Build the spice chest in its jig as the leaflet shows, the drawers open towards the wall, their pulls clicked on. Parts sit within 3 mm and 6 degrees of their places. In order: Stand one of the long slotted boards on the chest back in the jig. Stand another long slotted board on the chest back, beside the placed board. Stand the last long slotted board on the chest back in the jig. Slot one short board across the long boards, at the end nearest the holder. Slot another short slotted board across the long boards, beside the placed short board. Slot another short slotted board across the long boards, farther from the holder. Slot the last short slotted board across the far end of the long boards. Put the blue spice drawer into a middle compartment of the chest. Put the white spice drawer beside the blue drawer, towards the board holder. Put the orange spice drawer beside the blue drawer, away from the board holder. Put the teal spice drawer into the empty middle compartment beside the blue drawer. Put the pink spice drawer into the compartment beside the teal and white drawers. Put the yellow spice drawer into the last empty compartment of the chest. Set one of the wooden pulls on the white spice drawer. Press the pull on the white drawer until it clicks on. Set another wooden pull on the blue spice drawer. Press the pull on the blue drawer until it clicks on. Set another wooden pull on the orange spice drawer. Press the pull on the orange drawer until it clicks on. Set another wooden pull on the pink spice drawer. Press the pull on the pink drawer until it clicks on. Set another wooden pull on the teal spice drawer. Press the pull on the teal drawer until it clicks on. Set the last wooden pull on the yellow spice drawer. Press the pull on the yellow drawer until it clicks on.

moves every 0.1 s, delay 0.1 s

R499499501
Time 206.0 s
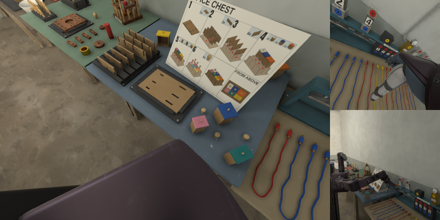C562 R644569224500600500590500543080t513490603i518589604m503590605r489590602l476588586e585535159 E564562

R499497501
R499491501e500492499
R498483500e500483499
R498475500e499476499
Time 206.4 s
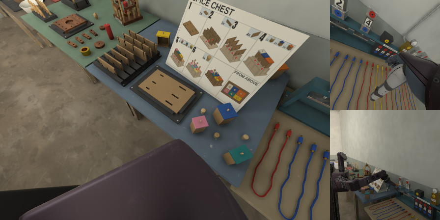C562 R644568224500600500590500543080t513490603i518589604m503590605r489590602l476588586e585536159 E564562

R498472500e500477500
R499472501e500477500
R499474501e500476500
R499476501e500476500
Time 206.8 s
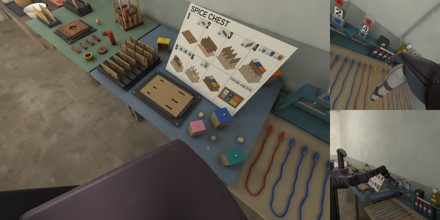C562 R644567224500600500590500543080t513490603i518589604m503590605r489590602l476588586e585535159 E564562

R499476501e500477500
R499478501e500478500
R499480501e500479499
R499485501e500481498
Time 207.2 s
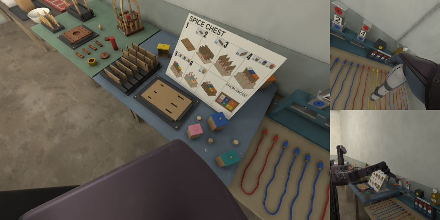C562 R644567224500600500590500543080t513490603i518589604m503590605r489590602l476588586e585535159 E564562

hold
hold
hold
R499498500
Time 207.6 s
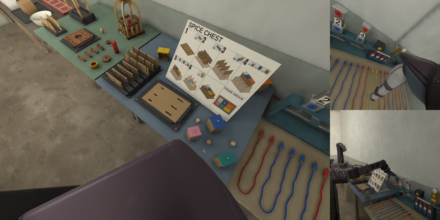C562 R644570225500600500590500544080t513490603i518589604m503590605r489590602l476588586e585536159 E564562

hold
hold
B499502501
B496508505
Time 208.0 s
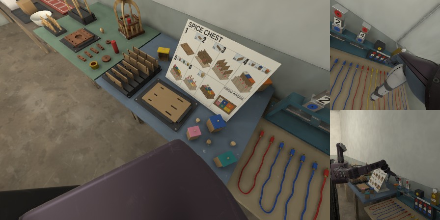C562 R644569224500600500590500543080t513490603i518589604m503590605r489590602l476588586e585536159 E564562

B492516510
B487525515
B483533520
B479541525
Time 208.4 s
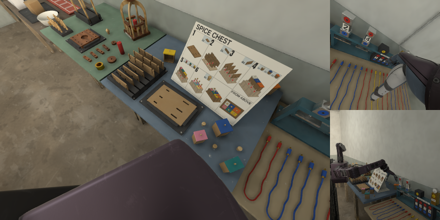C562 R644569225500600500590500543080t513490603i518589604m503590605r489590602l476588586e585535160 E564562

B476546528
B472552532
B469557535
B467561537
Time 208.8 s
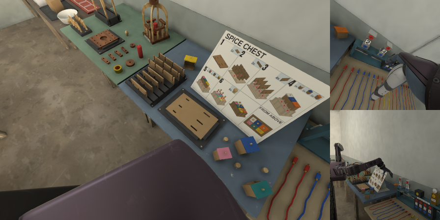C562 R644569225500600500590500543080t513490603i518589604m503590605r489590602l476588586e586535156 E564562

B466563539
B465564540
B466564540
B466564539
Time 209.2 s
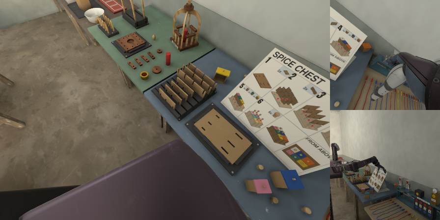C562 R644569224500600500590500543080t513490603i518589604m503590605r489590602l476588586e587535155 E564562

B466563539
B467560537
B470556535
B473552532
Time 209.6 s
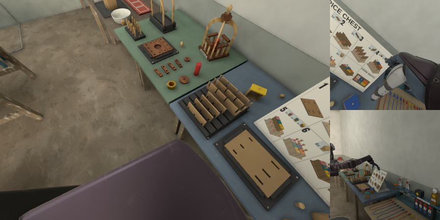C562 R644569224500600500590500543080t513490603i518589604m503590605r489590602l476588586e588536155 E564562

B476546528
B479539524
B483532520
B487525515
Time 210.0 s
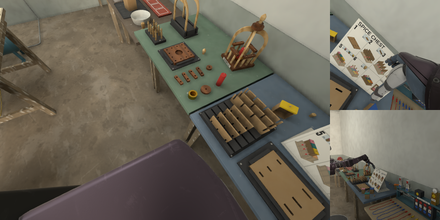C562 R645569224500600500590500543080t513490603i518589604m503590605r489590602l476588586e586536158 E564562

B492516509
B496508504
hold
hold
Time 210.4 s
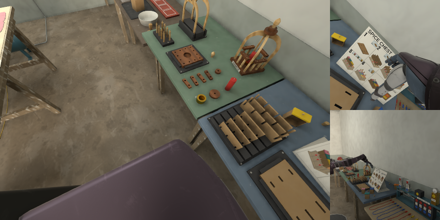C562 R645569224500600500590500543080t513490603i518589604m503590605r489590602l476588586e586536158 E564562

hold
hold
hold
hold
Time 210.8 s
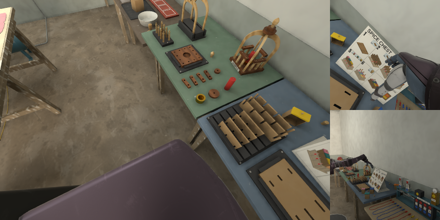C562 R644569224500600500590500543080t513490603i518589604m503590605r489590602l476588586e585536159 E564562

hold
R496499510t500503501i500497501m500496500r500497500l500498501
R493500523500500499500t500512501i500488501m500488500r500488500l500491504
R489509539m500488500r500488500
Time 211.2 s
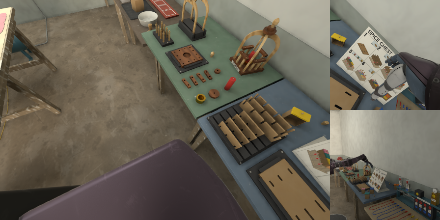C562 R644569227500600500590500543080t513491604i518587605m503587605r490588602l476586587e586535160 E564562

R486521550501500499500t500512500i500489500m500488500r500489500
R484529558501501498500t500510500i500490500m500488500r500488500l501489503
R483532561t500512500i500489500m500488500r500488500l501489502e514506542
R482532563501500498500t500505500i500499500m500499500r500495500l500493501e513507549
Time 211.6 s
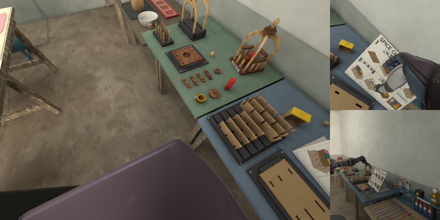C562 R639578247502600501590498543051t513507605i518571606m503570605r490571602l477574591e591537171 E564562

R482532563501500498500t501520497i500492499m500496499r500496500l500495500e510510551
R481533563501500498500t500503500i500496500m500496500r500497500e507514554
R482532563501500498500t500501500i500498500m500498500l500497500e503517557
R481532563501500498500t500495501i500499500m500498500e498518558
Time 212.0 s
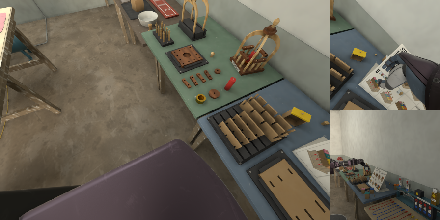C562 R632591272504600502590496543033t513519604i518564605m503565605r490565602l477567592e595540192 E564562

R482532562501501498500i500499500m500499500
R482531562501501498500i500499500
R482531561501500498500t500499500
R485529551501500498500
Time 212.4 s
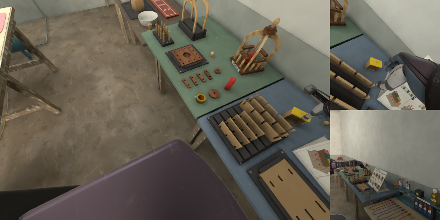C562 R625604297506600502591494542035t513516605i518563605m503564605r490564602l477566592e593549217 E564562

R488527540501500498500
R494523523e484515525
R498519508e492510512
R500513500
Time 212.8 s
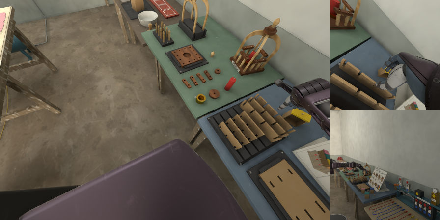C562 R622615311508600503590492542036t513515605i518563605m503564605r490564602l477566592e585558234 E564562

R499508499
hold
R499500500
hold
hold
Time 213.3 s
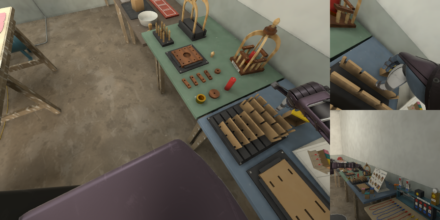C562 R622618311508600503590492542036t513515605i518563605m503564605r490564602l477566592e584559235 E564562

hold
hold
hold
R498498500
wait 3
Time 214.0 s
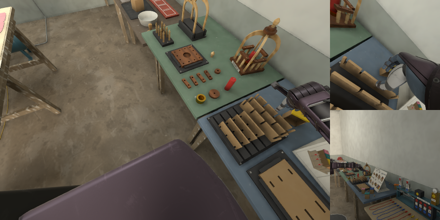C562 R621618311508600503590492542036t513515605i518563605m503564605r490564602l477566592e584559235 E564562

R494505505t500505500i500495500m500495500r500495500l500494500
R489512510500499500500
R490521509t500505500i500495500m500495500r500495500l500495500e490522508
R495526504t500505500i500494500m500495500r500494500l500495500e491526504
R499523499t500505500i500494500m500495500r500495500l500495500e493522502
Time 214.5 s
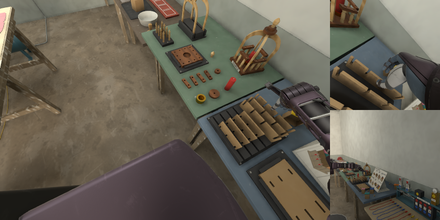C562 R619622314508600503590492543027t513519605i518559605m503559605r490559602l477560592e582563237 E564562

R500515499t500505500i500494500m500495500r500494500l500495500e495514501
R499507500t500505500i500494500m500495500r500494500l500495500
Rt500505500i500494500m500495500r500494500l500495500
Rt500505500i500494500m500495500r500494500l500495500
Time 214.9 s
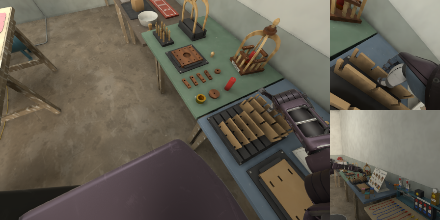C562 R619629314507600503590492542012t513526605i518550606m503552605r490551602l476553592e579570238 E564562

Rt500505500i500494500m500495500r500494500l500495500
Rt500505500i500494500m500495500r500494500l501495500
Rt500501500i500497500m500495500l501495500
Rt500503499i500496499m500499500r500498499l500495500
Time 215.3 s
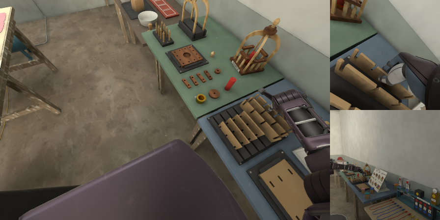C562 R619629314508600503590492543004t513529605i518545606m503547605r489545603l476547592e579570238 E564562

Rt500509497i500496498m500500499r500498499l500495500
Rt501514495i499494497m500499498r500498499
R499500500t501517494i499493497l501499500
Rm500498499l501498499
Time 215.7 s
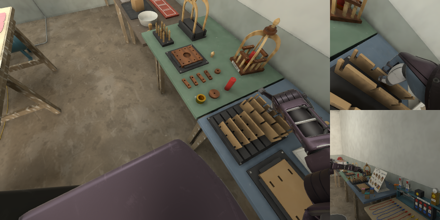C562 R619629314508600503590492543002t513529605i518544605m503545604r489544603l476543592e579570238 E564562

Rt501515495
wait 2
R499499500
R499498500
R499493500e501502497
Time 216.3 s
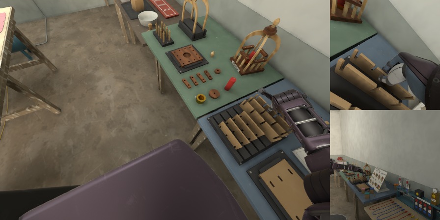C562 R619629314507600503590492543002t513529605i518543606m503544604r489544603l476543592e579570238 E564562

R499486500e503500496
R499478499
R500469498
R501460490e515477486
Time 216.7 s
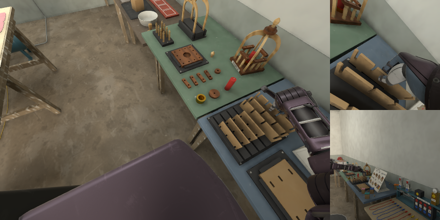C562 R619624314507600503590492543002t513530605i518544606m503544604r489544603l476543592e581569236 E564562

R502456479500500501500e521472475
R505464459499500502500e526476458
R507479443498501504500e525486444
R508491433498501504500e522489436
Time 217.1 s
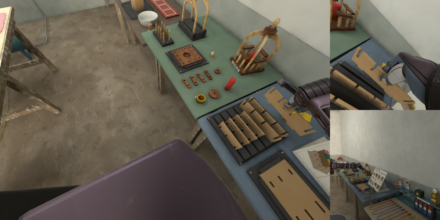C562 R620609305507600503590493543001t513530605i518545606m503545604r489543602l477542592e589560226 E564562

R508498431498500505500e516491434
R508501430497500505500e510493434
R508502430497500505500e504495435
R507503431497500505500e499495438
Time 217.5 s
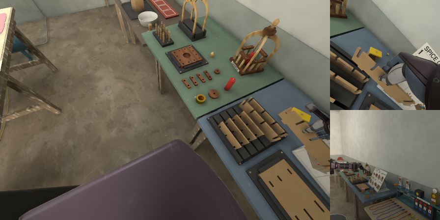C562 R623608279501600501591499542001t513530605i518545606m503545604r489543602l477542592e595557200 E564562

R508503432497500505500
R507508434497500504500
R507515440498500504500
R504527457
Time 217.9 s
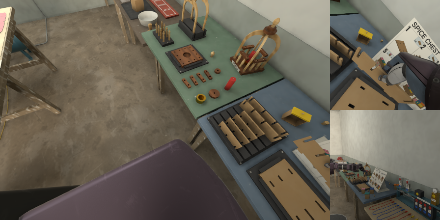C562 R627609248495600497590506542001t513531605i518545606m503545604r489543602l477542592e592556171 E564562

R502533476499501502500
R501530490
R500522498
R499512500e500502501
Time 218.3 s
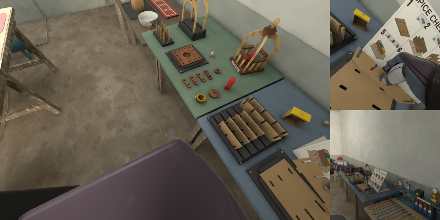C562 R628621238492600497591509541001t513531605i518545606m503545604r489543602l477542592e590561167 E564562

R499506500
R499502501
hold
hold
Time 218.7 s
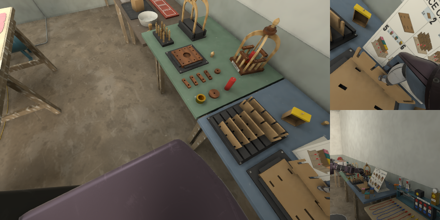C562 R628624239492600496591509541001t513531605i518545606m503545604r489543602l477542592e590561168 E564562

hold
hold
R500500501500498501500
R500500501499497502500
R501501501499496503500
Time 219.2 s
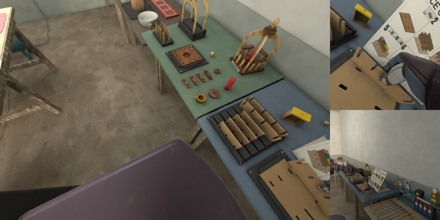C562 R628624239491600496590510543001t513531605i518545606m503545604r489543602l477542592e590561168 E564562

R501501502499496503500
R500502502499496503500t499514495i499491497
R500502502499496503500
R500502502499496503500
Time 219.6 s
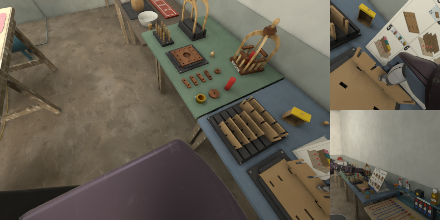C562 R629625239487599494587514547001t513531605i517545606m503545604r489543602l477542592e590561169 E564562

R501502502500496502500
R500502501500497501500
R500503500
R499503501
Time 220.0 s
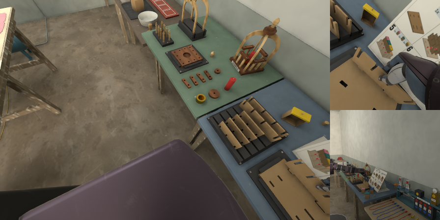C562 R629626239485599493584517552001t513531605i517545606m503545604r489543602l477541592e591561170 E564562

R500502501
R500501501
R500501501
R499502500501500497500
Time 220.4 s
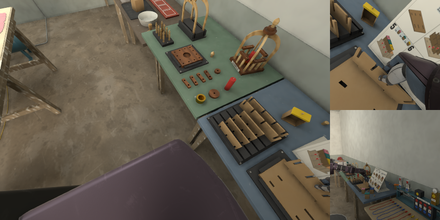C562 R630628240485599493584517552001t513531605i517545606m503545604r489543602l477541592e591561171 E564562

R496501499502500495500
R493501498504500492500
R492501497505500490500
R493502498504500491500
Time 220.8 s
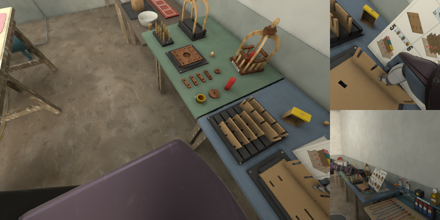C562 R629629239492600497585508552001t513531605i517545606m503545604r489543602l477542592e590563168 E564562

R495501499503500494500
R497501500
hold
Rm500498499l499500500
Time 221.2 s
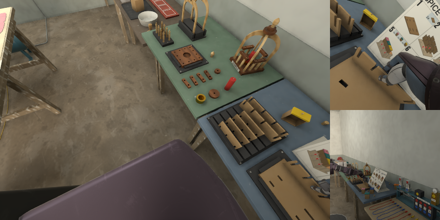C562 R627629239500600501585500552001t513531605i517545606m503545604r489543602l477542592e588565164 E564562

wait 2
Rt500507498i500495498m500499499
R499501501t500499500i500499500m501500500r500499500l501500500
Rt500498500i500502500m500502500r500502500l500502500
R499500500t500496500i500504500m500505500r500505500l500504500
R499494500t500491500i500515500m499511501r500510500l500513500
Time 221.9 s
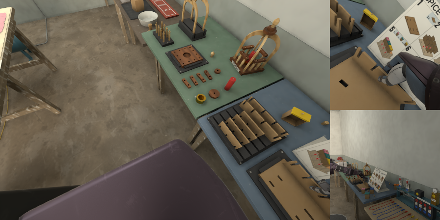C562 R627629239500600500585500552006t513528605i517545606m503547604r489545602l476543592e588565164 E564562

R499486501t500482499i500523498m500515501r500519500l500522500
R499476502t500488499i500518498m500513500l500518500
R497470506t500495499i500507498m500508500e503485501
R492470522500500499500l501504500e507486511
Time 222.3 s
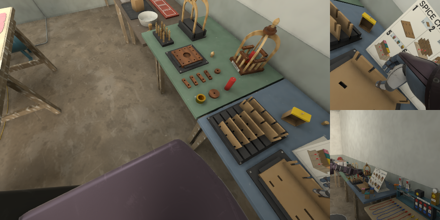C562 R627623239500600501585500552037t513514604i517566605m503561605r489562602l476563592e588563164 E564562

R486475540500501499500t500501500i500498500e512492528
R481481555e515496544
R479486563
R477490566
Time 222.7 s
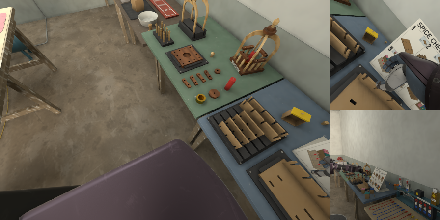C562 R622614256500600501586499551036t513515604i517564605m503563605r489564602l477566592e592559174 E564562

R477491565501501499500
R476491566502502499500e502493564
R475493564501502498500e497483567
R473497562501503497500e491480568
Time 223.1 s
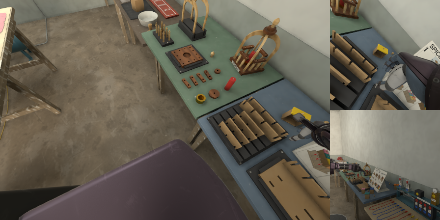C562 R612610285501600501587498550036t513515604i517564605m503563605r489564602l477566592e595557205 E564562

R470504558502505496500e485486565
R474512546502506496500e483499552
R479517533502505496500e484511538
R488519517501503497500e489514522
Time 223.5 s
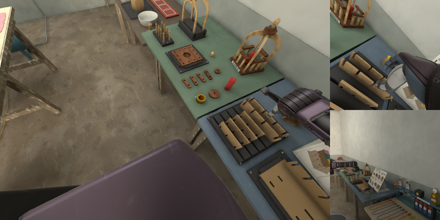C562 R603613303506600503590493544036t513515604i517564605m503563605r489564602l477566592e590553223 E564562

R495517506
R498513500
R499506499
hold
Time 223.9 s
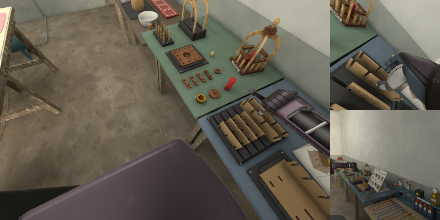C562 R601619306508600503590491542036t513515604i517564605m503563605r489564602l477566592e587558229 E564562

R499500500
R499500500
hold
hold
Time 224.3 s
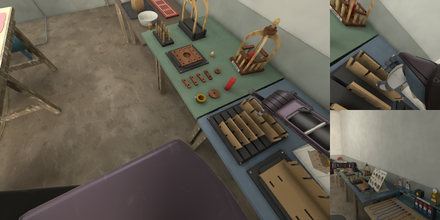C562 R601620306508600503590491542036t513515604i517564605m503563605r489564602l477566592e587559229 E564562

hold
hold
hold
hold
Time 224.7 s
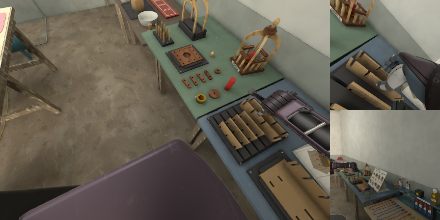C562 R601620306508600503590491542036t513515604i517564605m503563605r489564602l477566592e587559229 E564562

R498508499t500505500i500496500m500495500r500495500l500496500
R498516498
R498520499i500496500m500495500r500495500l500496500
R499518500t500504500i500496500m500495500r500494500l500496500
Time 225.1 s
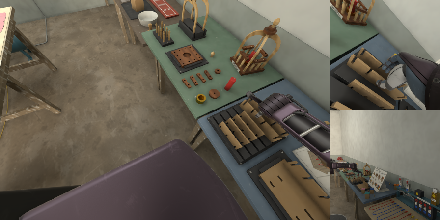C562 R601624305508600503590491542028t513519604i517560605m503559605r489560602l477563592e587561229 E564562

R498515500i500496500m500495500r500495500l500496500
R498510500t500503500i501496500m500495500r500494500l500495500
R499504500t500503500i501496500m500495500r500494500l500495500
R499501500t500504500i500496500m500495500r500494500l500495500
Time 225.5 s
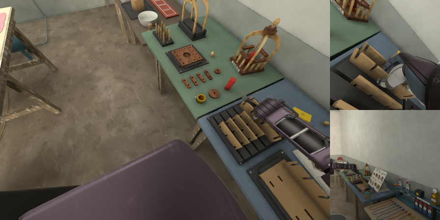C562 R601629305508600503590491542020t513522604i518556605m503553605r489553602l477557592e586565230 E564562

Ri500496500m500495500r500494500l500495500
Rt499504500i500495500m500495500r500494500l500494500
Rt499504500i500495500m500495500r501494500l500494500
Rt500504500i500495500m500495500l500494500
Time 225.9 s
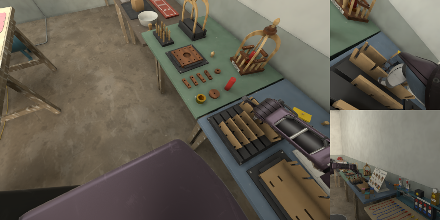C562 R601630305508600503590491542009t513526604i518550605m503547605r489545603l477550592e586565230 E564562

Rt500504500i500495500m500496500l500494500
Rt500499500i500495500r500499499
Rt500502500i500496500r500498499
Rt501507498i500499499l500496500
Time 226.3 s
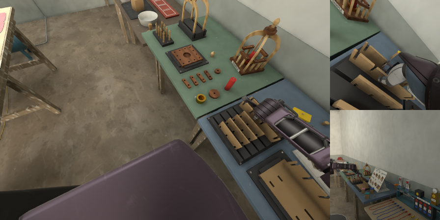C562 R601630305508600503590491542005t512527605i518544606m503543606r490543603l477544592e586565230 E564562

Rt501512496i499497498m501497498
Rt501514495i499496497
Rm500496498r500498499l501498499
Rt501513496i500497499
hold
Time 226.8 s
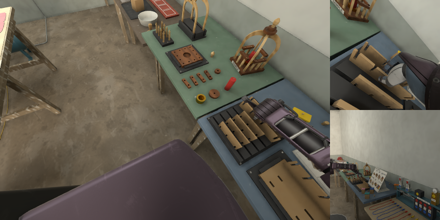C562 R601630305508600503590491543002t512528604i517543604m503543605r489543602l476542592e586565230 E564562

hold
R499497500
R499491500
R499484500e503488499
R499474500e504482499
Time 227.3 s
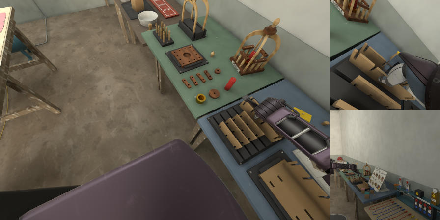C562 R601628305508600503590491543002t512528604i517543604m503543605r489543602l476542592e586564229 E564562

R499466496500499500500e507477493
R501456484500497500500e513470479
R502455467500494500500e518461463
R504465448500491500500
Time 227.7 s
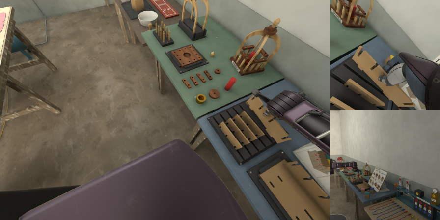C562 R601613301508600504589491545001t513530604i518545605m503543605r489542602l477540592e589556226 E564562

R507480434500490501500e517473429
R511495427499494503500e511485425
R515503427497499504500t499511497i500494498m501496498e504492428
R517511429496503506500e498501432
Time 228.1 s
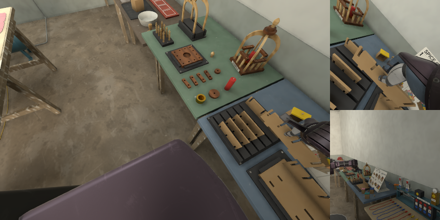C562 R605606276506600505584493554001t513530604i518545605m503543605r489542602l477540592e595544201 E564562

R519515431495506506500e493507436
R520517432495507507500e488509439
R520518435496507506500e486506446
R516520446497506506500
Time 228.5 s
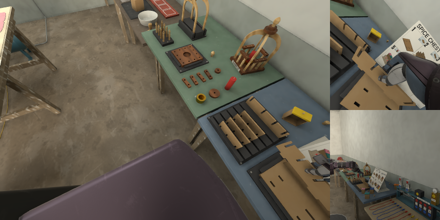C562 R613611248497600499588503547001t513530605i518545605m503543605r489542602l477540592e593545175 E564562

R511523461497505504500
R505525479
R502520492
R500513499
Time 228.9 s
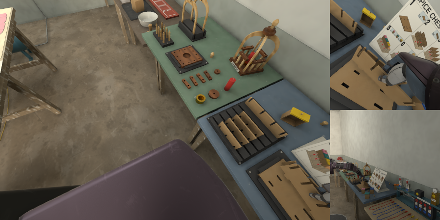C562 R617623234492600496590509542001t513530605i518545605m503543605r489542602l477540592e589551163 E564562

R500507501
R499502501
hold
hold
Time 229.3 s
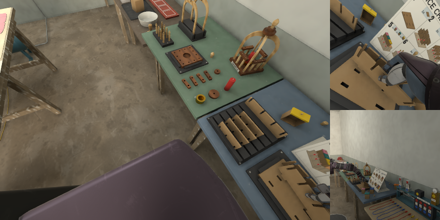C562 R617626233492600496590509542001t513530605i518545605m503543605r489542602l477540592e589553163 E564562

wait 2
R499500501500498501500t498511496i499495498r501498499
R499501500500496502500
R499501500500495502500
R499501500501495502500
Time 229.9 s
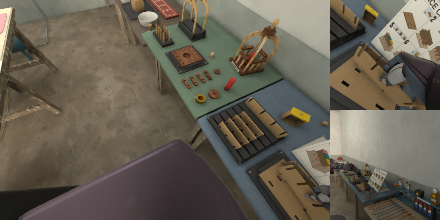C562 R617626233491599496588510546001t513530605i517545605m503543605r490541602l477540592e589552163 E564562

R499501500501495502500r500499500
R499501500500495502500
R499501501500495502500
R499501501500495502500
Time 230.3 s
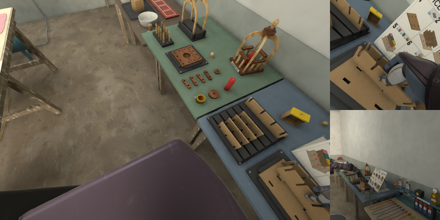C562 R617627233488599496585512552001t513530605i517545605m503543606r490542602l477540592e588552162 E564562

R499502501
R499503500500499501500
R500503501
R500502501
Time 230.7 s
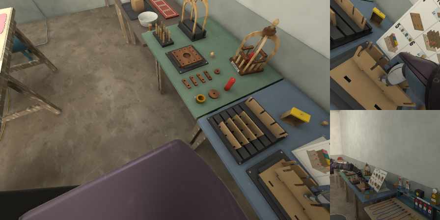C562 R617628233486599496583514555001t513530605i517545605m503543606r490542602l477540592e588553162 E564562

R500502502
R500502501
R499501500501500497500
R496501499502500494500
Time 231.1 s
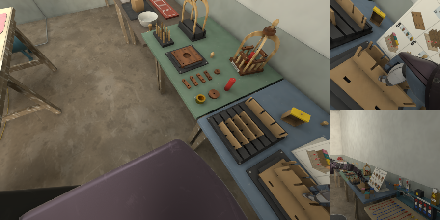C562 R617629233487599496583513555001t513530605i517545605m503543605r490542602l477540592e588553163 E564562

R493501497504500491500
R492502497505500490500
R494503497504500492500
R496504498503500495500
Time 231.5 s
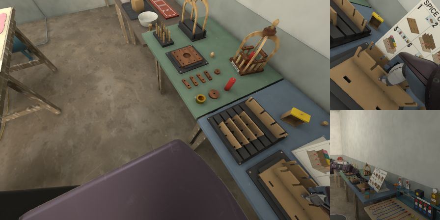C562 R616629233499600501583500555001t513530604i517545605m503543605r490542602l477540592e587556159 E564562

R498503498501500497500
hold
R499503499
hold
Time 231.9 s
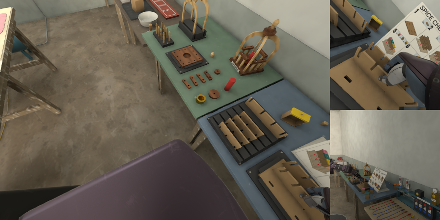C562 R615629233503600503583496555001t513530604i517545605m503543605r490542602l477540592e586558157 E564562

hold
R501502500499501502500e503495504
R503500500498501505500e504493506
R507497502495500510500
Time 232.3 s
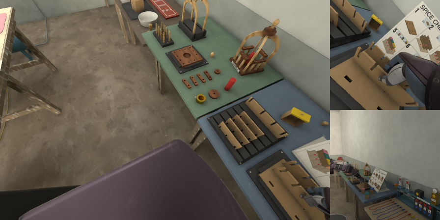C562 R615629233501600503583498555001t513530604i517545605m503543605r490542602l477540592e586556158 E564562

R509493503493500514500
R506489503495500511500t497510496r500498499
R499489502
R496493500
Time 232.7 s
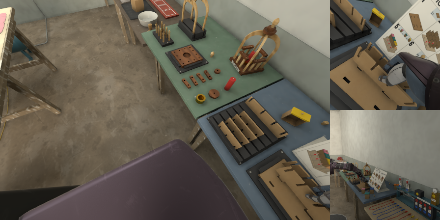C562 R617626233486599496583514555001t512530604i517545605m503543606r490542602l477540592e588551162 E564562

hold
hold
hold
hold
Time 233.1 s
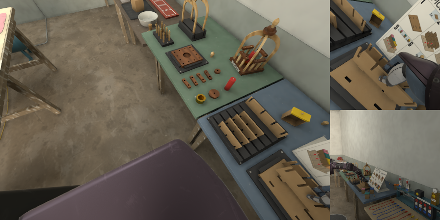C562 R616625233486599496583514555001t512530604i517545605m503543606r490541602l477540592e588550162 E564562

R499499501
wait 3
R499502500
R500505500502499500500
R500506500
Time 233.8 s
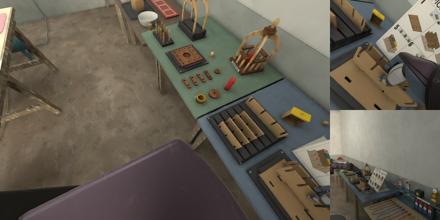C562 R617626233486599497582513555001t512530604i517545605m503543606r490541602l477540592e588551162 E564562

R500505500
R500503501
R500502502
R500502502
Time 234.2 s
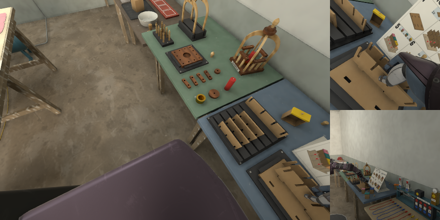C562 R617627233486599498582513556001t512530604i517545605m503543606r490541602l477540592e588552162 E564562

R500502501500500499500
R499501500501500497500
R496501499502500494500
R493501497504500491500
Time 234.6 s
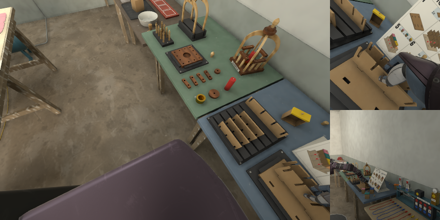C562 R617628233489599499582510556001t512530604i517545605m503543605r490541602l477540592e588552162 E564562

R492502497505500490500
R493502498504500492500
R495502499503500494500e496504493
hold
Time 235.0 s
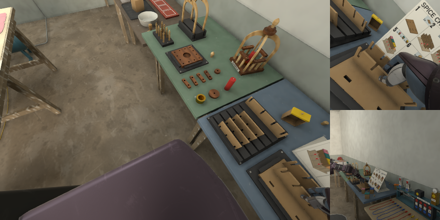C562 R615629232500600504583497556001t512530604i517545605m503543605r490541602l477540592e586556157 E564562

hold
hold
R499500500t499505498i500498499m500498499
R499501500t499500500i500499500m500499500r500499500
Rt500498500i500502500m500502500r500502500l500502500
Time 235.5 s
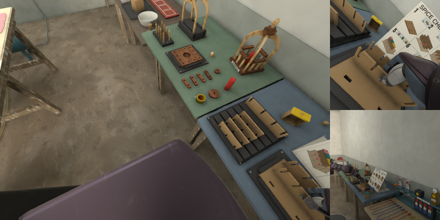C562 R615630232502600505583495556003t512529604i518545605m503543606r490541602l477540592e585557157 E564562

R499499501t500496500i500504500m500505500r500505500l500505500
R499493501t500490500i500512500m500512500r500514500l499513501
R499486501t500485500i500517500m500519500r500517501l500522500
R500477503t500491500m500515500r500513500l500518500
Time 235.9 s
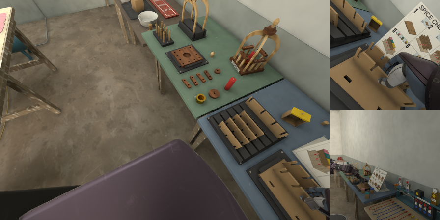C562 R615628232502600505583495556018t512522604i518553605m503552606r489551602l477550592e585556157 E564562

R501472509r500510500
R504475528500501500500l500505500
R507481548e521490542
R511485562500502500500e524491557
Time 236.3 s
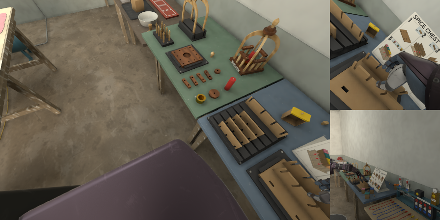C562 R616618239502600506583495555036t512515604i518564605m503563606r489563602l477565592e587552159 E564562

R512485567
R510485569500502499500
R508487569500503499500
R504489568501503499500e503497565
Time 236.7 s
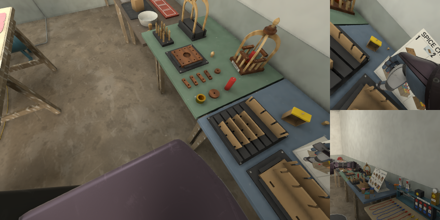C562 R621612266502600505584495553036t512515604i518564605m503564606r489564602l477566592e595549183 E564562

R498491569501504498500e498499567
R487496567500505497500e492503568
R478502561499507497500e486507565
R475511547499506497500
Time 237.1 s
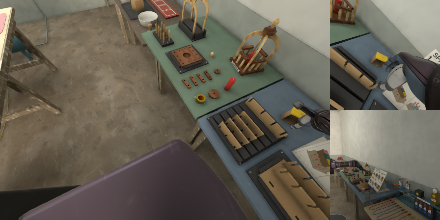C562 R618610295505600504588494547036t512515604i518564605m503564606r489564602l477566592e593549216 E564562

R479516533500505497500
R487518517
R494517506500501499500
R499512501
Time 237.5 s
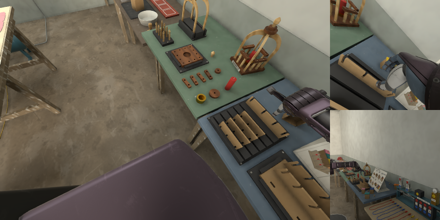C562 R613617304507600504590492542036t512515604i518564605m503564606r489564602l477566592e589555227 E564562

R500507500
R499503500
hold
hold
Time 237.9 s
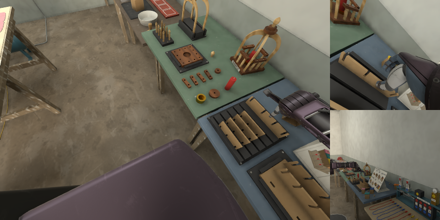C562 R613619304508600504590492542036t512515604i518564605m503564606r489564602l477566592e588556228 E564562

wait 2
R498508499t500506500i500495500m500494500r500495500l500497500
R498516499
R498520500t500505500i500495500m500494500r500495500
R499519500t500504500i500495500m500494500r500494500l500497500e496509505
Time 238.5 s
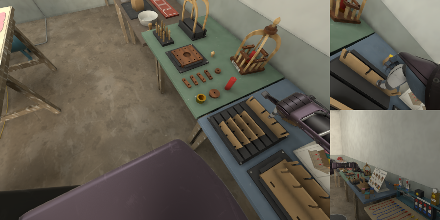C562 R612622304507600503590492543028t512519604i518560605m503559606r489560602l477564592e588558228 E564562

R498515500t500504500i500495500m500494500r500494500l500497500
R498510500t500504500i500495500m500494499r500494500l500497500
R498506500t500504500i500495500m500494499r500494500l500496500
Rt500504500i500495500m500494500r500494500l500496500
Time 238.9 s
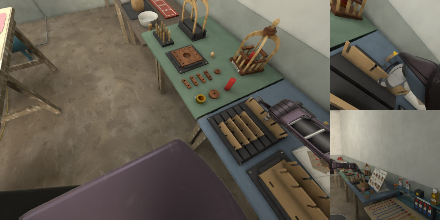C562 R612630304507600503590492543017t513524604i517554605m503552605r489553602l477560592e587563229 E564562

Rt500504500i500495500r500494500l500495500
Rt500504500i500495500m500495500r500494500l500494500
Rt500504500i500495500m500495500r500494500l500494499
Ri500494500l500494499
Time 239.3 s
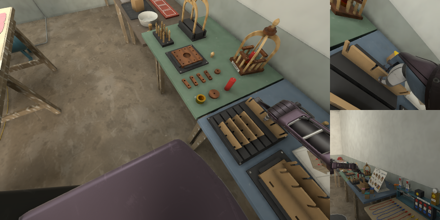C562 R612630304507600504590492543005t513529605i517547606m503545606r489545603l477553592e587563229 E564562

Rt500502499i500497500m501499499r500498499l500491500
Rt501508497i500498498m501499498r500497499l500491500
Rt501513496i500497498m501498499
Rt501514496i500496498m500497499r501497499
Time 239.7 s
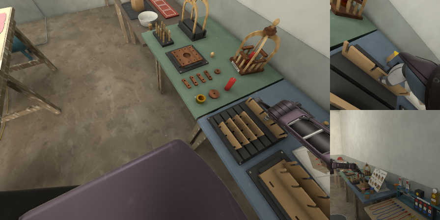C562 R612630304507600503590492543003t513528605i518544605m504544605r489544603l476544592e587563229 E564562

Rr501496498l501499500
Rm500497498
hold
Rl501498499
R499499500
R499497500
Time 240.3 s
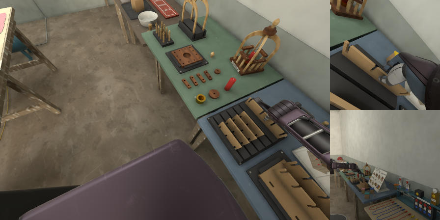C562 R612630304507600503590492543002t513529605i518544605m504544605r489543603l477543592e587563229 E564562

R499492500
R499485500i499497498l500499500
R499477500
R499469499500498500500m500498499
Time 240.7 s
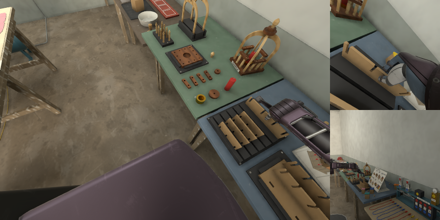C562 R612628304507600504590492543002t513529605i518544605m504544605r489543603l477543592e587561228 E564562

R497459497500490500500l501498499
R494455494500481500500i500493498m500497499r500499500e513468476
R492460492500472500500
R490471490500468501500
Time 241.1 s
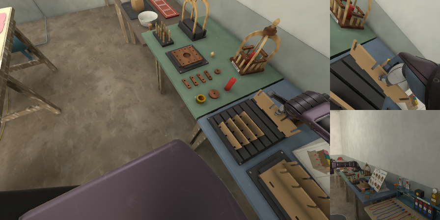C562 R611612303507600505584492554001t514531605i517546605m503544605r489541602l477541591e591552222 E564562

R490478490500466501500
R490482490500466501500e505483474
R490483491499465501500e503484479
R490483491500466501500
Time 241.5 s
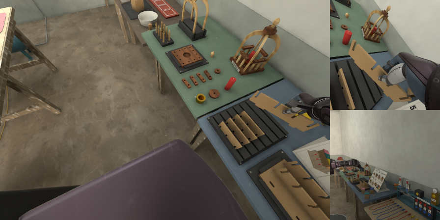C562 R608602299504600507552492585001t514531605i518546605m503544605r489541602l478541591e594544211 E564562

R490483491500466500500
R491484491500466500500
R491483491499465500500
R490484492499467501500
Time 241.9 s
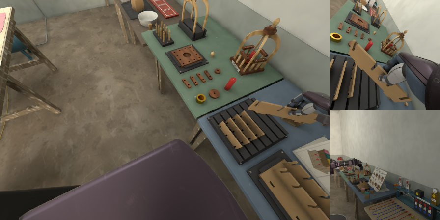C562 R604595295500600507501493600001t514531605i518546605m503544605r489541602l478541591e595544204 E564562

R492489495500478501500
hold
Rt499511496r501498499l499501500
R499500500
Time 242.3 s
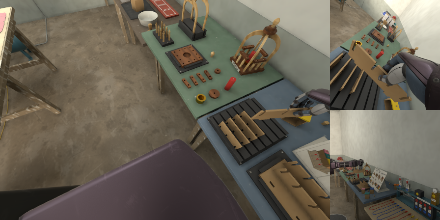C562 R602591293497600507476493597001t514531605i518546605m503544605r489541602l478541591e595547204 E564562

hold
R499497500
R498490500e500489500
R498482501m500498499r500499500e500482500
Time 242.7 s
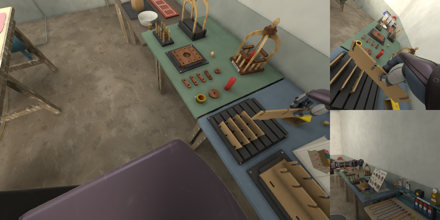C562 R602591293497600507476493597001t514531605i518546605m503544605r490541602l477542591e595547204 E564562

R498476501e500476500
R498477501e500477500
R499483500e500481500
hold
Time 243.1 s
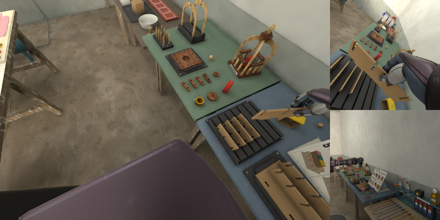C562 R602591293497600507476493597001t513531605i518546605m503544605r490541603l477542591e595546204 E564562

hold
hold
Rt498512496i499494498r500498499
hold
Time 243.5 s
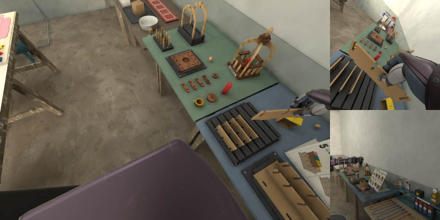C562 R602591293497600507476493597001t513531605i518546605m503544605r490541603l477542591e595546204 E564562

hold
B501499503
B502498510
B505496522
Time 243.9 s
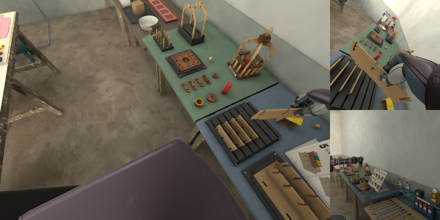C562 R602591293497600507476493597001t513531605i517546606m503544605r489541602l477542591e596546204 E564562

B508493535
B511491547
R500500501 B512489556
B514487565
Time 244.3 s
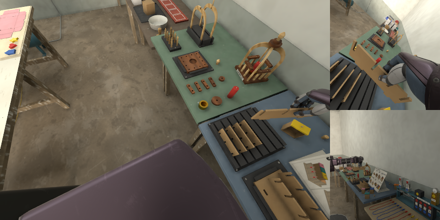C562 R602591293497600507476493597001t513531605i517546606m503544605r489541602l477542591e597546206 E564562

B516486572
B518486578
B519485581
B519484583
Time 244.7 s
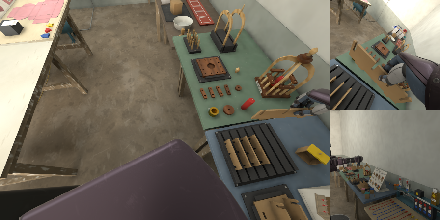C562 R602591293497600507476493597001t513531605i517546606m503544605r489541602l477542591e595546204 E564562

B519485582
B518486579
B518486577
B516487570
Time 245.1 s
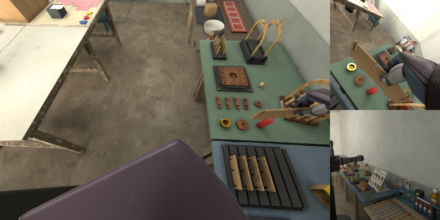C562 R602591293497600507476493597001t513531605i517546606m503544605r489541602l477542591e595546204 E564562

B514488563
Rt497511495i500493497 B511490553
B509491542
B507494531
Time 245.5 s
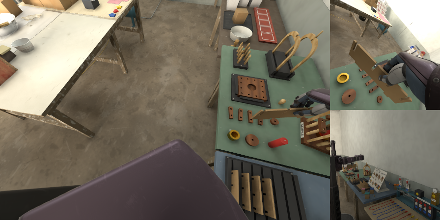C562 R602591293497600506476493597001t512531604i517546605m503544605r489541602l477542591e595546205 E564562

B504496519
hold
hold
hold
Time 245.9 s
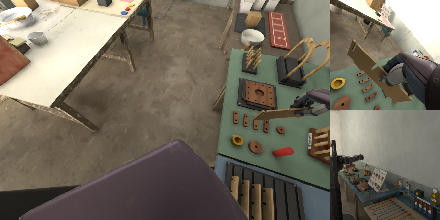C562 R602591293497600506476493597001t512530604i517545605m503544605r489541602l477542591e595546204 E564562

Rt499512496i500495498
hold
hold
hold
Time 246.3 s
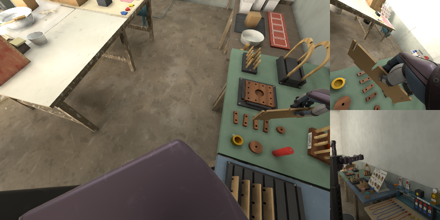C562 R602591293497600507476493597001t512531604i517546605m503544605r489541602l477542591e595546204 E564562

hold
E491500
E471500
E442500
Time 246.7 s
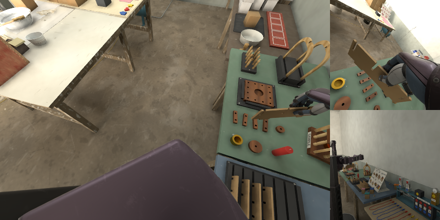C562 R601591294497600506475493597001t512531604i517546605m503544605r489541602l477542591e596546205 E563562

E410499
E380499
E356499
E341499
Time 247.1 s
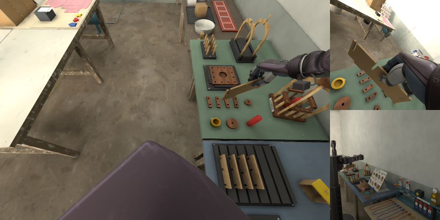C562 R570591328495600505442493581001t512531604i517546605m503544605r489541602l477542591e597546243 E542562

E334499
E335499
E346499
E365499
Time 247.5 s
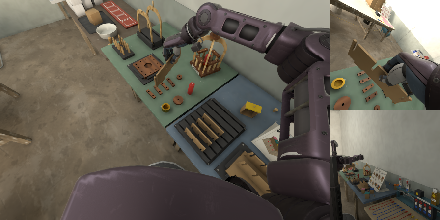C562 R491591352493600500404493526001t512531604i517546605m503544605r489541602l477542591e566546303 E503561

E392499
E425499
hold
hold
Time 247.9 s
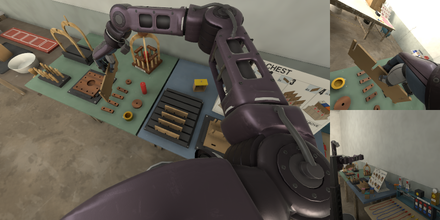C561 R437591337493600497402493480001t512531604i517546605m503544605r489541602l477542591e526546326 E476561

hold
hold
hold
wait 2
R509494495500499500500
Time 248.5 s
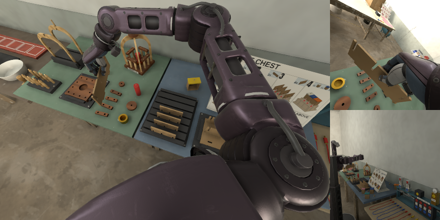C561 R434591335493600497403493478001t512531604i517546605m503544605r489541602l477542591e523546327 E475561

R520491490500497500500
R537498484500494499500
R550510478500491499500
R560518475500490498500e554509496
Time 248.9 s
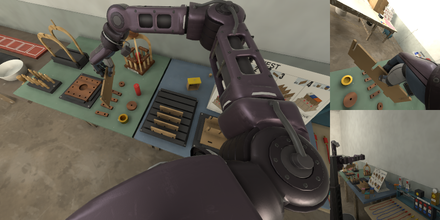C561 R448591330494600497404494471001t512531604i517546605m503544605r489541602l477542591e537546327 E475561

R563521473500489498500e557509492
R564522472500489498500e557509487
R565523471500489498500e558512481
R565521472500489498500e555510477
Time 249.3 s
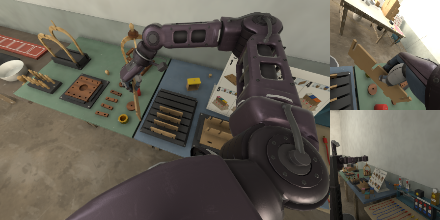C561 R473600319496600497410495458001t512531604i517546605m503544605r489541602l477542591e559550322 E475561

R566521471500488498500e554508472
R565521470500487498500
R565522469501486498500
R564522469501486497500
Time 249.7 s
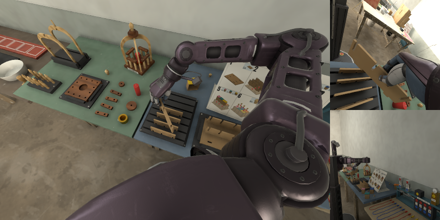C561 R496607310498600498417497445001t512531604i517546605m503544605r489541602l477542591e576553313 E475561

R564521469501485497500
R564521468502483497500
R563521466502482498500
R562520466502482497500
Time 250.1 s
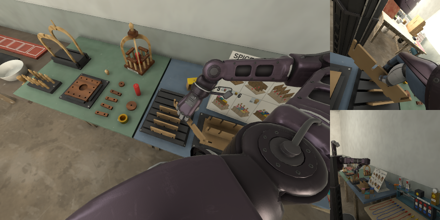C561 R522616297501600501430501428001t512531604i517546605m503544605r489541602l477542591e593554296 E475561

R562520465502481497500r501497499
R562520466503481498500e523489448
R560520467503482498500e518489448
R552519471503484498500
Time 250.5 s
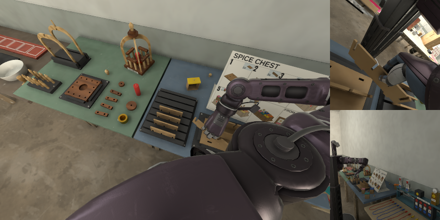C561 R547624284502600505450506413001t513531604i517546605m503544605r490541603l477542591e604549276 E475561

R542518476502486498500
R526519486
R511518494500496499500
R502513499
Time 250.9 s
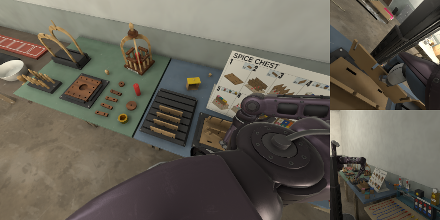C561 R562631276503600508464509407001t513531604i517546605m503544605r490541603l477542591e607546263 E475561

R499507500
R499503500
hold
hold
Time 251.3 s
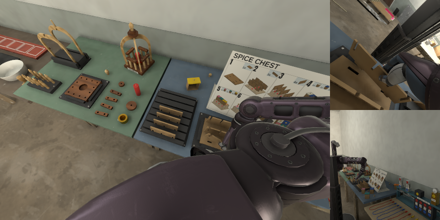C561 R562634276503600508465509407001t513531604i517546605m503544605r490541603l477542591e606546265 E475561

hold
hold
hold
R498499500
R497500501
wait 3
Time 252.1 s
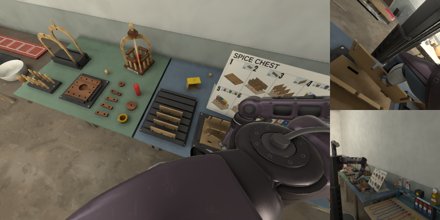C561 R562635276503600508465509407001t513531604i517546605m503544605r490541603l477542591e606547266 E475561

R499500501499498499500
R499501502499496498500
R499501502499494498500
R498502502499494498500
R498502502499494498500
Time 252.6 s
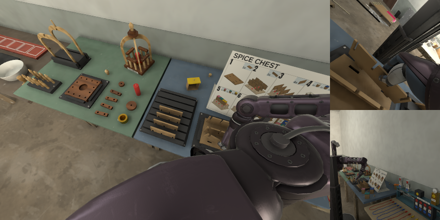C561 R562635277504600507471508405001t513531604i517546605m503544605r490541603l477542591e605548270 E475561

R499502502499494497500
R499501502499494497500
R499501503499494498500
R499501502499494498500
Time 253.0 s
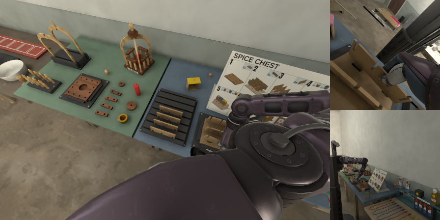C561 R562636277507600507478508403001t513531604i517546605m503544605r490541603l477542591e604549273 E475561

R499502502499494498500
R498502501
R498503500
R499503499
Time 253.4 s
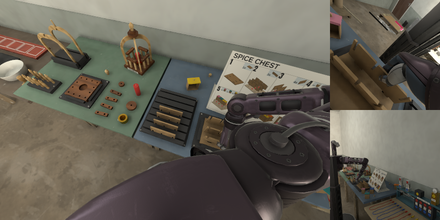C561 R562637278509599506486507401001t513531604i517546605m503544605r490541603l477542591e603550277 E475561

R499503498
R498502498
R498502498499500500500
R499502501497500501500
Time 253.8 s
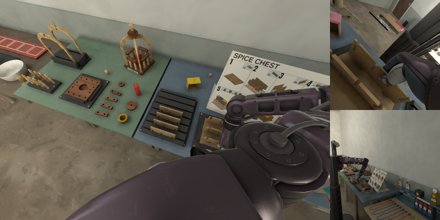C561 R562638278509599506486507401001t513531604i517546605m503544605r490541603l477542591e603551277 E475561

R500502504494500502500
R501502507492500503500
R502504508490500503500
R501505507491500503500
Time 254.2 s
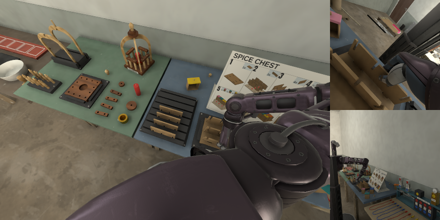C561 R562638279506600497486498401001t513531604i517546605m503544605r490541603l477542591e602552280 E475561

R500505506494500502500
R499504503497500501500t498509497i500493498m500497499r501497498
hold
hold
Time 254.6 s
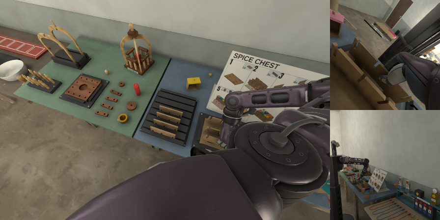C561 R562639280503599489486490402001t513532604i518547606m503544605r490541603l477542591e601553282 E475561

hold
R499501500502500499500
R498499498505500498500m501497498r500498499
R497495493510500496500
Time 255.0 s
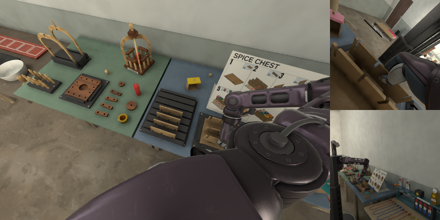C561 R562639280504600492486493401001t513531604i518547606m503544605r490541602l477542591e601553282 E475561

R496491490514500495500
R497489494511500496500
R498490499
R499494502
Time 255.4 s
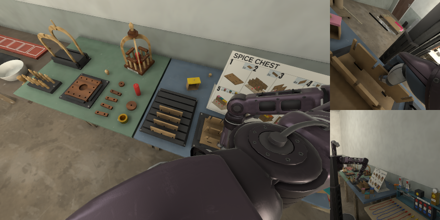C561 R562635278509599506486507401002t513531604i518546606m503544605r490541602l477542591e604550276 E475561

hold
hold
R499500500
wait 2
R499502500500500499500
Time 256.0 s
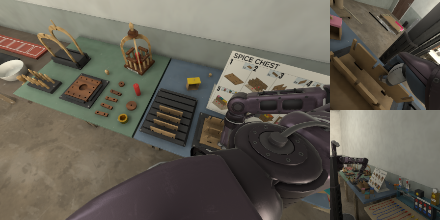C561 R562635278509599506486507401002t513531604i518546606m503544605r490541602l477542591e604550276 E475561

R499505500501500498500
R500506500501500497500
R499506500501500497500
R499505500501500498500
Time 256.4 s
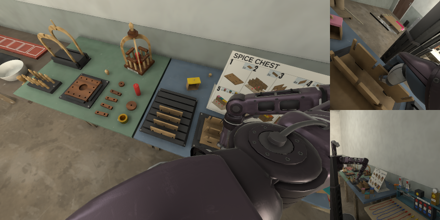C561 R562637278513599507486508401002t513531604i518546606m503544605r490541602l477542591e603551278 E475561

R499504500t499510496
R499503499
R498503498
R498502498
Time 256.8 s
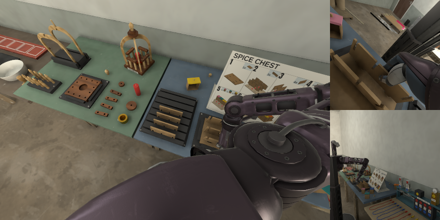C561 R562639278513599507486509401001t513531604i518546606m503544605r490541602l477542591e602551279 E475561

R498502498
R499502500497500501500
R500502503494500502500
R501502506491500503500
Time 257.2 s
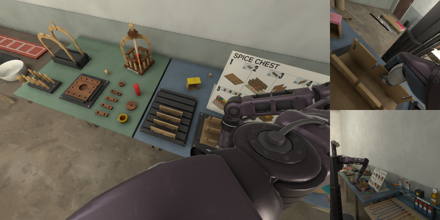C561 R562639278512599505486506401001t513531604i518546606m503544605r490541602l477542591e602552280 E475561

R502503507490500503500
R502504507491500503500
R501505506494500502500
hold
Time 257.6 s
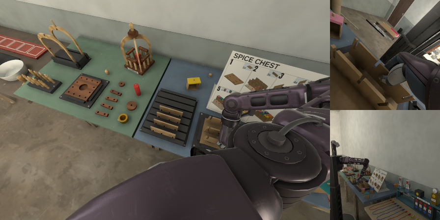C561 R563640280508599492486493401001t513531603i518546606m503544605r490541602l477542591e601553283 E475561

hold
hold
R499501500502500499500
R499500498504500499500
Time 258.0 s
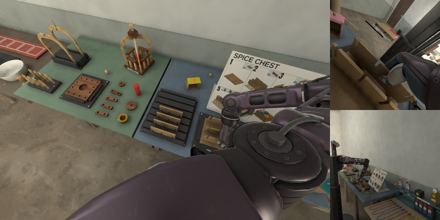C561 R563640280508599491486492401001t513531603i518546606m503544605r490541602l477542591e600554284 E475561

R497496494510500496500
R496492491514500495500
R497489495511500496500
R499490500
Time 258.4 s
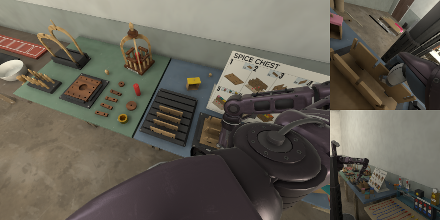C561 R562638278513599505486507401001t513531603i518546606m503544605r490541602l477542591e602552280 E475561

R499494502t500509498i499492497
hold
R499499500
hold
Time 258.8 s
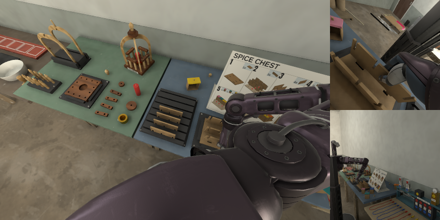C561 R562636278513599507486509401002t513531604i517546606m503544605r490541602l477542591e603550278 E475561

hold
R499504501499500499500
R498508501498500498500t500511496r500499499
R498509501
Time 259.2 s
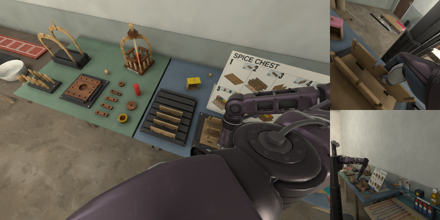C561 R562637278514599506486508401002t513531604i517546606m503544605r490541602l477542591e603551278 E475561

R498506500499500499500
R499504499
R499502498
R499502498
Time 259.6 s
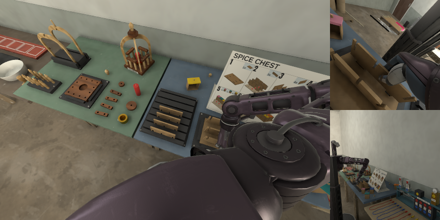C561 R562640278515599505486507401001t513531604i517546606m503544605r490541602l477542591e601552281 E475561

R498502498
R499502500497500501500
R500501503494500502500
R501502505491500503500
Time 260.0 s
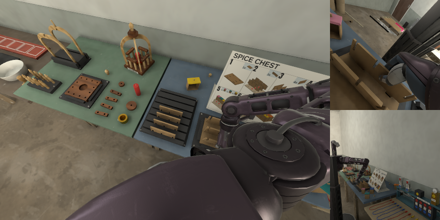C561 R562640278514599502486504401001t513531604i517546606m503544605r490541602l477542591e601553282 E475561

R501503507490500504500t500510497r500499500
R500504506492501503500
R499504504494501502500
hold
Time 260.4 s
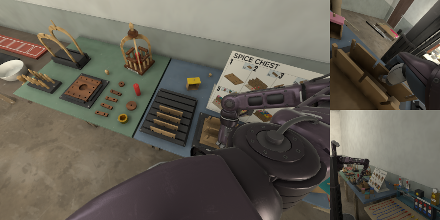C561 R563641280510599491486492401001t514531604i517546606m503544605r489542602l477542591e600554285 E475561

hold
R499502501
hold
Rt498510497
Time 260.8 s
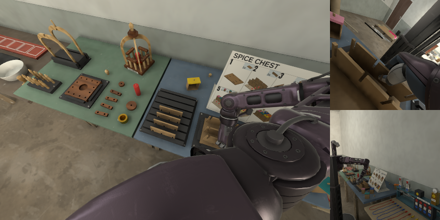C561 R563641280509599489486490402001t514531604i517546606m503544605r489542602l477542591e599555286 E475561

hold
R498500499503500499500
R497497496507499497500
R496493492513500495500
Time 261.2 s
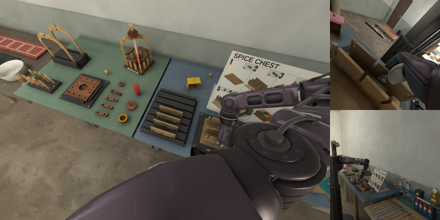C561 R563641279510599491486493401001t514531604i517546606m503544605r489542602l477542591e599554285 E475561

R496490493513500495500
R498489497
R500492501
R500496502500500500500
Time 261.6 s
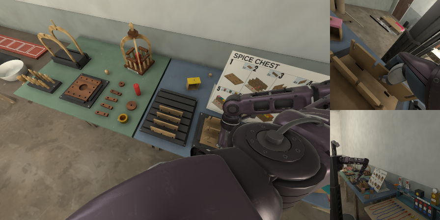C561 R562637278515599505486507401001t513531605i517546606m503544605r489542602l477542591e602552281 E475561

hold
hold
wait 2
R498501500501501499500
R498502500502501498500
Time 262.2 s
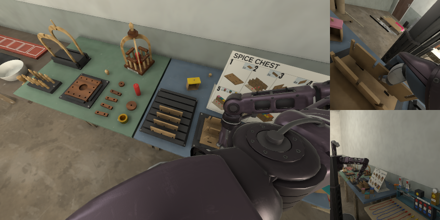C561 R562637278515599504486507401001t513531605i517546606m503544605r489542602l477542591e602551280 E475561

R498503500502501497500t498510496
R498503500501501496500
R498503500501502496500
R498503500501501496500
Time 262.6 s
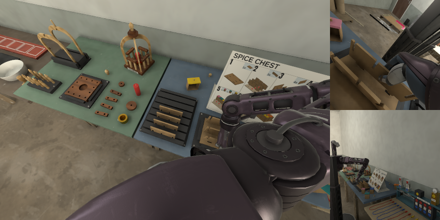C561 R562638279519598506485509402001t513531604i517546606m503544605r489542602l477542591e601552281 E475561

R498503500501501498500
R498504500
R499503499
R499503498
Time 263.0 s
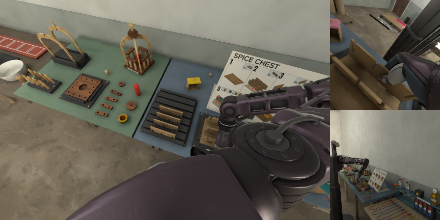C561 R562640279522597507484511402001t513531604i517546606m503544605r489542602l477542591e600553283 E475561

R499502498
R498502499
R499501500497500500500
R500501502494500502500
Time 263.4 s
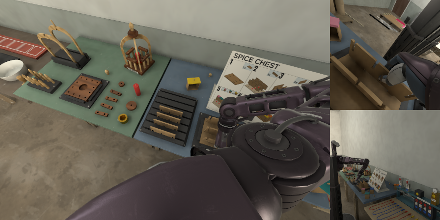C561 R561641278522597507484511402001t513531604i517546606m503544605r489542602l477542591e600554284 E475561

R501502505492500503500
R501502506490500504500
R500503505491500503500
R500503504494500502500
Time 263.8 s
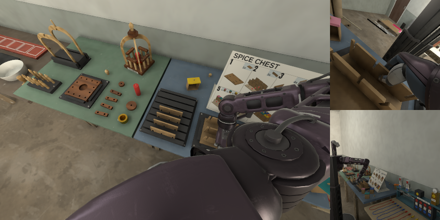C561 R562642279518598497483500401001t513531604i517546606m503544605r489542602l477542591e599555286 E475561

hold
hold
hold
Rt499505499i500496499m500499500
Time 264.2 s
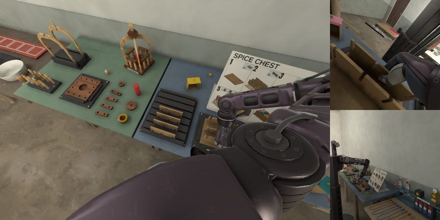C561 R562642280516598491483494402001t513531604i517546606m503544605r489542602l477542591e598556287 E475561

R499501500t500501500i500499500m500499500r500499500
Rt500498500i500502500m500502500r500502500l500502500
R499500500t500496500i500504500m500504500r500505500l500505500
R499495500t499493500i500509500m500511500r500511500l499511501
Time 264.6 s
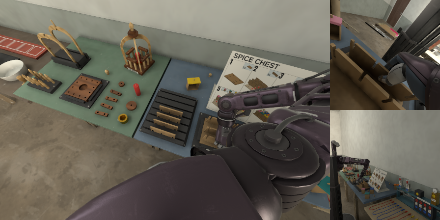C561 R562643280517598492483494402004t513529605i517547606m503544605r489542602l477542591e598556287 E475561

R499490499i500508500m500509500r500508499l499511500
R499485499t500498500i500504500r500508500l500508500
R499481499l501505500
R499478500
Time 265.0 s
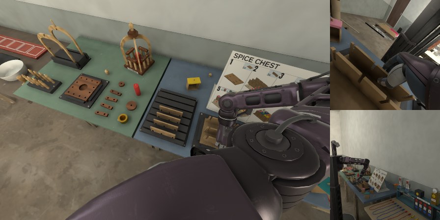C561 R562638280517598492483495402019t513523605i517555606m503555605r489553602l476554591e600553284 E475561

R499478500
R499485500
hold
hold
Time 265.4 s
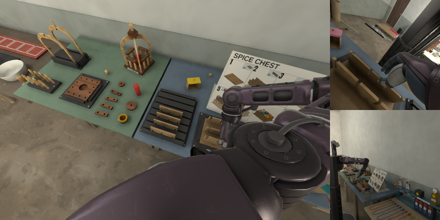C561 R562631280517598492483495402018t513524605i517555606m503555605r489555602l477556592e602551281 E475561

hold
hold
hold
Rt500499500i500502500
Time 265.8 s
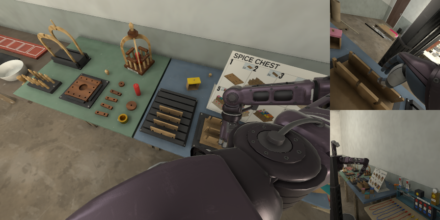C561 R562631280517598492483495402018t513524605i517555606m503555605r489555602l477556592e601551281 E475561

Rt499491502i501511502m500506502r501496497l500499500
Rt499479501i502523501m501518502r501484486l503488494
Rt500471499i502526499m501528501r502478468l505478481
Rt501475497i502523497m502527498r502486464l505479466
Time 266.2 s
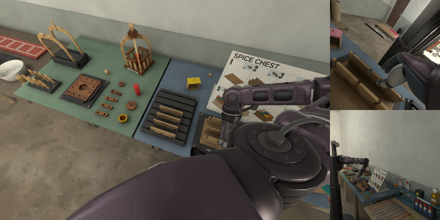C561 R562631280517598492483494402037t512515606i518566608m504562607r490548597l478552590e601551281 E475561

Ri501513497m501518498r501497472l502489469
Rr500500488l500499481
Rl500501492
Rr500500498l500501497
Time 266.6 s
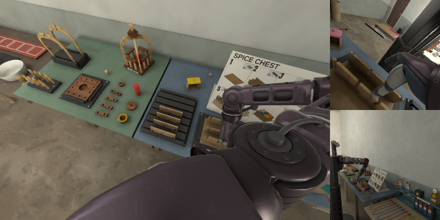C561 R562631280517598492483494402080t513491604i520589604m505589606r492534559l482532554e601551281 E475561

Rr500501497l500500498
Rt500503501i500498501m500497500r500501497
R494495502500502502500t500516501i500485501m500488500
R487488505499505505500
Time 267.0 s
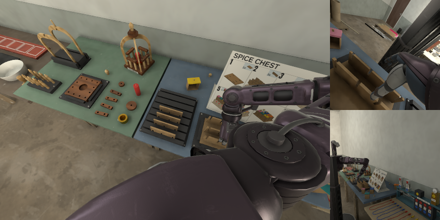C561 R562631280517598492483494402080t513490604i520589604m505589606r492534556l482533551e601551281 E475561

R474488512500508508500i500489500m500489500
R460494519500510510500t499510500i500490500m500489500
R449499526500509509500t499507500i500489500m500488500
R443498530500506506500t500508500i500496500m500490500
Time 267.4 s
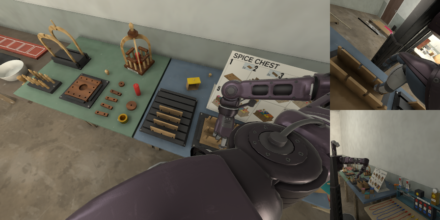C561 R552628284506599490474492404053t513507605i520572606m505574606r492534556l482533551e600552284 E475561

R441497531501504503500i500496500
R439496531501503502500t501505499i500495499m500497499l500500499
R440496531501502502500t500499500i500498500e459512543
R440495531501502502500t499500500m500499500
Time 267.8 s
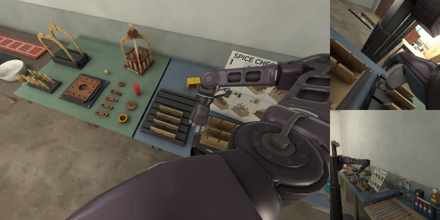C561 R526626298499600490468491406035t513516604i520562605m505564605r492534556l482533550e584560305 E475561

R442495531t499499500
R445496529501502501500e454503531
R454503524e458501525
R466512517e468504516
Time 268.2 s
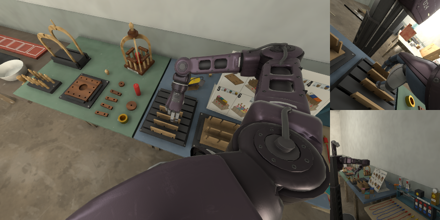C561 R506625309498600491467491406036t512515604i520564606m505563605r492534556l482533550e570562315 E475561

R481518509e479510508
R493517503e491509502
R499512500e498504500
R500507499
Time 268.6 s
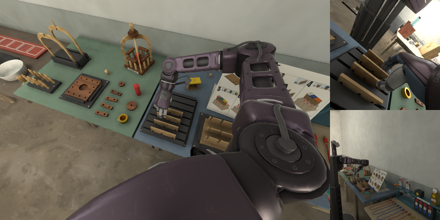C561 R497631314497600491466491406036t512515604i520564606m505563605r492534556l482533550e560565320 E475561

R500504499
hold
hold
hold
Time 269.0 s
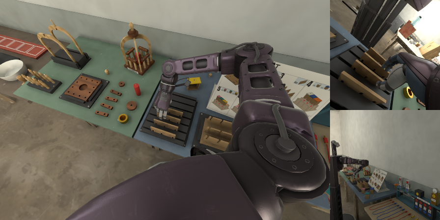C561 R497633314497600492466491406036t512515604i520564606m505563605r492534556l482533550e560565320 E475561

hold
hold
hold
R500499498
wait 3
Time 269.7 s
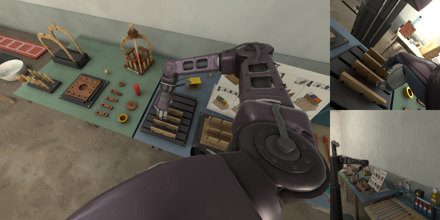C561 R497633314497600492466491406036t512515604i520564606m505563605r492534556l482533550e560565320 E475561

R499508499t500505500i500494500m500495500
R499517498
R499521498i500494500m500495500
R499519498t500504500i500494500m500495500
R499515499i500494500m500495500
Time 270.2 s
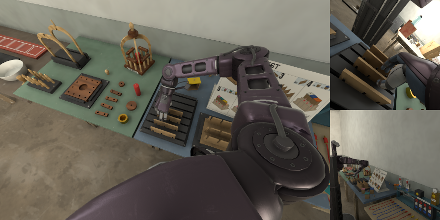C561 R497639314497600491466491406026t512519604i520557606m505558605r492534556l482533550e558569320 E475561

R500510499t500504500i500493500m500495500
R500505499t500504500i500493500m500495500
Rt500504500i500493500m500495500
Rt500504500i500493499m500495500
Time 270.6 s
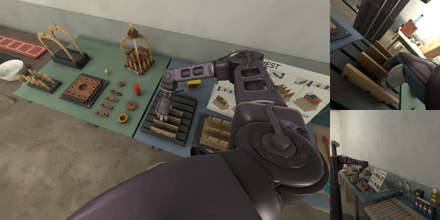C561 R497643314497600492466491406014t512524604i520549606m505551606r492534556l482533550e558571319 E475561

Rt500504500i500494499m500495500
Rt500505500m500494500
Rt500505500i499499500m500494500
Rt500503499i499498499m500499499
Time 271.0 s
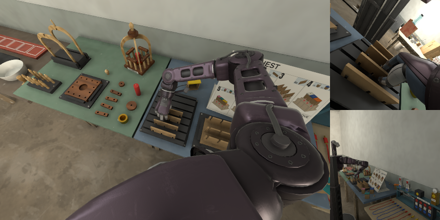C561 R497643314497600492466491406004t513527605i521544606m505545606r492534556l482533550e558571319 E475561

Rt501507498i498495498m500499498r500500498l501500499
Rt501511496i498493497m500497497l501500498
Rr500500497
Rt501511496i498492497m500495498l501500498
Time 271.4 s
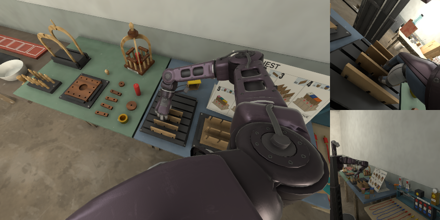C561 R497643314497600492466491406002t513529604i520543605m505544605r492534554l482533549e558571319 E475561

Rr500500498l501500498
Rr500500498
Rm499496498r500500498l500500498
hold
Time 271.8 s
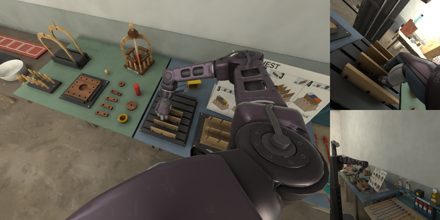C561 R497643314497600492466491406001t512529604i520543605m506543605r492534552l483533546e558571319 E475561

Rr500500498l500500498
hold
R499498499
R499493499m500497498r500501498l500501499
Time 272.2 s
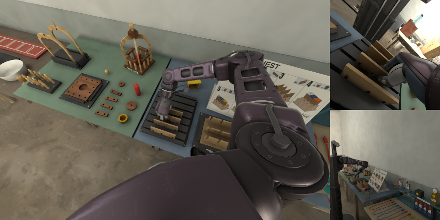C561 R497643314497600492466491406002t512529604i520543605m505543605r492534549l482533544e558571319 E475561

R499487499
R500477500
R499469501500502500500
R492461510500509500500e508481501
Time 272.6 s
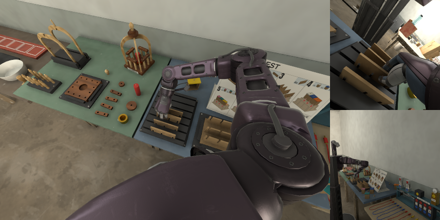C561 R497636314497600492466491406002t512529604i520542605m505544604r492535548l482534543e560567319 E475561

R485459521500518500500e505479502
R478464531500527500500e503482502
R475474536500532500500e500488502
R475482535499530501500m500496499r499501499l500501500
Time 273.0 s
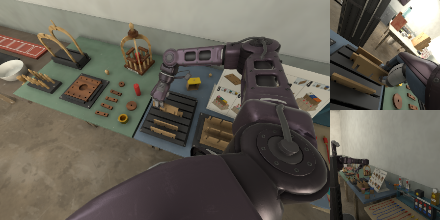C561 R491621323495600493441492420002t512529604i520542605m505544604r492535548l482534543e561560321 E475561

R479486530500526501500
R486491519500516500500
R494496507501507500500
hold
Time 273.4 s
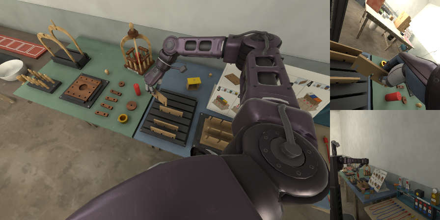C561 R484617334493600494420491441002t512529604i520542605m505544605r491535547l482535543e559559321 E475561

hold
hold
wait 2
R500500498
hold
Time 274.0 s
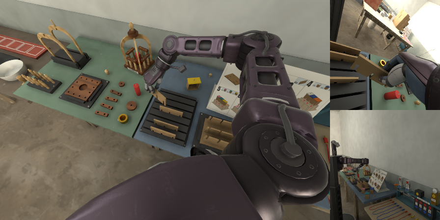C561 R484617334492600495420491441002t512529604i520542605m505544605r491535547l482535543e560559321 E475561

Rt503511497r500501500
R499500499
hold
hold
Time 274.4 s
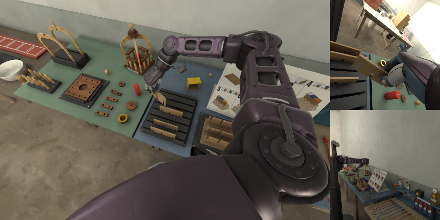C561 R484617334492600495420491441002t512529604i520542605m505544605r491536547l482535543e560559321 E475561

B495500493
B485501480
B473502464
B463503451
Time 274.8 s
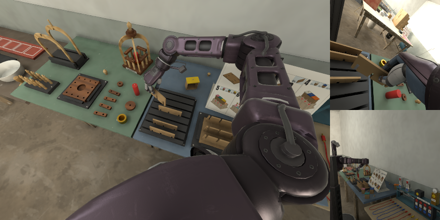C562 R484617333493600494420491441002t512529604i520542605m505544605r491536547l482535543e561559319 E475561

B454504439
B448505430
B445506425
B443507422
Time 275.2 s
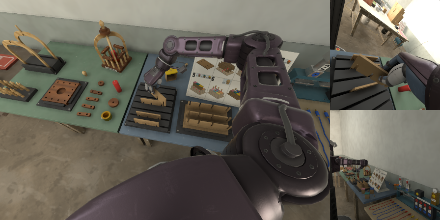C561 R484617333492600495420491441002t512529604i520542605m505544605r491536547l482535543e560559321 E475561

B444507425
B448506430
B456504440
B464503450
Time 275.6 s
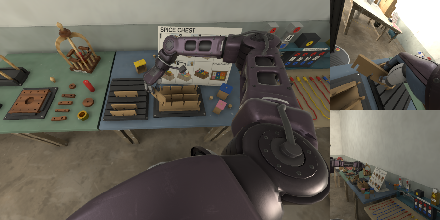C561 R483617334492600495420491441002t512529604i520542605m505544605r491536547l482535543e559559322 E475561

B475502465
R498501502 B486501481
hold
hold
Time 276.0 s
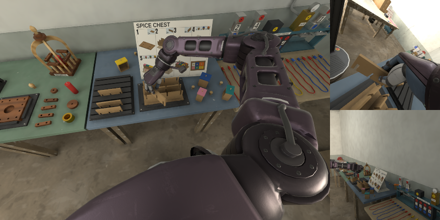C561 R484617334492600495420491441002t512529604i520542605m505544605r491536547l482535543e559559322 E475561

hold
hold
hold
R494494507500505500500
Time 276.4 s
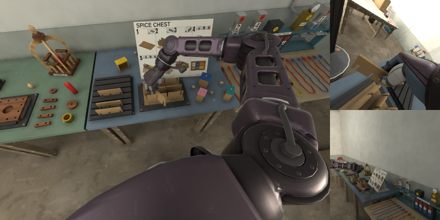C561 R484617334493600495420491441002t512529604i520542605m505544605r491536547l482535543e560559321 E475561

R486491519500511500500
R476494534500519500500
R469501544500525499500
R469506545501526499500e471500508
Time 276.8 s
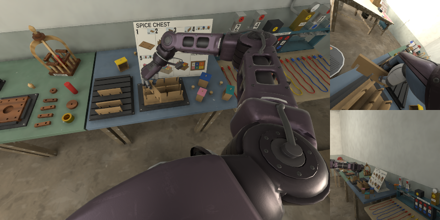C561 R479615341492600496412491453002t512529604i520542605m505544605r491536547l482535543e556559323 E475561

R472509539501523500500
R483512525501515500500
R492515511501508500500t503512496i498494498
R499513502
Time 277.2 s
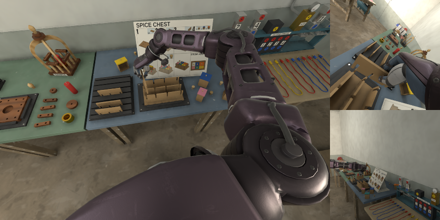C561 R469618357492600498402491481002t512529604i520542605m505544605r491536547l482535543e545560325 E475561

R500508499
R499503498
hold
hold
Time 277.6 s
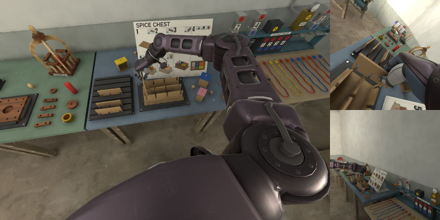C561 R468622358492600499402491484002t513529604i520543606m505544605r491536547l482535543e544562325 E475561

hold
hold
R500499499
hold
R500498499
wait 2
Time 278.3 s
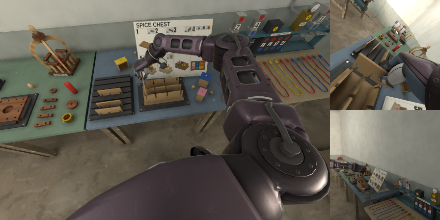C561 R468622358492600499402492484002t513529604i520543606m505544605r491536547l482535543e544562325 E475561

R499499499
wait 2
R500502498499501501500
R501504498498502501500
R502505498498503501500
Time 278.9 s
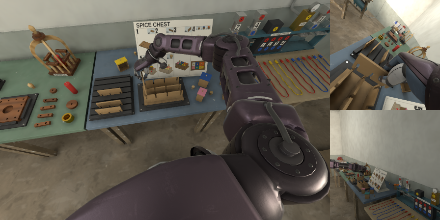C561 R468623358491600498402491485002t513529604i520543606m505544605r491536547l482535543e544562325 E475561

R501504498498503501500
R501505498498503501500
R501506498498503501500
R501510498499502501500
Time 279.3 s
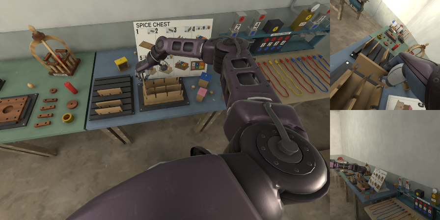C561 R469625357489599495401489490002t513529604i520543606m505544605r491536547l482535543e545565324 E475561

R500514498
R500517499
R499515499
R499511499
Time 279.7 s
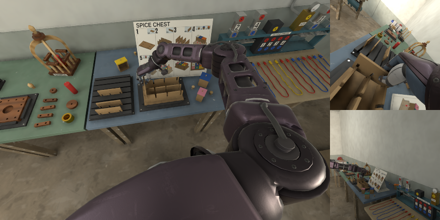C561 R469631357489599495401488490002t513529604i520543606m505544605r491536547l482535543e544568324 E475561

R500507499
R500505498
R500506498
R499508499
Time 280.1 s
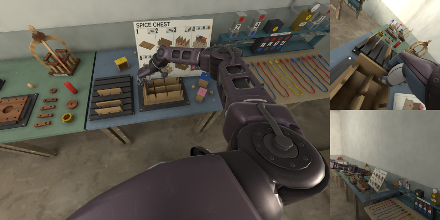C561 R469634357488599495401488490002t513529604i520543606m505544605r491536547l482535543e543570323 E475561

R499510499e496503499
R499511499
R500511499
R500509499t502511497
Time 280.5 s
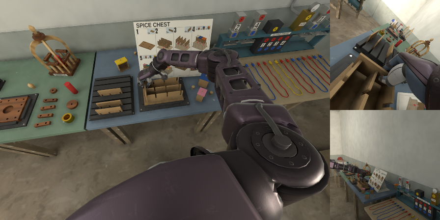C561 R469639357489599495401488490002t513529604i520543606m505544605r491536547l482535543e542572323 E475561

R500506499
hold
hold
Rt501508497i499494498m499497498
R499501498t500503499i500498499m500499499
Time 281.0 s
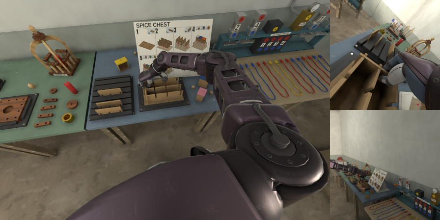C561 R469641358488599495401488490002t513529604i520543606m505544605r491536547l482535543e541574323 E475561

Rt500499500i500501500m500501500
R500500499t500497500i500504500m500503500
R500494499t501496500i500506500m500506500
R500486499t501484500i501523499m500518501r500498502l500500501
R499475499t500486500i500521499m500516500r500499503l500499505
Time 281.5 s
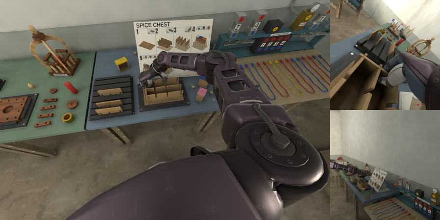C561 R469640357489599495401488490008t512526604i520545606m505547605r491536547l482535543e541574323 E475561

R498467499500502500500t500493500i500515499r500499506l500499504
R493455500500507498500i499504500r500499504l500499502e509467506
R487448501500514497500r500500503l500500501e506457507
R480453503500522495500i500499500m500501500r500500502l500500501
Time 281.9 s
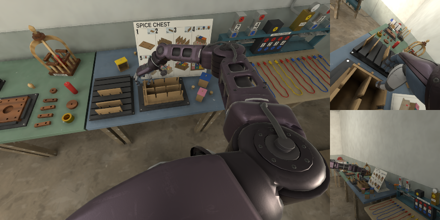C561 R468628358489599495401489494037t513514605i520564605m505563605r491534553l481533547e544566324 E475561

R474465504500528494500
R470477505499532493500l501500501
R470486505498533494500r500500501l501500501
R470491505497533495500e458469498
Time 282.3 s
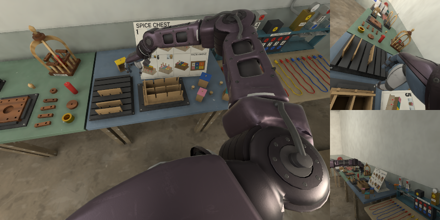C561 R459613360496600498404497529036t513515605i520564605m505564605r491534554l481533548e538547327 E475561

R469494503498533496500l500500501e458485497
R468497500499533497500e459496496
R466500496500534499500e460504495
R465504491503533501500e459509493
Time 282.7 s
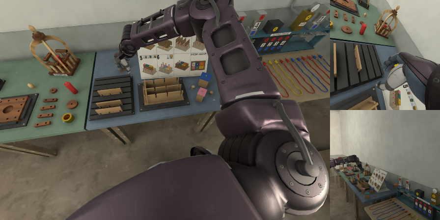C561 R447611361501600495427504568036t513515605i520564605m505564605r491534555l482533549e521539326 E475561

R463510486506533502500e456520491
R463520483508532502500
R465531482508529502500
R474539485507520501500e459540480
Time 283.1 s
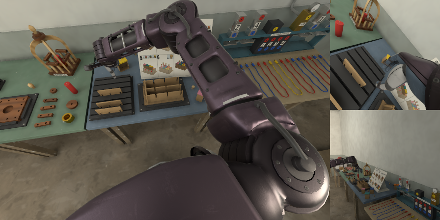C561 R431616357499600503469497595036t513515605i520564605m505564605r491534555l482533549e498549320 E475561

R485541490505512501500e475541484
R495533495e488533490
R499523498e496523494
R501512499e500516498
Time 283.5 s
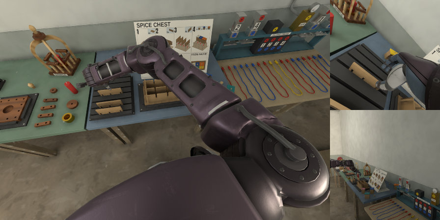C561 R426630354499600509484491598036t513515605i520564605m505564605r491534555l482533549e492560316 E475561

R500507499500500500500e501513499
R500503499e501506499
R500501499e500503500
hold
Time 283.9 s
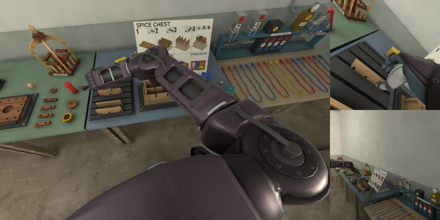C561 R426634354499600509484491598036t513515605i520564605m505564605r491534555l482533549e492565315 E475561

hold
hold
hold
R497505504t500506500i500495500m500495500l501499501
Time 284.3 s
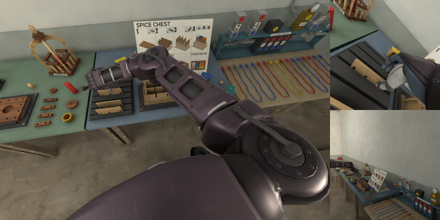C561 R425633354499600509484491598036t513515605i520564605m505564605r491534555l482533549e492565315 E475561

R495512507e493518490
R495519505t500505500i500495500m500495500e493525487
R499522501t500505500i500495500m500495500e496524489
R500519499t500505500i500495500m500496500e496519491
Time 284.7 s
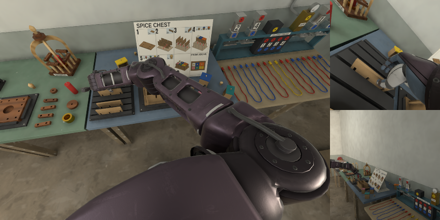C561 R424639356499600508484492598025t513520605i520558605m505558605r491534555l482532550e490571312 E475561

R500513499t500505500i500495500m500495500e497513493
R500507500t500505500i500495500m500495500
Rt500500499i500495500m500495500
Rt500499499i500495500m500495500
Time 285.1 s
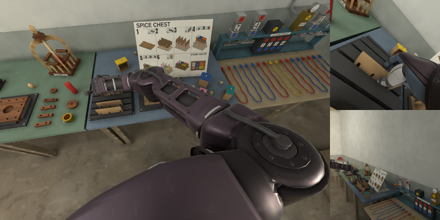C561 R424644356499600509484491598016t513523605i520552605m505552605r491534555l482532550e489577309 E475561

Ri500495500m500495500
Ri500495500m500495500
Ri500494500m500495500
Rm500495500
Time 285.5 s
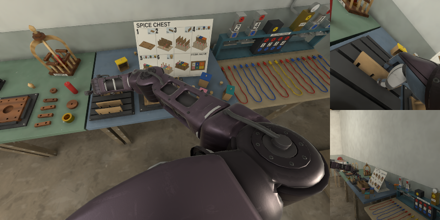C561 R424644356499600509484491598011t513522604i520546606m505546605r491534555l482532550e489577309 E475561

Rt500504499i499498499m500499499l500500499
Rt500509498i499498498m500499498r500500498l500500498
Rt501513497i499497498m500498498
R500499499r500500498l501500498
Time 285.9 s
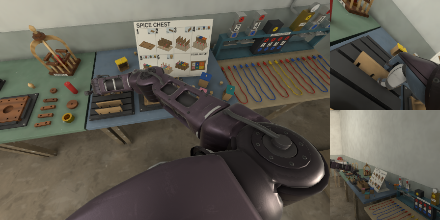C561 R424644356499600509484491598006t513524604i519541604m505543604r491534554l482533549e489577309 E475561

Rt501512497i499497499m500497499r500500498l501500498
Rr500500498
Rt501511497i499496499r500500498l500500498
Rr500500498l500500498
Rr500500498
Rr500500498l500501498
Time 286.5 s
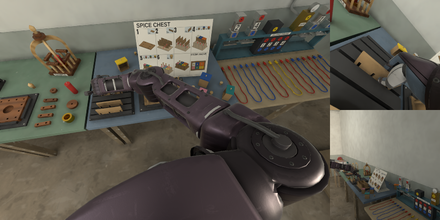C561 R424644356499600509484491598003t513525604i519540604m505541603r492534551l482533546e489577309 E475561

Rr500500498
R500496501r500501498e502502501
R500490500t501512497l500501499e505502503
R500483500r500501499e508500506
R501474501t501511497e511494509
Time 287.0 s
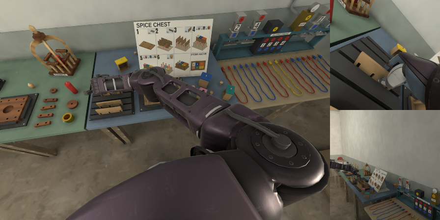C561 R424642356499600509484491598002t513526604i519541605m505541603r492535548l482534543e491577310 E475561

R506467507498496500500m499497499r500501499l500501499e517485517
R516465520494488501500t501511497i499493497m499494498
R527469529492479502500
R537475529493472502500
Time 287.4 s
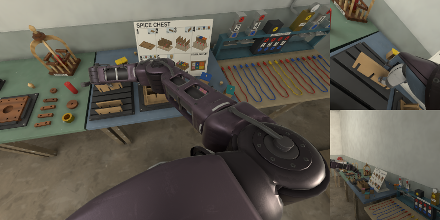C561 R427631360498600505477494597002t513527604i520541605m505542604r492535547l482535543e497572316 E475561

R542482520495468501500
R543487509498466500500
R542489500500465500500
R541490493502465501500
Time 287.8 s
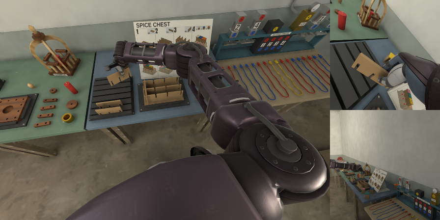C561 R442623368497600497440501580002t512526604i521540604m505541604r492536547l482535542e519567324 E475561

R542491490503465501500
R542493488503466501500
R542493487502466502500
R542492486502466503500
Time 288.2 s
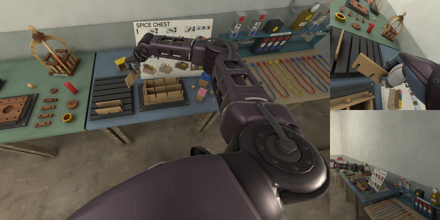C561 R459620365497600499410497543002t512526604i521540604m505541604r492536547l482535542e540566325 E475561

R542495486502466503500
R540501487501468503500t502512497e523505493
R531508489500474502500
R517514493500485501500
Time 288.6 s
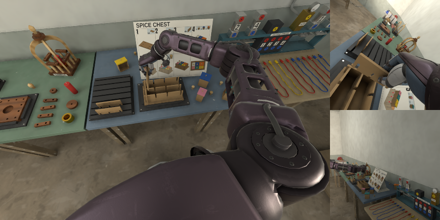C561 R476618361492600500400492498002t513526604i521540604m505541604r492536547l482535542e553568322 E475561

R506516496500494500500
R500512498
R499506499
hold
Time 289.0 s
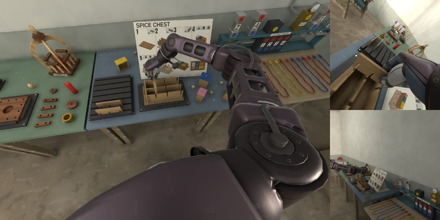C561 R480623359491600499402491484002t513526605i521540604m505541604r492536547l482535542e554571321 E475561

hold
hold
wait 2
R500503499500501499500t503512496
R500505499499503497500
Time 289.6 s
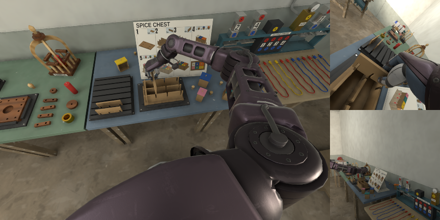C561 R480624359491600499402491485002t513526605i521540604m505541604r492536547l482535542e554571321 E475561

R500507498499504497500
R500507498500504497500
R500512498500503498500
R500515499
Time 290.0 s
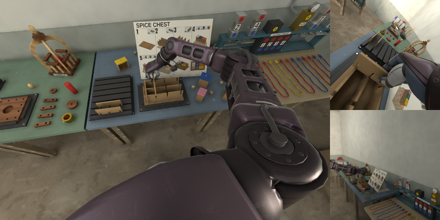C561 R481627359495600499401495490001t513526604i521540604m505541604r492536547l482535542e553572321 E475561

R499517499
R499515499i497493497
R500511499
R500507499
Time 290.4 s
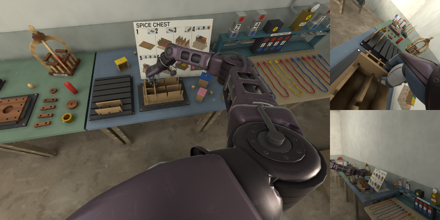C561 R481634359495600498401495490001t513526604i521540605m505541604r492536547l482535542e552575320 E475561

R499505498
R499505498
R500508499
R500510500
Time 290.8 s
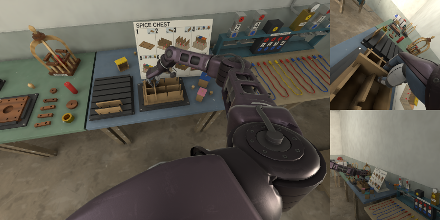C561 R481636359495600498401495490001t514526604i520540605m505541604r492536547l482535542e551576320 E475561

R500511499
R500511499
R500509499
R499506499
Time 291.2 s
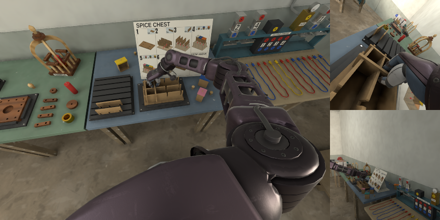C561 R481641359495600498401495490001t514526604i520540605m505541604r492536547l482535542e550579319 E475561

hold
hold
hold
R500501499t501506499i498497499m500497499
Rt501500500i500499500m500499500
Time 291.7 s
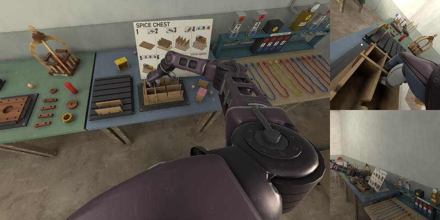C561 R481642359495600498401495490002t513526604i520540605m505541604r492536547l482535542e549580319 E475561

Rt500498500i500502500m500502500
R500500499t500496500i502507501m500504500
R500494499t500494500i502514501m500512500r500500501l500500501
R499486499t500496500i501516500r500497503l500498504e504490503
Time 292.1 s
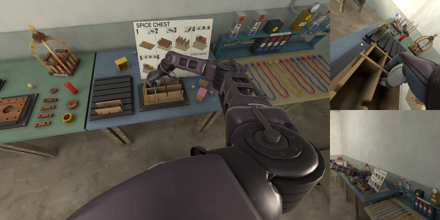C561 R481642359495600498401495490008t513523605i521542606m505544605r492536547l482535542e549580319 E475561

R499475498t499501500i500512500r500499505l500499503
R498467498t499504500i499504499r500499503l501499505
R494455497500502499500r500500502l501499503
R487446495500503498500r500500502l501499503
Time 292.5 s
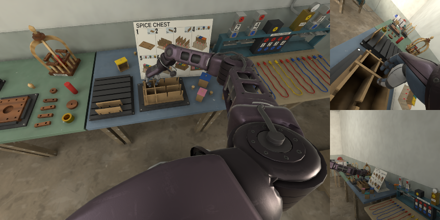C561 R480632359496600499401495491019t513522605i521555606m505554605r492534552l482534547e551575320 E475561

R476440491500505497500i499499500m500501500r500500502e498467509
R465442487500507496500
R456448484500510495500r500500502l500500501
R449452482500512494500
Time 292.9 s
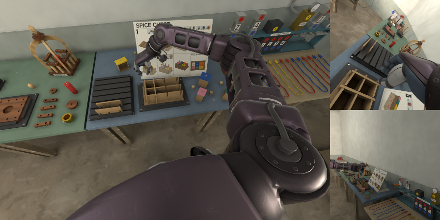C561 R470609356500600499400500499018t512524605i520554605m505554605r492534554l482533549e550563324 E475561

R446456482499512493500
R445457482499512493500
R445458482499513494500e445467501
R445458481499513494500e442465495
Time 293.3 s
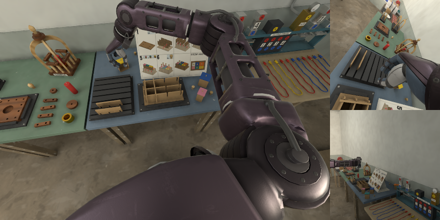C561 R449591349510600497402510515018t512524605i520554605m505555605r492534555l482533550e533551327 E475561

R445457481499513494500
R446460480499514494500e437466481
R448465480499519496500e440465475
R452473480500525498500e448468471
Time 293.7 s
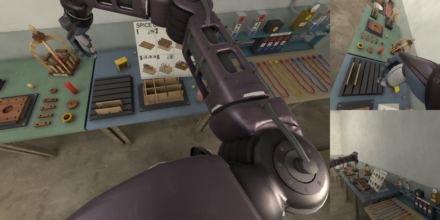C561 R428575342517598492408519534018t512524605i520554605m505555605r492534555l482533550e509537323 E475561

R468490483502529501500e469477479
R486508487504531504500e492485491
R504525492506531507500e509491502
R515536495507531508500e514496506
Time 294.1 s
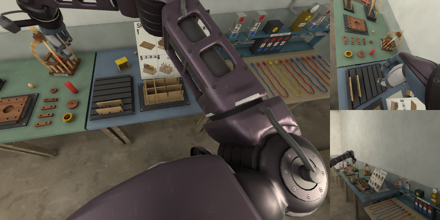C561 R417573336511599490429515568018t512524605i520554605m505555605r492534555l482533550e496527315 E475561

R521548495509531507500e510503506
R522555495510530506500e501510504
R519562495509527504500e492520502
R516566496508522503500e486531501
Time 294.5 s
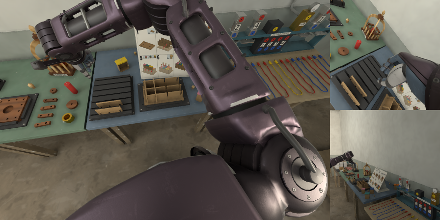C561 R424593335500600500462500592018t512524605i520554605m505555605r492534555l482533550e499528317 E475561

R512568497506517502500e482538499
R508565498504512501500e485546499
R505556498503507501500
R502546498
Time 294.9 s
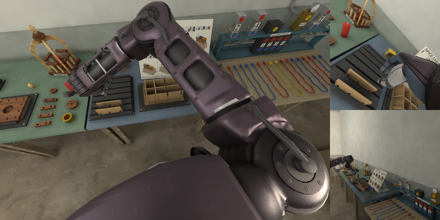C561 R429620334499600508482492598018t512524605i520554605m505555605r492534555l482533550e493542317 E475561

R501532499501502500500e500534499
R500522499e501527499
R501513499e501513499
R500507499
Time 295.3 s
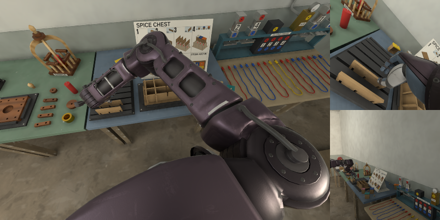C561 R429632334499600509485491598018t512524605i520554605m505555605r492534555l482533550e492556316 E475561

hold
hold
hold
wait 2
R498508498500499500500e501511499
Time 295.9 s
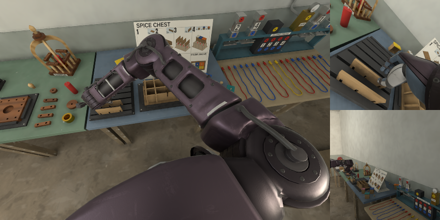C561 R429634334499600509485491598018t512524605i520554605m505555605r492534555l482533550e492558316 E475561

R497517498e501522497
R498521498e501527496
R499519499e501522496
R500515499e502516497
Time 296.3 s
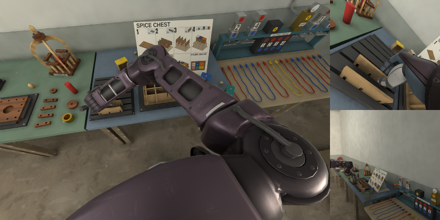C561 R428640334499600509484491598018t512524605i520554605m505555605r492534555l482533550e492564315 E475561

R500510499e500513497
R500505499
R500502499
hold
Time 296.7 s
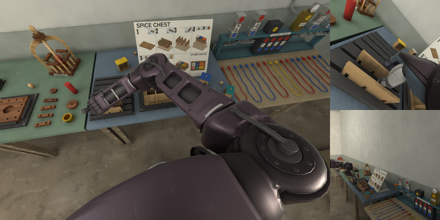C561 R428644334499600509484491598018t512524605i520554605m505555605r492534555l482533550e492570314 E475561

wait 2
Rt500506500i500495500m500496500
hold
Rt500506500i500495500m500496500
Rt500505500i500495500m500496500
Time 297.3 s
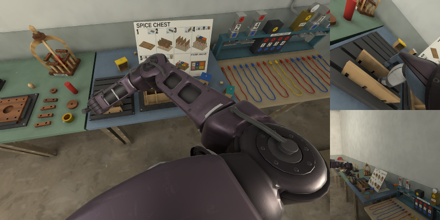C561 R428644334499600509484491598011t512528605i520551605m505552605r492534555l482533550e492570314 E475561

Rt500505500i500495500m500496500
Rt500505500i500494500m500496500
Rt500501499i500499499m500495500
Rt500504499i499497499m500499500
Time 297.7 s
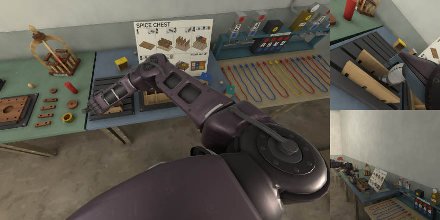C561 R428644334499600509484491598003t512531606i521546607m505547605r492534555l482533550e492570314 E475561

Rt501510497i499495498m500499499l500500499
Rt501515495i499493498m500497498r500500498l500500498
Rt502515495i498492497m499495497
Rr500500497l501500498
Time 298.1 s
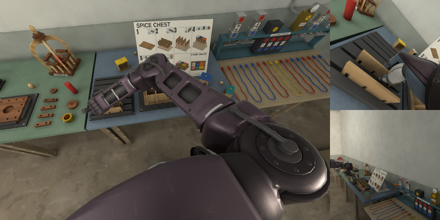C561 R428644334499600509484491598002t513532605i521546606m505547605r492534555l482533549e492570314 E475561

Rl501500498
Ri498492497r500500498
Rr500500498l500500498
hold
Rr500500498l500500498
R500499499
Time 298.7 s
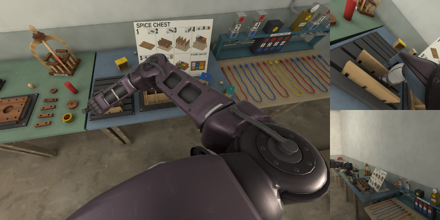C561 R428644334499600509484491598001t512532605i520546606m505547605r492534550l482533545e492570314 E475561

hold
R500497499t501514495r499501498l500501499
R500492499
R500486499
R500478499
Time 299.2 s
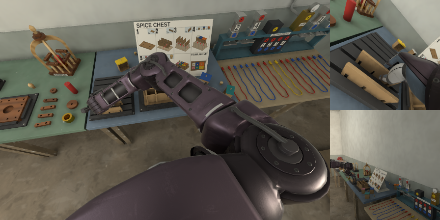C561 R428641334499600509484491598001t512532605i520546606m505547605r491534548l482534544e493568315 E475561

R502470502499498500500
R511462510496492497500
R522457520494486494500e532461521
R530452529491480492500
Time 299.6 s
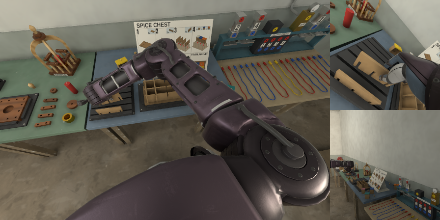C561 R431630337501600506477495597001t512532605i520546606m505547605r491534548l482534544e497562318 E475561

R534451533490477490500
R536451535491476488500
R536451534492476487500
R536451533493475488500
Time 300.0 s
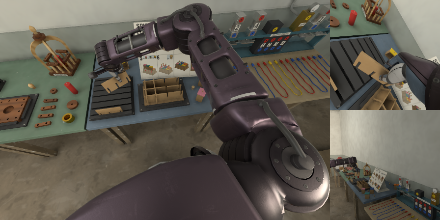C561 R445611350515599495449512585001t512532605i520546606m505547605r491534548l482534544e514546325 E475561

R538452532495474489500
R543458527498471492500
R548464521500468495500e544489499
R551474513500467501500e554497497
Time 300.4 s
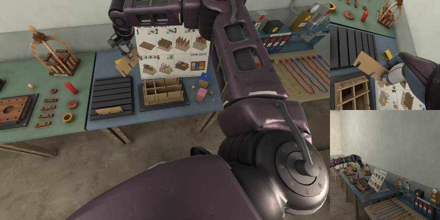C561 R462593363529596498423524560001t512532605i520546606m505547605r491534548l482534544e528537326 E475561

R549484505500468507500e558505494
R547495499498469512500
R545506494496471515500
R543522492494472516500
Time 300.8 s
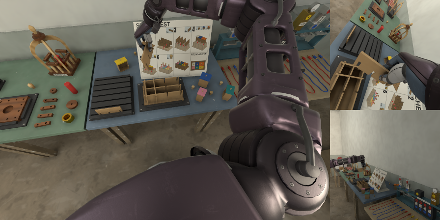C561 R481587365516598508403514521001t512532605i520546606m505547605r491534548l482534544e550538324 E475561

R541538492494474516500
R532553494494480512500
R521559496495487508500
R511557497497492504500e498529498
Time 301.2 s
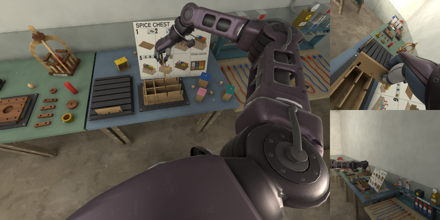C561 R495603362494600501401495489001t512532605i520546606m505547605r491534548l482534544e565552319 E475561

R504548497499496502500e495520500
R501534498
R500522499
R500512499t503514495i498492497m500494497r500501499l500501499
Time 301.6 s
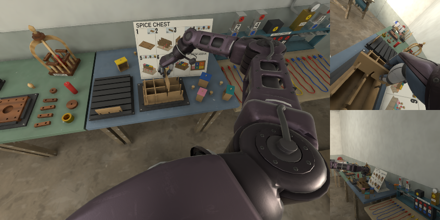C561 R498622362491600499402491484001t512532605i520546606m505547605r491534548l482534544e563563319 E475561

R500507498
hold
R499500499
hold
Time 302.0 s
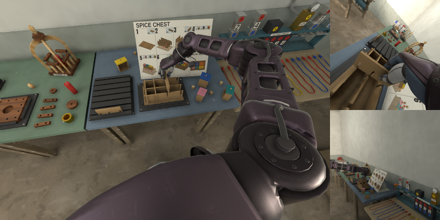C561 R498624362491600499402491485001t512532605i520546606m505547605r491535547l482535543e563564319 E475561

hold
hold
R499501499499501499500
R499504499498502499500
R498506500498503498500
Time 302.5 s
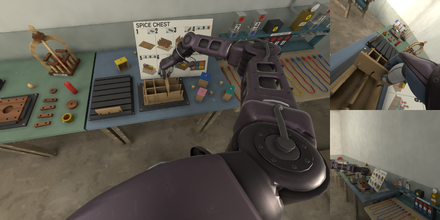C561 R498624362492600498401492485001t512532605i520546606m505547605r491535547l482535543e563564319 E475561

R498507500498504498500
R499510499
R499514499
R499516499
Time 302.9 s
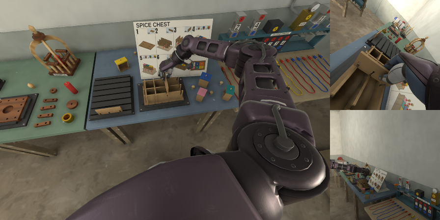C561 R497629362494600496401494489001t512532605i520546606m505547605r491535547l482535543e561566319 E475561

R499515499
R500512499
R500508499
R499505499
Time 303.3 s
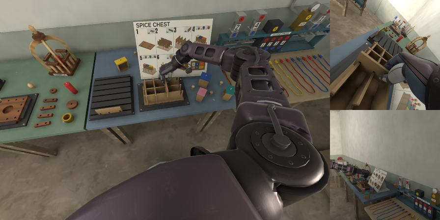C561 R497634362494600496401493489001t512532605i520546606m505547605r491535547l482535543e559569319 E475561

R499505498
R500507499
R500510499
R500512499
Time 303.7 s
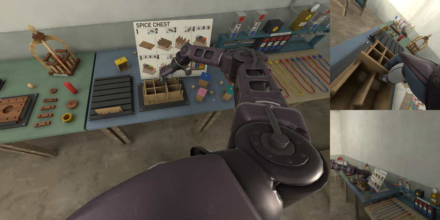C561 R497637362494600496401493489001t512532605i520546606m505547605r491535547l482535543e558570319 E475561

R499511499
R499509499
R499505499
R500502499
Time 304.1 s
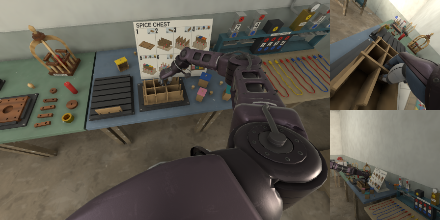C561 R497642362494600496401493489001t512532605i520546606m505547605r491535547l482535543e556573319 E475561

hold
hold
Rt501507498i499496499m500497499
R500501499t500499500i500499500m500499500
Rt500498500i500502500m500502500
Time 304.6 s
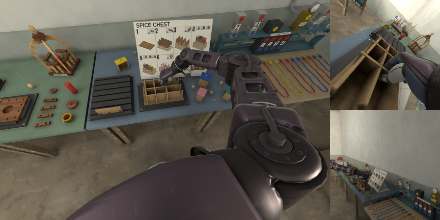C561 R497642362494600496401493489002t512532605i520546606m505547605r491535547l482535543e557573319 E475561

R499499499t500496500i500504500m500504500
R499493499t500490499i501511499m500511500r500500501l500500501
R499485499t501484499i500517499m500516500r500499505l500498504
R500475498i500513499m500511500r500499504l500499503e508485502
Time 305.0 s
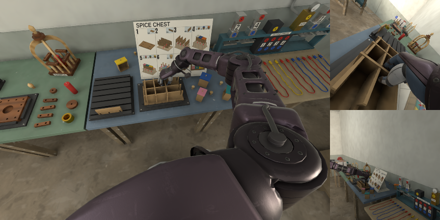C561 R497640362494600496401494489017t512525605i520554606m505555605r492535548l482535543e557573319 E475561

R499465498t500493500l501498503e511478502
R496451498500502500500t500498500r500500502l501499504e514472501
R491441496500504500500e514471500
R485434495501506500500r500500502e513466499
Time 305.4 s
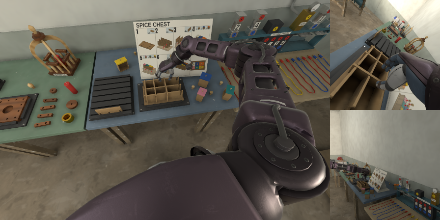C561 R496625362494600497401494491036t512515604i520564605m505563605r492534552l482532548e561565319 E475561

R479433493502509499500r500500502
R472434491503512499500
R465436490504515499500r500500502
R458442488505518499500
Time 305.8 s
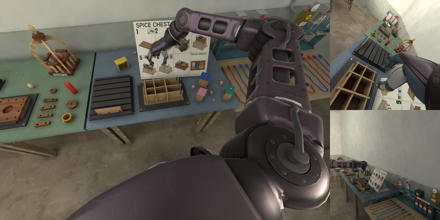C561 R487598360495600501400495505036t512515604i520564605m505563605r492534554l482532550e564551320 E475561

R453445487505520498500
R448449486505522497500e466458507
R446451485505524497500e457455505
R445452485505525497500e447456502
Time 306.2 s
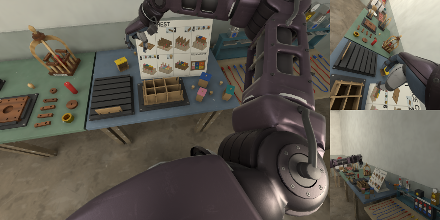C561 R469577356500600509405497532036t512515604i520564605m505563605r492534555l482532550e555537322 E475561

R445454484505525496500e439457496
R442459482504527496500e430459490
R442470479503529497500e425464483
R448495474502531499500e429473478
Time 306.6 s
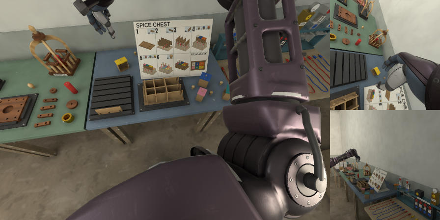C561 R446559350510599513423499563036t512515604i520564605m505563605r492534555l482532550e531519321 E475561

R458523471501530502500e440488479
R474547472500525505500e458505489
R488561474499520507500
R497567476500517507500
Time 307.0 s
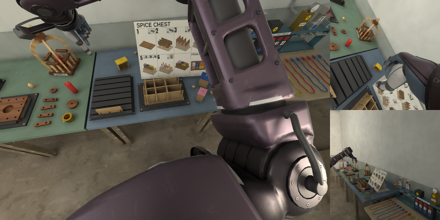C561 R432570339512599510452497588036t512515604i520564605m505563605r492534555l482532550e507513314 E475561

R499568477500515507500
R498568477500514507500e477533503
R498568478500514507500e476537501
R499569480501512506500e477543500
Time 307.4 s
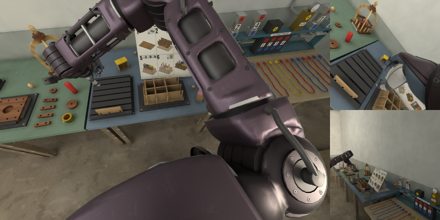C561 R431598330504600508472493596036t512515604i520564605m505563605r492534555l482532550e498525316 E475561

R499567485501509505500e483556502
R499560490501506504500e492559503
R500549495500504502500
R501536497e501540500
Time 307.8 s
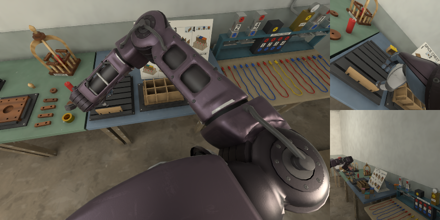C561 R431624325499600509484491598036t512515604i520564605m505563605r492534555l482532550e491546316 E475561

R500524498
R501514499
R500507499
hold
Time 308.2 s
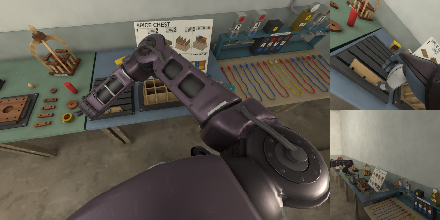C561 R431633325499600509485491598036t512515604i520564605m505563605r492534555l482532550e491558316 E475561

hold
hold
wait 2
R499508499t500505500i500496500m500495500e501512499
R497517498e502523497
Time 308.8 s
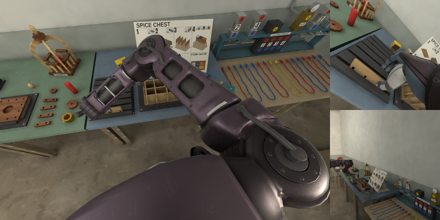C561 R431634325499600509485491598036t512515604i520564605m505563605r492534555l482532550e491558316 E475561

R498521498i500496500m500495500e503528496
R499519499t500504500i500496500m500495500
R500515499t500504500i500496500m500495500
R500511499t500504500i500496500m500495500e503512498
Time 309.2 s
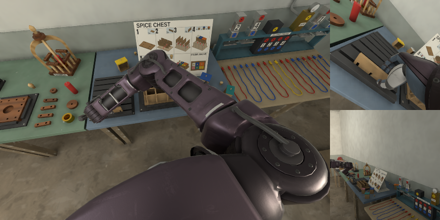C561 R430643325499600509485491598022t513521604i520557605m505555605r492534555l482532550e492568314 E475561

R500505499t500504500i500496500m500495500
R500502499t500504500i500496500m500495500
Rt500504500i500496500m500495500
Rt500504500i500496500m500495500
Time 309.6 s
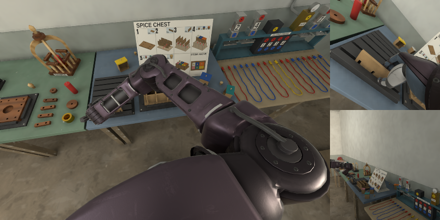C561 R430644325499600509485491598012t513526604i520553605m505549605r492534555l482532550e492570314 E475561

Rt500504500i500496500m500495500
Rt500504500i500496500m500495500
Rt500505500i500495500m500496500
Rt500499500i500495500m500500499
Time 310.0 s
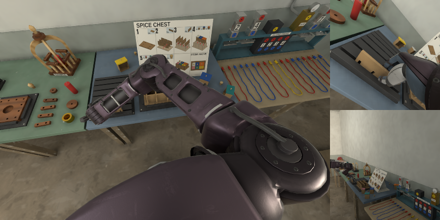C561 R430644325499600509485491598005t513529605i520548605m505545606r492534555l482532550e492570314 E475561

Ri500495500
Rt500505499i499499500m500497499
Rt501511497i499499498m500494498r500500499
Rt501515496i499497498m500493498r500500497l500500498
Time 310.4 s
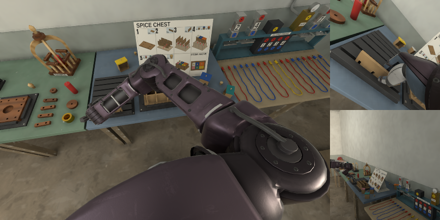C561 R430644325499600509485491598003t513530605i520545605m505545606r492534555l482532550e492570314 E475561

Rt501514495i499495497m500492496l501500498
Ri499495498m499492496l501500498
Rr500500498l501500498
R500499499r500500498
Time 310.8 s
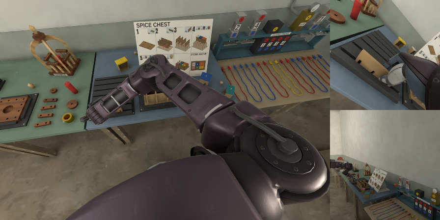C561 R430644325499600509485491598001t513531605i520545605m506545606r492534553l483532547e492570314 E475561

R500497499
R500492499t501512496r500500498l500500498
R500486499e498486503
R500478499e498476505
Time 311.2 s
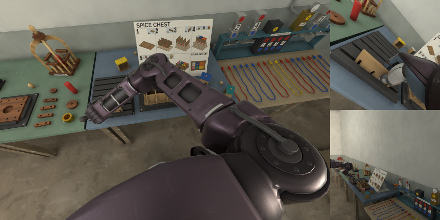C561 R430642324499600509484491598001t513531604i520545605m505545606r492534550l483533545e493570314 E475561

R501471500500499500500m500491495r500501498l500501499e502475507
R508462508499497499500
R518457519497495497500
R530463533495493495500
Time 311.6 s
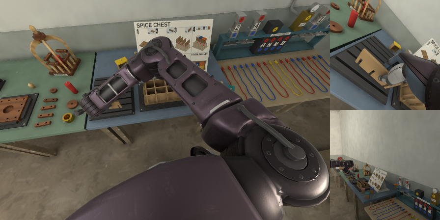C561 R433627328500600507481493598001t514530605i520545605m507544605r492535548l482533544e498557320 E475561

R539472544493491494500e550472521
R544478550492489493500i499496499r499501499l500501499
R545480550493488493500e550477511
R545480550493489493500e545481507
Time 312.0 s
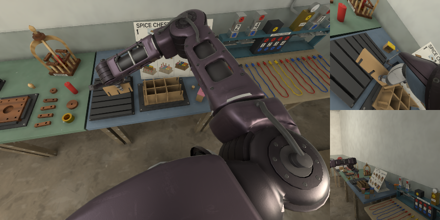C561 R448618344508600499469504595001t514531605i520546605m507544605r491535548l482534543e513549325 E475561

R544480549494489492500e539484503
R544480549494489491500
R544481548495488491500
R546479547496487492500
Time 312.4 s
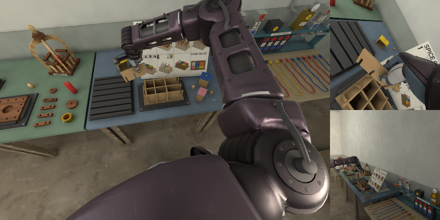C561 R469609367520597491454517587001t514531605i520546605m507544605r491535547l482534543e531541327 E475561

R549481542497483493500
R552481532499477496500e535498497
R552483521501471500500e544499494
R547486506502468505500
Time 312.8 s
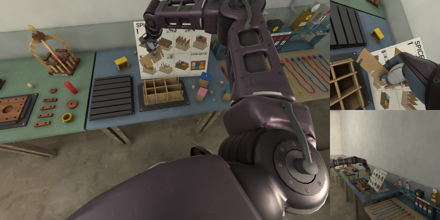C561 R487603380527596494436523573001t514531605i520546605m507544605r491535547l482534543e540542326 E475561

R540491493502468508500
R533494483501469510500
R529497478499469511500
R527502475497469512500
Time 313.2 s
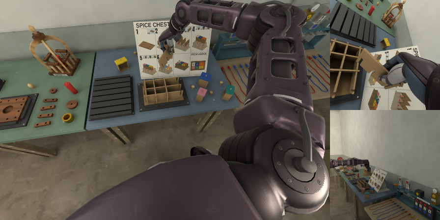C561 R503600377513599507407510534001t514531605i520546605m507544605r491535547l482534543e564546319 E475561

R526509474496469512500
R525524475495470511500t499512496r500501499l500501500
R522537477495473510500
R515543484496481507500e499522499
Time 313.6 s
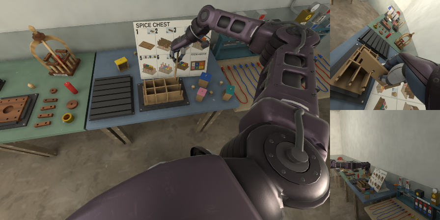C561 R512606368497600504400497498001t514530605i520546605m507544605r491536547l482535543e572552315 E475561

R508542491497489504500e494518501
R502533496
R500523498
R499512498
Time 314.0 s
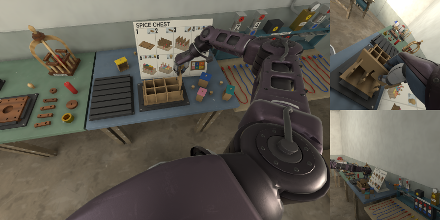C561 R515621365491600499402491485001t514530605i520546605m507543605r491536547l482535543e571560315 E475561

R500506498
R500502499
R499500499
hold
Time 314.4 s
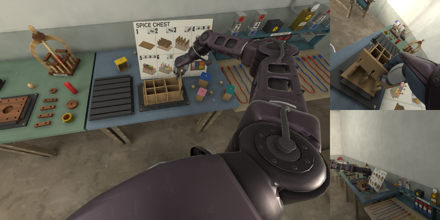C561 R515624365491600499402491485001t514530605i520546605m507543605r491536547l482535543e570562316 E475561

hold
hold
R500500499499497499500
R499502499499496499500
R498502500499495498500
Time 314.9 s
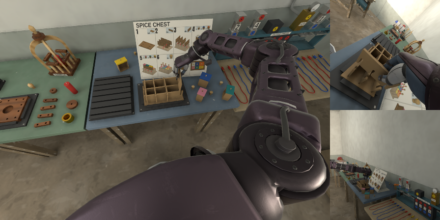C561 R515624365492600499402492484001t514530605i520546605m507543605r491536547l482535543e569562316 E475561

R498503500499495498500
R498502500499495498500
R498502499499495498500
R499502499499495498500
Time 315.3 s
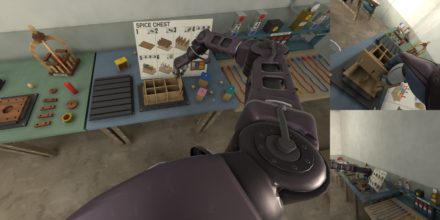C561 R515625365494600496403494477001t514530605i520546605m507543605r491536547l482535543e565563318 E475561

R499504499499495498500
R499509499t498512496m498491496
R499514499
R500516499
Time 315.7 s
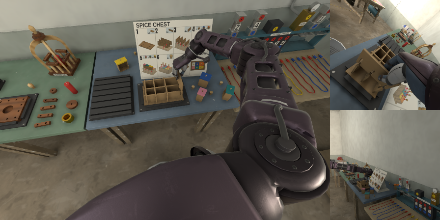C561 R515627365497600495404495471001t514530605i520546605m507543605r491536547l482535543e562564319 E475561

R499515499
R499511499
R500507498
R500505498
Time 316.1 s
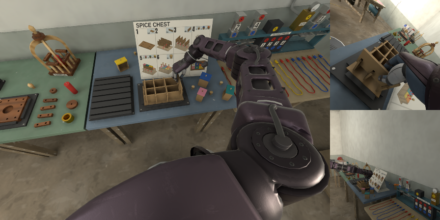C561 R515634365497600495404495471001t513530605i520545605m506543605r491536547l482535543e559568319 E475561

R500505498
R499507499
R499510499
R499512499
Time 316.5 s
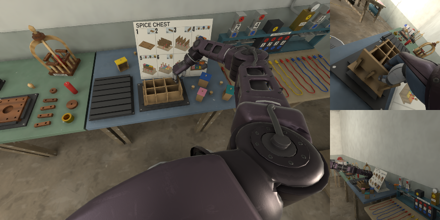C561 R515636365497600495404496471001t513530605i520545605m506543605r491536547l482535543e558569319 E475561

R500511499
R499509498
R499505499
R500502499
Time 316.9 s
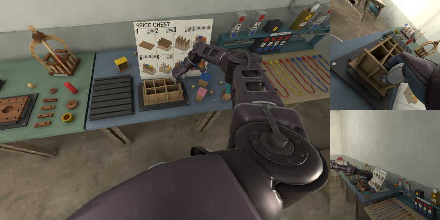C561 R515641365497600495404495471001t513530605i520545605m506543605r491536547l482535543e556572319 E475561

hold
hold
R500500499t499510497i500498499m499494497
Rt499503499i500499500m499498499
Rt500499500i500501500m500501500
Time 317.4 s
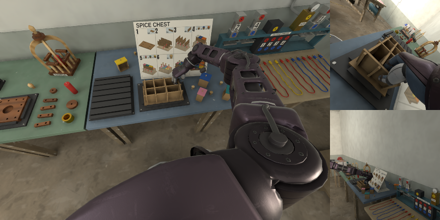C561 R515642366497600495404495471002t513530605i520546605m507543605r491536547l482535543e555573320 E475561

R499499498t500497500i500503500m500503500
R499494498t500495500i500505500m501505500
R500487499t500484499i500516500m500520499r500499504l501498502e505490502
R501477499t499475499i500525500m500528499r500499503l500499502
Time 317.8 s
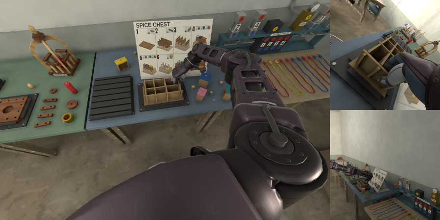C561 R515640365497600495404496471017t513523605i520553605m507551606r491536548l482535543e557571319 E475561

R504469500500502500500t499468499i500533500m499532500r500498505l500499503
R518468503500510500500i500526499m499525500r500500503
R535471508501519499500r500501503
R550479512502526499500t500497499r500500502l501498503
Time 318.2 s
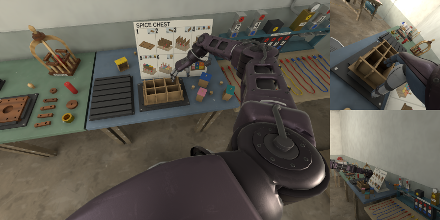C561 R520629366497600495402496480079t512493604i520586605m506584606r491535552l481534546e563565318 E475561

R557486514502530499500m499502500r500500502
R560492514502531498500l501500503e533488478
R557493514502530498500r500500501l500500501
R548497512501526498500r500499501
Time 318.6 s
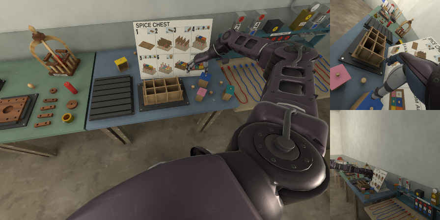C561 R543624373498600499402498520080t512491604i520588605m505588605r491535554l482533549e577560310 E475561

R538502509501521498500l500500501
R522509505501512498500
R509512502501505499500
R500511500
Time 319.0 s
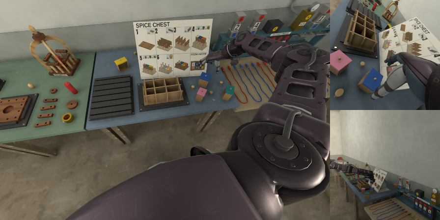C561 R556626376500600500410500544080t512491604i520588605m505588605r491534555l482532550e583559306 E475561

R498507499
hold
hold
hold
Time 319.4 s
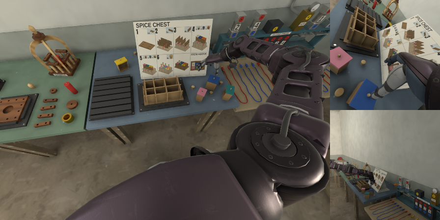C561 R556629376500600501410500544080t512491604i520588605m505588605r491534555l482533550e582561306 E475561

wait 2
R507491496
R515483492
R525485487500499500500
R528495485
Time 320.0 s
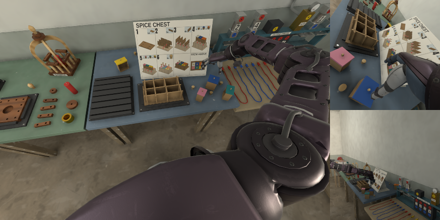C561 R560625374500600501410500544080t512491604i520588605m505588605r491534555l482533550e585559304 E475561

R521506489
R508512496
R500511499
R498507500
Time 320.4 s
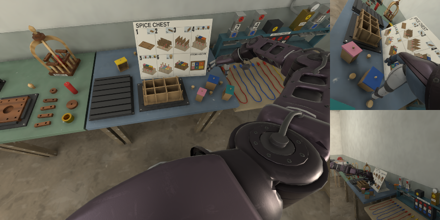C561 R567628371500600501410500543080t512491604i520588605m505588605r491534555l482533550e587560302 E475561

hold
R499500499
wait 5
R498499499
hold
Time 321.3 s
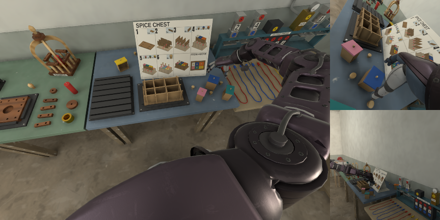C561 R567629371500600501410500543080t512491604i520588605m505588605r491534555l482533550e587560302 E475561

hold
hold
R498512499500499500500t500508501i500494501m500496500
R498523500500498500500
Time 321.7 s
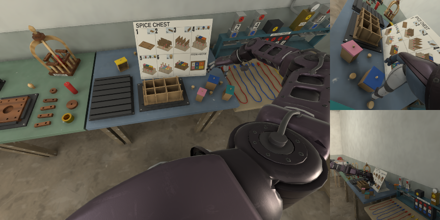C561 R567629371500600501410500543080t512492604i520587605m505588605r491534555l482533550e587560302 E475561

R497525500i500495500m500496500
R498518500t500505500i500496500m500496500
R499509499t500504500i500496500m500496500
Rt500504500i500496500m500495500
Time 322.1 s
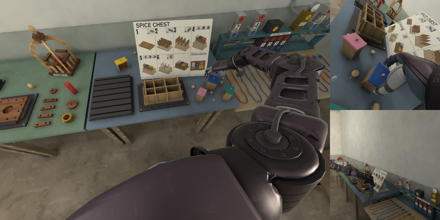C561 R566638371500600500409500542067t513501605i520580606m505582605r491534555l482533550e583565304 E475561

Rt500505500i500496500m500495500
Ri500496500m500495500
Rt500504500i500496500m500495500
Rt500501500i500496500m500495500
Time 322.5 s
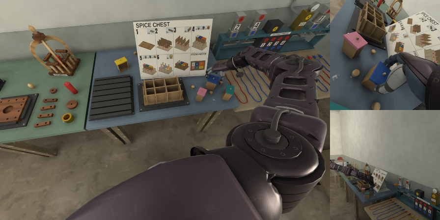C561 R567638372500600501409500542058t512505605i520575606m505576605r491534555l482533550e583566305 E475561

Rt500499500i500501500m500495500
Rt500506500i500499500m500498500l500500499
Rt501514499i499495500m500497499r500500498l500500498
Rt501520499i499492500m500494499l501500498
Rt501517499m500492499r500500497l501501498
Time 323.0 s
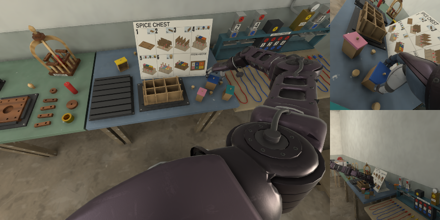C561 R567638372500600501409500542054t513507605i520574605m505574605r491534554l482533548e583566305 E475561

Rt501517499i500490500m500490499l501501498
Rr500500498
Rt500517498r500500498l500500498
hold
R499497499r500500498l500500498
R499492499
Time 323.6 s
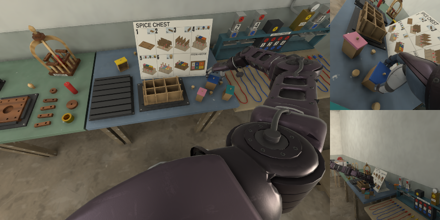C561 R567638372500600501409500542054t512507605i520573606m505573605r492534551l482533546e583566305 E475561

R499485499t501518498r500501498l500501498
R497476499
R492468498500498500500
R478461496500495500500m500491499r500501498l500501499
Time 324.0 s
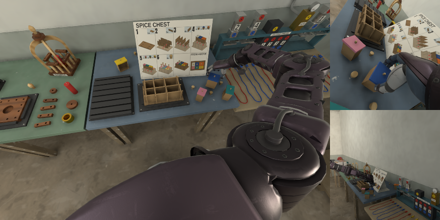C561 R566633371500600501409500542054t512507605i520573606m505573605r492535549l482534544e585563303 E475561

R462460494500492500500
R444469492500488500500e498487504
R433479491500486500500e490492511
R427486490499484500500e482496518
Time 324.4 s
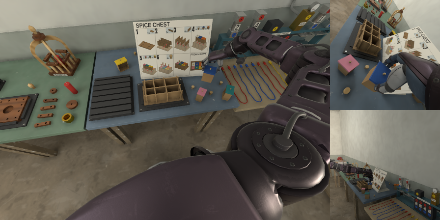C561 R553619370500600501405500532054t512507605i520573606m505573605r492535547l482535543e587557302 E475561

R428488490499484500500
R428488490500484500500
R428488490500484500500
R427488490500484501500e464499524
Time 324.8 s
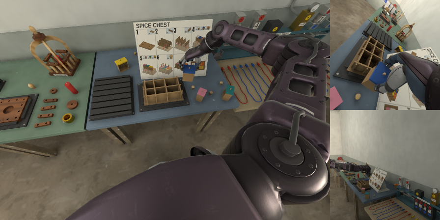C561 R524614366501600500401501510054t512507605i520573606m505573605r492536547l482535543e579556310 E475561

R430489490500485501500e460498524
R439494491500487500500e461500520
R453501493500490500500e467502515
R472509495500494500500
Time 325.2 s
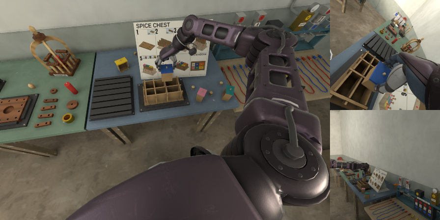C561 R494610363501600500401501488054t512507605i520573606m505573605r492536547l482535543e560556321 E475561

R489513498t502518499r500501500
R498512498
R500507499
R500503499
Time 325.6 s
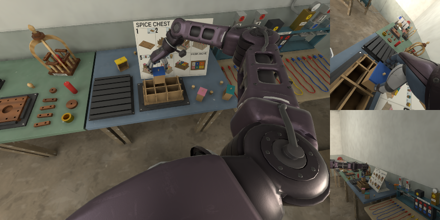C561 R489614362501600500401501484054t513507605i520573606m505573605r492536547l482535543e557557322 E475561

hold
hold
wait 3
R499500498502500499500
R499500497504499498500
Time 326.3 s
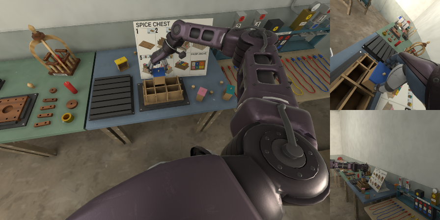C561 R489615362500600500401500484054t513507605i520573606m505573605r492536547l482535543e557557322 E475561

R499501497504499498500
R499502497504500497500
R499503496506500496500
R498504495507499496500
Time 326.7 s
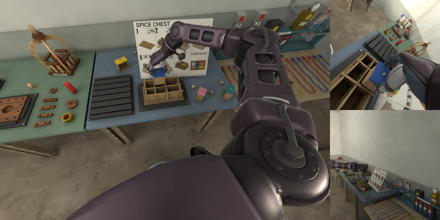C561 R489615362503600505401504484054t513507605i520573606m505573605r492536547l482535543e558557322 E475561

R497504496505499497500
R498504497
R497503496500500500500
R496502494498501501500
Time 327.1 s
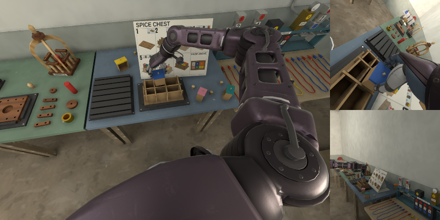C561 R489617361508599512402510483054t513507605i520573606m505573605r492536547l482535543e558556322 E475561

R499503498495501504500
R503507503492500506500
R505514506492500505500
R504518506493500504500
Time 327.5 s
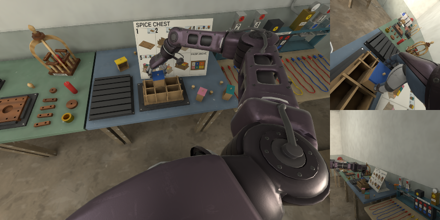C561 R489619361503600505401504484054t513507605i520573606m505573605r492536547l482535543e558559322 E475561

R502520503
R500521501
R500517499
R500513499
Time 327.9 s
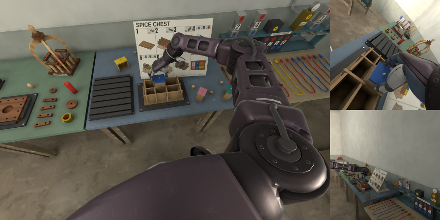C561 R490628362499600499401499484054t513507605i520573606m505573605r492536547l482535543e554566322 E475561

R500508499
R499505499
R499502499
hold
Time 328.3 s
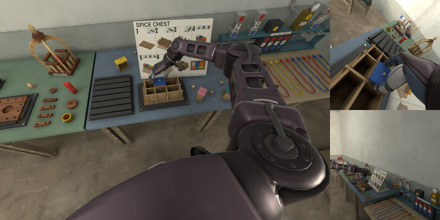C561 R490632362500600499401499484054t513507605i520573606m505573605r492536547l482535543e553567322 E475561

hold
hold
hold
R500499498
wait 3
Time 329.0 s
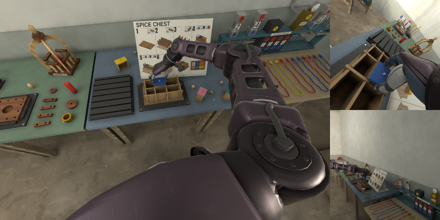C561 R490632362500600499401499484054t513507605i520573606m505573605r492536547l482535543e553567322 E475561

Rt500509500i499496500m500496500
R500500499t500499500i500499500m500499500
Rt500498500i500502500m500502500
R500498498t500496500i500504500m500504500
R500492498t500494500i500507500m500508500r500500501l500500501e502492501
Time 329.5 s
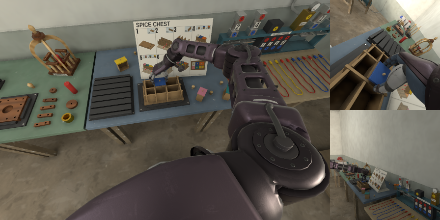C561 R490632362500600499401499484058t513504605i520575606m505575606r492536547l482535543e553567322 E475561

R500485499t500494500m500506500r500500503l501498503
R500474499i500503500r500499504l500499503
R500464499500501500500r500498506l501498503
R503450502501503500500l500499504
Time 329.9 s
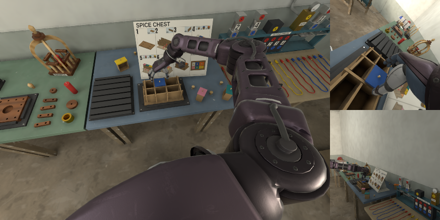C561 R490625362499600499401499484071t513498605i520581606m505581606r492535551l482534546e555564322 E475561

R507439505501506500500r500499503
R513433510502511500500e518468496
R518432514502515500500r500500501l500500501
R524435519503520500500
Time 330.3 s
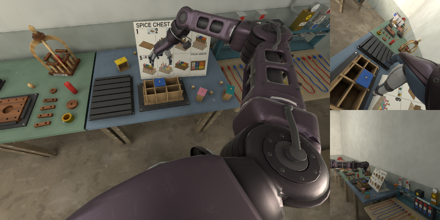C561 R494601366500600502400500495071t513497605i520581606m505581606r492534554l482533549e561554321 E475561

R529437524504525499500e518471490
R533443528505528498500e515473490
R535446530506530498500e511475491
R536448531505532497500
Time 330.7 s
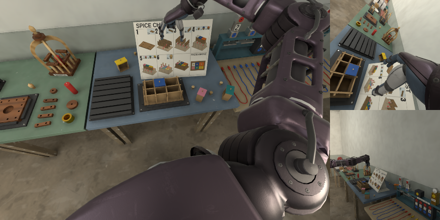C561 R508574378503600508406500535071t513497605i520581606m505581606r492534555l482533549e569540316 E475561

R537448531505532497500
R535449531505531496500
R532453529504529496500
R526461524503524496500
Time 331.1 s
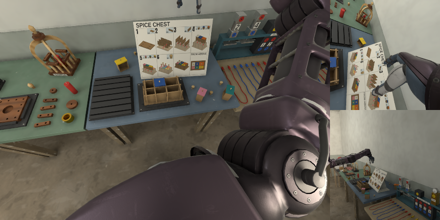C561 R522556389510599511426500568071t513497605i520581606m505581606r492534555l482533549e568533315 E475561

R520471518503518497500
R511484510502510498500
R504493503
hold
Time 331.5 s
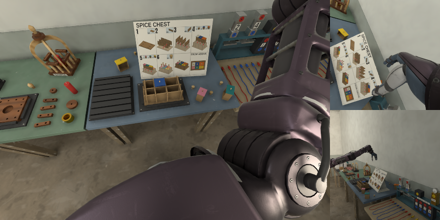C561 R529546396515598510443500582071t513498605i520581606m505581606r492534555l482533549e562526317 E475561

hold
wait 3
R498500498
hold
hold
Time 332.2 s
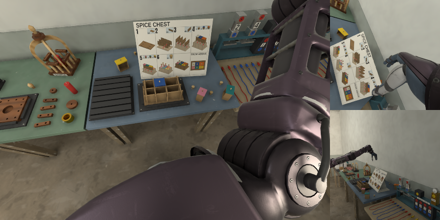C561 R529546396516598511443500582071t513497605i520581606m505581606r492534555l482533549e562526317 E475561

hold
B504499500
B514496500
R499500500 B529492499
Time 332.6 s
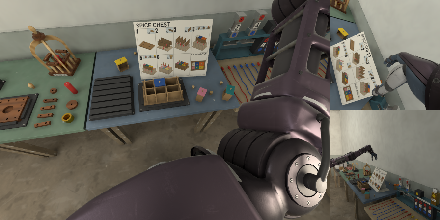C561 R529546396516598511443500582071t513497605i520581606m505581606r492534555l482533549e562526317 E475561

B543489499
B553486499
B557485499
B553485499
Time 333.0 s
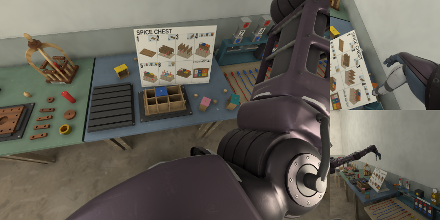C561 R529546396516598511443500582071t513498605i520581606m505581606r492534555l482533549e562526314 E475561

B545487499
B534491499
B519495499
hold
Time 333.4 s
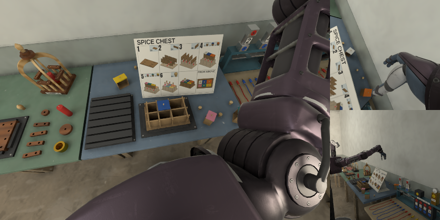C562 R529547395516598510443501582071t513498605i520581606m505581606r492534555l482533549e563526315 E475561

hold
hold
hold
hold
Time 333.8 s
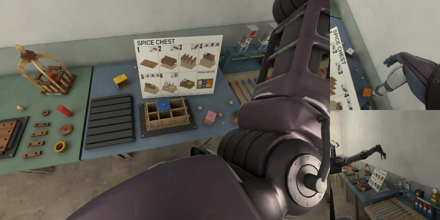C561 R529546396516598511443500582071t513497605i520581606m505581606r492534555l482533549e562526317 E475561

hold
hold
hold
E503499
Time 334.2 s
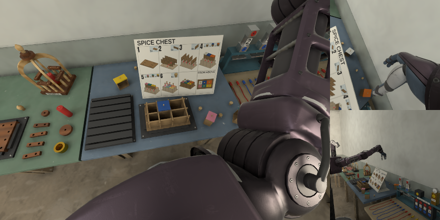C561 R529546396516598511443500582071t513498605i520581606m505581606r492534555l482533549e562526316 E475561

E516491
E534480
E544473
E536478
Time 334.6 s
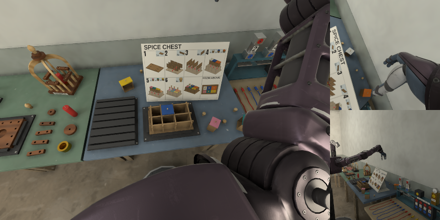C559 R541547393517598509449500586071t513498605i520581606m505581606r492534555l482533549e568527311 E479559

hold
hold
hold
hold
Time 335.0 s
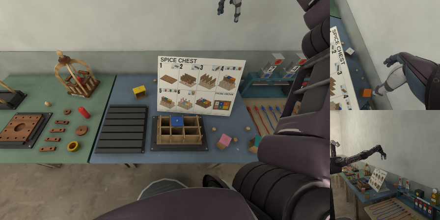C555 R557548386517598508458500591071t513497605i520581606m505581606r492534555l482533549e576528302 E485555

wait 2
R507499497500504502500t500503500i500496500m500496500
R517500496500508505500t500510500i500489500m500489500
R529507495500514509500t500510500i500489500m500489500
R536515494500518510500t500509500i500490500m500489500
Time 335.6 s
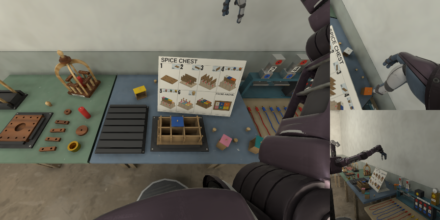C555 R564549386512599506467498595054t513505605i520572606m505572606r492534555l482533549e580530300 E485555

R535509496499521510500t500508500i500496500m500495500
R527498498498522508500t500502500i500497500m500496500
R515493500497518506500t500502500
R506496501497512503500t500503499i499496499m500496499
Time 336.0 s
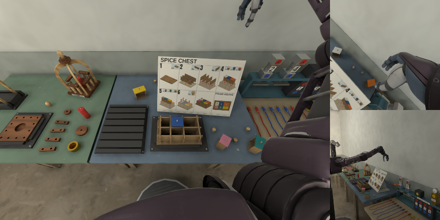C555 R574551385501600502493498600043t513511605i520567606m505566606r492534555l482533549e583532298 E485555

R502500501t501517497i499490498m500491497r500500498l501500499
R501503500t500501500i499500500m500501500r500500501l500500501
R500503498500501499500i500503501l500500501
Rr500500501
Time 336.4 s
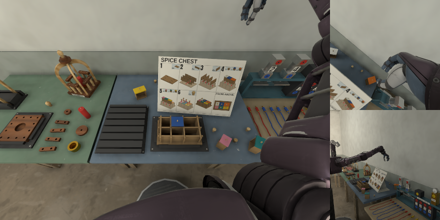C555 R576552385500600500500500600031t513518604i519562605m505563605r492534555l482533550e581531299 E485555

hold
hold
R499499499
hold
hold
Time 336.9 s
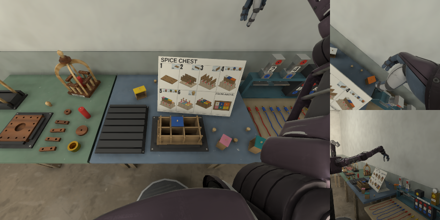C555 R576552385500600500501500600039t513513605i520565606m505566605r492534555l482533550e582531299 E485555

hold
hold
hold
R499498498
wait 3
R490494494501499501500
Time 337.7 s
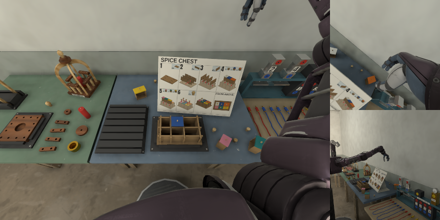C555 R576552385500600500501500600039t513513605i520565606m505566605r492534555l482533550e582531299 E485555

R478489489502497501500
R460490482504496502500e512498488
R447495476505495502500e514500487
R437499471506493503500e513502489
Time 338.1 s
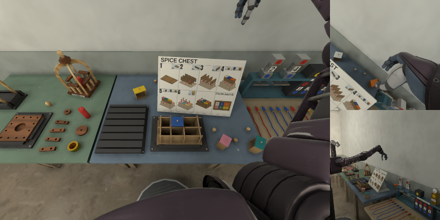C555 R565549381498600504497496600039t513513605i520565606m505566605r492534555l482533550e584530297 E485555

R433499469506493504500e508502493
R431500469505493504500e502500498
R431500470505493504500e496498503
R431500470505493504500e492495506
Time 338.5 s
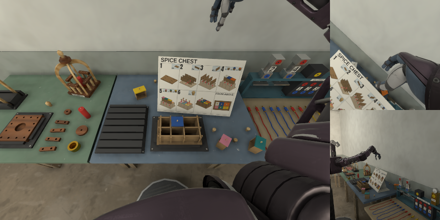C555 R539549369494599512489488599039t513513605i520565606m505566605r492534555l482533550e587531294 E485555

R432500470505493505500e488492508
R435499471505493505500
R440500473505494504500
R449500477504495504500
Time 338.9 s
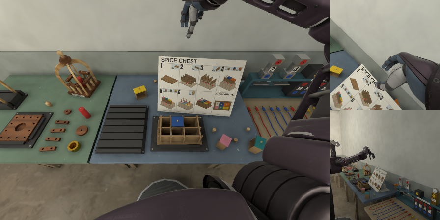C555 R512549358487597519480479596039t513513605i520565606m505566605r492534555l482533550e583528297 E485555

R461500483503496503500
R478500490
hold
hold
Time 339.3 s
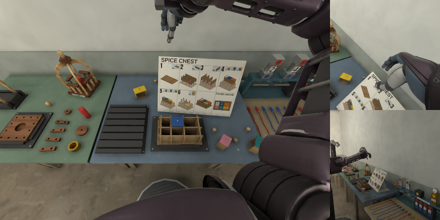C555 R499549353483596521477475594039t513513605i520565606m505566605r492534555l482533550e576526302 E485555

hold
hold
hold
B505496500
B514489500
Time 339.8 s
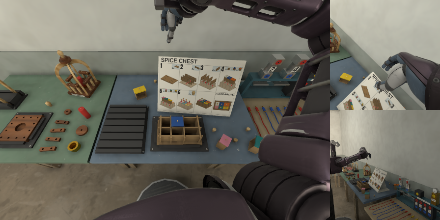C555 R499549353483596521477475594039t513513605i520565606m505566605r492534555l482533550e576526302 E485555

B525481500
B534474500
B542468500
B548463500
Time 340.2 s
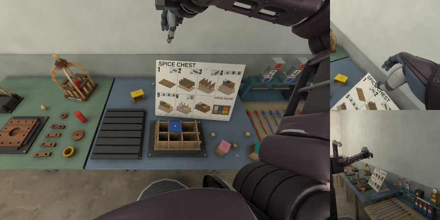C555 R499549353483596521477475594039t513513605i520565606m505566605r492534555l482533550e578526305 E485555

B552459499
B554458499
B553459500
B551461500
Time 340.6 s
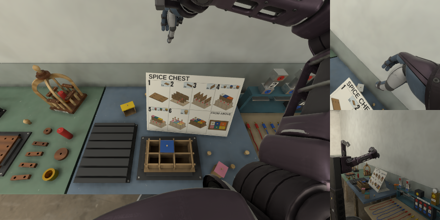C555 R499549353483596521477475594039t513513605i520565606m505566605r492534555l482533550e576526302 E485555

B547463500
B540469499
B532475500
B523482500
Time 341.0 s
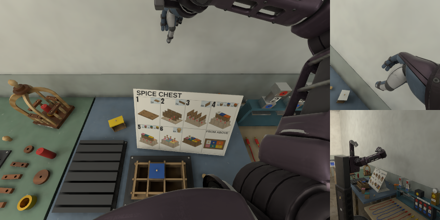C555 R499549352483596521477475594039t513513605i520565606m505566605r492534555l482533550e576525302 E485555

B513490500
hold
hold
hold
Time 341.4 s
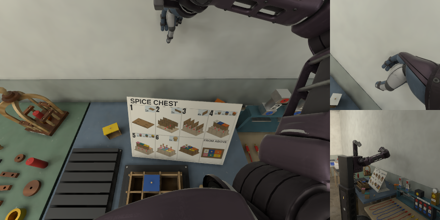C555 R498549352483596521477475594039t513513605i520565606m505566605r492534555l482533550e575525301 E485555

hold
hold
hold
hold
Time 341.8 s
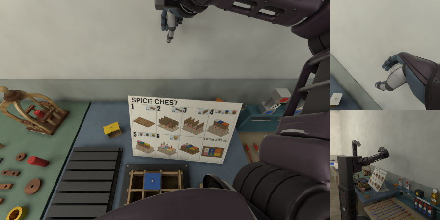C555 R499549353483596521477475594039t513513605i520565606m505566605r492534555l482533550e576526302 E485555

hold
R496506498499499501500t500495500i500505500m500504500
R494516497499497502500t500484500i500517500m500516500
R491534497498496503500t500482500i500518500m500518500
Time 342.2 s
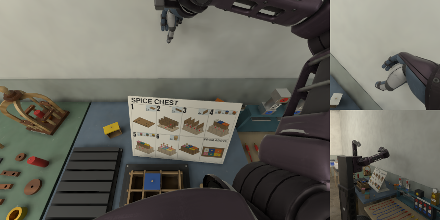C555 R498551353482596520477476594045t513510605i520568606m505568605r492534555l482533550e576527302 E485555

R488550496497495503500
R485562496496494504500e501528508
R484566495496493504500e500530508
R484569495495493504500e499532508
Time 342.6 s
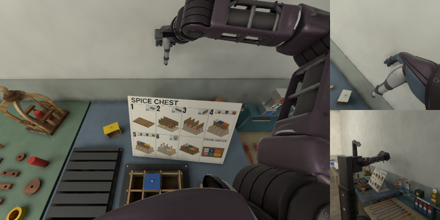C555 R493571351476596515471478593077t513494605i520584606m505584605r492534555l482533550e576538305 E485555

R484568495495493504500e494535509
R483567496494492504500e491534509
R482567497493490503500e487531510
R480565500490488501500
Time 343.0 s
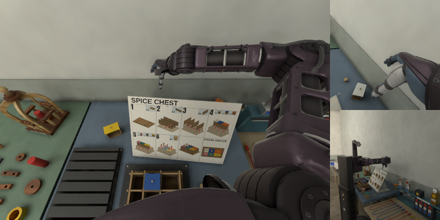C555 R487596350470595506463483591077t513494605i520584606m505585605r492534555l482533550e574549308 E485555

R478562503488486500500
R479553504489486499500
R485544504492489499500
R492531502
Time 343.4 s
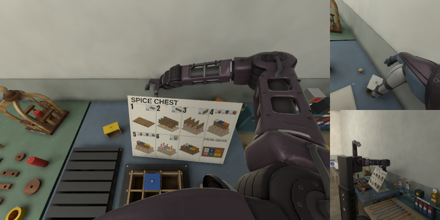C555 R480621350471594485447497584077t513494605i520584606m505585605r492534555l482533550e564557313 E485555

R497521500e489509503
R499512499500500500500e495505501
R500506500
R499503499
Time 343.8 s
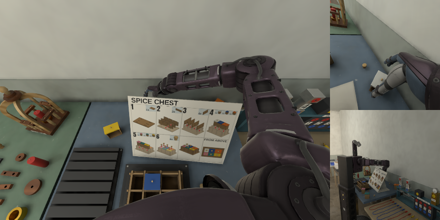C555 R478631350472594480442500582077t513494605i520584606m505585605r492534555l482533550e558561315 E485555

hold
hold
hold
hold
R501506502t500504500i500497500m500496500
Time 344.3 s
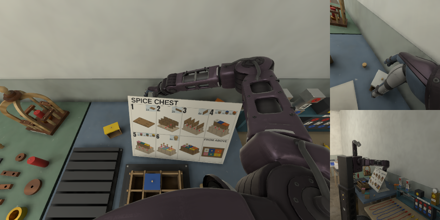C555 R478632350472594480442500582077t513494605i520584606m505585605r492534555l482533550e558561315 E485555

R502513504
R502517503i500497500
R500517501t500510501i500496500m500495500r500500499l500500499
R500514499t499500500i500499500m500499500r500499500l501500500
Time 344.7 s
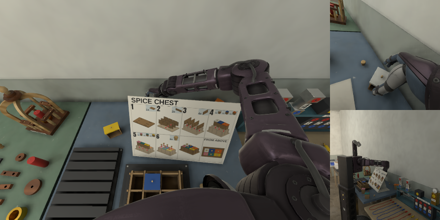C555 R478637352472594480442500582069t513499605i520580606m505581605r492534555l482533550e557563315 E485555

R499510499t500514501i500495501m500493500r500500499l500500499
Rt500496499i500501499m500502500r500500501l500500501
hold
hold
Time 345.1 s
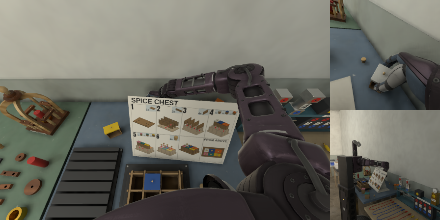C555 R478641352472594480442500582064t513502605i519578605m505579606r492534556l482533550e556566315 E485555

hold
hold
R500500499l500500499
hold
hold
R500499499
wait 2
Rt500505500i500493500m500495500
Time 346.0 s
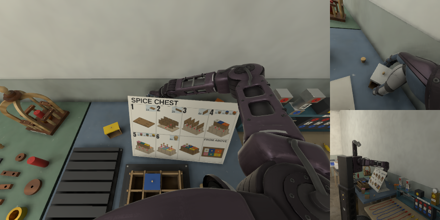C555 R479641352472594480443500582068t513499605i520580605m505580605r492534556l482533550e556566315 E485555

hold
Rt500505500i500494500m500495500
Rt500505500i500494500m500495500
Rt500505500i500494500m500495500
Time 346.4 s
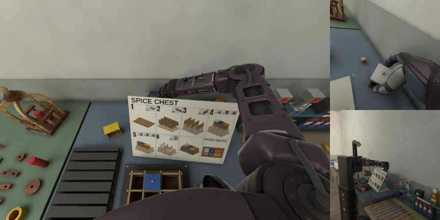C555 R479641352472594480442500582057t513504605i519572605m505575605r492534556l482533550e556566315 E485555

Rt500505500i500494500m500495500
Rt500499500i501500500m500495500
Rt500499500m500495500
Rm500498500
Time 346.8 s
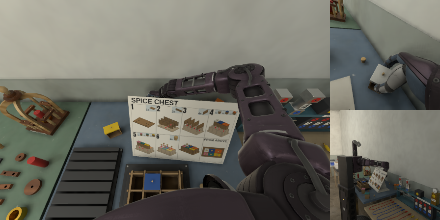C555 R479641352472594480442500582051t513505604i520569605m505569606r492534556l482533550e556566315 E485555

Rt500508500i499496500m500498499r500500499
Rt501515499i499493500m500496499r500500497l501501498
Rt501519498i499491499m500493498
Rr500500497l501500498
Rt501518498i499490499m500491498l500500498
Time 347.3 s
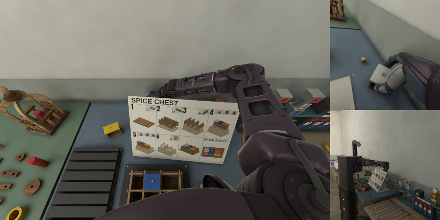C555 R479641352472594480442500582048t513508604i520568605m505569605r492534554l482533548e556566315 E485555

Rr500500498
Rr500500498l500500498
hold
Rt500518498r500500498l500501498
R499499499
Rr500500498l500501498
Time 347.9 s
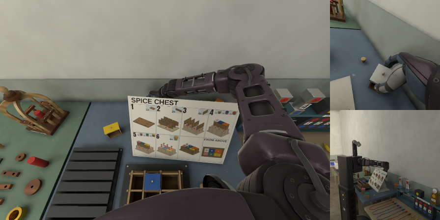C555 R479641352472594480442500582048t513508604i520568605m505568605r492534550l482534545e556566315 E485555

R499495499
R499489499
R500480499r499501499l500501499
R499472498500499500500
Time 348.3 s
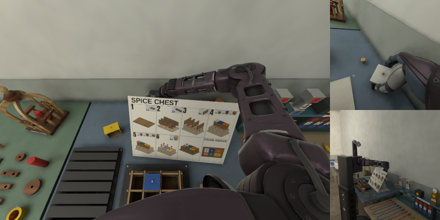C555 R479639352472594480443500582047t512508604i520568605m505567605r492534548l482534543e557565315 E485555

R499460498e507472501
R499447497500498500500e509464500
R499437495500497500500t503518498m500493499r500501499
R499432492500495500500
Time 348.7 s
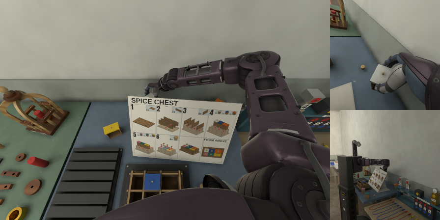C555 R478624352472594480441500581047t511508604i520568605m505567605r491535547l482535543e560555315 E485555

R498429488500492500500
R497428484500489499500e510467492
R497430479500485499500e508472492
R496432472500479500500e506478493
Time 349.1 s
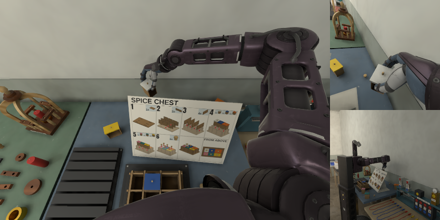C555 R478596348474594478434500575047t513508604i520568605m505567605r491535547l482535542e564541312 E485555

R495442464499473500500e504486495
R494454459499469500500e498492499
R494469456499466500500e493499503
R494483455499465500500e491504505
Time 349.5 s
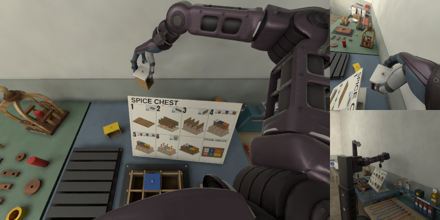C555 R477571333485594470410500544047t513508604i520568605m505567605r491535547l482535542e565534311 E485555

R493495454499465500500e488507507
R493504454500465500500e485509508
R493511454500465500500e483512509
R494516454499466500500e479514510
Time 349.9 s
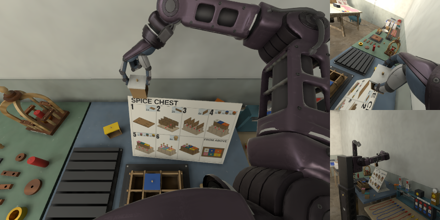C555 R475569317499594467400500503047t513508604i520568605m505567605r491535547l482535542e561536313 E485555

R494519454499466500500e476514510
R494521454499466500500e474513509
R494522453500466500500
R494522453500466499500
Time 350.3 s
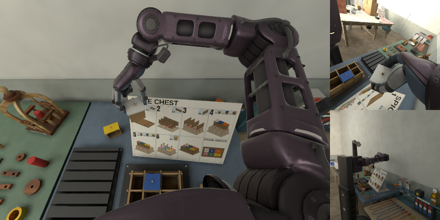C555 R474576299515594470410500456047t513508604i520568605m505567605r491535547l482535542e552541316 E485555

R494522454500466500500e461507506
R495523453500466500500e459503504
R495523453500467500500e453498500
R495525452500466500500e450500498
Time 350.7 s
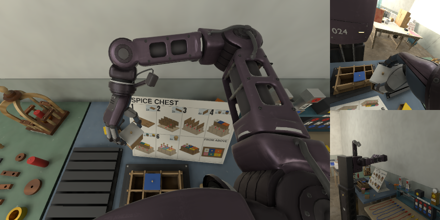C555 R472585281527594480441500420047t513508604i520568605m505567605r491535547l482535542e537544319 E485555

R495531454500467499500t500518498i500490499r500501500e447509495
R495540457500469500500e445520491
R496548464500475500500e452518489
R498547477500484500500e466516490
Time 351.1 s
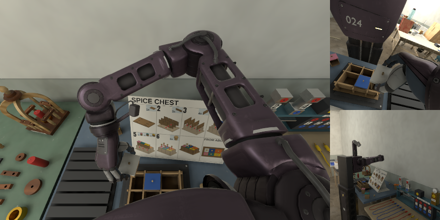C555 R471601261534594496488500401047t511508604i521568605m505567605r492536547l482535542e511550316 E485555

R500540488500492500500
R500529495t503518498e494524497
R500519499
R500511500
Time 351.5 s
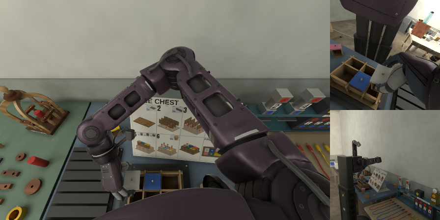C555 R471615257535594500499500400047t511508604i521568605m505567605r492536547l482535542e506556314 E485555

hold
R499501499
hold
hold
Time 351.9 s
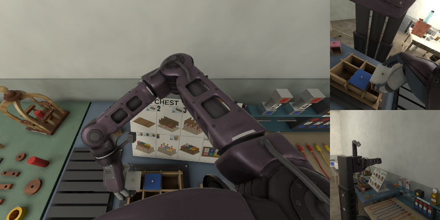C555 R471618257534594500499500400047t512508604i521568605m505567605r492536547l482535542e506558314 E485555

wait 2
R500500500500500499500
R500501501499500498500
R500502501499500497500
R500502502499501497500
R500502502499501497500t503518498i498490499m499493499
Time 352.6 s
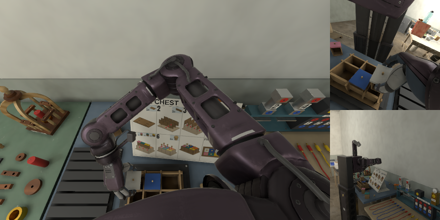C555 R471618257536593499499499400047t512508604i521568605m505567605r492536547l482535542e506559314 E485555

R500502502499501497500
R500502501499500497500
R500502501498500498500e503509500
R502502502497500502500e511516502
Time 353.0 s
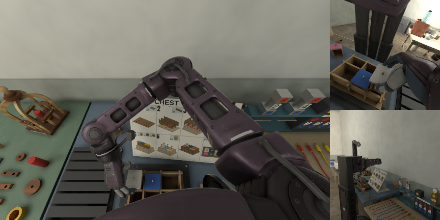C555 R471619258541591497498497400047t513508604i520568605m504567605r492536547l482535542e506562314 E485555

R503504503495500505500
R503505502496500505500
R502505500
R502503501501500499500
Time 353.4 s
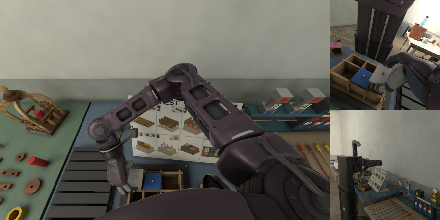C555 R472620259536593492498492400047t514508604i520568605m504567605r492536547l482535542e510566314 E485555

R503502503502500498500
R499505500505500495500t500518498
R495507496507500492500e482502493
R494506495506501493500e484504493
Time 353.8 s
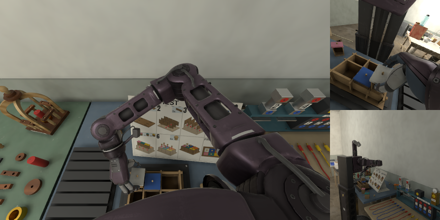C555 R473622260539592494497495400047t513508604i520568605m504567605r492536547l482535542e510566314 E485555

hold
hold
hold
hold
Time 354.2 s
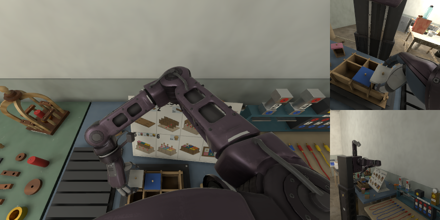C555 R472624259545590498496500400047t512508604i520568605m504567606r492536547l482535542e506567313 E485555

R497508497502500498500e496510496
R495517495504500496500e492521491
R496521496e494526490
R498519498e500522493
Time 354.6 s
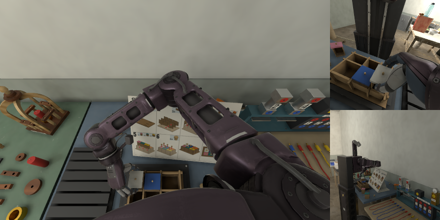C555 R471627258547588501497502400047t512508604i520568605m504567606r492536547l482535542e505571311 E485555

R499515499
R500511499
R500507499
R500505499
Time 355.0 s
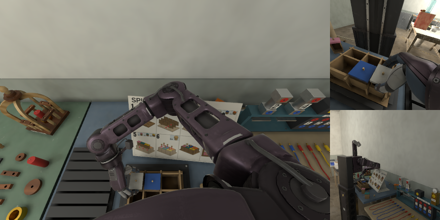C555 R470633258548588501496503400047t512508604i520568605m504567606r492536547l482535542e504578309 E485555

hold
hold
hold
R500502500t501509500i500495500m500497500
Rt499500500i500499500m500499500
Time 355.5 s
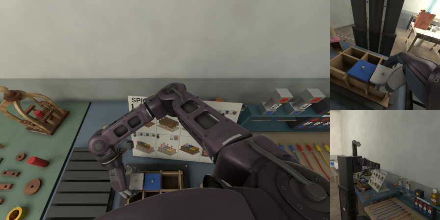C555 R470634258547588501497503400047t512508604i520568605m505567605r492536547l482535542e505579309 E485555

Rt500498500i500502500m500502500
R500501499t500497500i500505500m500505500
R500495499t501491500i500511500m499514500r500500501l500499501
R500487499t501484499i500514501m499524500r500497503l500498504
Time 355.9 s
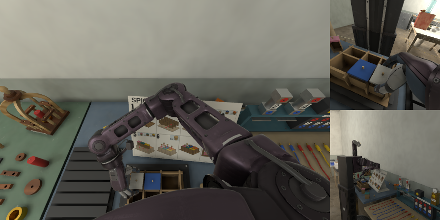C555 R470634258547588501497503400058t512502605i520574605m505572605r492536547l482535543e505578309 E485555

R500476500t501489499m500518499r500499504l500499503
R501466501i500506499m501507499r500499503l501499505e501477508
R505453504500503501500t500500501m501499500r500501504e506457514
R510444509500507501500l501499503e514434518
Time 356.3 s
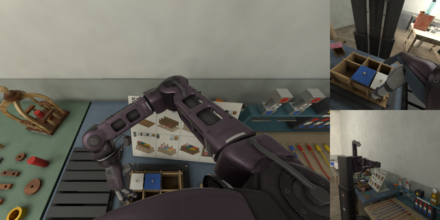C555 R471623258547588501496504400080t513491604i520583606m505589605r492534551l482533547e505573311 E485555

R519440518500513503500m500498501
R528442526500519505500r500500502l500500501
R538451535501526506500l500500501e585451512
R545461541502530507500e599458501
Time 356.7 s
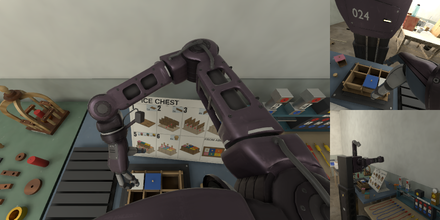C555 R479600266541591493476503403080t513492604i520583606m506587605r492535554l482533549e519551318 E485555

R547473543503532508500r500499501e605475488
R547482542504532507500e603492476
R547487542505532506500e593499465
R547488543506533506500e584504456
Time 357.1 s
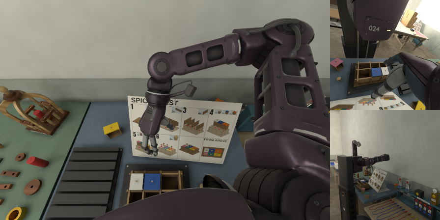C555 R497590283525595482436502423080t513492604i520583606m505586606r492534555l482533550e559539314 E485555

R547489543507533505500e572506451
R547490543507533504500
R547490543508532503500
R546489543509532502500
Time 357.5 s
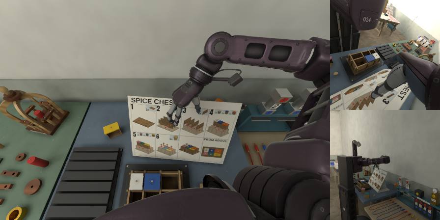C555 R516586301509598483408501460080t513492604i520583606m505586606r492534556l482533550e589542295 E485555

R546489544509532501500
R547490544509533501500
R547493544509533500500
R546497544509533498500
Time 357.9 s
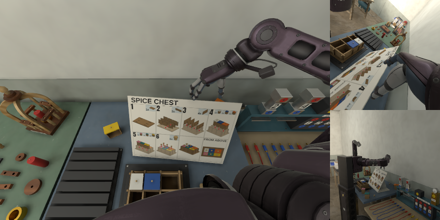C555 R535582318500600493400500504080t513492604i520583606m505586606r492534556l482533550e602547278 E485555

R545503544509533497500
R545511544509533496500
R544522543509532495500
R543533541508531495500
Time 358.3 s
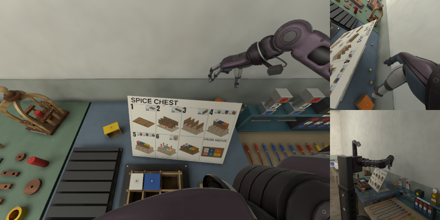C555 R553584336502600504412500548080t513492604i520583606m505586606r492534556l482533550e606550269 E485555

R536546536506527495500
R530557530505522495500
R521565522504516495500
R514567515503511496500
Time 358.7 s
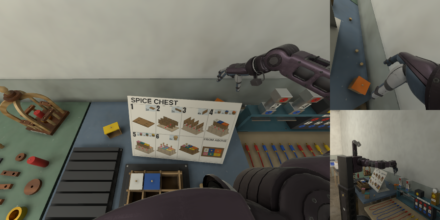C555 R568606350511599510435500576080t513492604i520583606m505586606r492534556l482533550e606553269 E485555

R507561508502506498500
R503551504501503499500
R501539501
R499526500e496502511
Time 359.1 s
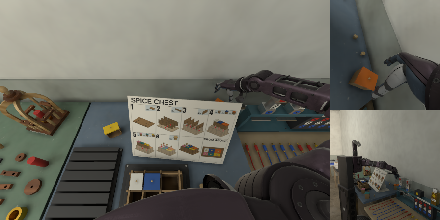C555 R571625352513599510440500580080t513492604i520583606m505586606r492534556l482533550e604555274 E485555

R499515499e497499508
R499507499
R499503499
hold
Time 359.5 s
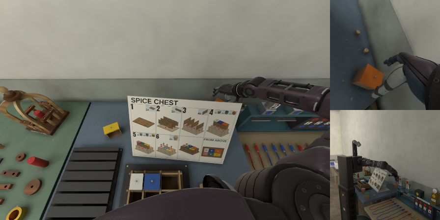C555 R571631352514599511440500580080t513492604i520583606m505586606r492534556l482533550e603555277 E485555

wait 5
R498500500
hold
hold
hold
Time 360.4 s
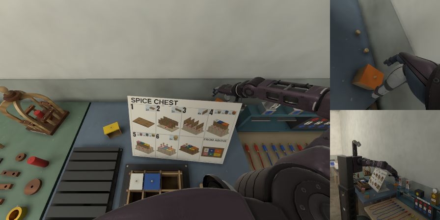C555 R571631353514598511440500580080t513492604i520583606m505586606r492534556l482533550e603555277 E485555

R499511498t500506500i500500499m500496499
R499522496i500500499
R499524497t500506500i500501499m500495500
R499518498t500505500i500502498m500494500
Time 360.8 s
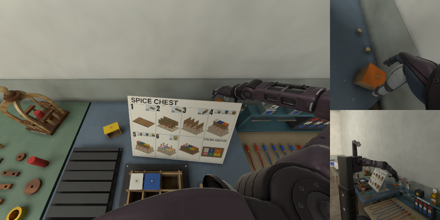C555 R571636352514598511440500580072t513497604i520580607m505583605r492534556l482533550e602556279 E485555

R499509499t500506500i500503498m500494500
Rt500506500i500506498m500495500
Rt500506500i500508498m500495500
Rt500506500m500495500
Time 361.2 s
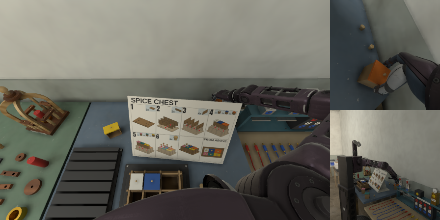C555 R571641352514598511440500580062t513503604i519580607m505577605r492534556l482533550e601557280 E485555

Rt500505500m500495500
Rt500501500m500500501
Rt500506500i500497501m500497500r500500499
Rt500513499i500494502m500494499r500500497l500500498
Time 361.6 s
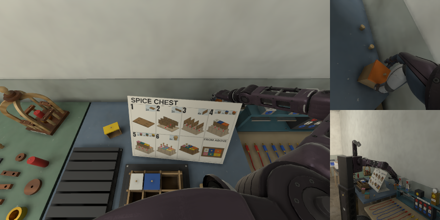C555 R571641352514598511440500580060t513507604i520587605m505573605r492534556l482533550e601557280 E485555

Rt500517498i500492502m500491498
Rl501500498
Ri500495500m500487498r500500498l501501498
Ri500497500m500486498r500500498
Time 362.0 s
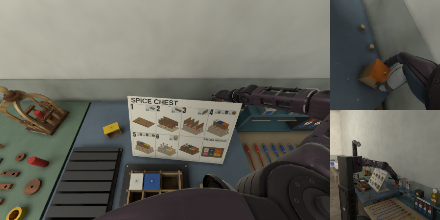C555 R571641352514598511440500580052t514512604i520579607m505575605r492534553l482533548e601557280 E485555

Ri500498500m500485498r500500498l500500498
Rt499513498i500499500r500500498l500500498
hold
R499497499t499514498r500500498l500500498
R499492499
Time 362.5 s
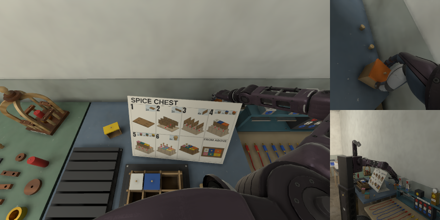C555 R571641352514598511440500580050t514512604i519575607m505574605r492534550l482534545e601557280 E485555

R498485500
R498476500500501500500r500501499l500501499
R499467499500502500500
R499455499500505500500
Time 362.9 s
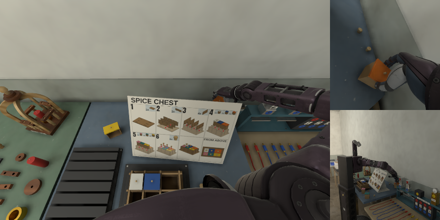C555 R571632352514598511441500581050t514512604i519575607m505574605r492535548l482534543e603556276 E485555

R499447499500510500500
R500448500499518499500t498514498r499501499l500501499
R501456501499525499500
R501470502500531500500
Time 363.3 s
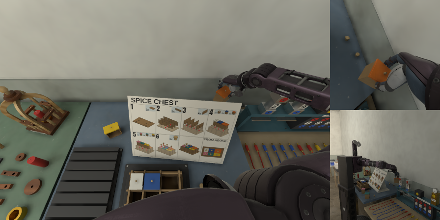C555 R572612352516598506461501592050t513512604i519575607m505574605r491535547l482535543e605553271 E485555

R501483502501531500500
R500494502501521500500
R500498501500509500500
hold
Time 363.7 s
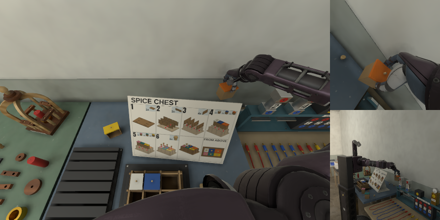C555 R572608353517598502489500599050t513512604i519575607m505574605r491536547l482535542e605553273 E485555

hold
hold
B498501499
B492502497
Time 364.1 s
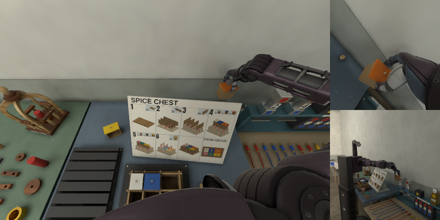C555 R572608353517598502490500599050t513512604i519575607m505574605r491536547l482535542e604553273 E485555

B483505494
B473508490
B463511487
B455513484
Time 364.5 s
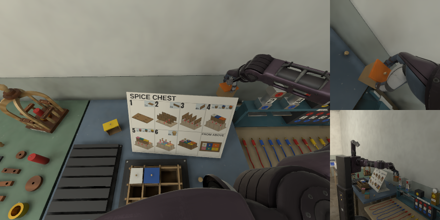C555 R572608352517598501490500599050t513512604i519575607m505574605r491536547l482535542e604552274 E485555

B448515481
B442517478
B437518476
B435519476
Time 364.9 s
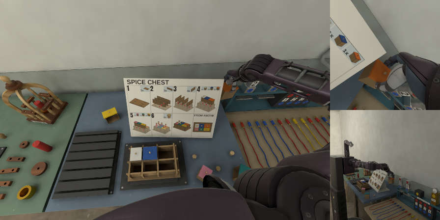C555 R572608352517598502490500599050t513512604i519575607m505574605r491536547l482535542e604552277 E485555

B431521474
B430521474
B430521474
B431521475
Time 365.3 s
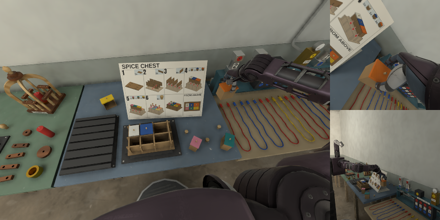C555 R572608353517598502490500599050t513512604i519575607m505574605r491536547l482535542e604553278 E485555

R499500500 B433520475
B438518477
B443517479
B449515481
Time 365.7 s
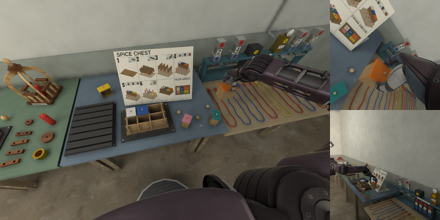C555 R572607353517598502490500599050t513512604i519575607m505574605r491536547l482535542e604553278 E485555

B456513483
B465510487
B473508490
B482505494
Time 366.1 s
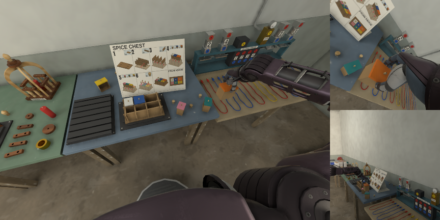C555 R572607353517598502490500599050t513512604i519575607m505574605r491536547l482535542e604553276 E485555

B491502497
hold
hold
hold
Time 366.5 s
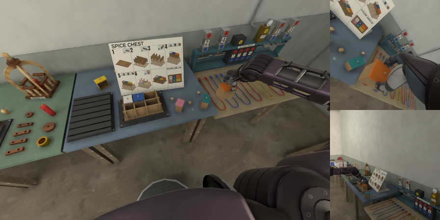C555 R572608353517598502490500599050t513512604i519575607m505574605r491536547l482535542e604553274 E485555

hold
hold
R489494500
R477491503499500501500
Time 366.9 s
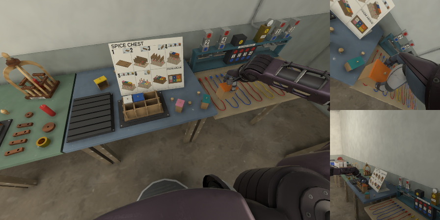C555 R572608353517598502490500599050t513512604i519575607m505574605r491536547l482535542e605553274 E485555

R459494506
R445501509499500502500
R434505510499501502500
R431506510498501502500e463495547
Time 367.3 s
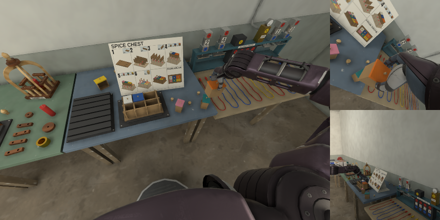C555 R555606356515599501490501599050t513512604i519575607m505574605r491536547l482535542e600551283 E485555

R429507510498500502500t500514498r500501500
R430506510499500502500
R429506509
R430505509
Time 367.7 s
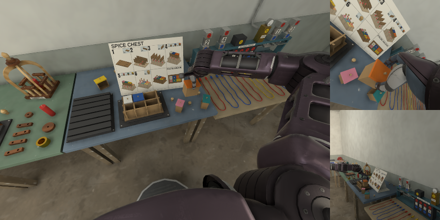C555 R527609360513599498491503600050t513512604i519575607m505574605r491536547l482535542e583550301 E485555

R428505509
R429503509501500500500
R429502508502500499500
R432502507503500497500
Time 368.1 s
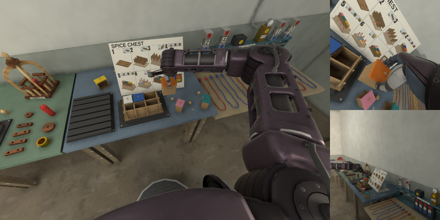C555 R498611364513599498491503600050t513512604i519575607m505574605r491536547l482535542e560553315 E485555

R441503505503499497500
R452505504503499497500
R473509502
R489512501
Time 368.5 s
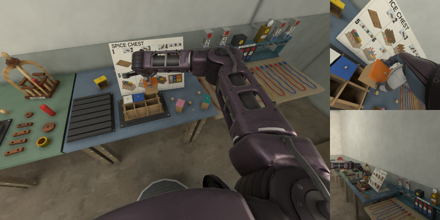C555 R476614367518598501491500600050t513512604i519575607m505574605r491536547l482535542e534557319 E485555

R498511500
R500507499
hold
hold
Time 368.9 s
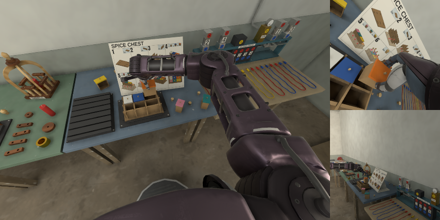C555 R475617367517598502490500600050t513512604i519575607m505574605r491536547l482535542e533559319 E485555

hold
hold
hold
hold
R500500498499500500500
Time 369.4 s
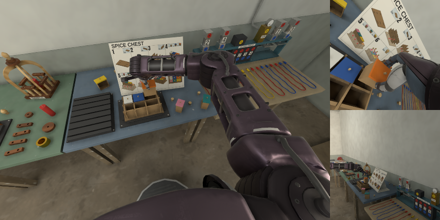C555 R475617367517598502490500600050t513512604i519575607m505574605r491536547l482535542e533559319 E485555

R500501497498499501500e503496500
R500501497498499502500e501494501
R501501497498499502500e502494501
R501501497498499501500e503493500
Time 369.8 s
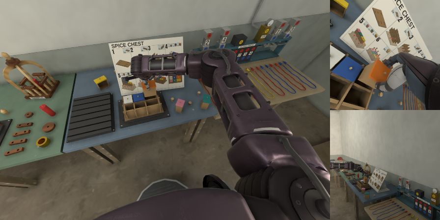C555 R476618366515599500490502599050t513512604i519575607m505574605r491536547l482535542e533558319 E485555

R501501497498499501500e503494500
R500500497498499502500e503493500
R500502497497499502500e503497500
R500502500495499502500
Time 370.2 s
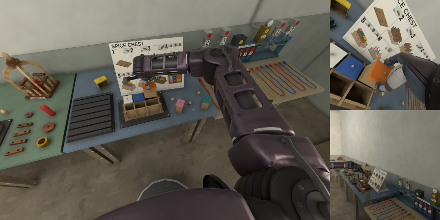C555 R476619366513599497488505599050t513512604i519575607m505574605r491536547l482535542e535556319 E485555

R501503502494499502500
R500503502495499502500
R500504500498500501500
R501503501501500500500
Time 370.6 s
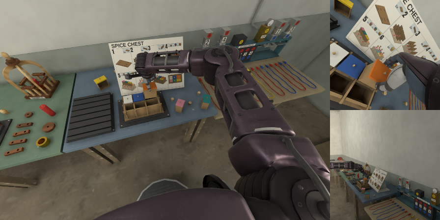C555 R476620366511599490486512598050t513512604i519575607m505574605r491536547l482535542e535556319 E485555

R502502503503500499500
R501504500506500498500
R498508494508501497500
R496514491508501497500
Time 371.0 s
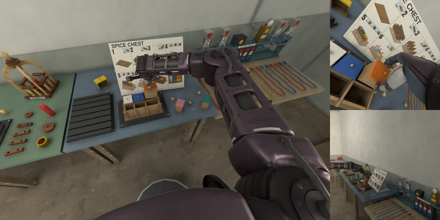C555 R477622367513599497487505599050t513512604i519575607m505574605r491536547l482535542e535557319 E485555

R496518491507500497500
R497521494e493510499
R498521497
R499516499
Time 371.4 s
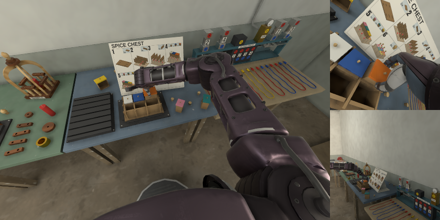C555 R476631365516599503487499599050t513512604i519575607m505574605r491536547l482535542e532562319 E485555

R500512498
R500507499
R499505499
R499502499
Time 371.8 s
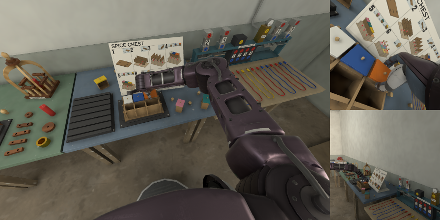C555 R476634365515599502487500599050t513512604i519575607m505574605r491536547l482535542e532564318 E485555

hold
hold
hold
hold
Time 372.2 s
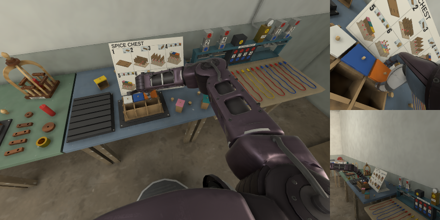C555 R476635365515599502487500599050t513512604i519575607m505574605r491536547l482535542e532564318 E485555

hold
R500499499
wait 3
Rt500507499m500493499
R499500499t500501500m500499500
Rt500498500i500502500m500502500
R499499499t500496500i500505500m500504500
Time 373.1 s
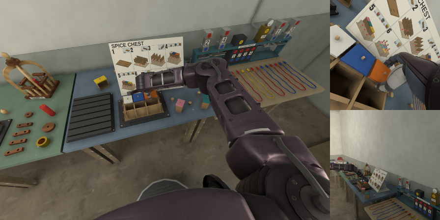C555 R476635365515599502487499599051t513511604i519575607m505575605r491536547l482535542e532564318 E485555

R500493499t500487500i500507499m500506500r500500501l500500501
R500485499i500506499m500504500r500500503l500498504
R500476498t499492500i500502499r500499504l500499503
R499467498500499500500r500498506l501498504e507478502
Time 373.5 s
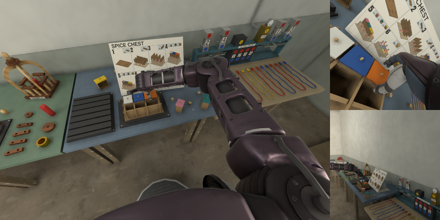C555 R477632365515599503487499599068t513500605i519581607m505580605r491536548l481535544e532563319 E485555

R501455499499493500500i500498499l500500503e514469502
R503451500497486500500r500499503
R505464499495478500500l500500501
R508485499493472500500r500500501l501500501
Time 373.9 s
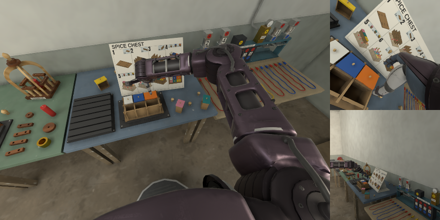C555 R477618365515599503478501598070t512498604i519580606m505581605r491534554l481534548e538554319 E485555

R515499500494468500500
R525503499495468500500r500500501l500500501
R542498497497469501500
R556489496498471503500
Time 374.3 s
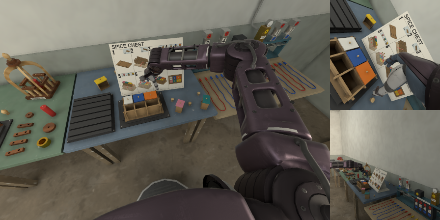C555 R483614365515599500441508580070t512498604i519580605m505581605r491534555l482533549e550552318 E485555

R565481496500476505500
R567477495501481506500
R567476495501485507500
R567476495500487507500
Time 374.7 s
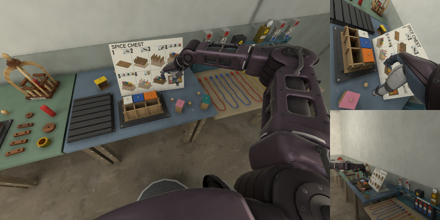C555 R507608364508600504417504555070t512498604i519580605m505581605r492534555l482533549e574551308 E485555

R568480495500487507500
R569487495500487507500
R567503496500487507500
R562519496500488506500
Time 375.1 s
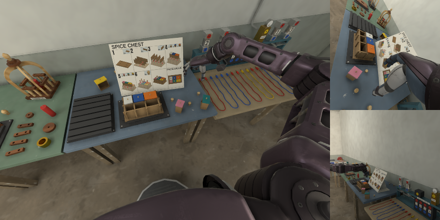C555 R534601362496600505408494540070t512498604i519580605m505581605r492534555l482533549e590554295 E485555

R548538497500491505500e504513496
R533551498500494503500e497518502
R517553500500496501500e491521507
R508547499
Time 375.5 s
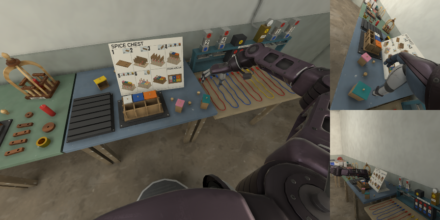C555 R556616361487599504405487527070t512498604i519580605m505581605r492534555l482533549e591561293 E485555

R502534499
R500522498500500500500
R499513499
R499507499
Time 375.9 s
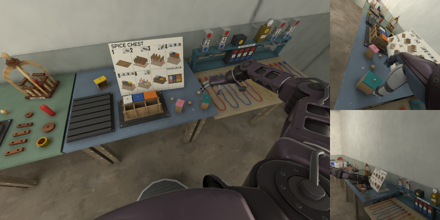C555 R557628361487599503404487526070t512498604i519580605m505581605r492534555l482533549e589565294 E485555

hold
hold
hold
hold
hold
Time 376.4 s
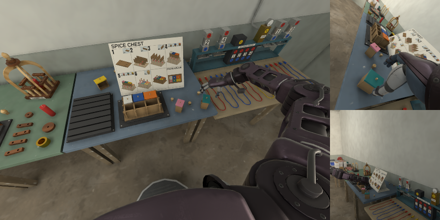C555 R557630361487599503404487526070t512498604i519580605m505581605r492534555l482533549e589566295 E485555

R499511501t500505500i500496500m500495500l501499501
R498522502500499500500
R498524501t500505500i500496500m500495500
R499518500t500504500
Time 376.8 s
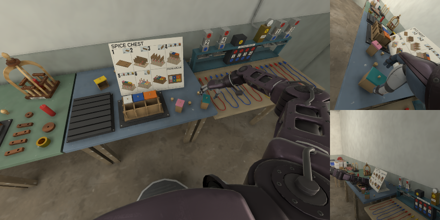C555 R557636362487599503404486525062t513502605i519577605m505576605r492534556l482533550e586569296 E485555

R499509499t501520499i500490500m500490499r500500498l500501498
Rt500508500i500496500m500496500r500500499l500500499
Rt500496500i501501500m500502500r500500501l500500501
Rr500500501l500500501
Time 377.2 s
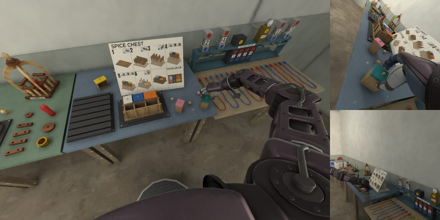C555 R557639362487599503404486525043t513514605i519570606m505570605r492534555l482533549e584572297 E485555

Ri500503500
hold
R500499499t500504500i500496500m500495500
hold
Ri500496500m500495500
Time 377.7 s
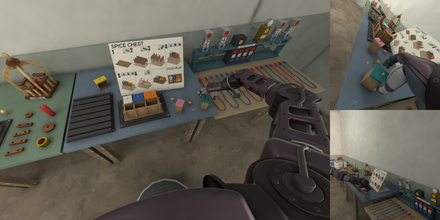C555 R557639362487599503404487525055t513506605i520573606m505573605r492534556l482533550e584572297 E485555

Rt500503500i500496500m500495500
Rt500504500i500495500m500495500
Ri500495500m500495500
Rt500504500i500495500m500495500
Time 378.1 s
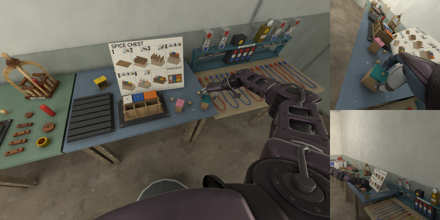C555 R557639362487599503404487525043t513511605i520567606m505566605r492534556l482533550e584572297 E485555

Rt500504500i500494500m500495500
Rt500499500i500494500m500501500
Rt500504499i500498499m500498499
Rt501512498i499496499m500495499r500500498l500500498
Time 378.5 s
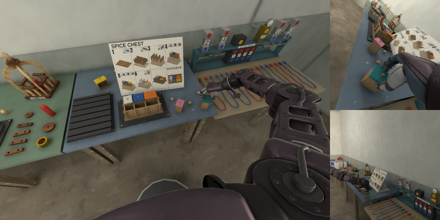C555 R557639362487599503404486525038t513512605i520562606m505563605r492534556l482533550e584572297 E485555

Rt501519497i499494499m500492498l501500498
Ri499492499r500500497
Rt501517497i499490498m499491498l501500498
Rt501515497m499489497r500500498
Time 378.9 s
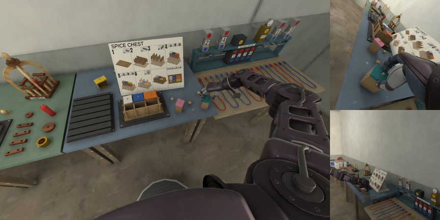C555 R557639362487599503404486525032t513517604i520561605m506563605r492534553l482533548e584572297 E485555

Ri499491498m499488497r500500498l500500498
Rr500500498l500500498
hold
Rt501516496m500489497r500500498l500501498
R500499500
R500494499
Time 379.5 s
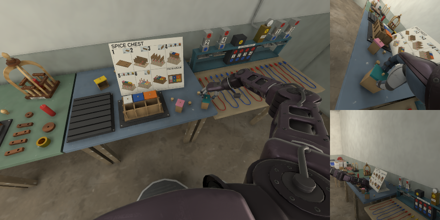C555 R557639362486599503404486525032t512516604i519560605m505562605r492534550l482533545e584572297 E485555

R499487499r500501498l500501499
R497476499
R495467498
R488457496500501499500
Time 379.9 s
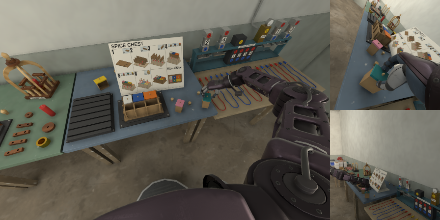C555 R557634362487599503404487525032t512516604i519560605m505562606r492535548l482535543e586569296 E485555

R479449495500503499500
R465446492500505499500e513472492
R453450489499506499500t503516496r500501499
R443458487499508498500
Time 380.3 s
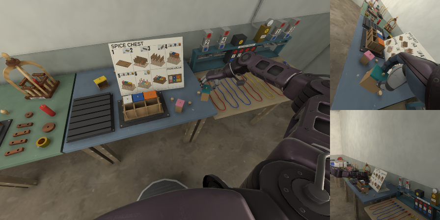C555 R549616361489599504405488529032t512516604i519560605m505562606r492535548l482535543e592560292 E485555

R438465486499508498500
R435468486498509498500
R435469486498509499500
R436469486498509499500e476480522
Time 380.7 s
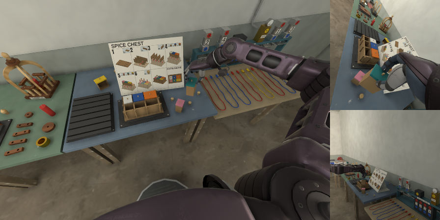C555 R525600356493600504408492539032t513516604i519560605m505562606r492536547l482535543e590552295 E485555

R435469486499509499500
R435469486499510498500
R435472486498511499500
R433478486499514500500
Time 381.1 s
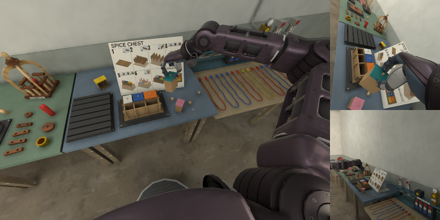C555 R500587351495600503414495550032t513516604i519560605m505562606r492536547l482535543e579543304 E485555

R432488488500518501500e446479523
R441510492502525502500e448490520
R453531496504530504500
R469550500507532506500t501516497i500493499m499489496r499501500
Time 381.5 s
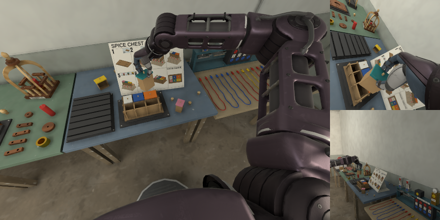C555 R474584347496600504429495570032t513516604i519560605m505562606r492536547l482535543e559536314 E485555

R481558504509532506500
R489556504508527504500
R492549503506521503500
R496535501504512501500e477512502
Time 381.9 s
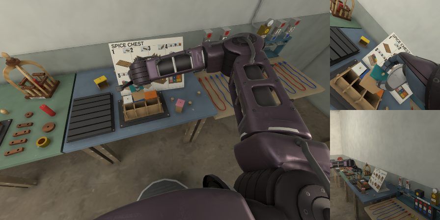C555 R464605348494598516464482591032t513516604i520560605m505562606r491536547l482535543e542550319 E485555

R499524500502506500500
R500512500
R500507499
R500503499
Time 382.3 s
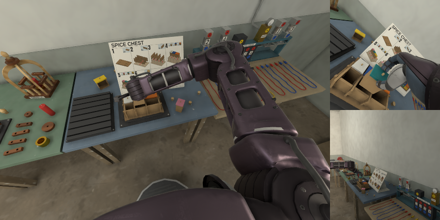C555 R463615349495598520475479594032t513516604i520560605m505562606r491536547l482535543e536553319 E485555

hold
hold
hold
hold
R500500499498500501500
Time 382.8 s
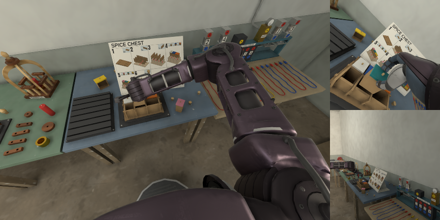C555 R463616349495598520474479594032t513516604i520560605m505562606r491536547l482535543e536554319 E485555

R500501500497500501500
R500501501496499501500
R499501501496499502500
R499501500496500502500
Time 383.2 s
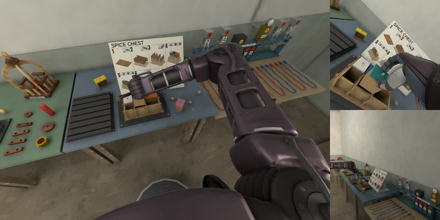C555 R463616350493599515474483595032t513516604i520560605m505562606r491536547l482535543e538554319 E485555

R500501500496500502500
R501502503493499502500
R501503505492499503500
R500504503494500502500
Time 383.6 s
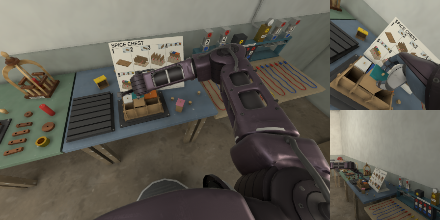C555 R464617351490599508474490596032t513516604i520560605m505562606r491536547l482535543e539555319 E485555

R500505500
R501503501501500499500
R502502503503500499500
R500504498507500497500
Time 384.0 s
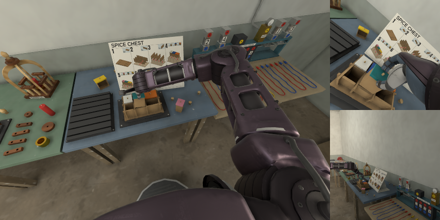C555 R464619352489599505474492596032t513516604i520560605m505562606r491536547l482535543e540556319 E485555

R497508491511501496500e490505500
R495513488511500497500e486508500
R495518489509500498500t500516497m500488495e489512499
R497522493505500498500
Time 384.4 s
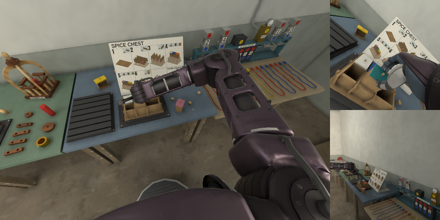C555 R464623350493598518474481595032t513516604i520560606m505562606r491536547l482535543e537558319 E485555

R499521497
R500518499
R500513499
R499508499
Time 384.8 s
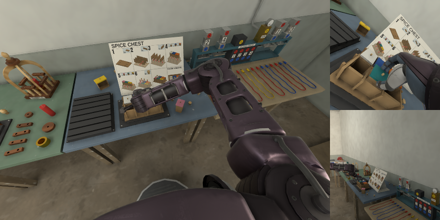C555 R463632349495598521474479594032t512516604i520559605m505561605r491536547l482535543e534565318 E485555

R499505499
hold
hold
hold
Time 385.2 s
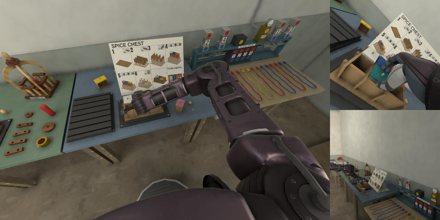C555 R463634349495598521474479594032t512516604i520559605m505561605r491536547l482535543e534567318 E485555

R499500499t501513498i499495499m500491497
Rt500504500i500498500m500497499
Rt500499500i500501500m500501500
R500498498t500497500i500504500m500504500
R500493498t500495500i500506500m500506500
R500486499t500489500i500514500m500512500r500498502l500500501
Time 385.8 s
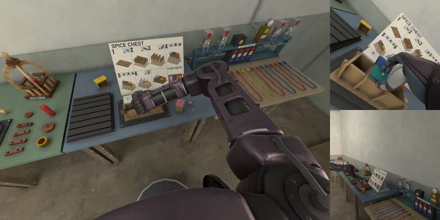C555 R463634349495598521474479594037t512513605i520562606m505564606r491536547l482535543e534566318 E485555

R500477500t500492500m500509500r500499502l500498504
R502468502500499500500r500499505l500499503e507477503
R510460511499497500500e516468503
R520456522497496499500l501499503
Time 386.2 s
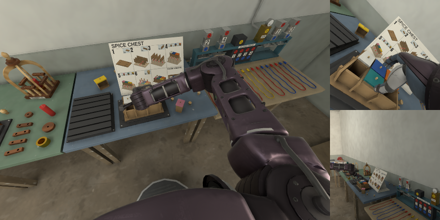C555 R464626349494598520473479594056t512505605i520574606m505574606r491535550l481533546e536561319 E485555

R530457533496494499500r500500502
R536460541495492499500
R540464544495490499500r500500502l500500501e534471492
R542465542495489499500l500500501
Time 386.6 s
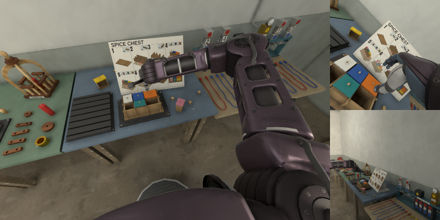C555 R475608361494599515466484592057t512504605i520575606m505574606r491534553l482532549e549547318 E485555

R547468536496485498500
R553475526496480498500
R555489503498473499500r500499501
R551506479501469500500
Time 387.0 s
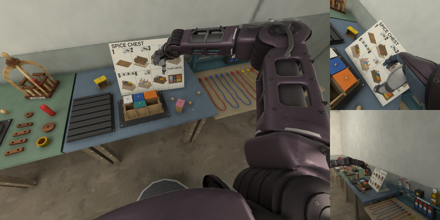C555 R497596377494600506444491582057t512504605i520575606m505574606r491534555l482532550e566541312 E485555

R544522461502468500500
R536533453503470501500
R527545455502475501500
R520552464501480501500
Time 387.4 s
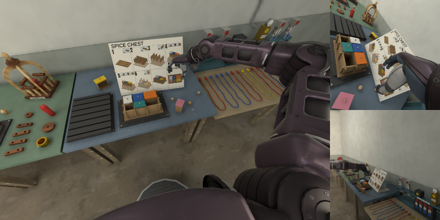C555 R512603365490599506418488556057t512504605i520575606m505574606r491534555l482532550e581549303 E485555

R512552476500487500500e508524492
R506546487500492500500
R501534494
R500524496
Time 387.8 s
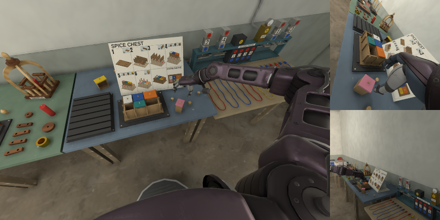C555 R518622355488599506409487538057t512504605i520575606m505574606r491534555l482532550e586559299 E485555

R499512498
R499506499
R499502499
hold
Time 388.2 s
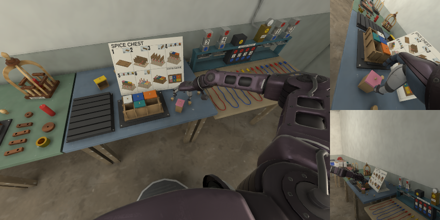C555 R519630354488599505408487537057t512504605i520575606m505574606r491534555l482532550e585563299 E485555

hold
hold
hold
R499511499
R498522500
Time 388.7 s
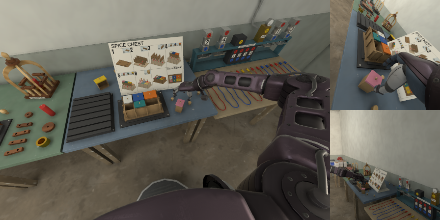C555 R519630354488599505408487537057t512504605i520575606m505574606r491534555l482532550e585563299 E485555

R498524500
R499517500
R500509499
R500503498
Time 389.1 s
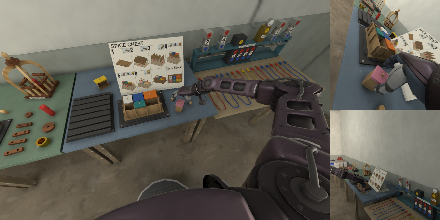C555 R519639354488599505408487537057t512504605i520575606m505574606r491534555l482532550e583567300 E485555

hold
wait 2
Rt501504500i500496500m500495500
hold
Rt500504500i500496500m500495500
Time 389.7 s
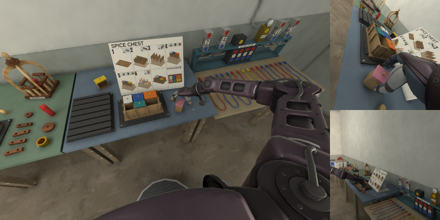C555 R519639354488599505408487537055t512505605i520574606m505573606r491534555l482532550e583568300 E485555

Rt500504500i500496500m500495500
Rt500504500i500496500m500495500
Rt500504500i500496500m500494500
Rt500504500i500495500m500494500
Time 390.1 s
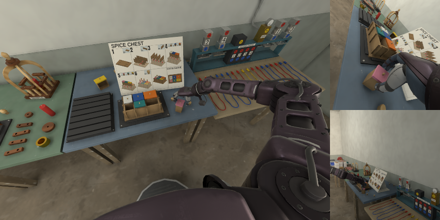C555 R519639354488599505408487537044t513510605i520568606m505566606r491534555l482532550e583568300 E485555

Rt500504500i500495500m500494500
Rt500499500i500494500m500500499
Ri500494500
Rt500504500i500498500m500496499
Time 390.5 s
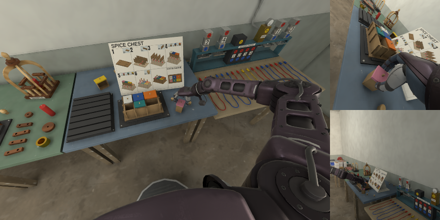C555 R519639354488599505408487537039t513511605i520563606m505562606r491534555l482532550e583568300 E485555

Rt501513499i500497499m500493499r500500498l501501499
Rt501519497i499495498m500491498l501500498
Rt501519496i499493498r500500497l501500498
Rt501519496i499491498m500490497l501500498
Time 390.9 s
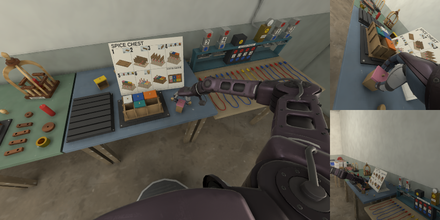C555 R519639354488599505408487537037t513512605i520562605m505561605r491534554l482533549e583568300 E485555

Rr500500498l501500498
Rt501518497r500500498l500500498
Rr500500498l500500498
hold
Rr500500498l500501498
R499499499
R499497499
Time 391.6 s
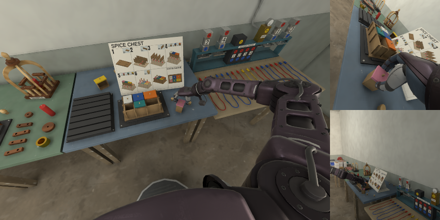C555 R519639354488599505408487537036t513513605i520562605m505561605r492533550l482533544e583568300 E485555

R499492499r500501499l500501499
R499486499
R498478499e504485500
R497471498500501500500
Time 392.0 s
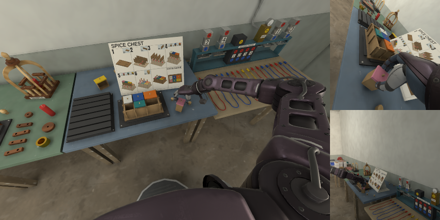C555 R519635354488599505408487537036t513513605i520562605m505561605r492534548l482534543e584567299 E485555

R492459498500502500500r500501499
R486450496500503499500
R475444494499504498500
R465444492498506498500e491466508
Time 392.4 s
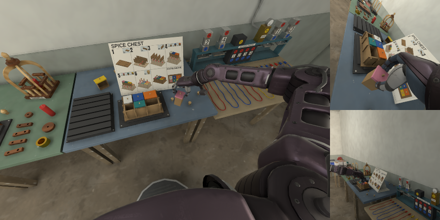C555 R515618353489599506409487540036t513513605i520562605m505561605r492535548l482535543e586557299 E485555

R454450491498509498500e480465515
R446456489498511497500
R441465488498512497500
R438472488498513498500
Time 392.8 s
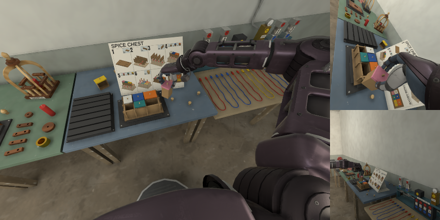C555 R494598350494600504415493553036t513513605i520562605m505561605r492535548l482535543e574541307 E485555

R434480487498516499500
R433487488499520500500
R435501490501525502500e434496519
R442514493504529504500e434507515
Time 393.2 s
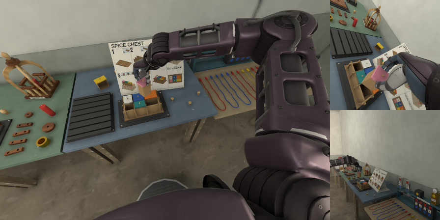C555 R471592346496600504429495570036t513513605i520562605m505561605r492535548l482535543e558536314 E485555

R451527496507531505500e436519511
R462536499509530505500e440529506
R474540500508524504500
R483538499507517503500
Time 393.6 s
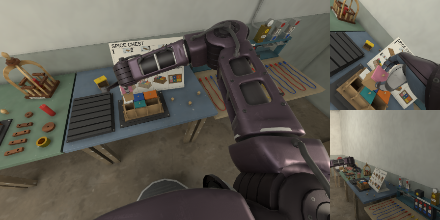C555 R452605346494598517466482592036t513513605i520562605m505561605r492535548l482535543e528545319 E485555

R492531499504510502500
R497522499
R500512499
R500506499
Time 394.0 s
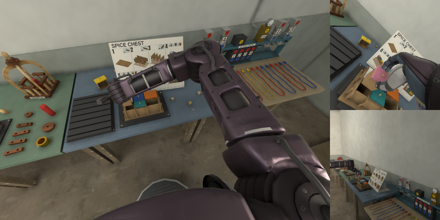C555 R449614346494598521474479594036t513513605i520562605m505561605r492535548l482535543e522552319 E485555

R500502499
hold
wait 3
R500501498499500500500
R501502498498500500500
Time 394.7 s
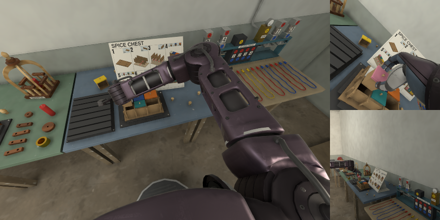C555 R449616346494598521474479594036t513513605i520562605m505561605r492535548l482535543e522554319 E485555

R501503498497500500500i499492499m500489497r500501499l500501500
R501503498497500500500
R501502498497499500500
R502502498498499501500
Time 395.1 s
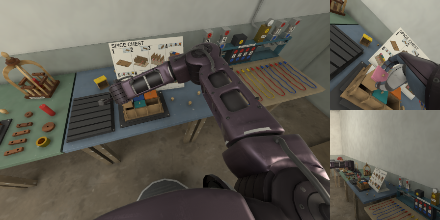C555 R450617345494598517474482595036t513513605i520562605m505561605r492536547l481535543e523554319 E485555

R504504497501500505500e508501501
R505505496504501507500e511505501
R503505496504501506500
R501505497
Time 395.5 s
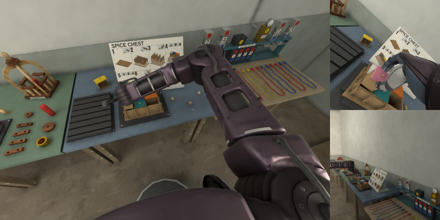C555 R451619345487597518475479595036t513513605i520562606m505561605r492536547l481535543e526556319 E485555

R502503497500500500500
R504502497499500497500
R499503500496499493500
R492507503493499489500
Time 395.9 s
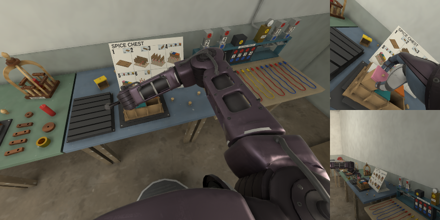C555 R453621344489598518475480595036t513513605i520562606m505561605r492536547l481535543e526557319 E485555

R489513504493499489500
R490517504494500492500
R494519502497500496500
R498518500499500498500e492510497
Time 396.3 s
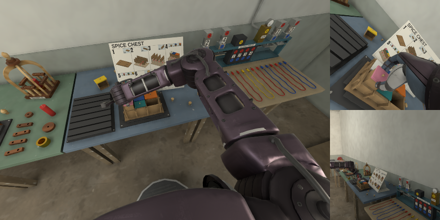C555 R450626346501600509472491596036t513513605i520562606m505561606r492536547l481535543e520558318 E485555

R500515499e496507498
R500510499e497505499
R500507498
R500504499
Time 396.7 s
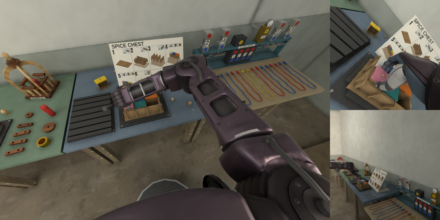C555 R449632346502600508472493596036t513513605i520562606m505561605r492536547l481535543e517561317 E485555

hold
hold
R499500498
hold
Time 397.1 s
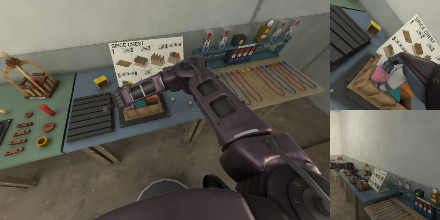C555 R450633346502600509472492596036t513513605i520562606m505561605r492536547l481535543e517562317 E485555

hold
R500499499
Rt501514498i500494499m499492497
Rt500505500i500498500m500497499
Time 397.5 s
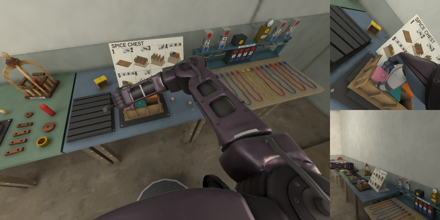C555 R449633346502600509472492596036t513513605i520562606m505561605r492536547l481535543e517562317 E485555

R500500499t500499500i500501500m500501500
Rt500497500i500503500m500503500
R500499499t500496500i500505500m500505500
R499492499t500490500i500512500m500513500r500499504l501498502
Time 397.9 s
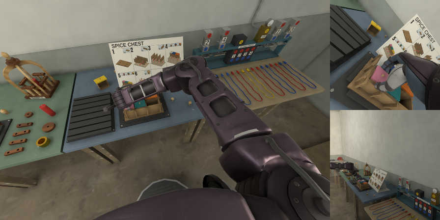C555 R450633346502600509472492596040t513510605i520563606m505563606r492536547l481535543e517562317 E485555

R500485499t500494500i500510500m500511500r500499503l500499502
R506479499t500498500m500506500r500498506l500499503
R516477501499499500500r500500503l500499502
R536483504497496500500r500500503l500500502e540482507
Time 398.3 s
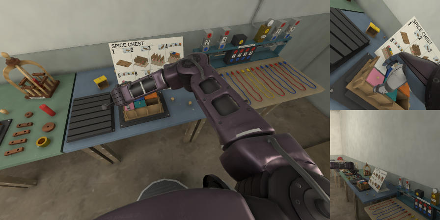C555 R450628346502600509472492596058t513503605i520574606m505574606r492534551l482534545e519559318 E485555

R555492507496495500500r500500502l501499503e556484505
R565498508495494500500e565488501
R564499507495494500500r500500502l501499502e563490496
R553501505495495499500r500500501
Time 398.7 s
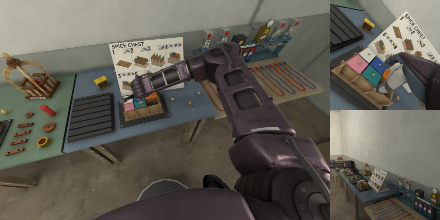C555 R469625349502600504467497594057t513504605i520574606m505574606r492534554l482533549e539554319 E485555

R540499504497496499500l500500501
R521499502498498499500
hold
hold
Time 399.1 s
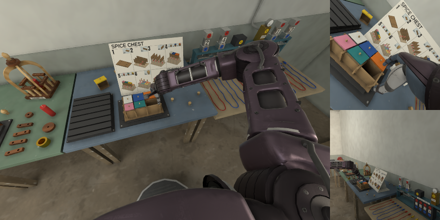C555 R486625351502600499461501592057t513504605i520574606m505574606r492534555l482533550e555551317 E485555

R499500499500500500500
hold
hold
B502501501
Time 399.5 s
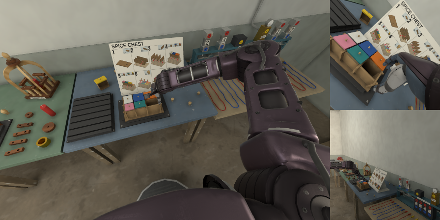C555 R487625351502600499461502592057t513504605i520574606m505574606r492534555l482533550e555551316 E485555

B508505504
B517511509
B526518514
B535524518
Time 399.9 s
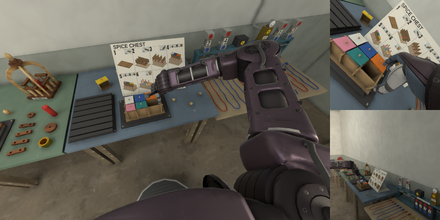C555 R486624351502600499461501592057t513504605i520574606m505574606r492534555l482533550e554551318 E485555

B542529521
B548533525
B552536528
B555539530
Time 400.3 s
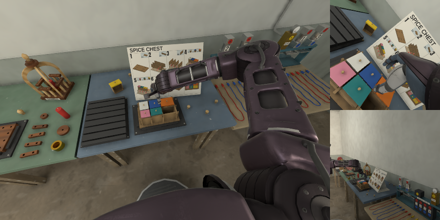C555 R486624351502600499461502592057t513504605i520574606m505574606r492534555l482533550e555551317 E485555

B558541531
B559541531
B558540531
B556539530
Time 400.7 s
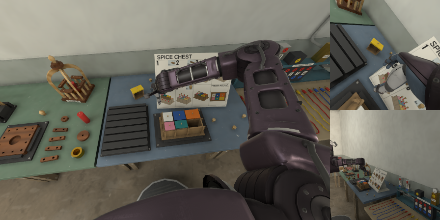C555 R487625351502600499461502592057t513504605i520574606m505574606r492534555l482533550e555551316 E485555

B553537528
B548533525
B541528522
B534524518
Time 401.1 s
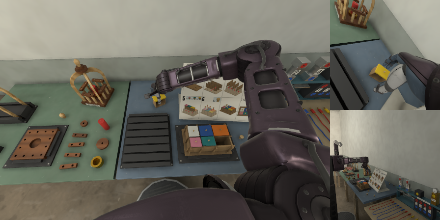C555 R487625350502600499461502592057t513504605i520574606m505574606r492534555l482533550e556551316 E485555

B526518514
B517512509
B509505505
hold
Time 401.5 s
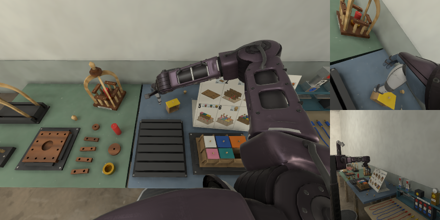C555 R487625350502600499461502592057t513504605i520574606m505574606r492534555l482533550e557551316 E485555

hold
hold
hold
hold
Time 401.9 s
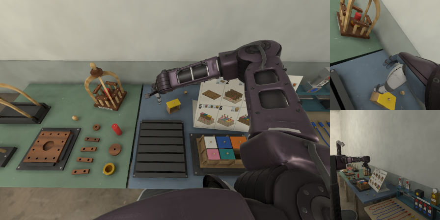C555 R487624351502600499461502592057t513504605i520574606m505574606r492534555l482533550e555551317 E485555

hold
hold
R509494499499500500500
R521490500498499499500
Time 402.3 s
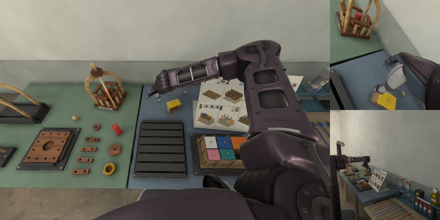C555 R487625351502600499461502592057t513504605i520574606m505574606r492534555l482533550e555551316 E485555

R538494502496499499500
R549502503495499499500
R550509503495499499500e534497484
R541512502496499498500
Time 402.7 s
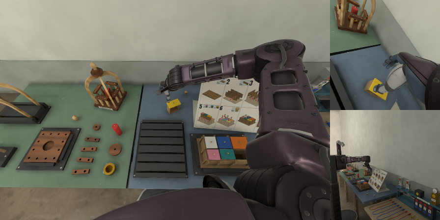C555 R500623351503600494460507591057t513504605i520574606m505574606r492534555l482533550e567549312 E485555

R524514501
R509515500499499499500
R501512500
R499507499
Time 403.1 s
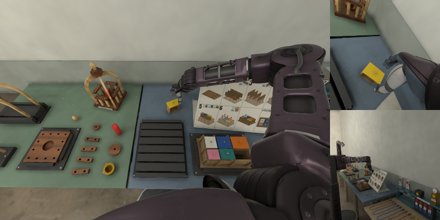C555 R512628352505599490459511591057t513504605i520574606m505574606r492534555l482533550e573550309 E485555

hold
hold
hold
hold
hold
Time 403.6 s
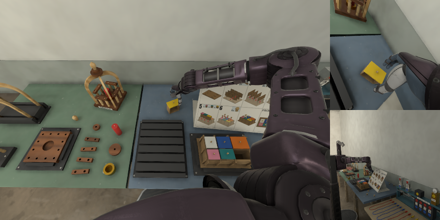C555 R512630352505599490459511590057t513504605i520574606m505574606r492534555l482533550e573551309 E485555

R493504503
R489509506
R490516505
R496519501
R499517499
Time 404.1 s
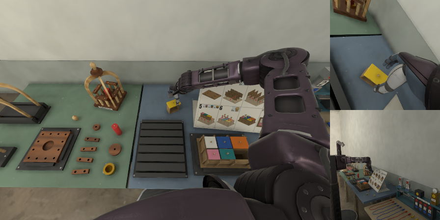C555 R509635354505599490459511590057t513504605i520574606m505574606r492534555l482533550e569555311 E485555

R500512498
hold
R499501499
hold
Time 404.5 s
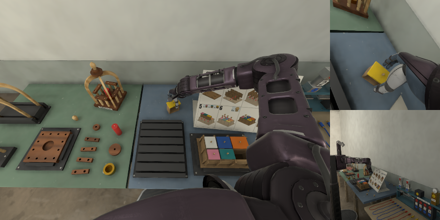C555 R509639354505599490459511590057t513504605i520574606m505574606r492534555l482533550e568557311 E485555

hold
Rt500503500i500497500m500495500
hold
Ri500496500m500495500
Rt500503500i500497500m500495500
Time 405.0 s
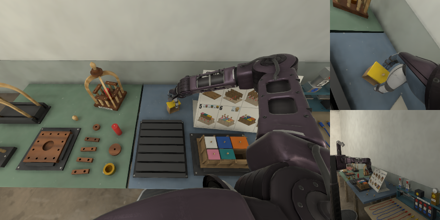C555 R509639354505599490459511590051t513507605i520572606m505570606r492534555l482533550e568557311 E485555

Ri500496500m500495500
Rt500503500i500496500m500494500
Rt500503500i500496500m500494500
Rt500504500i500495500m500494500
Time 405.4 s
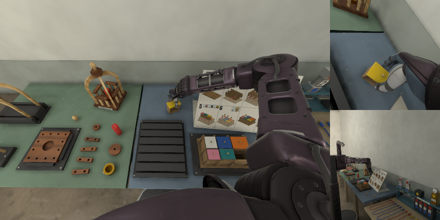C555 R509639354505599490459511590042t513510605i520567606m505562606r492534555l482533550e568557311 E485555

Ri500494500m500494500
Rt500499499i500494499m500500499
Ri500494500
Ri500494500
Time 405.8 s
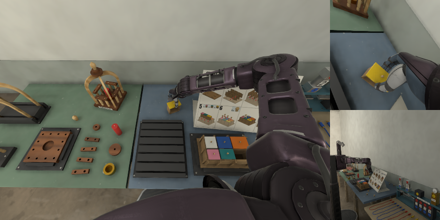C555 R509639354505599490459511590039t513509605i520561605m505561606r492534555l482533550e568557311 E485555

Rt500506500i499499500m500496500
Rt500514499i499498499m500493499r500500498l500500498
Rt501520498i499495498m500491498
Rt501516498r500500498l501500498
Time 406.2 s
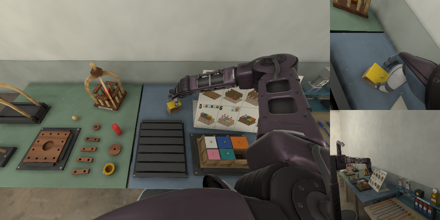C555 R509639354505599490459511590035t513512604i520559605m505559605r492534554l482533549e568557311 E485555

Rt501513498i500493499m500492498r500500498l501500498
Rt501514498i499493499r500500498
Rt501516497i499492498m499491497r500500498l500500498
Rt501519496i499492498m499491497r500500498l500500498
Rt501518496r500500498
hold
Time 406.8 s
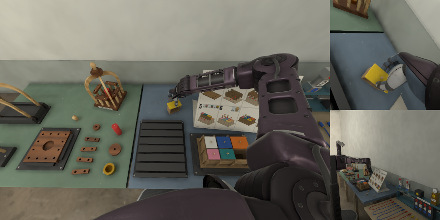C555 R509639354505599490459511590030t513514604i520556605m505556605r492534550l483533545e568557312 E485555

Rr500500498l500501499
R499499499
R500494499
R500487499
R501477496500499500500r499501499l500501499e506483498
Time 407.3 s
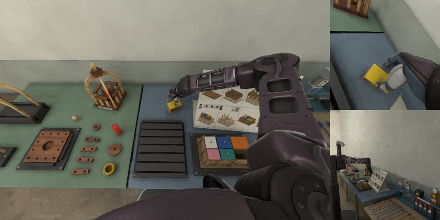C555 R509638354505599490459511590030t512514604i520556605m505556605r492534548l482534544e568556311 E485555

R504471491499498500500
R512466479498496499500
R521464465497494499500
R528464454496492499500e545489467
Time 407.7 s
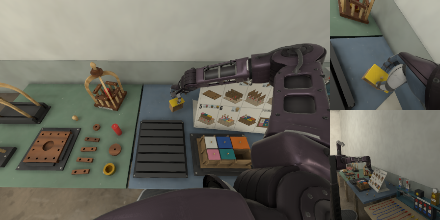C555 R514624346506599488454513588030t512514604i520556605m505556605r491535548l482535543e578547306 E485555

R531465448495490499500r500501499
R532465447494489498500
R532465446494488498500
R534468446495484497500
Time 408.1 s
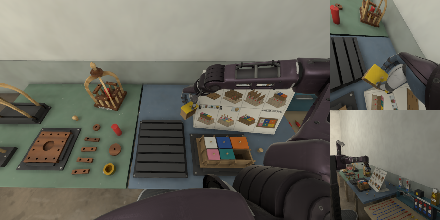C555 R525612329509598484444519581030t512514604i520556605m505556605r491536547l482535543e591546293 E485555

R536471446496478497500
R535477451496472498500
R532483458497468498500
R528490465498465498500
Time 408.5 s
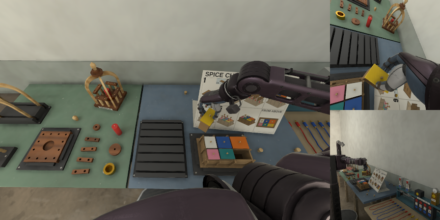C555 R541601307518597484419524554030t512514604i520556605m505556605r491536547l482535543e607554266 E485555

R525495472499465499500
R523498477500466500500
R522500480500466500500e504501477
R521502483500466500500e504493481
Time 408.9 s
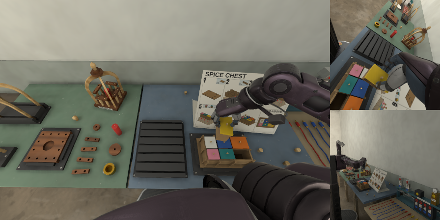C555 R550600298523597494404524517030t512514604i520556605m505556605r491536547l482535543e610559256 E485555

R519504485500466500500e502488488
R519505487500466500500
R519505487500466501500
R518505488500467501500
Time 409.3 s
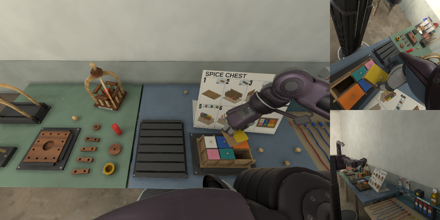C555 R558601292523597505407523471030t512514604i520556605m505556605r491536547l482535543e611555249 E485555

R518505487500467501500e498466496
R518505488500466500500e497464499
R518506488499466501500e496468501
R518506488499466501500e496472500
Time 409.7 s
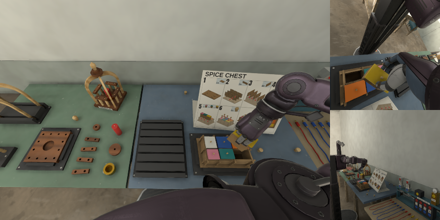C555 R567603287515598515434522428030t512514604i520556605m505556605r491536547l482535543e610540247 E485555

R519505487499466501500e495472499
R519506487499466500500e494475501
R518508488499467500500e493476504
R516515490499470500500e494481508
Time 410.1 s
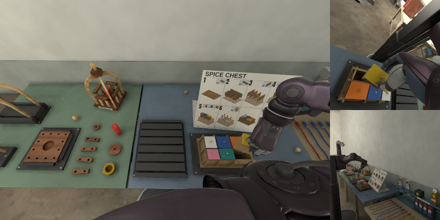C555 R573606282507598519468520407030t512514604i520556605m505556605r491536547l482535543e608532247 E485555

R513522492499474501500e495487512
R509524494499483500500e496494515
R504520498e497498515
R499513500e498499512
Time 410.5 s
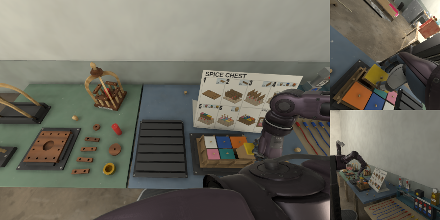C555 R578614279500598519498519402030t512514604i520556605m505556605r491536547l482535543e606527252 E485555

R498507500e499499507
hold
hold
R499500500
hold
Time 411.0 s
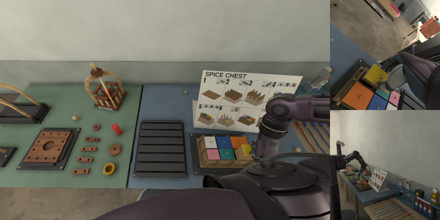C555 R578617279501598519497519402030t512514604i520556605m505556605r491536547l482535543e606527255 E485555

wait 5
R498500501
hold
Rt503519496r500501500
hold
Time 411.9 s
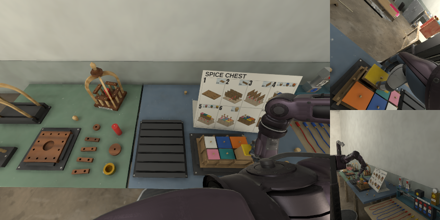C555 R578617279501598519497519402030t512514604i520556605m505556605r491536547l482535543e606527255 E485555

hold
R499500500502500500500
R499501500503500501500
R500501500504500501500
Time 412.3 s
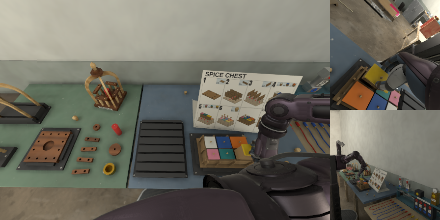C555 R578618279501598520497520402030t513514604i520556605m505556605r492536547l482535543e606527255 E485555

R500500500504500500500
R499500500504500500500
R499501500505500500500t501519496
R500503498507500502500
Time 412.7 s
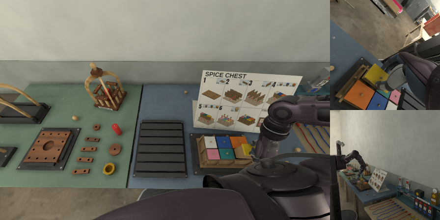C555 R578618280500597526497526403030t513514604i520556605m505556605r492536547l482535543e605525253 E485555

R501505496508500503500
R501505496505500503500
R500505498
R501503498
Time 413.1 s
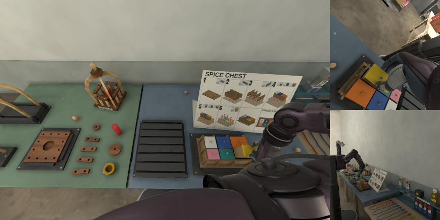C555 R579620279497594534496534406030t513514604i520556605m505556605r492536547l482535543e605522251 E485555

R503502497498500498500
R500503501494500496500
R495506507490500495500
R493513510490500495500
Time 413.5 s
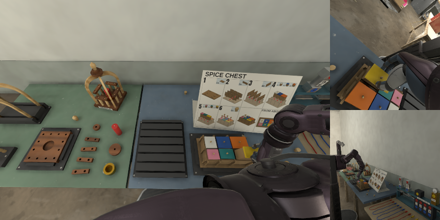C555 R580621278499595531497531405030t513514604i520556605m505556605r492536547l482535543e605524252 E485555

R494518508492500496500
R496521505496500497500
R498521501
R499519500
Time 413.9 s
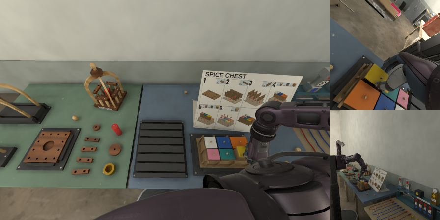C555 R578628281504598519498520402030t513514604i520556605m505556605r492536547l482535543e607536260 E485555

R499515499
R499510500
R499506500
hold
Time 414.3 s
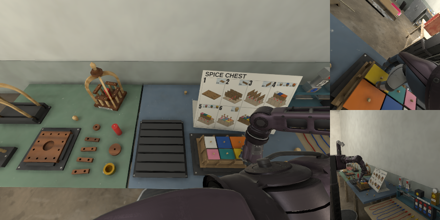C555 R578634281504598520498520402030t513514604i520556605m505556605r492536547l482535543e608542262 E485555

hold
hold
R499500500t500510499i499496499m500496499
R499501500t501500500i500500501m500499500
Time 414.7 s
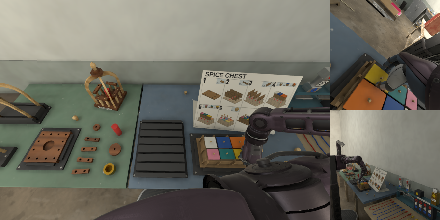C555 R578635281504598520498520402030t513514604i520556605m505556605r492536547l482535543e608542263 E485555

Rt500498500i500502500m500502500
R499499500t500496500i500505500m500505500
R499493500t500495500i500512500m500511500r500500501l500500501
R499485500t500498500i500511500m500512500r500498505l501498502
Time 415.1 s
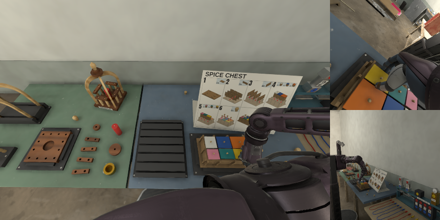C555 R578635281504598520498520402036t513511605i519559605m505559605r492536547l482535543e608542263 E485555

R499475501500502500500t500501500i500506500m500507500r500499503l500499504
R499468503501506500500m500502500r500498504l500499503
R502468507503516500500r500498503
R505473511505527500500l500500501
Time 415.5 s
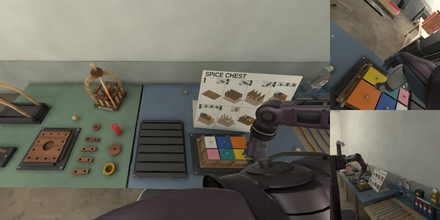C555 R578624281506598520493521402045t513510605i520568605m505568605r492534552l482533547e607535260 E485555

R507482514507533499500r500500502l500500501
R507488515507534499500l500500501
R507491515506534498500r500500501l500500501
R507491515505533497500r500500501l501500501
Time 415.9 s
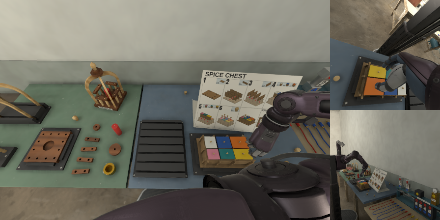C555 R582617288519595524447530421044t513511605i520568605m505568605r492533554l482533548e606525253 E485555

R507492514504533497500l501500501
R508492513504534498500l500500501
R510493511502534499500l500500501
R512493509501534500500
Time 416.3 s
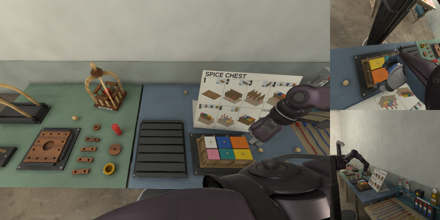C555 R586614292530594518421535450044t513511605i520568605m505568605r492533555l482533549e605523251 E485555

R513494508500534501500
R514495507500534503500
R516497504500533504500
R518497503501534506500
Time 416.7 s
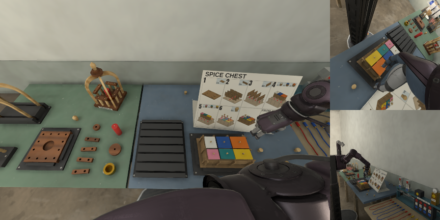C555 R592612295533595502406533493044t513511605i520568605m505568605r492533555l482533550e605522248 E485555

R518498501501533507500
R519498499502532509500
R520501498504532509500
R521504497505532509500e504513475
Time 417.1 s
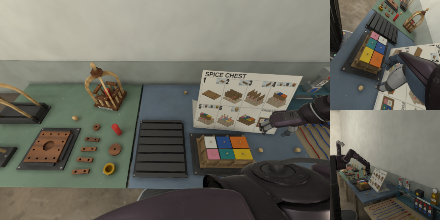C555 R600611295520598491410522537044t513511605i520568605m505568605r492533555l482533550e605522242 E485555

R521512496506532508500e506523471
R520520495507532508500e507533468
R518537495507530507500e508546472
R515551497507526505500e507555478
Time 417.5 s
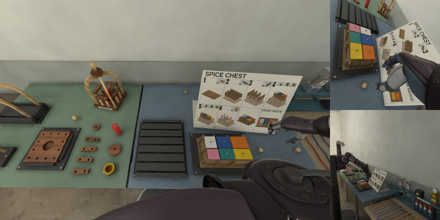C555 R608618293505600495434507575044t513511605i520568605m505568605r492533555l482533550e607530231 E485555

R509556499505517503500e505552489
R504550500503509501500e504541501
R500537500
R499525500
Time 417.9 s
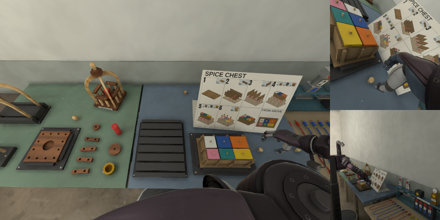C555 R611639293499600501451499587044t513511605i520568605m505568605r492533555l482533550e609550226 E485555

R498514500
R498507500
R499503500
hold
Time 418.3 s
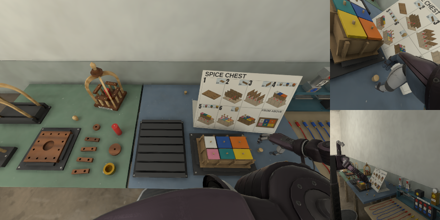C555 R611644292500600500451500587044t513511605i520568605m505568605r492533555l482533550e609555227 E485555

hold
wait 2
R499510501t500505500i500495500m500495500e499511500
R499521501e498523500
R499523501t500505500i500495500m500495500e498524502
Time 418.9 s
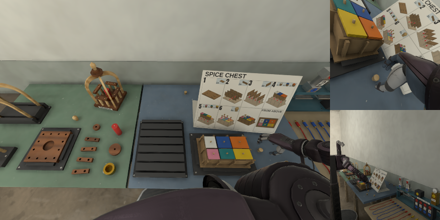C555 R612647293500600501451500587040t513513605i520565605m505565605r492533555l482533550e609560228 E485555

R499517500t500505500i500495500m500495500e498518501
R498508500t500504500i500495500m500495500e499510501
Rt500504500i500495500m500495500
Rt500505500i500495500m500495500
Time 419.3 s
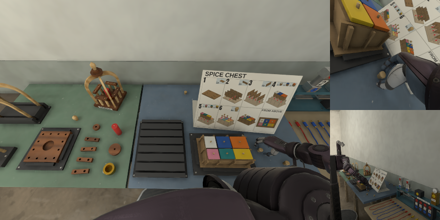C555 R611653292500600500451500587028t513518605i520559605m505559605r492533555l482533550e609564228 E485555

Rt500505500i500495500m500495500
R499500501t500505500i500495500m500495500
Rt500505500i500495500m500495500
Rt500505500i500495500m500495500
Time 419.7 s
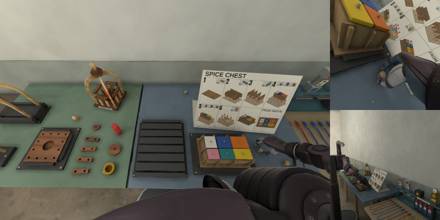C555 R611653293500600500451500587016t513524605i520553605m505553605r492533555l482533550e609564228 E485555

Rt500501500i500494500m500495500
Rt500505498i500498499m500499499
Rt501510497i499497498m500498498r500501498l500500498
Ri499499498r500500497
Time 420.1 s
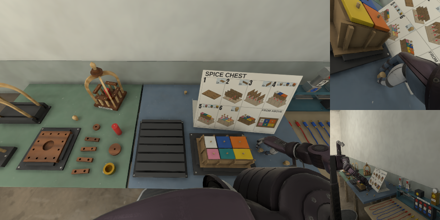C555 R611653293500600500451500587013t513524605i520550606m505550606r492533555l482533550e609564228 E485555

Ri499496499m500496499l501500498
Rr500500498l501501498
Rt500508498i500494499m500495498r500500498
hold
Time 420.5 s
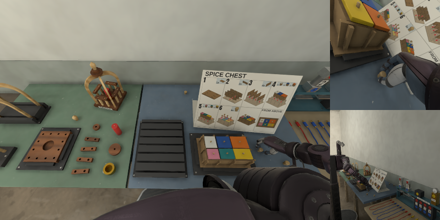C555 R611653293500600500451500587012t513526604i520551606m505551606r492534552l482533547e609564228 E485555

Rr500500498l500500498
R499499500
R499497500
R499492500
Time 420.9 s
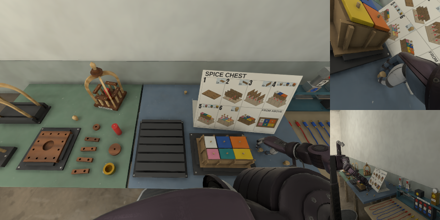C555 R611653293500600500451500587012t513526605i521550606m505551605r492534550l482534545e609564228 E485555

R499486501t501509498i499496499r500501499l500501499
R497477500
R494468500500498500500
R484456501500492500500
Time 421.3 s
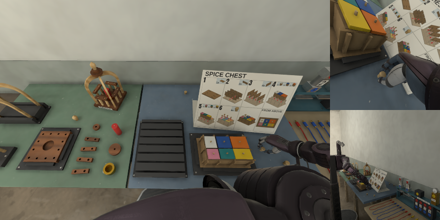C555 R611648293500600500451500587012t513526605i521550606m505551605r492534549l482535544e609560226 E485555

R473451502500485500500r499501499
R458457503499476500500
R447468503499469500500
R440480504500465500500
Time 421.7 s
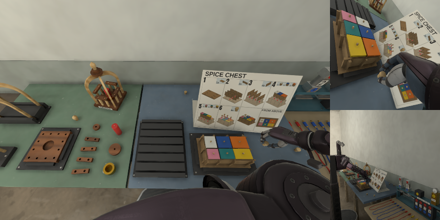C555 R599628293501600500431500572012t513526605i520550606m505551605r491535548l482535544e609547225 E485555

R439489503500465501500
R438493503500465501500
R439494503500465501500
R439494504500465500500
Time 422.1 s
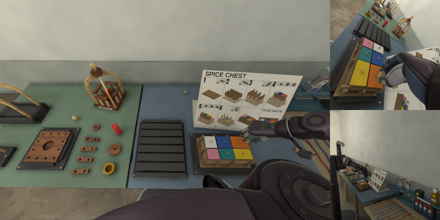C555 R575624294500600500405500532012t513526605i520550606m505551605r491535548l482535544e611547236 E485555

R441495504500467500500
R444497503500469500500
R453500502499473500500
R470507501499483500500
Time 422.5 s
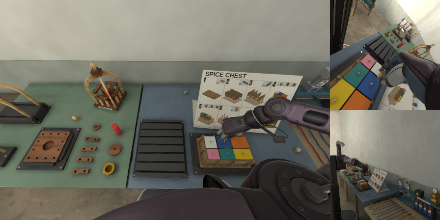C555 R553622295500600501401501487012t513526605i520550606m505551605r491535548l482535544e610551256 E485555

R486513501500492501500t502509498i498495498m500497499
R497512500
R499508499
hold
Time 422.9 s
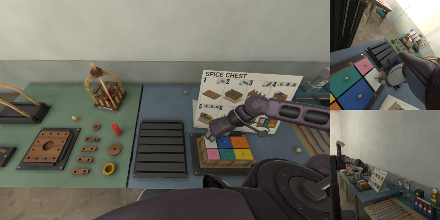C555 R547626296500600500403500475012t513526605i520550606m505551605r491535548l482535544e609553261 E485555

hold
hold
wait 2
R500503500499500500500
R501506501498500500500
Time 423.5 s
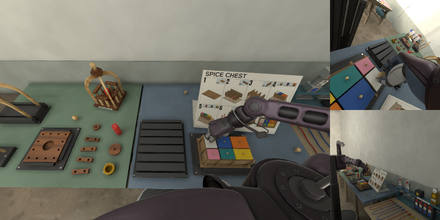C555 R547627296500600500403500475012t514526605i519551606m505551605r491535548l482535544e609553261 E485555

R500506501
R499504501
R498502500
R497501500
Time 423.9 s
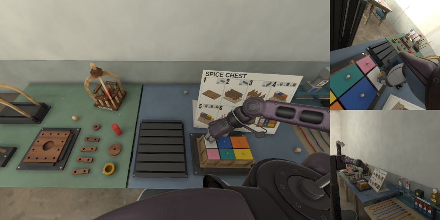C555 R547629296499600498403499475012t514526605i519551606m505551605r491535548l482535544e608554263 E485555

R498501500
R499501501
R500502501
R499502500t500509497i500495498
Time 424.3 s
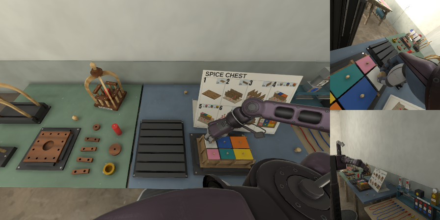C555 R547630296499600498403499475012t514526605i519551606m505551605r491535548l482535544e608554263 E485555

R499503499
R499503499
hold
hold
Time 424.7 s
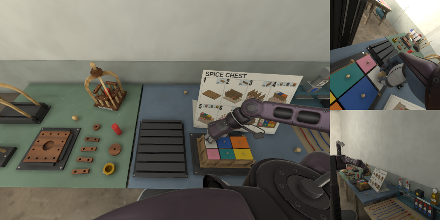C555 R547631296499600498403499475012t513526605i520550605m505551605r491535548l482535544e608554264 E485555

hold
Rt500504499i499498499m500498499
R499499500t501500500i499500500m500499500
R499498500t500498500i500502500m500502500
R499496500t500496500i501504500m500505500
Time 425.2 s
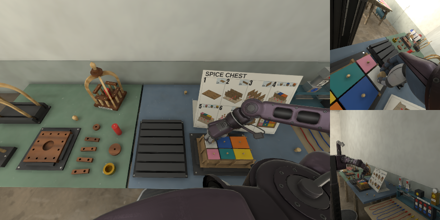C555 R547631296499600498403499475014t513525605i520551605m505551605r491535548l482535544e608554264 E485555

R499492500t500496500i501505500m500505500
R497488499t500498500i500504500m500504500r500500501l500500501
R491489497500500503500r500499504
R485493496500500506500r500499503l501498503
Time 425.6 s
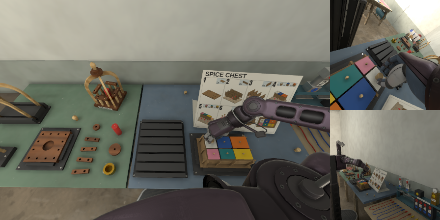C555 R546627296498600499403498475022t513521605i520557605m505557605r491535549l482535544e608553262 E485555

R487499497500500506500t499500500l500499503
R494505499r501499503
R498509500l500500501
R499511500l500500501
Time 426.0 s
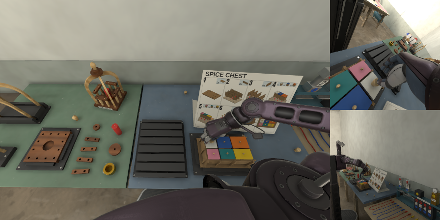C555 R543627295493600499403493475023t513521605i520557605m505557605r492534553l482534547e608554263 E485555

R499513499r500500502l501499503
R499515499
R499516500
Rt501499501
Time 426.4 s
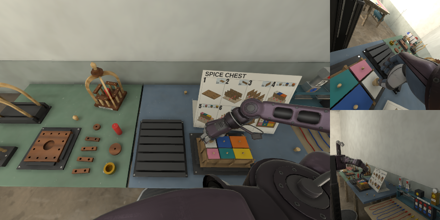C555 R543628296494600500403494476022t512523603i520557605m505557605r492533555l482533550e608554265 E485555

R499501502500500500500t501497502i500501500m500501500
Rt501496502
Rt501495502
Rt500495501
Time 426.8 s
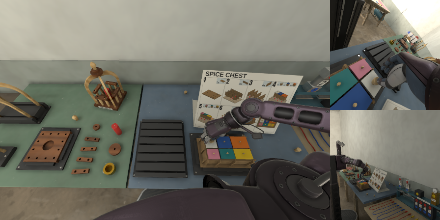C555 R543628296495600500403495476022t514523604i520558605m505558605r492533555l482533550e608554263 E485555

hold
R499501500t499495501
R499500500
hold
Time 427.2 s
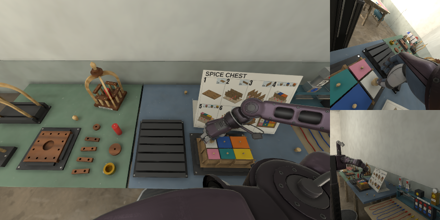C555 R543628296495600500403495476024t513521605i520558605m505558605r492533555l482533550e608554263 E485555

hold
R499499500499500501500t499497500
R500498500498500501500
R503497501499500499500t499499500
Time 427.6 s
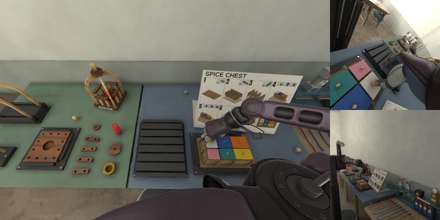C555 R543627295494600499403494476027t513518605i520558605m505558605r492533555l482533550e608554263 E485555

R507497502500500497500t500502499
R508499502501500496500t500503499
R508502502501500495500
R505509501
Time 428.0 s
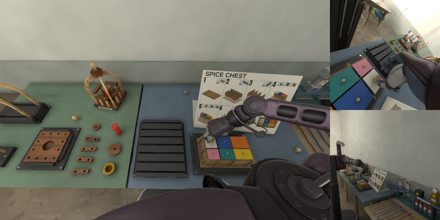C555 R546627296497600499403497476026t513520604i520558605m505558605r492533555l482533550e609553262 E485555

R502513501
R500512500
R499506500
hold
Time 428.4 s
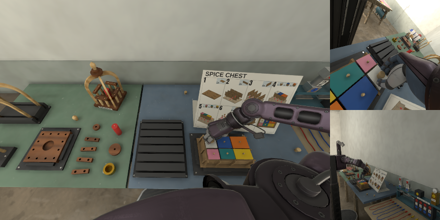C555 R547631296500600499403499476025t513520604i520558605m505558605r492533555l482533550e608554263 E485555

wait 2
Rt500504500i500495500m500495500
hold
Rt500504500i500495500m500494500
Rt500504500i500495500m500494500
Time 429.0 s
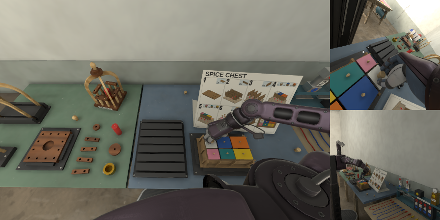C555 R547631296500600500403499476019t513523604i520554605m505554606r492533555l482533550e608554264 E485555

Rt500504500i500495500m500494500
Rt500499500i499498500m500494500
Rt500504499i499498499m500498499
Rt501509497i499497498m499498497r500501498l500500498
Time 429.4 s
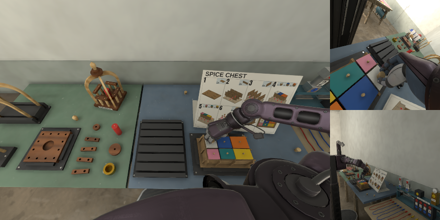C555 R547631296500600500403499476013t513524605i521550606m506549606r492533555l482533550e608554264 E485555

Rt501511497r500500497
Ri499496499m500497498
R498498500t500508498i499495499r500500498l501500498
R498495500m500496499r500500498
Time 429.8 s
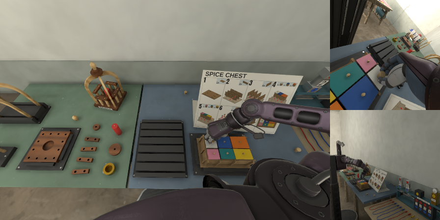C555 R547631296500600500403499476011t513526604i520551605m505549605r492534553l482533548e608554264 E485555

R499492500i499494498r500500498l501500498
R499490499t501508498r499500498l500500498
R499491499t501509498r499500498l500500498
Rr500500498l500500498
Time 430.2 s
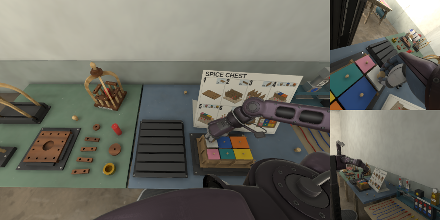C555 R547628296500600500403499476011t513526604i520551605m505549605r492533551l483533546e608553262 E485555

Rr500501498
Rt501510497l500501499
hold
Ri499494498r500501499l500501499
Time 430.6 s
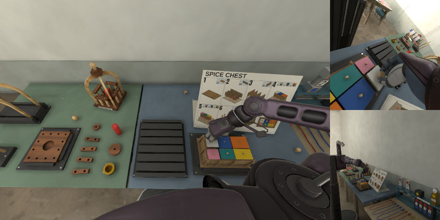C555 R547627296500600500403499476011t513526604i520551605m505549605r492534548l482533544e609553262 E485555

hold
R499501500t500508498i499495499m500497499
R499507500t500503500i500498500m500499500
R499512500t500499500i500501500m500501500r500499501l500500501
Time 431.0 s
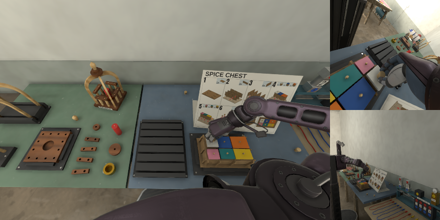C555 R547628296500600500403499476011t512526604i520551606m505549605r492535547l482534543e609553262 E485555

R499510500t500497500i500503500m500503500
Rt500495500i500505500m500505500
Rt500484500i500516500m500519500r500500503l500500501
R499497500t500488500m500516500
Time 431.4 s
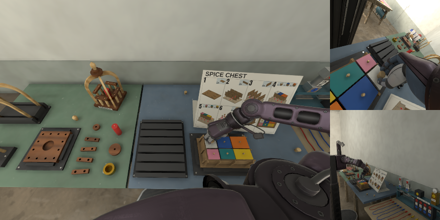C555 R547631296500600499403499476020t512522605i520555606m505554605r492534548l482534544e608554263 E485555

R499486500r500499503l500499504
R500475500i499503500r500500504
R504470498500502500500
R513474496500506500500r500501503
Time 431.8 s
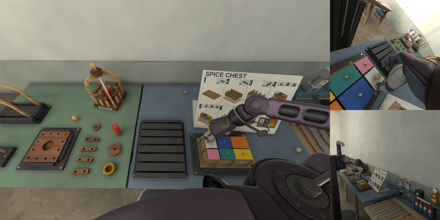C555 R548624296500600500403500476044t512511605i520568606m505568605r492533553l482533548e609553261 E485555

R531487493500514500500l501500502
R549501490500521500500e505486450
R562508487499527500500e502487445
R565509485499529500500e498491450
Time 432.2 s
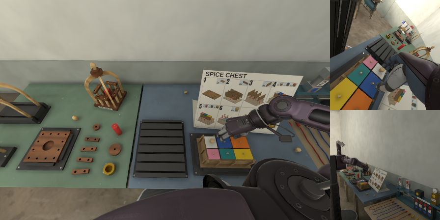C555 R566621293499600500400499503044t512511604i520568606m505568605r492534555l482533550e611546241 E485555

R567510485500529499500
R567510486500529499500
R568510486500529499500
R568510486499529499500
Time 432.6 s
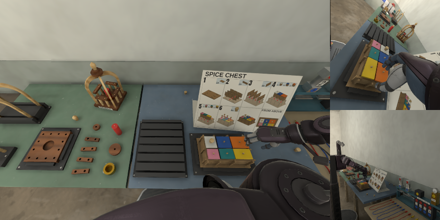C555 R594625287499600500410499543044t512511604i520568606m505568605r492534555l482533550e609545225 E485555

R567510486499529499500
R567510487500529499500
R566512487500529499500
R561516488500527499500
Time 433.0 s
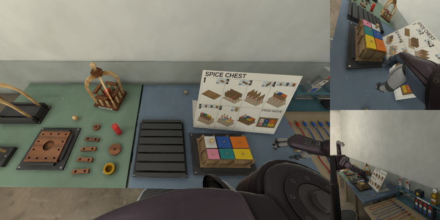C555 R618629281499600500430499572044t512511604i520568606m505568605r492534555l482533550e607549220 E485555

R545524492499520499500e498536500
R527531496499512499500e497542503
R511529499499506499500e496538503
R502522501e497524504
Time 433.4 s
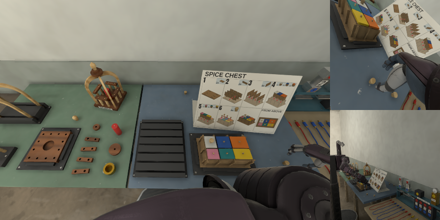C555 R634640278499600500450500587044t512511604i520568606m505568605r492534555l482533550e607562219 E485555

R498512502500500499500e499512504
R499506501
R499502501
hold
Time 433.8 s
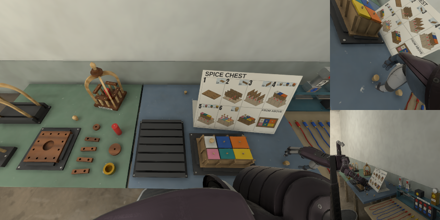C555 R635644277499600500451500587044t512511604i520568606m505568605r492534555l482533550e606568220 E485555

hold
hold
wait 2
R499511501t500505500i500495500m500495500
R498521501e496523507
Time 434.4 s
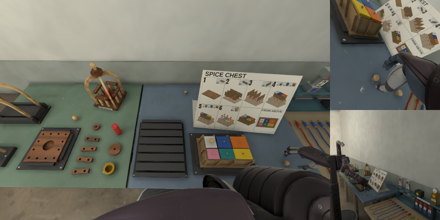C555 R635645278499600500451500587044t512511605i520568606m505568605r492534555l482533550e606568220 E485555

R499522501t500505500i500494500m500495500e494526506
R498517500t500504500i500493500m500495500e495521505
R498509500t500504500i500493500m500495500
R498503500t500504500i500493499m500495500
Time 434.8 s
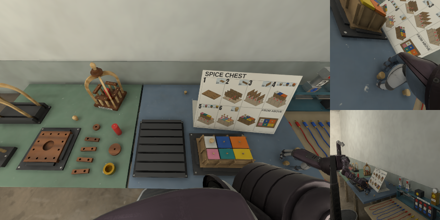C555 R634653278499600500451500587030t512517605i520559606m505561605r492534555l482533550e604576222 E485555

Rt500504500i500493499m500495500
Rt500505500i500494500m500495500
Rt500505500i500495500m500495500
Rt500505500i500495500m500495500
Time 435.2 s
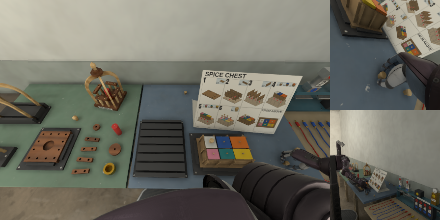C555 R634653278499600500451500587018t513522605i520551606m505555605r492534555l482533550e604577222 E485555

Rt500505500i500494500m500495500
Rt500500499i500499500m500495500
Rt500503499i500497499m500499499
Rt501509498i499496498m500498498r500500499l500500499
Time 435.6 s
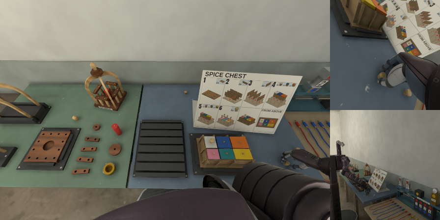C555 R634653278499600500451500587014t512523605i520549606m505550606r492534555l482533550e604577222 E485555

Rt501510498r499500497l500500498
Rt501508498
Rl500500498
Rm500497499r500500498l500500498
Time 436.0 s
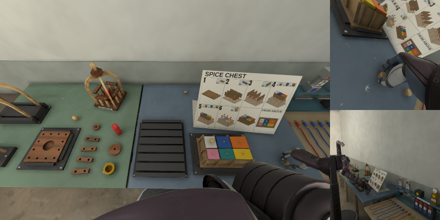C555 R634653278499600500451500587012t512525604i520549606m505551605r491534553l482533548e604577222 E485555

Rr500500498
R499499500l500501498
R499497500i499495499r500501498
R499492500
R498486501
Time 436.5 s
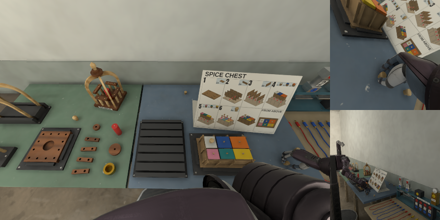C555 R635653278499600500451500587012t512525604i520549606m505551605r491535550l482534545e604576222 E485555

R495478502500499500500t501508498i499495498
R490471503500497500500
R474468506500492500500
R457468510500487500500t501509498m500496498r500501499l500500499
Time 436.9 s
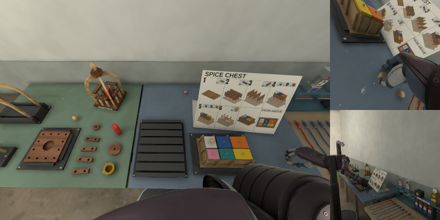C555 R633645278499600500450500586012t512525604i520548606m505551605r491535550l482534545e605572219 E485555

R443473514500483500500
R435477516500481500500m500496499
R432480517500480501500r500500499
R430480517500479501500
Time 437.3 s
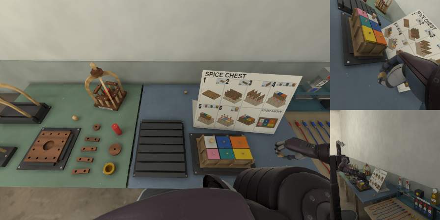C555 R610633284501600499430501571012t512525604i520548606m505551605r492536549l482534544e605560214 E485555

R431480517500479501500
R431480517500479501500
R431480517500479501500
R434482517500480501500
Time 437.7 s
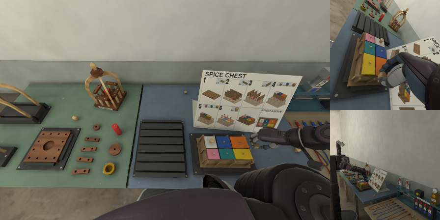C555 R583625290500600499412501548012t512525604i520548606m505550605r492536548l482534544e609555223 E485555

R444492514500483501500
R457502511500487501500
R475511506500493500500
R489514503501497500500
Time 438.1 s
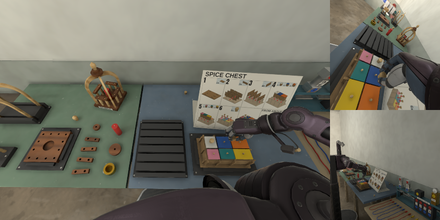C555 R564622295500600499404500530012t512525604i520548606m505550605r492536548l482534544e611554235 E485555

R497512500
R499508500
hold
hold
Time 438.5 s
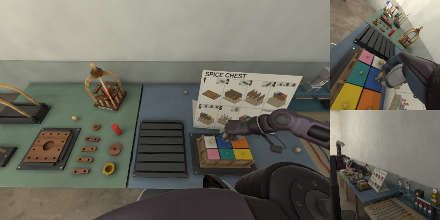C555 R561627296500600500404500527012t512525604i520548606m505550605r492536548l482534544e611554240 E485555

hold
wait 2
R500503499499500500500
R501506498498500501500
R500506499
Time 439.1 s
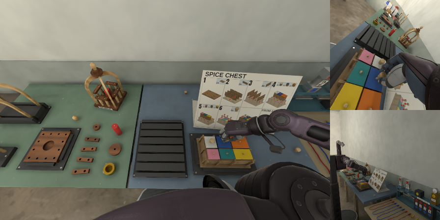C555 R561628296500600499404500527012t512525604i520548606m505550605r492536548l482534544e611554240 E485555

R499503501t502509498
R497502501
R497502501
R498501501
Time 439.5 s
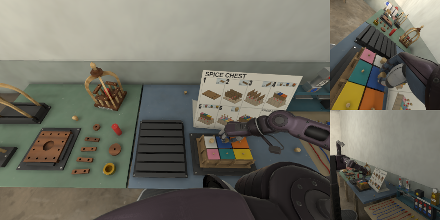C555 R561630295499600498404499527012t513525605i520548606m505550605r492536548l482534544e611555241 E485555

R500501501
R500501500
R499502500
R499503500
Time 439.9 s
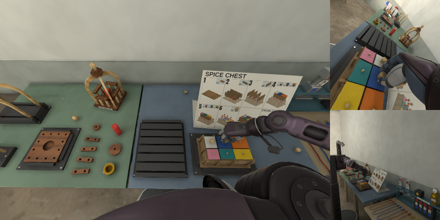C555 R561630296499600498404499527012t513525605i520549606m505550605r492536548l482534544e611555241 E485555

R499503500
R499502500
hold
hold
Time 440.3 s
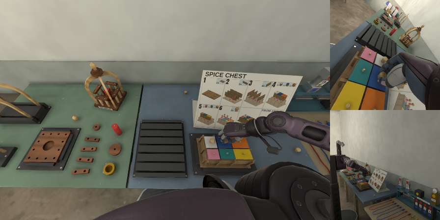C555 R561631296499600498404499527012t513525605i520549606m505550605r492536548l482534544e611555242 E485555

hold
Rt501504499i499497499m500498499
R499499500t500499500i500499500m500499500
R499498500t500498500i500502500m500502500
R498496500t500496500i500504500m500505500
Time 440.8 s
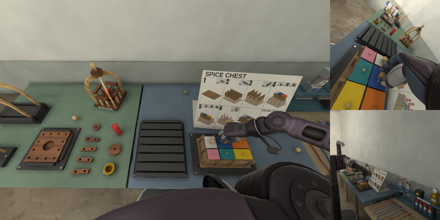C555 R561631296499600498404499527015t513523605i520549606m505551606r492536548l482534544e611555242 E485555

R498491500t500495500i500509500m500507500r500500501l500500501
R498487500501500500500t500498500r500500503l500500502
R492488502502500503500t500501500i500504500m500502500l500499503
R486493505503500506500r500500503l500500503
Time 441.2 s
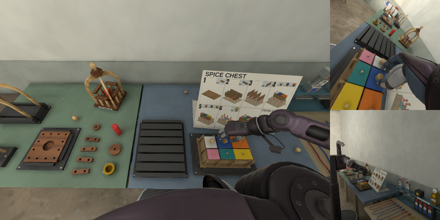C555 R561627296498600499404499527025t513520605i520557606m505557606r492535550l481534545e611554240 E485555

R488500505
R494505503501500502500r500500502l501500501
R498509500l501500501
R499511499r500500501
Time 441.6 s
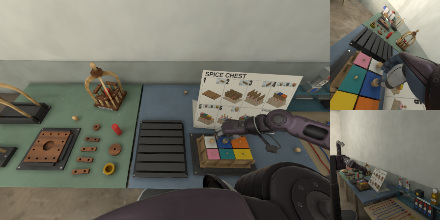C555 R557628297493600502404493527023t513521605i520557606m505557606r492535553l482534548e611555241 E485555

R500513499r500500501l500500501
R499515500
R499515501r500499501
hold
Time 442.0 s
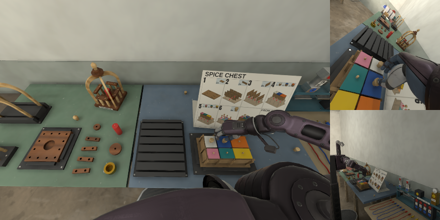C555 R558629298494600502404494527022t512523603i520557606m505557606r492535554l482534549e611555244 E485555

R499501503500500500500t500497502m500501500
Rr500499501l500499501
Rt500495502
hold
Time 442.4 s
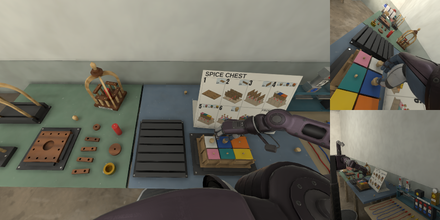C555 R558628298495600501404495527023t515522605i520557606m505558606r492534555l482533550e611555242 E485555

Rt497497501l501500500
R499502500t498497500
R499501501t498496500
R499500501t498496500
R499499500500500501500
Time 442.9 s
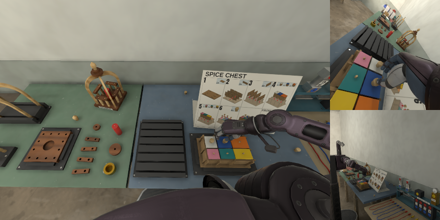C555 R558628298495600502404494527023t513522605i520557606m505558606r492534555l482533550e611555242 E485555

R499498499t498497500
R500497498t499500500
R503496498499500498500t501502500
R507497498499500496500
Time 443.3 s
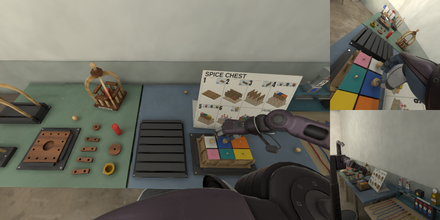C555 R558627297494600502404493527027t511518605i520557606m505558606r492534555l482533550e611555241 E485555

R509500498499500495500
R507505498499500496500
R503512499
R500513500
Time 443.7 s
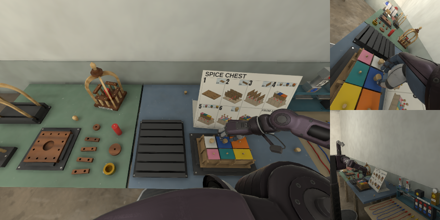C555 R561627296499600500404499527025t512520605i520557606m505558606r492534555l482533550e611554240 E485555

R499509500
R499504500
hold
hold
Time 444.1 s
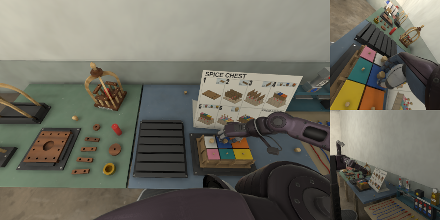C555 R562631296500600500404500527025t513520605i520557606m505558606r492534555l482533550e611554242 E485555

hold
Rt500507500i500493500m500494500
hold
Rt500507499i500492499m500494499
Rt500506499i500492499m500494499
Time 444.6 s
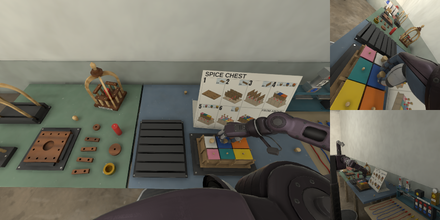C555 R562631296500600500404500527014t513526605i521552606m505552605r492534555l482533550e611554242 E485555

Rt500501500i499498500m500494500
Rt500503499i499497499m500499500
Rt501508497i498496498m500499498r500500499
Rt501512497i499494498m500498498r500500497l500500498
R499499500t501510497
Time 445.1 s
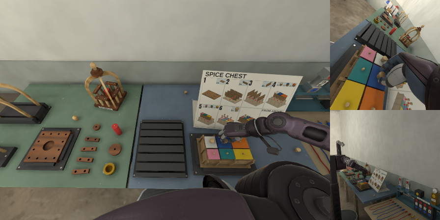C555 R562631296500600500404500527012t512526605i520550606m505551605r492534555l482533550e611554242 E485555

R498496500l501500498
R498492500m499496499r500500498l501500498
R499490500m499496498r500500498
R499491500r500500498l500500498
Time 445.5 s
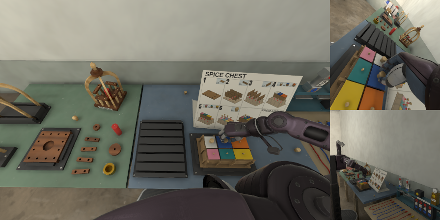C555 R562630296500600500404500527011t512527604i521550606m505551605r492534552l483533547e611554241 E485555

R499495500t501510497r500500498l500500498
Ri498493497r500500498
Rr500500498l500501498
hold
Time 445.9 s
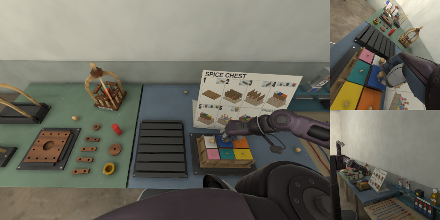C555 R562628296500600500404500527011t512527604i521550606m505550605r492533550l482533545e611553240 E485555

Rt502511497r500501499
Rl500501499
R499500500t501509498i499494499
R499506500t500503499i500498499m500499499
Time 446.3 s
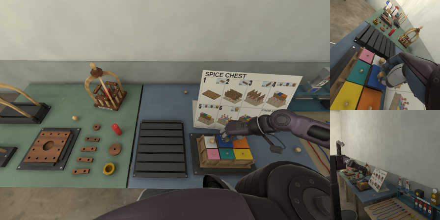C555 R562628296500600500404500527011t512527604i520550605m505550605r492534548l482534543e611553240 E485555

R499512500t500499500i500501500m500501500r500499500l500499501
R499511501t500497500i500503500m500503500
Rt500495500i500505500m500505500
R498500500t500486499i500516499m500515500r500500502l500500501
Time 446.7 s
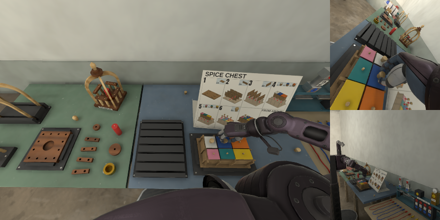C555 R562631296500600500404500527016t512524605i521553606m505553605r492533548l482534544e611554242 E485555

R498497499t501487500r500501504l500500501
R499487500t501491500i499510500r500500504l501499504
R499475500r500499503l500500503
R500466500m501502500r500500502l500500502
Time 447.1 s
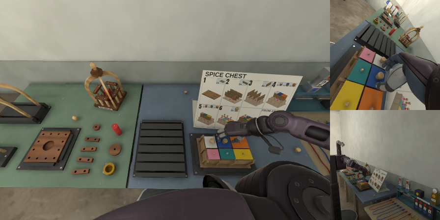C555 R562628296500600500404500527043t513511604i520568605m505566605r492534552l482533547e611553241 E485555

R502463500500502500500r500500502l500500501e499499479
R513458501502509500500r499501502l500499503e497500469
R526457502504518500500
R537470501506526499500
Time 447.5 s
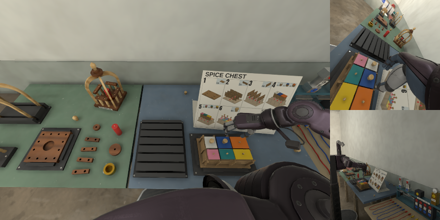C555 R567610296500600503408499539045t513511604i520568606m506568605r491534555l482532550e610552227 E485555

R544486502507531497500r500500501
R548499503508534496500
R549506503508534495500e489499470
R549510503507534495500
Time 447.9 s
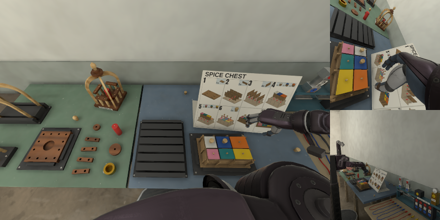C555 R584607297506599511429497571045t513511604i520568606m506568605r491534556l482532550e606550215 E485555

R550512503505533494500
R552514503503534495500
R555516503502534496500e500508497
R558519501501535498500
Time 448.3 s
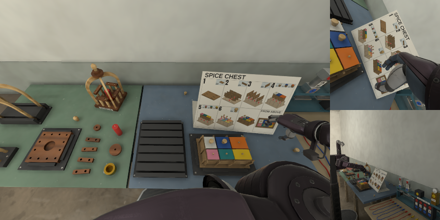C555 R605613298518598511469495595045t513511604i520568606m506568605r491534556l482532550e604550209 E485555

R561523499500534500500
R564527497499533504500e505524514
R565531496498531508500e507521520
R565533494499528511500e508518525
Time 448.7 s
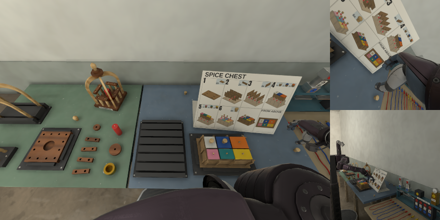C555 R630622297518598502515495599045t513511604i520568606m506568605r491534556l482532550e604557211 E485555

R563533493500526512500e509517531
R551534493501521510500
R538534495502516507500
R521530498501509503500
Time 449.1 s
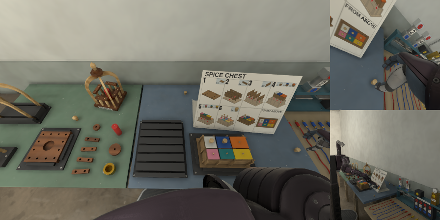C555 R654638293500600500549500587045t513511604i520568606m506568605r491534556l482532550e607567223 E485555

R507523500
R500515501
R498508501500500500500
R499503501
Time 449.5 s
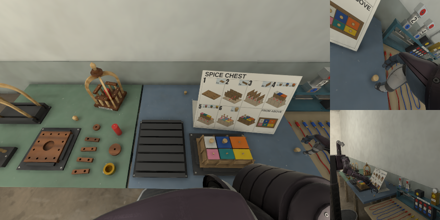C555 R657645293500600500551500586045t513511604i520568606m506568605r491534556l482532550e607571227 E485555

hold
hold
hold
hold
R497510500t500505500i500495500m500496501
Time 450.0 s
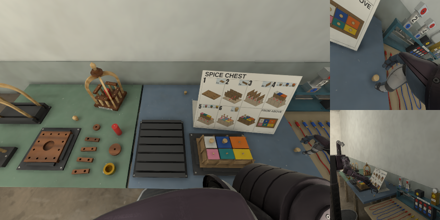C555 R657645293499600500551500586045t513511604i520568606m506568605r491534556l482532550e607572227 E485555

R497519500
R497521501t500505500i500495500m500495500
R498515501t500504500i500494500m500494500e495517506
R498508500t500504500i500494500m500494500
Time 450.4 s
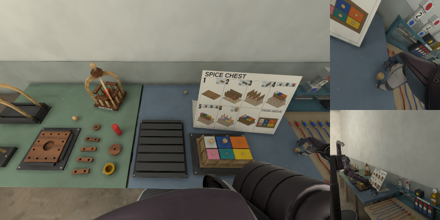C555 R656652293499600500551500586034t513516605i520562606m506563605r491534556l482532550e606576229 E485555

Rt500504500i500494500m500495500
Rt500504500i500494500m500494500
Rt500504500i500494500m500495500
Rt500505500i500494500m500495500
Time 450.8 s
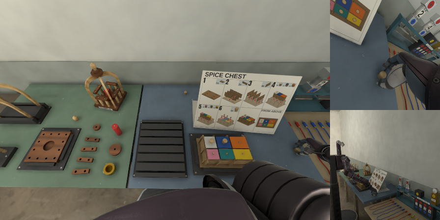C555 R656654293499600500551500586022t513520605i520555606m506556605r491534556l482532550e605579229 E485555

Rt500505500i500494500m500494500
Rt500505500i500493500m500494500
Rt499500500m500494500
Rt500505499i499497499m500498499r500500499l501500499
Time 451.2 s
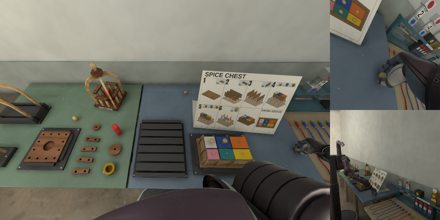C555 R656654293499600500551500586013t513523605i520548606m506550606r491534556l482532550e605579229 E485555

Rt501510497i499497498m499498498r500500497l501500498
Rt501511497
Rt501512497i499495498m500495498l501500498
Rt501510498i499494498r500500498l501500498
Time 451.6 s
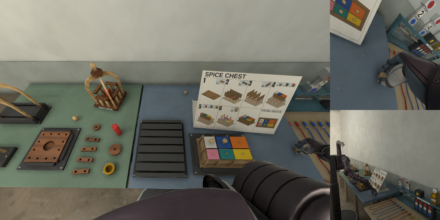C555 R656654293499600500551500586012t513525604i520548606m505550606r492534553l482532549e605579229 E485555

Rm500494498r500500498
Rr500500498l500500498
hold
R499497501r500500498l500501498e498503499
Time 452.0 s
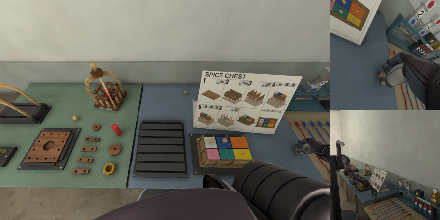C555 R656654293499600500551500586011t513525605i520548606m506550606r492533551l483532546e605579229 E485555

R499491501e499502497
R496485500500499500500e500498493
R488481500500495500500
R477479501500490500500r500501499l500501499
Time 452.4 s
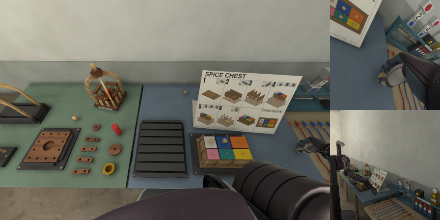C555 R656649293499600500550500586011t513525605i520548606m506550606r492533550l482533545e605578227 E485555

R461479502500482500500
R447479502500475500500
R437479502500470500500
R433478502500468500500r500501499
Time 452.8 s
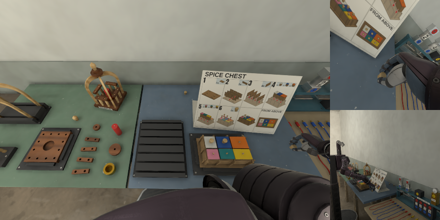C555 R640641293500600500525500597011t513525605i520548606m506550606r492534549l482534544e604573219 E485555

R430477503500467500500
R430477503500467501500
R430478503500467501500
R431478503500467501500
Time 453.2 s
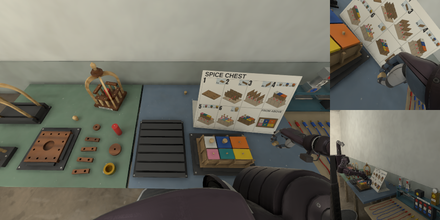C555 R613632294501600500480500598011t513525605i520548606m506550606r492535548l482534544e603568211 E485555

R432478503500468501500e504493506
R436480503500470501500e505497511
R445486502500474501500
R457494502500479501500
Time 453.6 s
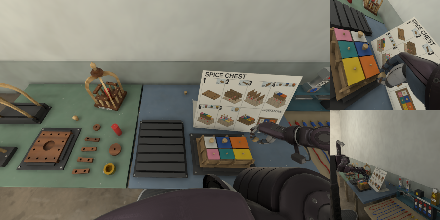C555 R587624295501600500442500581011t513525605i520548606m506550606r492535548l482534544e604565213 E485555

R475505502499488501500
R489512501
R497511501500499501500
R498506500
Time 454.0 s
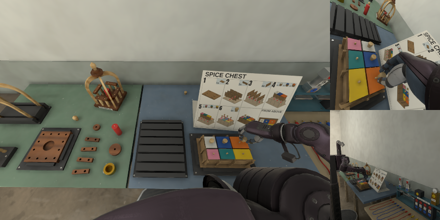C555 R578626295500600499430500572011t513525605i520548606m506550606r492535548l482534544e606564218 E485555

hold
R499501501
hold
hold
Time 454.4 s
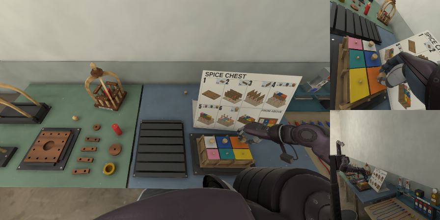C555 R578627295499600500430500571011t513525605i520548606m506550606r492535548l482534544e606565218 E485555

hold
R499504501500500499500
R498508501
R498507501
R498504502
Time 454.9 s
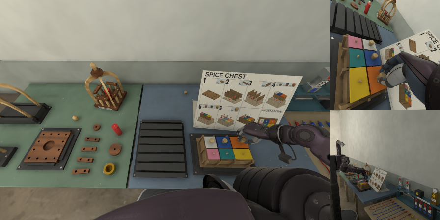C555 R578629295500600500430500571011t513525605i520548606m506550606r492535548l482534544e606565219 E485555

R498502502
R498502502
R499501501
R500501500
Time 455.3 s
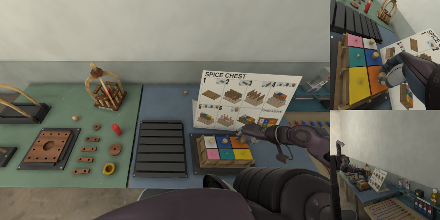C555 R578630296500600500430500571011t513525605i520548606m506550606r492535548l482534544e606565220 E485555

R499502500
hold
R498502501e499505500
R499503500
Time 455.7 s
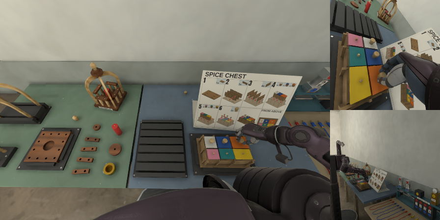C555 R578631296500600500430500571011t513525605i520548606m506550606r492535548l482534544e606565220 E485555

hold
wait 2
Rt500505499i499498500m500497499
R498499501t500501500i500499500m500499500
R498498501t500498500i500502500m500502500
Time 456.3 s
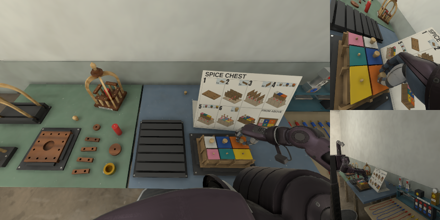C555 R578632296500600500430500571012t513524605i520548606m506550606r492535548l482534544e606566219 E485555

R499497501t500496500i500504500m500504500
R499492500t500494499i500510499m500508499r500500501l500500501
R498488501t500497499i500508499r500500503
R494489506503500503500t500501500m500503500r500499503l500499504
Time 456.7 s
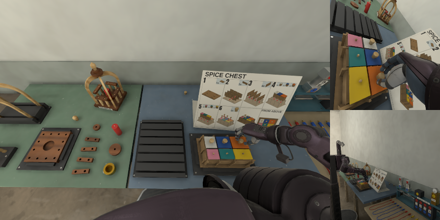C555 R578629296500600500430500571023t513519605i520555605m506556605r492535549l482534544e606566219 E485555

R491494511505500505500i500501500r500497503
R492500509504501505500r500498503l500500503
R496505504l500500501
R498509501l500500501
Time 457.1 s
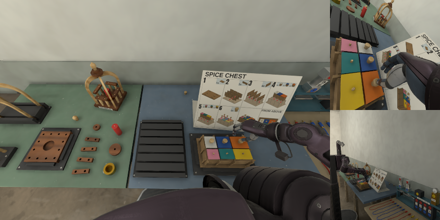C555 R576628299494600505431493572024t513521605i520557605m506557606r492533553l482534548e606567219 E485555

R499512500r500501502l501499502
R499515501t499500500
R499517501l500500501
R500517501
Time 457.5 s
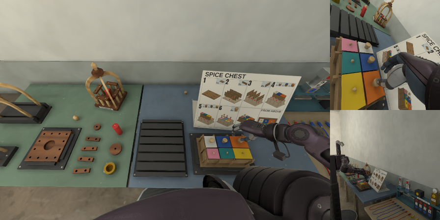C555 R576629300495600505431493572023t513522604i520557605m506557606r492533555l482533550e607567222 E485555

R500501503500500500500t500498501i500501500m500501499
hold
Rt500496502m500501500
hold
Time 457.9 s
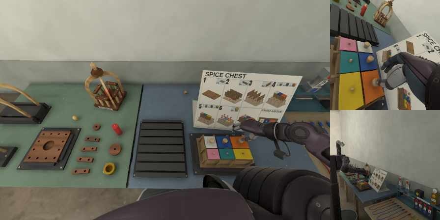C555 R576628300496600504431494572025t514520604i520558605m506558605r492534555l482533550e607566221 E485555

Rt498499500
Rt498499500
R499501501
R499500501
R499499501
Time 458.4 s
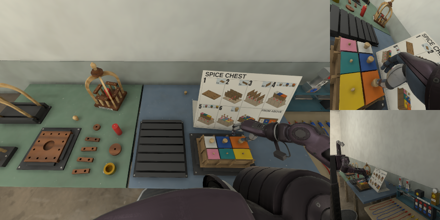C555 R576628300495600505431493572025t513520605i520558605m506559605r492534555l482533550e607566221 E485555

R499499500
R499499499500499500500
R500498497499499499500t501500500
R503497495498499498500
R506498493497500497500
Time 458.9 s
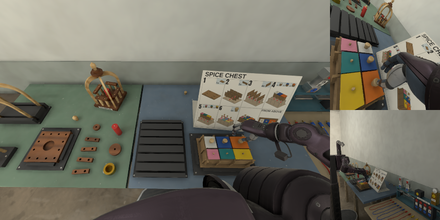C555 R576627299496600504430494571026t512520605i520558605m506559605r492534555l482533550e606566220 E485555

R506501493496500496500
R504507495
R501513499
R499513500
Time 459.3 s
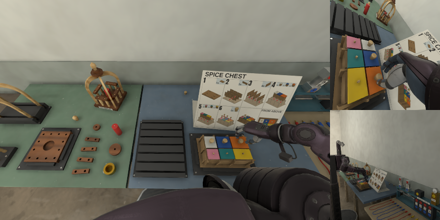C555 R579628296499600500430499571026t513520605i520558605m506558605r492534555l482533550e607564219 E485555

R499507501
hold
hold
R498500500t500505500i500497500m500496500
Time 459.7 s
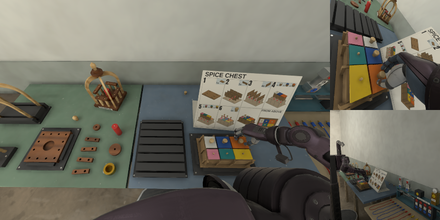C555 R579632296499600500430500571026t513520605i520558605m506558605r492534555l482533550e607565220 E485555

Rt500506500i500495500m500495500
Rt500506500m500494500
Rt500506500i500495500m500494500
Rt500501500i500495500m500494500
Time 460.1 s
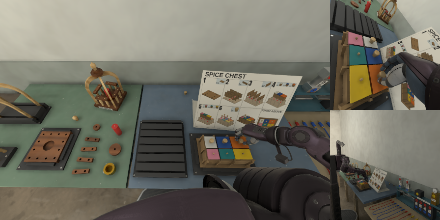C555 R579632296499600500430499571015t513525605i520554605m506553606r492534555l482533550e607565220 E485555

R499500501i500495500m500499499
Rt500505499i499499500m500498499
Rt501511497i499499499m499497498
Rt501513496i499497498m499495498r500500498l500500498
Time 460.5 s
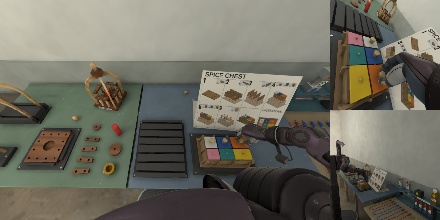C555 R579632296499600500430500571013t513525605i520551606m506551605r492534555l482533550e607565220 E485555

Rl501500498
Rt501510497r500500497
R498498501i499495499l501500498
R498495500r500500498
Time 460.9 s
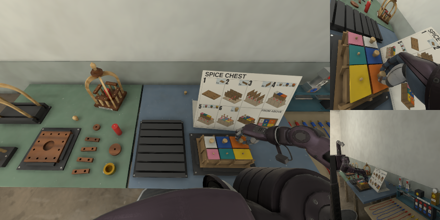C555 R579632296499600500430499571011t513527605i520552605m505551605r492534552l483533548e607565220 E485555

R499491500e499500497
R499489500t500509497r500500498l500500498e498502497
R499492501e499501498
Rt500511497i499494498m500494498r500500498l500500498
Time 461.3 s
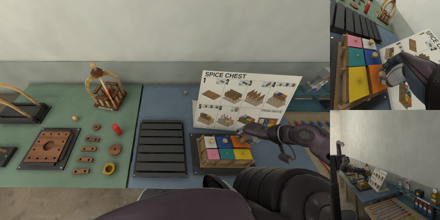C555 R579629296499600500430499571011t513527605i520552605m505551605r492533550l482533546e606565219 E485555

Rt501512497
Rt501513496i499493498m500494498r499501498l500501499
Rl500501499
hold
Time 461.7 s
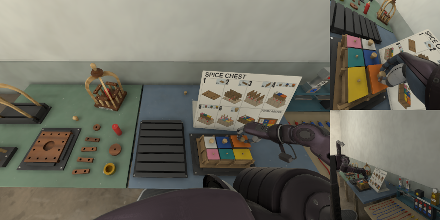C555 R579628296499600500430499571011t512527605i520551605m505551606r492534548l482534544e606565219 E485555

Rr500501499l500501499
R498502500t500508498i499496499m500496499r500501500
R498509500t500501500i500499500m500499500r500500501l500500501
R499512500t500498500i500502500m500502500r500499501l500499501
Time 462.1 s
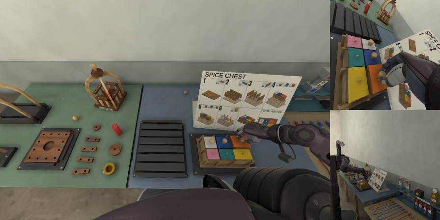C555 R579629296499600500430499571012t512527605i520552606m505551606r492535547l482535543e606565219 E485555

R499508501t500497500i500504500m500504500
Rt500493499i500508499m500508499r500500501
Rt500484499i500515499m500516499r500500502l500500501
R499495500t500487500i500512500m500513500r500501504l501498503
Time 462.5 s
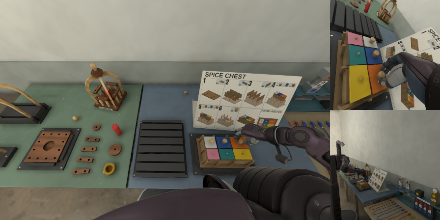C555 R579632296499600500430499571029t512518604i521560605m505560605r492534549l481534544e606566220 E485555

R499483500t500492500r500500504l501499504
R499472501t500498500i499502500m500502500r500500502
R498467502r500500502l500500502e500492495
R494464507500502500500r500500502e501493500
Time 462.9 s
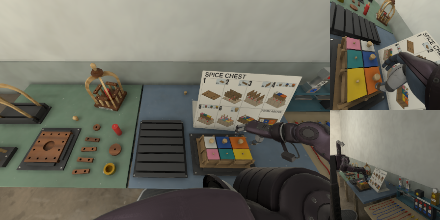C555 R579624296500600500430500571044t512511604i520567605m505568605r492534553l482533548e606564219 E485555

R486461519500504499500l500500502e505493514
R477460533500507499500e510490530
R469464545500509499500r500500501e512490548
R465468552500511499500e510492560
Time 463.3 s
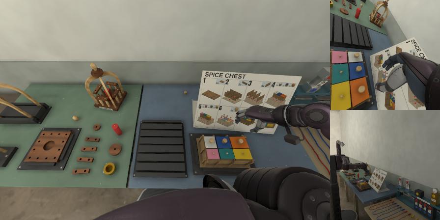C555 R573609305501600500435500576044t512511604i520568605m505568605r492534555l482533550e608560224 E485555

R463470555501511499500
R463470555501512499500
R462470553501512499500
R462470553501512499500
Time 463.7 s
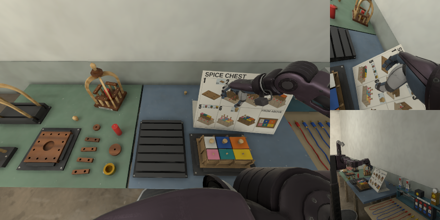C555 R559596326502600500447501585044t512511604i520568605m505568605r492534555l482533550e611556250 E485555

R463470553501511499500
R464470553501511499500
R466472549501511499500e469480555
R469475544501510499500e468480547
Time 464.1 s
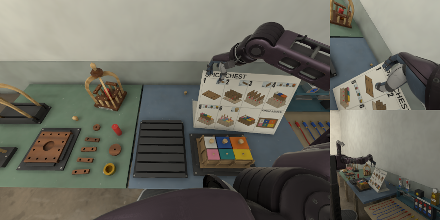C555 R545585348504600500461501592044t512511604i520568605m505568605r492534555l482533550e603549277 E485555

R475479535501508499500e473484534
R482485524501505499500e479490524
R491492511e490496511
R498498502501501500500
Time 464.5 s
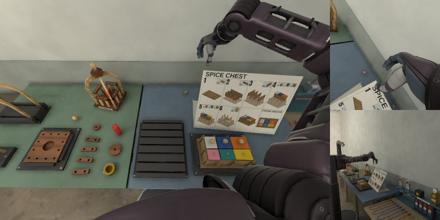C555 R536577361505600500470501596044t512511604i520568605m505568605r492534555l482533550e591542293 E485555

hold
R500500498
hold
hold
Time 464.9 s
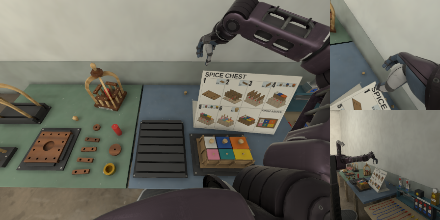C555 R536577361505600501471501596044t512511604i520568605m505568605r492534555l482533550e591542294 E485555

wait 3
R499498498
R499492499e501493499
R499483499e500484500
R499476499e500478500
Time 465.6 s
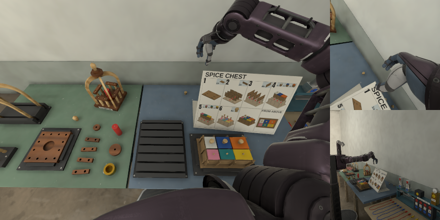C555 R536577361505600501471501596044t512511604i520568605m505568605r492534555l482533550e591542294 E485555

R499475498e500477500
R499477499e501478500
R499485499e501483499
hold
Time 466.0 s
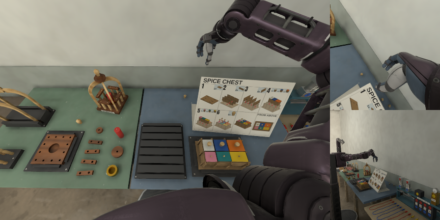C555 R536577361505600501471501596044t512511604i520568605m505568605r492534555l482533550e591542294 E485555

hold
hold
hold
hold
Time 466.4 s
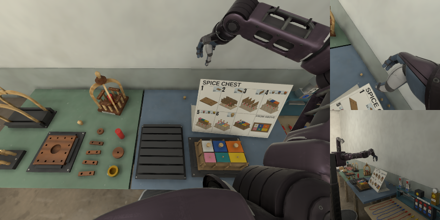C555 R536577361505600501471501596044t512511604i520568605m505568605r492534555l482533550e591542294 E485555

R498504504500504500500
R497513509500509500500
R495531514500514500500
R494546518500517501500
R494558522500520501500
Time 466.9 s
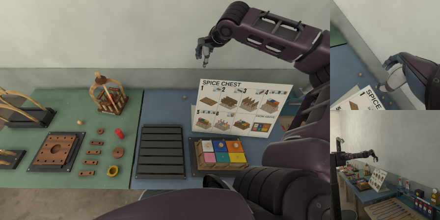C555 R535583364505600500481501598044t512511604i520568605m505568605r492534555l482533550e588544297 E485555

R494563523501522501500
R493565524501523501500e472522522
R493566524501523501500
R493564524502522501500
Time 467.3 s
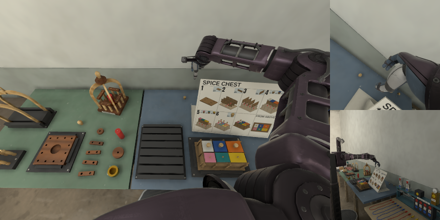C555 R533608374503600499511501599044t512511604i520568605m505568605r492534555l482533550e579552305 E485555

R493565523502522501500
R494564521502521501500
R495561518502518501500e453537510
R497554512501513501500e458533505
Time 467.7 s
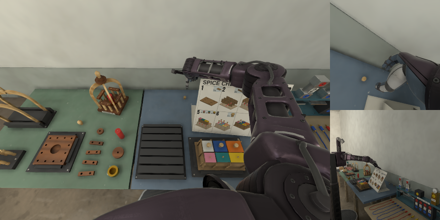C555 R531637384501600499543501590044t512511604i520568605m505568605r492534555l482533550e557569314 E485555

R498544506501507500500
R499532501
R499521500
R500511500501500500500
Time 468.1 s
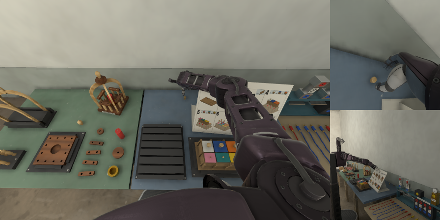C555 R530653387501600499551500586044t512511604i520568605m505568605r492534555l482533550e549578313 E485555

R499506499
R499502499
hold
hold
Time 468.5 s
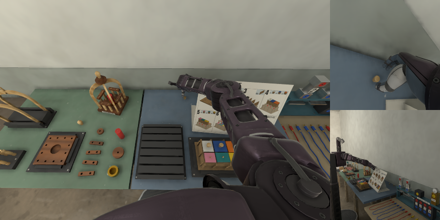C555 R530657387501600500551500586044t512511604i520568605m505568605r492534555l482533550e546580313 E485555

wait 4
R500498499
hold
hold
hold
R502511497t500505500i500495500m500495500
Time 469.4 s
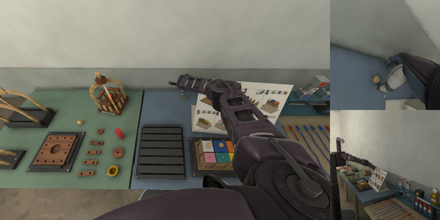C555 R530656387501600500551500586044t512511604i520568605m505568605r492534555l482533550e546580313 E485555

R504522496
R503524496t500505500i500495500m500495500
R500518498t500504500i500496500m500495500
R499509499t500504500i500496500m500495500
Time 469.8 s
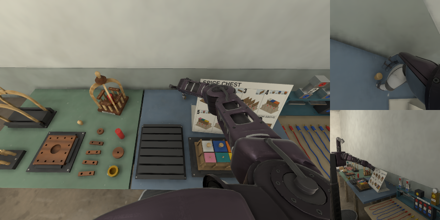C555 R532663386500600500551500586035t512515604i520563605m505563605r492534555l482533550e543585312 E485555

Rt500504500i500496500m500495500
Rt500504500i500496500m500495500
Rt500504500i500496500m500495500
Rt500504500i500496500m500495500
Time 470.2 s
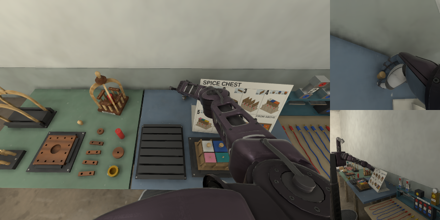C555 R531666386500600500551500586025t512520604i520558605m505557605r492534555l482533550e540587311 E485555

Rt500504500i500496500m500495500
Rt500504500i500496500m500495500
Rt500504500i500496500m500495500
Ri500496500m500494500
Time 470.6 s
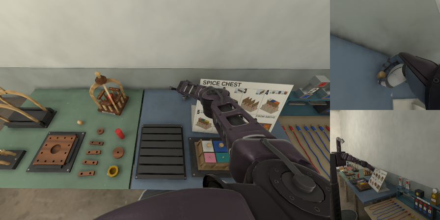C555 R532666386500600500551500586015t513524605i520553605m505551606r492534555l482533550e540587311 E485555

Rt500502499i500499500m500499499
Rt500507498i500499499m500498498r500500499l500500499
Rt501510497i500498499m500497498r500500497l501500498
hold
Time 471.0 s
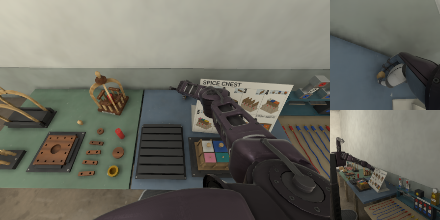C555 R532665386501600500551500586013t513525605i520552605m505549606r492534555l482533550e540587311 E485555

Rt500507498i499496499m500496498l501500498
Rt500505499i499497499m500496498r500500498
Rt500502500i500499500m500499500r500500499l500501500
Rt500499500i500501500m500501500r500500501l500500501
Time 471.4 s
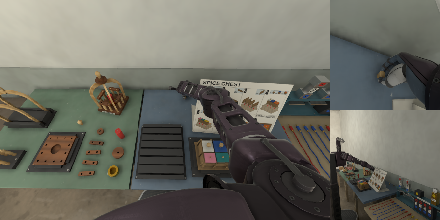C555 R532666386500600500551500586012t513526604i520552605m505549605r492534552l483533547e540587311 E485555

Rt500498500i500503500m500503500
Rt500496500i500505500m500505500
Rt500494500i500506500m500510500r500500501l500500501
Rt500497500i500504500m500507500r500500502l500500501
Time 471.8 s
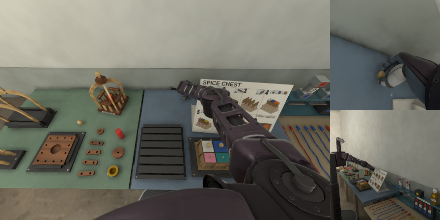C555 R532665386501600500551500586017t513523604i520555605m505552605r492534553l482533548e540587311 E485555

Rl500500501
Rl500500501
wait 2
R498500499
R497500500
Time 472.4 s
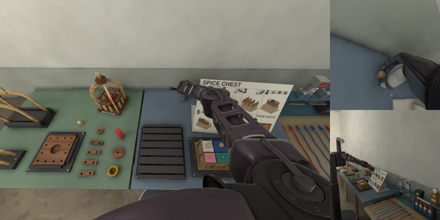C555 R532666386501600500551500586026t513520604i520559605m505559605r492534555l482533550e540587311 E485555

hold
hold
hold
Rt500505500i500495500m500494500
hold
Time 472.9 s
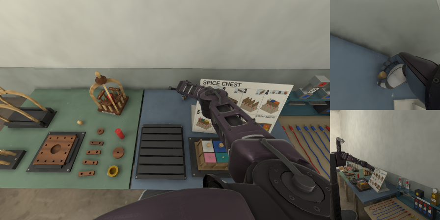C555 R531666387501600500551500586026t513520604i520559605m505559605r492534555l482533550e539587311 E485555

Rt500505500i500495500m500494500
Rt500504500i500495500m500494500
Rt500504500i500495500m500494500
Rt500499500i500495500m500499499
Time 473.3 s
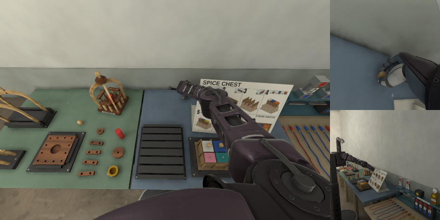C555 R531666387501600500551500586015t513525605i520553605m505552606r492534555l482533550e539587311 E485555

Rt500503499i500499499m500497498
Rt500509498i499498499m500496498r500500499l500500499
Rr500500497l500500498
Rt501508498
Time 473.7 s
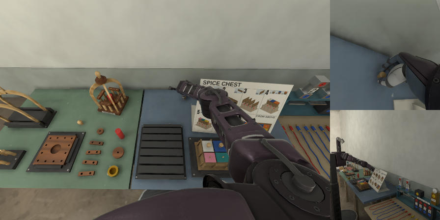C555 R531666387501600500551500586013t513525605i520550605m506551605r492534555l482533550e539587311 E485555

Rl501500498
Rr500500498l501501498
Ri499497499
Rt500507498r500501498l500501498
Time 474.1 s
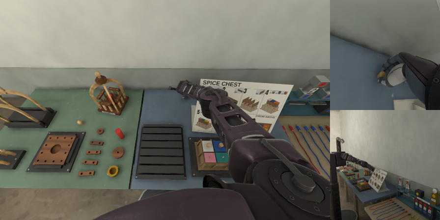C555 R531666387501600500551500586013t513526605i520551605m506551606r492534551l482533547e539587311 E485555

hold
hold
R500498499i500497499
R500497499
R500492499
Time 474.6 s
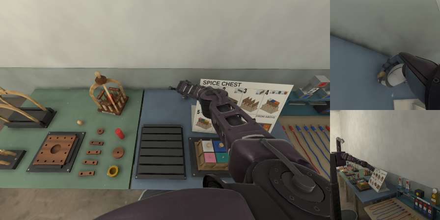C555 R531666387501600500551500586012t513526605i520551605m506551606r492535550l482534545e539587311 E485555

R499486498
R497477496500496500500
R494470493500491501500e534474505
R489467487499481501500
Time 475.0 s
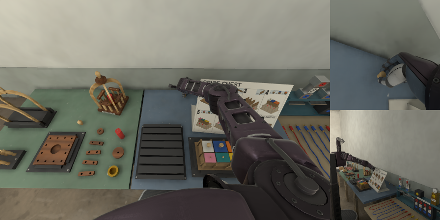C555 R530658386500600500546500589012t513526605i520551605m506551606r492535550l482534545e549580312 E485555

R483468481498473501500t500508498i499496499m499495498r499500499l500500499
R479471478498467501500r499501499
R478473477498466501500
R478474477498466501500r500501499e524478496
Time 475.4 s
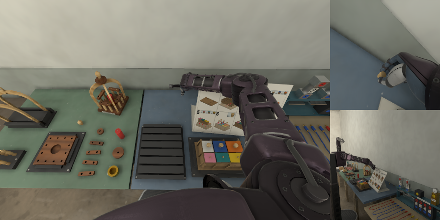C555 R524647379500600498512502599012t513526605i520551605m505551606r491535549l482534545e560573312 E485555

R479475477498466501500e519477497
R481476476498465501500
R483477473498465500500
R487478470498466500500
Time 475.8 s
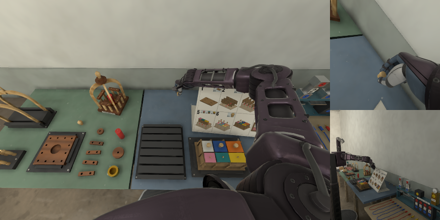C555 R516638370500600496465504594012t513526605i520551605m505551606r491536548l482534544e569564310 E485555

R491481467498466500500
R496483462499465500500
R502486457499465500500
R509489450499466500500
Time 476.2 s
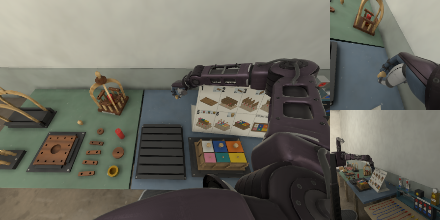C555 R513630356503600495426506567012t513526605i520551605m505551606r491536548l482534544e576557307 E485555

R516493444500466500500
R525497438500467501500e537498467
R531500436500469502500e537499462
R533502435500470502500
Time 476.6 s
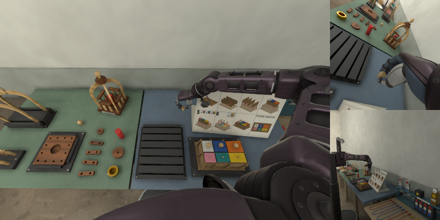C555 R523628330504600498403505523012t513526605i520551605m505551606r491536548l482534544e592555293 E485555

R533503436500471501500
R534504436500471501500
R534504437500471501500
R535504436499471502500
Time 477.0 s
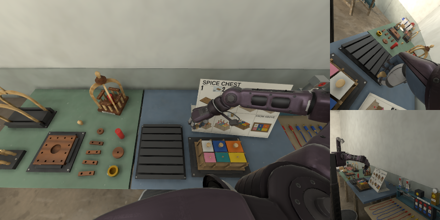C555 R536629305503600500401503484012t513526605i520551605m505551606r491536548l482534544e604556275 E485555

R533505439499473502500
R527512450499478501500
R519519463499483500500
R510522481499490500500
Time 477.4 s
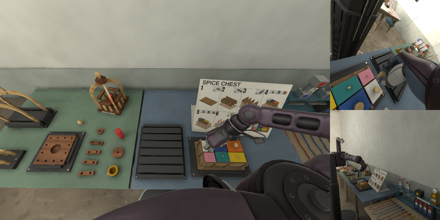C555 R546632286500600501410501456012t513526605i520551605m505551606r491536548l482534544e608555263 E485555

R504519494
R501514500
R499508500
hold
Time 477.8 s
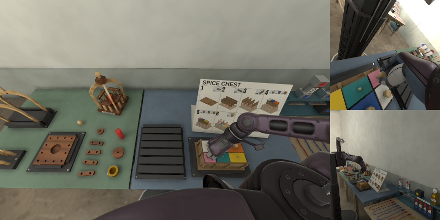C555 R548639283500600500413500451012t513526605i520551605m505551606r491536548l482534544e608556264 E485555

hold
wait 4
R499500500t499509498m500496499
R499501501
hold
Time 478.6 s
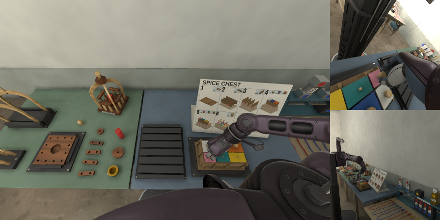C555 R548640283500600500413500451012t512526605i520551605m505551606r491536548l482534544e608556264 E485555

hold
hold
R498503500500500501500
R497506500
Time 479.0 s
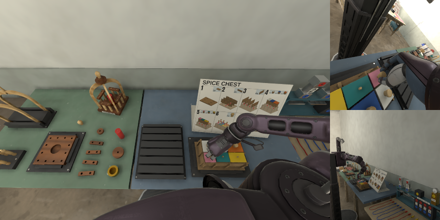C555 R548640283500600500413500451012t511526605i520551605m505551606r491536548l482534544e608556264 E485555

R497506500499500501500t502508498m500495498
R497503500
R498502500
R498502499
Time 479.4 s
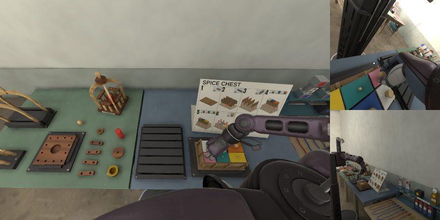C555 R548642283499600499413499451012t512526605i520551605m505551606r491536548l482534544e607557266 E485555

R498501500
R499501501
R499502501
R499502499
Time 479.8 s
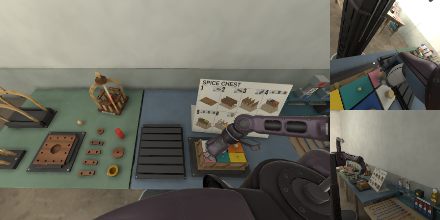C555 R547642283499600499413499451012t512526605i520551605m505551606r491536548l482534544e607557267 E485555

R499502499
R500503499
R499502500
hold
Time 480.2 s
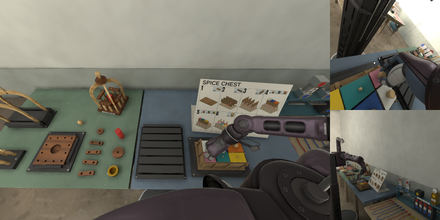C555 R547644283499600499413499451012t512526605i520551605m505551606r491536548l482534544e607557268 E485555

hold
R499500500
hold
Rt500504499i500498499m500498499
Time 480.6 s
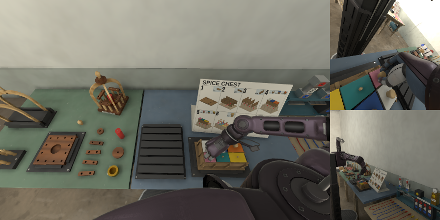C555 R547644283499600499413499451012t512526605i520551605m505551606r491536548l482534544e607558268 E485555

R499499500t499500500i500499500m500499500
R499498500t500498500i500502500m500502500
R499498500t500496500i500505500m500504500
R499495500t501495500i500507500m500507500r500500501l500500501
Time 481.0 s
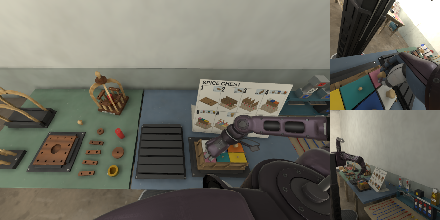C555 R547643283499600499413499451014t512524605i520551606m505552606r491536548l482534544e607557267 E485555

R499489500t501497500i500505500m500505500r500498503l500499503
R495487498500500501500i500502500m500502499r500499502
R489490494498500504500t500501500r500498503l500500503
R487496493497500504500r500498503
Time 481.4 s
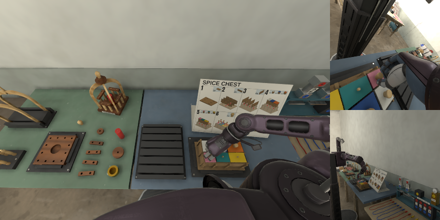C555 R547640283498600499413498451024t513521605i520557605m505558606r492534551l482533547e607557265 E485555

R491502495r500499503
R497507499l500500501
R499509500
R499510500r500501501
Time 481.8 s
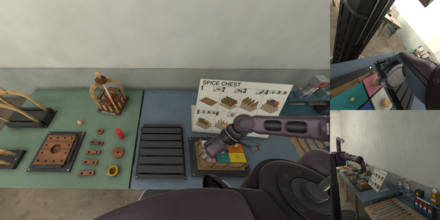C555 R544640281495600497413494451023t513522605i520557605m505557605r492533554l482534549e607557267 E485555

R499513500t499499500l501500501
R499513500
R499513500r500500501
R499500501499500500500l500499500
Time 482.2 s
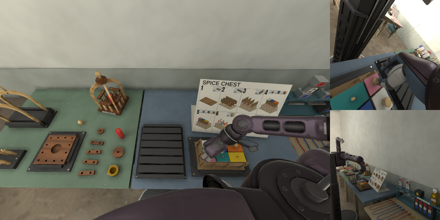C555 R544641282496600498413496451023t513522604i520557605m505557605r492534555l482534550e607558268 E485555

R499500502499500501500t499498501
Rt499497501
Rt500499500
Rt499499500
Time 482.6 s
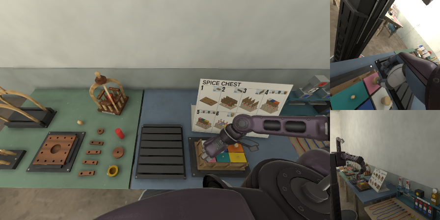C555 R544640282496600497413495451023t513521604i520557605m505557605r492534556l482533550e607557267 E485555

R499500499
R499499499
R499498498499500502500
R501497499500500501500
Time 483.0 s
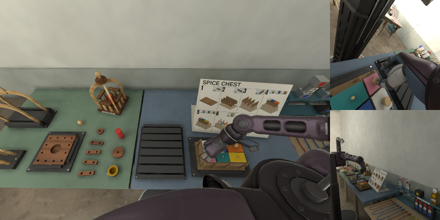C555 R544640281495600497413495451024t512521604i520557605m505557605r492534556l482533550e607557267 E485555

R504496502501500498500
R507498504502500496500
R508501505503500496500
R505507504502500497500
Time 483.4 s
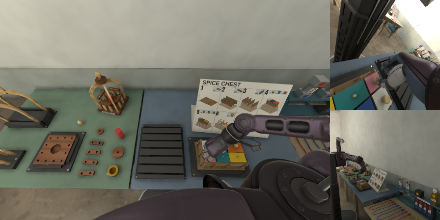C555 R546639282497600498413496451024t512521604i520557605m505557605r492534556l482533550e607557266 E485555

R502513502
R499512500
R499508500
hold
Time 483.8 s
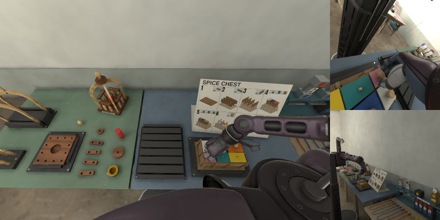C555 R547643283500600500413499451024t512521604i520557605m505557605r492534556l482533550e607557267 E485555

hold
hold
Rt500505500i500495500m500495500
hold
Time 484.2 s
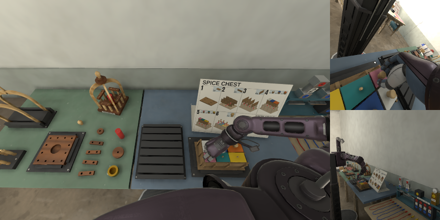C555 R547644283500600500413499451024t512521604i520557605m505557605r492534556l482533550e607558268 E485555

Rt500505500i500494500m500495500
Rt500504500i500494500m500495500
Rt500502500i500494500m500495500
Ri499498499m500499499
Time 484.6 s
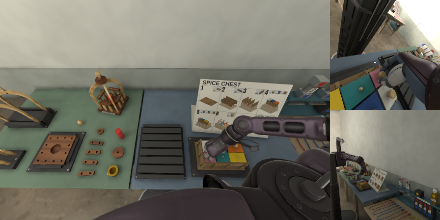C555 R547644283500600500413499451013t512525605i520551606m505551606r492534556l482533550e607558268 E485555

Rt501507498i499497498m500498498r500500499
Rt502513496i499496498m500497498r500500497l501500498
R499499500i499495498m500496498
R499496500t501512496i499493498m500495498l501500498
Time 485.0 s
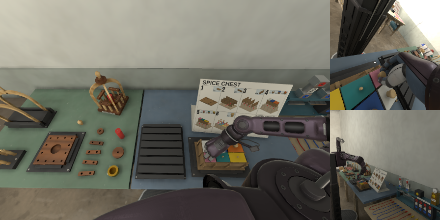C555 R547644283500600500413499451012t513526604i520551605m505551605r492534554l482533549e607558268 E485555

R499493500m500494498r500500498l501500498
R499491499t501511497r500500498
R498491499r500500498l500500498
R499494500
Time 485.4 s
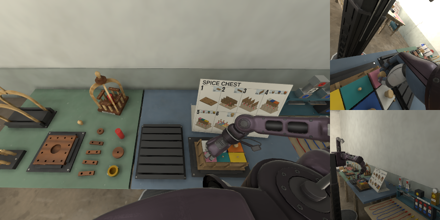C555 R548641283500600500413499451011t513526604i521550605m505551605r492533551l483533546e607557266 E485555

R499497500m500495498r500500498l500500498
hold
hold
R499507500t501511497i499495498r500500499
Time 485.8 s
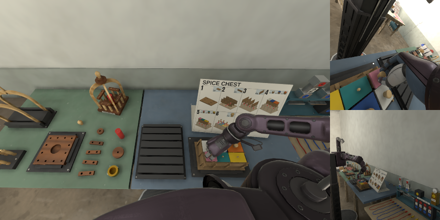C555 R547640283500600500413500451011t513526604i520550605m505550605r492533549l482533544e608556265 E485555

R499513500t500505499i499498499m500498499
R499511500t500499500i500501500m500501500r500500501
Rt500497500i500503500m500503500r500500501
Rt500496500i500504500m500504500
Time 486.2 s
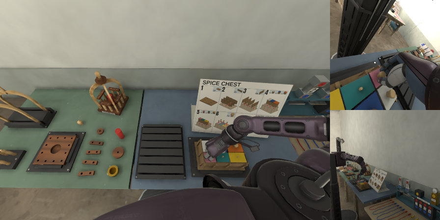C555 R547644283499600500413499451014t512525605i520551605m506552605r492533549l482533544e607558267 E485555

R499497500t500488500i500514500m500513500r500500502l500500502
R499487500t500488500i500515500m500514500
R499475500r500501504l500499502
R498466500l500500503
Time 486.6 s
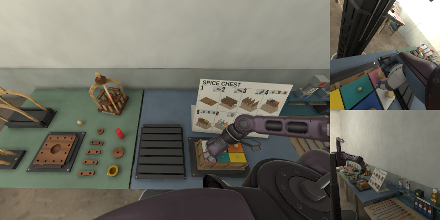C555 R548639283500600500413500451041t512513605i521567605m506566605r492533552l482532546e608556264 E485555

R498462503r500501503
R496457512501500500500l500500502
R493451524502501501500
R489455540503502501500l500500501
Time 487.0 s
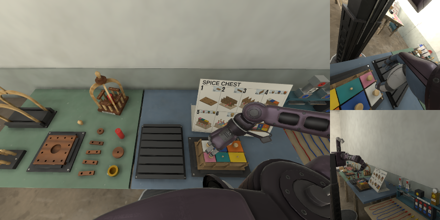C555 R546622288499600502413500451044t512511604i521568605m506567605r492534555l482532549e609553259 E485555

R485462553504503502500
R483469562504504502500i499500500
R482473565505504502500
R482475564505504502500l500500501e481497543
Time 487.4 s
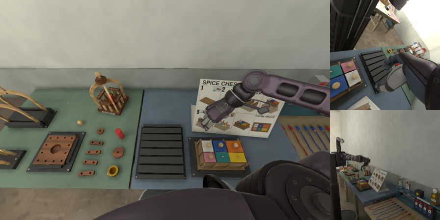C555 R541608311497600507410500456044t512511604i520568605m506567605r492534555l482532549e605554273 E485555

R482475563506504502500e479494542
R483476560506504502500
R484478556506503501500
R487481546505503501500
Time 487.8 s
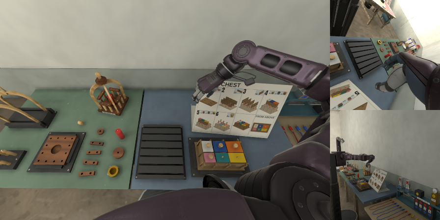C555 R535600333495599513408501460044t512511604i520568605m506567605r492534555l482532550e598553285 E485555

R490486534
R495492519502501500500
hold
hold
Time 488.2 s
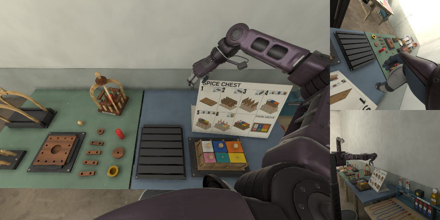C555 R532595345494598517408501462044t512511604i520568605m506567605r492534555l482532550e591552294 E485555

hold
hold
Re502495498
hold
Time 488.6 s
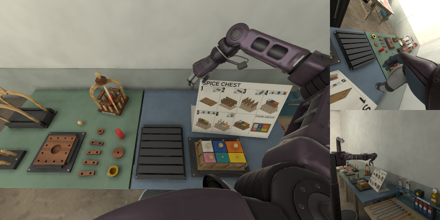C555 R532596345494598517408502462044t512511604i520568605m506567605r492534555l482532550e591552295 E485555

R499500498
hold
hold
hold
B500498500
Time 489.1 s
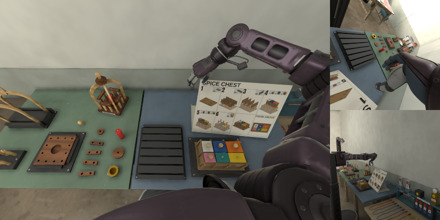C555 R532596345495598517408502462044t512511604i520568605m506567605r492534555l482532550e591551294 E485555

B501493500
B502485500
B504477499
B505469499
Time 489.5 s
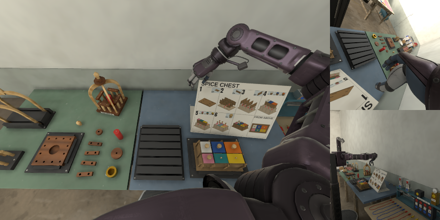C555 R533596345495598517408502462044t512511604i520568605m506567605r492534555l482532550e591551294 E485555

B506461499
B507455499
B508450499
B509445499
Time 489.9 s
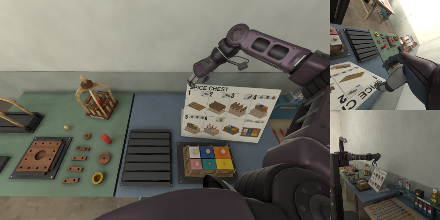C555 R532596345495598517408502462044t512511604i520568605m506567605r492534555l482532550e591551295 E485555

B509441499
B509439499
B510438499
B510438499
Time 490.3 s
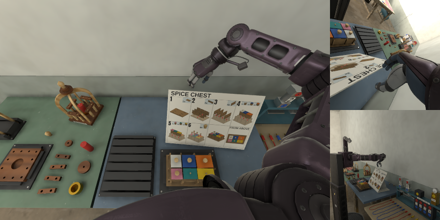C555 R532596345494598517408502462044t512511604i520568605m506567605r492534555l482532550e588551293 E485555

B510438499
B509440499
B508443498
B508448498
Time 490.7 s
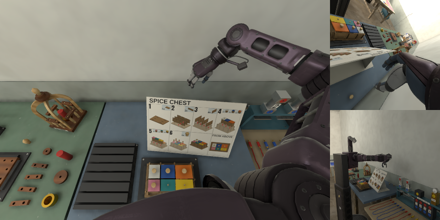C555 R532596345494598517408501462044t512511604i520568605m506567605r492534555l482532550e588551293 E485555

B507454499
B506460500
B505467500
B504474499
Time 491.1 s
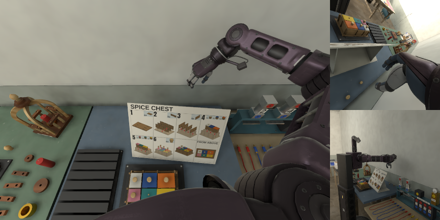C555 R531596345494598517408501462044t512511604i520568605m506567605r492534555l482532550e588551293 E485555

B503482499
B502490500
hold
hold
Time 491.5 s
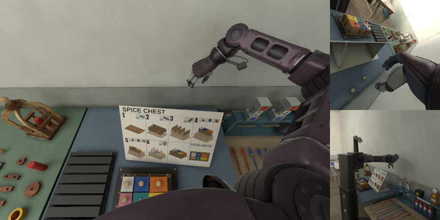C555 R531596345494598517408501462044t512511604i520568605m506567605r492534555l482532550e590551294 E485555

hold
hold
hold
hold
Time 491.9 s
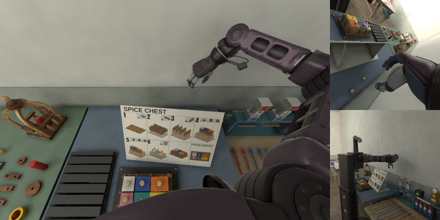C555 R532596345495598517408502462044t512511604i520568605m506567605r492534555l482532550e591551294 E485555

hold
hold
R498505502500502500500
R499513505500505500500
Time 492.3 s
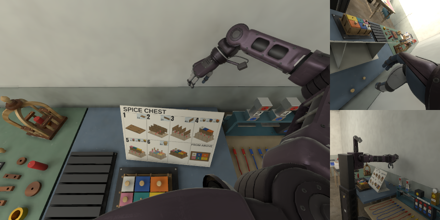C555 R532596345495598517408502462044t512511604i520568605m506567605r492534555l482532550e591551294 E485555

R499528508500508500500
R498543511500509500500
R497555513500511500500
R497561515500512500500
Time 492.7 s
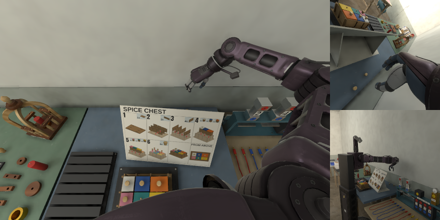C555 R532609349496598517404501472044t512511604i520568605m506567605r492534555l482532550e590555296 E485555

R497563515500513500500e487523509
R497563515500512501500e483524511
R497561514501512501500
R498557513501511500500
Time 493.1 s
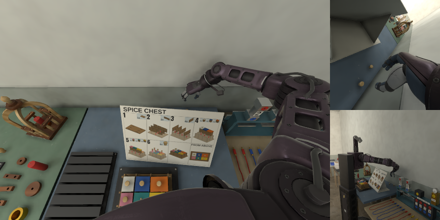C555 R531635356498599517401500489044t512511604i520568605m506567605r492534555l482532550e584564299 E485555

R498549510501509500500
R498539506501506500500
R499527503
R499518500
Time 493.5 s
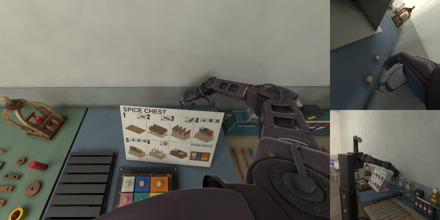C555 R531654359500599517400500500044t512511604i520568605m506567605r492534555l482532550e576578302 E485555

R499510499
R499505499
R499501500
hold
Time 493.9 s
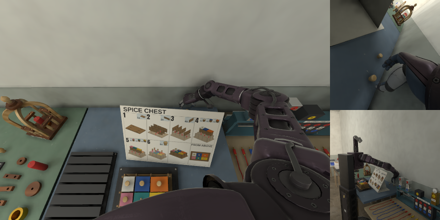C555 R531658360500598517400500500044t512511604i520568605m506567605r492534555l482532550e574580302 E485555

hold
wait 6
R503510498t500505500i500495500m500495500
R505520498
R504524498t500505500i500495500m500495500
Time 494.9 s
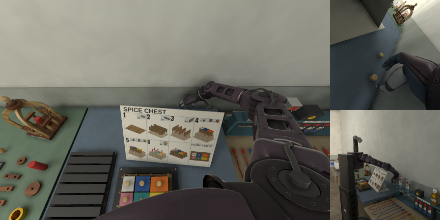C555 R532660360500598517400500500039t512513605i520565605m506565605r492534555l482532550e574581302 E485555

R500517499t500504500i500495500m500495500
R499509499t500504500i500495500m500495500
R499503499t500504500i500495500m500495500
R500500499t500504500i500495500m500495500
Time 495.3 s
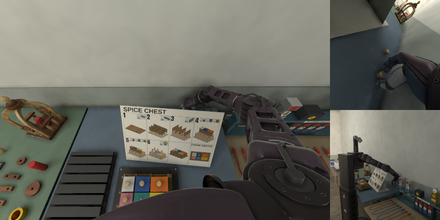C555 R532666359500598517400500500028t512518605i520559605m505559605r492534555l482532550e570586301 E485555

Rt500504500i500495500m500495500
Rt500505500i500495500m500495500
Rt500505500i500495500m500495500
Rt500505500i500495500m500495500
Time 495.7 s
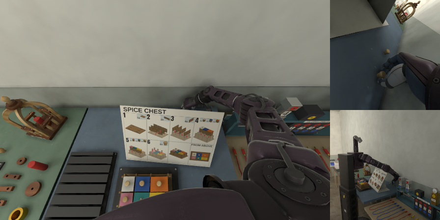C555 R532666359500598518400500500017t513523605i520553605m505552605r492534555l482532550e570586301 E485555

Rt500501500i500494500m500495500
Rt500503499i500498499m500499499
Rt501509497i500498498m500498498r499500499l500501498
Rt501511497r499500497l501500498
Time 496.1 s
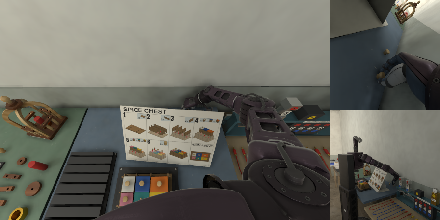C555 R532666360500598518400500500013t512524605i520550606m506550605r492534555l482532550e570586302 E485555

Ri499496499m499496499l501500498
Rt501508498r500500498l501500498
Rm500495498r500500498l501500498
Rr500500498l500500498
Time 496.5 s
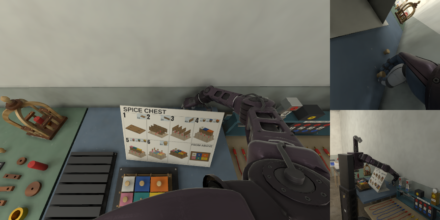C555 R532666360500598518400500500012t513526604i520551606m505550606r491534552l482533547e570586302 E485555

hold
R499497499t500507499m500497499r500501498l500501498
R499492499t500505499l500501499e505492502
R500486499i500496499
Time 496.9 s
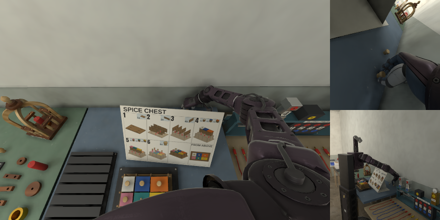C555 R532666359500598517400500500012t513525605i520551606m506550605r492535550l482533545e570586301 E485555

R499476499t500506498i500497499
R497468497500499500500
R494456495500497500500
R490445492500495501500e521466497
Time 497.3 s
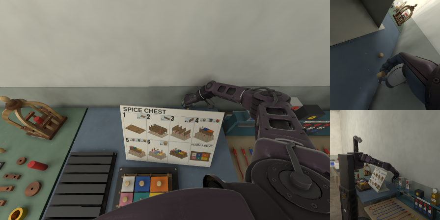C555 R531653359500598518400500498012t513525604i520551605m506550605r492535549l482534545e577576301 E485555

R483438487501492502500e519464498
R478437482501488502500t501508499i499496499
R474436479501485502500t501508498
R471436478501484502500t501509498m499496498
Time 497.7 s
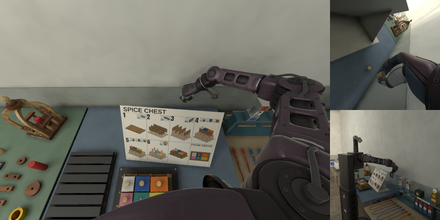C555 R525631354496598519401498486012t513525605i520551605m506550605r492535549l482534545e583566300 E485555

R470437477501483503500r500501499l500501499
R470439477500483503500t501508498e498479504
R470439476500482503500e494478507
R468441473500482503500e491480509
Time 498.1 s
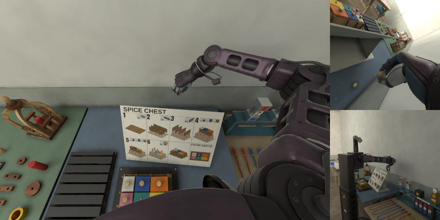C555 R513607345488597519407495464012t513526605i520551606m505549605r492536549l482535544e584557300 E485555

R467448464500479502500e490483508
R467459455500476502500e489485508
R469476445499474501500
R471492439499473500500
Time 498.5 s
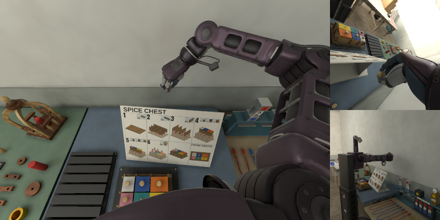C555 R500587330480597515422493438012t513526605i520551606m505549605r492536548l482535544e581549304 E485555

R475507435499473499500
R478519435500474498500t500508498i499495498m500497499e481506512
R480527435500475498500e479506513
R481529435500475498500
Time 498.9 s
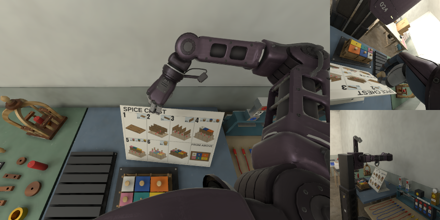C555 R491591304479597507449495414012t513526605i520551605m505550605r492536548l482535544e574549308 E485555

R482528435500476498500
R482528435501476498500
R481528435501476499500e446513517
R481529436501476499500
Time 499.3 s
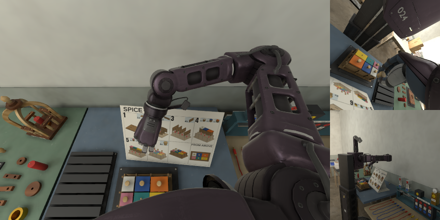C555 R484602278480598502481498402012t512526605i520551605m505550605r492536548l482535544e560553315 E485555

R482531437501476498500
R483535440501478499500
R486544449501481499500
R489551459501485500500e449536488
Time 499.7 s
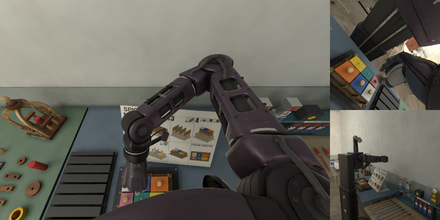C555 R477616254482598497513499401012t512526605i520551605m505550605r492536548l482535544e533562319 E485555

R493550474501490500500
R496545485500495500500
R499534494500498500500
R500524498
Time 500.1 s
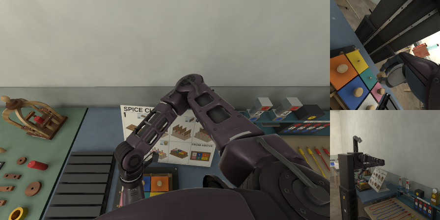C555 R474635244484599496525500403012t512526605i520551605m505550605r492536548l482535544e518575314 E485555

R500513500
R499508500
hold
hold
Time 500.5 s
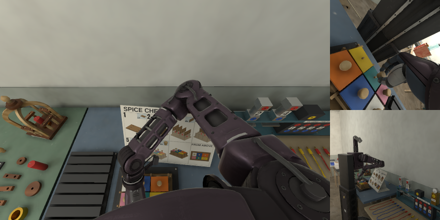C555 R474641244484599496526500403012t512526605i520551605m505550605r492536548l482535544e518580313 E485555

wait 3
R500501500
R500503501
R500504502
R500503502500500499500
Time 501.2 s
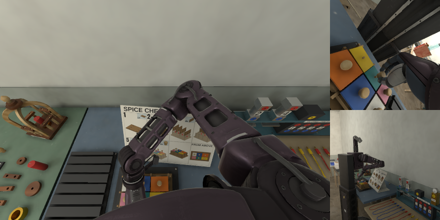C555 R474641245484599496526500403012t512526605i520551605m505550605r492536548l482535544e518580313 E485555

R499503500
hold
R499502498
R499502498
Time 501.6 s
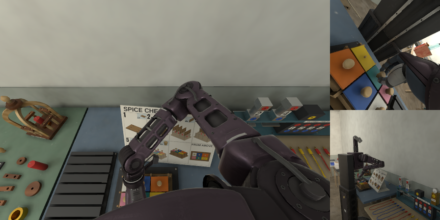C555 R474642245484599496526500403012t512526605i520551605m505550605r492536548l482535544e518581312 E485555

Rt502508498
R499501500
R499502500
R500503500
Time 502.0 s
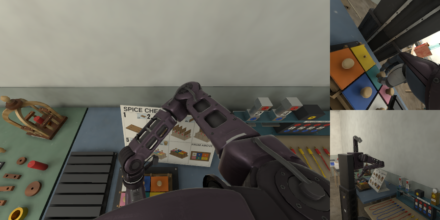C555 R474643245484599496526500403012t513526605i520551605m505550605r492536548l482535544e518581312 E485555

R500503499
R500503499
hold
hold
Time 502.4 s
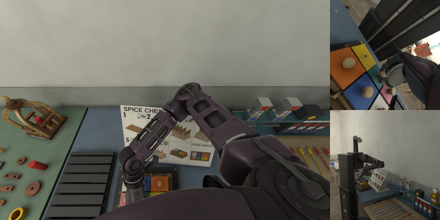C555 R474644245484599496526500403012t513526605i520551605m505549605r492536548l482535544e518582312 E485555

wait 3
R499501500
hold
hold
Rt500506498i499496499m500498499
R500500500t500502500i500499500m500499500
R500499500t500499500i500501500m500501500
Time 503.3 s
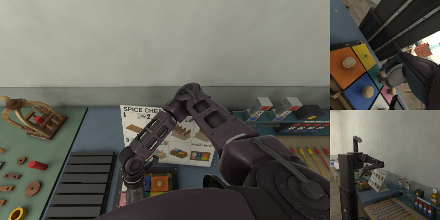C555 R474644245484599496526500403012t513525605i520551605m505550605r492536548l482535544e518582312 E485555

R499497499t500497500i500503500m500503500
R499492499501500496500t500495500i500505500m500505500
R499487497502500491500
R499488491500500487500t500499500i500503500m500504500r500500501l500499502
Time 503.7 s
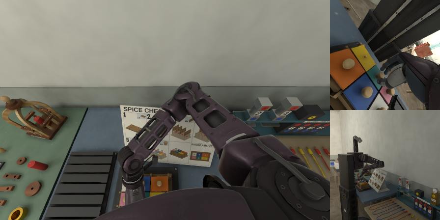C555 R474642245488599497526500403020t513522605i520555605m505553605r492536548l482535544e517581312 E485555

R500493485497500487500m500503500l500499503
R501500488496500491500r500498504l500499502
R501505495r500499503l501499503
R501509499l501499503
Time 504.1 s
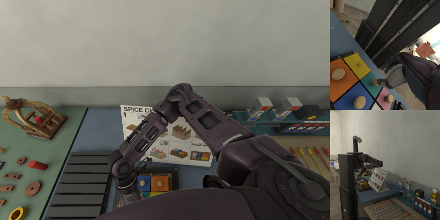C555 R475640241502600494525493403023t513521605i520557605m505557605r492534551l481534546e511581310 E485555

R501510499r500500502
R500512499
R500514499r500500502l500500501
R500514499
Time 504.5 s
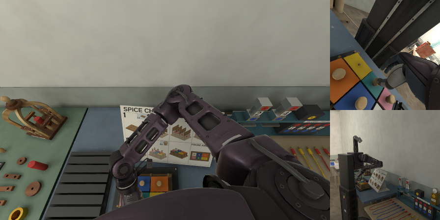C555 R475641241502600494525494403022t513522604i520557605m505557605r492534554l482533549e511582310 E485555

R500514499t499498501r500500501
R499500499500500500500t499497502i500501500m500501500
Rt498496502r500499501
hold
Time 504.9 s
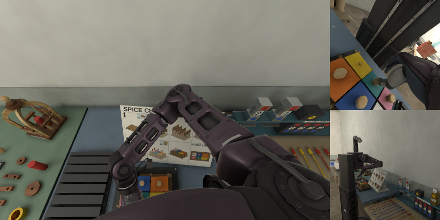C555 R475641241501600496525496403024t513521605i520558605m505558605r492534555l482533550e510581310 E485555

Rt500499500
hold
hold
R500500500498500500500
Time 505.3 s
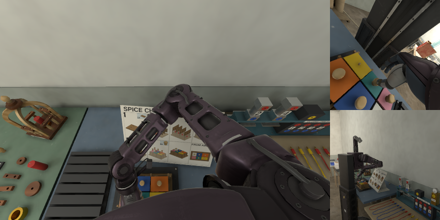C555 R475641241502600495525495403025t513520605i520558605m505558605r492534555l482533550e510582310 E485555

R500499500
R500498503
R498497506502500500500
R497498509504500501500t500501500
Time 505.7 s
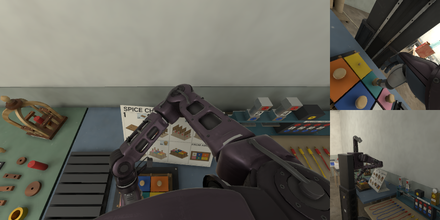C555 R475640242502600494525494403025t513520605i520558605m505558605r492533555l482533550e512581310 E485555

R496501509505500501500
R497508506504500501500
R499513502
R500512500
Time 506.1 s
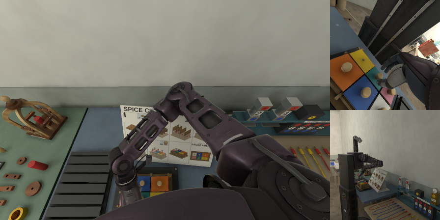C555 R474642245500600499525499403025t513521605i520558605m505558605r492533555l482533550e511580311 E485555

R500507500
R499503499
hold
hold
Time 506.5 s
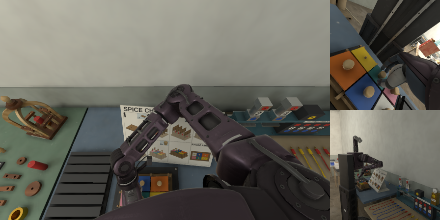C555 R474645245500600499525499403025t513521605i520558605m505558605r492533555l482533550e511582310 E485555

hold
Rt500506500i500494500m500495500
hold
Rt500506500i499494500m500495500
Rt500506500i499494500m500495500
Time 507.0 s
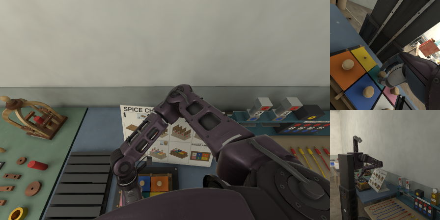C555 R474645245500600499525499403015t513525605i520553606m505554605r492533555l482533550e511582310 E485555

Rt500501500i500499500m500495500
Rt500503499i500497499m500499499
Rt501509497i499496498m500498498r500500499
Rt501512496i499494498m500497498r500500497l501500498
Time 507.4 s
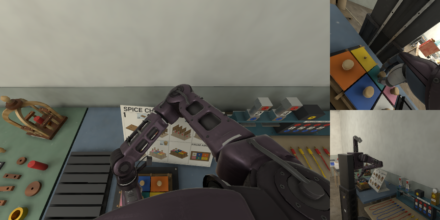C555 R474645245500600499525499403013t513526605i520551606m505552605r492533555l482533550e511582310 E485555

R500499500t501511497
R500496500l501500498
R500493499r500500498l501500498
R499491499m500496498r500500498
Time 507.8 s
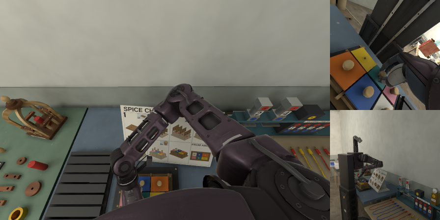C555 R474644245500600499525499403012t513527605i520551606m505552605r492533553l483533548e511581310 E485555

R499491499
Rr500500498l500500498
hold
hold
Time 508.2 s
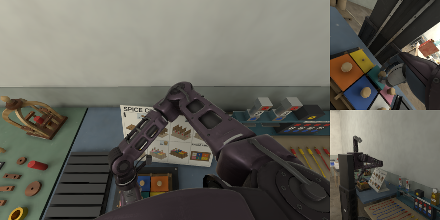C555 R474641245500600499525499403012t513527605i520551606m505552605r492533550l483533545e511580311 E485555

R500507500t501506498i499496499m500498499r500500499
R500513500t500501500i500499500m500499500r500500501l500500501
R500511499t500498500i500502500m500502500
Rt500496500i500504500m500504500
Rt500492500i500509500m500508500r500500501
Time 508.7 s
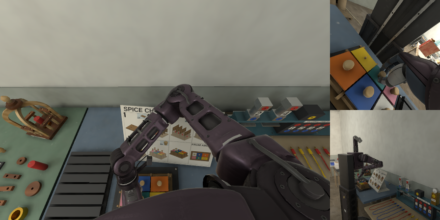C555 R474645245500600499525499403014t512526605i521552606m505552605r492533550l482533546e512582310 E485555

R499497500t500485499i500515499m500515500r500500503l500500501
R499486500t500488499m500512500l500500502e498489504
R500474500t500493500i499507500m500507500r500501503l500500503e498482506
R500467503500501500500r500500501e501478508
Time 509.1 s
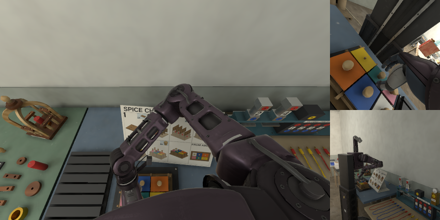C555 R474643245500600499525499403040t512513604i521566605m505566605r492533553l482533547e511581311 E485555

R502465509499503500500r500500501
R507466527499508500500r499500501l500500501
R512468545499514500500
R515468557499519501500
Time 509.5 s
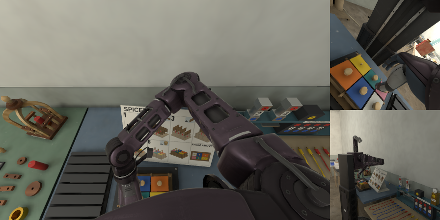C555 R475629250500600499520499402045t512511605i520568606m505568605r492533555l482533549e517572315 E485555

R517468561498520501500
R517467562498520501500e564475501
R516467562499520501500e557476496
R515467562499521501500e550478492
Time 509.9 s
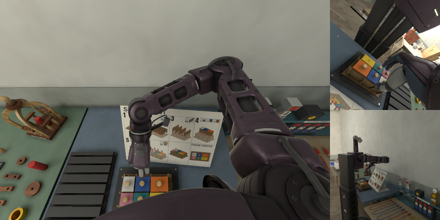C555 R482616274498600496494496400045t512511605i520568606m505568605r491533555l482533550e542562318 E485555

R515468561499520501500e541478491
R515469559499520501500
R514471554500518501500
R511475544500515501500e516478493
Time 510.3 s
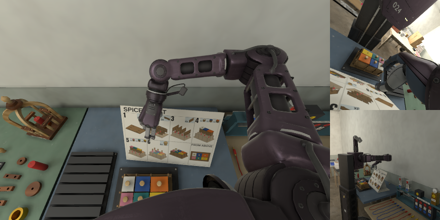C555 R488603299494600496466494406045t512511605i520568606m505568605r491533555l482533550e560553315 E485555

R508481534500511500500e507475496
R504489519500506500500e504481497
Re501494499
R499500500
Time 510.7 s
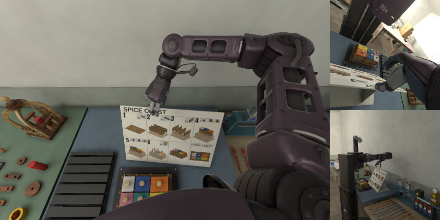C555 R492595314492600496451493413045t512511605i520568606m505568605r491533555l482533550e565545313 E485555

R499500499501500500500
hold
hold
R499498498
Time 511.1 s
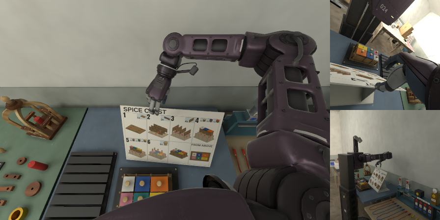C555 R492595314492600496451493413045t512511605i520568606m505568605r491533555l482533550e565545313 E485555

R499491499e500492500
R499482499e500483500
R499476499e501477500
R499476498e501477500
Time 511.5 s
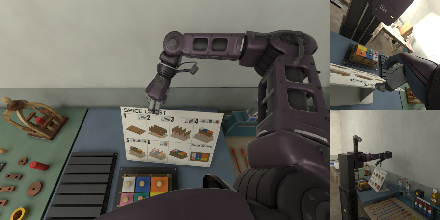C555 R492594314492600497451493413045t512511605i520568606m505568605r491533555l482533550e565543313 E485555

R499480498e501478500
R499487499
hold
hold
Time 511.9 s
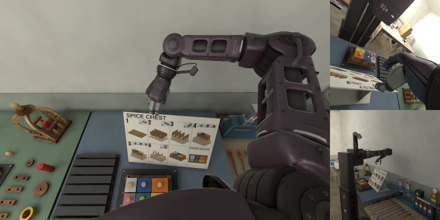C555 R492595314492600497451493413045t512511605i520568606m505568605r491533555l482533550e565545313 E485555

hold
hold
hold
R501500506500506500500
R503503516501514499500
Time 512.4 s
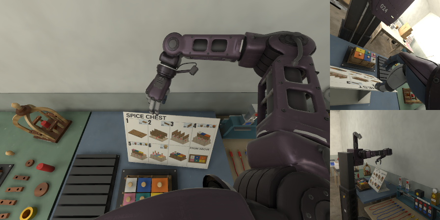C555 R492595314492600497451493413045t512511605i520568606m505568605r491533555l482533550e565545313 E485555

R506518527501523499500
R508535535502528499500e514513494
R510550538501532499500e512518495
R511557538501533498500
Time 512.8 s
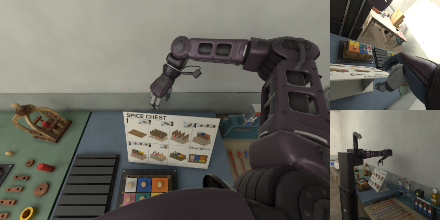C555 R494601324493600500429495430045t512511605i520568606m505568605r491533555l482533550e569548311 E485555

R513562535501533498500
R514563532501532498500
R516564530500531498500e500527497
R516564528499531498500e494528499
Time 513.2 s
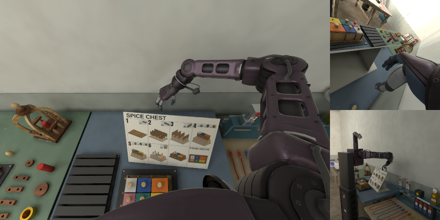C555 R501629340496600502404497473045t512511605i520568606m505568605r491533555l482533550e570561310 E485555

R516565528499530498500e490532499
R514563526499529498500e486536498
R512557522500524498500e484536497
R509548516500519499500e484533496
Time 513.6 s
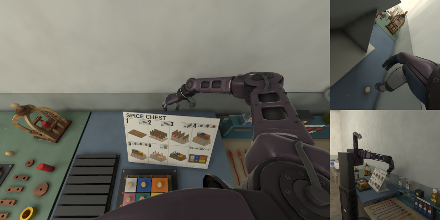C555 R507655351500600500401500513045t512511605i520568606m505568605r491533555l482533550e565575309 E485555

R505535509500511500500
R502525503
R499514500
R499507499
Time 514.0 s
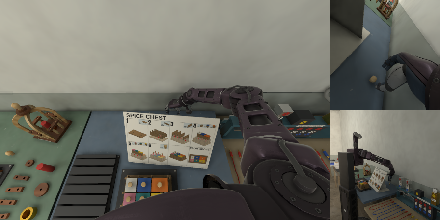C555 R510667355500600499403500526045t512511605i520568606m505568605r491533555l482533550e561583308 E485555

R499502499
hold
hold
hold
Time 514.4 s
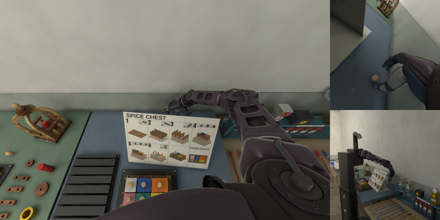C555 R509669355500600500403500526045t512511605i520568606m505568605r491533555l482533550e560584307 E485555

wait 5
R500510498t500505500i500495500m500495500
R501521498
R500524498t500505500i500495500m500495500
R500517499t500505500i500494500m500495500
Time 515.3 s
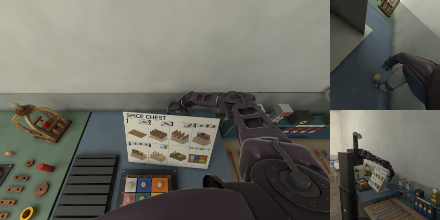C555 R510673354500600500403500526038t512514605i520565606m505564605r491533555l482533550e558588306 E485555

R500508499t500504500i500494500m500495500
R500503498t500505500i500494500m500495500
Rt500505500i500494500m500495500
Rt500506500i500494500m500495500
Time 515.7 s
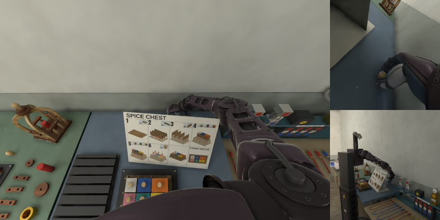C555 R510678354500600500403500526026t513519605i520558606m505558605r491533555l482533550e555592305 E485555

R499499499t500505500i500494500m500495500
Rt500505499i500493499m500495500
Rt500506499i500493499m500495500
Rt500501500i500499500m500495500
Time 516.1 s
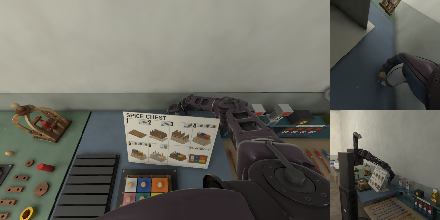C555 R510678354500600500403500526014t513525605i520551606m505552605r491533555l482533550e555592305 E485555

Rt501505499i499498499m500499499
Rt501509497i499497498m500499498r500501498l501500498
Rt501508498i500497499r500500497
Rt500506498m500498499
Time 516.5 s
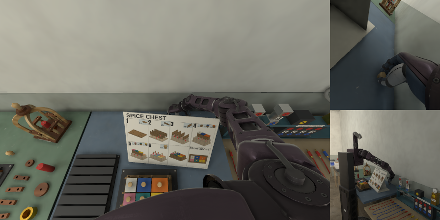C555 R510678354500600500403500526012t513525605i520550605m505551605r491534555l482533549e555592305 E485555

Ri499496499r500500498l500500498
Rr500501498
Rm500497499l500501499
R499499499t501506499l500501499
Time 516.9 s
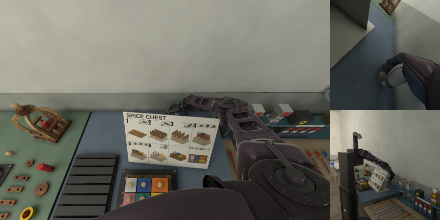C555 R510678354500600500403500526012t512526604i520550606m505552605r491534552l482533547e555592305 E485555

R499496499r500501499
R499491499l500501499
R500484499r500501499
R499475497500498500500e516477507
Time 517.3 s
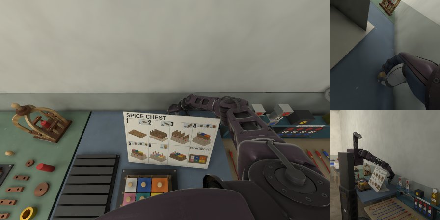C555 R510677354500600500403500526012t512526605i520550606m505551605r491535550l482534546e556591305 E485555

R499465493500495501500r500500499
R499453486499490502500t501507498i499496499
R499443479498485502500t501508498i499495499m500497499l501500499
R499436474497482503500r500500499e528459500
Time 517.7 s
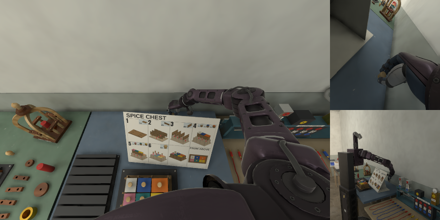C555 R510663352499600500402499519012t512526605i520550606m505551605r492535549l482535545e565580307 E485555

R498432471496480503500l500500499
R497431471496479503500
R497432471496478503500
R498432471496478503500e514470495
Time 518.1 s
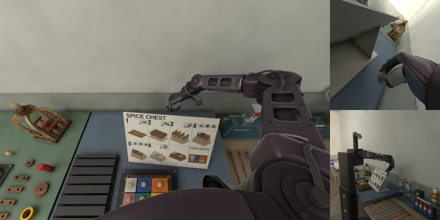C555 R509637341496600495400495493012t512526604i520550606m505551605r492535549l482535544e575564306 E485555

R497433470495478502500e508470497
R495436464495475502500
R493444456496471501500
R491463446498468501500
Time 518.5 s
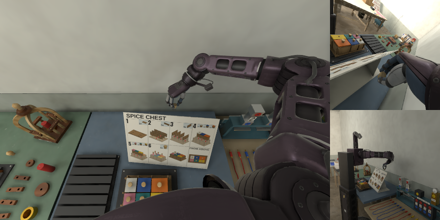C555 R508612329495599489407491464012t512526604i520550606m505551605r492535549l482535544e579554304 E485555

R488482439499466500500e492493505
R486506436500467500500e487499509
R485523435501468500500
R485534436502469500500
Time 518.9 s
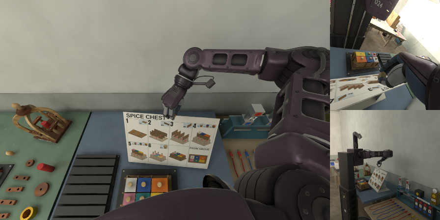C555 R504603306500599487432491427012t512526604i520550606m505551605r492535549l482535544e577549306 E485555

R486539438503471501500
R486542439503472502500e460521518
R487541439503473502500e452523517
R487541439503473502500
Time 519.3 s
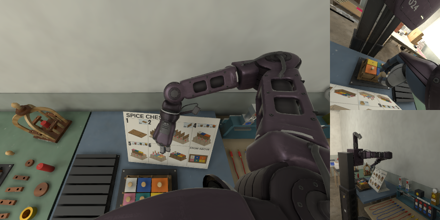C555 R498620279504600493471494404012t512526604i520550606m505551605r492535549l482535544e559559315 E485555

R486540439503473503500
R487539441503474503500
R488539444502475503500
R490538456502480503500
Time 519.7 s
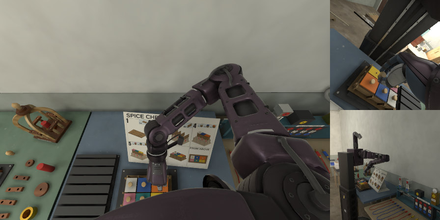C555 R494635258503600498504498400012t512526604i520550606m505551605r492535549l482535544e540570317 E485555

R493535469501486502500e473542482
R497528483501493501500e496539483
R499521493e508530486
R500512500e508514493
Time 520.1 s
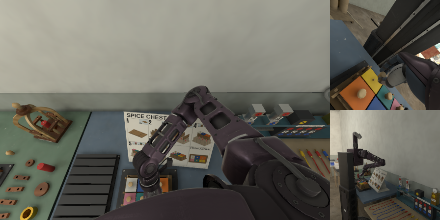C555 R491649244501600500526500403012t512526604i520550606m505551605r492535549l482535544e527587311 E485555

R499506501
R499503500
hold
hold
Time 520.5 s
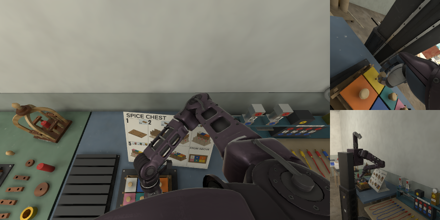C555 R491652244500600500526500403012t512526604i520550606m505551605r492535549l482535544e528591309 E485555

Rt502507498i499495498
hold
hold
hold
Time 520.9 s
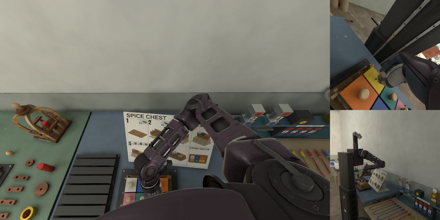C555 R491652244500600500525500403012t513526604i520549606m505551605r492535549l482535544e528591309 E485555

hold
R499500500
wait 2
R499502501500500499500
R499503502
R499504503499500498500
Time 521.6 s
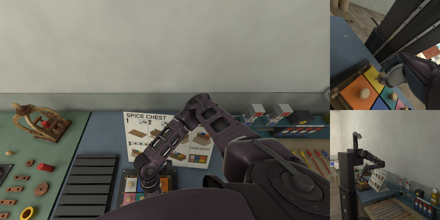C555 R491653244501600500525500403012t513526604i520549606m505551605r492535549l482535544e528591309 E485555

R499504502499500497500
R499504501
R499503498
hold
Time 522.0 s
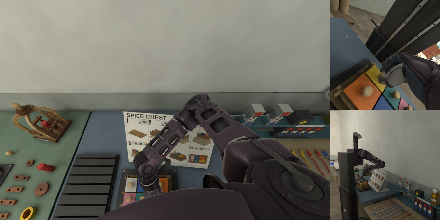C555 R491654245504600499526498403012t513526604i520549606m505551605r492535549l482535544e528591309 E485555

R499501498
R499501499
R498502500
R498502500
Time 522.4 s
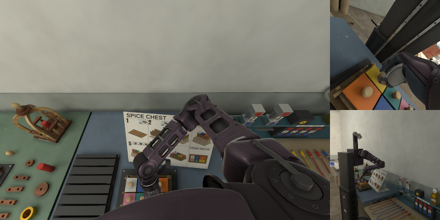C555 R491655245504600499526498403012t513526604i520549606m505551605r492535549l482535544e528592308 E485555

R499502499
R500503499
R500503499t500507498
hold
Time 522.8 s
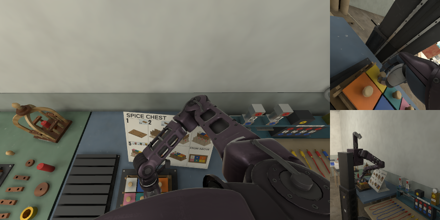C555 R491656245504600499526498403012t513526604i520549606m505551605r492535549l482535544e528592308 E485555

hold
hold
Rt500504499i500498499m500499499
R499499500t501500500i500501500m500499500
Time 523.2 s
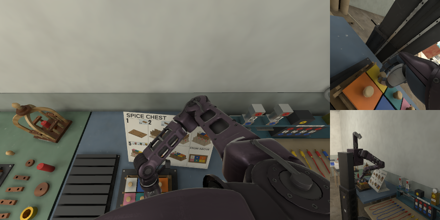C555 R491656245504600499525498403012t512525604i520549606m505551605r492535549l482535544e528593308 E485555

R499498500t500498500i500502500m500502500
R499497500t500496500i500504500m500504500
R500492499500500501500t500496500i500504500m500505500
R500487498500500502500t500498500i500506500r500500502l500500501
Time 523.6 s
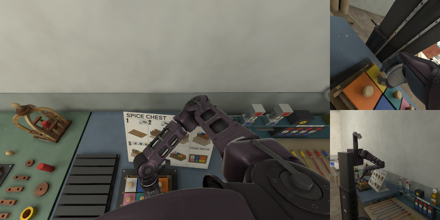C555 R491656245504600499526498403018t512522604i520553605m505554605r492535549l482535544e528592308 E485555

R501488492497500501500i500504500r500499504l500500502
R503493486494500500500r500500503l500500503
R503500488495500500500r500500503l501499504
R501505494
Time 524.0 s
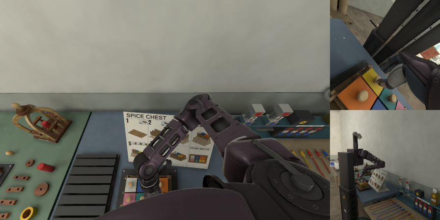C555 R491652242502600495526495403023t513521604i520557606m505557605r492535552l481534546e529592309 E485555

R499509499r500500502l501499502
R499510500l500500501
R499511500r500500501l500500501
R500512499r500499501
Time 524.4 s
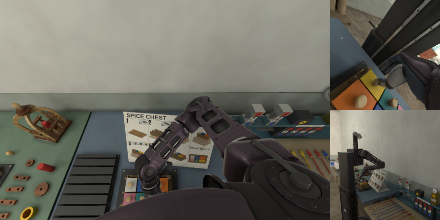C555 R492654241502600494526494404022t514523604i520557606m505557605r492535554l482533549e529593308 E485555

R500512499
Rt498498502
Rt498497502
R500512498498500499500
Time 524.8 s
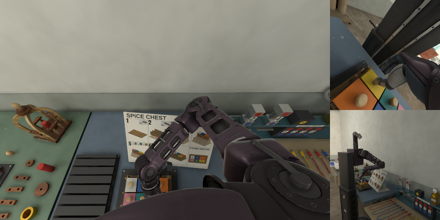C555 R492654241501600495526495403021t514524603i520557606m505557605r492534555l482533550e529593308 E485555

Rt497496502
hold
R500507498t497495503
R500500498
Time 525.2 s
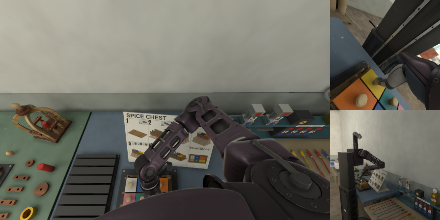C555 R492653241502600495526495404021t514523604i520557606m505557605r492534555l482533550e529593308 E485555

R499496501499500500500t496495502
R498495506501500500500
R497496509503500501500t499499500
R496500509504500501500t502502499
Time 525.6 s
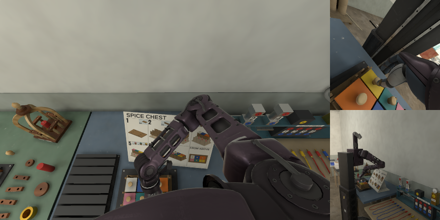C555 R491652243502600496526496403025t510519606i520557606m505557605r492534555l482533550e529592308 E485555

R497505507504500501500
R498512503t502502499
R499513500
R499509499
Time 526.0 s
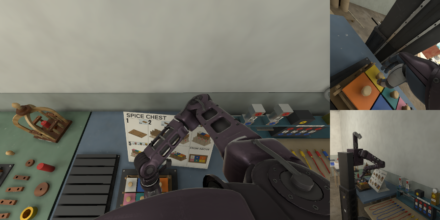C555 R491655245500600500526500403023t512521605i520557606m505557605r492534555l482533550e529592309 E485555

R499504500
hold
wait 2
Rt500506500i500494500m500495500
hold
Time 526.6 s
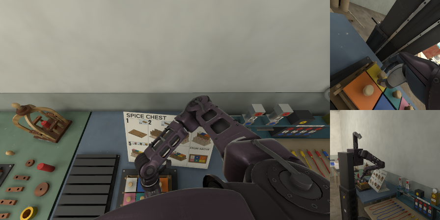C555 R491656245500600500526500403023t513522605i520557606m505557605r492534555l482533550e529593308 E485555

Rt500506500i500494500m500495500
Rt500506500i500494500m500495500
Rt500504498i500498499m500499499
Rt501509497i499496498m500497498r500500499l500500499
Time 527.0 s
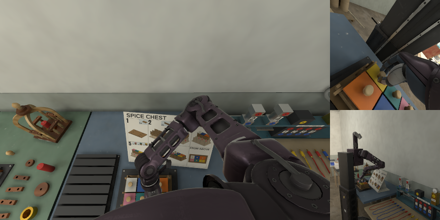C555 R491656245500600500526500403013t513526605i520552606m505552606r492534555l482533550e529593308 E485555

Rt501513495i498495497m500495497r500500497l500500498
Rt501513496i499494498
R499498499i499493498r500500498l501500498
R499495499r500500498l501501498
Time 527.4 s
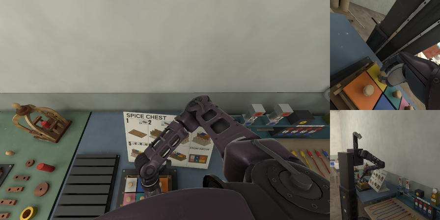C555 R491656245500600500526500403011t513528604i520552605m506552605r492534553l482533548e529593308 E485555

R499493499r500500498
R500491499
R500492499r500500498l500500498
R500495500
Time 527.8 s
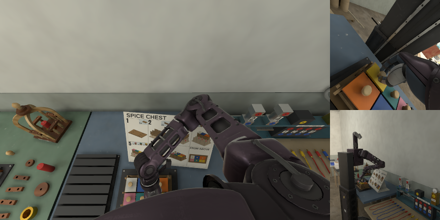C555 R491654245500600500526500403011t513528604i520551605m506552605r492534551l482534546e529592309 E485555

hold
Rr500501498l500500498
R499500499
hold
hold
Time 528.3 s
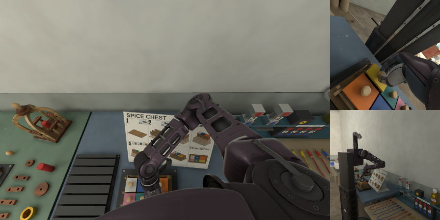C555 R491653245500600500526500403011t513528604i520551605m506552605r492535548l482534543e529591309 E485555

R499507499t501506498i499497499m500497499
R499513499t500499500i500499500m500499500
R499511499t500498500i500502500m500502500
Rt500496500i500504500m500505500
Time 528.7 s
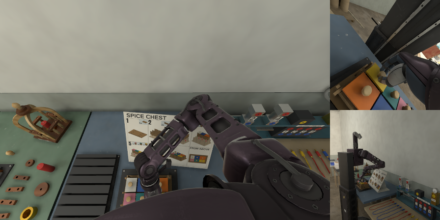C555 R491655245500600500526500403012t513527605i520552605m506552605r492535548l482534543e529592308 E485555

R499500500t500491500i500511500m500511500r500500502l500500501
R499497500t500491500i500509500m500508500l500499502
R500488500t500494500r500499505l500499505
R500478500t500498500r500499503
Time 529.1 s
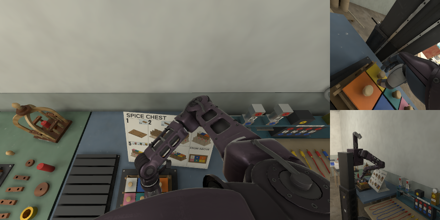C555 R491656245500600500526500403029t513519605i520561606m506561605r492535549l482534544e529593308 E485555

R499472499e497484509
R499471499i499500500r500500502e495483509
R499467499l500500501
R499462499l500500501
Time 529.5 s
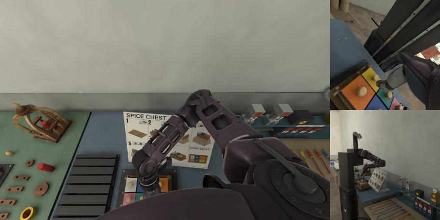C555 R491644245500600500526500403033t512517605i520562605m506562605r492534553l482533548e528585312 E485555

R499463499r500500502l500500501
R499470499l501500501
R499483499
hold
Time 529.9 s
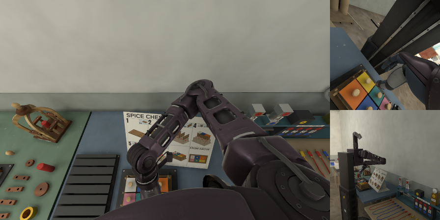C555 R491632245500600500526500403033t512517605i519562605m506562605r492534555l482533549e526579314 E485555

hold
R499500500
hold
hold
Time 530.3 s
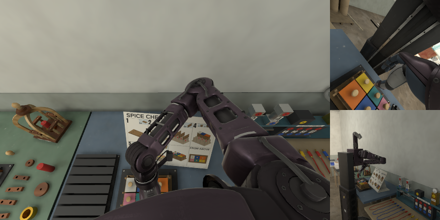C555 R490630245500600500526500403033t512517605i519562605m506562605r492534555l482533550e526579315 E485555

hold
hold
R500500499
hold
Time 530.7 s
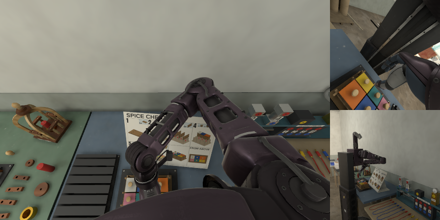C555 R490630245500600500526500403033t512517605i519562605m506562605r492534555l482533550e526579315 E485555

done
